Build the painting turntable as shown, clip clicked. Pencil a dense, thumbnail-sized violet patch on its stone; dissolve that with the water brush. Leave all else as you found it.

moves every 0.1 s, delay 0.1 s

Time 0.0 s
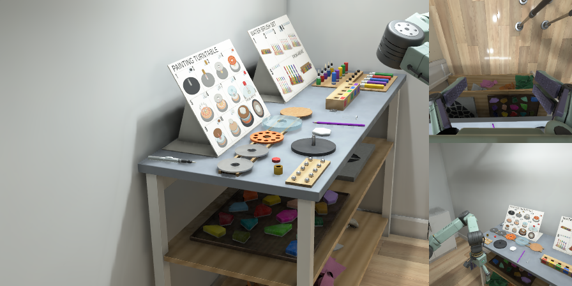C520 R682623667500600500453500412120e610571614

hold
B502498500
B507493500
B514486500
B521478500
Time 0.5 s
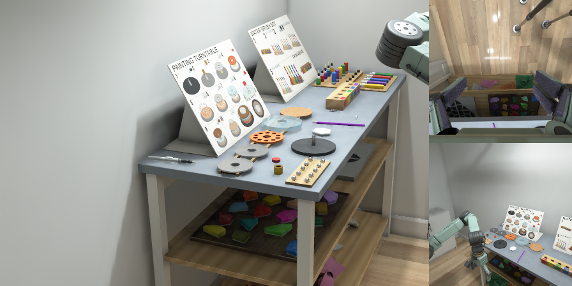C520 R681623671500600500453500412120e609571617

B527472500
B532466500
B535463500
B538461500
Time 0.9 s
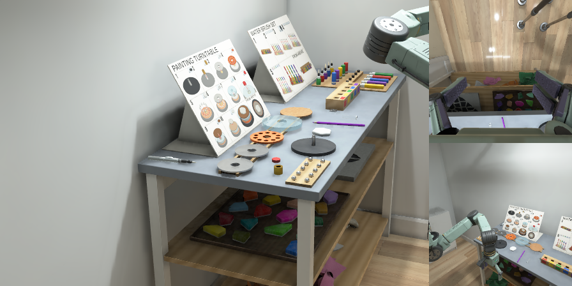C520 R676623689500600500453500412120e604571635

B540460500
B540459500
B539459500
B536462500
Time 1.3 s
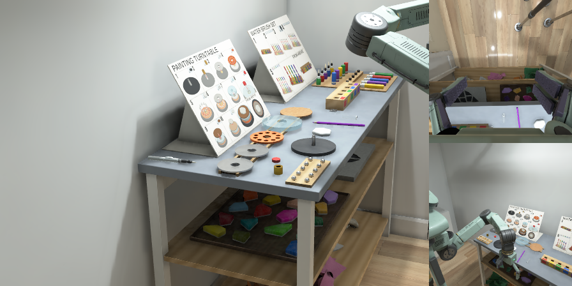C520 R669624712500600500453500412120e597571658

B533466500
B527472500
B522477500
B516483500
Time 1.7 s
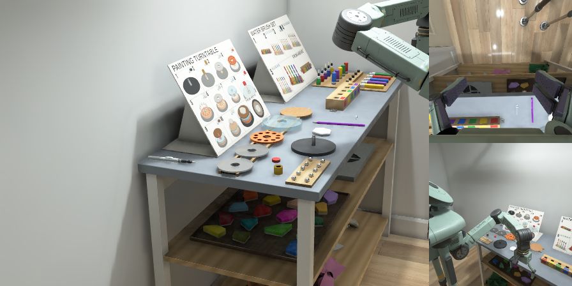C520 R664624729500600500453500412120e592571675

B509491500
hold
hold
hold
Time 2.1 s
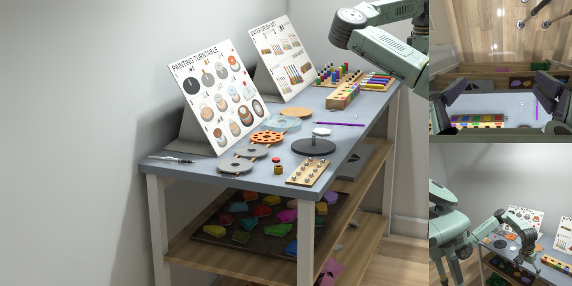C520 R663623732500600500453500412120e591571678

hold
hold
hold
R488501490500500500460
R475502480500499500460
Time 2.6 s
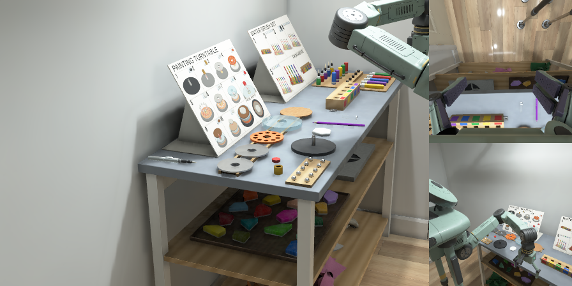C520 R662624731500600500453500412119e590571676

R464503471500498500460
R460504467500498500460
R458504466499499500460
R457504465499499500460
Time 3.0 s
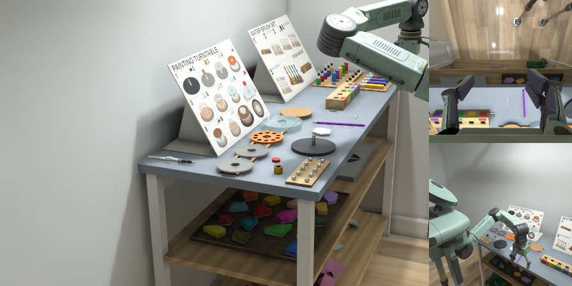C520 R645625718500600501455501411089e578574659

R457504465499498500460
R457504465499498500462
R457503466
R456504465499499500500
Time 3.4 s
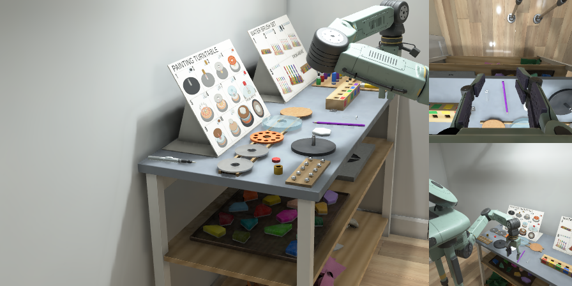C520 R627626705500600500457501410052e569581636

R457504465500498501500e496513443
R457504465e504501439
R458504464499498500500e508500440
R459503464499498500500e513498443
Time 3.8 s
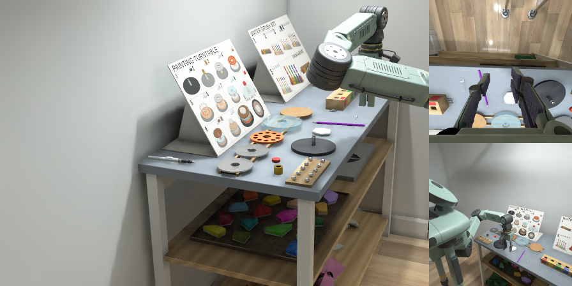C520 R608628691500600501460501409042e568584611

R459504463499498500500e517498444
R460504463e517505449
R461504462500498501500e521502452
R462504462e525497454
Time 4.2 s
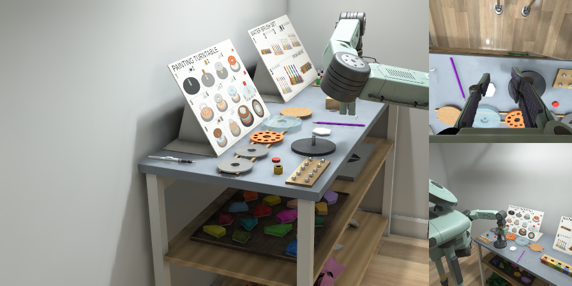C520 R591630676501600501462501408042e575585588

R462503460499498501500e524501459
R462503460499498500500e525500463
R462504460e528494465
R463504459500498501500
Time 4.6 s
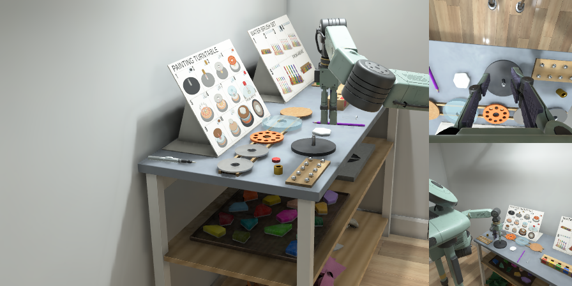C520 R574631660501600500464501407042e585584571

R464503459
R464504460499498500500
R463504460499498500500e518499483
R463504459e520491485
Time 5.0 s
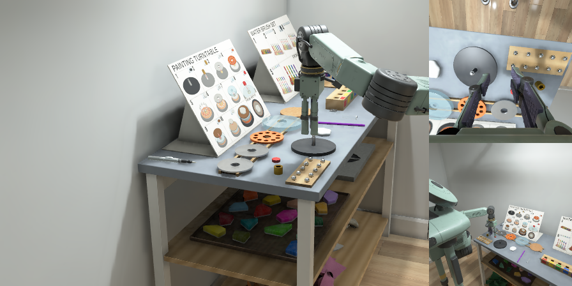C520 R558633644501600500466501406042e592587562

R463503459500498501500e516495488
R464503460
R468504466499498501500
R473506472
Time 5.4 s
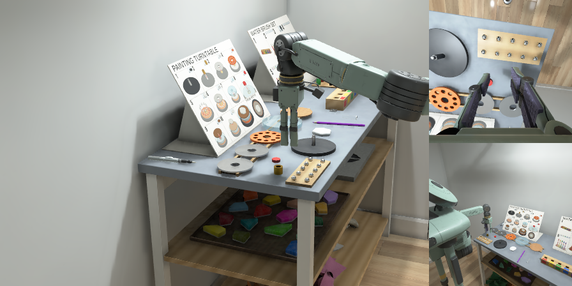C520 R543634628501600501469501405042e597587557

R481510485
R489513495
R496510502
hold
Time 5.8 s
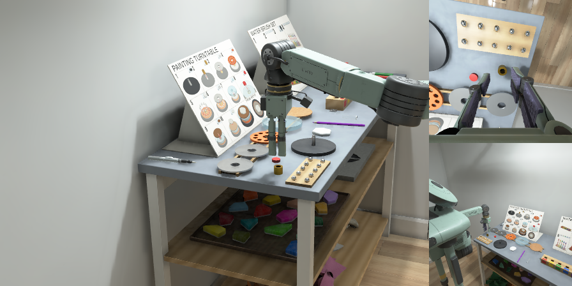C520 R537639624500600500469500405042e596590557

R500500501
hold
R499501500
R499508498
R498516496
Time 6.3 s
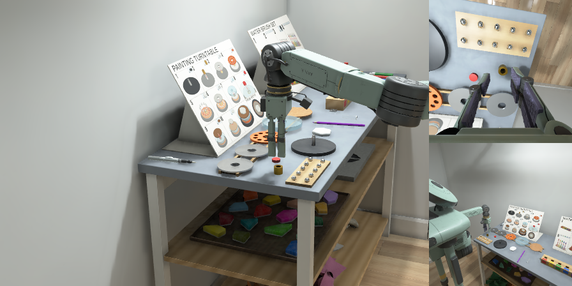C520 R537639624500600500469500405042e596591557

R499522497
R499524499
R500522500
R500516500
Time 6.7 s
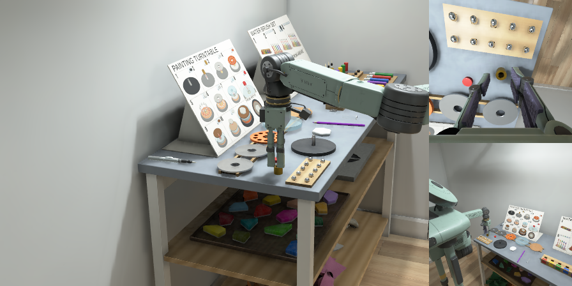C520 R536648623500600500469500405042e596595556

R500509500
hold
hold
hold
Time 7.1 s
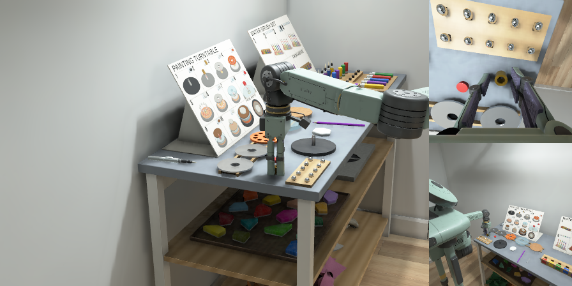C520 R536652623500600500469500405042e596596556

R500499500500500500474
hold
hold
hold
hold
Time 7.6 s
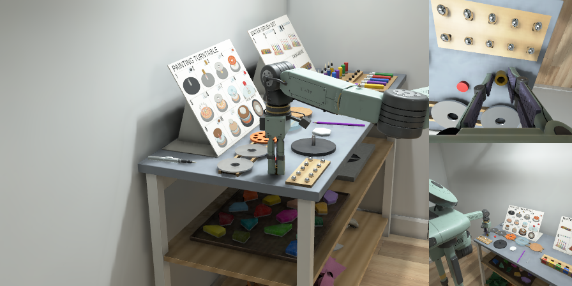C520 R536651623500600500469500405023e596596556

hold
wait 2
R500500500500500500490
hold
hold
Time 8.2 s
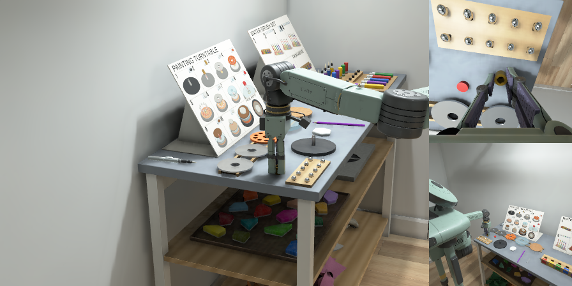C520 R536651623500600500469500405022e596596556

hold
hold
R501487500
R502474503500499500500
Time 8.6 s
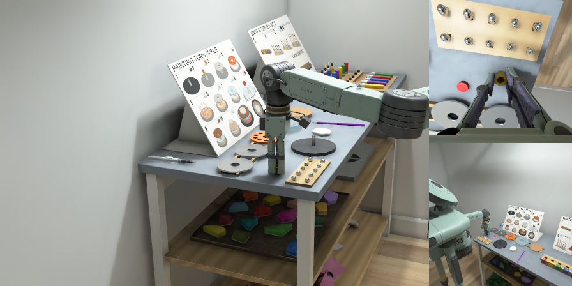C520 R536650623500600500469500405022e596595556

R507466511500496500500
R513468521500492500500
R520477531500488500500
R524489539500485500500
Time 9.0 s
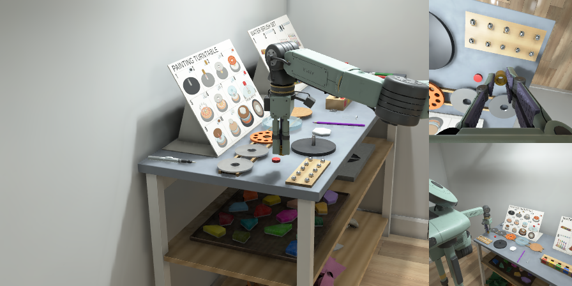C520 R542637631499600500480500402022e595588559

R526497543501483499500
R527499543501483499500
R527500543501483499500
R527500543500483500500
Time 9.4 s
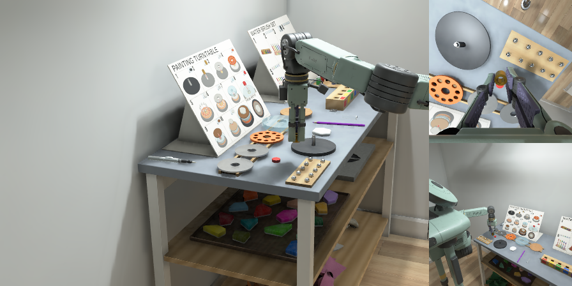C520 R554636648500600500504500400022e590583566

R525500540500484500500
R523500537501486500500e488485521
R519500530501488499500
R514501523501491499500
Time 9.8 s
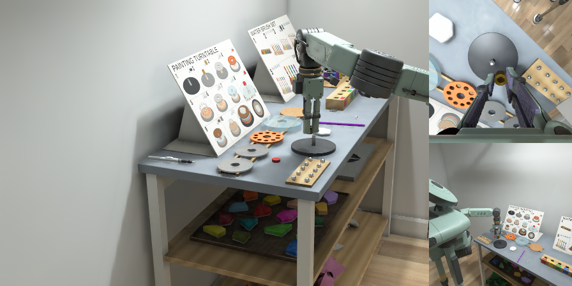C520 R564636663500600500525500403022e585577575

R508505514501494500500
R503508506
R501506501
hold
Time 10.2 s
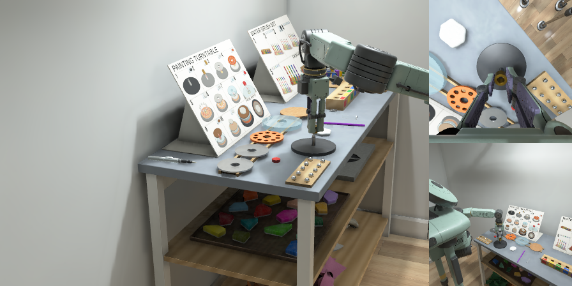C520 R566639667500600500530500405022e583577578

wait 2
R500501499
R500503499
R500505499
R500506499
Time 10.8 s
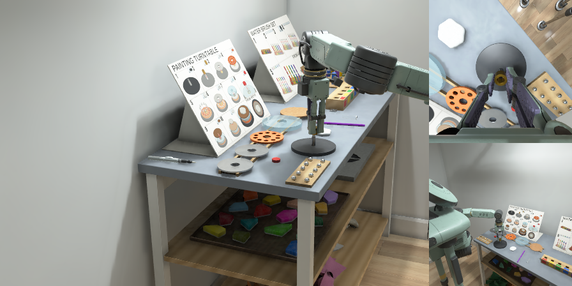C520 R566640667500600500530501404022e583577577

R500506499
R500506500
R500506500
R500506500
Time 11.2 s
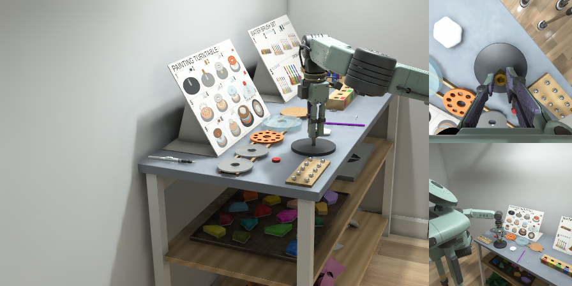C520 R566642666500600500530501404022e583579577

R500505500
R500505500
R500505500
R500506500
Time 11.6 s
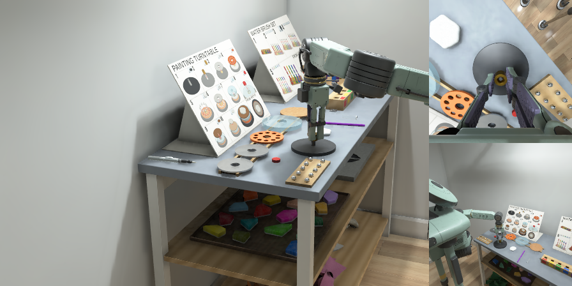C520 R566645666500600500530501404022e582580577

R500506500
R500506500
R500505500
R500505500
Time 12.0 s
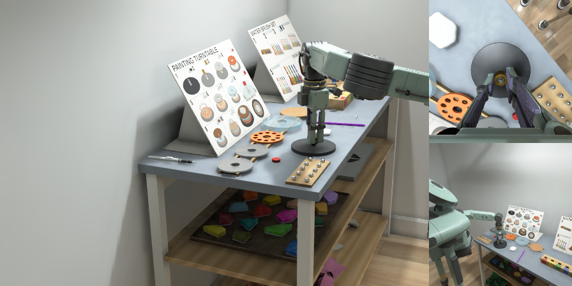C520 R566647666500600500530501404022e582581577

R500504500
hold
hold
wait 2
R501501500500500500540
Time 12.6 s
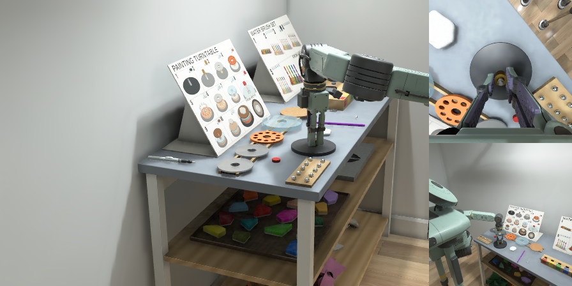C520 R566648666500600500530501404022e582581577

R501501500500500500540
R500501500500500500540
R499500500500500500540
R500499500500500500540
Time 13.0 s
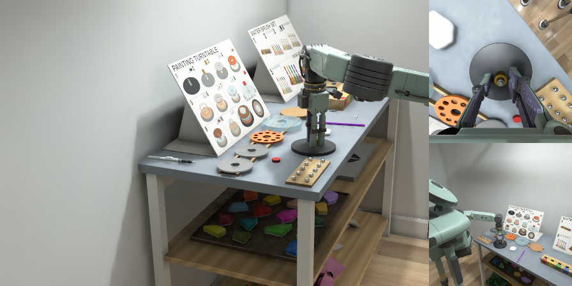C520 R566649666499600500530501404042e582581577

R500500500500500500540
R500500500500500500540
R500500500500500499540
R500500500500500500540
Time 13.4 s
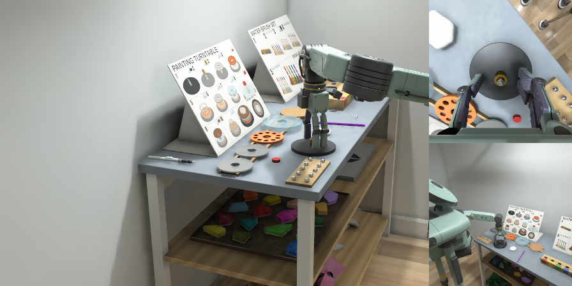C520 R566649666500600500530500404078e582581577

R500500500500500500536
hold
hold
hold
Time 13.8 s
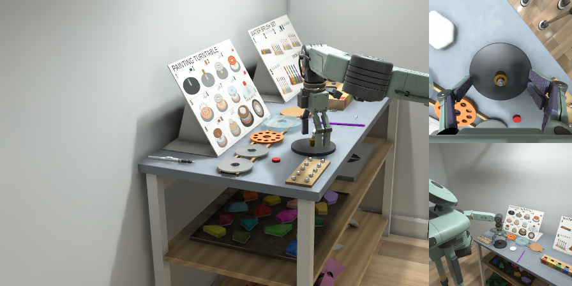C520 R566649666500600500530500404113e582581577

hold
hold
hold
R499492499
R498477499500499500500
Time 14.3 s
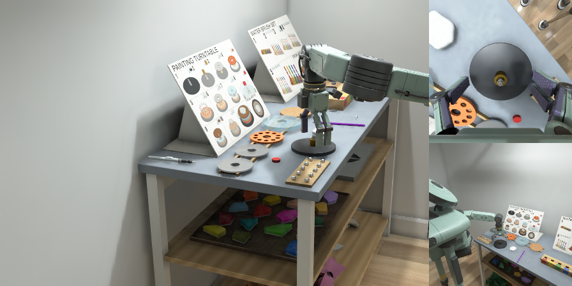C520 R566648666500600500530500404114e582581577

R489469494500495500500
R475472486500489500500
R464484479500485500500
R459493476500483500500
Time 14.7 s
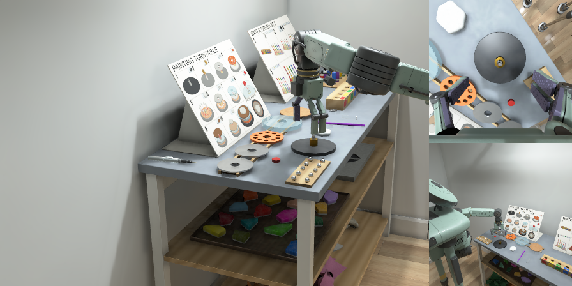C520 R557637662500600501542501409114e585577575

R457498476499482500500
R456500476499481500500
R455501475500481500500
R455501475500481501500
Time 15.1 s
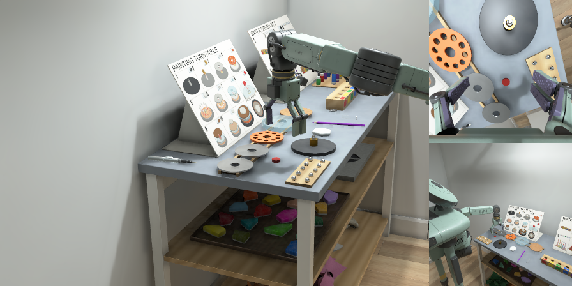C520 R538636652501600500565500424114e585578575

R457500475499481501500
R457500476499482501500
R456504475500482501500
R457510474500483501500
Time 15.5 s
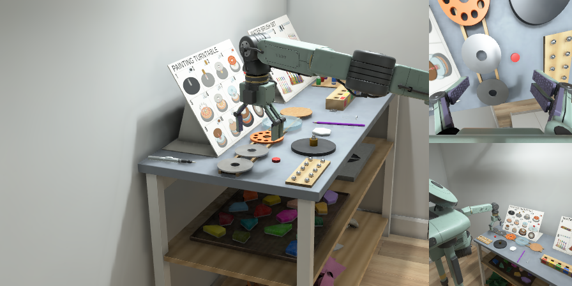C520 R520637643501600500583499444114e582580578

R465518475500486501500
R477526480500492501500
R488529485
R494525490
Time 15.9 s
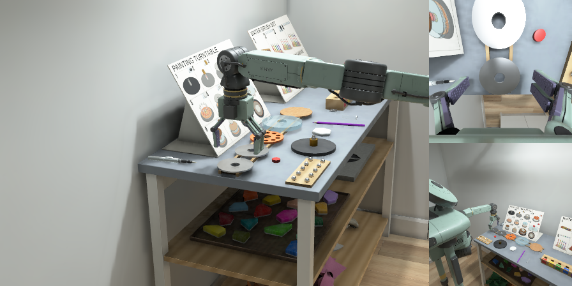C520 R508646634501600501590499456114e580586579

R497515494499500501500
hold
R500501500
hold
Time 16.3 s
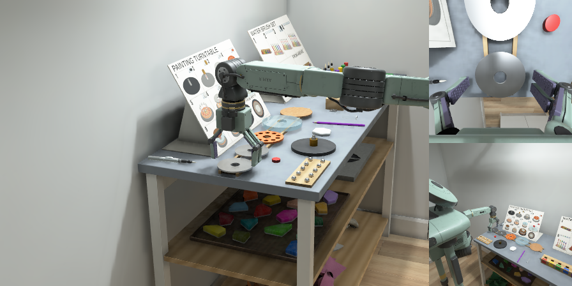C520 R508650633500600500590500456114e579587578

hold
R500505500
R499509500
hold
R500503500
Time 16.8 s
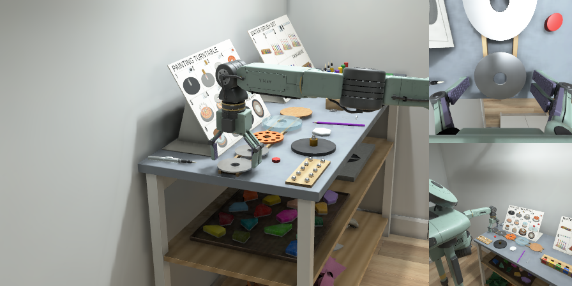C520 R507653633500600500590500456114e579588578

hold
R500500500
R500500500500500500478
hold
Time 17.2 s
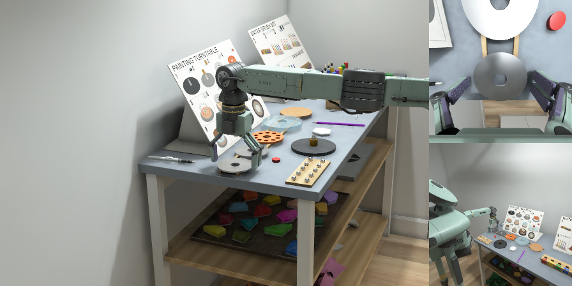C520 R507653633500600500590500456114e579588578

hold
hold
hold
R500500500
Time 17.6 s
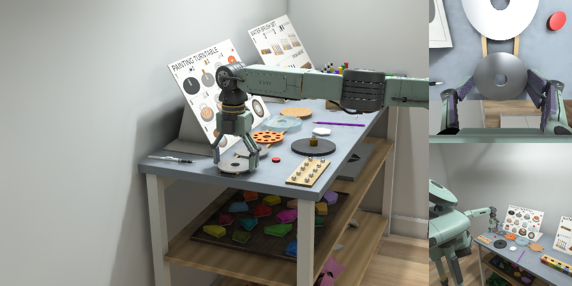C520 R507653633500600500590500456099e579588578

hold
hold
R501486501500500500490
R504472502
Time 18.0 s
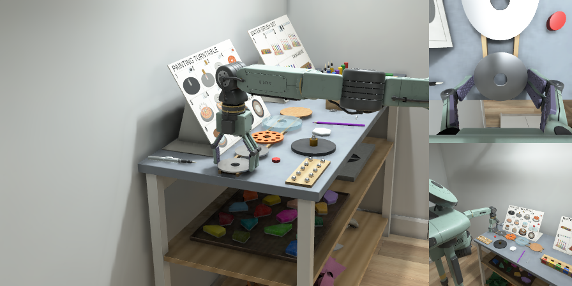C520 R508651633500600500590500456099e580588578

R514464509
R527470517
R537482524
R543492527
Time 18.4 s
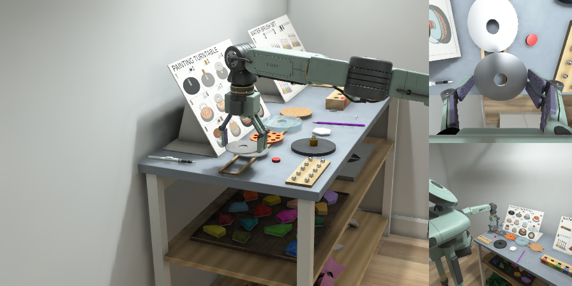C520 R518639639499600500590501456099e583580576

R545498528
R546500528501500499500
R547500529e503503495
R546499529e499506498
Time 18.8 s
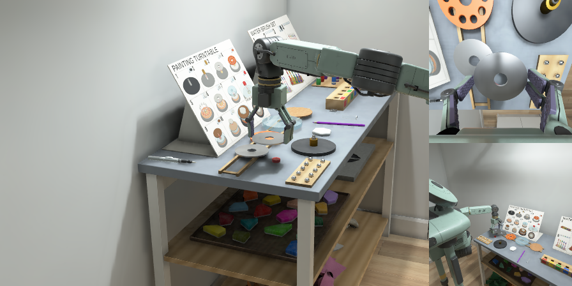C520 R538639650499600500590501456099e586578573

R545500529
R546500530
R544499528
R540500525
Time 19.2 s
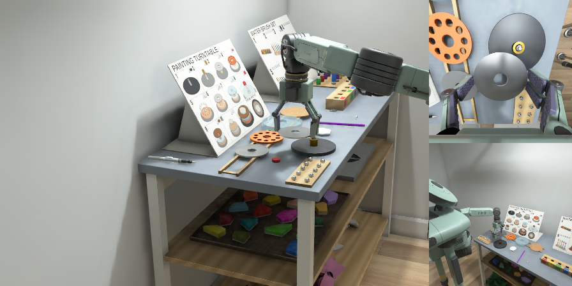C520 R557639661499600500590501456099e585576575

R531507520
R520514514
R509516506
R503513502
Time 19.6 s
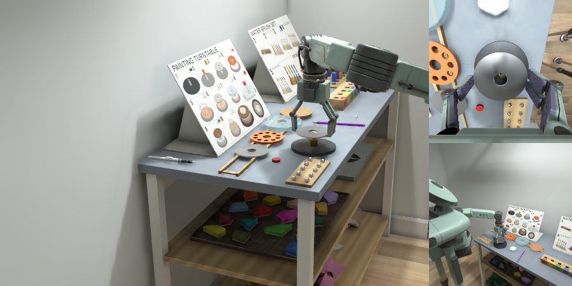C520 R566644666500600500590500456099e584577577

R501507500
hold
hold
hold
R500501500
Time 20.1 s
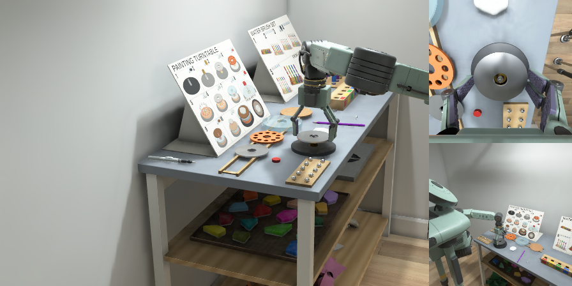C520 R567646666500600500590500456099e583577577

R500503500
R500504500
R500504500
R500504500
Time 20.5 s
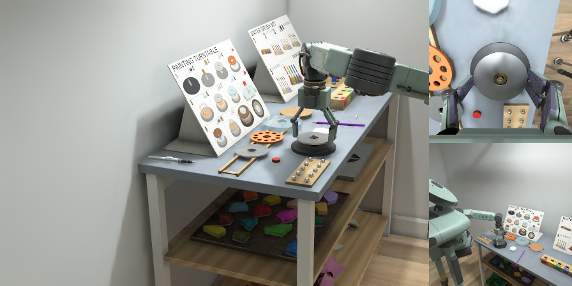C520 R566648666500600500590500456099e583578577

R500504500
R500504500
R500505500
R500505500
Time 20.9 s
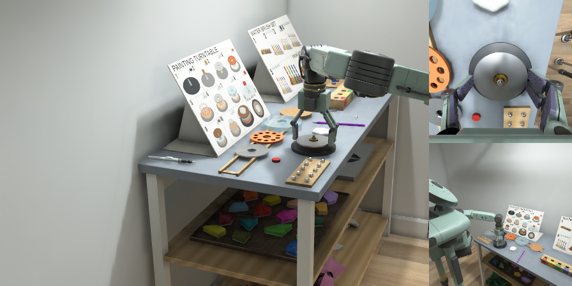C520 R566650666500600500590500456099e582579577

R500504500
R500504500
R500504500
R500503500
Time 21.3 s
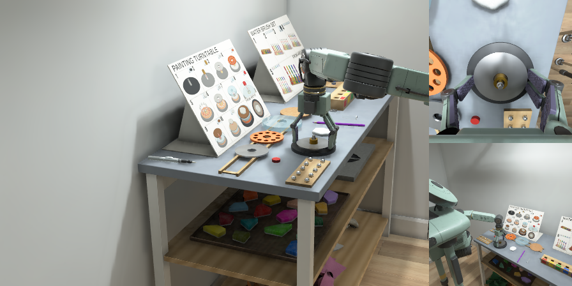C520 R566652666500600500590500456099e582580578

hold
hold
R500501500500500500518
hold
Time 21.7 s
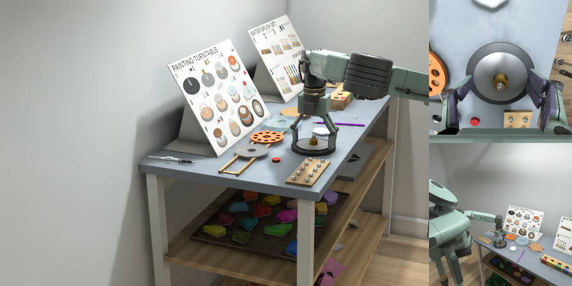C520 R566652666500600500590500456100e582580578

hold
hold
hold
hold
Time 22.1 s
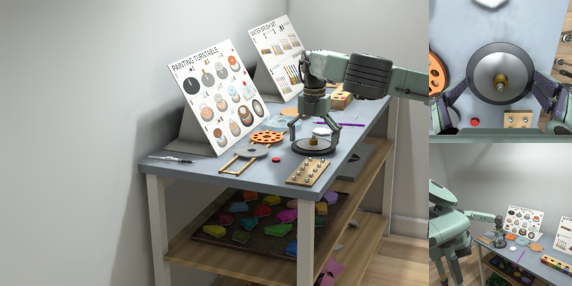C520 R566652666500600500590500456117e582580578

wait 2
R500497500
R500485501
R497472502
R488465509
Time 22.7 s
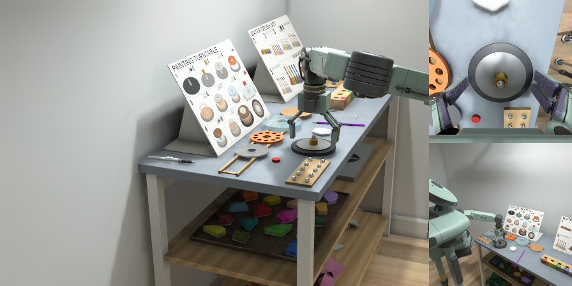C520 R566646667500600500590500456117e583578578

R478466516e487503518
R468477524e479510527
R462490529e477509535
R459498532
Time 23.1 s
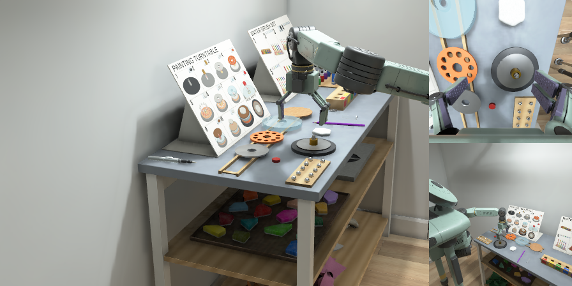C520 R555636676501600500590500456117e576579588

R458501532
R459508527
R461515522
R471524510
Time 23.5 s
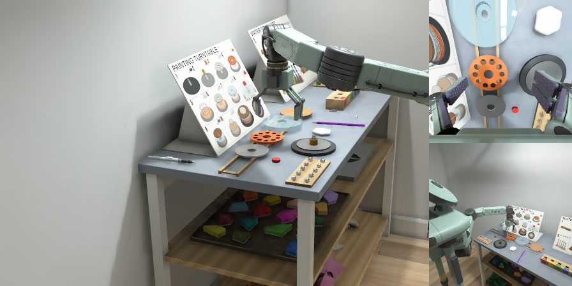C520 R539639688501600500590499456117e570582604

R482530498
R492526493
R496519494
R498510496
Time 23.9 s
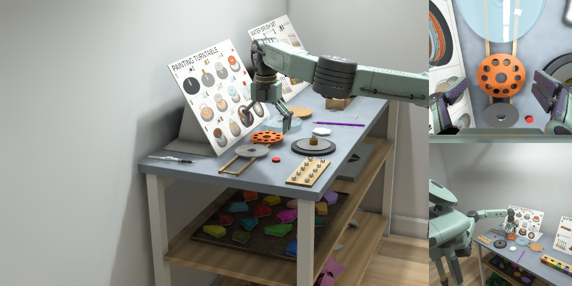C520 R533649687500600500590500456117e569588604

hold
hold
hold
R500504499
R500507497
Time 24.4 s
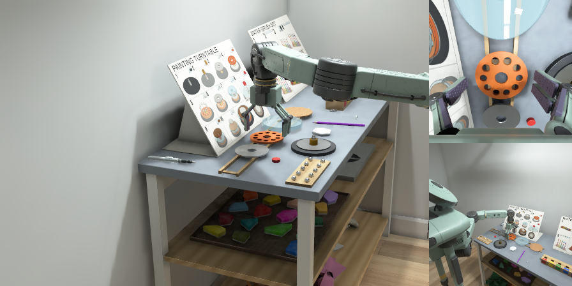C520 R533650687500600500590500456117e569588603

R500508497
R500506499
R500504500
hold
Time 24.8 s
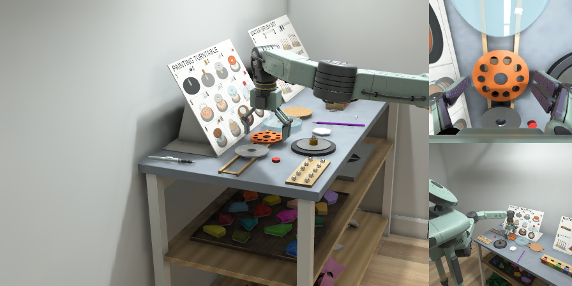C520 R533653686500600500590500456117e569590602

hold
hold
R500500500500500500479
hold
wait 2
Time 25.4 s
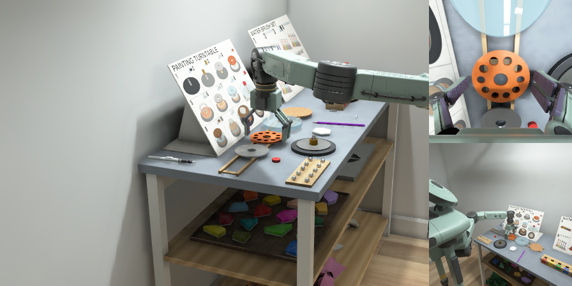C520 R533653686500600500590500456109e569590602

hold
hold
hold
hold
R500500500500500500490
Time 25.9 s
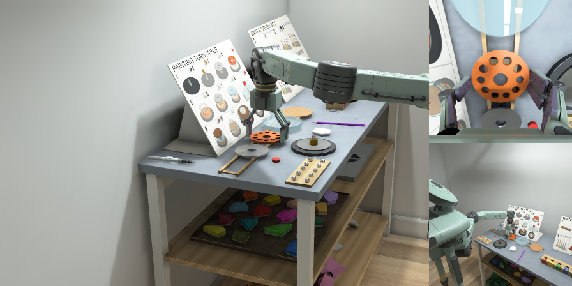C520 R533653686500600500590500456102e569590603

hold
hold
hold
hold
R501488499
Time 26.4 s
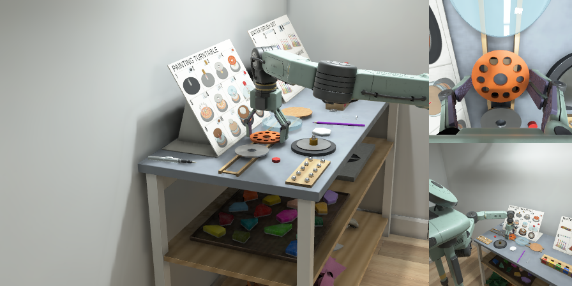C520 R533653686500600500590500456102e569590603

R503475498
R512468493
R523472488
R533482482
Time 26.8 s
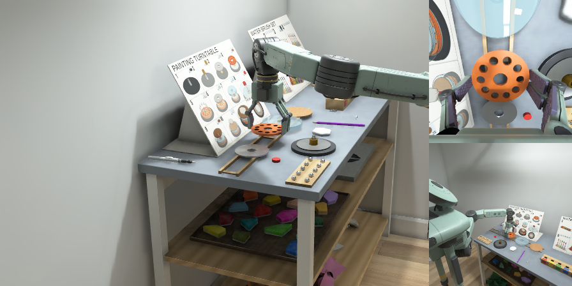C520 R536643684500600500590501456102e571584599

R540492478
R544498476
R544500477
R540501479
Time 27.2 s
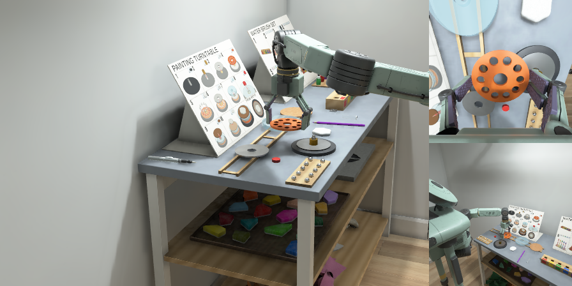C520 R552640674499600500590501456102e578580585

R536502481
R527508486
R517514491
R508516496
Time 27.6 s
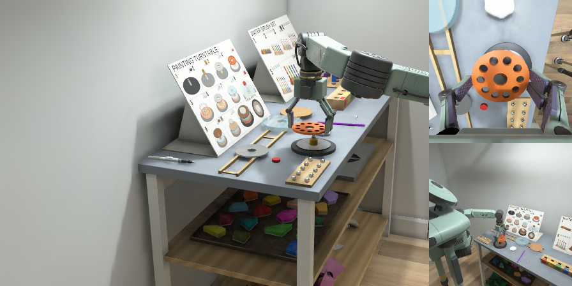C520 R565642667499600500590501456102e582581577

R503513499
hold
R500502500
hold
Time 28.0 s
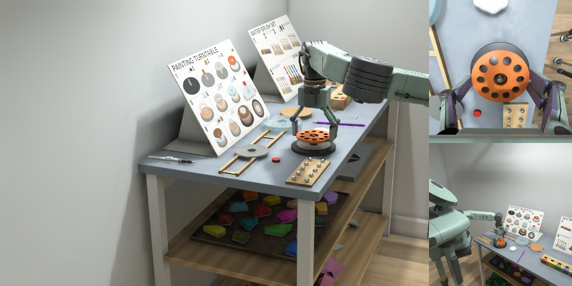C520 R566646666500600500590500456102e582582577

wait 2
R499502500
R499504499
R499505499
R500505500
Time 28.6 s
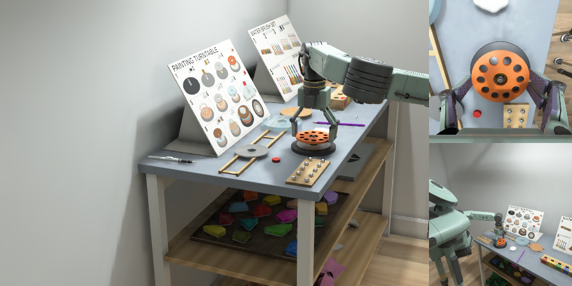C520 R566647666500600500590500456102e582583576

R500506500
R500507500
R500507500
R500506500
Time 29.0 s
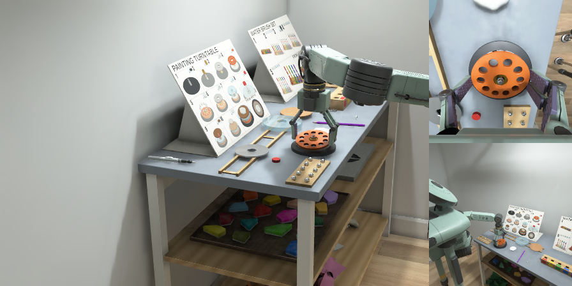C520 R566649666500600500590500456102e581584577

R500506500
R500505500
R500503500
hold
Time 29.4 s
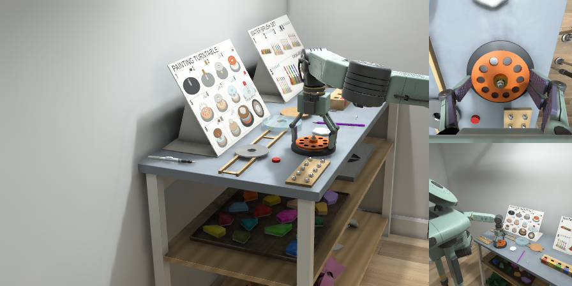C520 R566652666500600500590500456102e581585577

hold
R500501500500500500515
hold
hold
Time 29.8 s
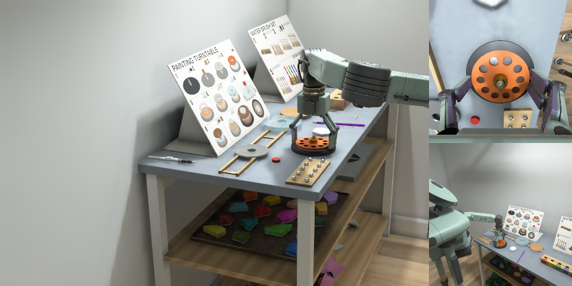C520 R566652666501600500590499456108e581585577

hold
hold
hold
R500498500
R500494500
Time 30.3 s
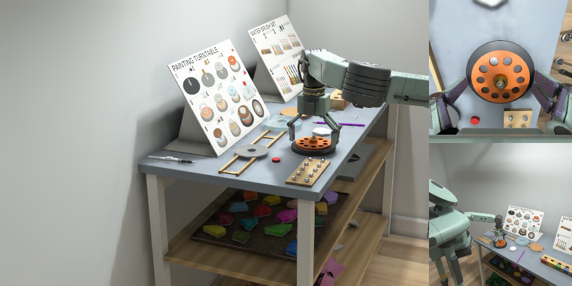C520 R566652666500600500590500456117e581585577

R500490500
R500487500
R500490500
R500494500
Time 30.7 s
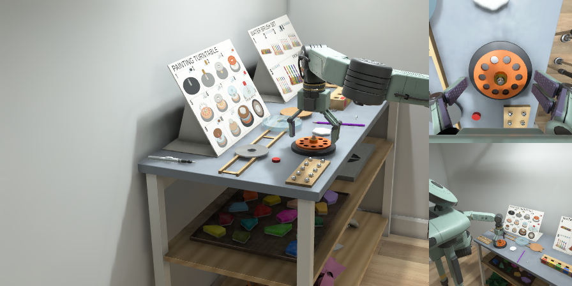C520 R566648666500600500590500456117e582583577

hold
hold
hold
R499486497500503500460
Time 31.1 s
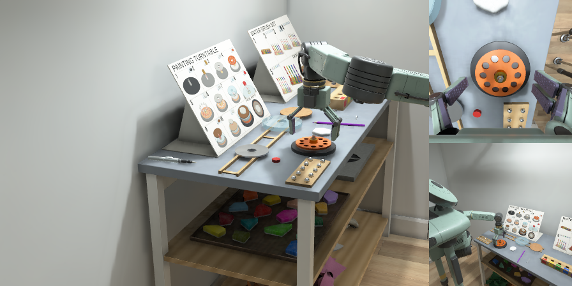C520 R566647666500600500590500456117e582582577

R499473492500508500460
R497476481500521501460
R496490470500532500460
R495499464500538499460
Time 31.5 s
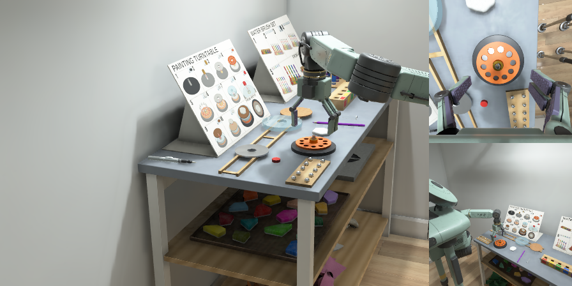C520 R565638659500600500575500433100e586583571

R494500463500540500460
R494500464500540500460
R495501464499540500460
R495501463499540500460e524506478
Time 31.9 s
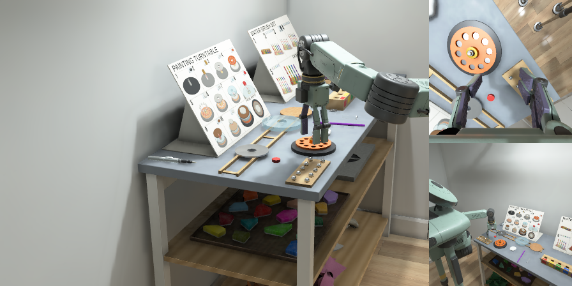C520 R562638643500600500525500403063e594592559

R495501465499538500460e525497481
R493507472500532500464
R490515480500524500500
R490519490499513500500
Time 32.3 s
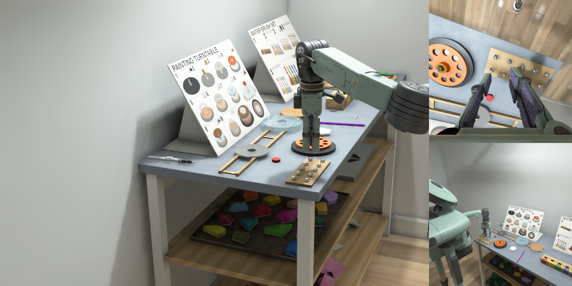C520 R558641632500600501480501402027e601594553

R492517497
R496510501
hold
hold
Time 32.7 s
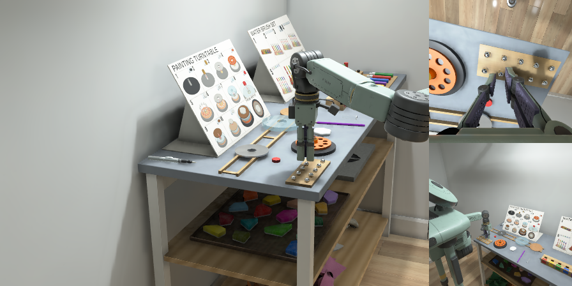C520 R556646631500600500476500403018e600597553

hold
R501505500
R503509500
R503511500
R501509500
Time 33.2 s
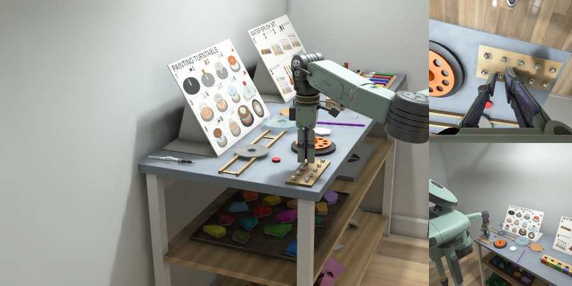C520 R557649631500600500476500403018e600598552

R500506500
hold
hold
hold
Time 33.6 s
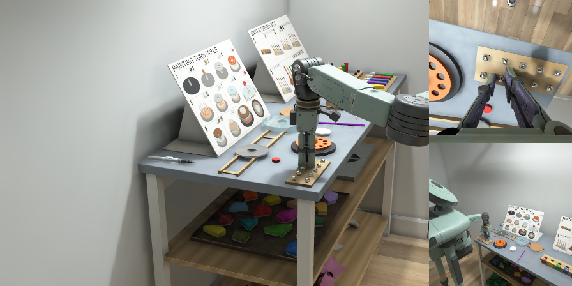C520 R557651631500600500476500403018e601599552

R500499500500500500490
hold
hold
hold
hold
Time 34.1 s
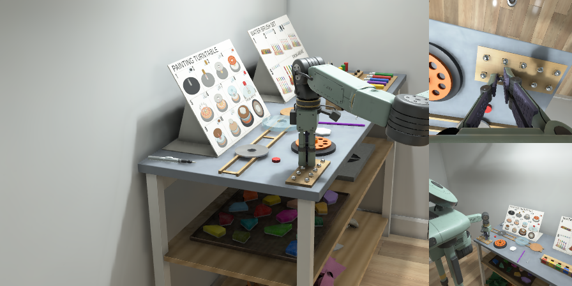C520 R557650631500600500476500403011e601599552

R500500500500500500496
hold
hold
R500488500
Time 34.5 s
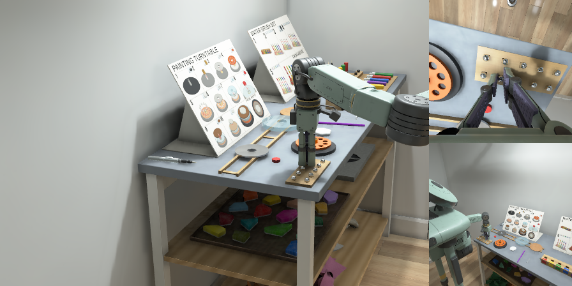C520 R557650631500600500476500403011e600599552

R500475503500502500500
R500470515500507500500
R499475528500512500500
R498485540500517500500
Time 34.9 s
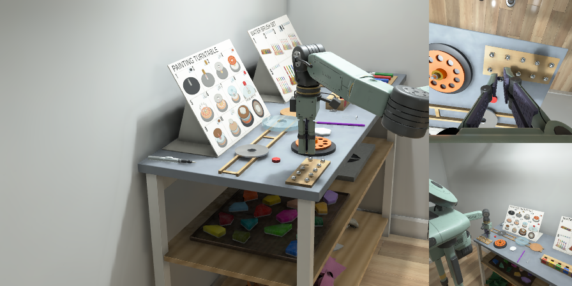C520 R557640637500600500467500406011e596593557

R499494547500521500500
R499500548500521500500
R499501546501520500500
R498505540501518500500
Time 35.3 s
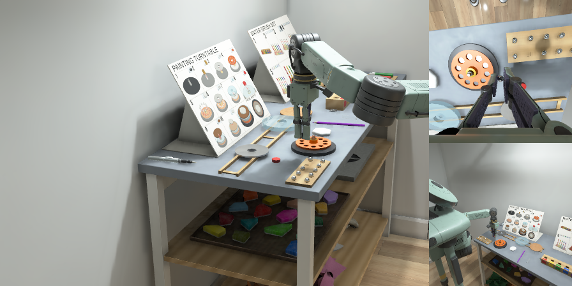C520 R557638656500600499441500419011e583592571

R499510531501514500500
R500516518501508500500
R500519507
R500516500
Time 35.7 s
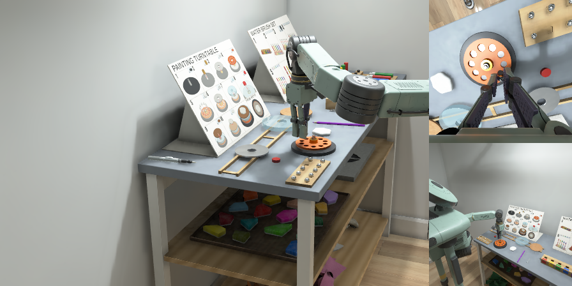C520 R558644665500600500430500428011e578595578

R500510499
R500505500
R500502500
hold
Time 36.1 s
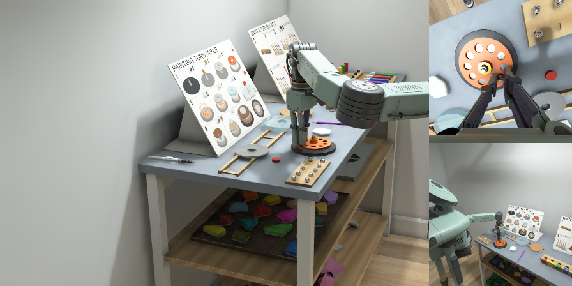C520 R558647665500600500431500428011e578597577

hold
R500500500500500500510
R500500500500500500507
hold
hold
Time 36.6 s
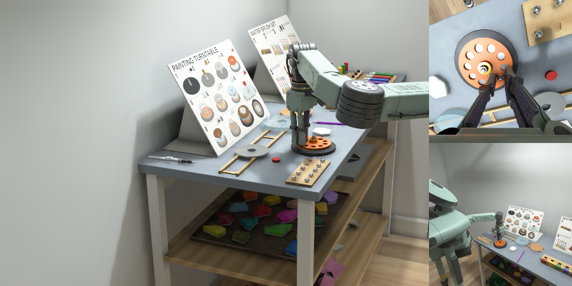C520 R557647665500600500431500428018e578597577

R500498500
R501486497
R502474492
R506477476500498500500
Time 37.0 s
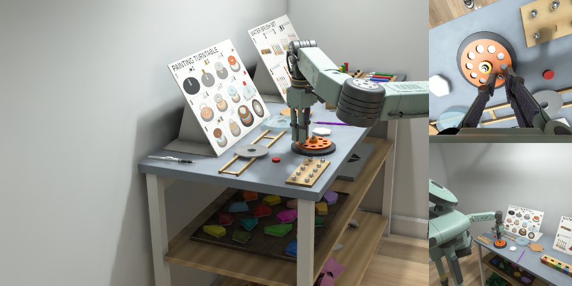C520 R558642663500600501431500428018e579594576

R510487459499496500500
R513495449500495500500
R513500451500496500500
R508509461500497500500
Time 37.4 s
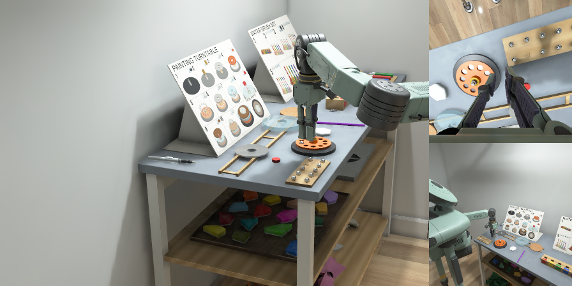C520 R562638645499600501435500424018e592595561

R502516473499497499500
R498519488
R496517498
R497509502
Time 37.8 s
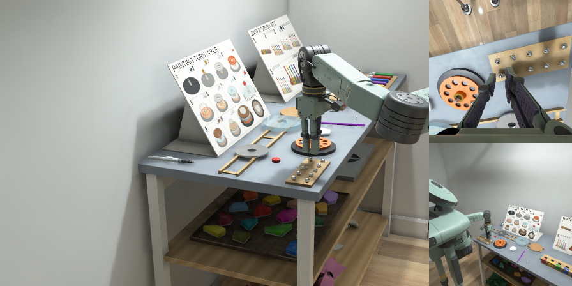C520 R561645638500600500437500422018e596599556

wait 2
R500500500
hold
R499503501
R497508501
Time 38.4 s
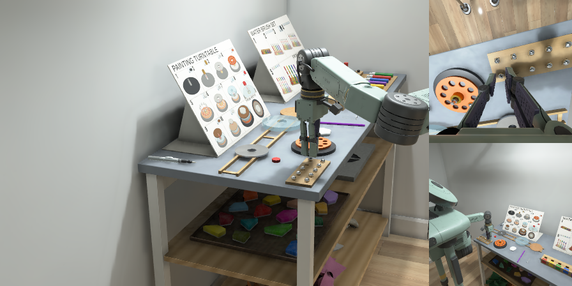C520 R561646638500600500437500422018e596599556

R497511501
R498511501
R499507501
R500503500
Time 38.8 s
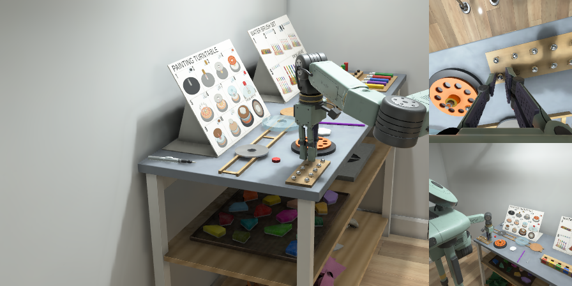C520 R560650639500600500437500422018e595601557

hold
hold
hold
R500500500500500500490
hold
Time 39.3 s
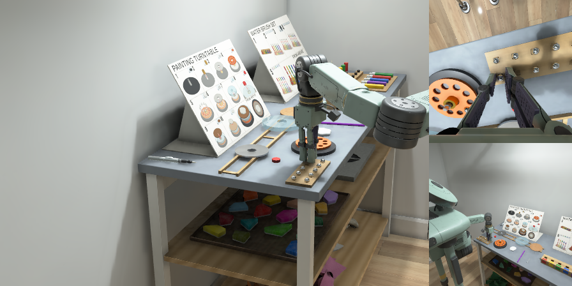C520 R560651639500600500437500422018e595602556

hold
hold
hold
hold
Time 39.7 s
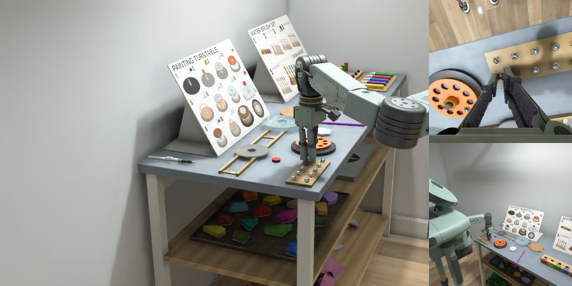C520 R560651639500600500437500422011e595602556

R500500500500500500497
R500500500500500500497
R500500500500500500497
R500500500500500500497
R500500500500500500497
R500500500500500500497
R500500500500500500497
R500500500500500500497
R500500500500500500497
R500500500500500500497
R500493500500500500497
R500482501500500500497
R499473508500499501504
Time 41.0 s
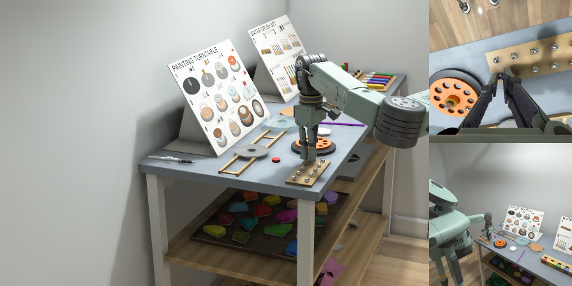C520 R560647639500600500437500422011e595600557

R499472519
R499479530500499500500
R498490538500498499500
R498500539
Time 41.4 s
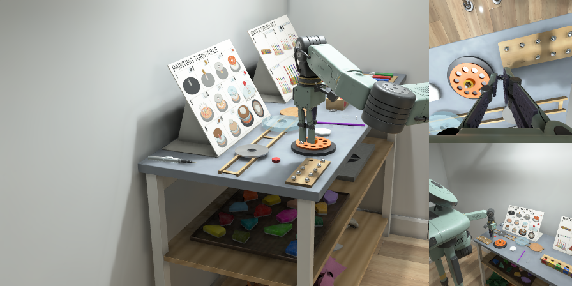C520 R560638650500600500439500421010e587593565

R499508533500498500500
R499514522
R500518510
R500517503
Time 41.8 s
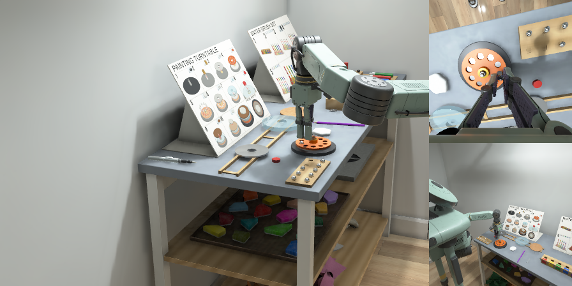C520 R560644660500600499440500420010e581594573

R500513499
R500508499
hold
hold
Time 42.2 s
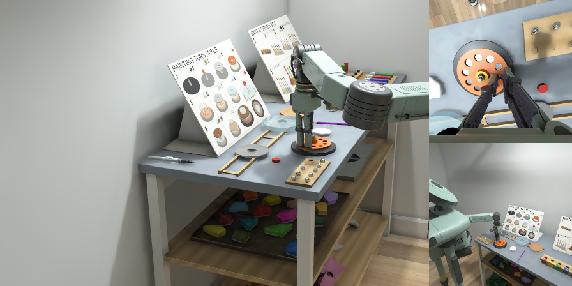C520 R560647660500600500440500420010e581596573

hold
R500500500500500500510
R500500500500500500507
hold
hold
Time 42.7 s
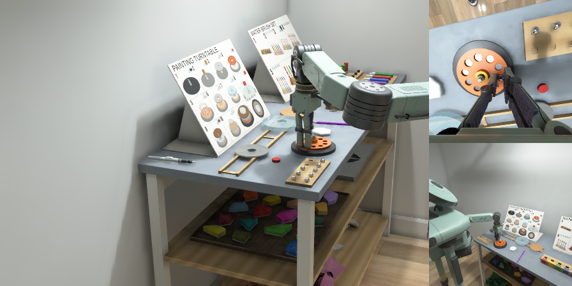C520 R560647660500600500440500420017e581596573

R501492499
R502478496500499500500
R507474485500497500500
R515481469500494500500
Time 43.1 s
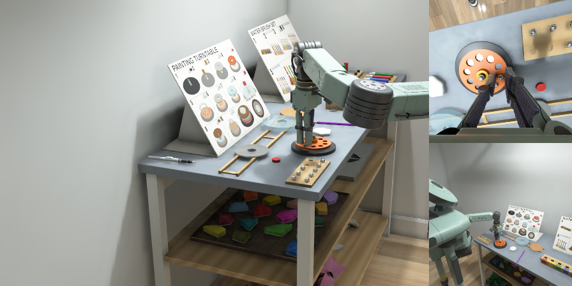C520 R561642659500600500441500419018e583593571

R521492456500492500500
R522497453501491500500e544500460
R519504457500492499500e545492465
R512513468500494499500e536491476
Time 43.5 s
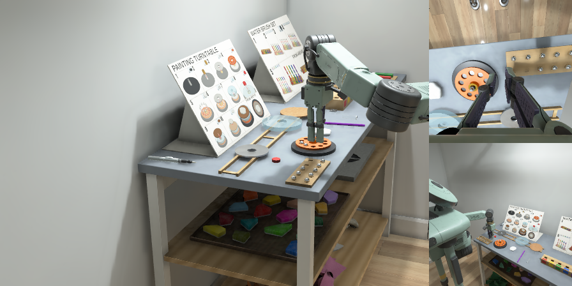C520 R568638641499600501450500413018e600592554

R504518481499496499500
R498518493
R496513500
R497506502500500500500
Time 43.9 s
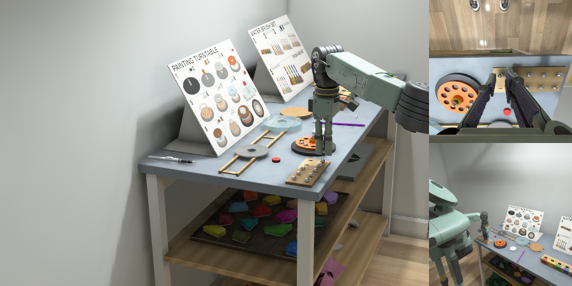C520 R569645634500600500454500411018e604593551

R499501501
hold
hold
R498505501
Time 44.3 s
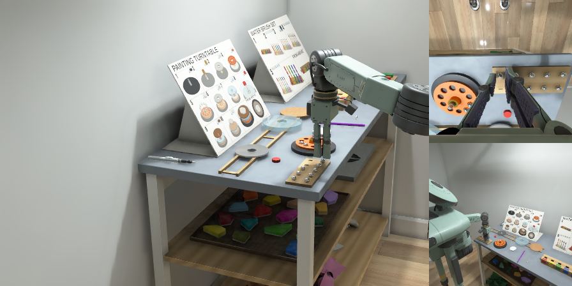C520 R569646634500600500455500411018e603593551

R497510502
R498512502
R499509501
R500505500
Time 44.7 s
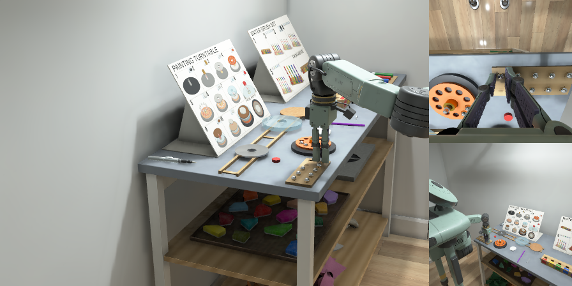C520 R568650635500600500454500411018e602595552

hold
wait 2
R500500500500500500490
hold
hold
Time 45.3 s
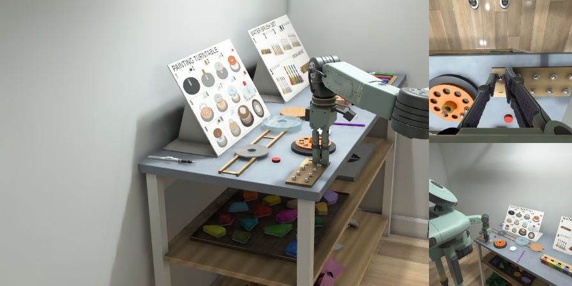C520 R568651635500600500454500411015e602595551

hold
hold
R500500500500500500496
hold
hold
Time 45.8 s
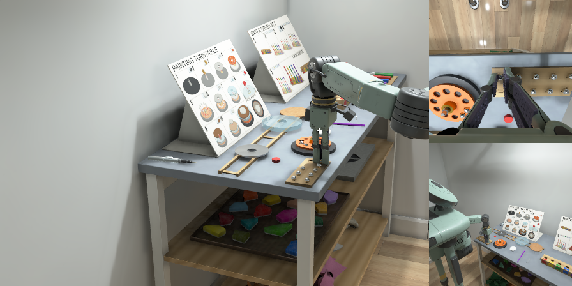C520 R568651635500600500454500411011e602595551

R500486501
R499474504500498500500
R497470514500494500500
R495475526500489500500
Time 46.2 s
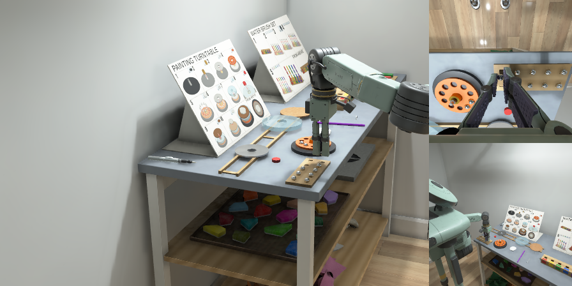C520 R568642637500600500458500409011e601590554

R494485536500485500500
R493496539500484500500
R493504536500486500500
R495509530501488500500
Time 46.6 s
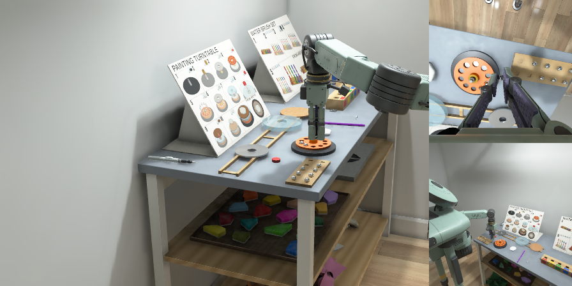C520 R565639653500600499478499402011e590584566

R497515518501492500500
R499519506
R500517501
R500512500
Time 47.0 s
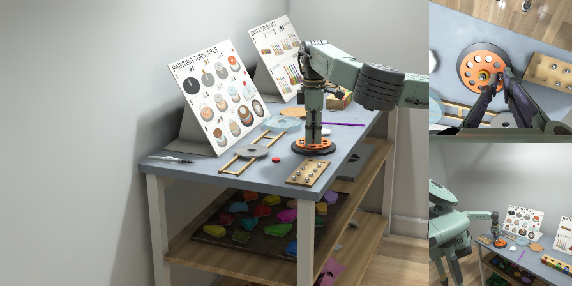C520 R565646657500600500485500401011e586586569

R500506500
hold
hold
hold
R500500500500500501510
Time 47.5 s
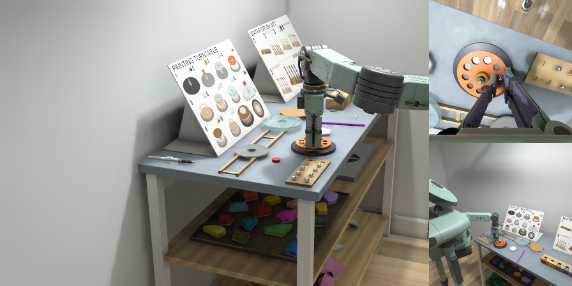C520 R565647657500600500485500401011e586586569

R500500500500500501507
R500500500500500500500
hold
R500492498
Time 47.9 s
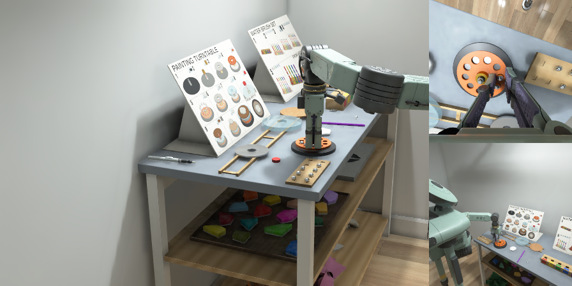C520 R565647657500600500485500401018e586586569

R501477494
R502473481500501500500
R505482463500503500500
R507493449500504500500
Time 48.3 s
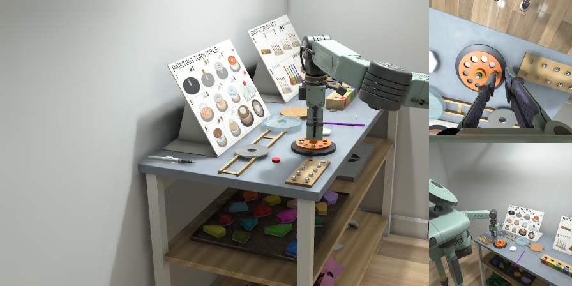C520 R566639650500600500483500401018e592584563

R508498444500505500500
R505504450500504500500e541511469
R500512461499503499500
R496518476499502499500
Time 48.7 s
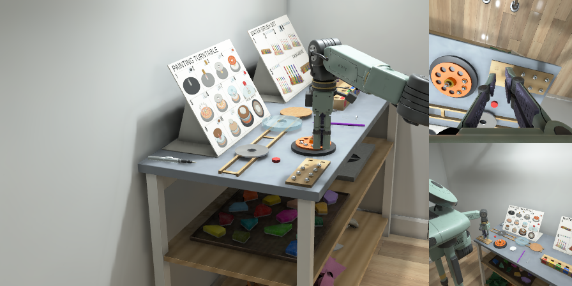C520 R567640629499600501477501403018e608589549

R494519490
R495514498
hold
hold
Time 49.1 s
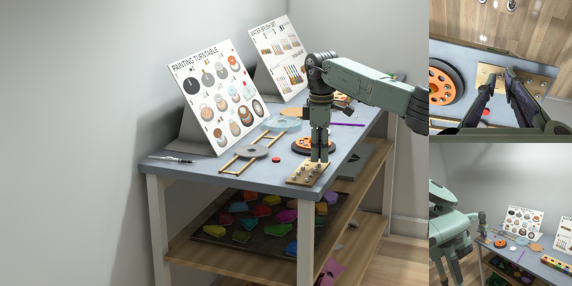C520 R565646626500600500477500403018e609592548

R500500500
hold
R500503500
R500508501
R499511501
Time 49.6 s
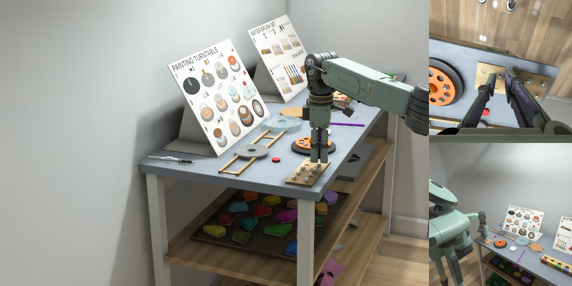C520 R565647626500600500477500403018e609593548

R499510500500501500500
R499507500
R500503500
hold
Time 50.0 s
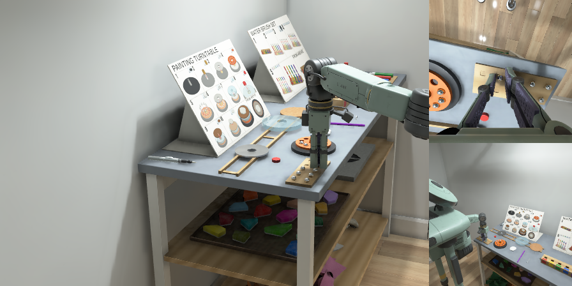C520 R564650627500600500476500403018e608594548

hold
R500500500500500500490
hold
hold
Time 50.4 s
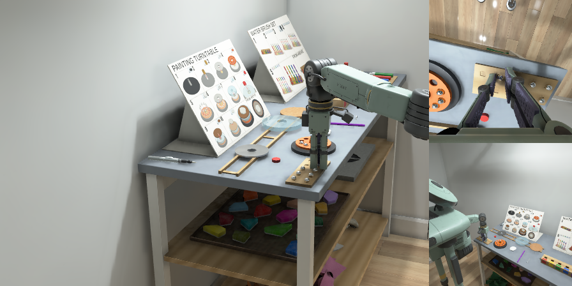C520 R564651627500600500476500403014e608594548

hold
hold
hold
R500500500500500500497
R500500500500500500497
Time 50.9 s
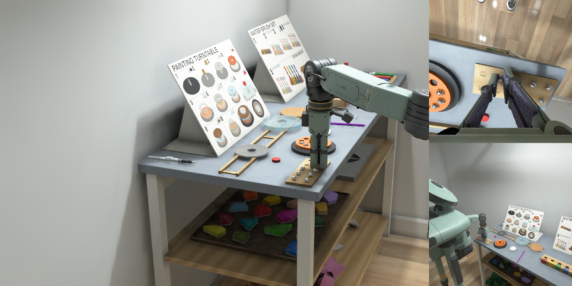C520 R564650627500600500476500403010e608594548

R500500500500500500497
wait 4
R500488501500499500500
R500475503500497500500
R502470514500491500500
R504475525500484500500
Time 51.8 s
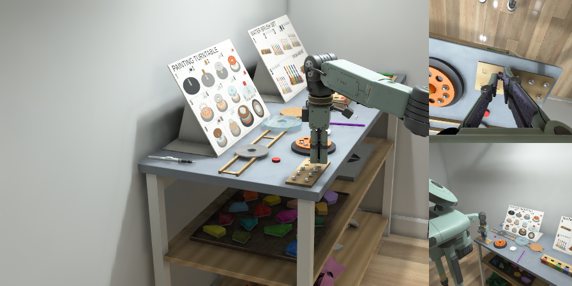C520 R564644628500600500479500402010e607590549

R505484538500476500500
R506494544500472500500
R507499546500471500500
R507501545500471500500
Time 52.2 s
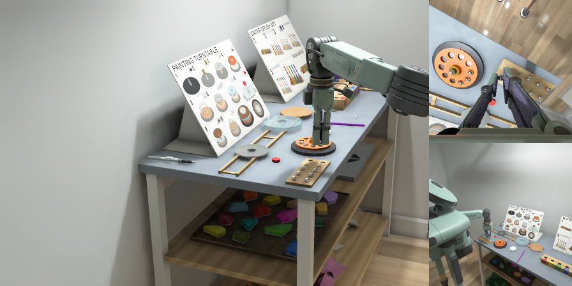C520 R567638644500600500514500401010e596580560

R505505538501475500500
R504511528501481500500e481500519
R503516516501489500500e485516508
R501519506e490519503
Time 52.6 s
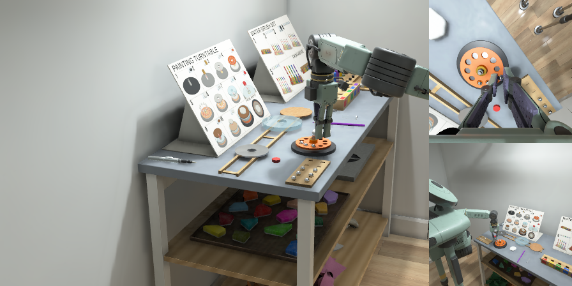C520 R570641658500600499545500410010e588579570

R500516500
R500510500
R500505500
hold
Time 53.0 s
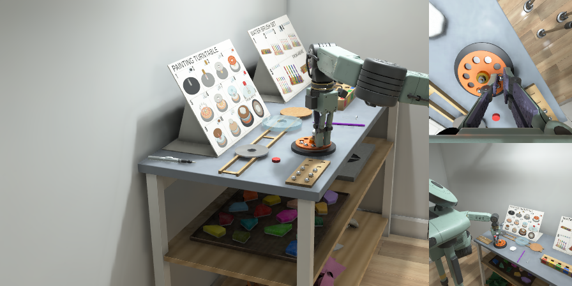C520 R570647658500600500546500411010e587583569

hold
hold
R500500500500500500508
hold
hold
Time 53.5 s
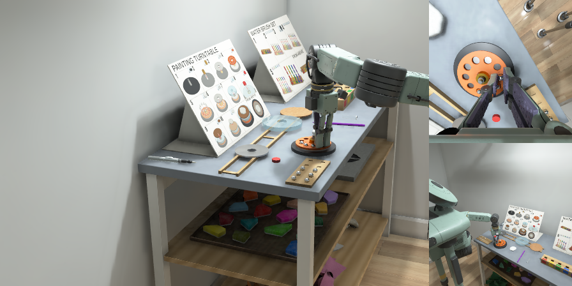C520 R570647658500600500546500411011e587583569

hold
R499492499
R499479497500499500500
R495475486500496500500
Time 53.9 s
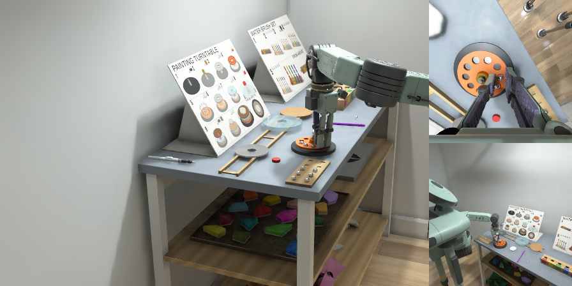C520 R570645658500600500546500411018e588581569

R488482470500491500500
R482491457500487499500
R480497453500486499500
R481500453500486500500
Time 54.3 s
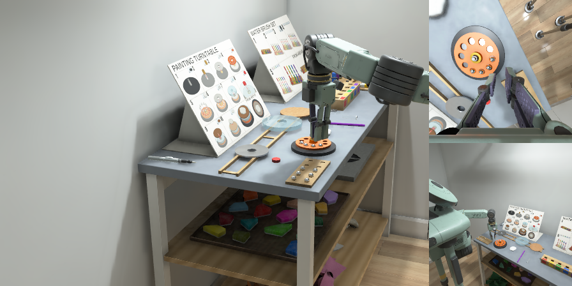C520 R564638645500600501557500418018e598581559

R480500452499486500500
R482505458499488500500
R485513468499491500500
R489518479500495501500
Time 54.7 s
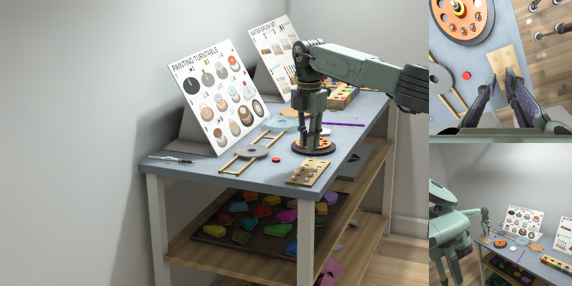C520 R556640627500600500572500430018e606584552

R493517489
R496512495
R499506499
hold
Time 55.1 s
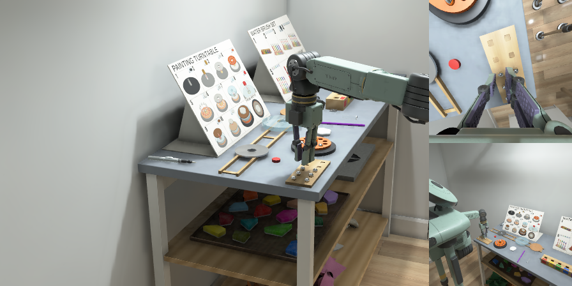C520 R553646623500600501573501432018e607587550

hold
hold
R500505500
R500510500
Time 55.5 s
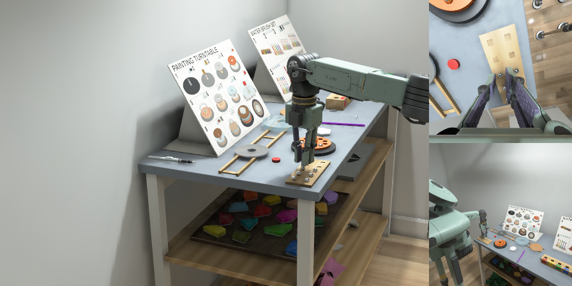C520 R553647623499600500573501432018e607587550

R500512500
R500509500
R500505500
hold
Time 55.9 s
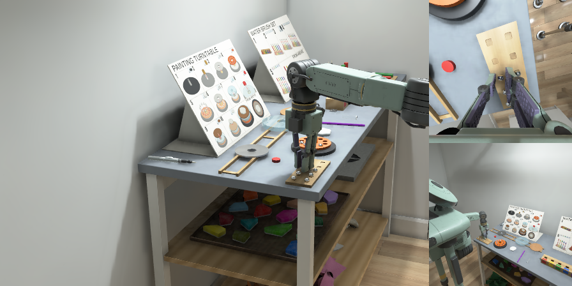C520 R553650623499600500573501432018e607589550

hold
hold
R500500500500500499490
hold
hold
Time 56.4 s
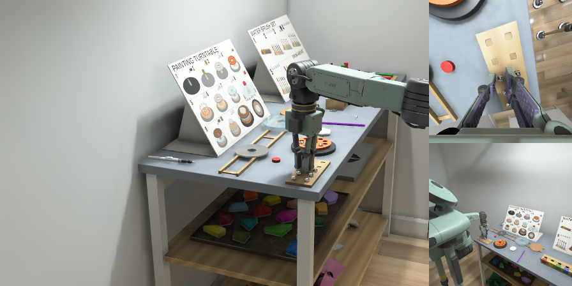C520 R553651623500600500573500432014e606589550

hold
hold
R500500500500500501496
hold
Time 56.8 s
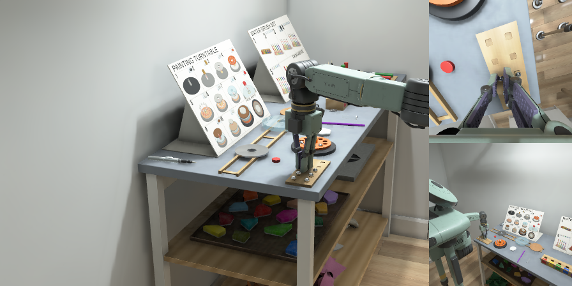C520 R553651623500600500573500432011e607589550

R500499500500500500500
hold
hold
hold
R500487500
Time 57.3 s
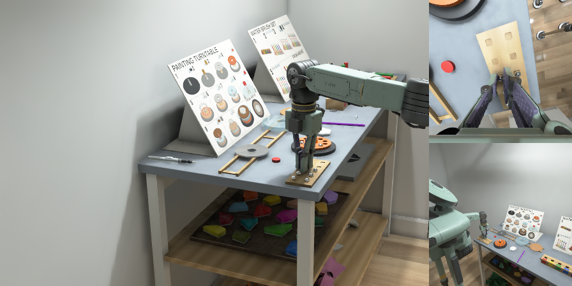C520 R553650623500600500573500432011e607589550

R501475503500499500500
R506470513500497500500
R513475525499495500500
R518485537499493500500
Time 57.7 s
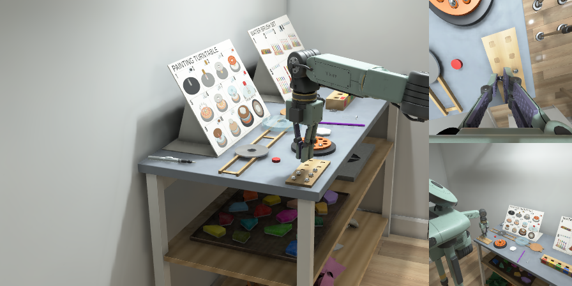C520 R555641626500600500575501434011e605582552

R520495543500492499500
R522500546501491499500
R522500545501491500500
R522500545501491500500e473501523
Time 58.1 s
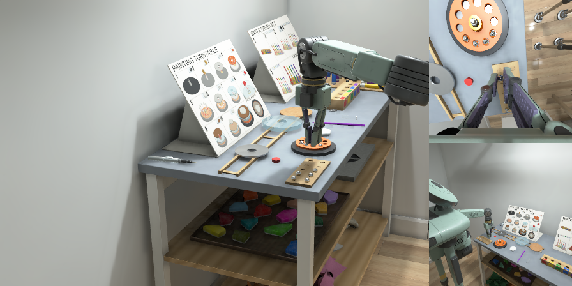C520 R564639644500600499583500444011e597577562

R520501542501492500500e472505524
R517505536500493500500e476501523
R514509528500495500500e482498521
R508515516501497499500e489503512
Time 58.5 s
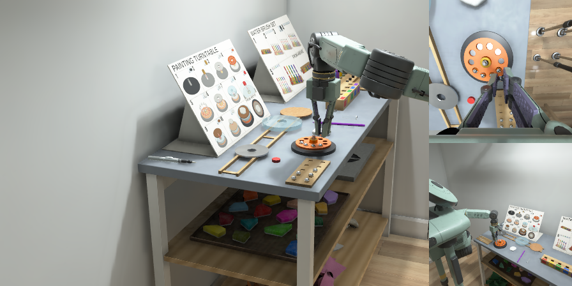C520 R573640660499600499588500453011e587577572

R503519506
R501517501
R500511500
R500505500
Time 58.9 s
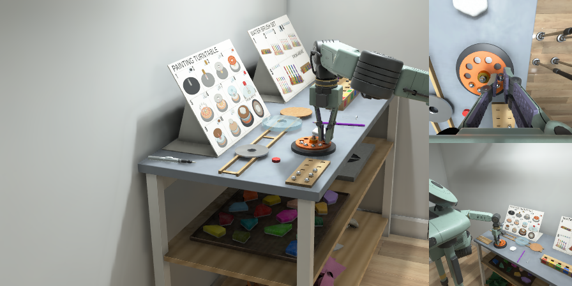C520 R574647663500600500589500455011e585580573

hold
hold
R500500500500500500510
R500500500500500500507
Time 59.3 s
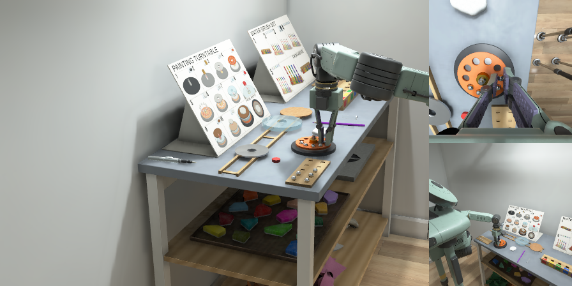C520 R574647663500600500589500455012e585580573

hold
hold
R499497499
R499485496
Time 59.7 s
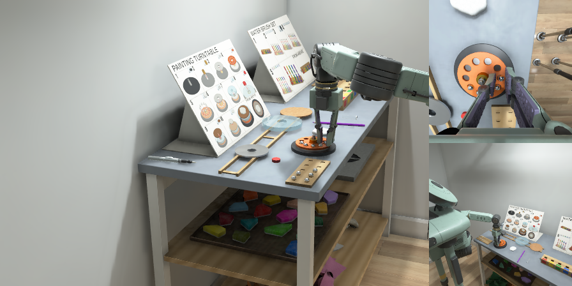C520 R574647663500600500589500455018e585580573

R497473490
R493476473
R489488456
R487497447
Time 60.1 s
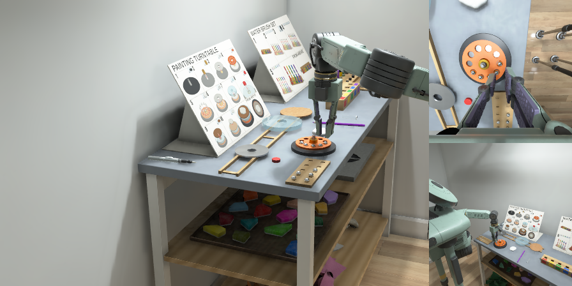C520 R571639652500600501589500455018e593578564

R486499444
R486500444
R486502447499500500500
R488508455
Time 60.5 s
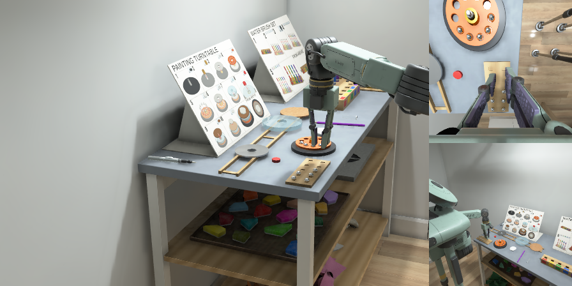C520 R564638630500600501589500455018e608584550

R490515463
R493518478
R495517489
R498511496
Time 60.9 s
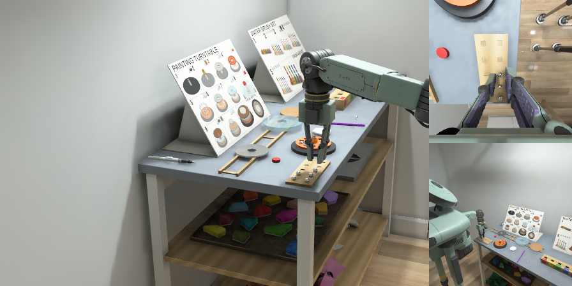C520 R560645619500600500589500455018e613589546

hold
R500500500
hold
R500501500
R500505500
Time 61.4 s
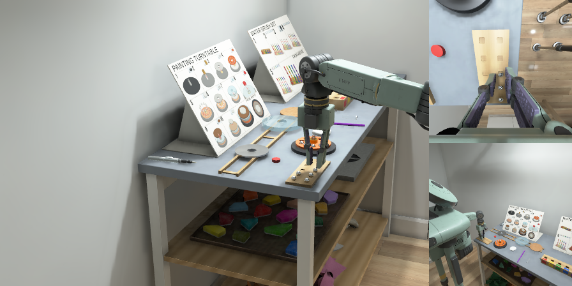C520 R560646619500600500589500455018e613589546

R501510500
R501511500
R501509500
R500505500
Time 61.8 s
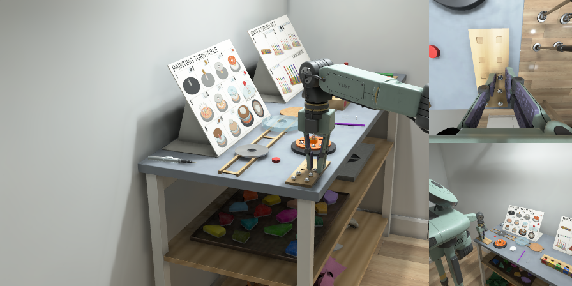C520 R561650619500600500589500455018e613591545

hold
hold
R500500500500500500490
hold
hold
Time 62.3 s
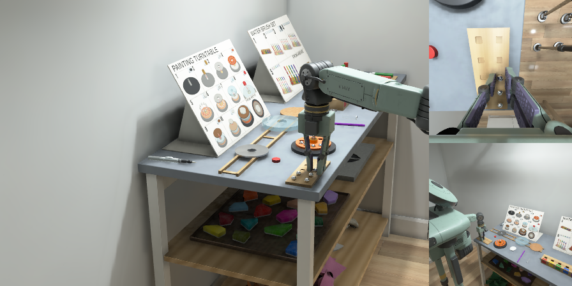C520 R561651619500600500589500455014e613592545

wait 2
R500500500500500500497
R500500500500500500497
R500500500500500500497
R500500500500500500497
R500500500500500500497
R500500500500500500497
R500500500500500500497
R500500500500500500497
R500500500500500500497
R500500500500500500497
R500500500500500500497
R500497500500500500497
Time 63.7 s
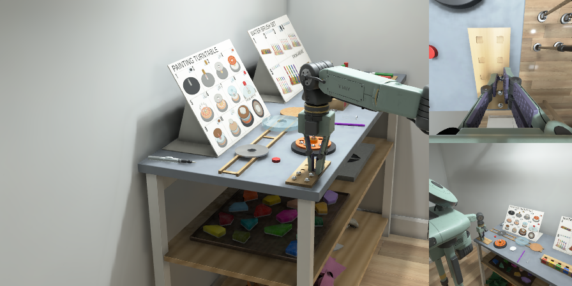C520 R561651619500600500589500455011e613592545

R500485501500499500497
R501473505500498500497
R504471518500494500497
R508477532500488500497
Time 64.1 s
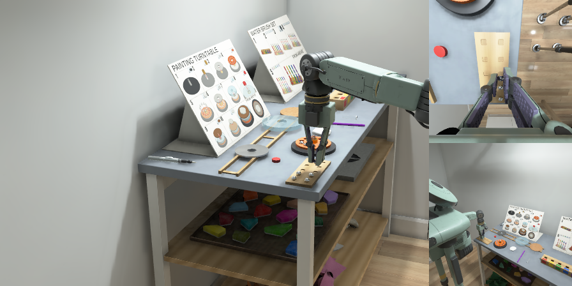C520 R562642622500600500591500458011e612587547

R511487544500484500497
R512495550500482500497
R512500551500481500497
R513500552500481500504e465490530
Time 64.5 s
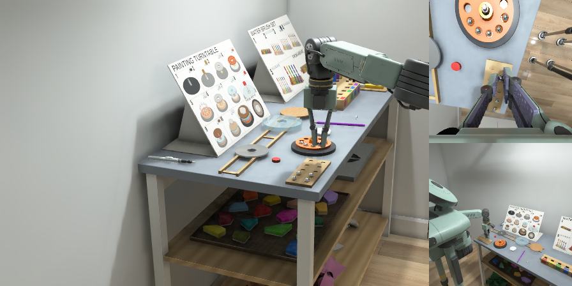C520 R567638641500600499598500482011e601578558

R513500552501481500500e463499532
R512501551501482500500e466495535
R511503546501483500500e470496534
R509506538500486500500e471509529
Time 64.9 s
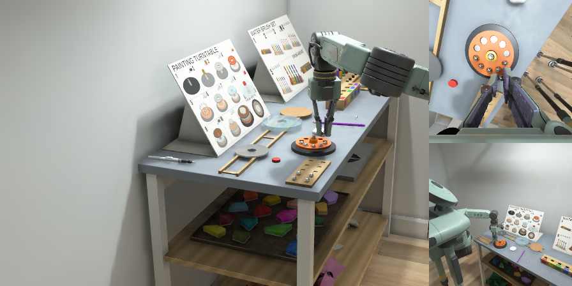C520 R573639662500600499600500508011e587576573

R505514523501491500500e480516517
R502521509e490514507
R501519502
R501513500
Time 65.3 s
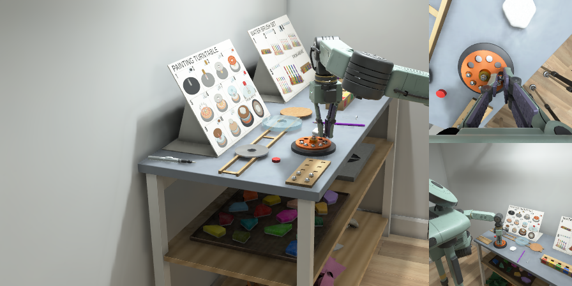C520 R575646668500600500599500516011e581581578

R500506500
hold
R499500500
hold
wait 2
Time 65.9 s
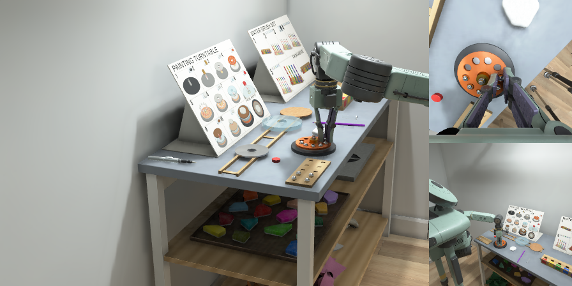C520 R575647668500600500599500516011e581582578

R500500500500500500510
R500500500500500500507
hold
hold
R500492499500499500500
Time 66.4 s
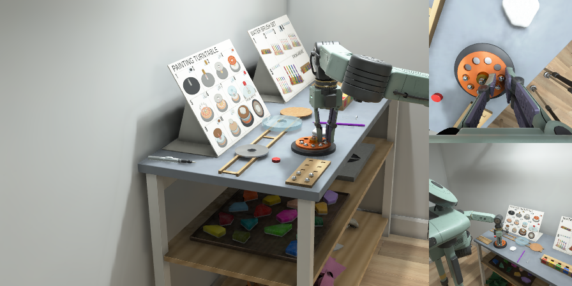C520 R575647668500600500599500516018e581582578

R499479497
R493475487500495500500
R485482472500489500500
R480492460500485500500
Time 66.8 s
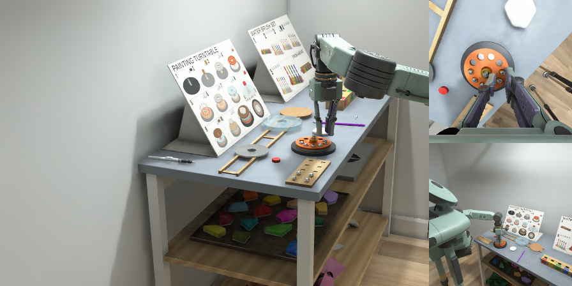C520 R573640664500600500598500521018e586579573

R478497455500483500500
R477499454500482500500
R477500455499482500500
R476501455499482500500
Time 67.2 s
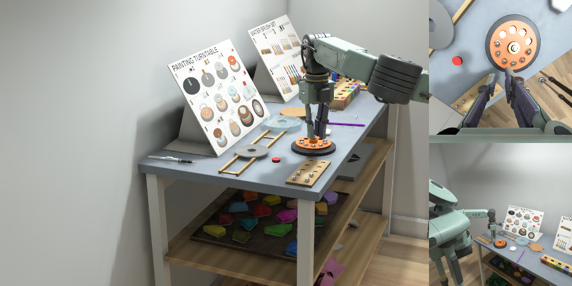C520 R563638646500600501590500544018e597580560

R476500454499482500500
R476500453500482500500
R477500455500483500500
R482505459499485500500
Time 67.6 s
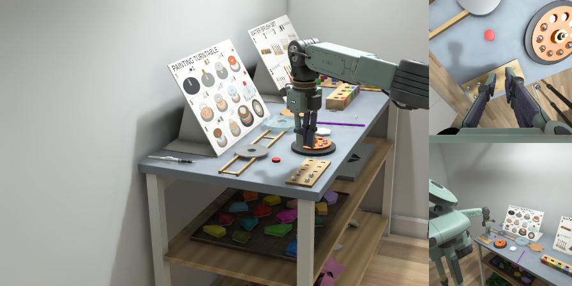C520 R552638627500600501575500566018e605581553

R490513469499489500500
R498518480499494501500
R502517489
R504511496
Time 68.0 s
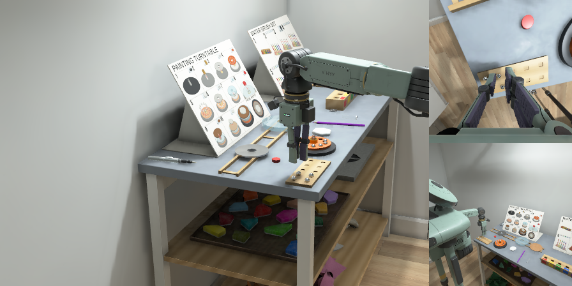C520 R548644616500600500565500576018e610584549

R502506499500500500500
hold
hold
hold
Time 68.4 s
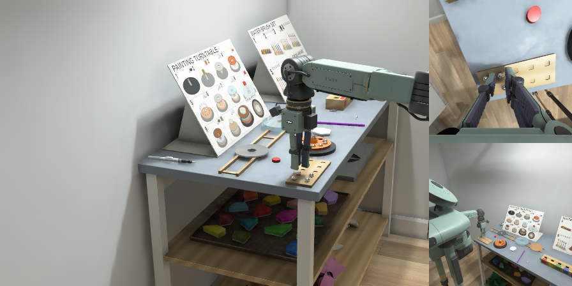C520 R549646615500600500565500576018e610584549

R501505499
R502510499
R501512499
R500509499
R500505500
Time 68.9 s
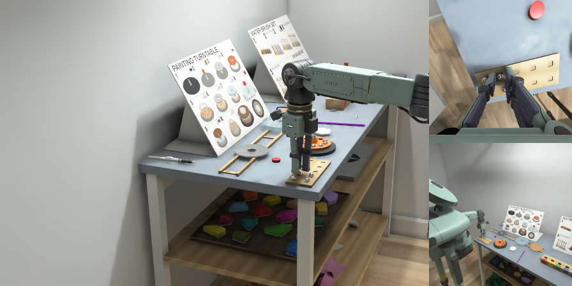C520 R549650615500600500565500576018e610586548

hold
R500500500
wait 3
R500500500500500500490
hold
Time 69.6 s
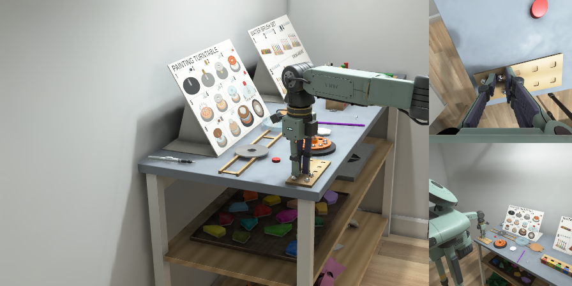C520 R549650615500600500565500576018e610586548

hold
hold
hold
hold
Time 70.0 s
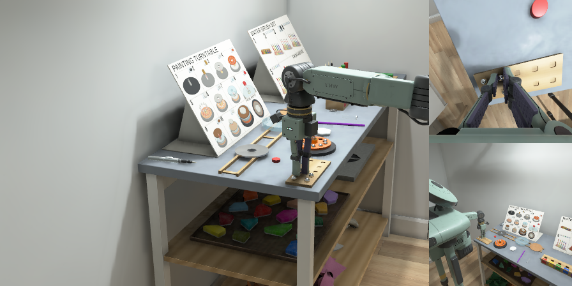C520 R549650615500600500565500576010e610586548

R500500500500500500497
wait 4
R500486501
R502473504
R506470517
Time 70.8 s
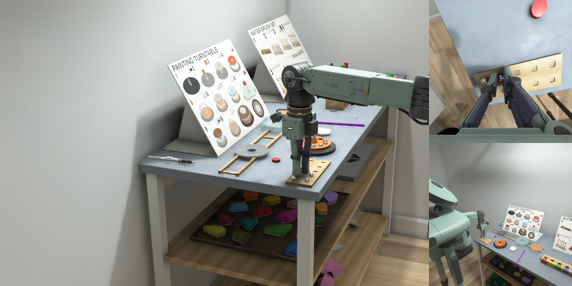C520 R549647615500600500565500576010e611584549

R511475531500501500500
R514486543
R517495549500502499500
R518500551500502499500
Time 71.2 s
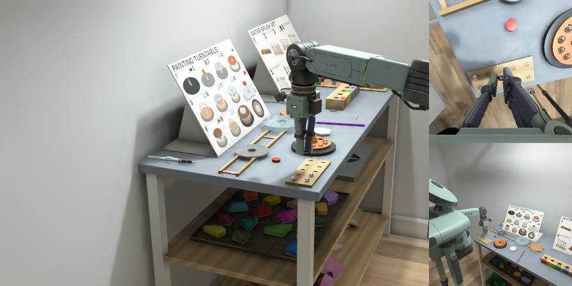C520 R554638629499600500566501575010e604578555

R518501552501502500500
R518500551501502500500
R518500551e468503527
R518500550500502500500e464513530
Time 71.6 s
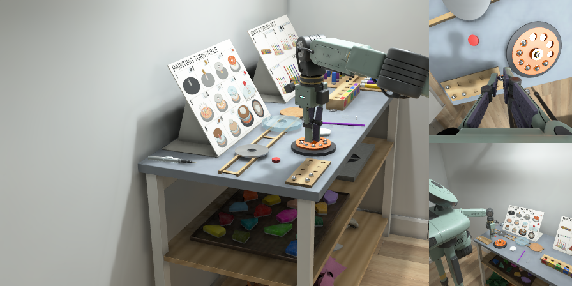C520 R563638650500600500568500573010e592576567

R517501548e468507532
R515503543e474500533
R513507537501501500500e480498529
R508515522
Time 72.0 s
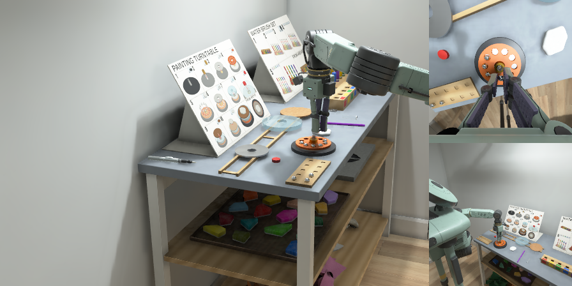C520 R571639669500600499569501572010e581577581

R503520509
R500518502
R500513500
hold
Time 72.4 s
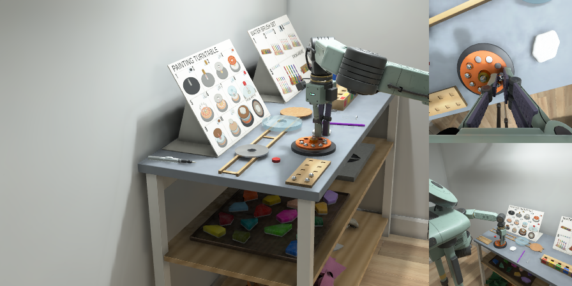C520 R572646673500600500570500571010e579580583

hold
R500500500
hold
R500500500500500500508
hold
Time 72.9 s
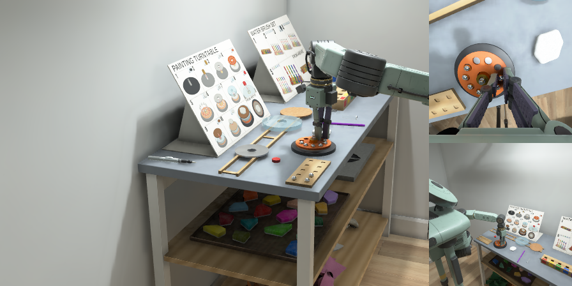C520 R572647673500600500570500571010e579580583

hold
hold
R500498499
R499486497
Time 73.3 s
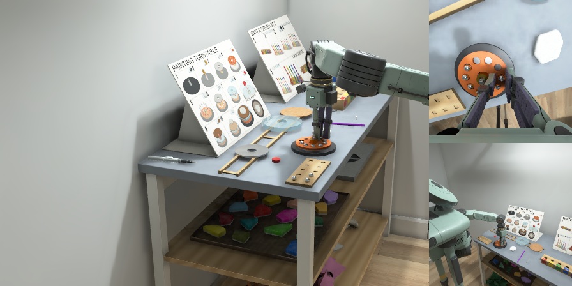C520 R572647673500600500570500571018e579580582

R498474492
R493476476500499500500
R489488459
R487496450500498499500
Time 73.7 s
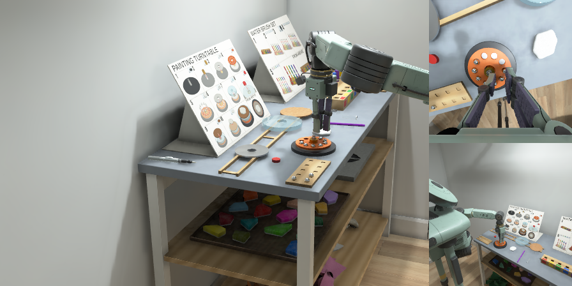C520 R570639666499600500569500572018e586577574

R487499449
R487500449500498500500
R487501448499497500500
R487500447499497500500
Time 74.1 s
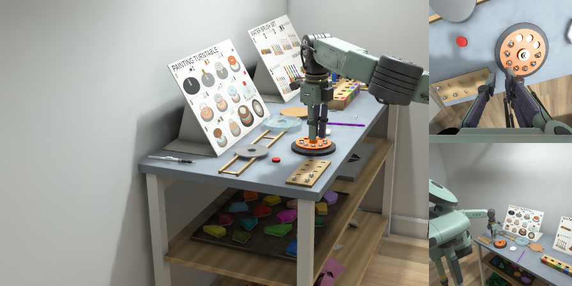C520 R563638644500600501567499574018e599581558

R486500449
R486500449499498500500
R487502450499498500500
R492508457
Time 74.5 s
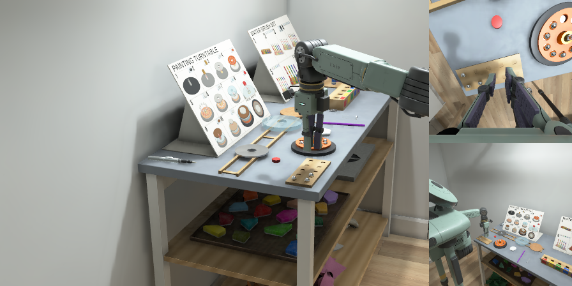C520 R557638623500600500565500576018e611585548

R498515469500499500500
R503518482
R504516492
R503510498
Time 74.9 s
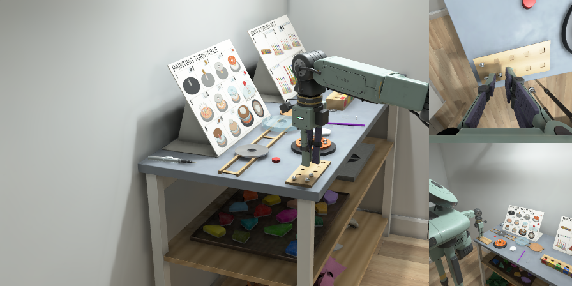C520 R556644611500600501564499577018e617589544

Re500504499
hold
hold
R501505500
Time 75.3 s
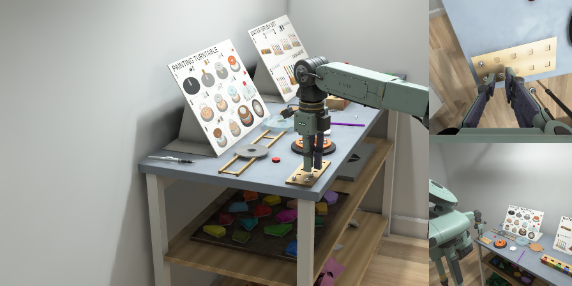C520 R556646611500600500564500577018e617590544

R501510500
R501512500
R501509500
R501505500
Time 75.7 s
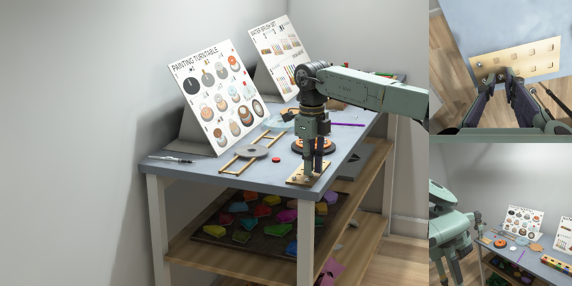C520 R557650611500600500564500577018e617592544

hold
hold
hold
R500500500500500500490
hold
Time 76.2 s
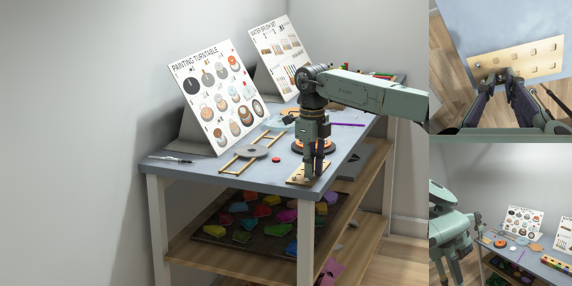C520 R557650611500600500564500577018e617593543

hold
hold
R500500500500500500496
hold
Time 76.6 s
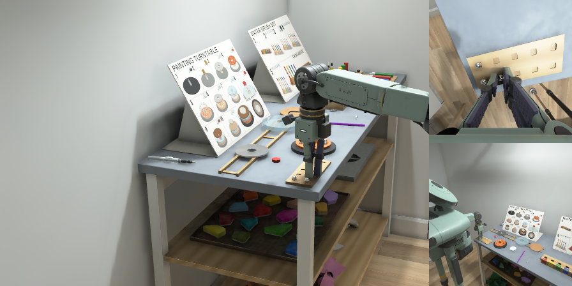C520 R557651611500600500564500577011e617593543

hold
hold
R500486502500499500500
R500472505500498500500
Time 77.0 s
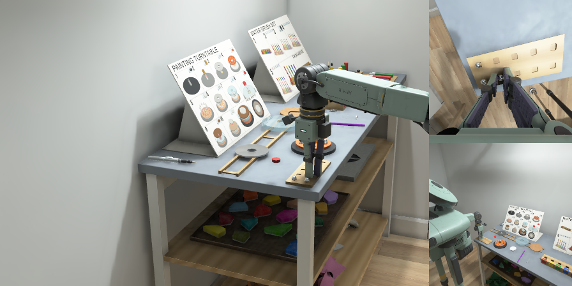C520 R557649611500600500564500577010e617592544

R502469519499495500500
R504477534500492500500
R506487547500489500500
R507495553500488500500
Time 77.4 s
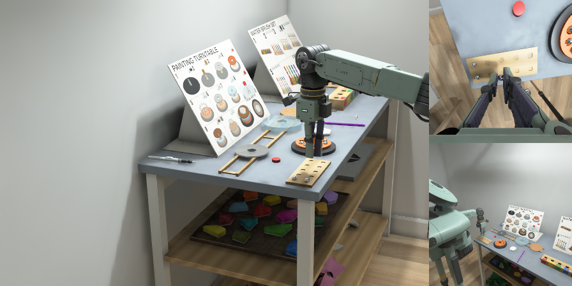C520 R559639624500600500555500584010e610583549

R507499555500487500500
R507500555501487500500
R507500555501486500500
R507500555501486500500e465492535
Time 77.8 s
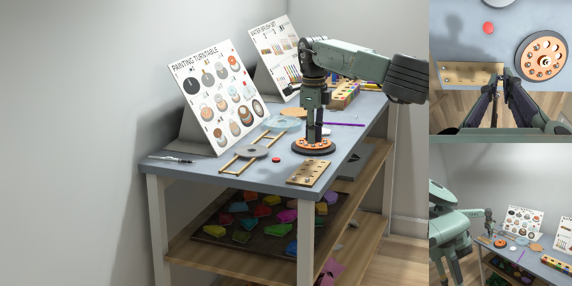C520 R563638646500600499538501593010e596576563

R506500555501487500500e461505537
R506501554501487500500e463507539
R506503548500488500500e471500538
R506506540500490500500
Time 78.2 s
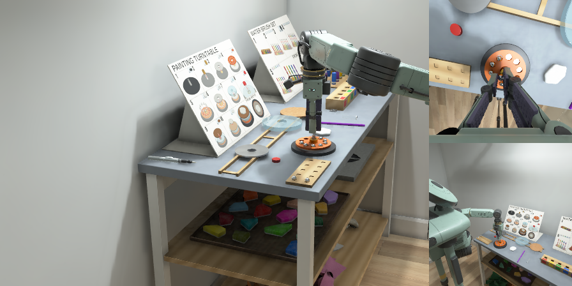C520 R566639668500600499520501598010e582577580

R503513524
R501520511501498500500
R500520502
R500513500
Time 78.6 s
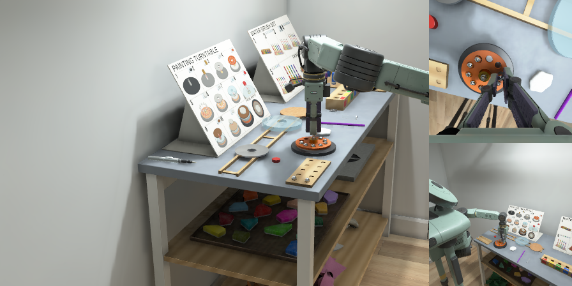C520 R568646675500600500515500599010e578578586

R500507500
R500502500
hold
hold
hold
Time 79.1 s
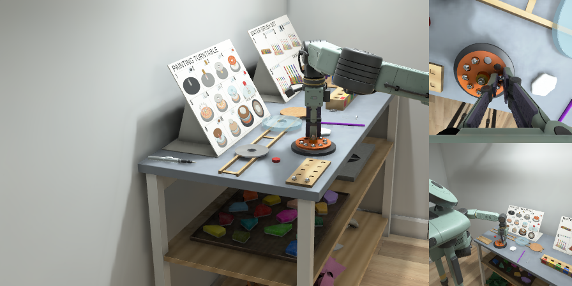C520 R568647675500600500515500599010e578579585

R500500500500500500510
R500500500500500500508
hold
hold
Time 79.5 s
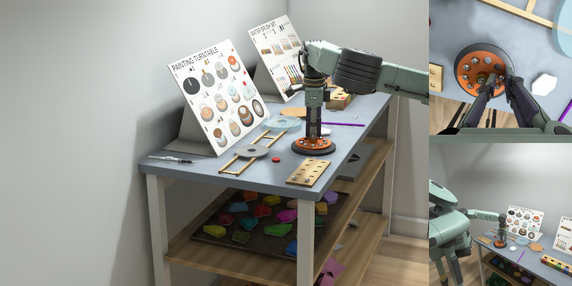C520 R568647675500600500515500599018e578579585

R500498499
R499486497
R497474492
R492476477
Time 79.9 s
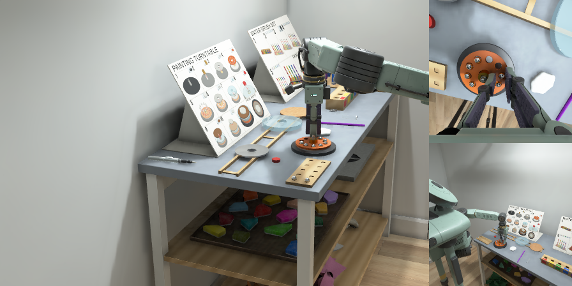C520 R567642674500600500515500599018e580577584

R487487462
R484496452
R483499450
R483500449
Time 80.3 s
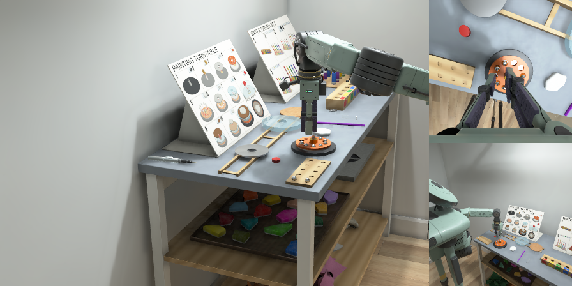C520 R560638656500600500515500599018e588578570

R483500449
R482500449
R483500450e524510476
R483500451e522510479
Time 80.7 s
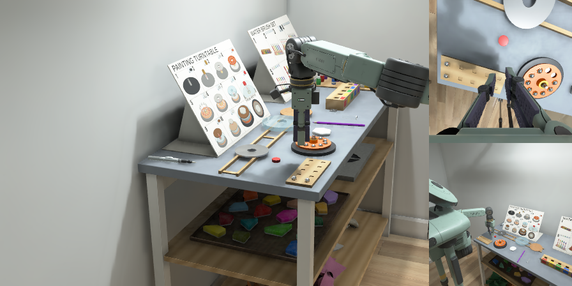C520 R552638635500600500515500599018e599582558

R483500451e521508482
R483500451e520506485
R485502453e519508486
R490509461
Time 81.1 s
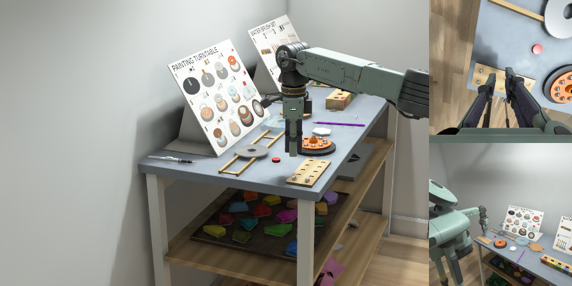C520 R544639615501600500515499599018e607585550

R497516473
R503518486
R505515495
R504509500
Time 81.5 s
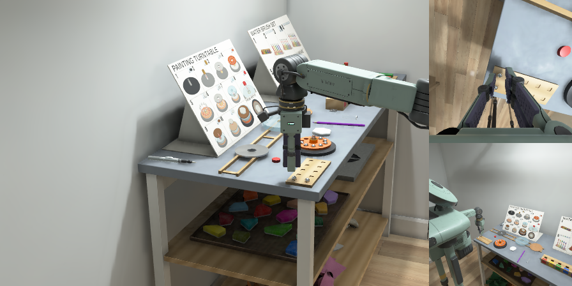C520 R544645607501600500515500599018e611589547

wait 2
R500500500
R500501500
R501505500
R502510499
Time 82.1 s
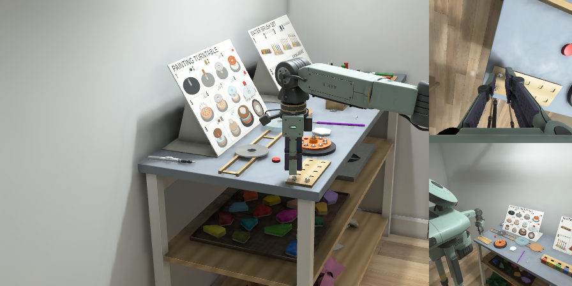C520 R544646608500600500515500599018e611590547

R502511499
R501509500
hold
hold
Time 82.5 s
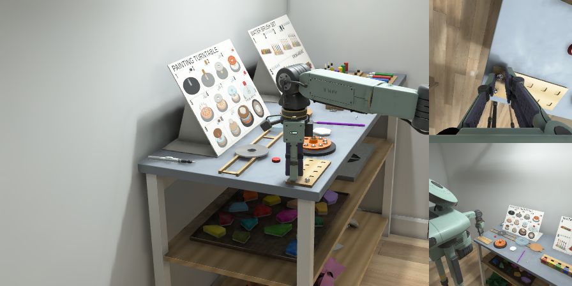C520 R545650607500600500515500599018e611592546

hold
R500500500500499501490
hold
R500500500500500500500
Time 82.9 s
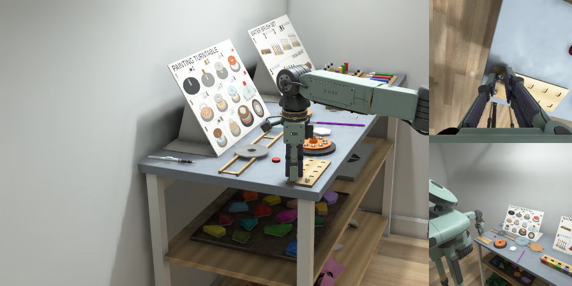C520 R545650607500600500514500599012e612592546

hold
hold
R500500500500500500497
R500500500500500500497
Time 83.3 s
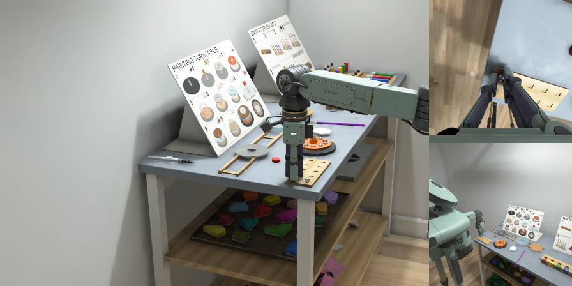C520 R545650607500600500515500599010e612592546

R500500500500500500497
R500500500500500500497
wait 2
R500487501
R501474504500499500500
R503470515500496500500
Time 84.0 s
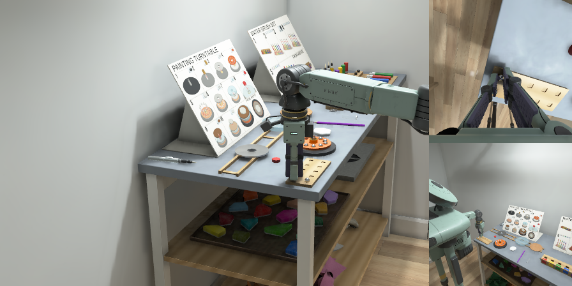C520 R545647608500600500514500599010e612589547

R506476528500492500500
R508486541500489500500
R510494548500487500500
R510499550500487500500
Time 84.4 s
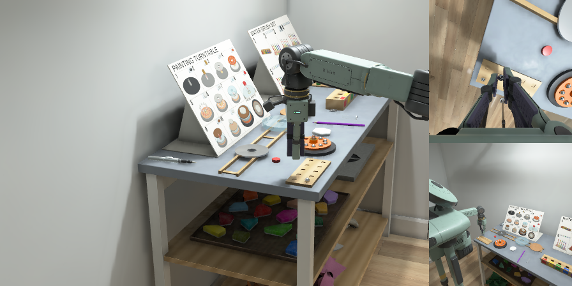C520 R548638621500600500502500600010e605582553

R511501551500487500500
R511500552501486500500
R511500551501486500500
R510500549501487500500e473494528
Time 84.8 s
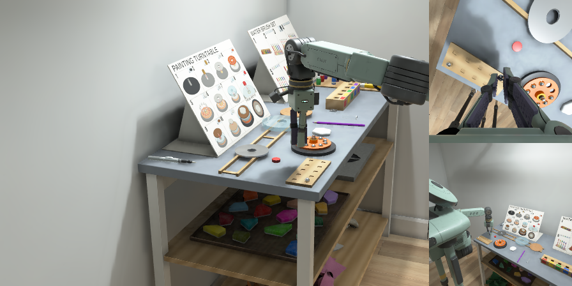C520 R554638642499600500482500598010e595577564

R510500550500487500500e468507529
R510500549501487500500e469508531
R510501548501487500500e474500532
R509504541501488500500
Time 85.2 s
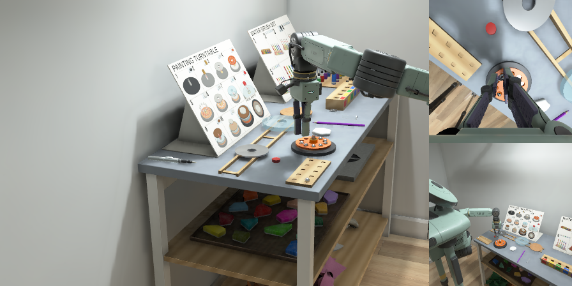C520 R559638663499600500464500593010e583577578

R507509533500491500500
R504515520500495500500
R501519507501498500500
R500517501
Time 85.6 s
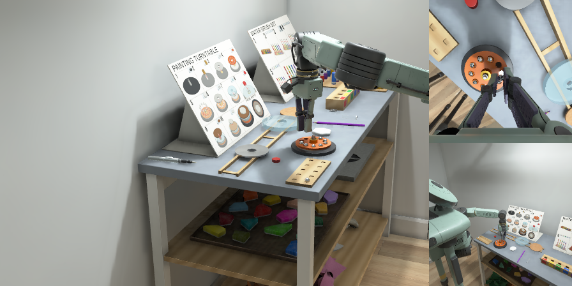C520 R562643674500600499454501589010e578578585

R500512500
hold
hold
hold
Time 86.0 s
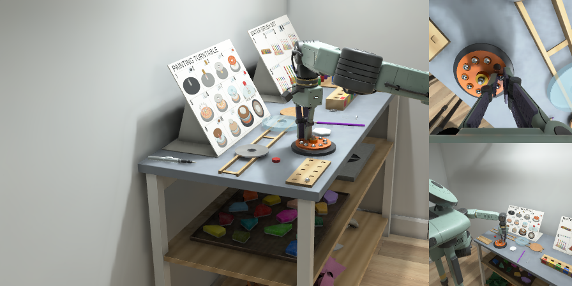C520 R562647674500600500454500589010e578579585

hold
R500500500500500500508
hold
hold
hold
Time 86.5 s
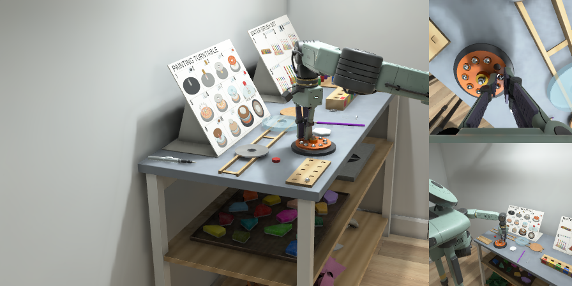C520 R562647674500600500454500589018e578579585

R500498499
R499486497
R499475492
R497477476
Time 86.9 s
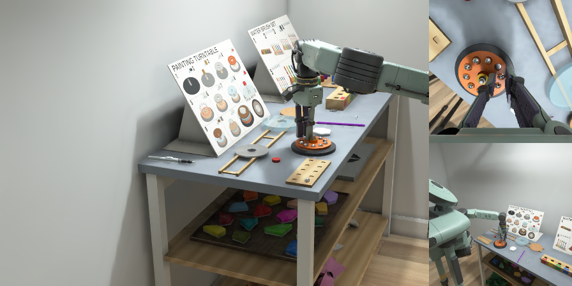C520 R562644673500600500454499589018e580577584

R495487459
R493495449
R493499448e528510462
R493500447
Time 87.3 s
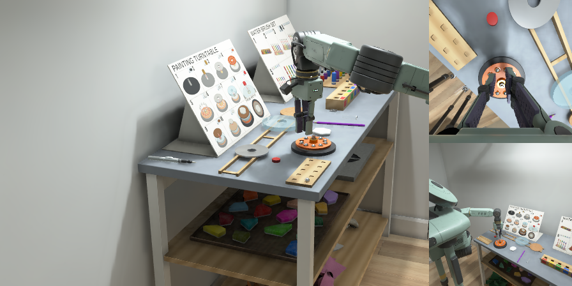C520 R559638656499600501454499589018e590578568

R493500447
R493500446
R493501448
R493501447
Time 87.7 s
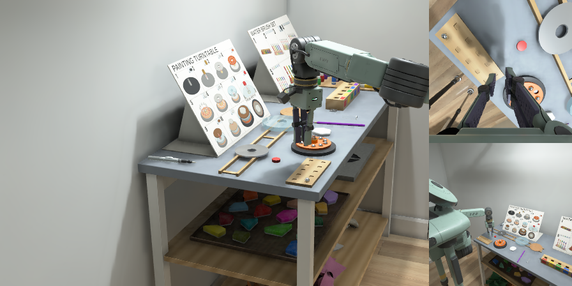C520 R555638634499600501454499589018e603581555

R494500448
R493500446
R494501449
R497508460
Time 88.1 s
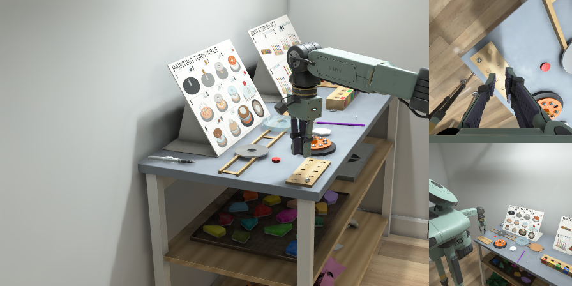C520 R551638612500600501454499589018e615585546

R502515474
R504518489
R505516498
R504510502
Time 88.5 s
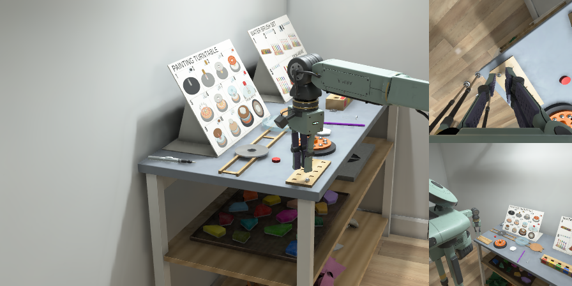C520 R551644603500600501454499589018e620588543

hold
hold
hold
R501505500e500505499
R503510500e500507499
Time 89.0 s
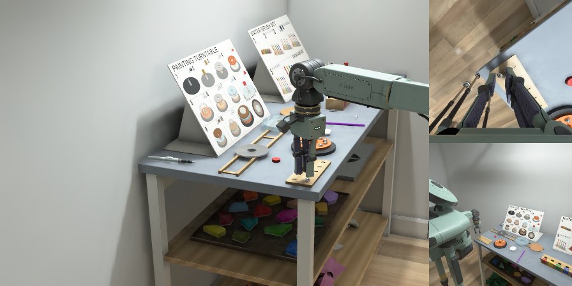C520 R552646603500600500454500589018e620589543

R503511500e502506498
R501509500e500505499
R500505499
R500502500
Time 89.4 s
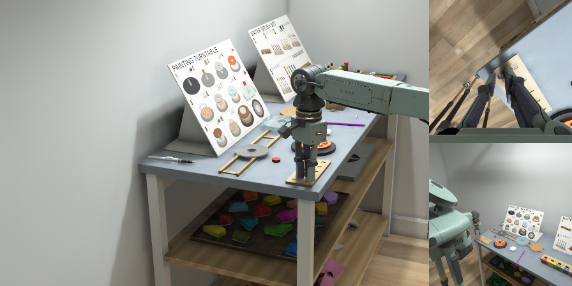C520 R553650603500600500454500589018e620591542

hold
hold
R500500500500500500490
hold
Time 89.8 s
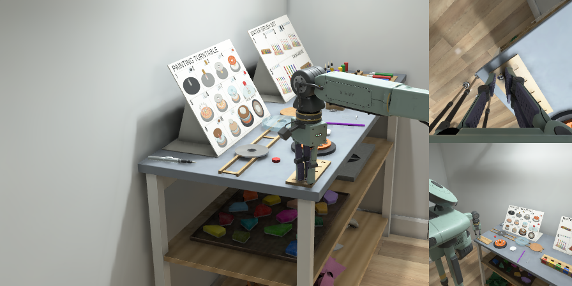C520 R553650603500600500454500589017e620591542

hold
hold
hold
R500500500500500500496
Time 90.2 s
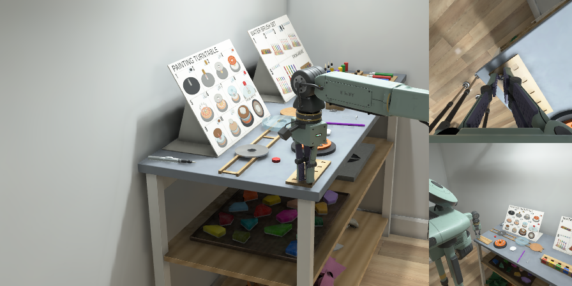C520 R553650603500600500454500589011e620591542

hold
hold
R500485501
R500471505500499500500
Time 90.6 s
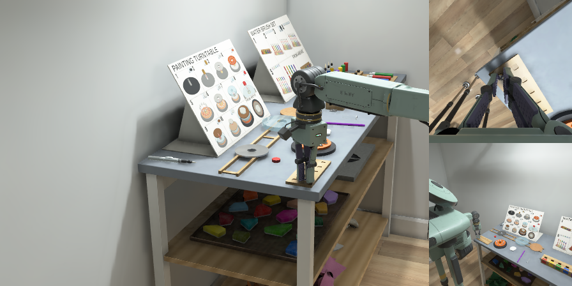C520 R553648603500600500454500589011e620590542

R500470520500495500500
R501477536500492499500
R501488549499490499500
R502495555500489500500
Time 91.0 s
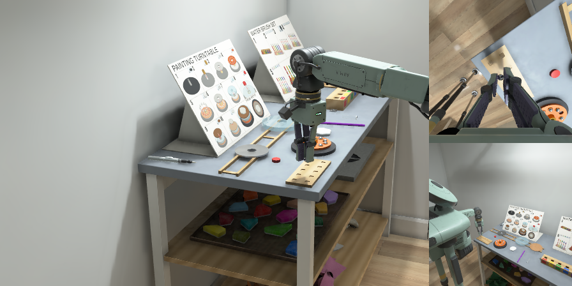C520 R554639617500600499445500583011e612582548

R502500556500488500500
R502500556501488500500
R502500557501488500500e464491531
R502500557501488500500e464494533
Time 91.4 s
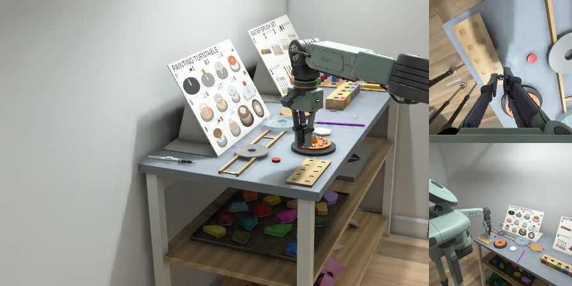C520 R556638640500600499431500573011e598577561

R502500557501487500500e460507535
R501500555500488500500e463506535
R501503550500489500500e469501536
R501506544500491501500e476497534
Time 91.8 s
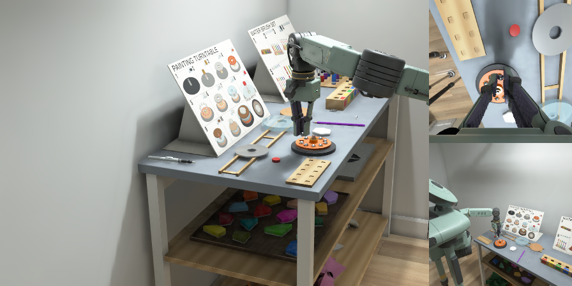C520 R558639663501600499420501560011e584577577

R501514528501494501500
R500520511
R500519502501499500500
R500514500
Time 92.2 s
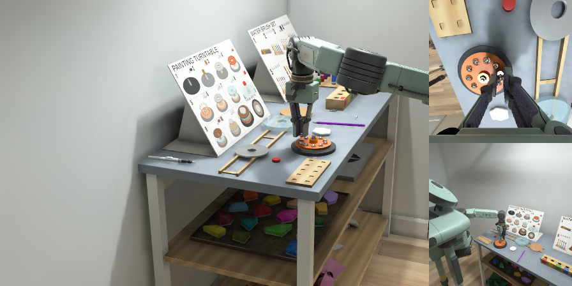C520 R558646670500600500417500555011e579579583

R500506500
R500502500
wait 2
R500500500500500500510
R500500500500500500507
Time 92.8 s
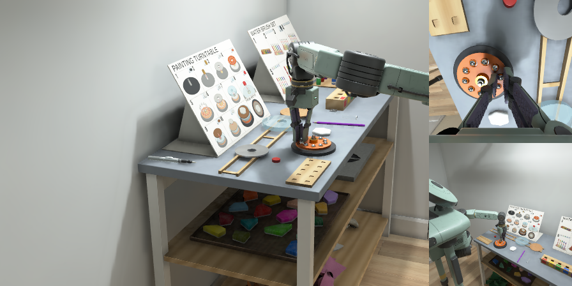C520 R558647670500600500416500555011e579580583

hold
hold
R500497500
R500492500
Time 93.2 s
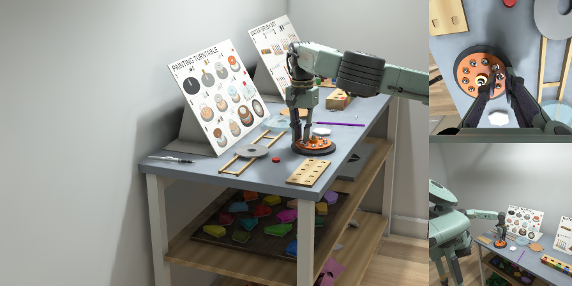C520 R558647670500600500416500555018e579580583

R500487499
R500484499
R500486500
hold
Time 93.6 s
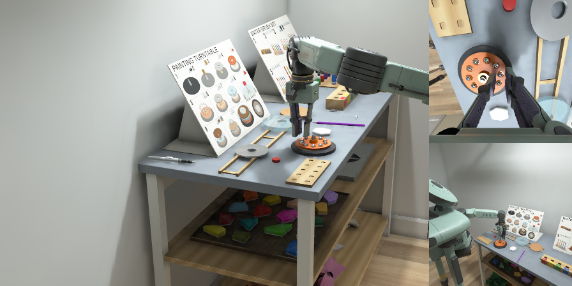C520 R558642670500600500416500555018e580577583

hold
R500500500
hold
R496496498500500500540
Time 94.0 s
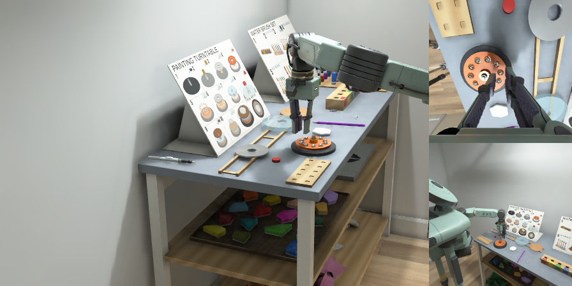C520 R558641670500600500416500555018e580577583

R489489495500499500540
R479487491500498500540
R469491486500497500540
R461497482500497500540
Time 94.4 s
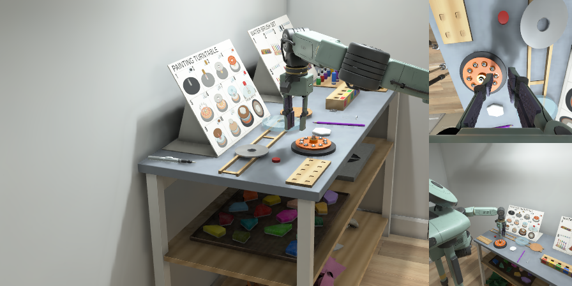C520 R550637667500600500415500553037e581576582

R458499481500497500540
R457501480500496501540
R456502480500496501540
R458506482500496501540
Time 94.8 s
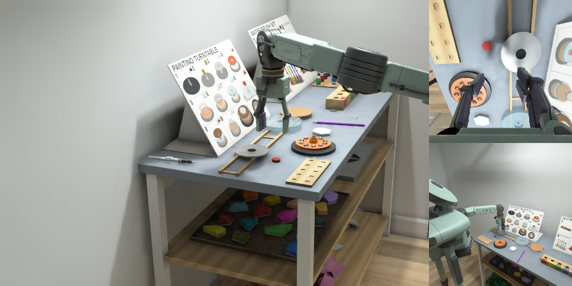C520 R531637660500600500412500548073e579579583

R464512487500496500540
R473519494500497501532
R486525502
R495526506
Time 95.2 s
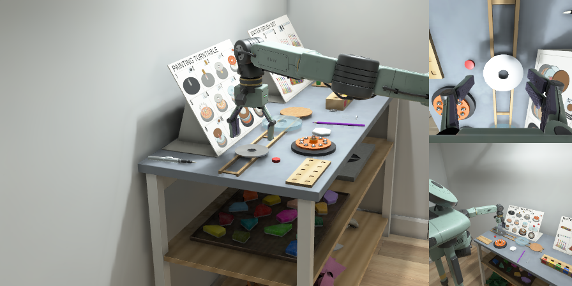C520 R520644657500600500410500545108e576584586

R500521507
R502514505e497509501
hold
hold
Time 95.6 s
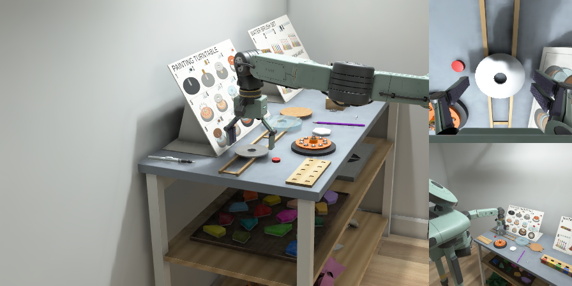C520 R520650659500600500411500545114e575587587

hold
hold
R500506500
R500511500
R501510500
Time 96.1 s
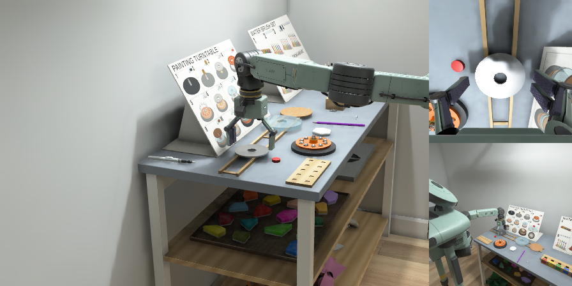C520 R520652659500600500411500545114e575588586

hold
R500500500
hold
R500500500500500500478
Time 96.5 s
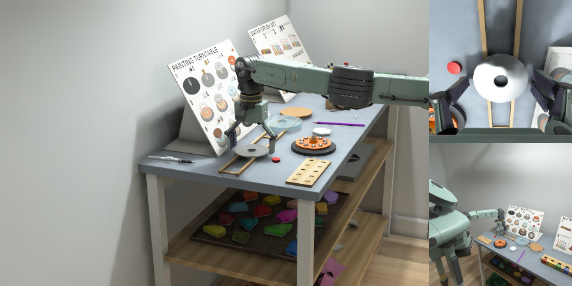C520 R520653659500600500410500545114e575589586

hold
hold
hold
hold
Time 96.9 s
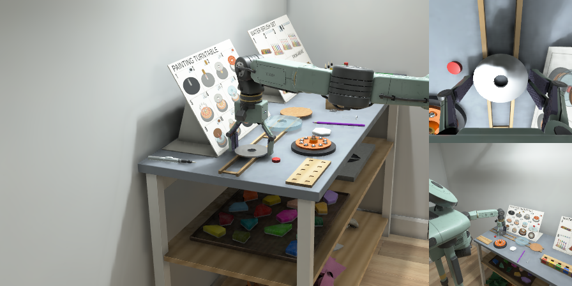C520 R520653659500600500410499545099e575589586

hold
hold
hold
R500500500500500499490
hold
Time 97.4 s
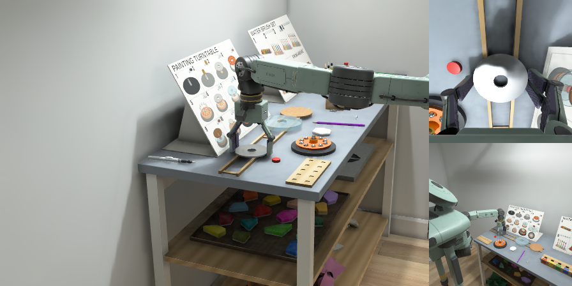C520 R520653659500600500411500545099e575589586

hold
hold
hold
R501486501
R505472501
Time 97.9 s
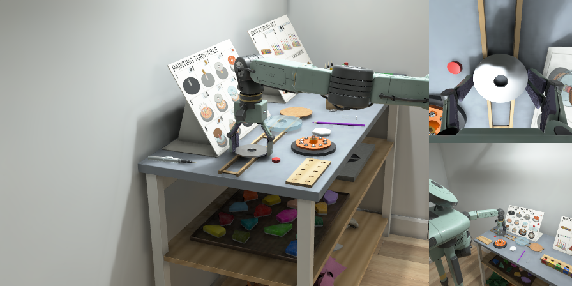C520 R521652659500600500410500545099e575588587

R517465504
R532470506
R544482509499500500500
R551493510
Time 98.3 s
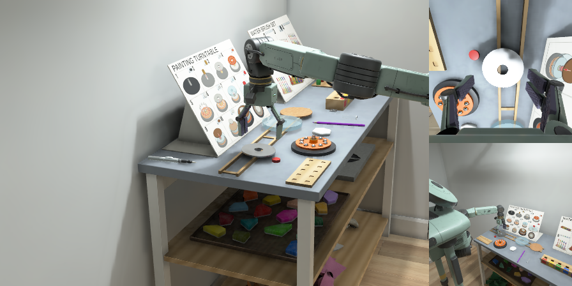C520 R532640661499600500410499544099e579580583

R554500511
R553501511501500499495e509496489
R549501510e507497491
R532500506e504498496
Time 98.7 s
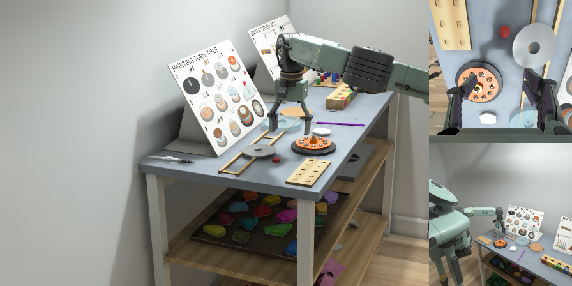C520 R554640664499600500410499544092e583577578

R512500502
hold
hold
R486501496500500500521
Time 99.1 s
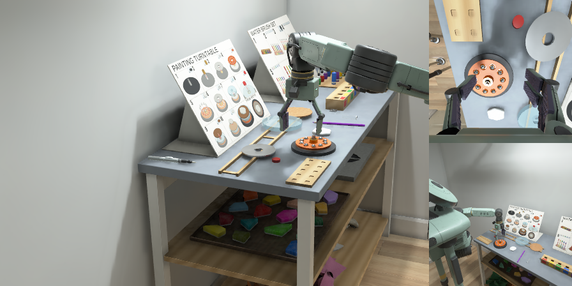C520 R557640665499600500410499544092e583576578

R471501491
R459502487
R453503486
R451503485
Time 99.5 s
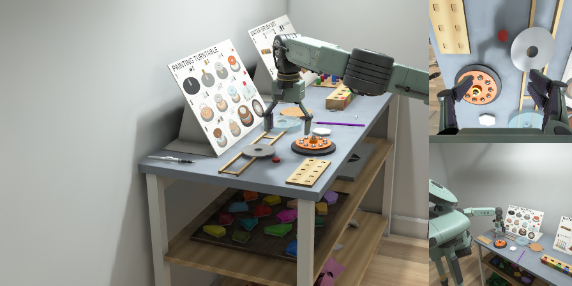C520 R542640661500600500410500544112e582579579

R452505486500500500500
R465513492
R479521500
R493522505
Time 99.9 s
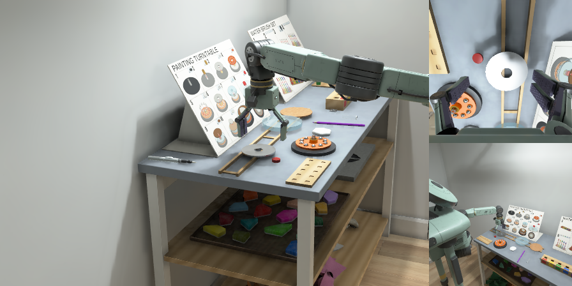C520 R527646658501600500410501544113e578584583

R499517506
R501509504
hold
R501500500
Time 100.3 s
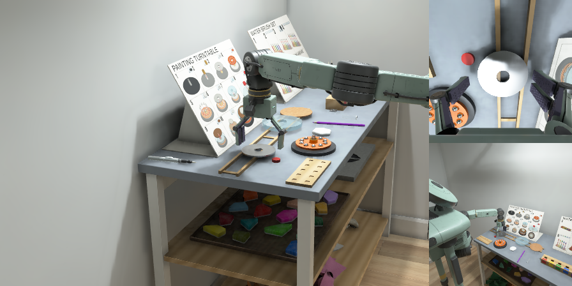C520 R527650660500600500410500544113e577586584

hold
R500501500
R497505500
R495509500
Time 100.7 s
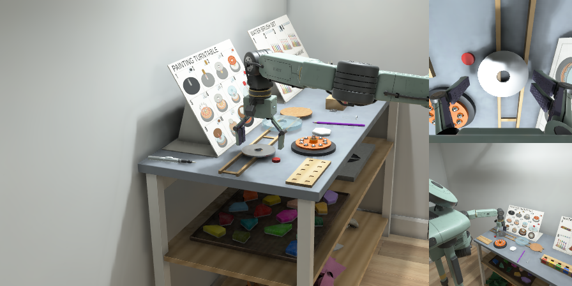C520 R526651660500600500410500544113e576586584

R496507500
hold
hold
hold
R500500500499500500479
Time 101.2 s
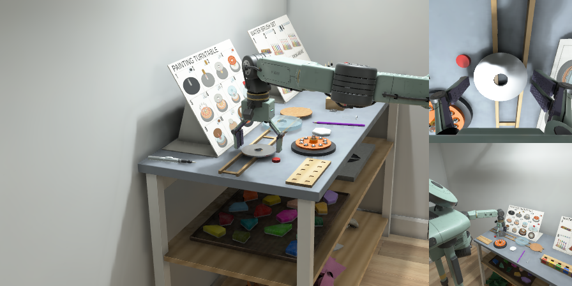C520 R525653660500600500410500544113e576587584

hold
hold
hold
hold
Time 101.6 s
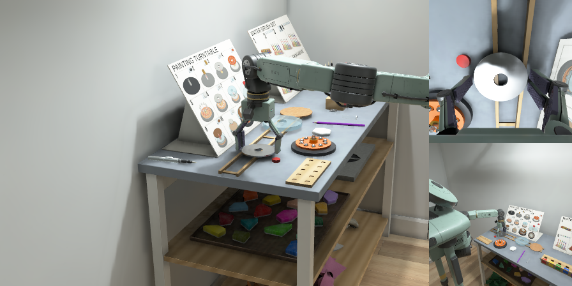C520 R525653660500600500410500544099e576587585

hold
hold
hold
R501487500500500500490
R503473501
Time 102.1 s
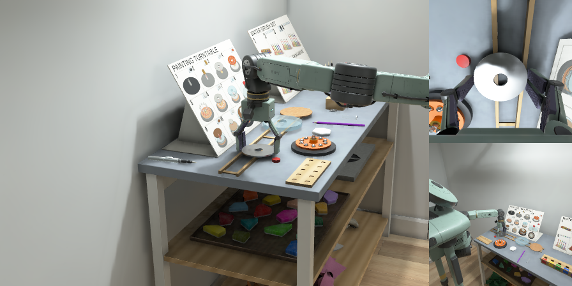C520 R526652660500600499410500544099e576586585

R514465504
R527469506
R539481508e510490489
R547491510e510494488
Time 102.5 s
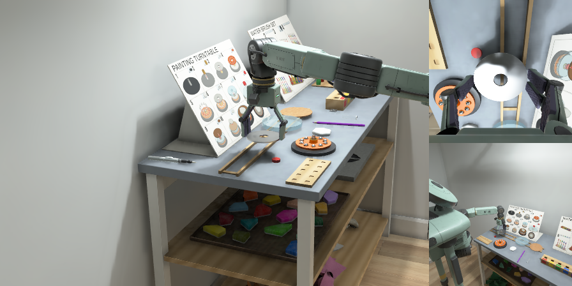C520 R533640661499600500410499544099e580579582

R551499511e510494488
R550500511
R547500510
R543500509
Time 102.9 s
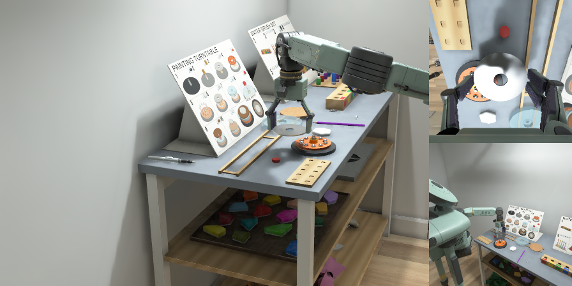C520 R554639664499600499410499544099e583576579

R533506507
R522512504
R511514502
R504512501501500499500
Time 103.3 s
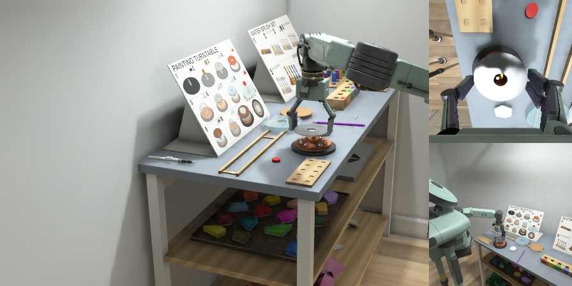C520 R566642666499600499410500544099e584576578

R500507501
R500502500
hold
hold
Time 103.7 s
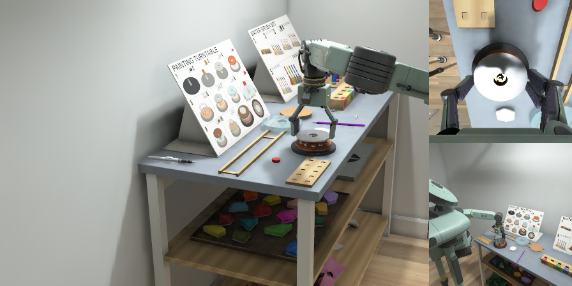C520 R567645666500600500410500544099e583577578

hold
R500501500
R500503501
R500504501
R500504500
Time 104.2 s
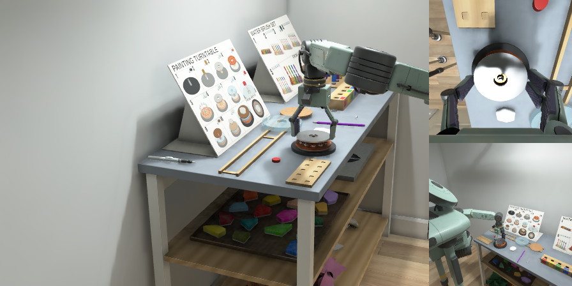C520 R567646667500600500410500544099e583577578

R500504499
R500504500
hold
hold
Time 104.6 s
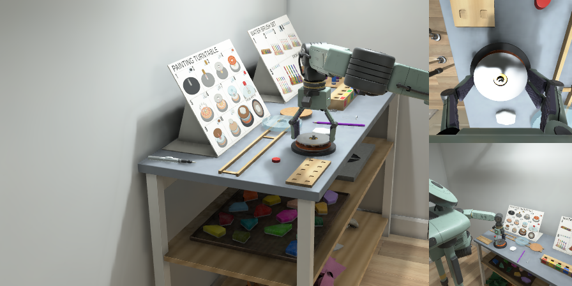C520 R566648667500600500410500544099e583578578

hold
R500501500500500500515
hold
hold
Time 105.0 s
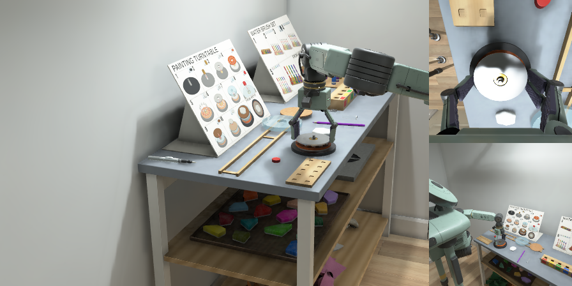C520 R566648667500600500410500544100e583578578

hold
hold
hold
R500499500
R500496500
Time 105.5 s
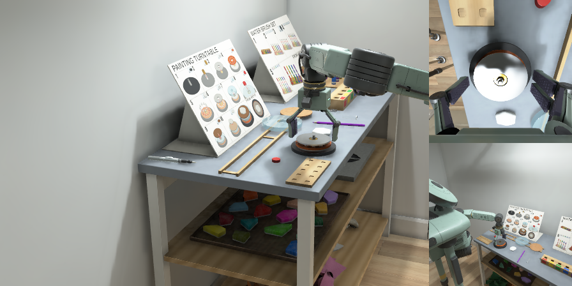C520 R566648667500600500410500544114e583578578

R500493499
R500490499
R500489500
R500492501
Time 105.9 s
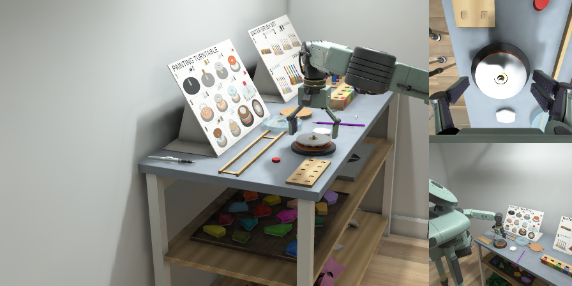C520 R567645666500600500410500544114e583576578

hold
hold
hold
R499487503500504500460
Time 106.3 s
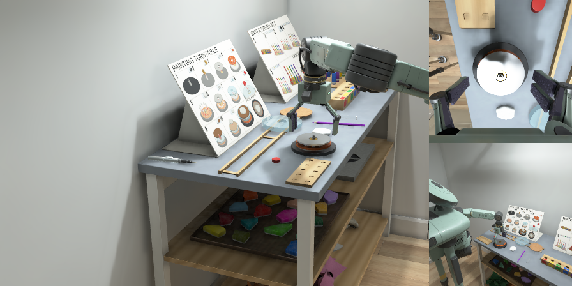C520 R567643667500600500410500544114e584576578

R498475508500511500460
R496479517500523500460
R495492524500534500460e481512522
R494500528500539500463
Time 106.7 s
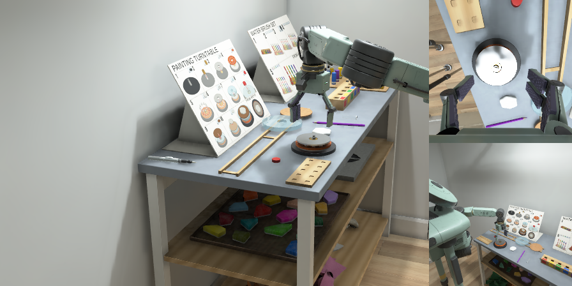C520 R565636673500600500428500569091e580576583

R494501529500541500500
R494500529500541500500
R494500529500541501500
R494500529500540501500
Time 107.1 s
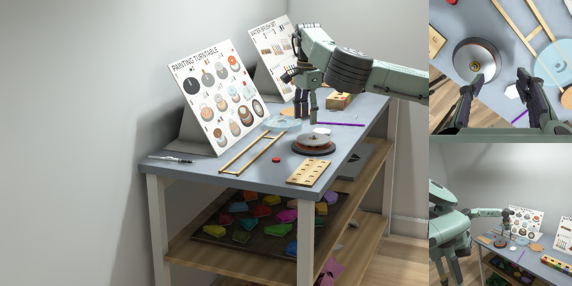C520 R563636685500600500480500598063e573581596

R494500529500540500500
R494500529500541500500
R494501529501541500500
R493500528501540500500
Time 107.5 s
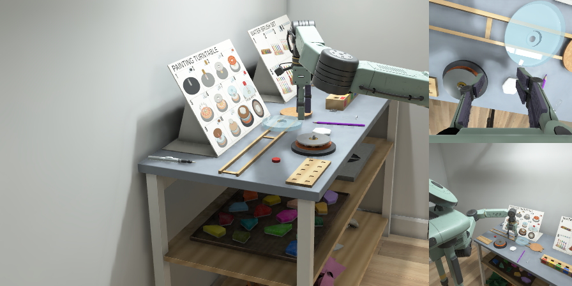C520 R561636697501600499537500593063e568585608

R493500529501541500500
R494500530501542501500
R494500529501541501500
R494500528500541501500
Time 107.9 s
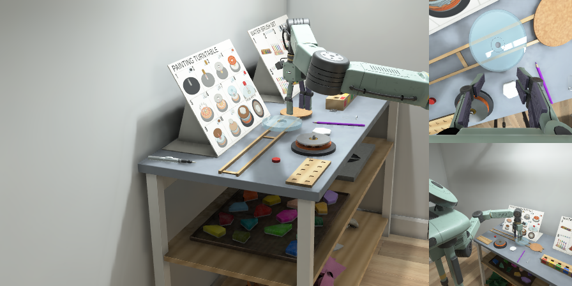C520 R559636710501600500583500556063e566588621

R494502527500539501500
R496508520500533500500
R497515512501526500500
R498518502501514500500
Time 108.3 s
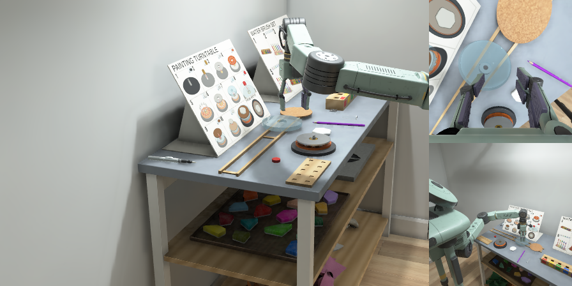C520 R558640718501600499599500511063e566592630

R500517496
R500510495e499508493
R500504498e499507498
Re500501499
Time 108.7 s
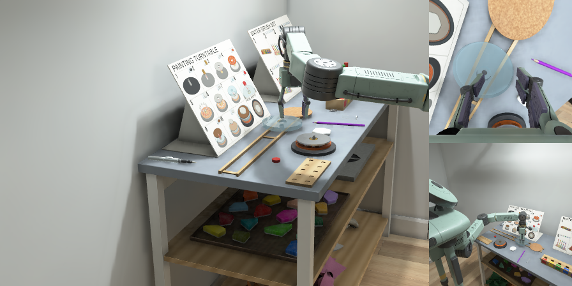C520 R558644717500600500600500507063e565595628

hold
hold
R501504501
R502508502
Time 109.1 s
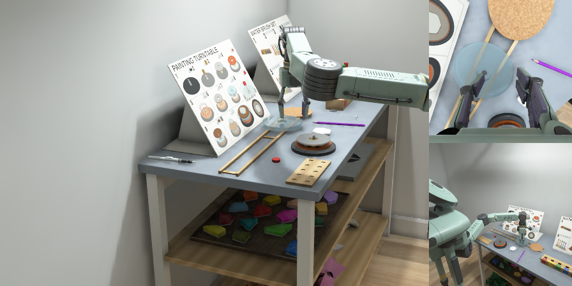C520 R558645717500600500600500507063e565595628

R502510502
R501508501
hold
R500501500
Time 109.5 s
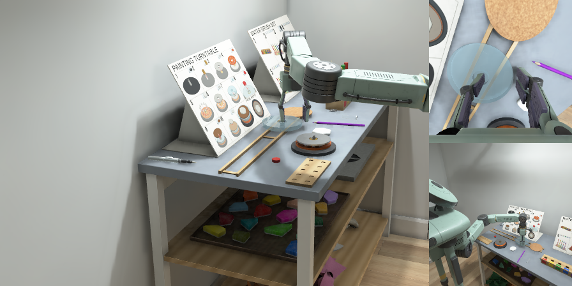C520 R558648718501600500600499507063e565596628

hold
hold
R500500500500500501481
hold
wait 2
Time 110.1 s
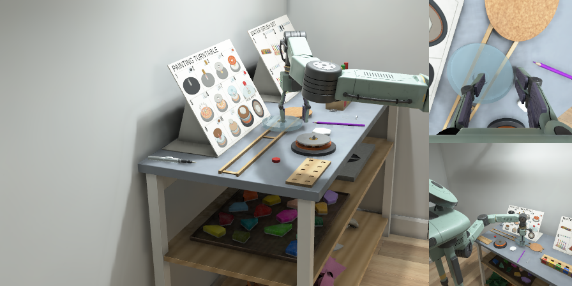C520 R558648718500600500600500507054e565596628

hold
hold
hold
hold
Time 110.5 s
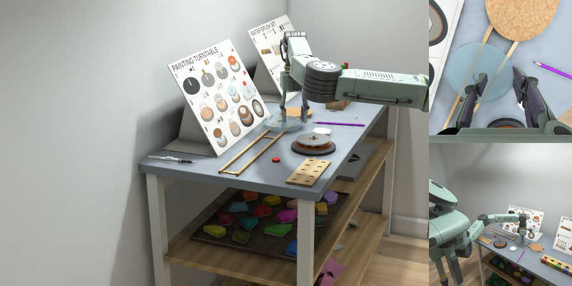C520 R558648718500600500600500507052e565596628

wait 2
R500487499
R501473497
R505466487
R511470474
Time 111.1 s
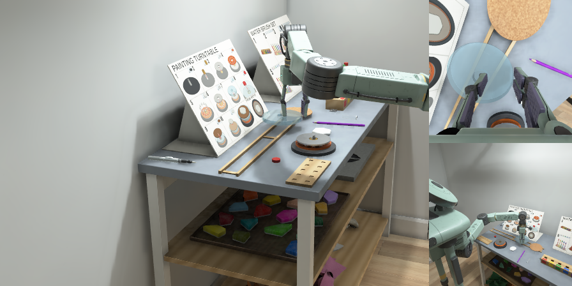C520 R559639716500600500600500507052e566592626

R515480462e506484462
R517491456e509484455
R519498453e511490452
R520500453e512497453
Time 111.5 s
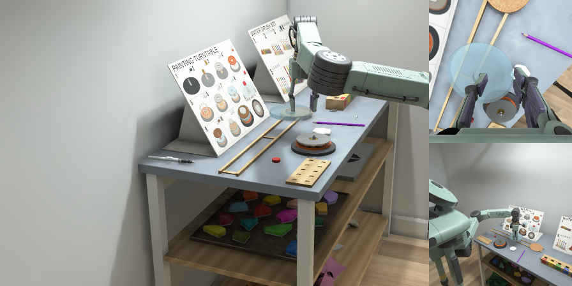C520 R565634698499600501600501507052e568586608

R520500452
R520500452
R518500454
R516500459
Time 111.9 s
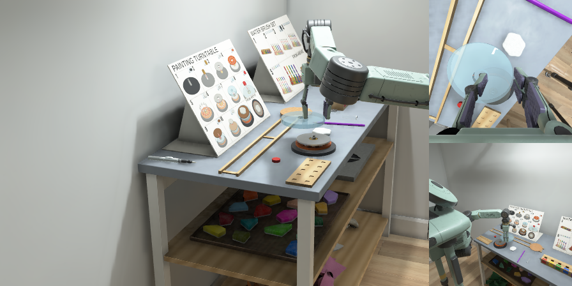C520 R572634678499600501600501507052e574587589

R514501467
R511502474
R506506484
R502509494
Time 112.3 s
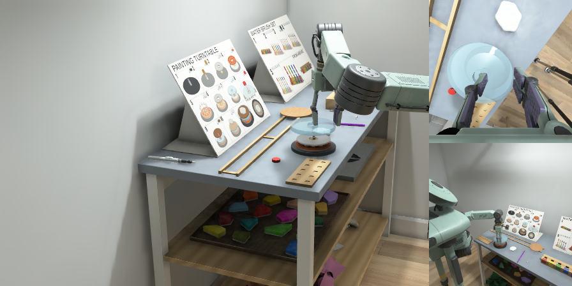C520 R576635667500600500600500507052e579589578

hold
R500502500
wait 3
R500501500
R500504500
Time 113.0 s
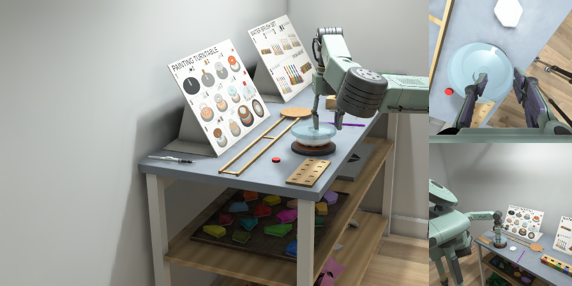C520 R576637667500600500600500507052e579590578

R500505500
R500504500
R500504500
R500505500
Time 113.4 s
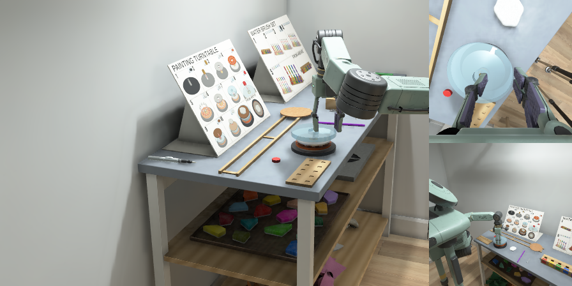C520 R576639667500600500600500507052e579591577

R500505500
R500504500
hold
hold
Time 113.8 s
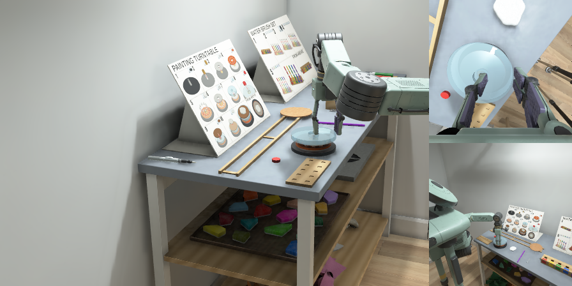C520 R576642667500600500600500507052e579592577

hold
R500500500500501500510
hold
R500500500500500500500
hold
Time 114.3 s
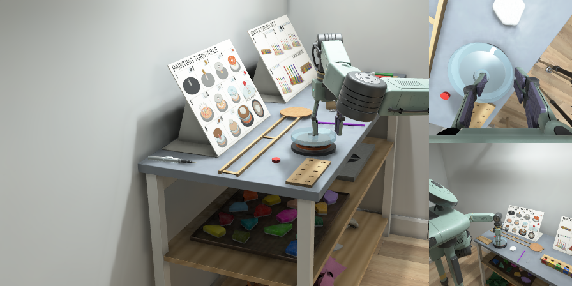C520 R576642667500600500600500506061e579592577

R500498500
R500495500
R500492500
R500490500
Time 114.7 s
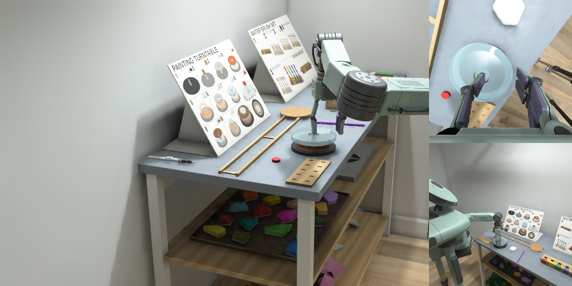C520 R576640667500600500600500506062e579591577

R500492500
R500496500
hold
hold
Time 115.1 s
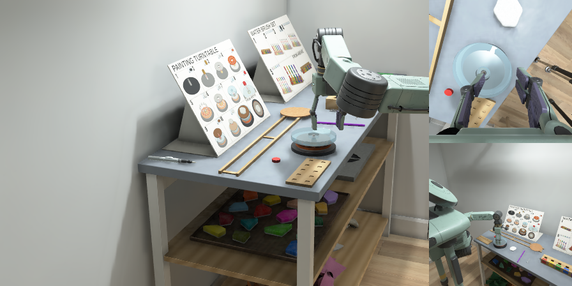C520 R576638667500600500600500506062e579590578

R488497494500500500474
R475495487
R462497481e509496489
R455499478e511490489
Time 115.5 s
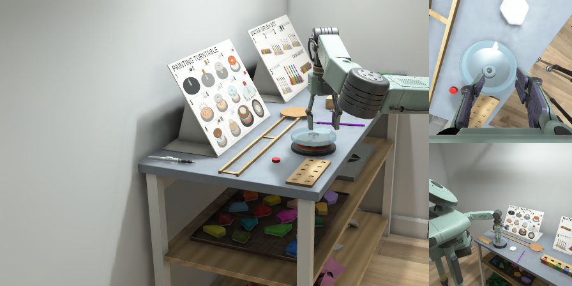C520 R569636664500600500600500506055e581590575

R451500476e508493492
R450500474
R452502474
R455506474
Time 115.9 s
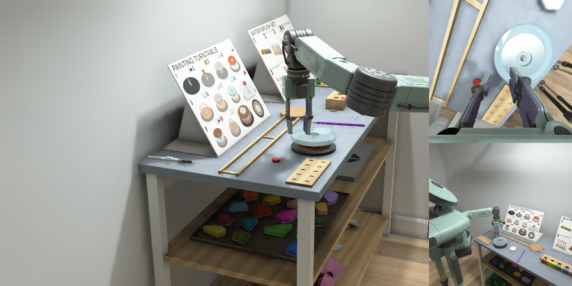C520 R549636655501600500600499506036e583589572

R469517477
R482526480
R494526486
R499518492
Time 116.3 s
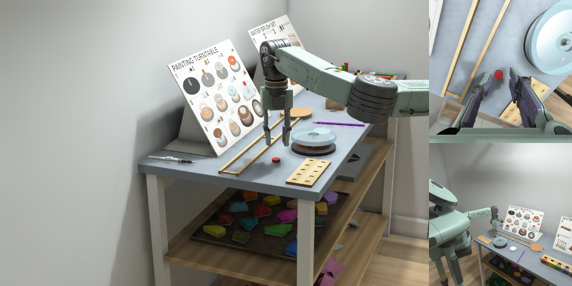C520 R537644646501600500600499506036e584594569

R501510496
hold
hold
hold
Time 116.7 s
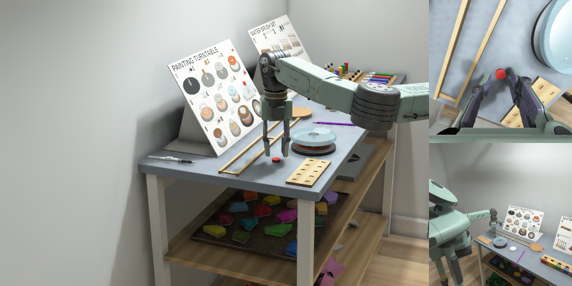C520 R537648644500600500600500506036e585596568

R500505500
R500509499
R500510499
R500508499
R500505500
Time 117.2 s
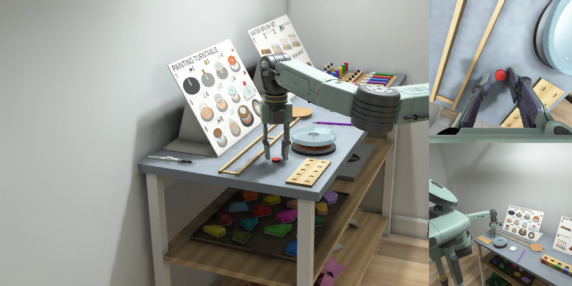C520 R537651644500600500600500506036e585597568

hold
hold
hold
R500500500500500500482
hold
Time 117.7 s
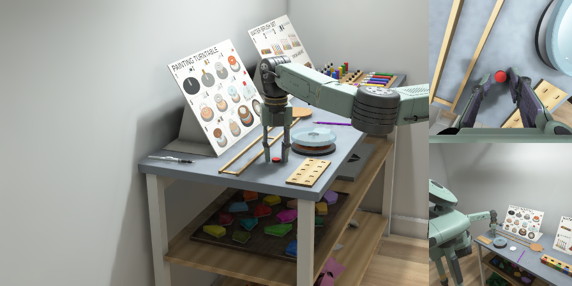C520 R537652644500600500600500506035e585597568

hold
hold
hold
hold
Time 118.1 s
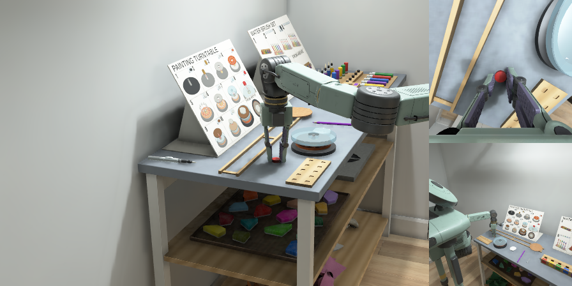C520 R537652644500600500600500506022e585598568

R500500500500500500493
R500500500500500500504
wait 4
R501486500
R502471502500501500500
R508461507500505500500
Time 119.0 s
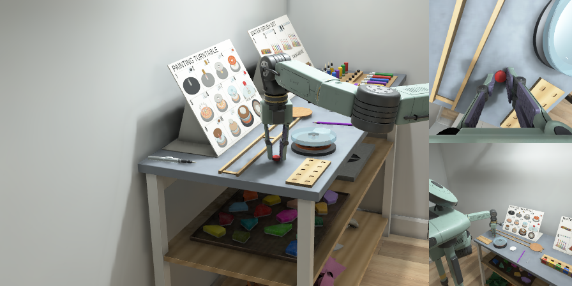C520 R537646644500600500600500506022e585595568

R516464514500509500500
R525475521500513500500
R531488525499516499500
R534496528500518499500
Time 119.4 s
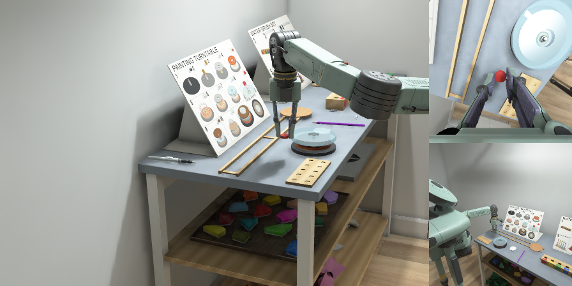C520 R547635652500600500599500488022e584589571

R534499528500518499500
R532500526500517500500
R529501524500515500500
R524501520501513499500
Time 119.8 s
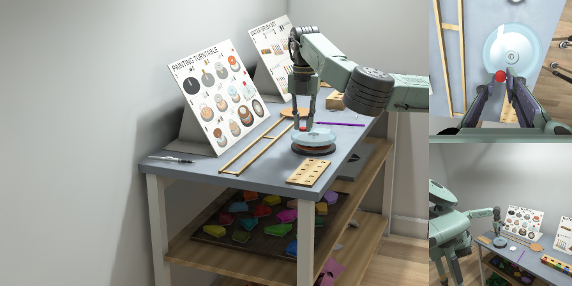C520 R561635662499600499594501465022e581588575

R519503515501510499500
R511507508500506499500
R504510503
R500507501
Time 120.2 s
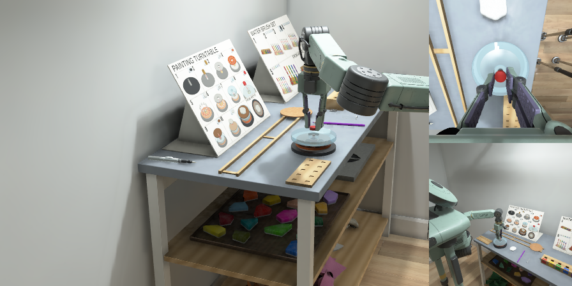C520 R566637666500600499589499455022e579589578

hold
hold
hold
R500502500
R500504500
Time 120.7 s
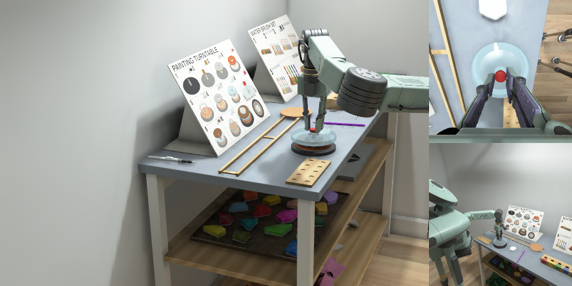C520 R566638666500600500590500456022e579590578

R499505500
R499505500
R500505500
R501504500
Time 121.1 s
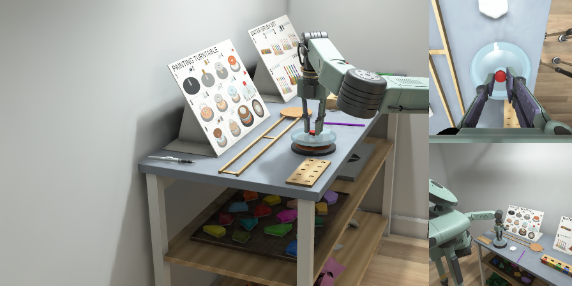C520 R566640666500600499590499456022e579591578

hold
R500501500
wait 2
R500500500500500500510
R500500500500500500507
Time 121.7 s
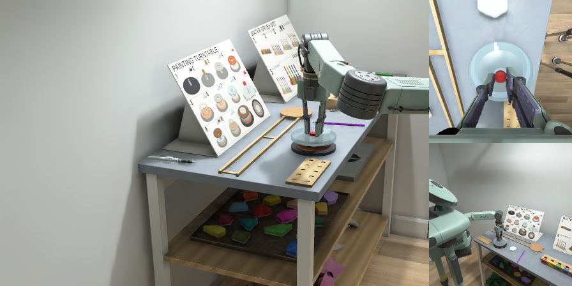C520 R566641666500600500590499456023e579591578

hold
hold
R500499500
R500495500
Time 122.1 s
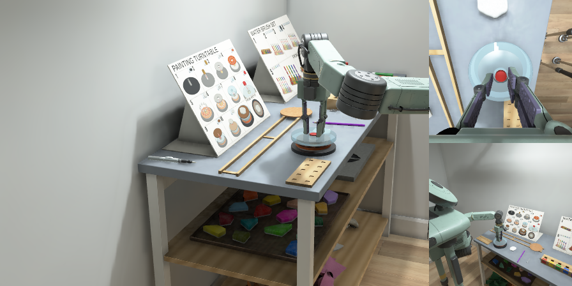C520 R566641666500600500590499456030e579591578

R500492500
R500493500
hold
hold
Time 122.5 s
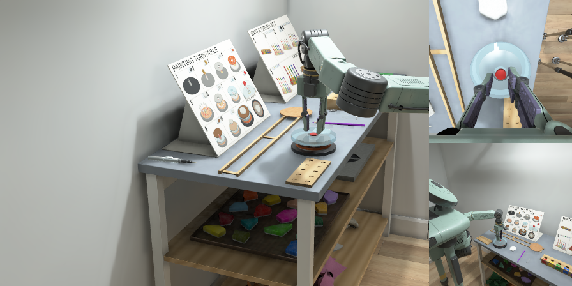C520 R566638666500600500590500456030e579590578

hold
R500500500500500500479
hold
hold
hold
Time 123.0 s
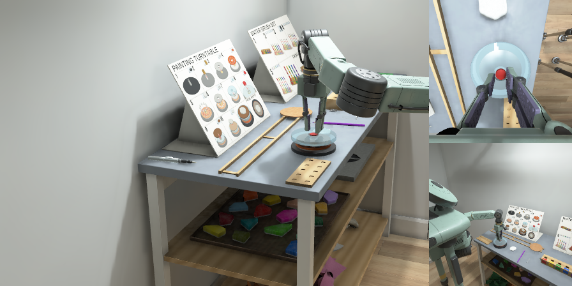C520 R566638666500600500590500456014e579590578

hold
hold
R500502500
R500504500
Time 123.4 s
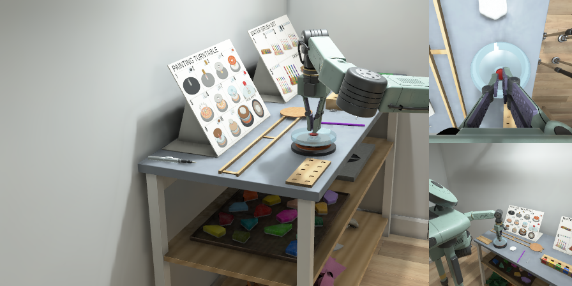C520 R566639666500600500590500456007e579590578

R500505500e499507499
R500505500
R500505500
R500505500
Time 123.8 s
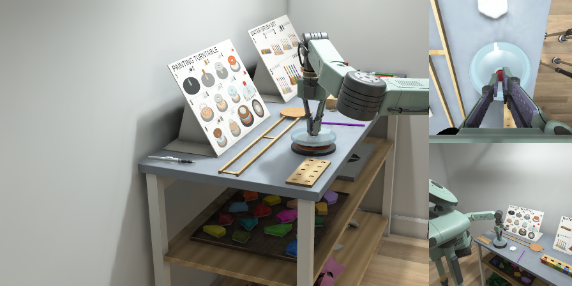C520 R566641666500600500590499456007e579592578

R500505500
R500506500
R500507500
R500509500500500500500
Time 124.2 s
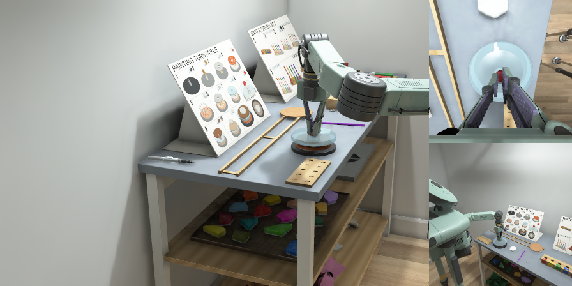C520 R566641666500600500590500456007e579592578

R500508500
R500505500
R500502500
R500500500
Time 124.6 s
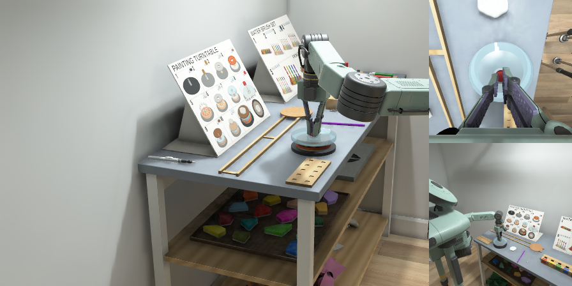C520 R566641666500600500590500456007e579592578

R500497500
R500495500
R500494500
R500494500
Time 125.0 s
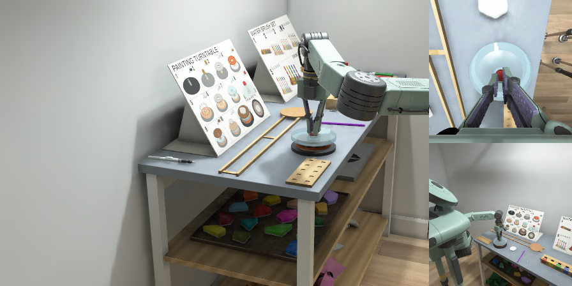C520 R566640666500600500590500456007e579592578

R500494500
R500494500
R500495500
hold
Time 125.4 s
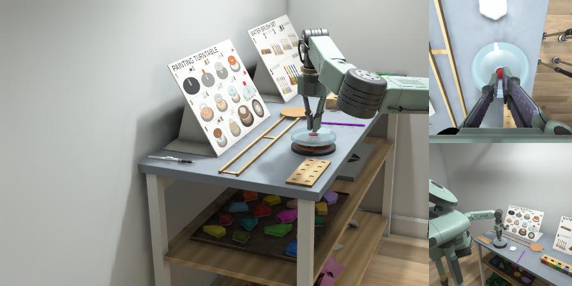C520 R566637666500600500590500456007e579590578

hold
hold
R499496512500500500540
R499492525500500500540
R499494540500500500540
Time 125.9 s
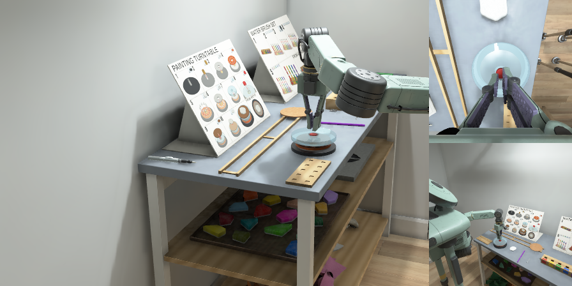C520 R566636669500600500590500456009e577589582

R498498550500500500540
R498500555500500500540
R498500556500500501540
R498500556501500501540
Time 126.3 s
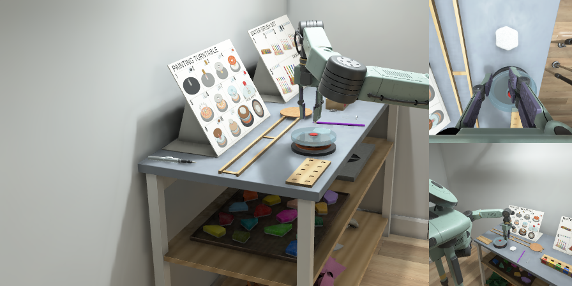C520 R566635690501600499590499456041e569586604

R497500556501500501540
R497500555501500500540
R498500555501500500540
R498500557501500501540
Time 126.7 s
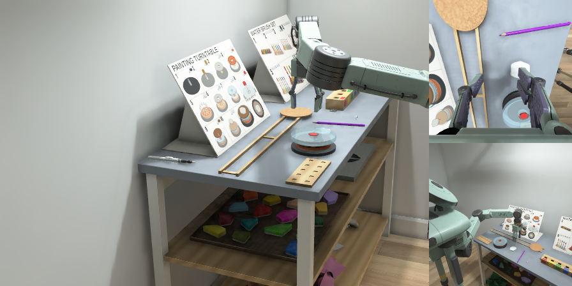C520 R566635713501600499590499456077e567585627

R498500555501500501539
R497500555
R497502556
R496509553
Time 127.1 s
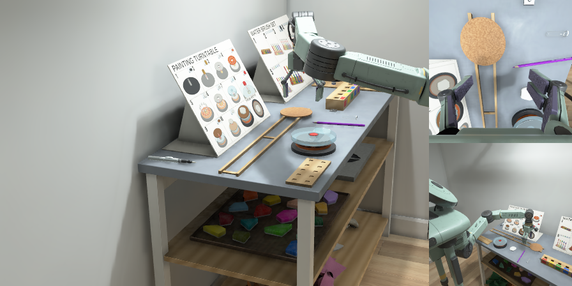C520 R566635737501600500590499456112e571585650

R495517545
R493527525
R493534505
R493530494
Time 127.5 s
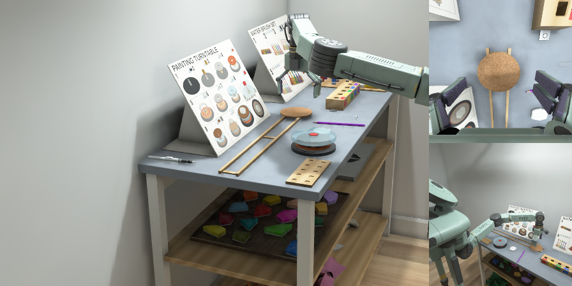C520 R565643752501600499590499456120e574591662

R495522493
R498510495
hold
hold
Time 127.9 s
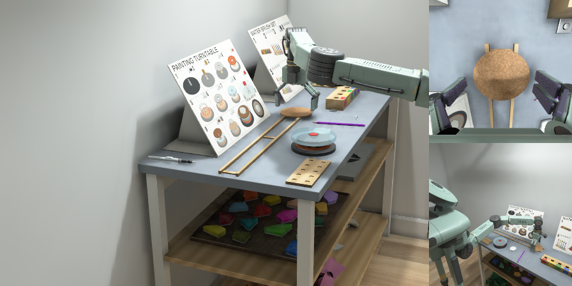C520 R564651749500600500590500456120e572593659

hold
R500506499
R501511498
R501510498
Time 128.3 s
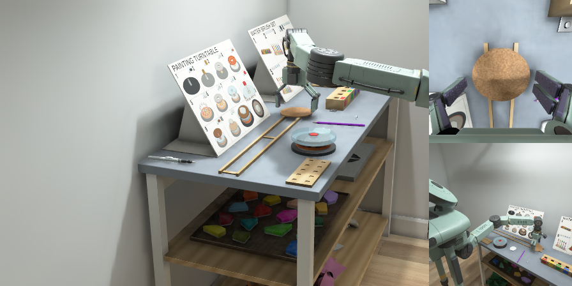C520 R564653749500600500590500456120e572595659

hold
hold
R500499501500500500486
hold
R500500500
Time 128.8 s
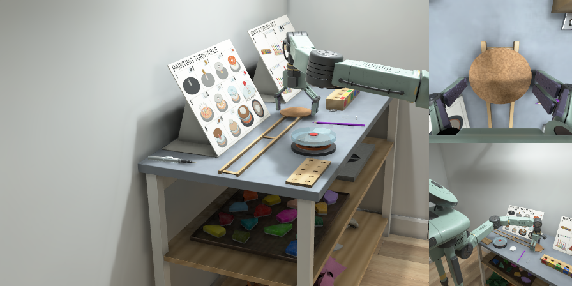C520 R564654749500600500590500456118e572595659

hold
hold
hold
R500500500500500500493
R500500500500500500504
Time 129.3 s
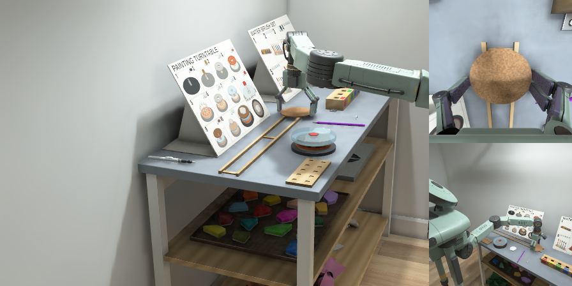C520 R564654749500600500590500456110e572595659

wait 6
R500486499
R500472495
R501466483
R503472468
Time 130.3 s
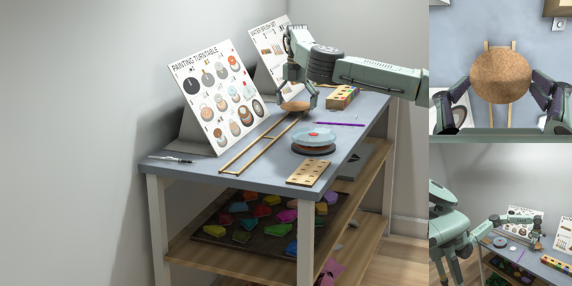C520 R564645746500600501590501455110e572590656

R503482455
R503493448
R504500446
R504501445e496502447
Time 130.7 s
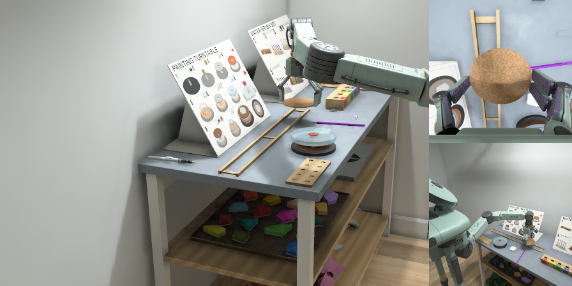C520 R565640726499600501590501456110e567587635

R504500444
R504501445
R504501446
R504501446
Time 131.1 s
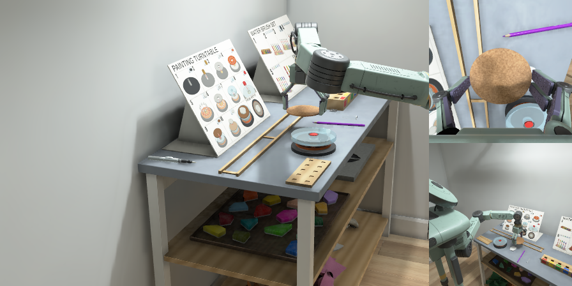C520 R565640703499600501590501456110e567587612

R504500445
R504500446
R504500448
R503501452
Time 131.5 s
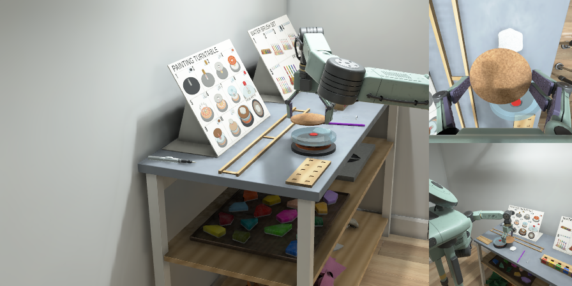C520 R566640681499600501590501456110e573588591

R503501458
R502501467
R501504480
R501507490
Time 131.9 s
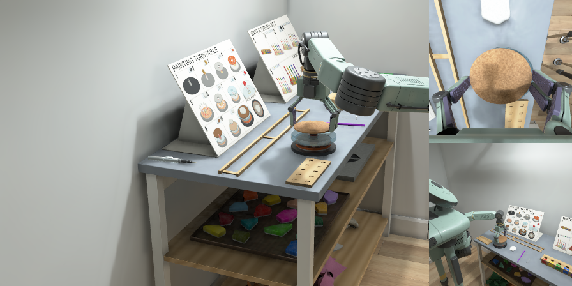C520 R566641667500600501590501456110e579590578

R501506497
hold
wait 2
R499501500
R499503500
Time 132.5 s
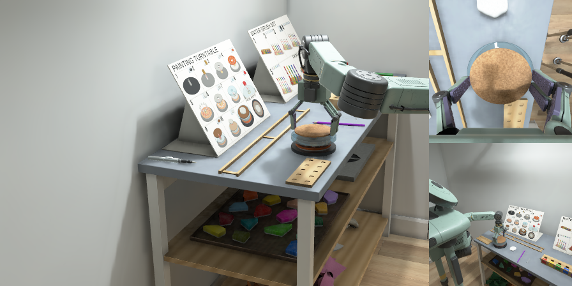C520 R566642666500600500590500456110e579591577

R500505500
R500506500
R500504500
R500502500
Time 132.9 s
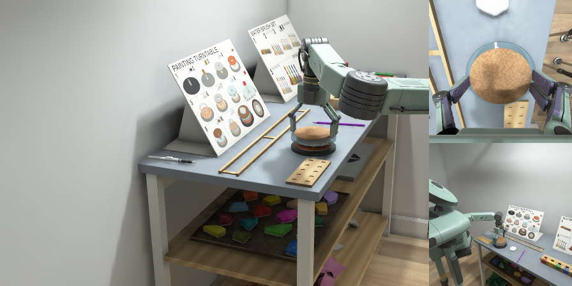C520 R566644666500600500590500456110e579592577

hold
hold
R500500500500500500510
hold
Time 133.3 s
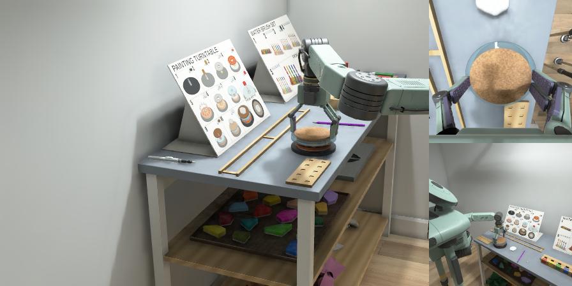C520 R566644666500600500590501456110e579592577

hold
hold
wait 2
R500499500
R500497500
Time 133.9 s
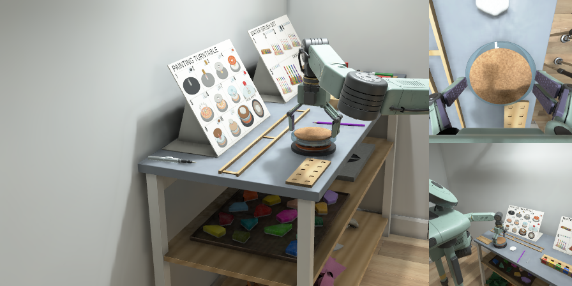C520 R566644666500600500590500456120e579592577

R500494500
R500492500
R500494500
R500497500
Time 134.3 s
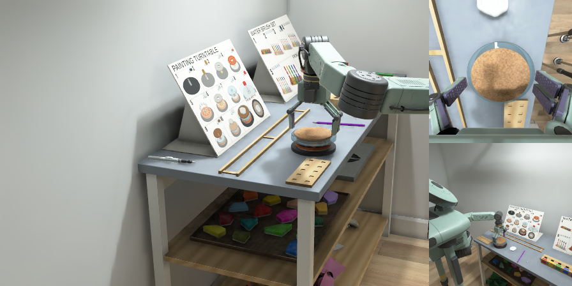C520 R566642666500600501590501456120e580590577

hold
hold
R501490505500495500460
R502482512500489500460
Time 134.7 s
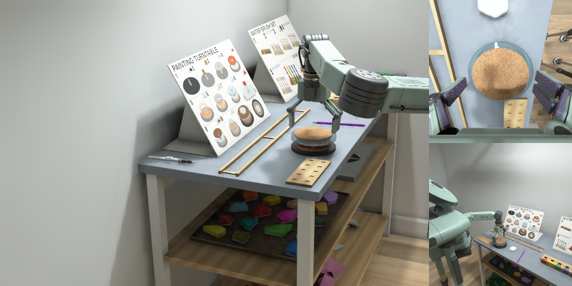C520 R566640667500600501591500458119e579589578

R505486523499479500460
R506495532499469500460
R507500537500464500462
R507500538501463500500e488487533
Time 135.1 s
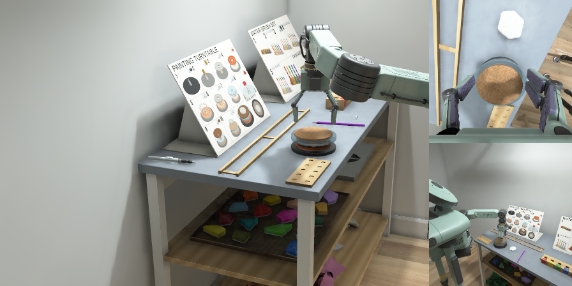C520 R569636679500600499600500497088e576581589

R508500538501463500500
R508500538500463500500
R508502537500464500500e490495535
R508505535501465500500e488506533
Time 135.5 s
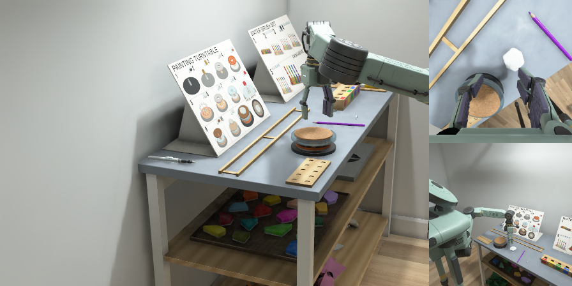C520 R573637694500600499588500548068e572577604

R510516522501474500500e491511520
R511525508500485500500
R509525498501494500500
R506518496
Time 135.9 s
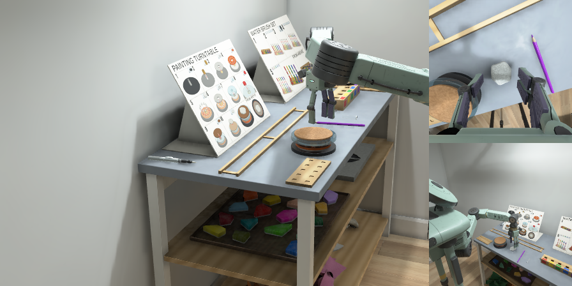C520 R577645700500600500572500569068e569581610

R503510497
R501503499500500500500
hold
hold
R500506500500499500500
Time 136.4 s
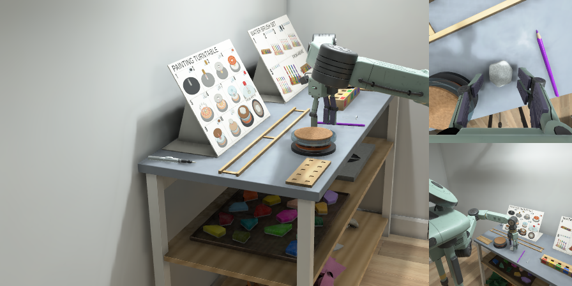C520 R578647699500600500572500569068e569582609

R500511501500498500500
R500512501500498500500
R500510500500498500500
R500506500
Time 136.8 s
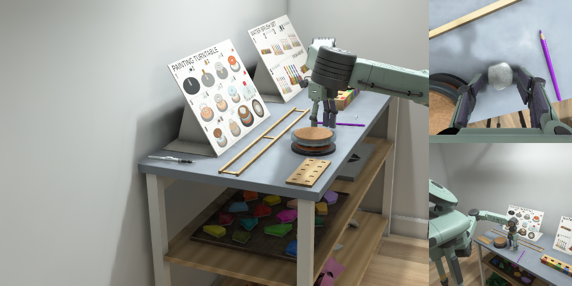C520 R578651699500600500570500571068e569583609

hold
hold
hold
R500499500500500500476
hold
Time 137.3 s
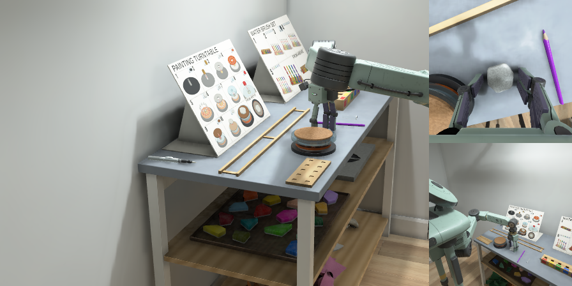C520 R578652699500600500570500572068e569583610

R500500500
hold
hold
hold
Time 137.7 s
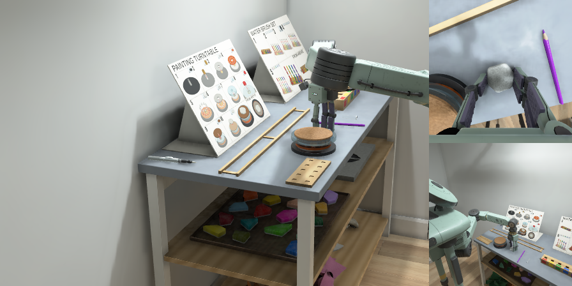C520 R578652699500600500570500572051e569583610

hold
hold
R500500500500500500490
hold
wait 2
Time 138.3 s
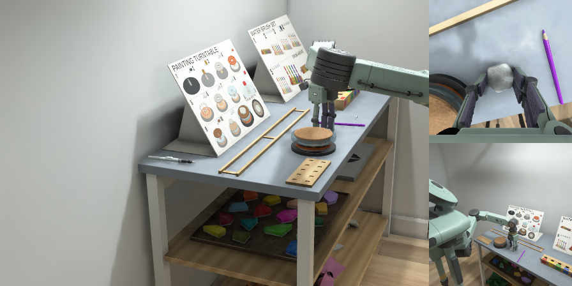C520 R578652699500600500570500572050e569583610

hold
R500485499
R499470496500498500500
R496461486500494500500
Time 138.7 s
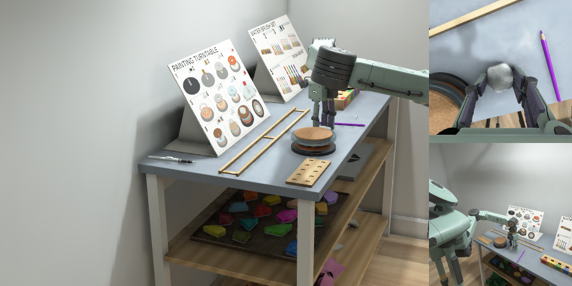C520 R578646699500600500569500572050e570580609

R492463474500490500500
R488474462500485500500
R486488455500482500500
R485497453499481500500
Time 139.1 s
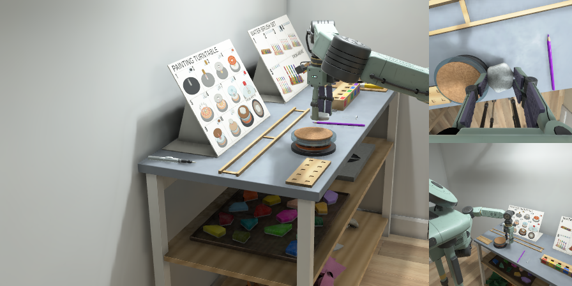C520 R573635685500600501554500584050e576575594

R486499456499483499500e519501462
R488500462499485499500e517502469
R491501470499488500500e514502476
R495504482499493500500
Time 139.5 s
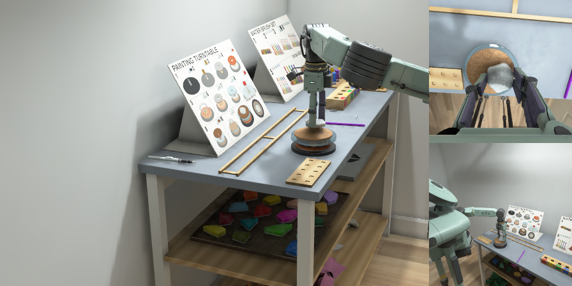C520 R567635669500600500534500594050e583575580

R497506491500497500500
R498505497
hold
hold
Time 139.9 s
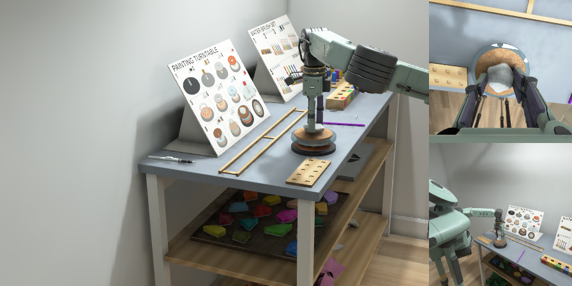C520 R566637667500600500531500595050e583577578

hold
R500501500
R500503500
R501505500
R501506500
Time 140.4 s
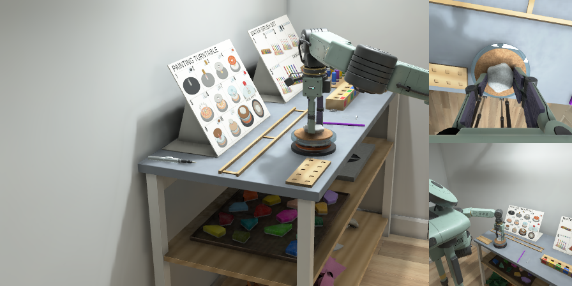C520 R566638667500600500531500595050e583577578

R500504500
hold
hold
hold
R500500500500500500517
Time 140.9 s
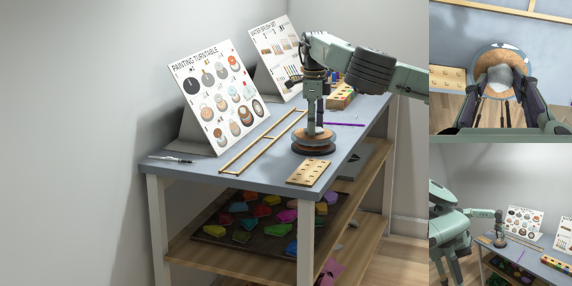C520 R566639667500600500531500595050e583577578

hold
hold
hold
hold
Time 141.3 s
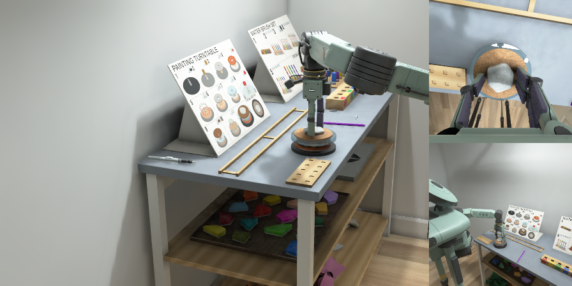C520 R566639667500600500531500595067e583577578

hold
R500498500
R500493500
R500488500
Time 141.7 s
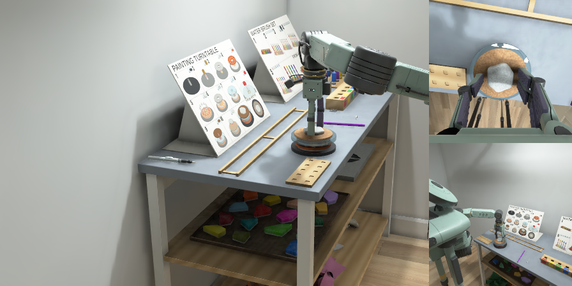C520 R566638667500600500531500595067e583577578

R500485500
R500488500
R500493500
R500498500
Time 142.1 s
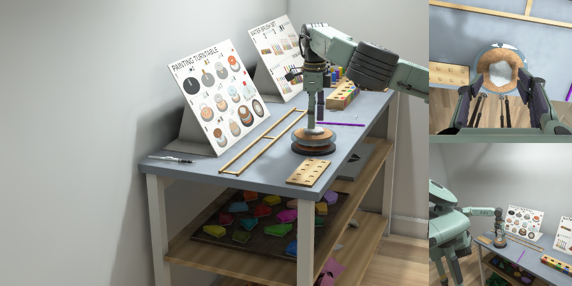C520 R566633667500600500531500595067e584575578

hold
hold
R508497511500500500460e494501508
R517495522500500500460e485508517
R527496534500500500460e481505526
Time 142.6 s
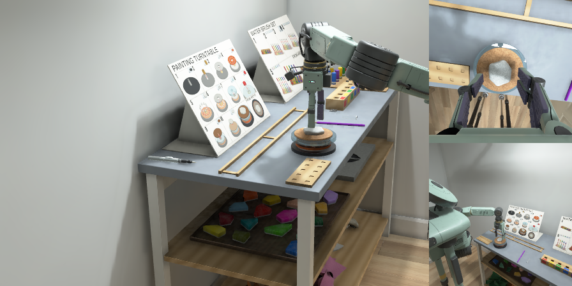C520 R569633669500600500531500595066e582576581

R531498541500500500460e481497535
R534500544500500500460e482493542
R534500544500500500468e479504545
R535500544e480506548
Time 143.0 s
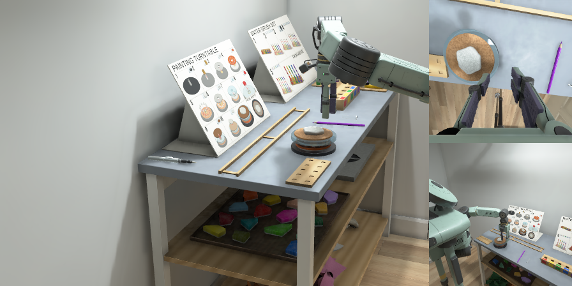C520 R582632686500600500531500595034e574575598

R534500543e487497549
R535500545e491494552
R535502544e489508555
R534510539e491513551
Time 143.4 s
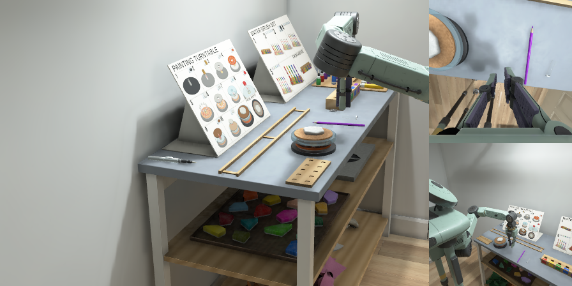C520 R598632703500600499531501595015e570576620

R535519533e495510546
R529527519e498508530
R523532508e498511519
R514529500
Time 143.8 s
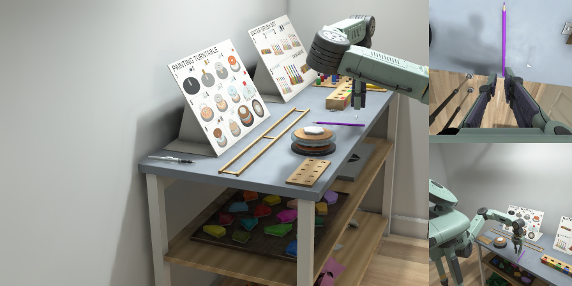C520 R611641714500600499531501595015e569580635

R508521498
R504510498
hold
R500500500
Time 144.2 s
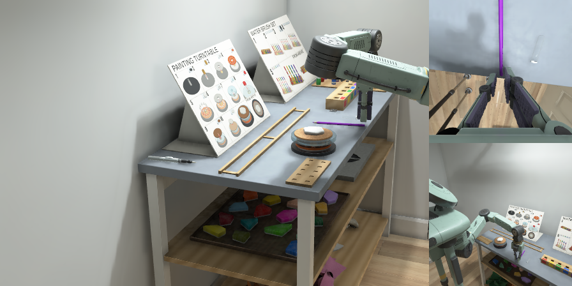C520 R615648713500600500531500595015e569582636

hold
R500501500
R501506500500499500500
R503511500
R503512500
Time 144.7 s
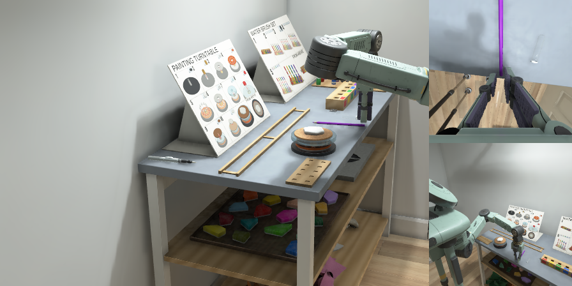C520 R615650713500600500530500595015e568583636

R501510500
hold
R500502500
hold
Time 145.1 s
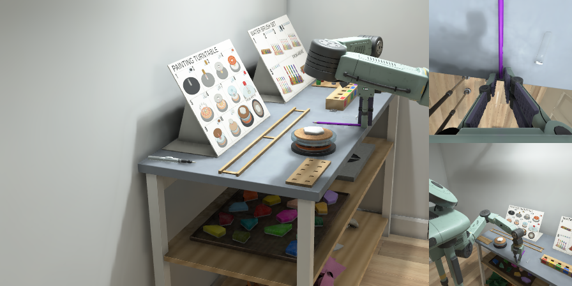C520 R615653713500600500530500595015e568584637

hold
R500500500500500500492
R500500500500500500492
R500500500500500500492
R500500500500499500488
hold
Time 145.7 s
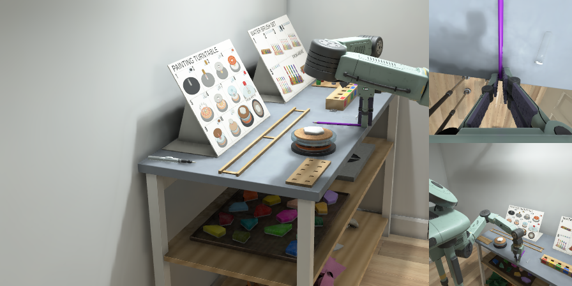C520 R615653713500600500530500595007e568584637

R500500500500500500500
hold
hold
hold
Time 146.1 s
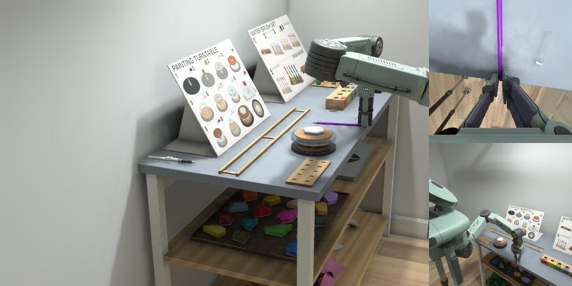C520 R615653713500600500530500595006e568584637

hold
R500485500500500500506
R499469499
R498456495502500498500
R498453490505500496500e501492472
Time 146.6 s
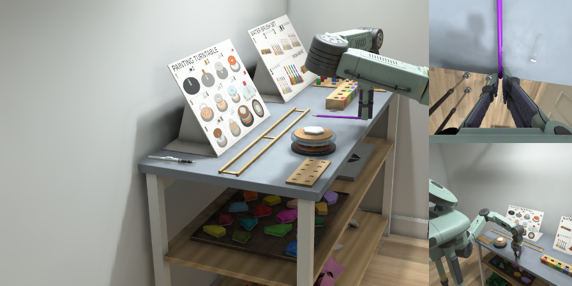C520 R615642713501600501530498595007e569579634

R495456479510500492500e498507450
R492463468515501488500
R490474459519501484500
R490485456521501483500
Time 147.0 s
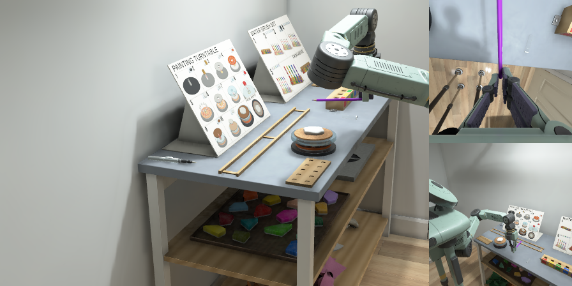C520 R612626701517596521529475593007e568588607

R489492454523501482500
R489495454523501482500e537587426
R489496454522501482500e546589442
R489496453522501482500
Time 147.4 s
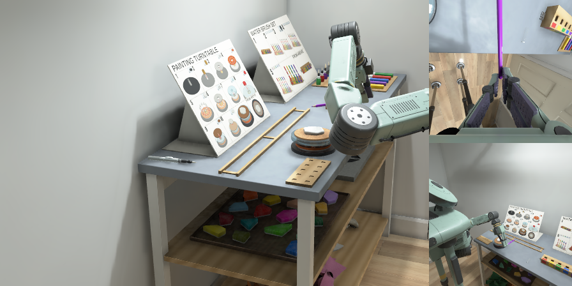C520 R606623682540577549518441579007e581622574

R489496453522501483500
R488496453522501483500
R488496454522502483500
R488496453523502482500
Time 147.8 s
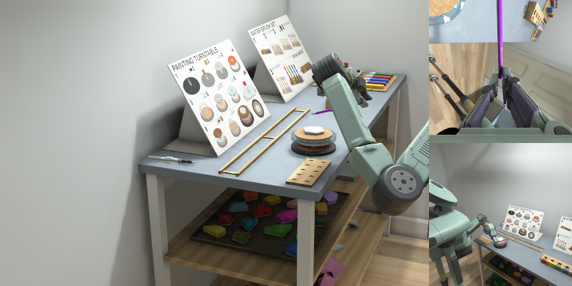C520 R600621663557546568500417556007e604652564

R489496454522502483500
R489496456521501484500
R491500463518501486500
R493505471514502489500
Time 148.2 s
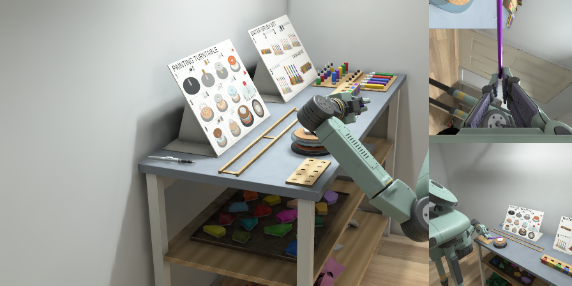C520 R595620645564510576478407530007e621669568

R496510483508502494500
R498512494
R500509500
R500504500500500500500
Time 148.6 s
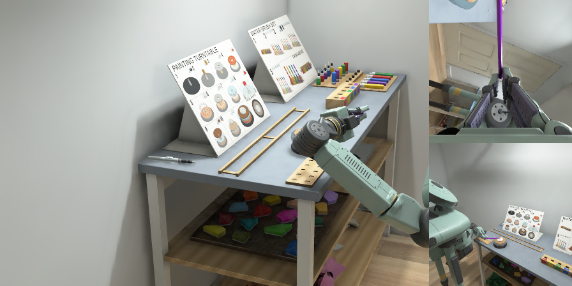C520 R594624641566500575473407524007e625674571

hold
hold
R500500500500500500490
hold
hold
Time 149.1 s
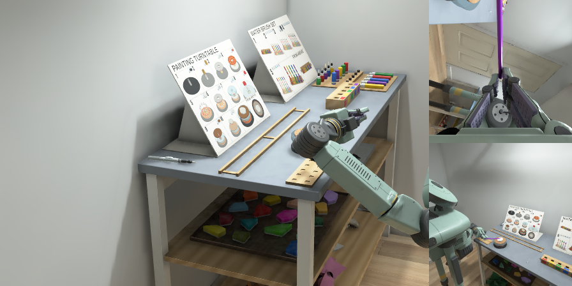C520 R594624640566500575473407524007e625674571

hold
hold
hold
R500500500500500500507
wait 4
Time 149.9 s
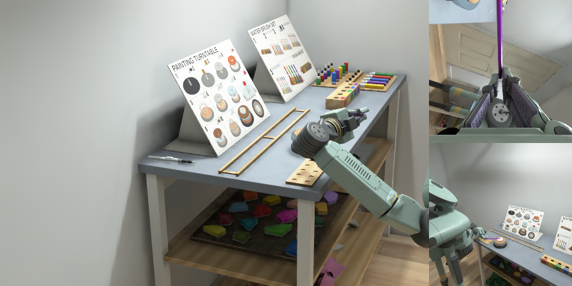C520 R594624640566500575473407524006e625674571

hold
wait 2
R501504501
R501507501
R501506501
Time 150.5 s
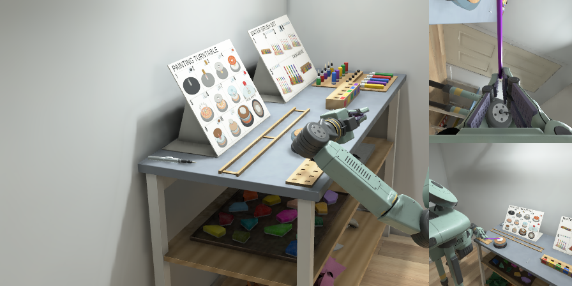C520 R594625641566500575473407524007e626675572

hold
hold
hold
R508500493
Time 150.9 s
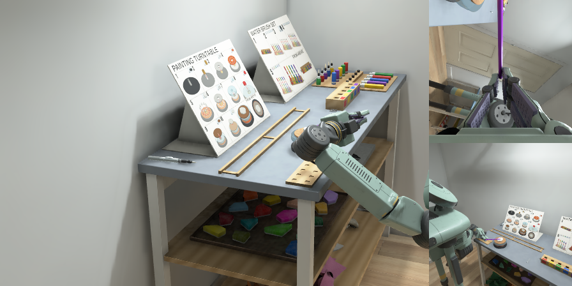C520 R594626641566500575473406523007e626675572

R514500488
R501500498
R486500510
R495500504
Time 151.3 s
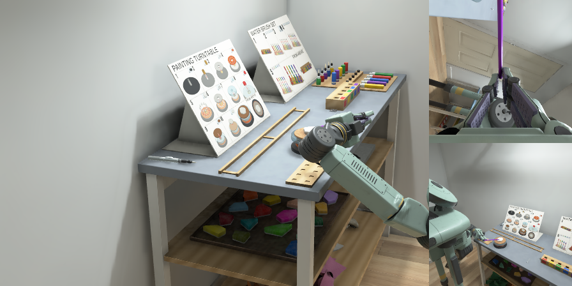C520 R594626640566500575473407524007e626675572

R511500491
R503500497
R488500510
R496500504
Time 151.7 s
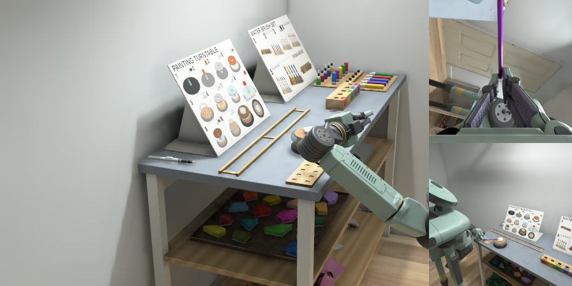C520 R594626640566500575473407524007e626675572

R512500491
R504500496
R488500509
R496500504
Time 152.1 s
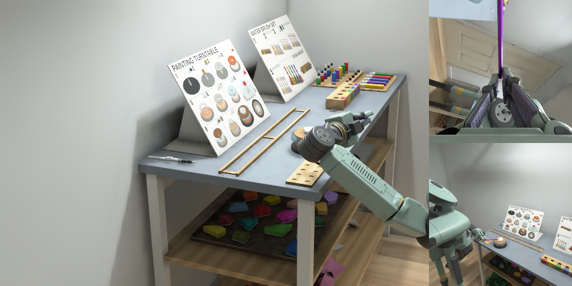C520 R594626640566500575473407524007e626675572

R512500491
R504500496
R488500509
R496501503
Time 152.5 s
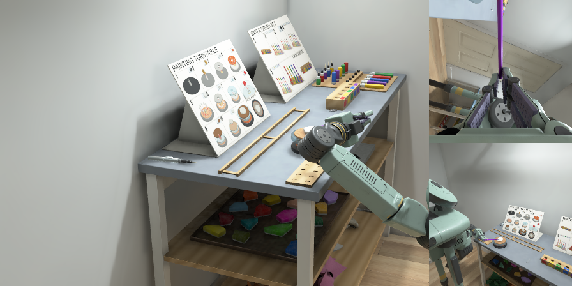C520 R594626640566500575473407524007e626675572

R513500490
R504499496
R487500511
R495501504
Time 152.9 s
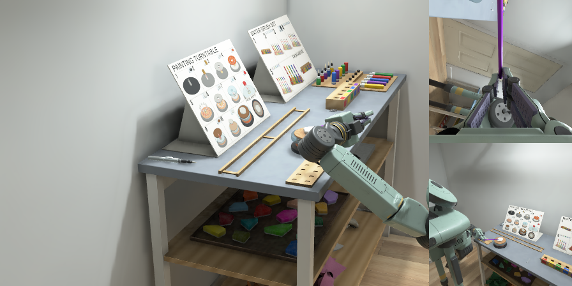C520 R594626640566500575473407524007e626675572

R513500490
R505499495
R488500509
R495501504
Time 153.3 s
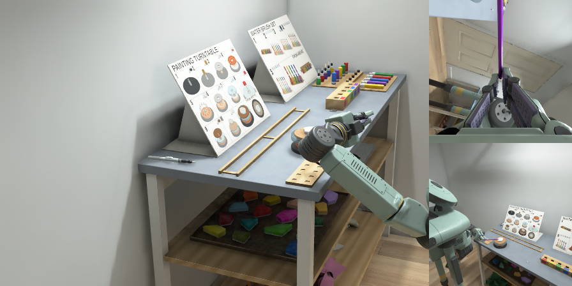C520 R594626640566500575473407524007e626675572

R512500491
R504499496
R488500510
R495501504
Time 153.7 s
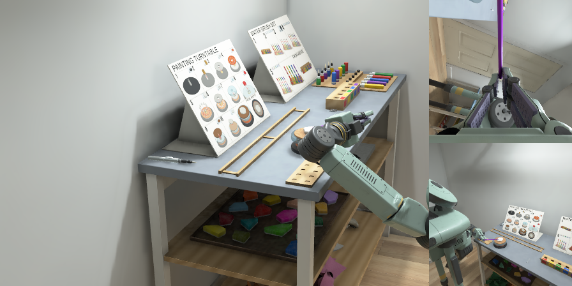C520 R594626640566500575473407524007e626675572

R512500490
R505499496
R488500510
R492501506
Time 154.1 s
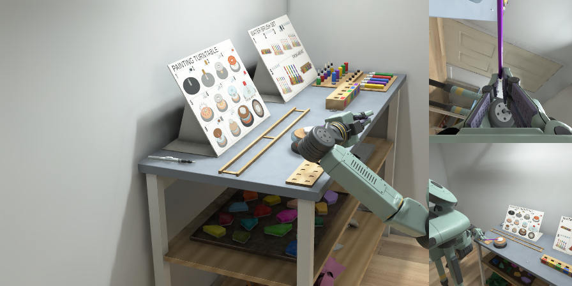C520 R594626640566500575473407524007e626675573

R509500492
R513499490
R506500496
hold
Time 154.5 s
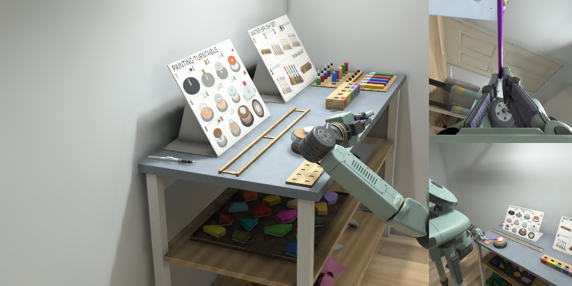C520 R597626638565500576473407524007e629677573

hold
R500497500
R499495501
R495498507
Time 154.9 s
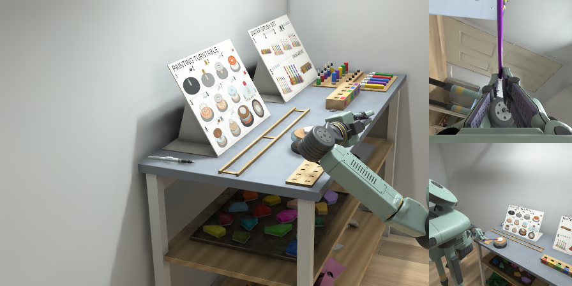C520 R597625638566501575473407524007e628676572

R494502511
R503504503
R511503494
R500502500
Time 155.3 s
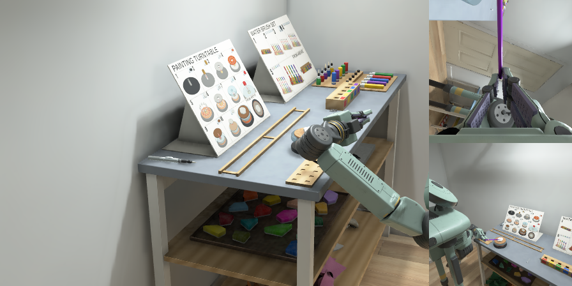C520 R597626639565500576473407523007e629677573

R486501511
R496501504
R512500491
R505499496
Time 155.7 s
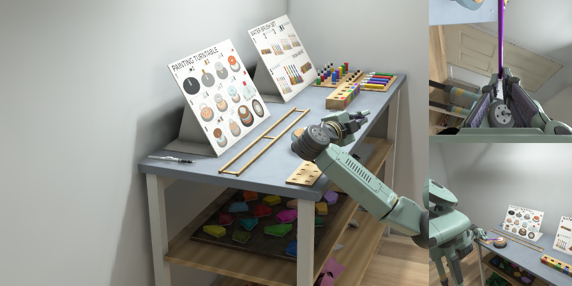C520 R597626640565500576473407523007e629677574

R488500509
R496501503
R512500490
R505499495
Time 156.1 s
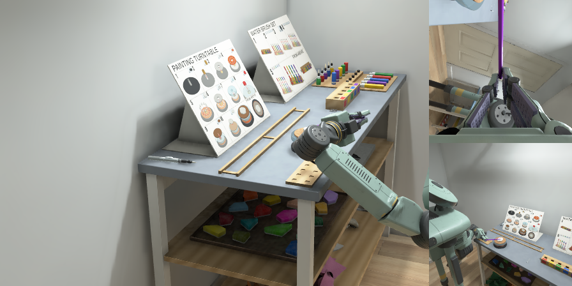C520 R597626639566500575473407523007e629677574

R488500509
R496501504
R513500490
R505499496
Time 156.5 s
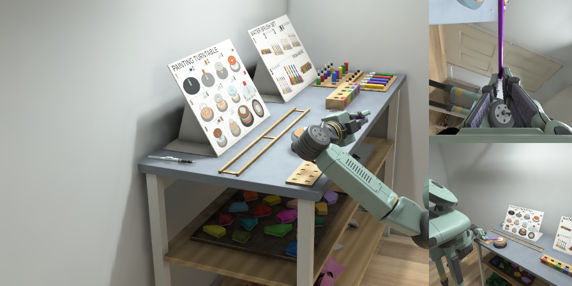C520 R597626639566500575473407524007e629677574

R487500509
R495501504
R511500491
R504499497
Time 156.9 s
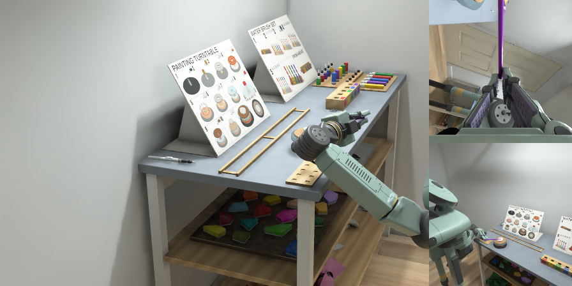C520 R597626639566500575473407524007e629677574

R488500509
R496501504
R512500491
R505500496
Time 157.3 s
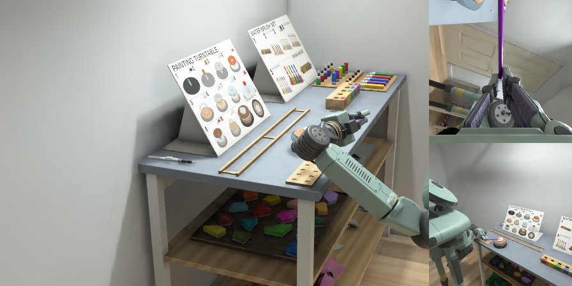C520 R597626639566500576473407523007e629677574

R488500509
R495500504
R511500491e512502498
R504500497e506500498
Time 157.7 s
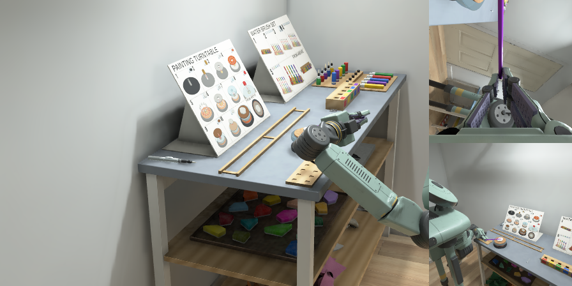C520 R597626639566500575473407524007e629677573

R488500509e488495498
R497501503e495499499
R513500489
R505499495
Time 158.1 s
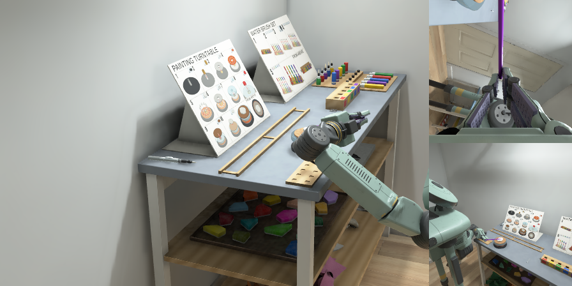C520 R597626639566500575473407523007e629677573

R488500509
R493501507
R509500494
R512499491
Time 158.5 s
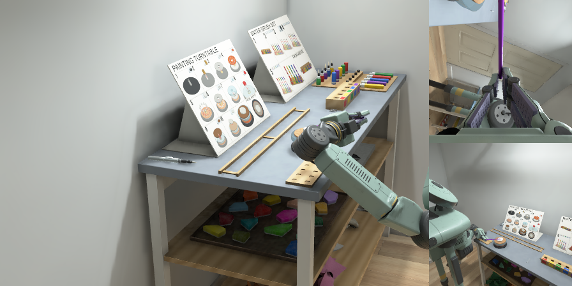C520 R596626640566500575473407524007e628677573

R505500495
hold
hold
R500497501
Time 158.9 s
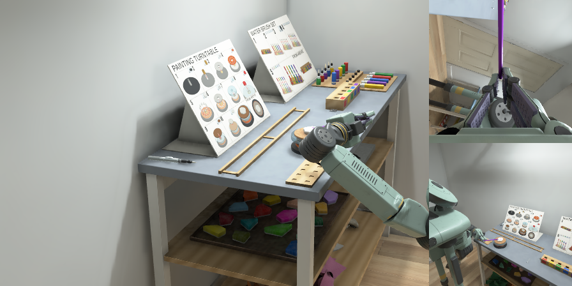C520 R597626639566500575473407524007e629677573

R499495502
R495498507
R494503510
R503505503
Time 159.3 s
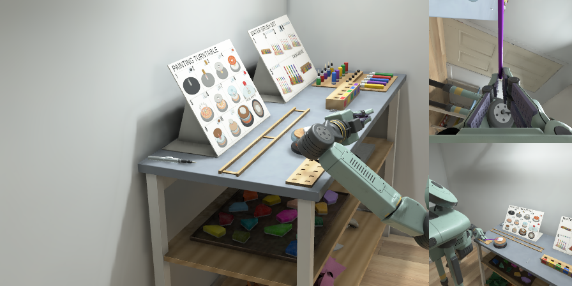C520 R596626641566501575474407524007e627676573

R511504494
R500502500
R486501510
R495500504
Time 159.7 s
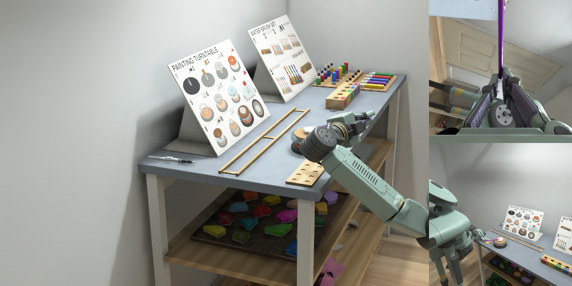C520 R596627642566500575474406524007e627677574

R512500491
R504500496
R488500509
R495501504
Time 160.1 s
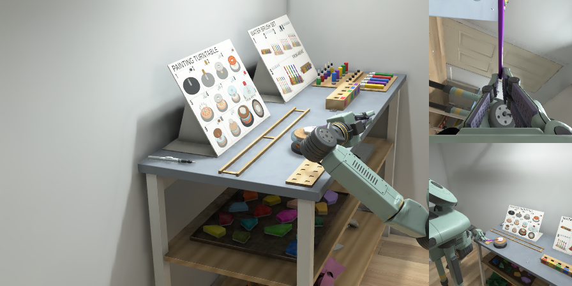C520 R596627642566500575474406524007e627677574

R511500491
R504500497
R488500509
R496501503
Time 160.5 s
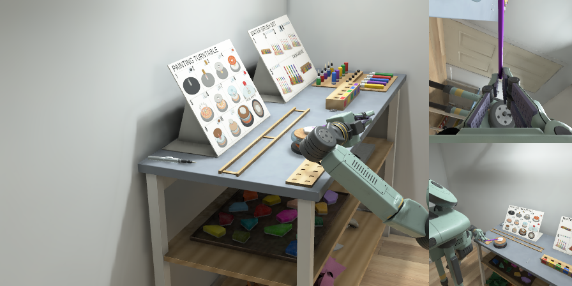C520 R595627642566500575474406524007e627677574

R513500489
R506499495
R489500509
R495501504
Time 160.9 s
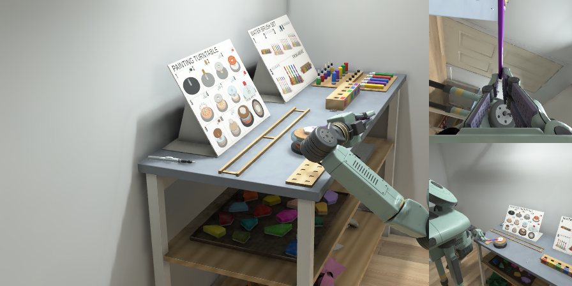C520 R596627642566500575474407524007e627677574

R511500491
R504499497
R488500510
R495501503
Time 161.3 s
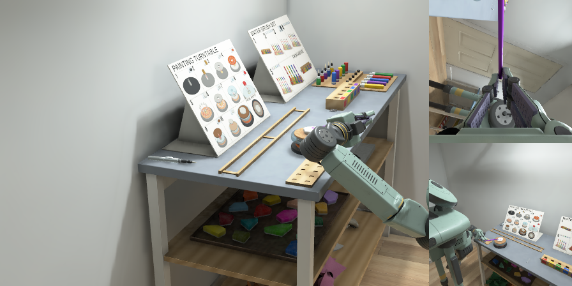C520 R596627642566500575474407524007e627677574

R512500490
R505499497
R488500510
R495501504
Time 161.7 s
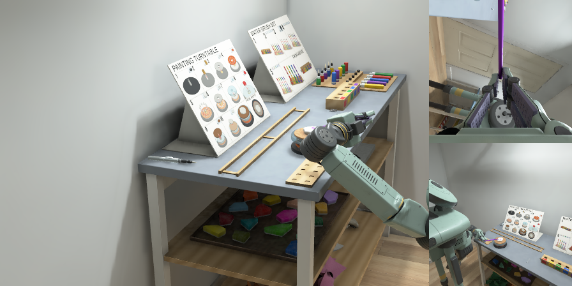C520 R596627642566500575474407524007e627677574

R512500491
R504499496
R488500509
R495501504
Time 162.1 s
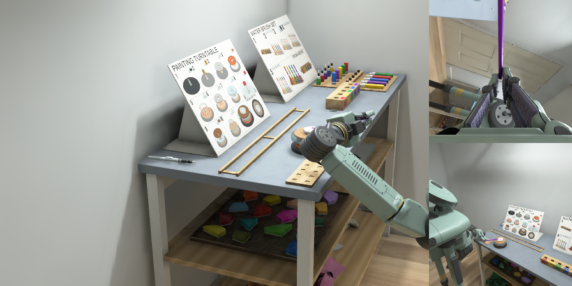C520 R595627642566500575474407524007e627677574

R512500491
R504500497
R487500510
R493501505
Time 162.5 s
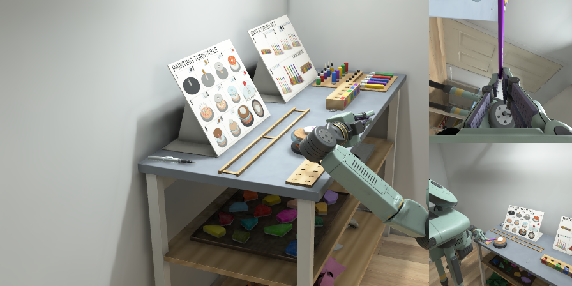C520 R595627642566500575474407524007e627677574

R510500492
R513499490
R506500495
hold
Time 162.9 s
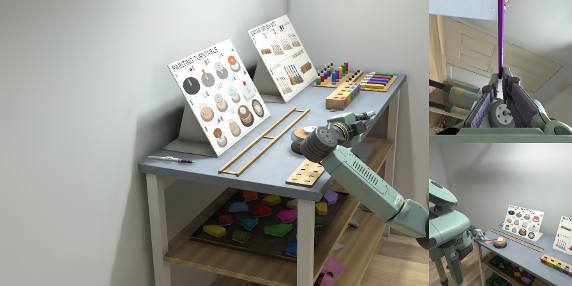C520 R598627639565500576473407524007e630678574

hold
R499497501
R498495502
R497496509
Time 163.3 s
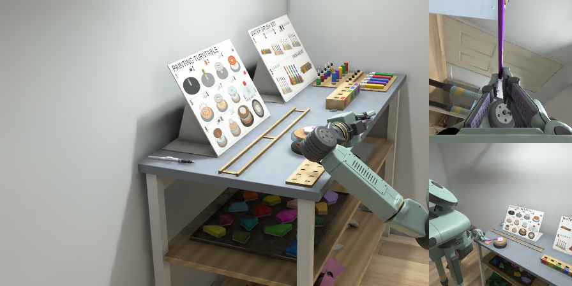C520 R598626640566501575473407524007e629678574

R497500515e496499501
R506503507
R512503495
R500502500
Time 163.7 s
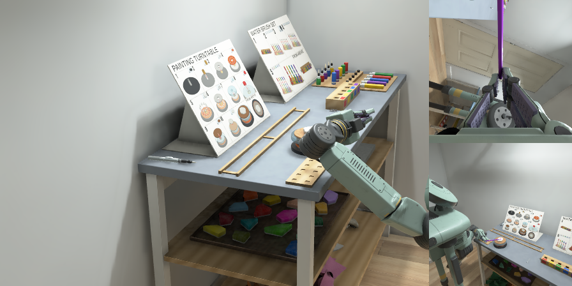C520 R600626642565500576473407523007e630679575

R486501510
R495501503
R512500490
R505499496
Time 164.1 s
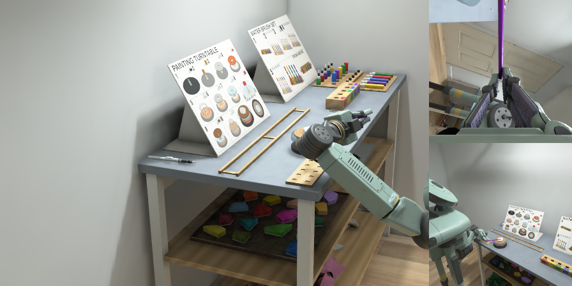C520 R599627642566500576473407524007e630679575

R489500510
R496501504
R512500491
R504499496
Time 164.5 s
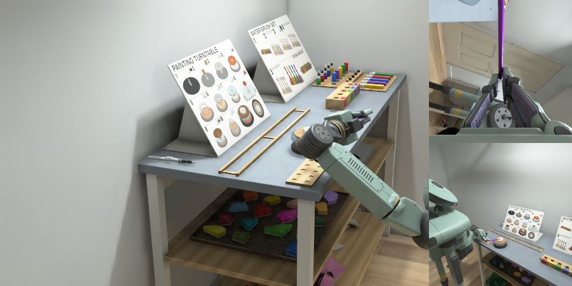C520 R600627642566500576473407524007e630679575

R488500509
R496501503
R513500490
R505499497
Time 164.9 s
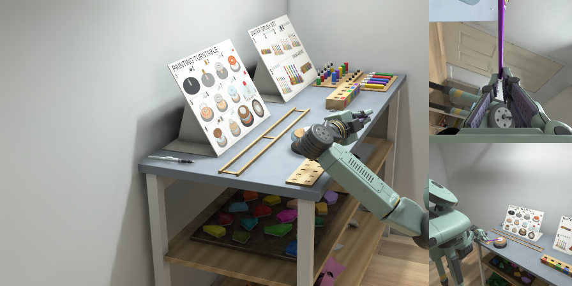C520 R600627642566500576473407524007e630679575

R488500510
R495501503
R512500490
R505499496
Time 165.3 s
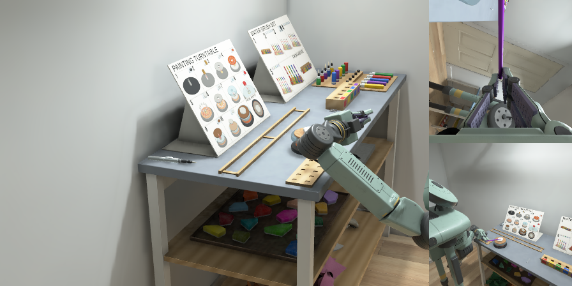C520 R599627642565500576473407523007e630679575

R488500510
R493501506
R509500494
R513499490
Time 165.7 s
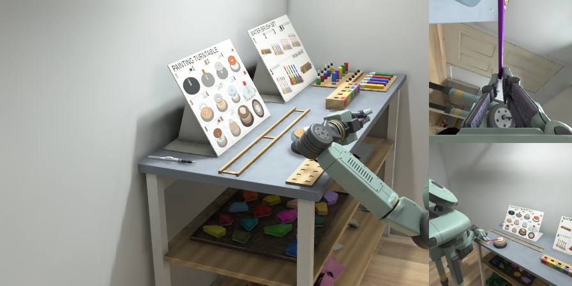C520 R599627643566500575473407524007e629679575

hold
hold
hold
R491501507
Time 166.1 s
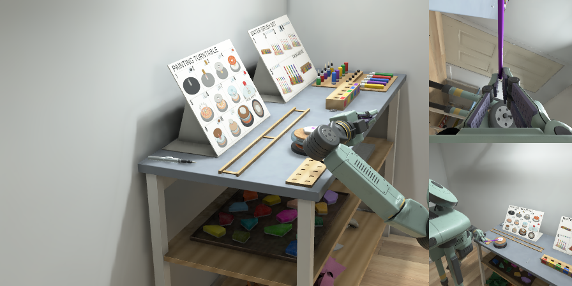C520 R600626642566500575473407524007e630679575

R485501511
R498501502
R513500489
R504500496
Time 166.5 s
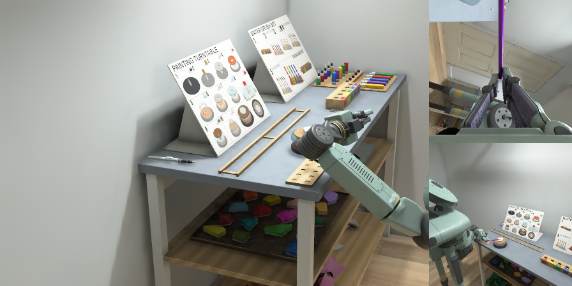C520 R600627642565500576473407523007e630679576

R488500509
R496500504
R512500491
R505500496
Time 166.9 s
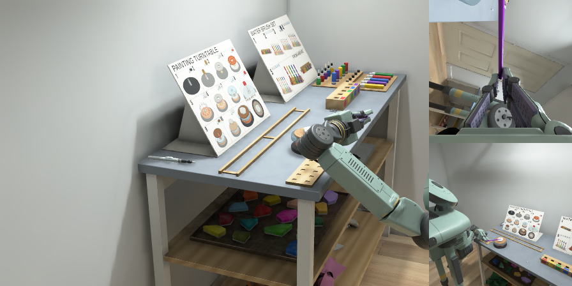C520 R600627642566500576473407524007e630679576

R488500510
R495500504
R512500491
R505500496
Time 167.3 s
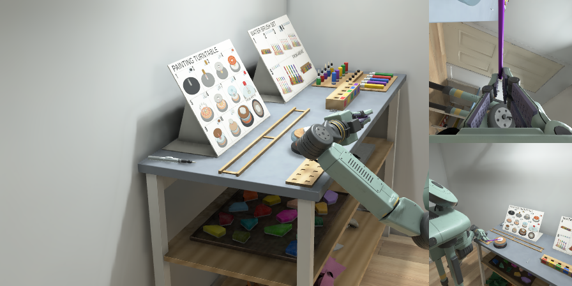C520 R599627642566500576473407524007e630679576

R488500509
R495501503
R512500491
R505499497
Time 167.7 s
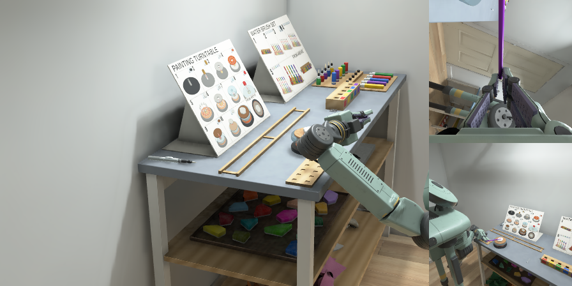C520 R599627642565500576473407523007e630679576

R488500509
R495501503
R512500491
R505499497
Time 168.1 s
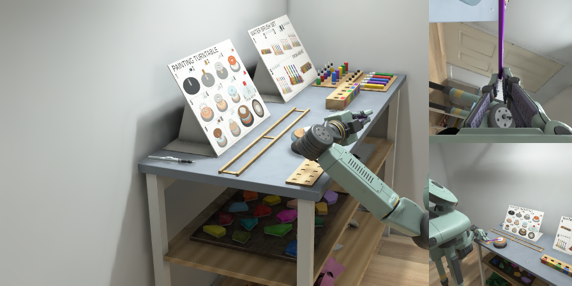C520 R599627642566500576473407523007e630679576

R488500509
R495501503e496496496
R512500491
R505499497
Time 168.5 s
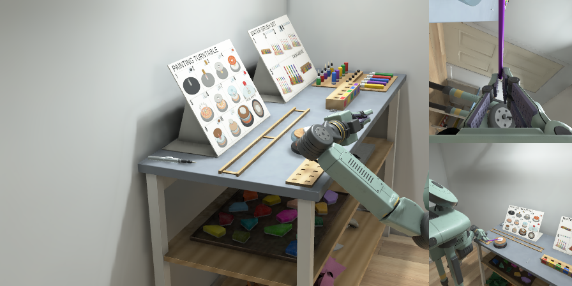C520 R599627642566500576473407524007e630679575

R488500510
R495501503
R512500490
R505499496
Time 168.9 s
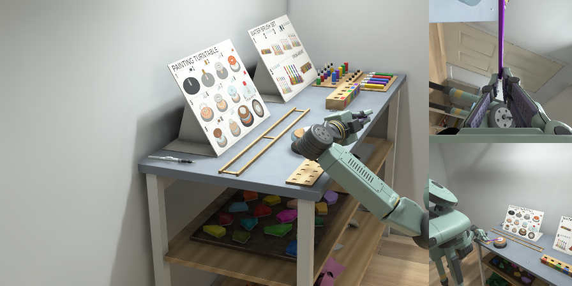C520 R599627642566500576473407523007e630679575

R488500510
R493501506
R510500492
R513499489
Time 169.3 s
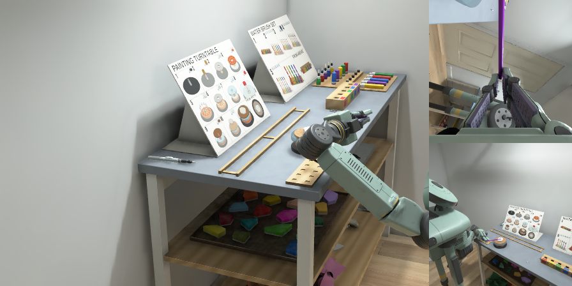C520 R599627643566500575473407524007e630679575

hold
hold
hold
R499497501
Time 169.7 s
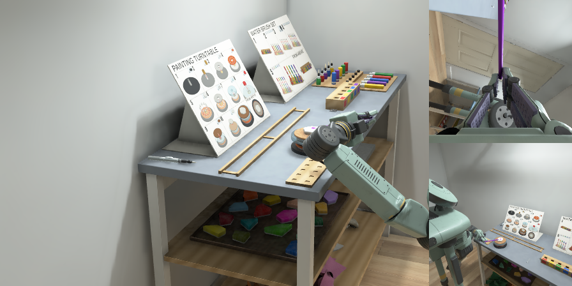C520 R600627641566500575473407524007e631679575

R498495502
R495498506
R493503509
R502505502
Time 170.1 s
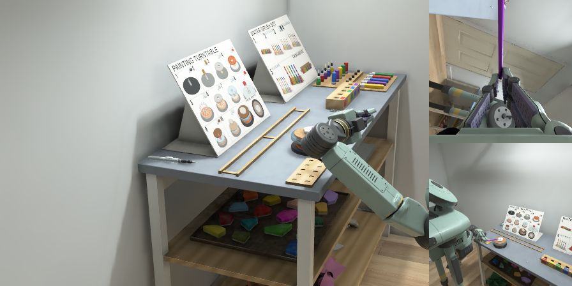C520 R598626644566500575473407524007e628678575

R511504493
R500502500
R485501511
R495501504
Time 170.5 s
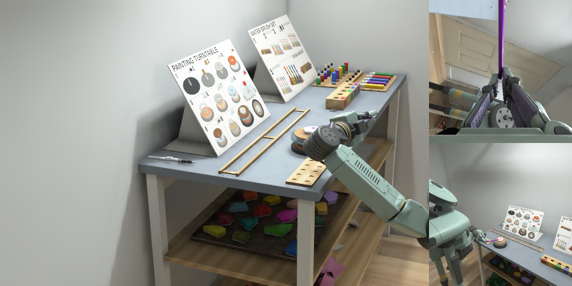C520 R598627645566500575474406524007e628678576

R512500490
R505499496
R488500509
R496501504
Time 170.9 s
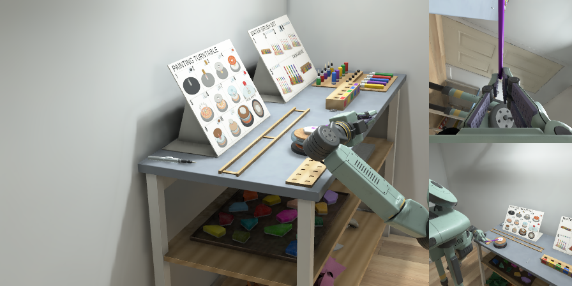C520 R598627644566500575474407524007e628679576

R512500491
R504499496
R488500509
R496501504
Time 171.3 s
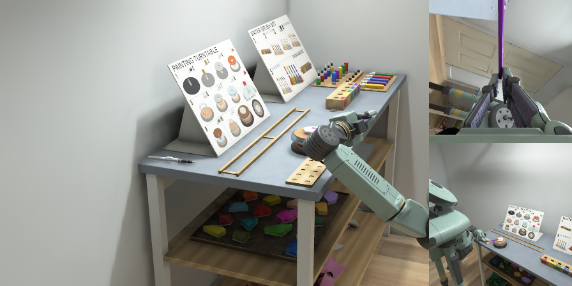C520 R598627644566500575474407524007e628679576

R512500491
R504500496
R488500509
R496501504
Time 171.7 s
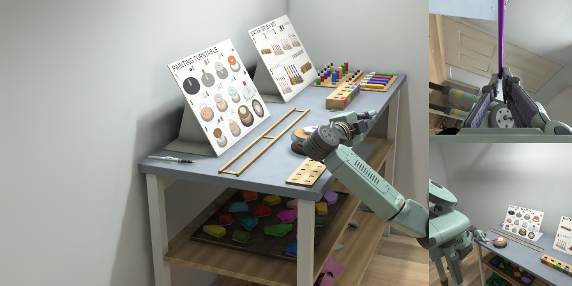C520 R598627644566500575474407524007e628679576

R512500491
R504499496
R488500509
R495501504
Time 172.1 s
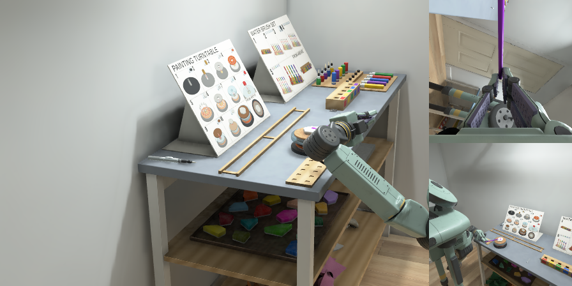C520 R598627644566500575474407524007e628679576

R512500491
R504499497
R489500509
R495501503
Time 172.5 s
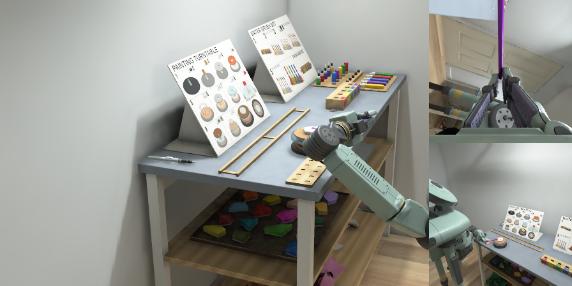C520 R598627645566500575474407524007e628679576

R511500491
R504500497
R489500509
R497501502
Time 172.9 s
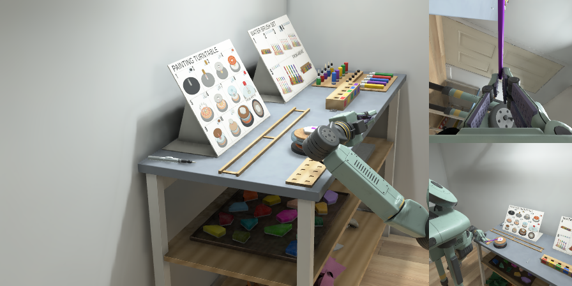C520 R598627645566500575474407524007e628679576

R513500489
R504499497
R486500511
R492501506
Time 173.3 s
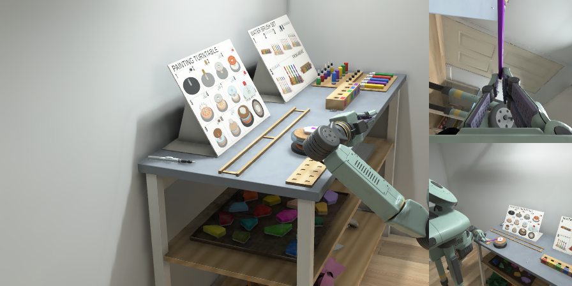C520 R598627645566500575474406524007e628679576

R509500493
R513499490
R506500495
hold
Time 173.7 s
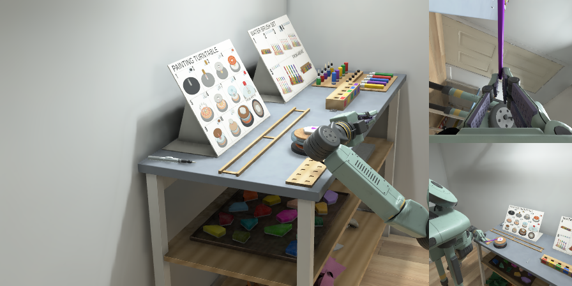C520 R600627642565500576473407523007e631680577

hold
R500497500
R500495502
R499497511
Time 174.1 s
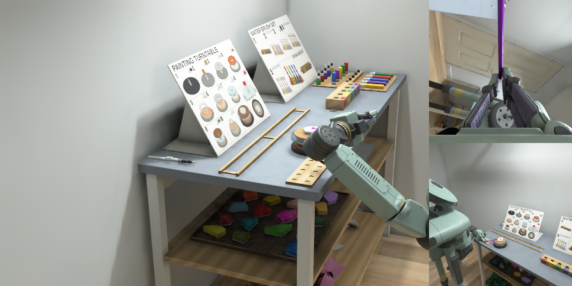C520 R600626642566501575473407524007e630679576

R499500518
R507502509e505504504
R512503496e513506502
R500502500
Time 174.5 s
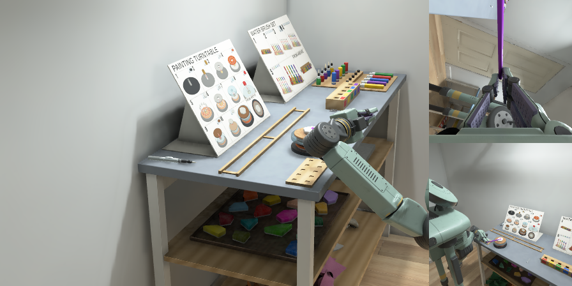C520 R603627645565500576473407523007e632681577

R486501510
R497501503
R513500490
R505499496
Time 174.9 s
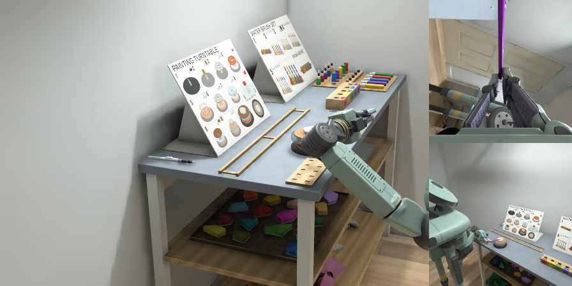C520 R603627646565500576473407523007e632681578

R488500509
R496501503
R512500491
R505499498
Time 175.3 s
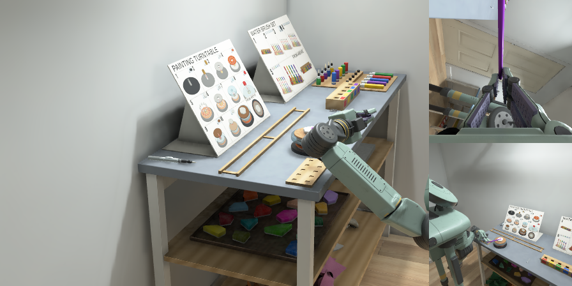C520 R603627646566500576473407524007e632681578

R488500510
R495501504
R511500491
R505499497
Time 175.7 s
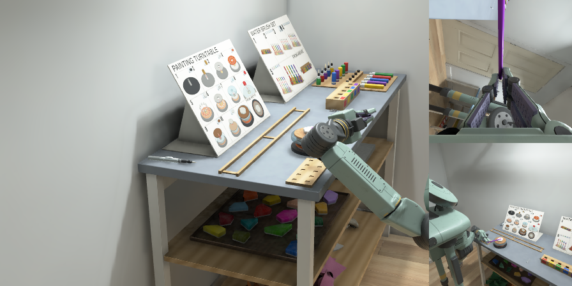C520 R603627646566500576473407524007e631681578

R488500509
R497501503
R512500491
R505499497
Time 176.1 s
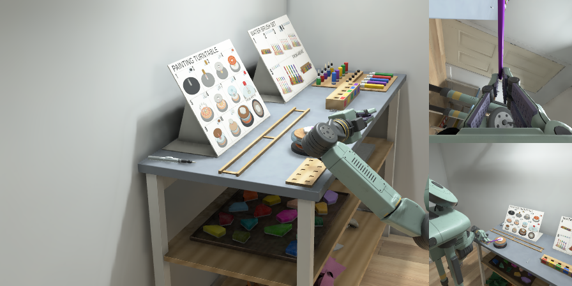C520 R603627646566500576473407524007e632681578

R487500510
R493501506
R510500492
R514499489
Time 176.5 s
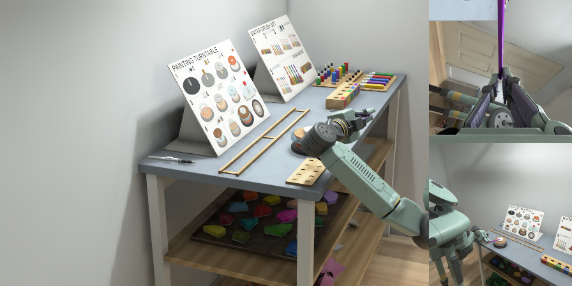C520 R602627646566500575473407524007e631681578

hold
hold
hold
R491501507
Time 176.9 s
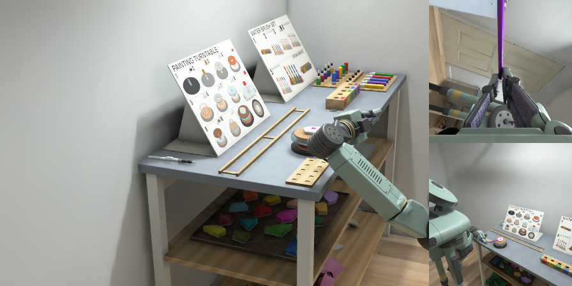C520 R603627645566500575473407524007e632681578

R485501513
R498501502
R514500489
R505500496
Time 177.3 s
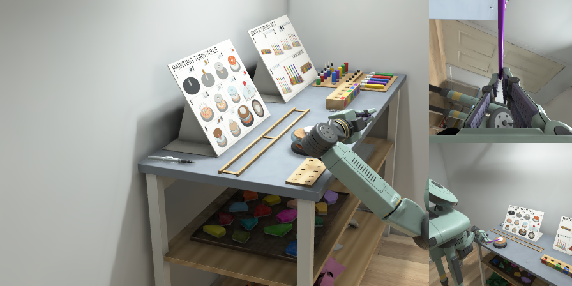C520 R603627646565500576473407523007e632681578

R488500510
R496501503
R512500490
R504499497
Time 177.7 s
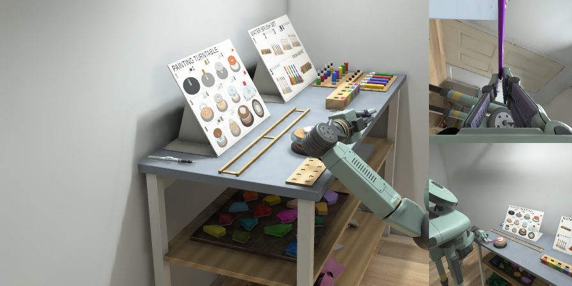C520 R603627646566500576473407523007e632682578

R487500511
R496501504
R513500490
R505499496
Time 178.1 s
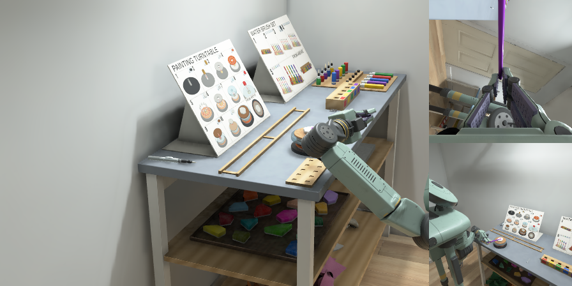C520 R603627646565500576473407524007e632682578

R488500510
R496501504
R512500491
R505499496
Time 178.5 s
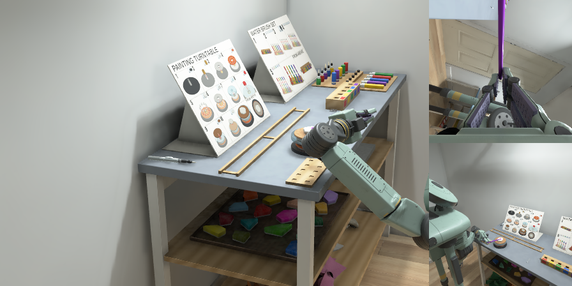C520 R603627646566500576473407524007e632682579

R488500509
R493501506
R509500493
R512499491
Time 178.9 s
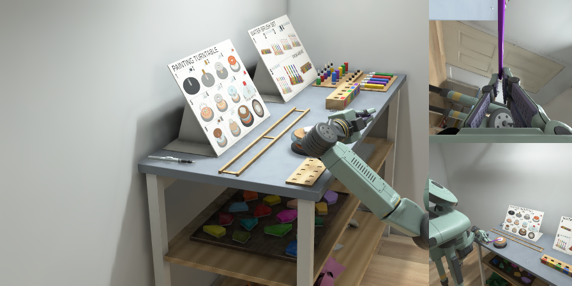C520 R602627647566500575473407524007e631681579

R505500496
hold
hold
R491500507
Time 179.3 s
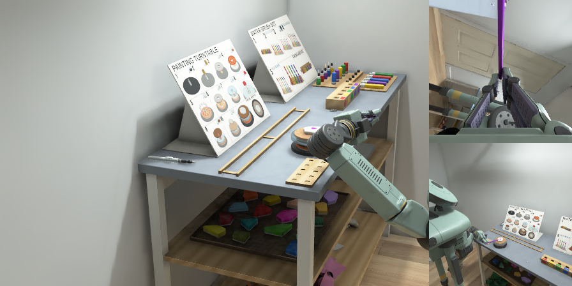C520 R604627646566500575473407524007e632682579

R486501511
R499501501
R514500489
R504500497
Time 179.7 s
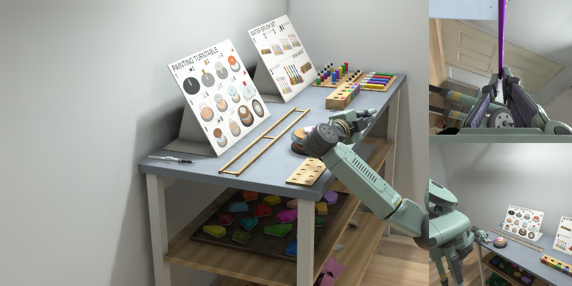C520 R603627646565500576473407523007e632682579

R487500511
R495501504
R512500491
R505499497
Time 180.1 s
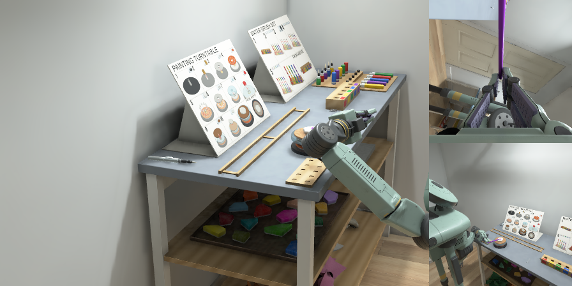C520 R603627646565500576473407523007e632682579

R488500510
R495501503
R512500490
R505499496
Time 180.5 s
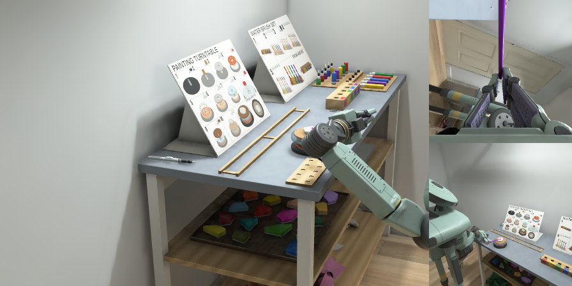C520 R603627646565500576473407523007e632682579

R489500509
R496501504
R513500491e514504500
R505499496
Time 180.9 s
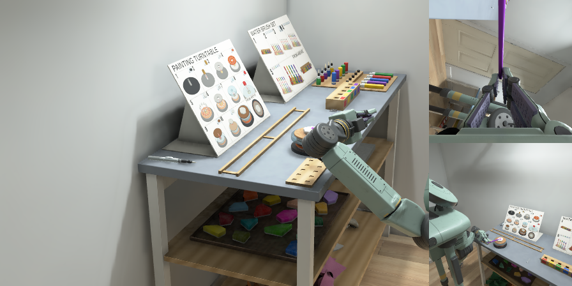C520 R603627647566500576473407524007e632682579

R487500509
R492501506
R510500493
R513499491
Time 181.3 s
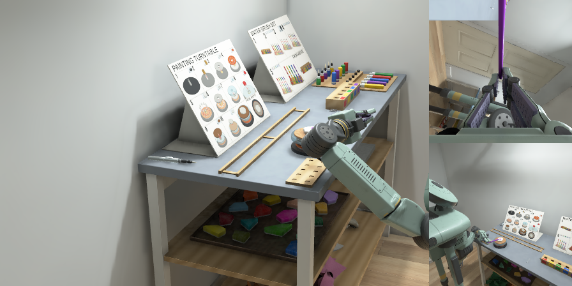C520 R603627647566500575473407524007e631681578

R505500496
hold
hold
R501495500
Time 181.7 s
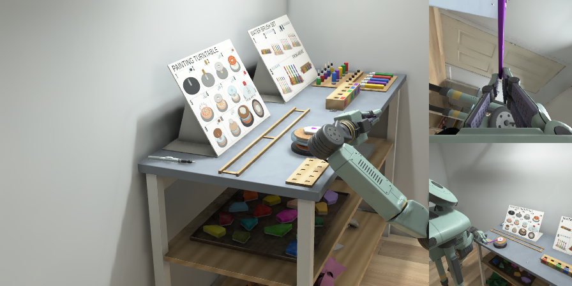C520 R604627646566500575473407524007e632682579

R500491500
R500493500
hold
hold
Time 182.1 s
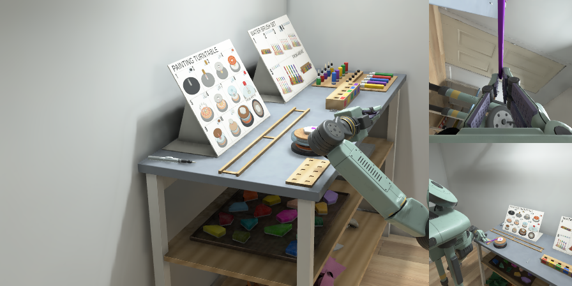C520 R604625646566501575473407524007e631680577

hold
R500500500500500500490
hold
hold
hold
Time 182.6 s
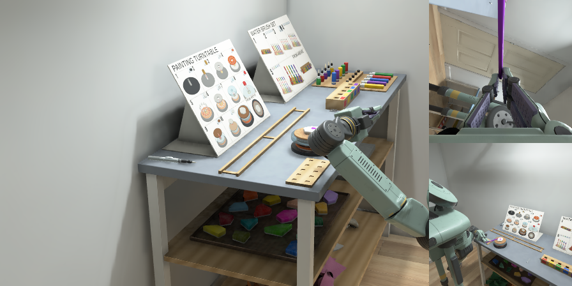C520 R604625646566500575473407524007e631681577

hold
hold
R500500500500500500507
hold
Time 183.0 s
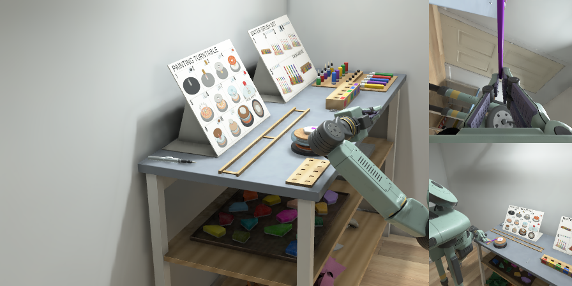C520 R604625646566500575473407524006e631681577

hold
hold
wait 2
R492502506
R485505511
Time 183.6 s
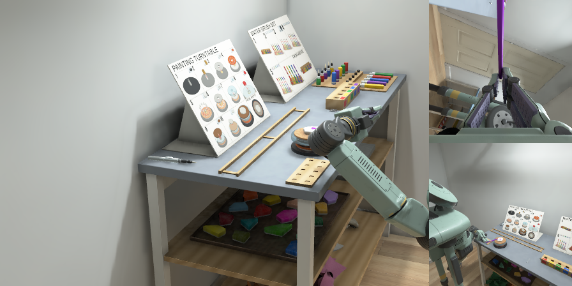C520 R604625646566500575473407524007e630680577

R488506509
R498506502
R510505497
R514505497
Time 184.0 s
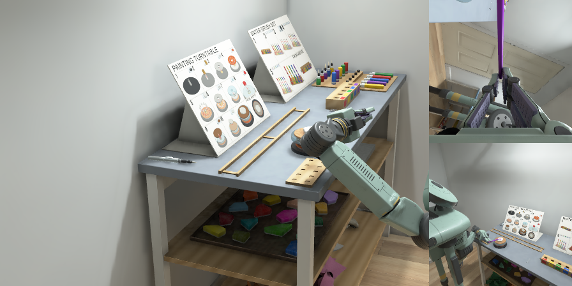C520 R601627649566500575473407524007e630681579

R498503501
R483501504
R495501501
R514500497
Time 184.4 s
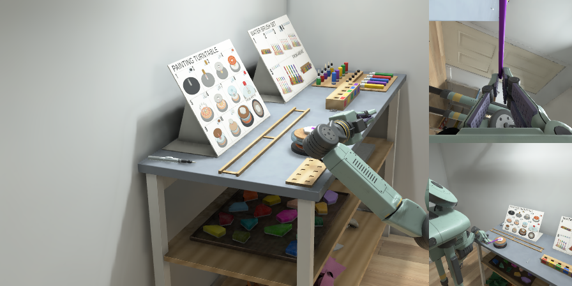C520 R599628649566501575474406524007e629681579

R505499499
R486500503
R495501501
R513500497
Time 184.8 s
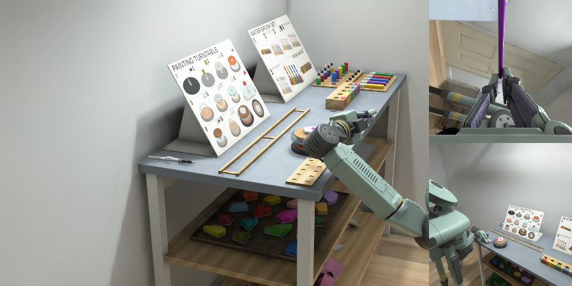C520 R599629649566501575474407524007e629681579

R505499499
R487500503
R495501501
R514500497
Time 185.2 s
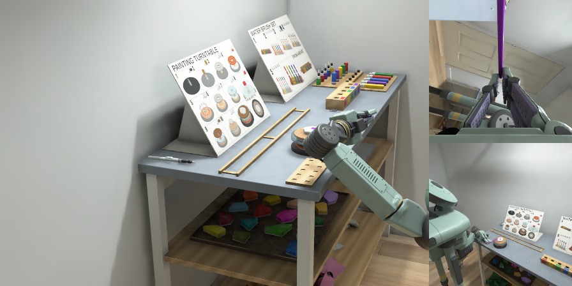C520 R599629649566500575473407524007e629681579

R505499499
R485500503
R491501502
R511500498
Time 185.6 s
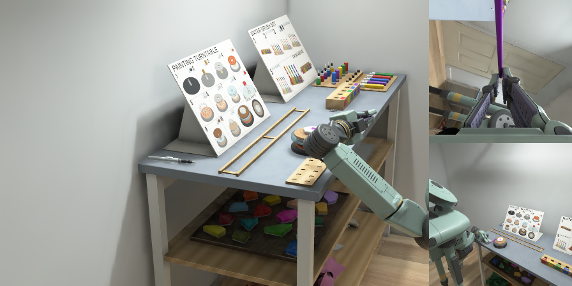C520 R599629649566500575473407524006e628680579

R516499497
hold
hold
hold
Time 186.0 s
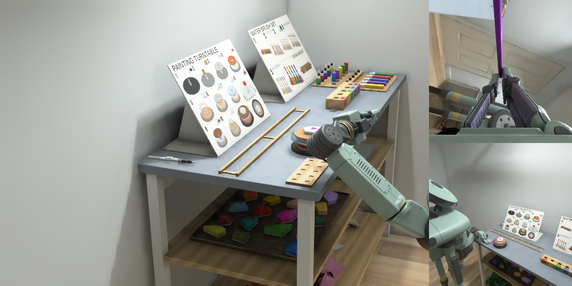C520 R603628648566500576473407524006e632682580

R500496500
R500490500
R501485503498500501500
R501483508496501502500
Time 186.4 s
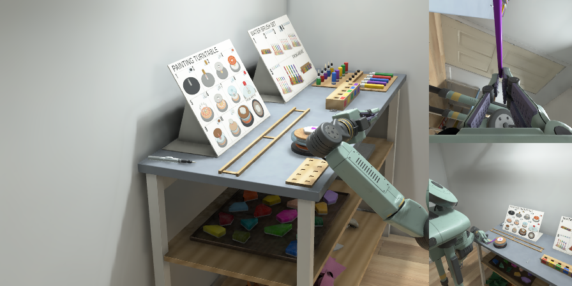C520 R603626648566501575474407524006e629680577

R502490520489502505500
R503498532483503508500
R505502539479504510500
R504503539479503510500
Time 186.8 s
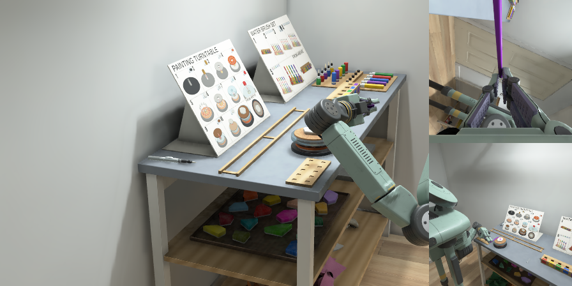C520 R605622658568521570484411542006e613666570

R504503540479503511500
R504503539479503511500
R504503539479503511500
R503503539479503511500
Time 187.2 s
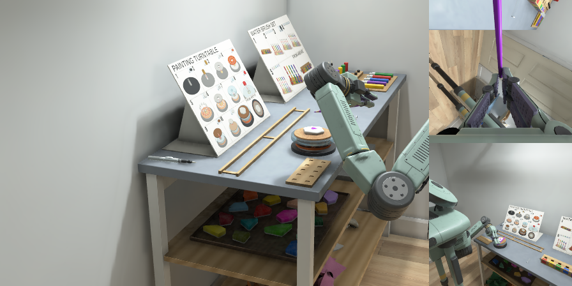C520 R607623675565552555502427568006e588642574

R503504539478503510500
R503504539478503511500
R503503540478503511500
R503502539479503511500
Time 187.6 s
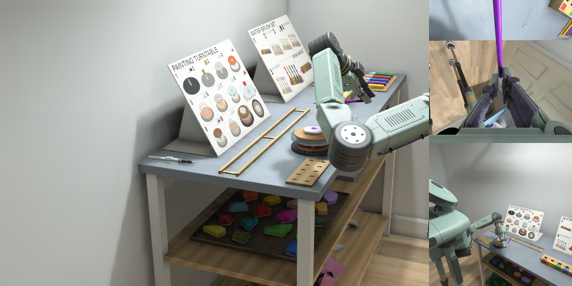C520 R609625691557576531517452586006e570615594

R503504539478503511500
R503507538479503510500
R503517536480504508500e494469571
R503528531481503505500e498489563
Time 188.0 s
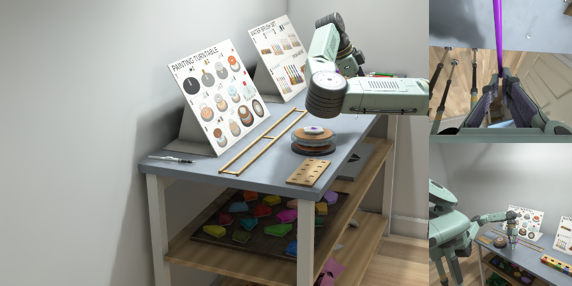C520 R612627707545589503527484595006e565595624

R502537520487502500500
R501541510493501496500
R500539502497500495500
R500532500498500495500
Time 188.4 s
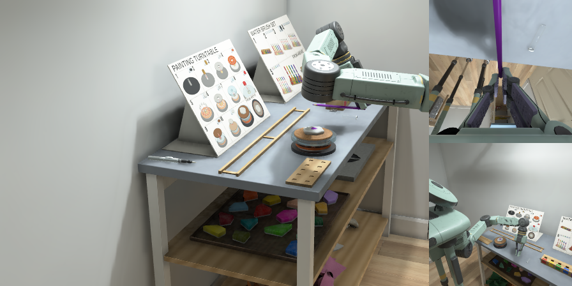C520 R613642714545588486530500595006e565602636

R500522500499500496500
R500514500
R500507499500500499500
hold
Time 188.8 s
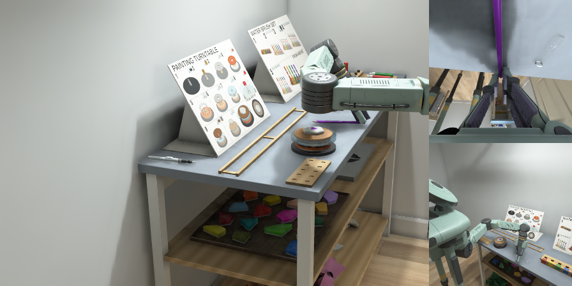C520 R613651714549586484530500595006e565606635

R500500500
hold
R500500500500500500510
R500500500500500500508
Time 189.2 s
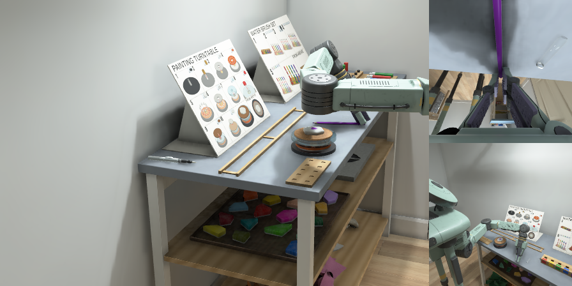C520 R613651714549586484530500595008e565606635

hold
hold
hold
hold
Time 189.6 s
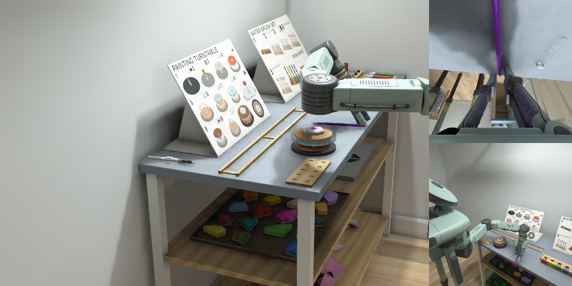C520 R613651714549586484530500595014e565606635

R500500500500500501500
R501499500502500507500
R502498500504500513500
R503497499504499516500
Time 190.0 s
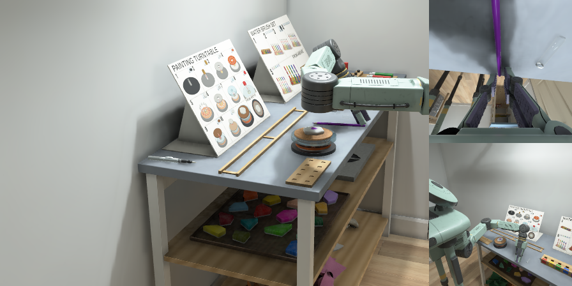C520 R613651714541590487530500595014e565603635

R502497499504499515500
R502496499504500516500
R503496499504500516500
R503496499504500516500
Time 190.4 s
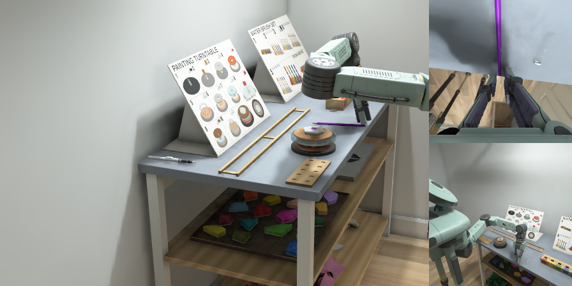C520 R614649714519598494529500596014e566593635

R502497499504499515500
R502497500504499512500e504485504
R502498500503500509500
R501499500501500505500
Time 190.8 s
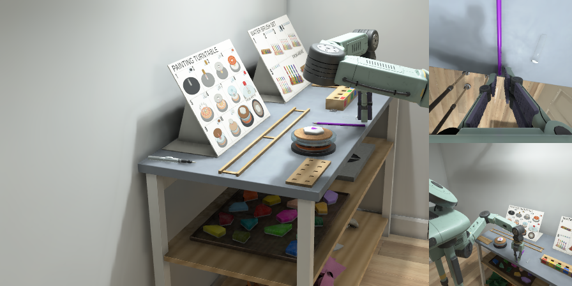C520 R615648713502600500529500596014e567586636

R500500500500500502500
hold
hold
R500506498
R500511498500499500500
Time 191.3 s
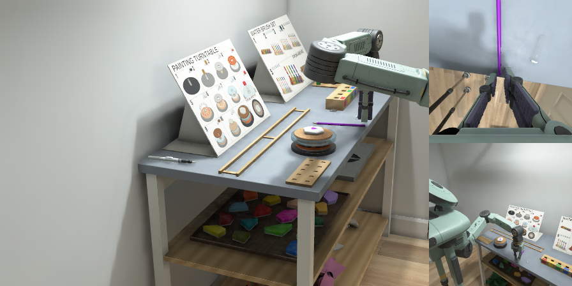C520 R615648713500600500529500596014e568586636

R499513498
R500510500
R500506500
hold
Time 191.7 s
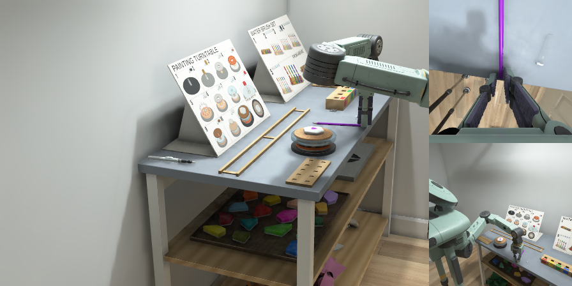C520 R615653713500600500528500596014e567587636

hold
R500500500500500500485
hold
hold
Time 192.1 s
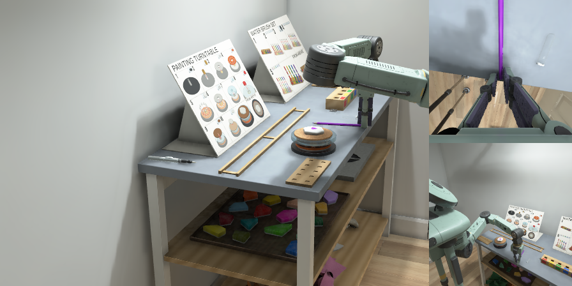C520 R615653713500600500528500596007e567587636

hold
hold
hold
hold
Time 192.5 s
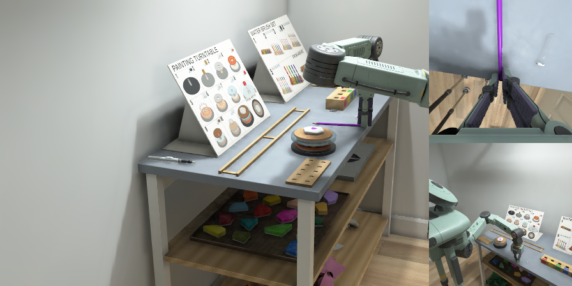C520 R615653713500600500528500596006e567587636

hold
R500485500500500500505
R499469499
R498456495502500498500
R497453489505500496500e501492473
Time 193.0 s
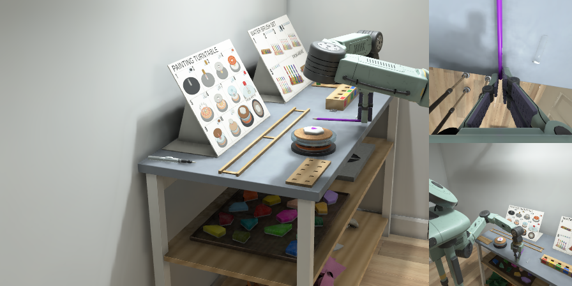C520 R615644713500600501528499596007e568583633

R495456478510500492500e498508451
R492462468515501488500
R490475460519501485500
R488485455522501483500
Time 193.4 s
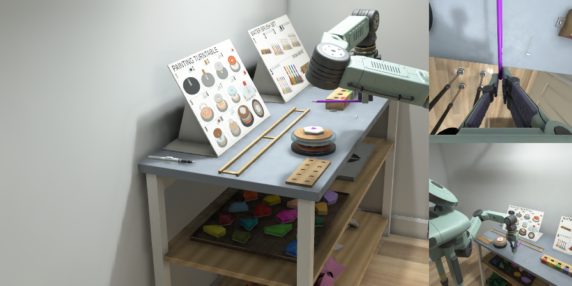C520 R612627703513598517527480594007e567591607

R488492452523501482500
R488495452523501482500e540587426
R489496453522502483500e548587444
R489496453522502483500
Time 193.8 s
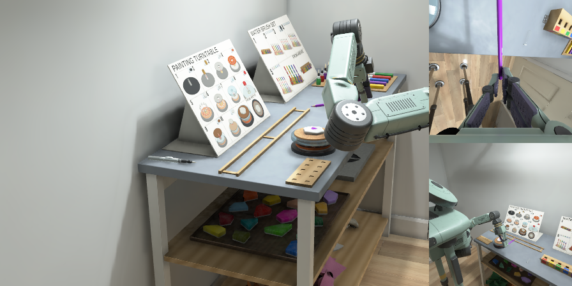C520 R606624683537581546518445582007e581625575

R488495453523502482500
R488496453523502482500
R487496452523502483500
R488495452522502483500
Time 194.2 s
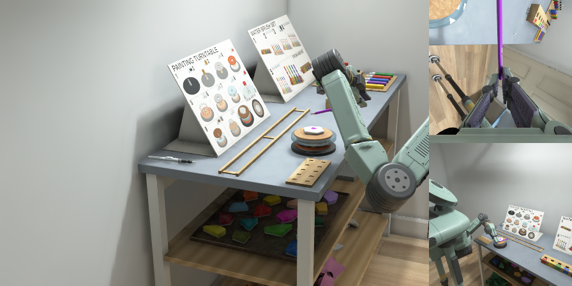C520 R600622664556550566501419559007e604655566

R488495453522502483500
R488496455522502484500
R489500461519502486500
R492505469514501489500
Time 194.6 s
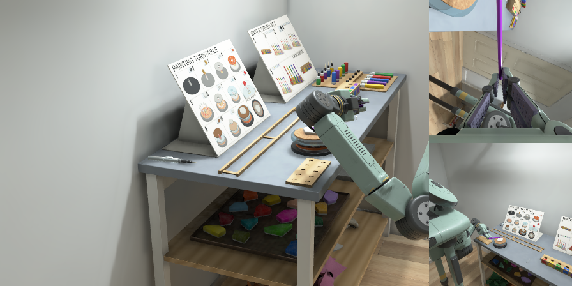C520 R594620645564513575481407532007e620670570

R496510483508501494500
R499512494
R500508500
hold
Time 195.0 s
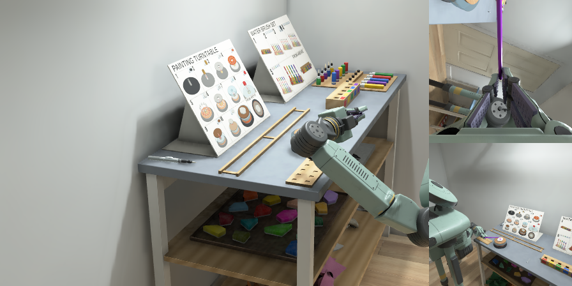C520 R592624639566500575473407523007e624675573

R500501500500500500500
hold
hold
R500504501
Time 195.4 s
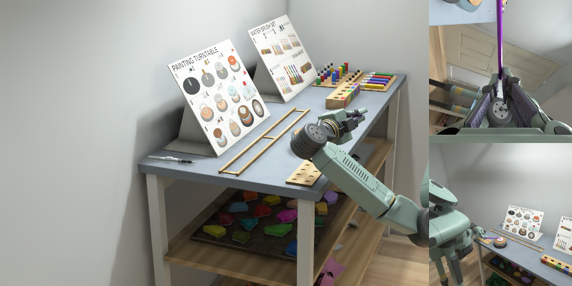C520 R592624639566500575473407524007e624675573

R500508502
R500507501
hold
hold
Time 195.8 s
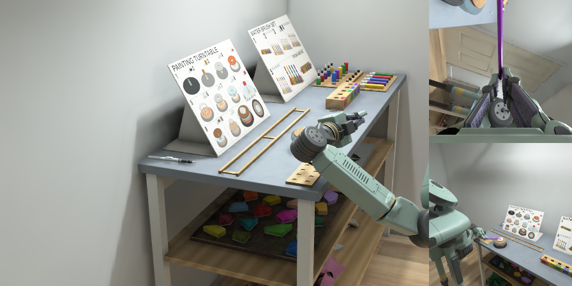C520 R592626639566500575473406523007e625676575

R500500500
R502500499
R508500493
R513500489e513501494
R500500500e502493488
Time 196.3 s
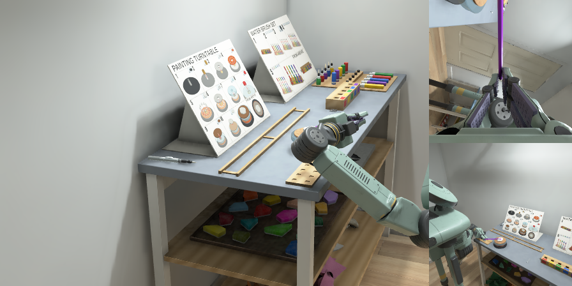C520 R594626637566500575473407523007e628677574

R485500512e487488491
R495500504
R512500490
R505500495
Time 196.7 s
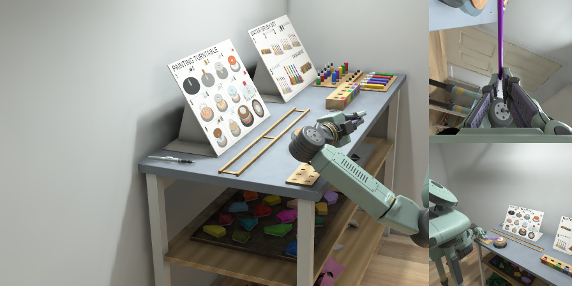C520 R593626638566500575473407524007e628675571

R488500509
R495501504
R511500491
R505500496
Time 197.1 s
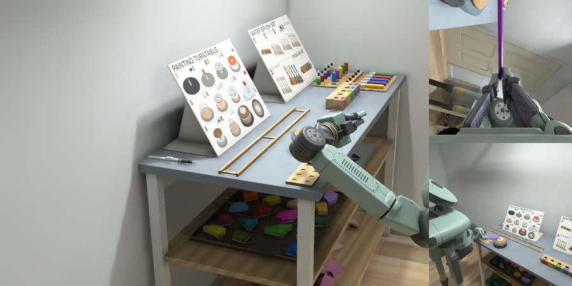C520 R593626638566500575473406523007e628675572

R489500509
R496501504
R511500491
R504499496
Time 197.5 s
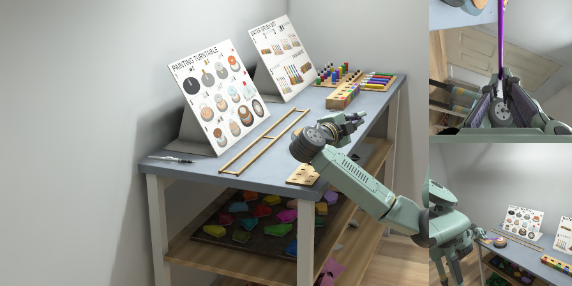C520 R593626638566500575473407524007e628675572

R488500509
R495501504
R512500491
R504499497
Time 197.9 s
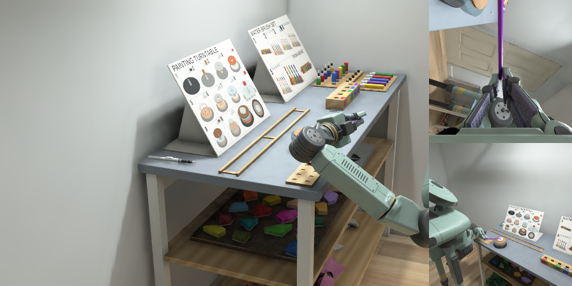C520 R593626638566500575473406523007e628675572

R487500510
R493501505
R510500492
R513500489
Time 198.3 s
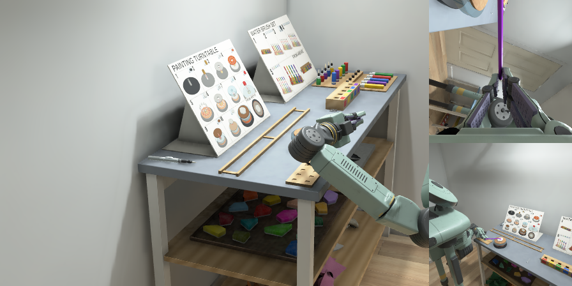C520 R593626638566500575473406523007e627675572

R505500496
hold
hold
R491500507
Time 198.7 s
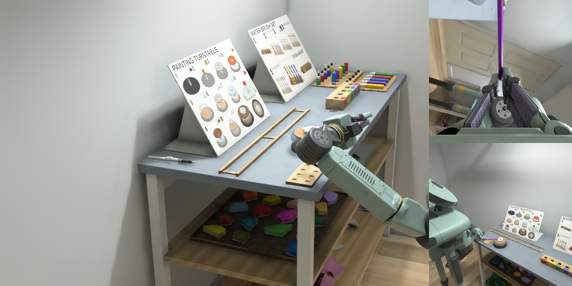C520 R595626636566500575473406523007e628676572

R485500512
R499500502
R514500490
R505500497
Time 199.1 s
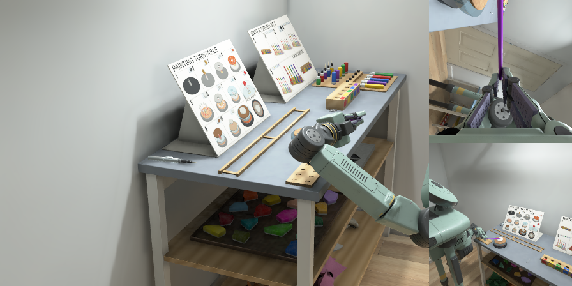C520 R593626638566500575473407523007e628676572

R488500510
R495501504
R512500490
R504499496
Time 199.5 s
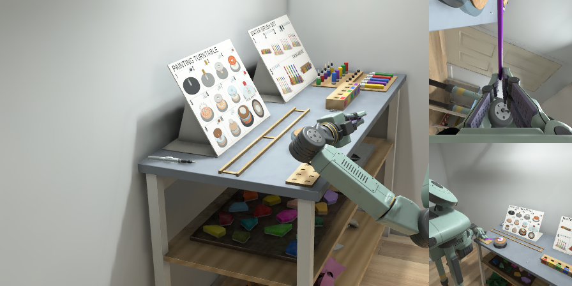C520 R593626638566500575473407523007e628676572

R488500510
R495501505
R512500492
R505499496
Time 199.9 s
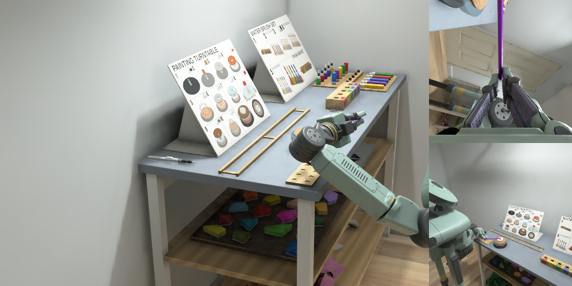C520 R593626638566500575473406523007e627676572

R488500509
R496501503
R513500491
R505500496
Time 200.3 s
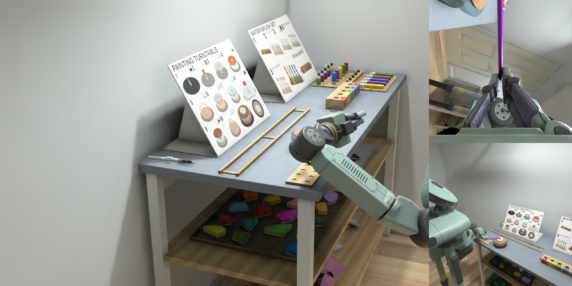C520 R593626638566500575473407523007e628676572

R487500510
R492501506
R509499493
R515496488e515502495
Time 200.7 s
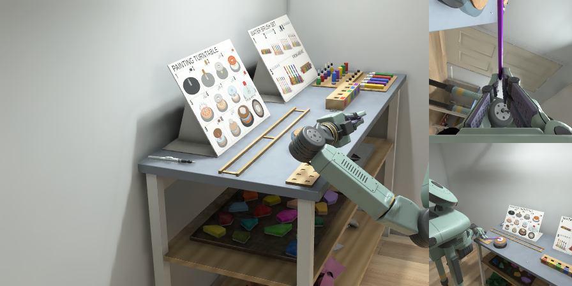C520 R593626639566500575473407524007e627675572

R511494491
R507494494
R505495496
R503497498
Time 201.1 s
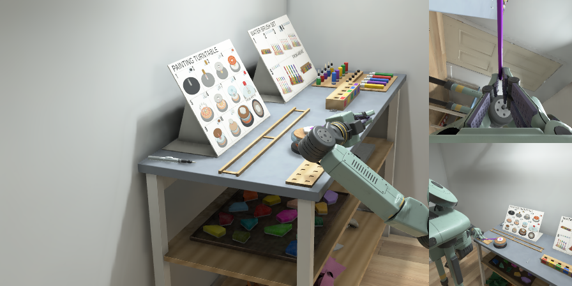C520 R597624635566500575473407524007e629675570

hold
hold
hold
R502491508496500502490
R503484518492500506500
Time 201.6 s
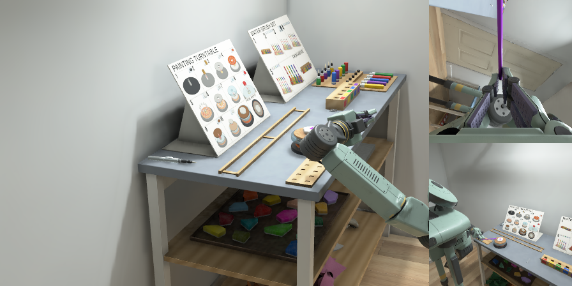C520 R597623635566500575473407524007e628674569

R506489533485499511500
R508499544481498514500
R509505549479498516500
R510506551477499517500
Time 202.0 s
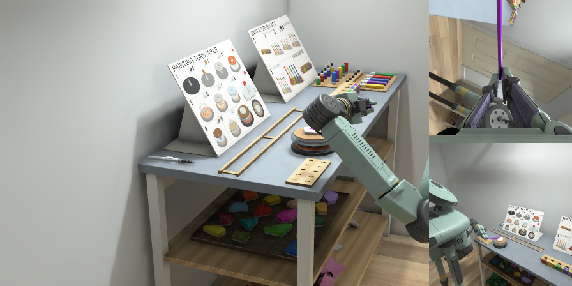C520 R601620649563529572490411544006e614659563

R509506551477498517500
R509506551478498518500
R509506550478498517500
R509506551477498517500
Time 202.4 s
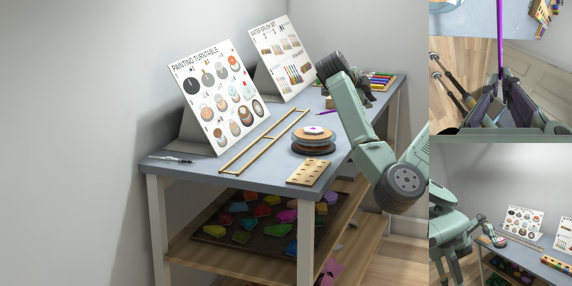C520 R606622670549566557511430571006e590631566

R508505550478498517500
R508505549478498518500e452414567
R508505550478498518500
R508508550477498517500
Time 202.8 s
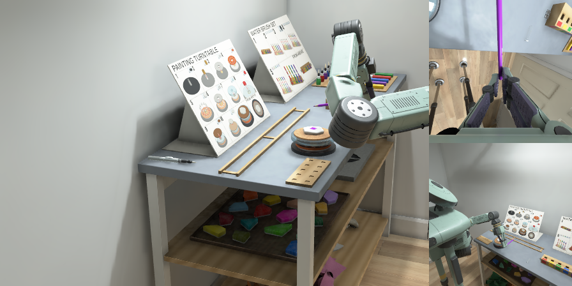C520 R610625691528591532524461589006e570595594

R508516547479499516500
R507526543481499514500
R504537531486499509500
R502545519491499505500e499503544
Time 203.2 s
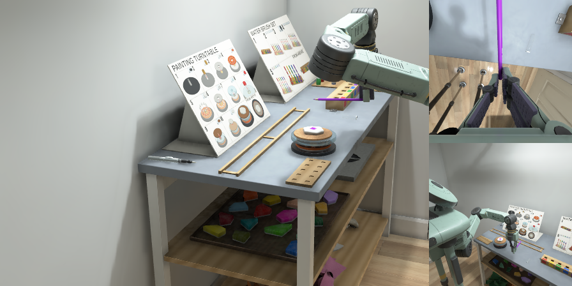C520 R615632710506600504528494596006e570576629

R500545508496499501500e495517521
R499538502
R499528500500500499500
R500518499500500499500
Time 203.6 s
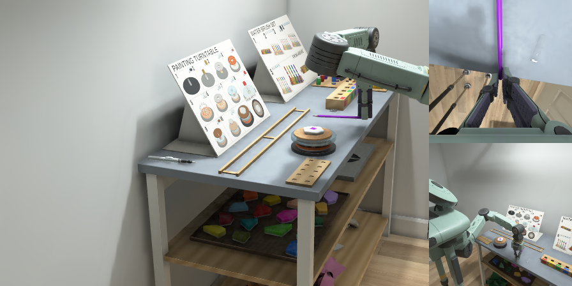C520 R615649713504600498528500596006e568582635

R500509499
hold
hold
hold
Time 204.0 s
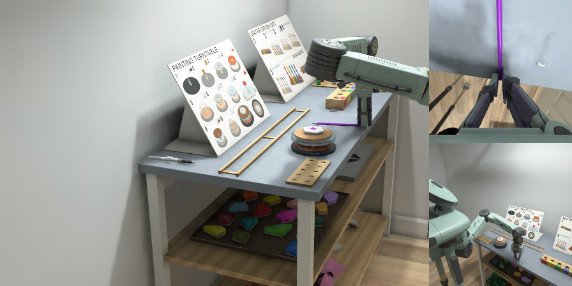C520 R615653713505600499528500596006e568583635

R500500500500500500515
hold
hold
hold
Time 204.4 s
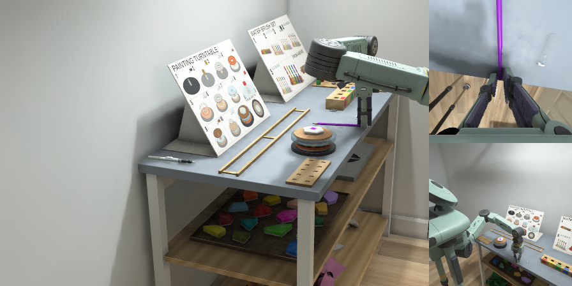C520 R615653713505600499528500596020e568583635

hold
hold
R500499501
R500487501
R500474500
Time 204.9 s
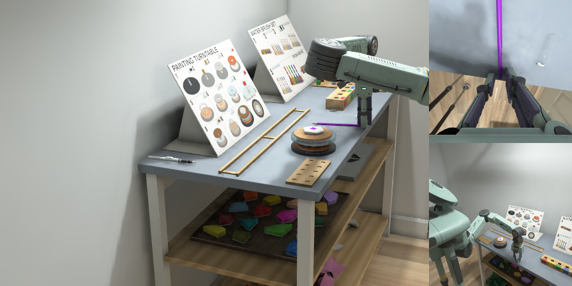C520 R615651713505600499528500596021e568582635

R499466500
R500464500
R500470500
R500478500
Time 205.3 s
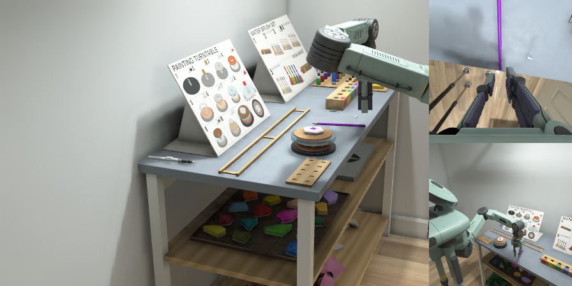C520 R615637713505600499528500596022e570576633

R500488500
hold
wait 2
B501501500
B503506500
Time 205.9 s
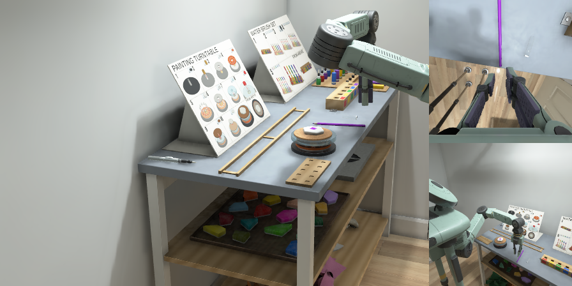C520 R615634713505600499528500596022e571574633

B506512500
B510518500
B514524500
B517530500
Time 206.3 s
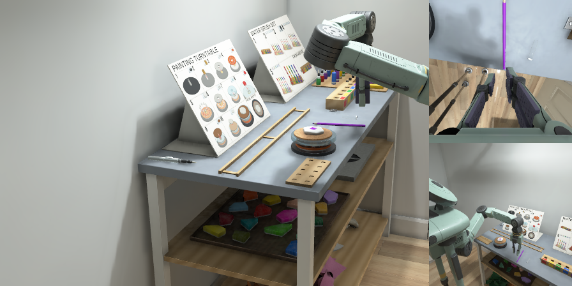C520 R610634709505600498528500596021e564574629

B519534500
B521538500
R500500500 B523540500
B524541500
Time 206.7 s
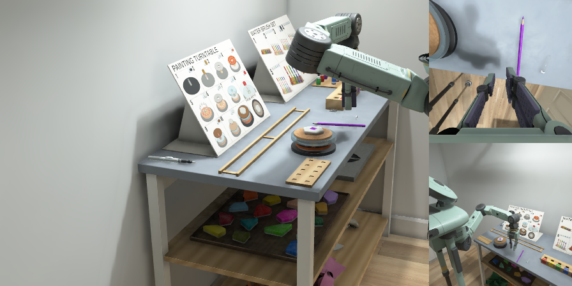C520 R595634700505600499528500596021e549574619

B524543500
B524543500
B523542500
B522539500
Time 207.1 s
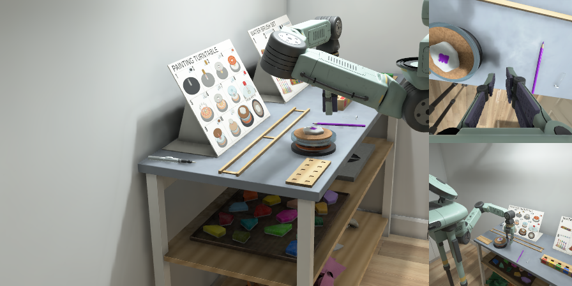C520 R578634689505600499528500596021e532574608

B520536500
B519533500
B516529500
B513522500
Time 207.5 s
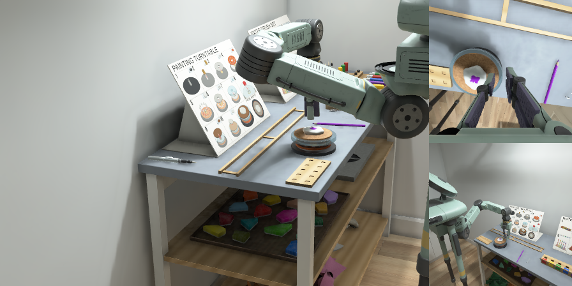C520 R564634680505600499528500596021e518574599

B510517500
B506510500
hold
hold
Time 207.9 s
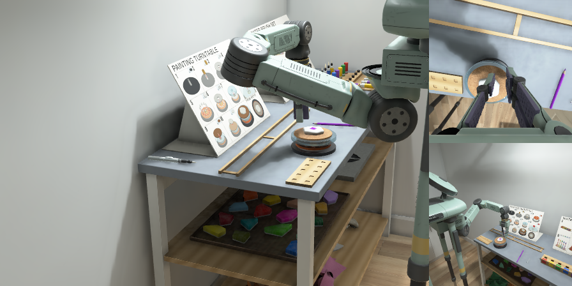C520 R557634676505600499528500596021e514574596

hold
hold
hold
hold
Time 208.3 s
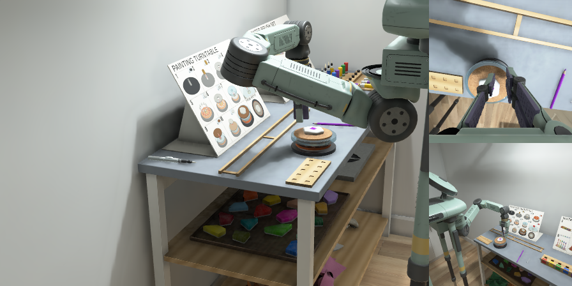C520 R558634676505600499528500596021e514574597

R493500494500511500500
R486500487501524500500
R480500482501533501500
R477500480501538501500
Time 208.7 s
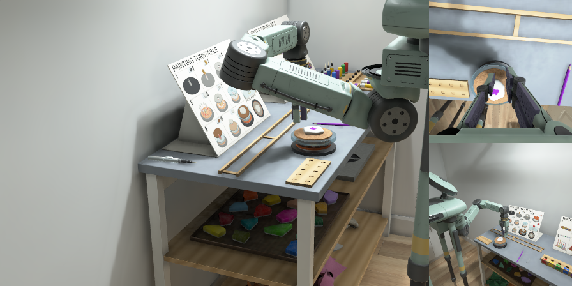C520 R554634673505600498548499588021e512578591

R476500480501539501500
R475501479501540501500
R476500479501540501500e499514475
R475500478501541501500e502507470
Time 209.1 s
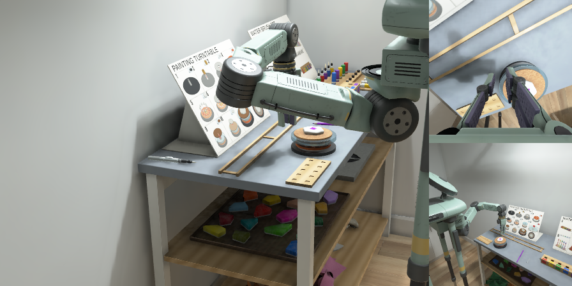C520 R543634665502600498588499548021e510586581

R476500479501540501500e503506471
R476500480501540501500e506499472
R476500480500540501500e506500473
R476500478500541501500e508498473
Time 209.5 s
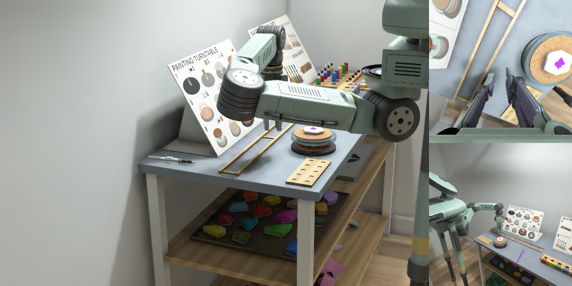C520 R533634657501600500600499492021e512587569

R476500478501541500500e509499473
R476500479500540500500e507504476
R476500479500540500500e509499478
R476501480500540500500e508502479
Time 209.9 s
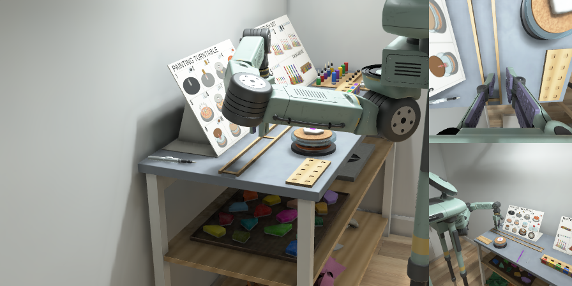C520 R522634648500600500579500439021e514588558

R475500479500541501500e510497480
R475500479500541500500e509499481
R475500479500540500500e509499483
R472500480500540500500e509497485
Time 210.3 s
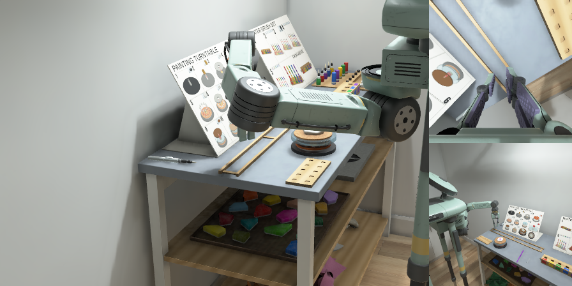C520 R512634640501600500532500405021e518587550

R464500485500540501500e504501493
R455499492500536501500
R448500501500528500500
R447501510499519500500e488496525
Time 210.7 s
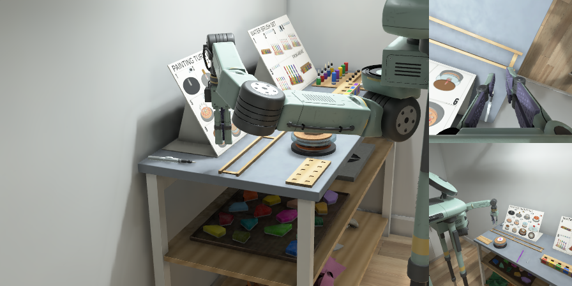C520 R495633635501600500479501402021e517590550

R447501517499510501500e488486533
R447500521500504502500e487489537
R448501523
R451504523
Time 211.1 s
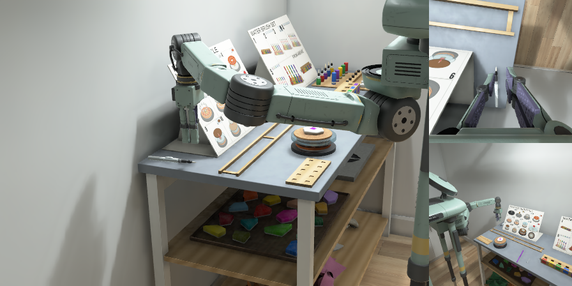C520 R473634643501600500466500406021e512587565

R461514519
R474523513
R487524507
R496518503
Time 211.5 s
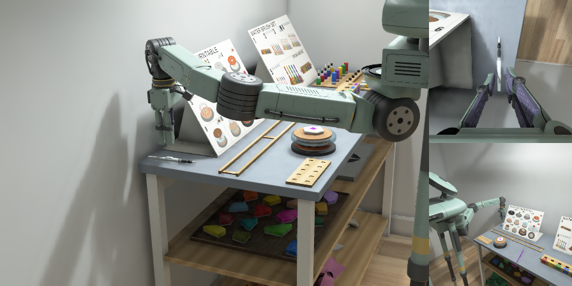C520 R459640650501600500466500406021e509591576

R500510501
hold
hold
hold
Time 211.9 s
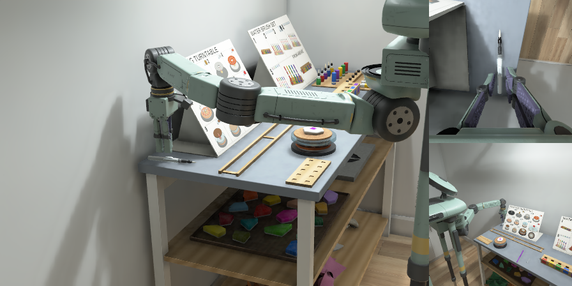C520 R459644650500600500467500406021e509592575

R500504494
R501508489
R501511490
R501511495
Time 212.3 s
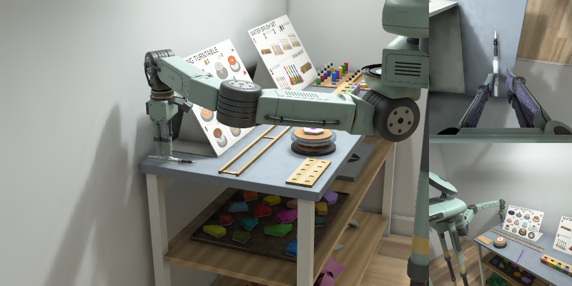C520 R459647647500600500467500406021e510593572

R500509498500499500500
R500506499
R500505500
R500504500
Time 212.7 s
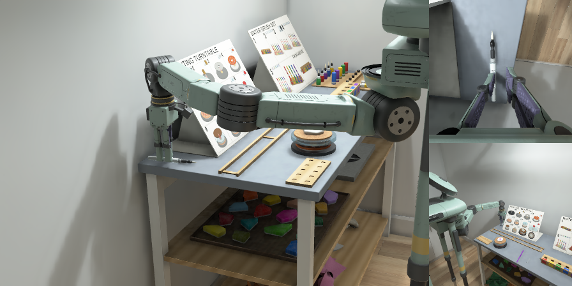C520 R459649647500600500467500405021e510595571

hold
R500503500
hold
hold
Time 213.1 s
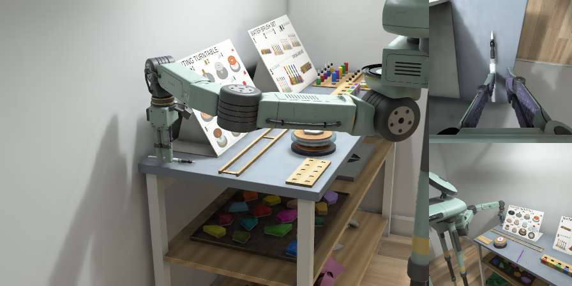C520 R459650647500600500467500405021e510595571

hold
hold
R500502500
R500500500
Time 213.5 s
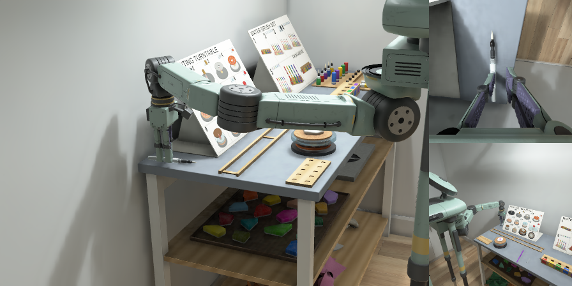C520 R459650647500600500467500405021e510595571

R500499500
R500499500
R500499500
R500498500
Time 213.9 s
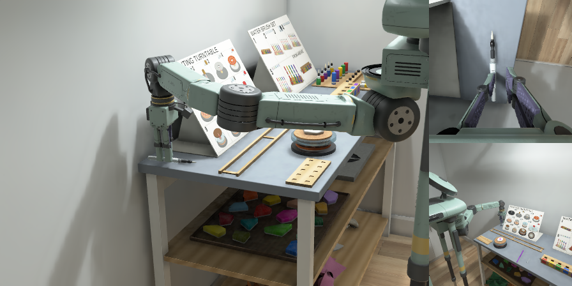C520 R459649647500600500467500405021e510595571

R500496500
R499494501
R495495506500500502500
R489496511501500504500
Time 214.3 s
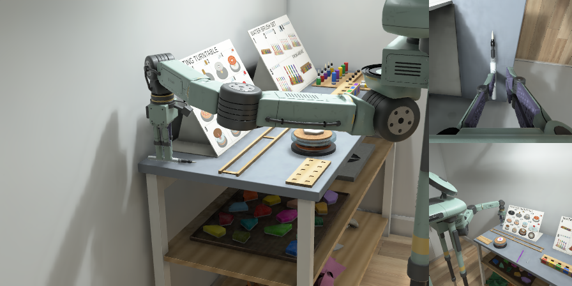C520 R459647647499600500467500405021e510594573

R484499514501500504500
R483501513501500504500
R487503510501500503500
R491503505
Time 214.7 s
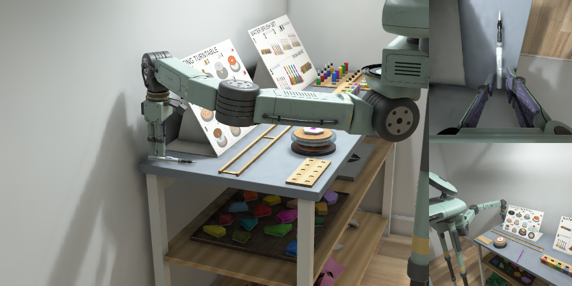C520 R453647653494600502467500405021e509594578

hold
hold
R500500500
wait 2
R500505500
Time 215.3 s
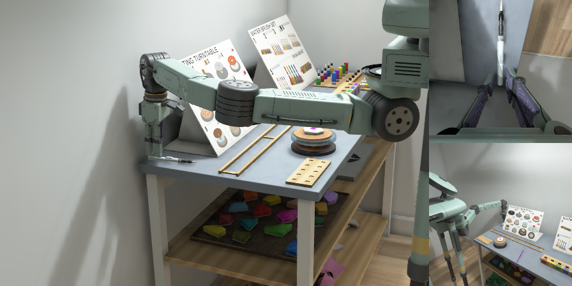C520 R452648653494600502468500405021e509594579

R499510500
R499512500
R499509501
R500505500
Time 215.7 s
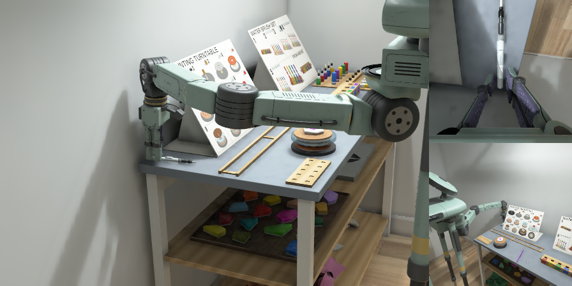C520 R451652654494600502468500405021e508596579

hold
R500500500
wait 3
R500500500500500500489
hold
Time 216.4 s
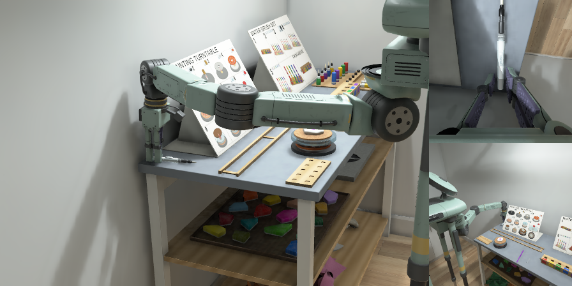C520 R451652654494600502468500405021e508596579

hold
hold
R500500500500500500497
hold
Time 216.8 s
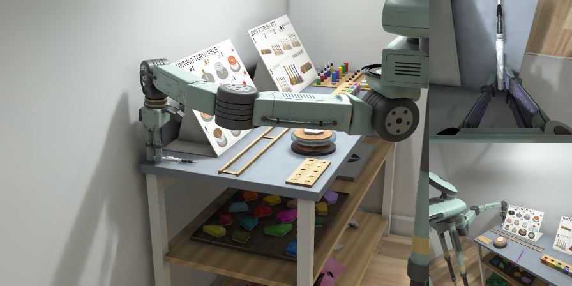C520 R451652654494600502468500405012e508596579

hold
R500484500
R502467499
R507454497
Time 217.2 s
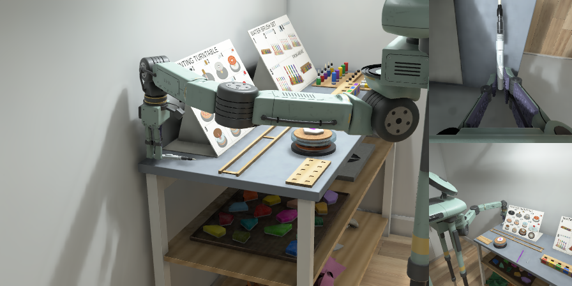C520 R451646654493600502468500405012e509593579

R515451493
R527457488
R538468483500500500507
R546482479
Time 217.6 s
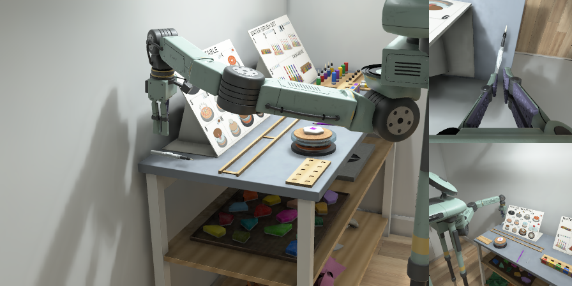C520 R462628648492600502467500405010e512584571

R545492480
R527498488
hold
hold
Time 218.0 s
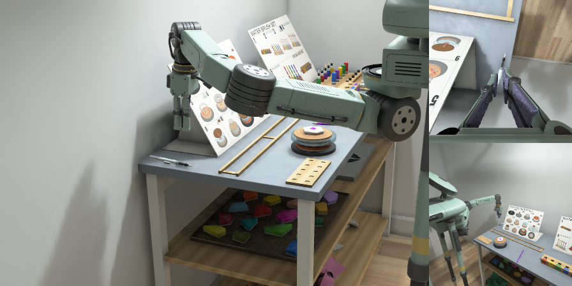C520 R473626643492600502468500405010e515582560

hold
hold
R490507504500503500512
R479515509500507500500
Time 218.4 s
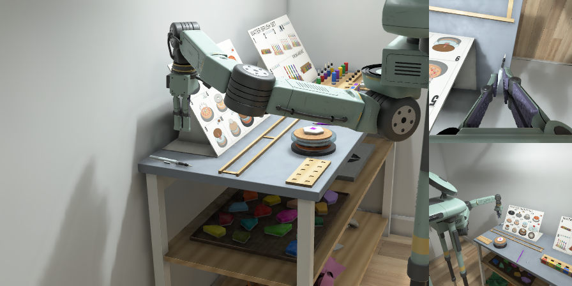C520 R472627643493600502466500406010e515582562

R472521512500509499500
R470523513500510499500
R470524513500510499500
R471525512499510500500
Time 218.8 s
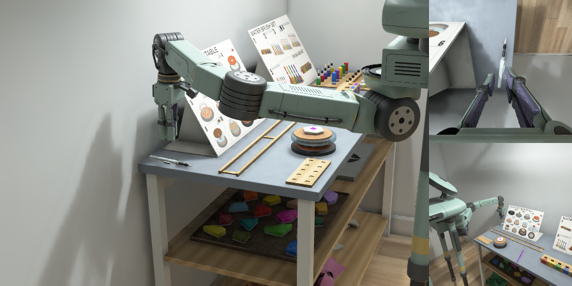C520 R460636649496600503453501412022e511588572

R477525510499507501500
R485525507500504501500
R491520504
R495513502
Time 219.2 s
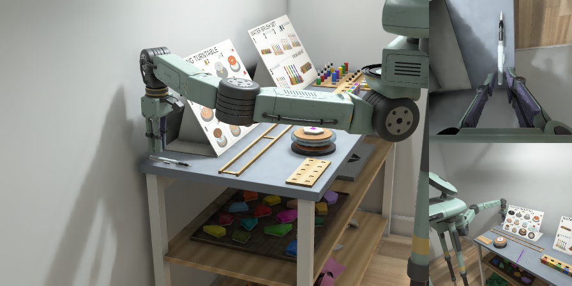C520 R453646652496600503447500415022e509594578

R498506501
hold
hold
R500500500
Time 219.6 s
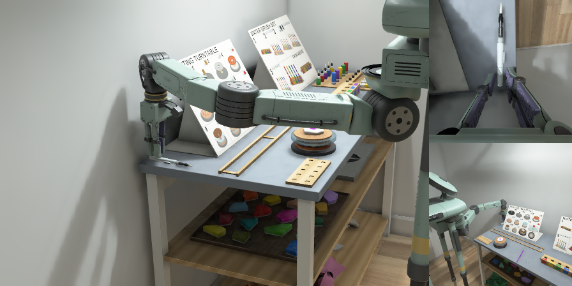C520 R452648653495600503447500415022e509595578

R499501500
R499506501
R499511502
R499512502
R499509500
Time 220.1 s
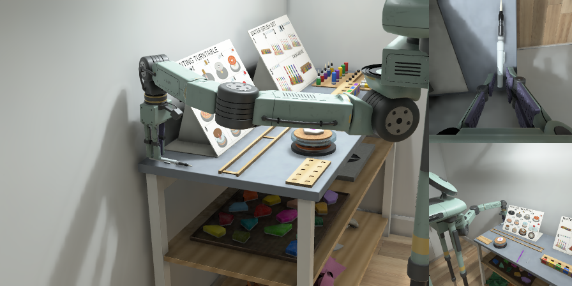C520 R452651653495600503447500415022e508596579

R500505500
R500502500
hold
hold
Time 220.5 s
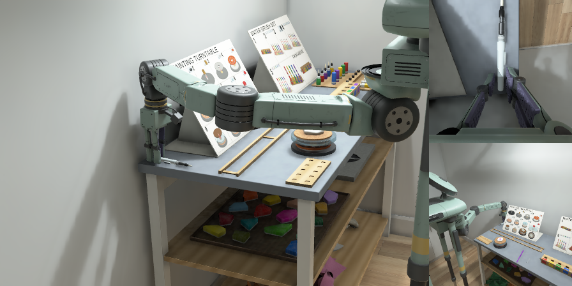C520 R452653653495600503447500415022e508597579

R500500500500500500488
hold
hold
hold
R500500500500500500497
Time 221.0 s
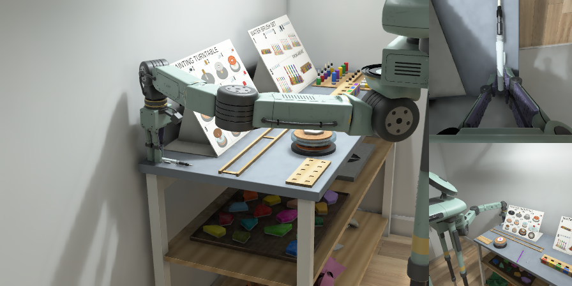C520 R452653653495600503447500415012e508597579

hold
R500500500500500500497
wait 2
R500491499500500500494
R503482499500500500494
R512478495500499500500
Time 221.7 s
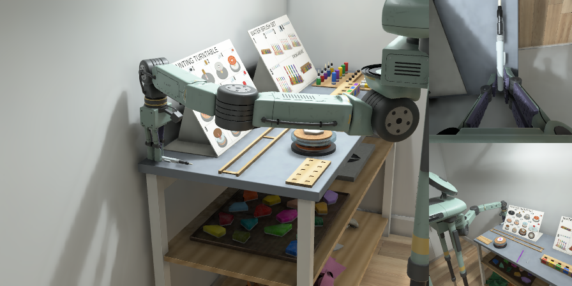C520 R452649653495600503447500415012e508595578

R524481491500497500500
R535485487500496500500
R543489484500496499500
R546491483500496498500
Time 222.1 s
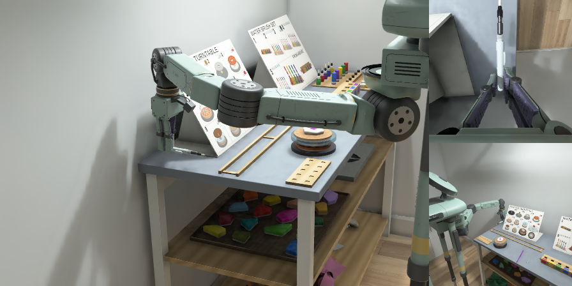C520 R465643647494600503451499413011e511591566

R546491483500495498500
R547491485500494499500
R548491487500492500500
R548490490499488502500
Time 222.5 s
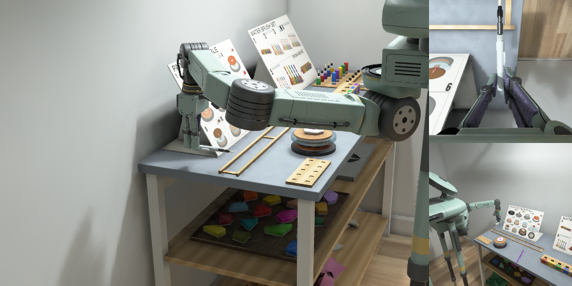C520 R484639640493600503459500409011e516587553

R548489495498485503500
R547488501498481505500
R543488506498478506500
R541488509498476507500
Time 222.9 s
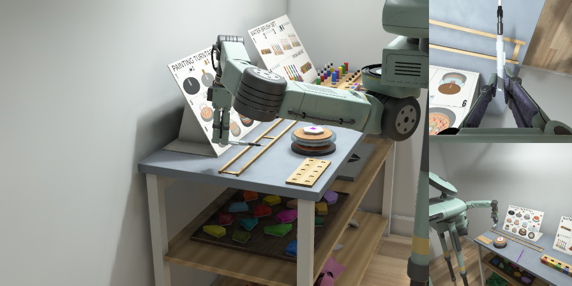C520 R503634639485599498484495401011e520578550

R538488511498477507500e501474520
R537488511498476507500e495485525
R536489511498477507500e493487529
R537489512498476508500e494484534
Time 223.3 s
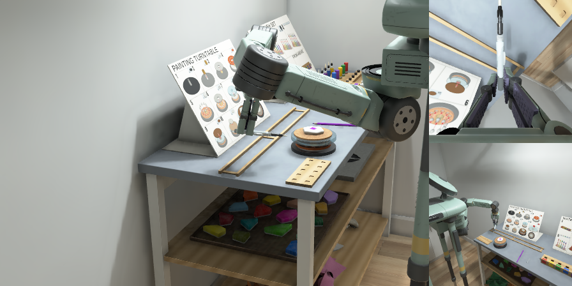C520 R519629643476597489519494402011e520570560

R536488511498476508500e494486538
R536488511498476507500e497484539
R537489511498476507500e498485543
R537489511497477508500e499487544
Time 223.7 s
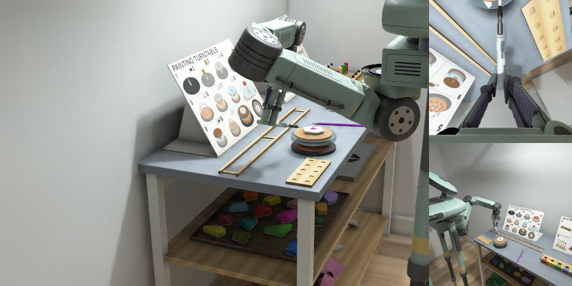C520 R535624646471593478551496414011e519563576

R534490510498478507500e499493543
R529494508498481506500e499497538
R523499506498484505500e500497530
R514506504499491503500
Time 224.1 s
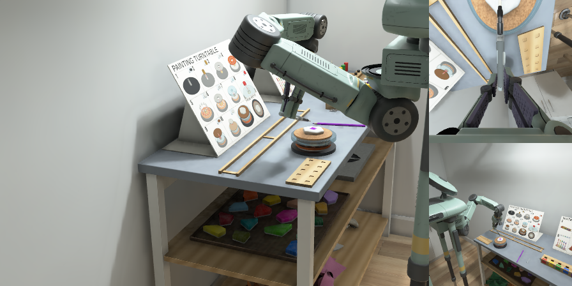C520 R547622649469589467573500431011e520561592

R506510502
R501508500
hold
hold
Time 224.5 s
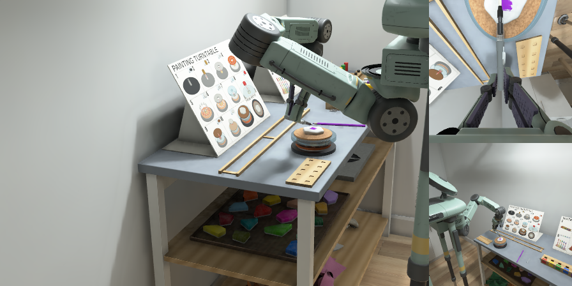C520 R549624650470589466575500433011e520561594

hold
R500500500500499500507
hold
hold
hold
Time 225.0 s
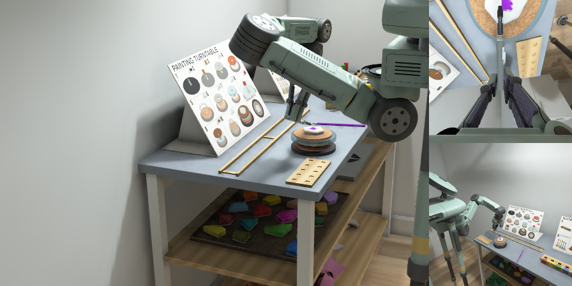C520 R549624650470589466575500434012e520561594

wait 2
R499502500
R499504500
R499505499
R498504498
R496502496
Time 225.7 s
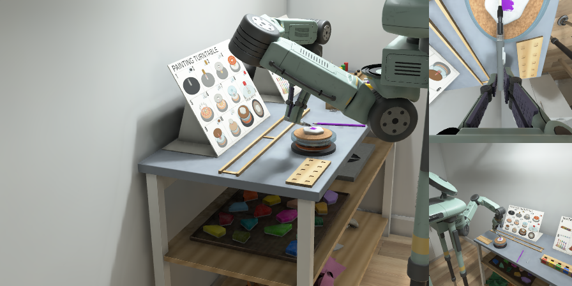C520 R548626649470589466575500434012e519562594

R494501493
R493500491
R494500491
R497501494
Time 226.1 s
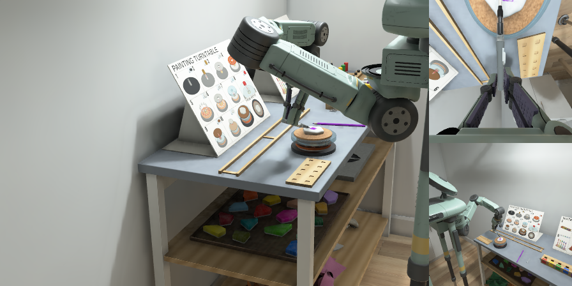C520 R546626647470589466575500434012e519562589

R502501498
R506501503
R507500507
R506500508
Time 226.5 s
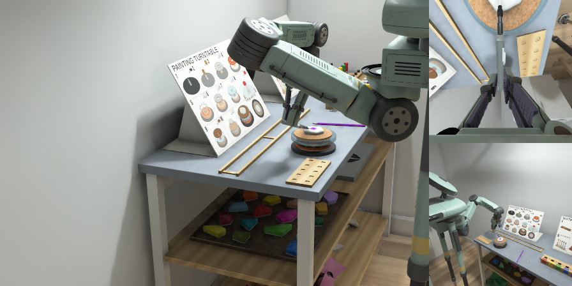C520 R547626646470589466575500434012e519562591

R504501506
R504501503
R504501500
R500501496
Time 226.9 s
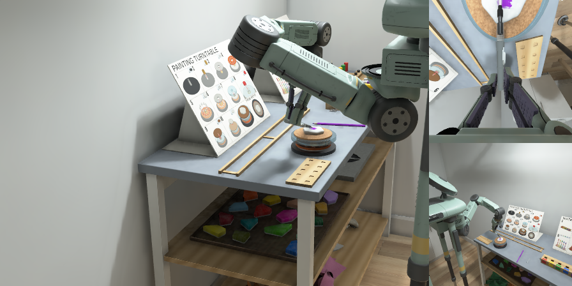C520 R549626648470589466575500434012e519562593

R496501493
R493500491
R494500491
R497501493
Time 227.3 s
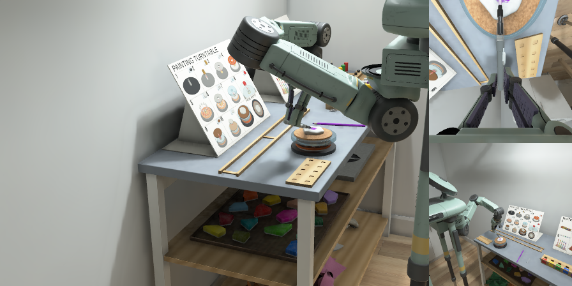C520 R547627646470589466575500434012e519562589

R500501497
R503501502
R506500505
R506500507
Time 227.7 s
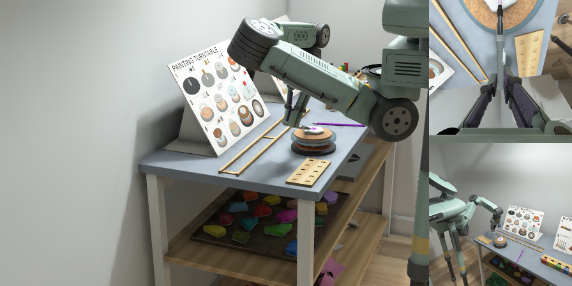C520 R548627645470589466575500434012e519562590

R505500507
R505501504
R504502500
R500501496
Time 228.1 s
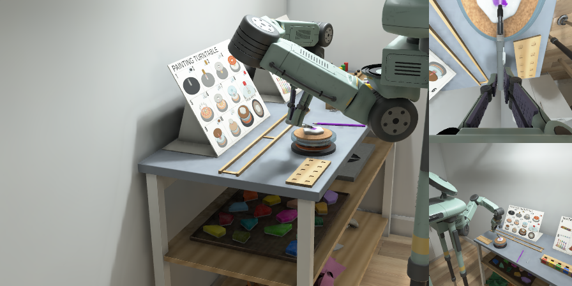C520 R550627647470589466575500434012e519561593

R496501493
R494500492
R494500492
R497501494
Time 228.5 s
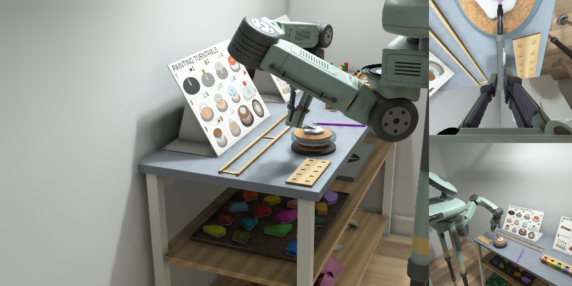C520 R548627644470589466575500434012e519562589

R501501497
R504501501
R505500505
R506500507
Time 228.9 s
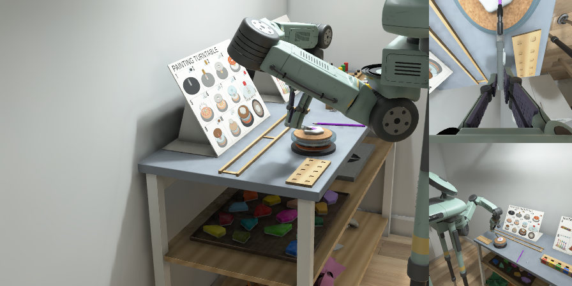C520 R549627644470589466575500434012e519562589

R506500508
R504497505
R501494501
R495492496
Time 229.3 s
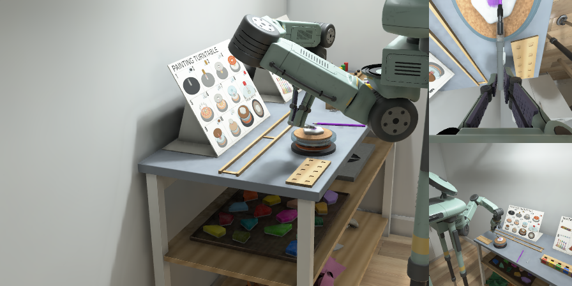C520 R551627646470589466575500434012e520561592

R489492492
R485494490
R485497490
R490499493
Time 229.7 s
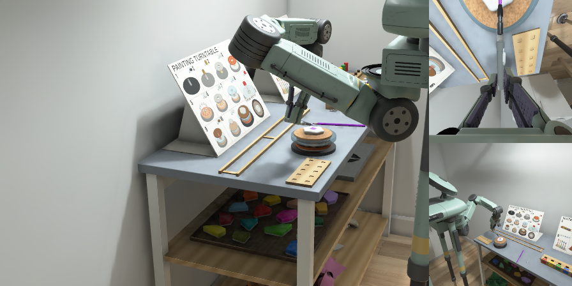C520 R546624643470589466575500434012e519562585

hold
hold
hold
R492498495500503499490
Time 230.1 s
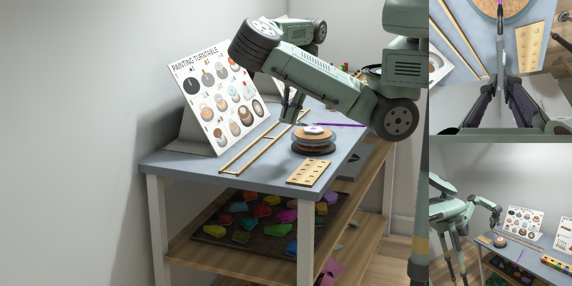C520 R544624642470589466575500434012e519562584

R483497491501507498500
R474501491502513496500
R471507494502518494500
R467511496502521493500e500518467
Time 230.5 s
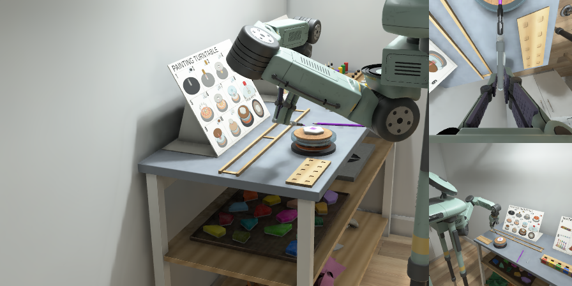C520 R536624639470591471566498425011e516570573

R464512497502523493500e504513465
R464511496503524493500e505515466
R464511496503524493500e507513466
R463511496503524493500e506517470
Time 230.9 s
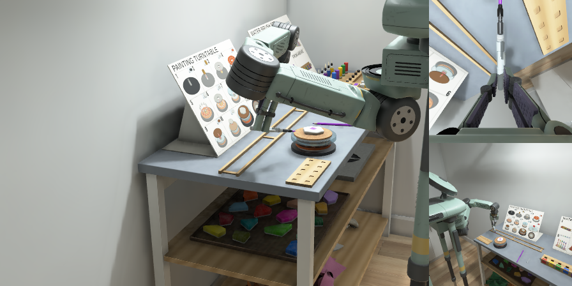C520 R522628638473595483537494407011e518575559

R463511496503524493500e503525474
R464511497503524493500e501528478
R462512497503524493500
R459512499503523493500
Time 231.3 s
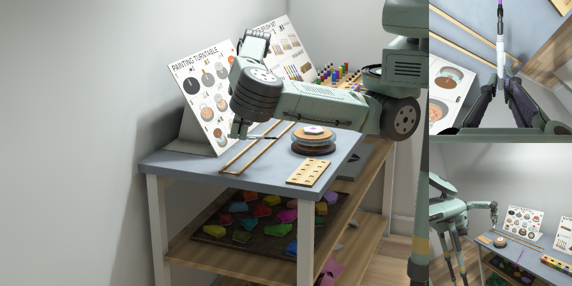C520 R506633638480598495503496400011e518586550

R455512501502522494500
R453512505502518495500
R452511509501514497500
R452509513501509499500
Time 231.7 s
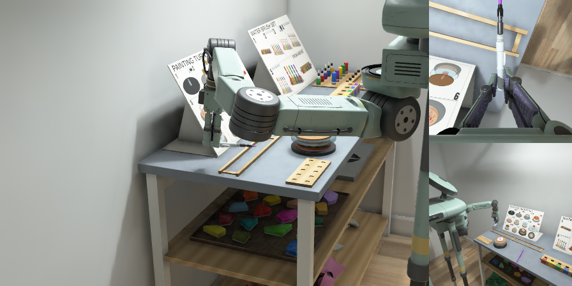C520 R488638639489599502475500403011e515594553

R454508515500505500500
R454508517
R453508518500502501500
R455508518
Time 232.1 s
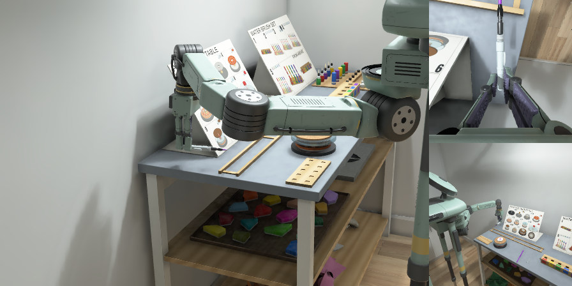C520 R468642646491600503468500405011e511596565

R459510516
R470516512500501502500
R483520508
R494519504
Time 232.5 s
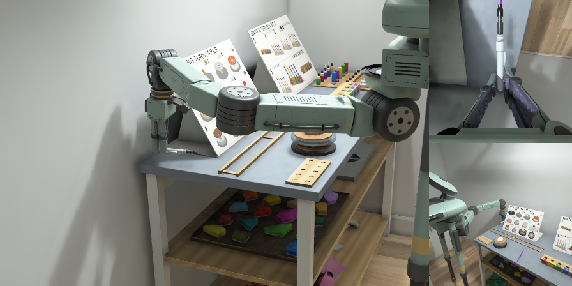C520 R454648652491600503466500406011e509598575

R499513502
R500507501
hold
hold
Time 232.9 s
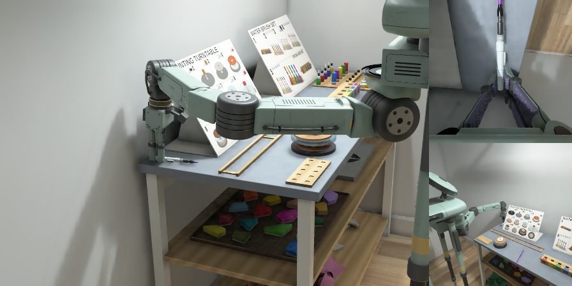C520 R453652653490599503466500406011e508600575

hold
R500500500500500500510
R500500500500500500506
hold
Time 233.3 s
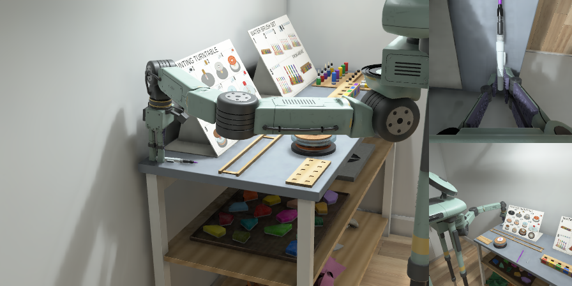C520 R453652653490599503466500406015e508600575

hold
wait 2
R500499500
R500496500
R500492500
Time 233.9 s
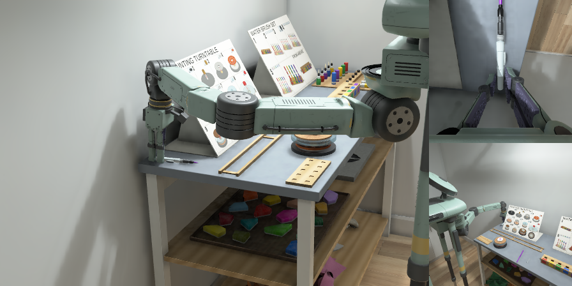C520 R453652653490599503466500406017e508600576

R500489500
R500488500
R500491500
hold
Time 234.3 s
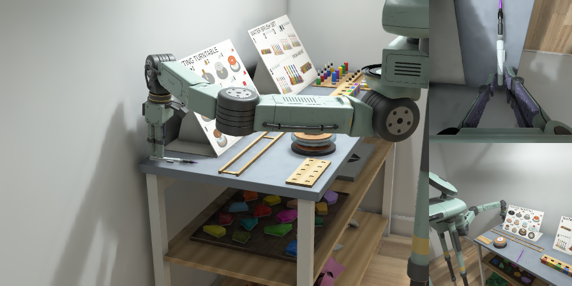C520 R453647653490599503466500406017e509598576

hold
hold
R506486498500500499540
R513472494500500499540
R526467488500500498540
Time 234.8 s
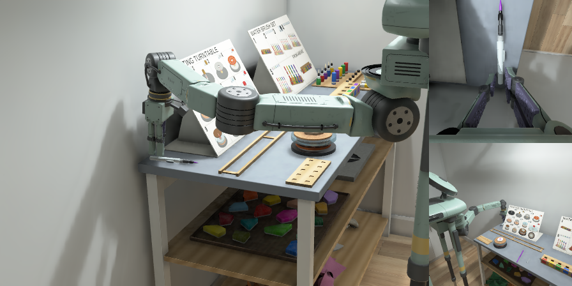C520 R454644652490599503466500406018e509595574

R538472484499500496539e507491476
R545475481499500496500e509490472
R546475481499500496500e514478470
R545476481498500495500e515473474
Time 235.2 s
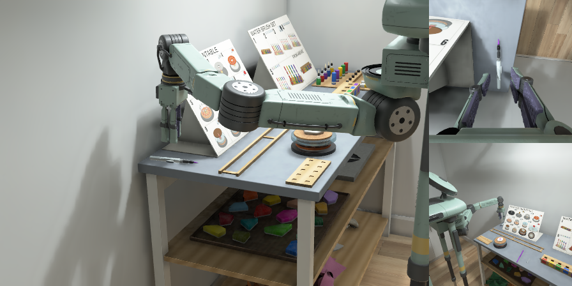C520 R470632645494600503466500406049e513589562

R541478482498500495500
R533483486499500495500
R524488490
R514493494499500498500
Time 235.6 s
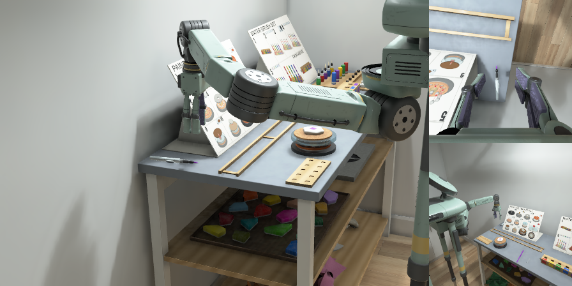C520 R485624638499600501466500406060e517583554

hold
hold
hold
hold
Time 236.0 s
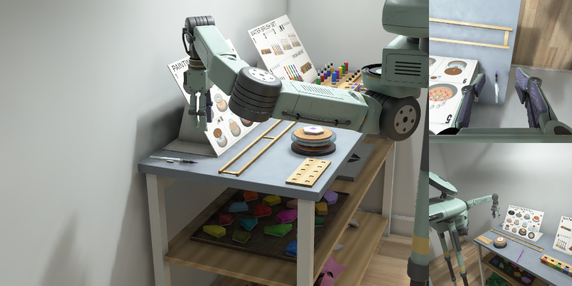C520 R487622637500600500466500406060e517582554

hold
hold
hold
hold
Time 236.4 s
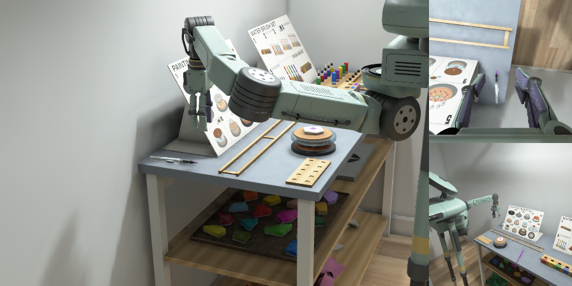C520 R487622637500600500466500406060e517582554

hold
hold
hold
hold
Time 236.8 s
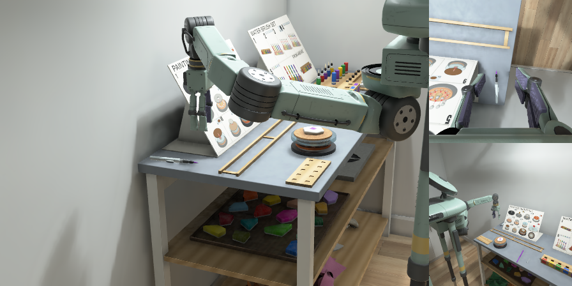C520 R487622637500600500466500406060e517582554

done
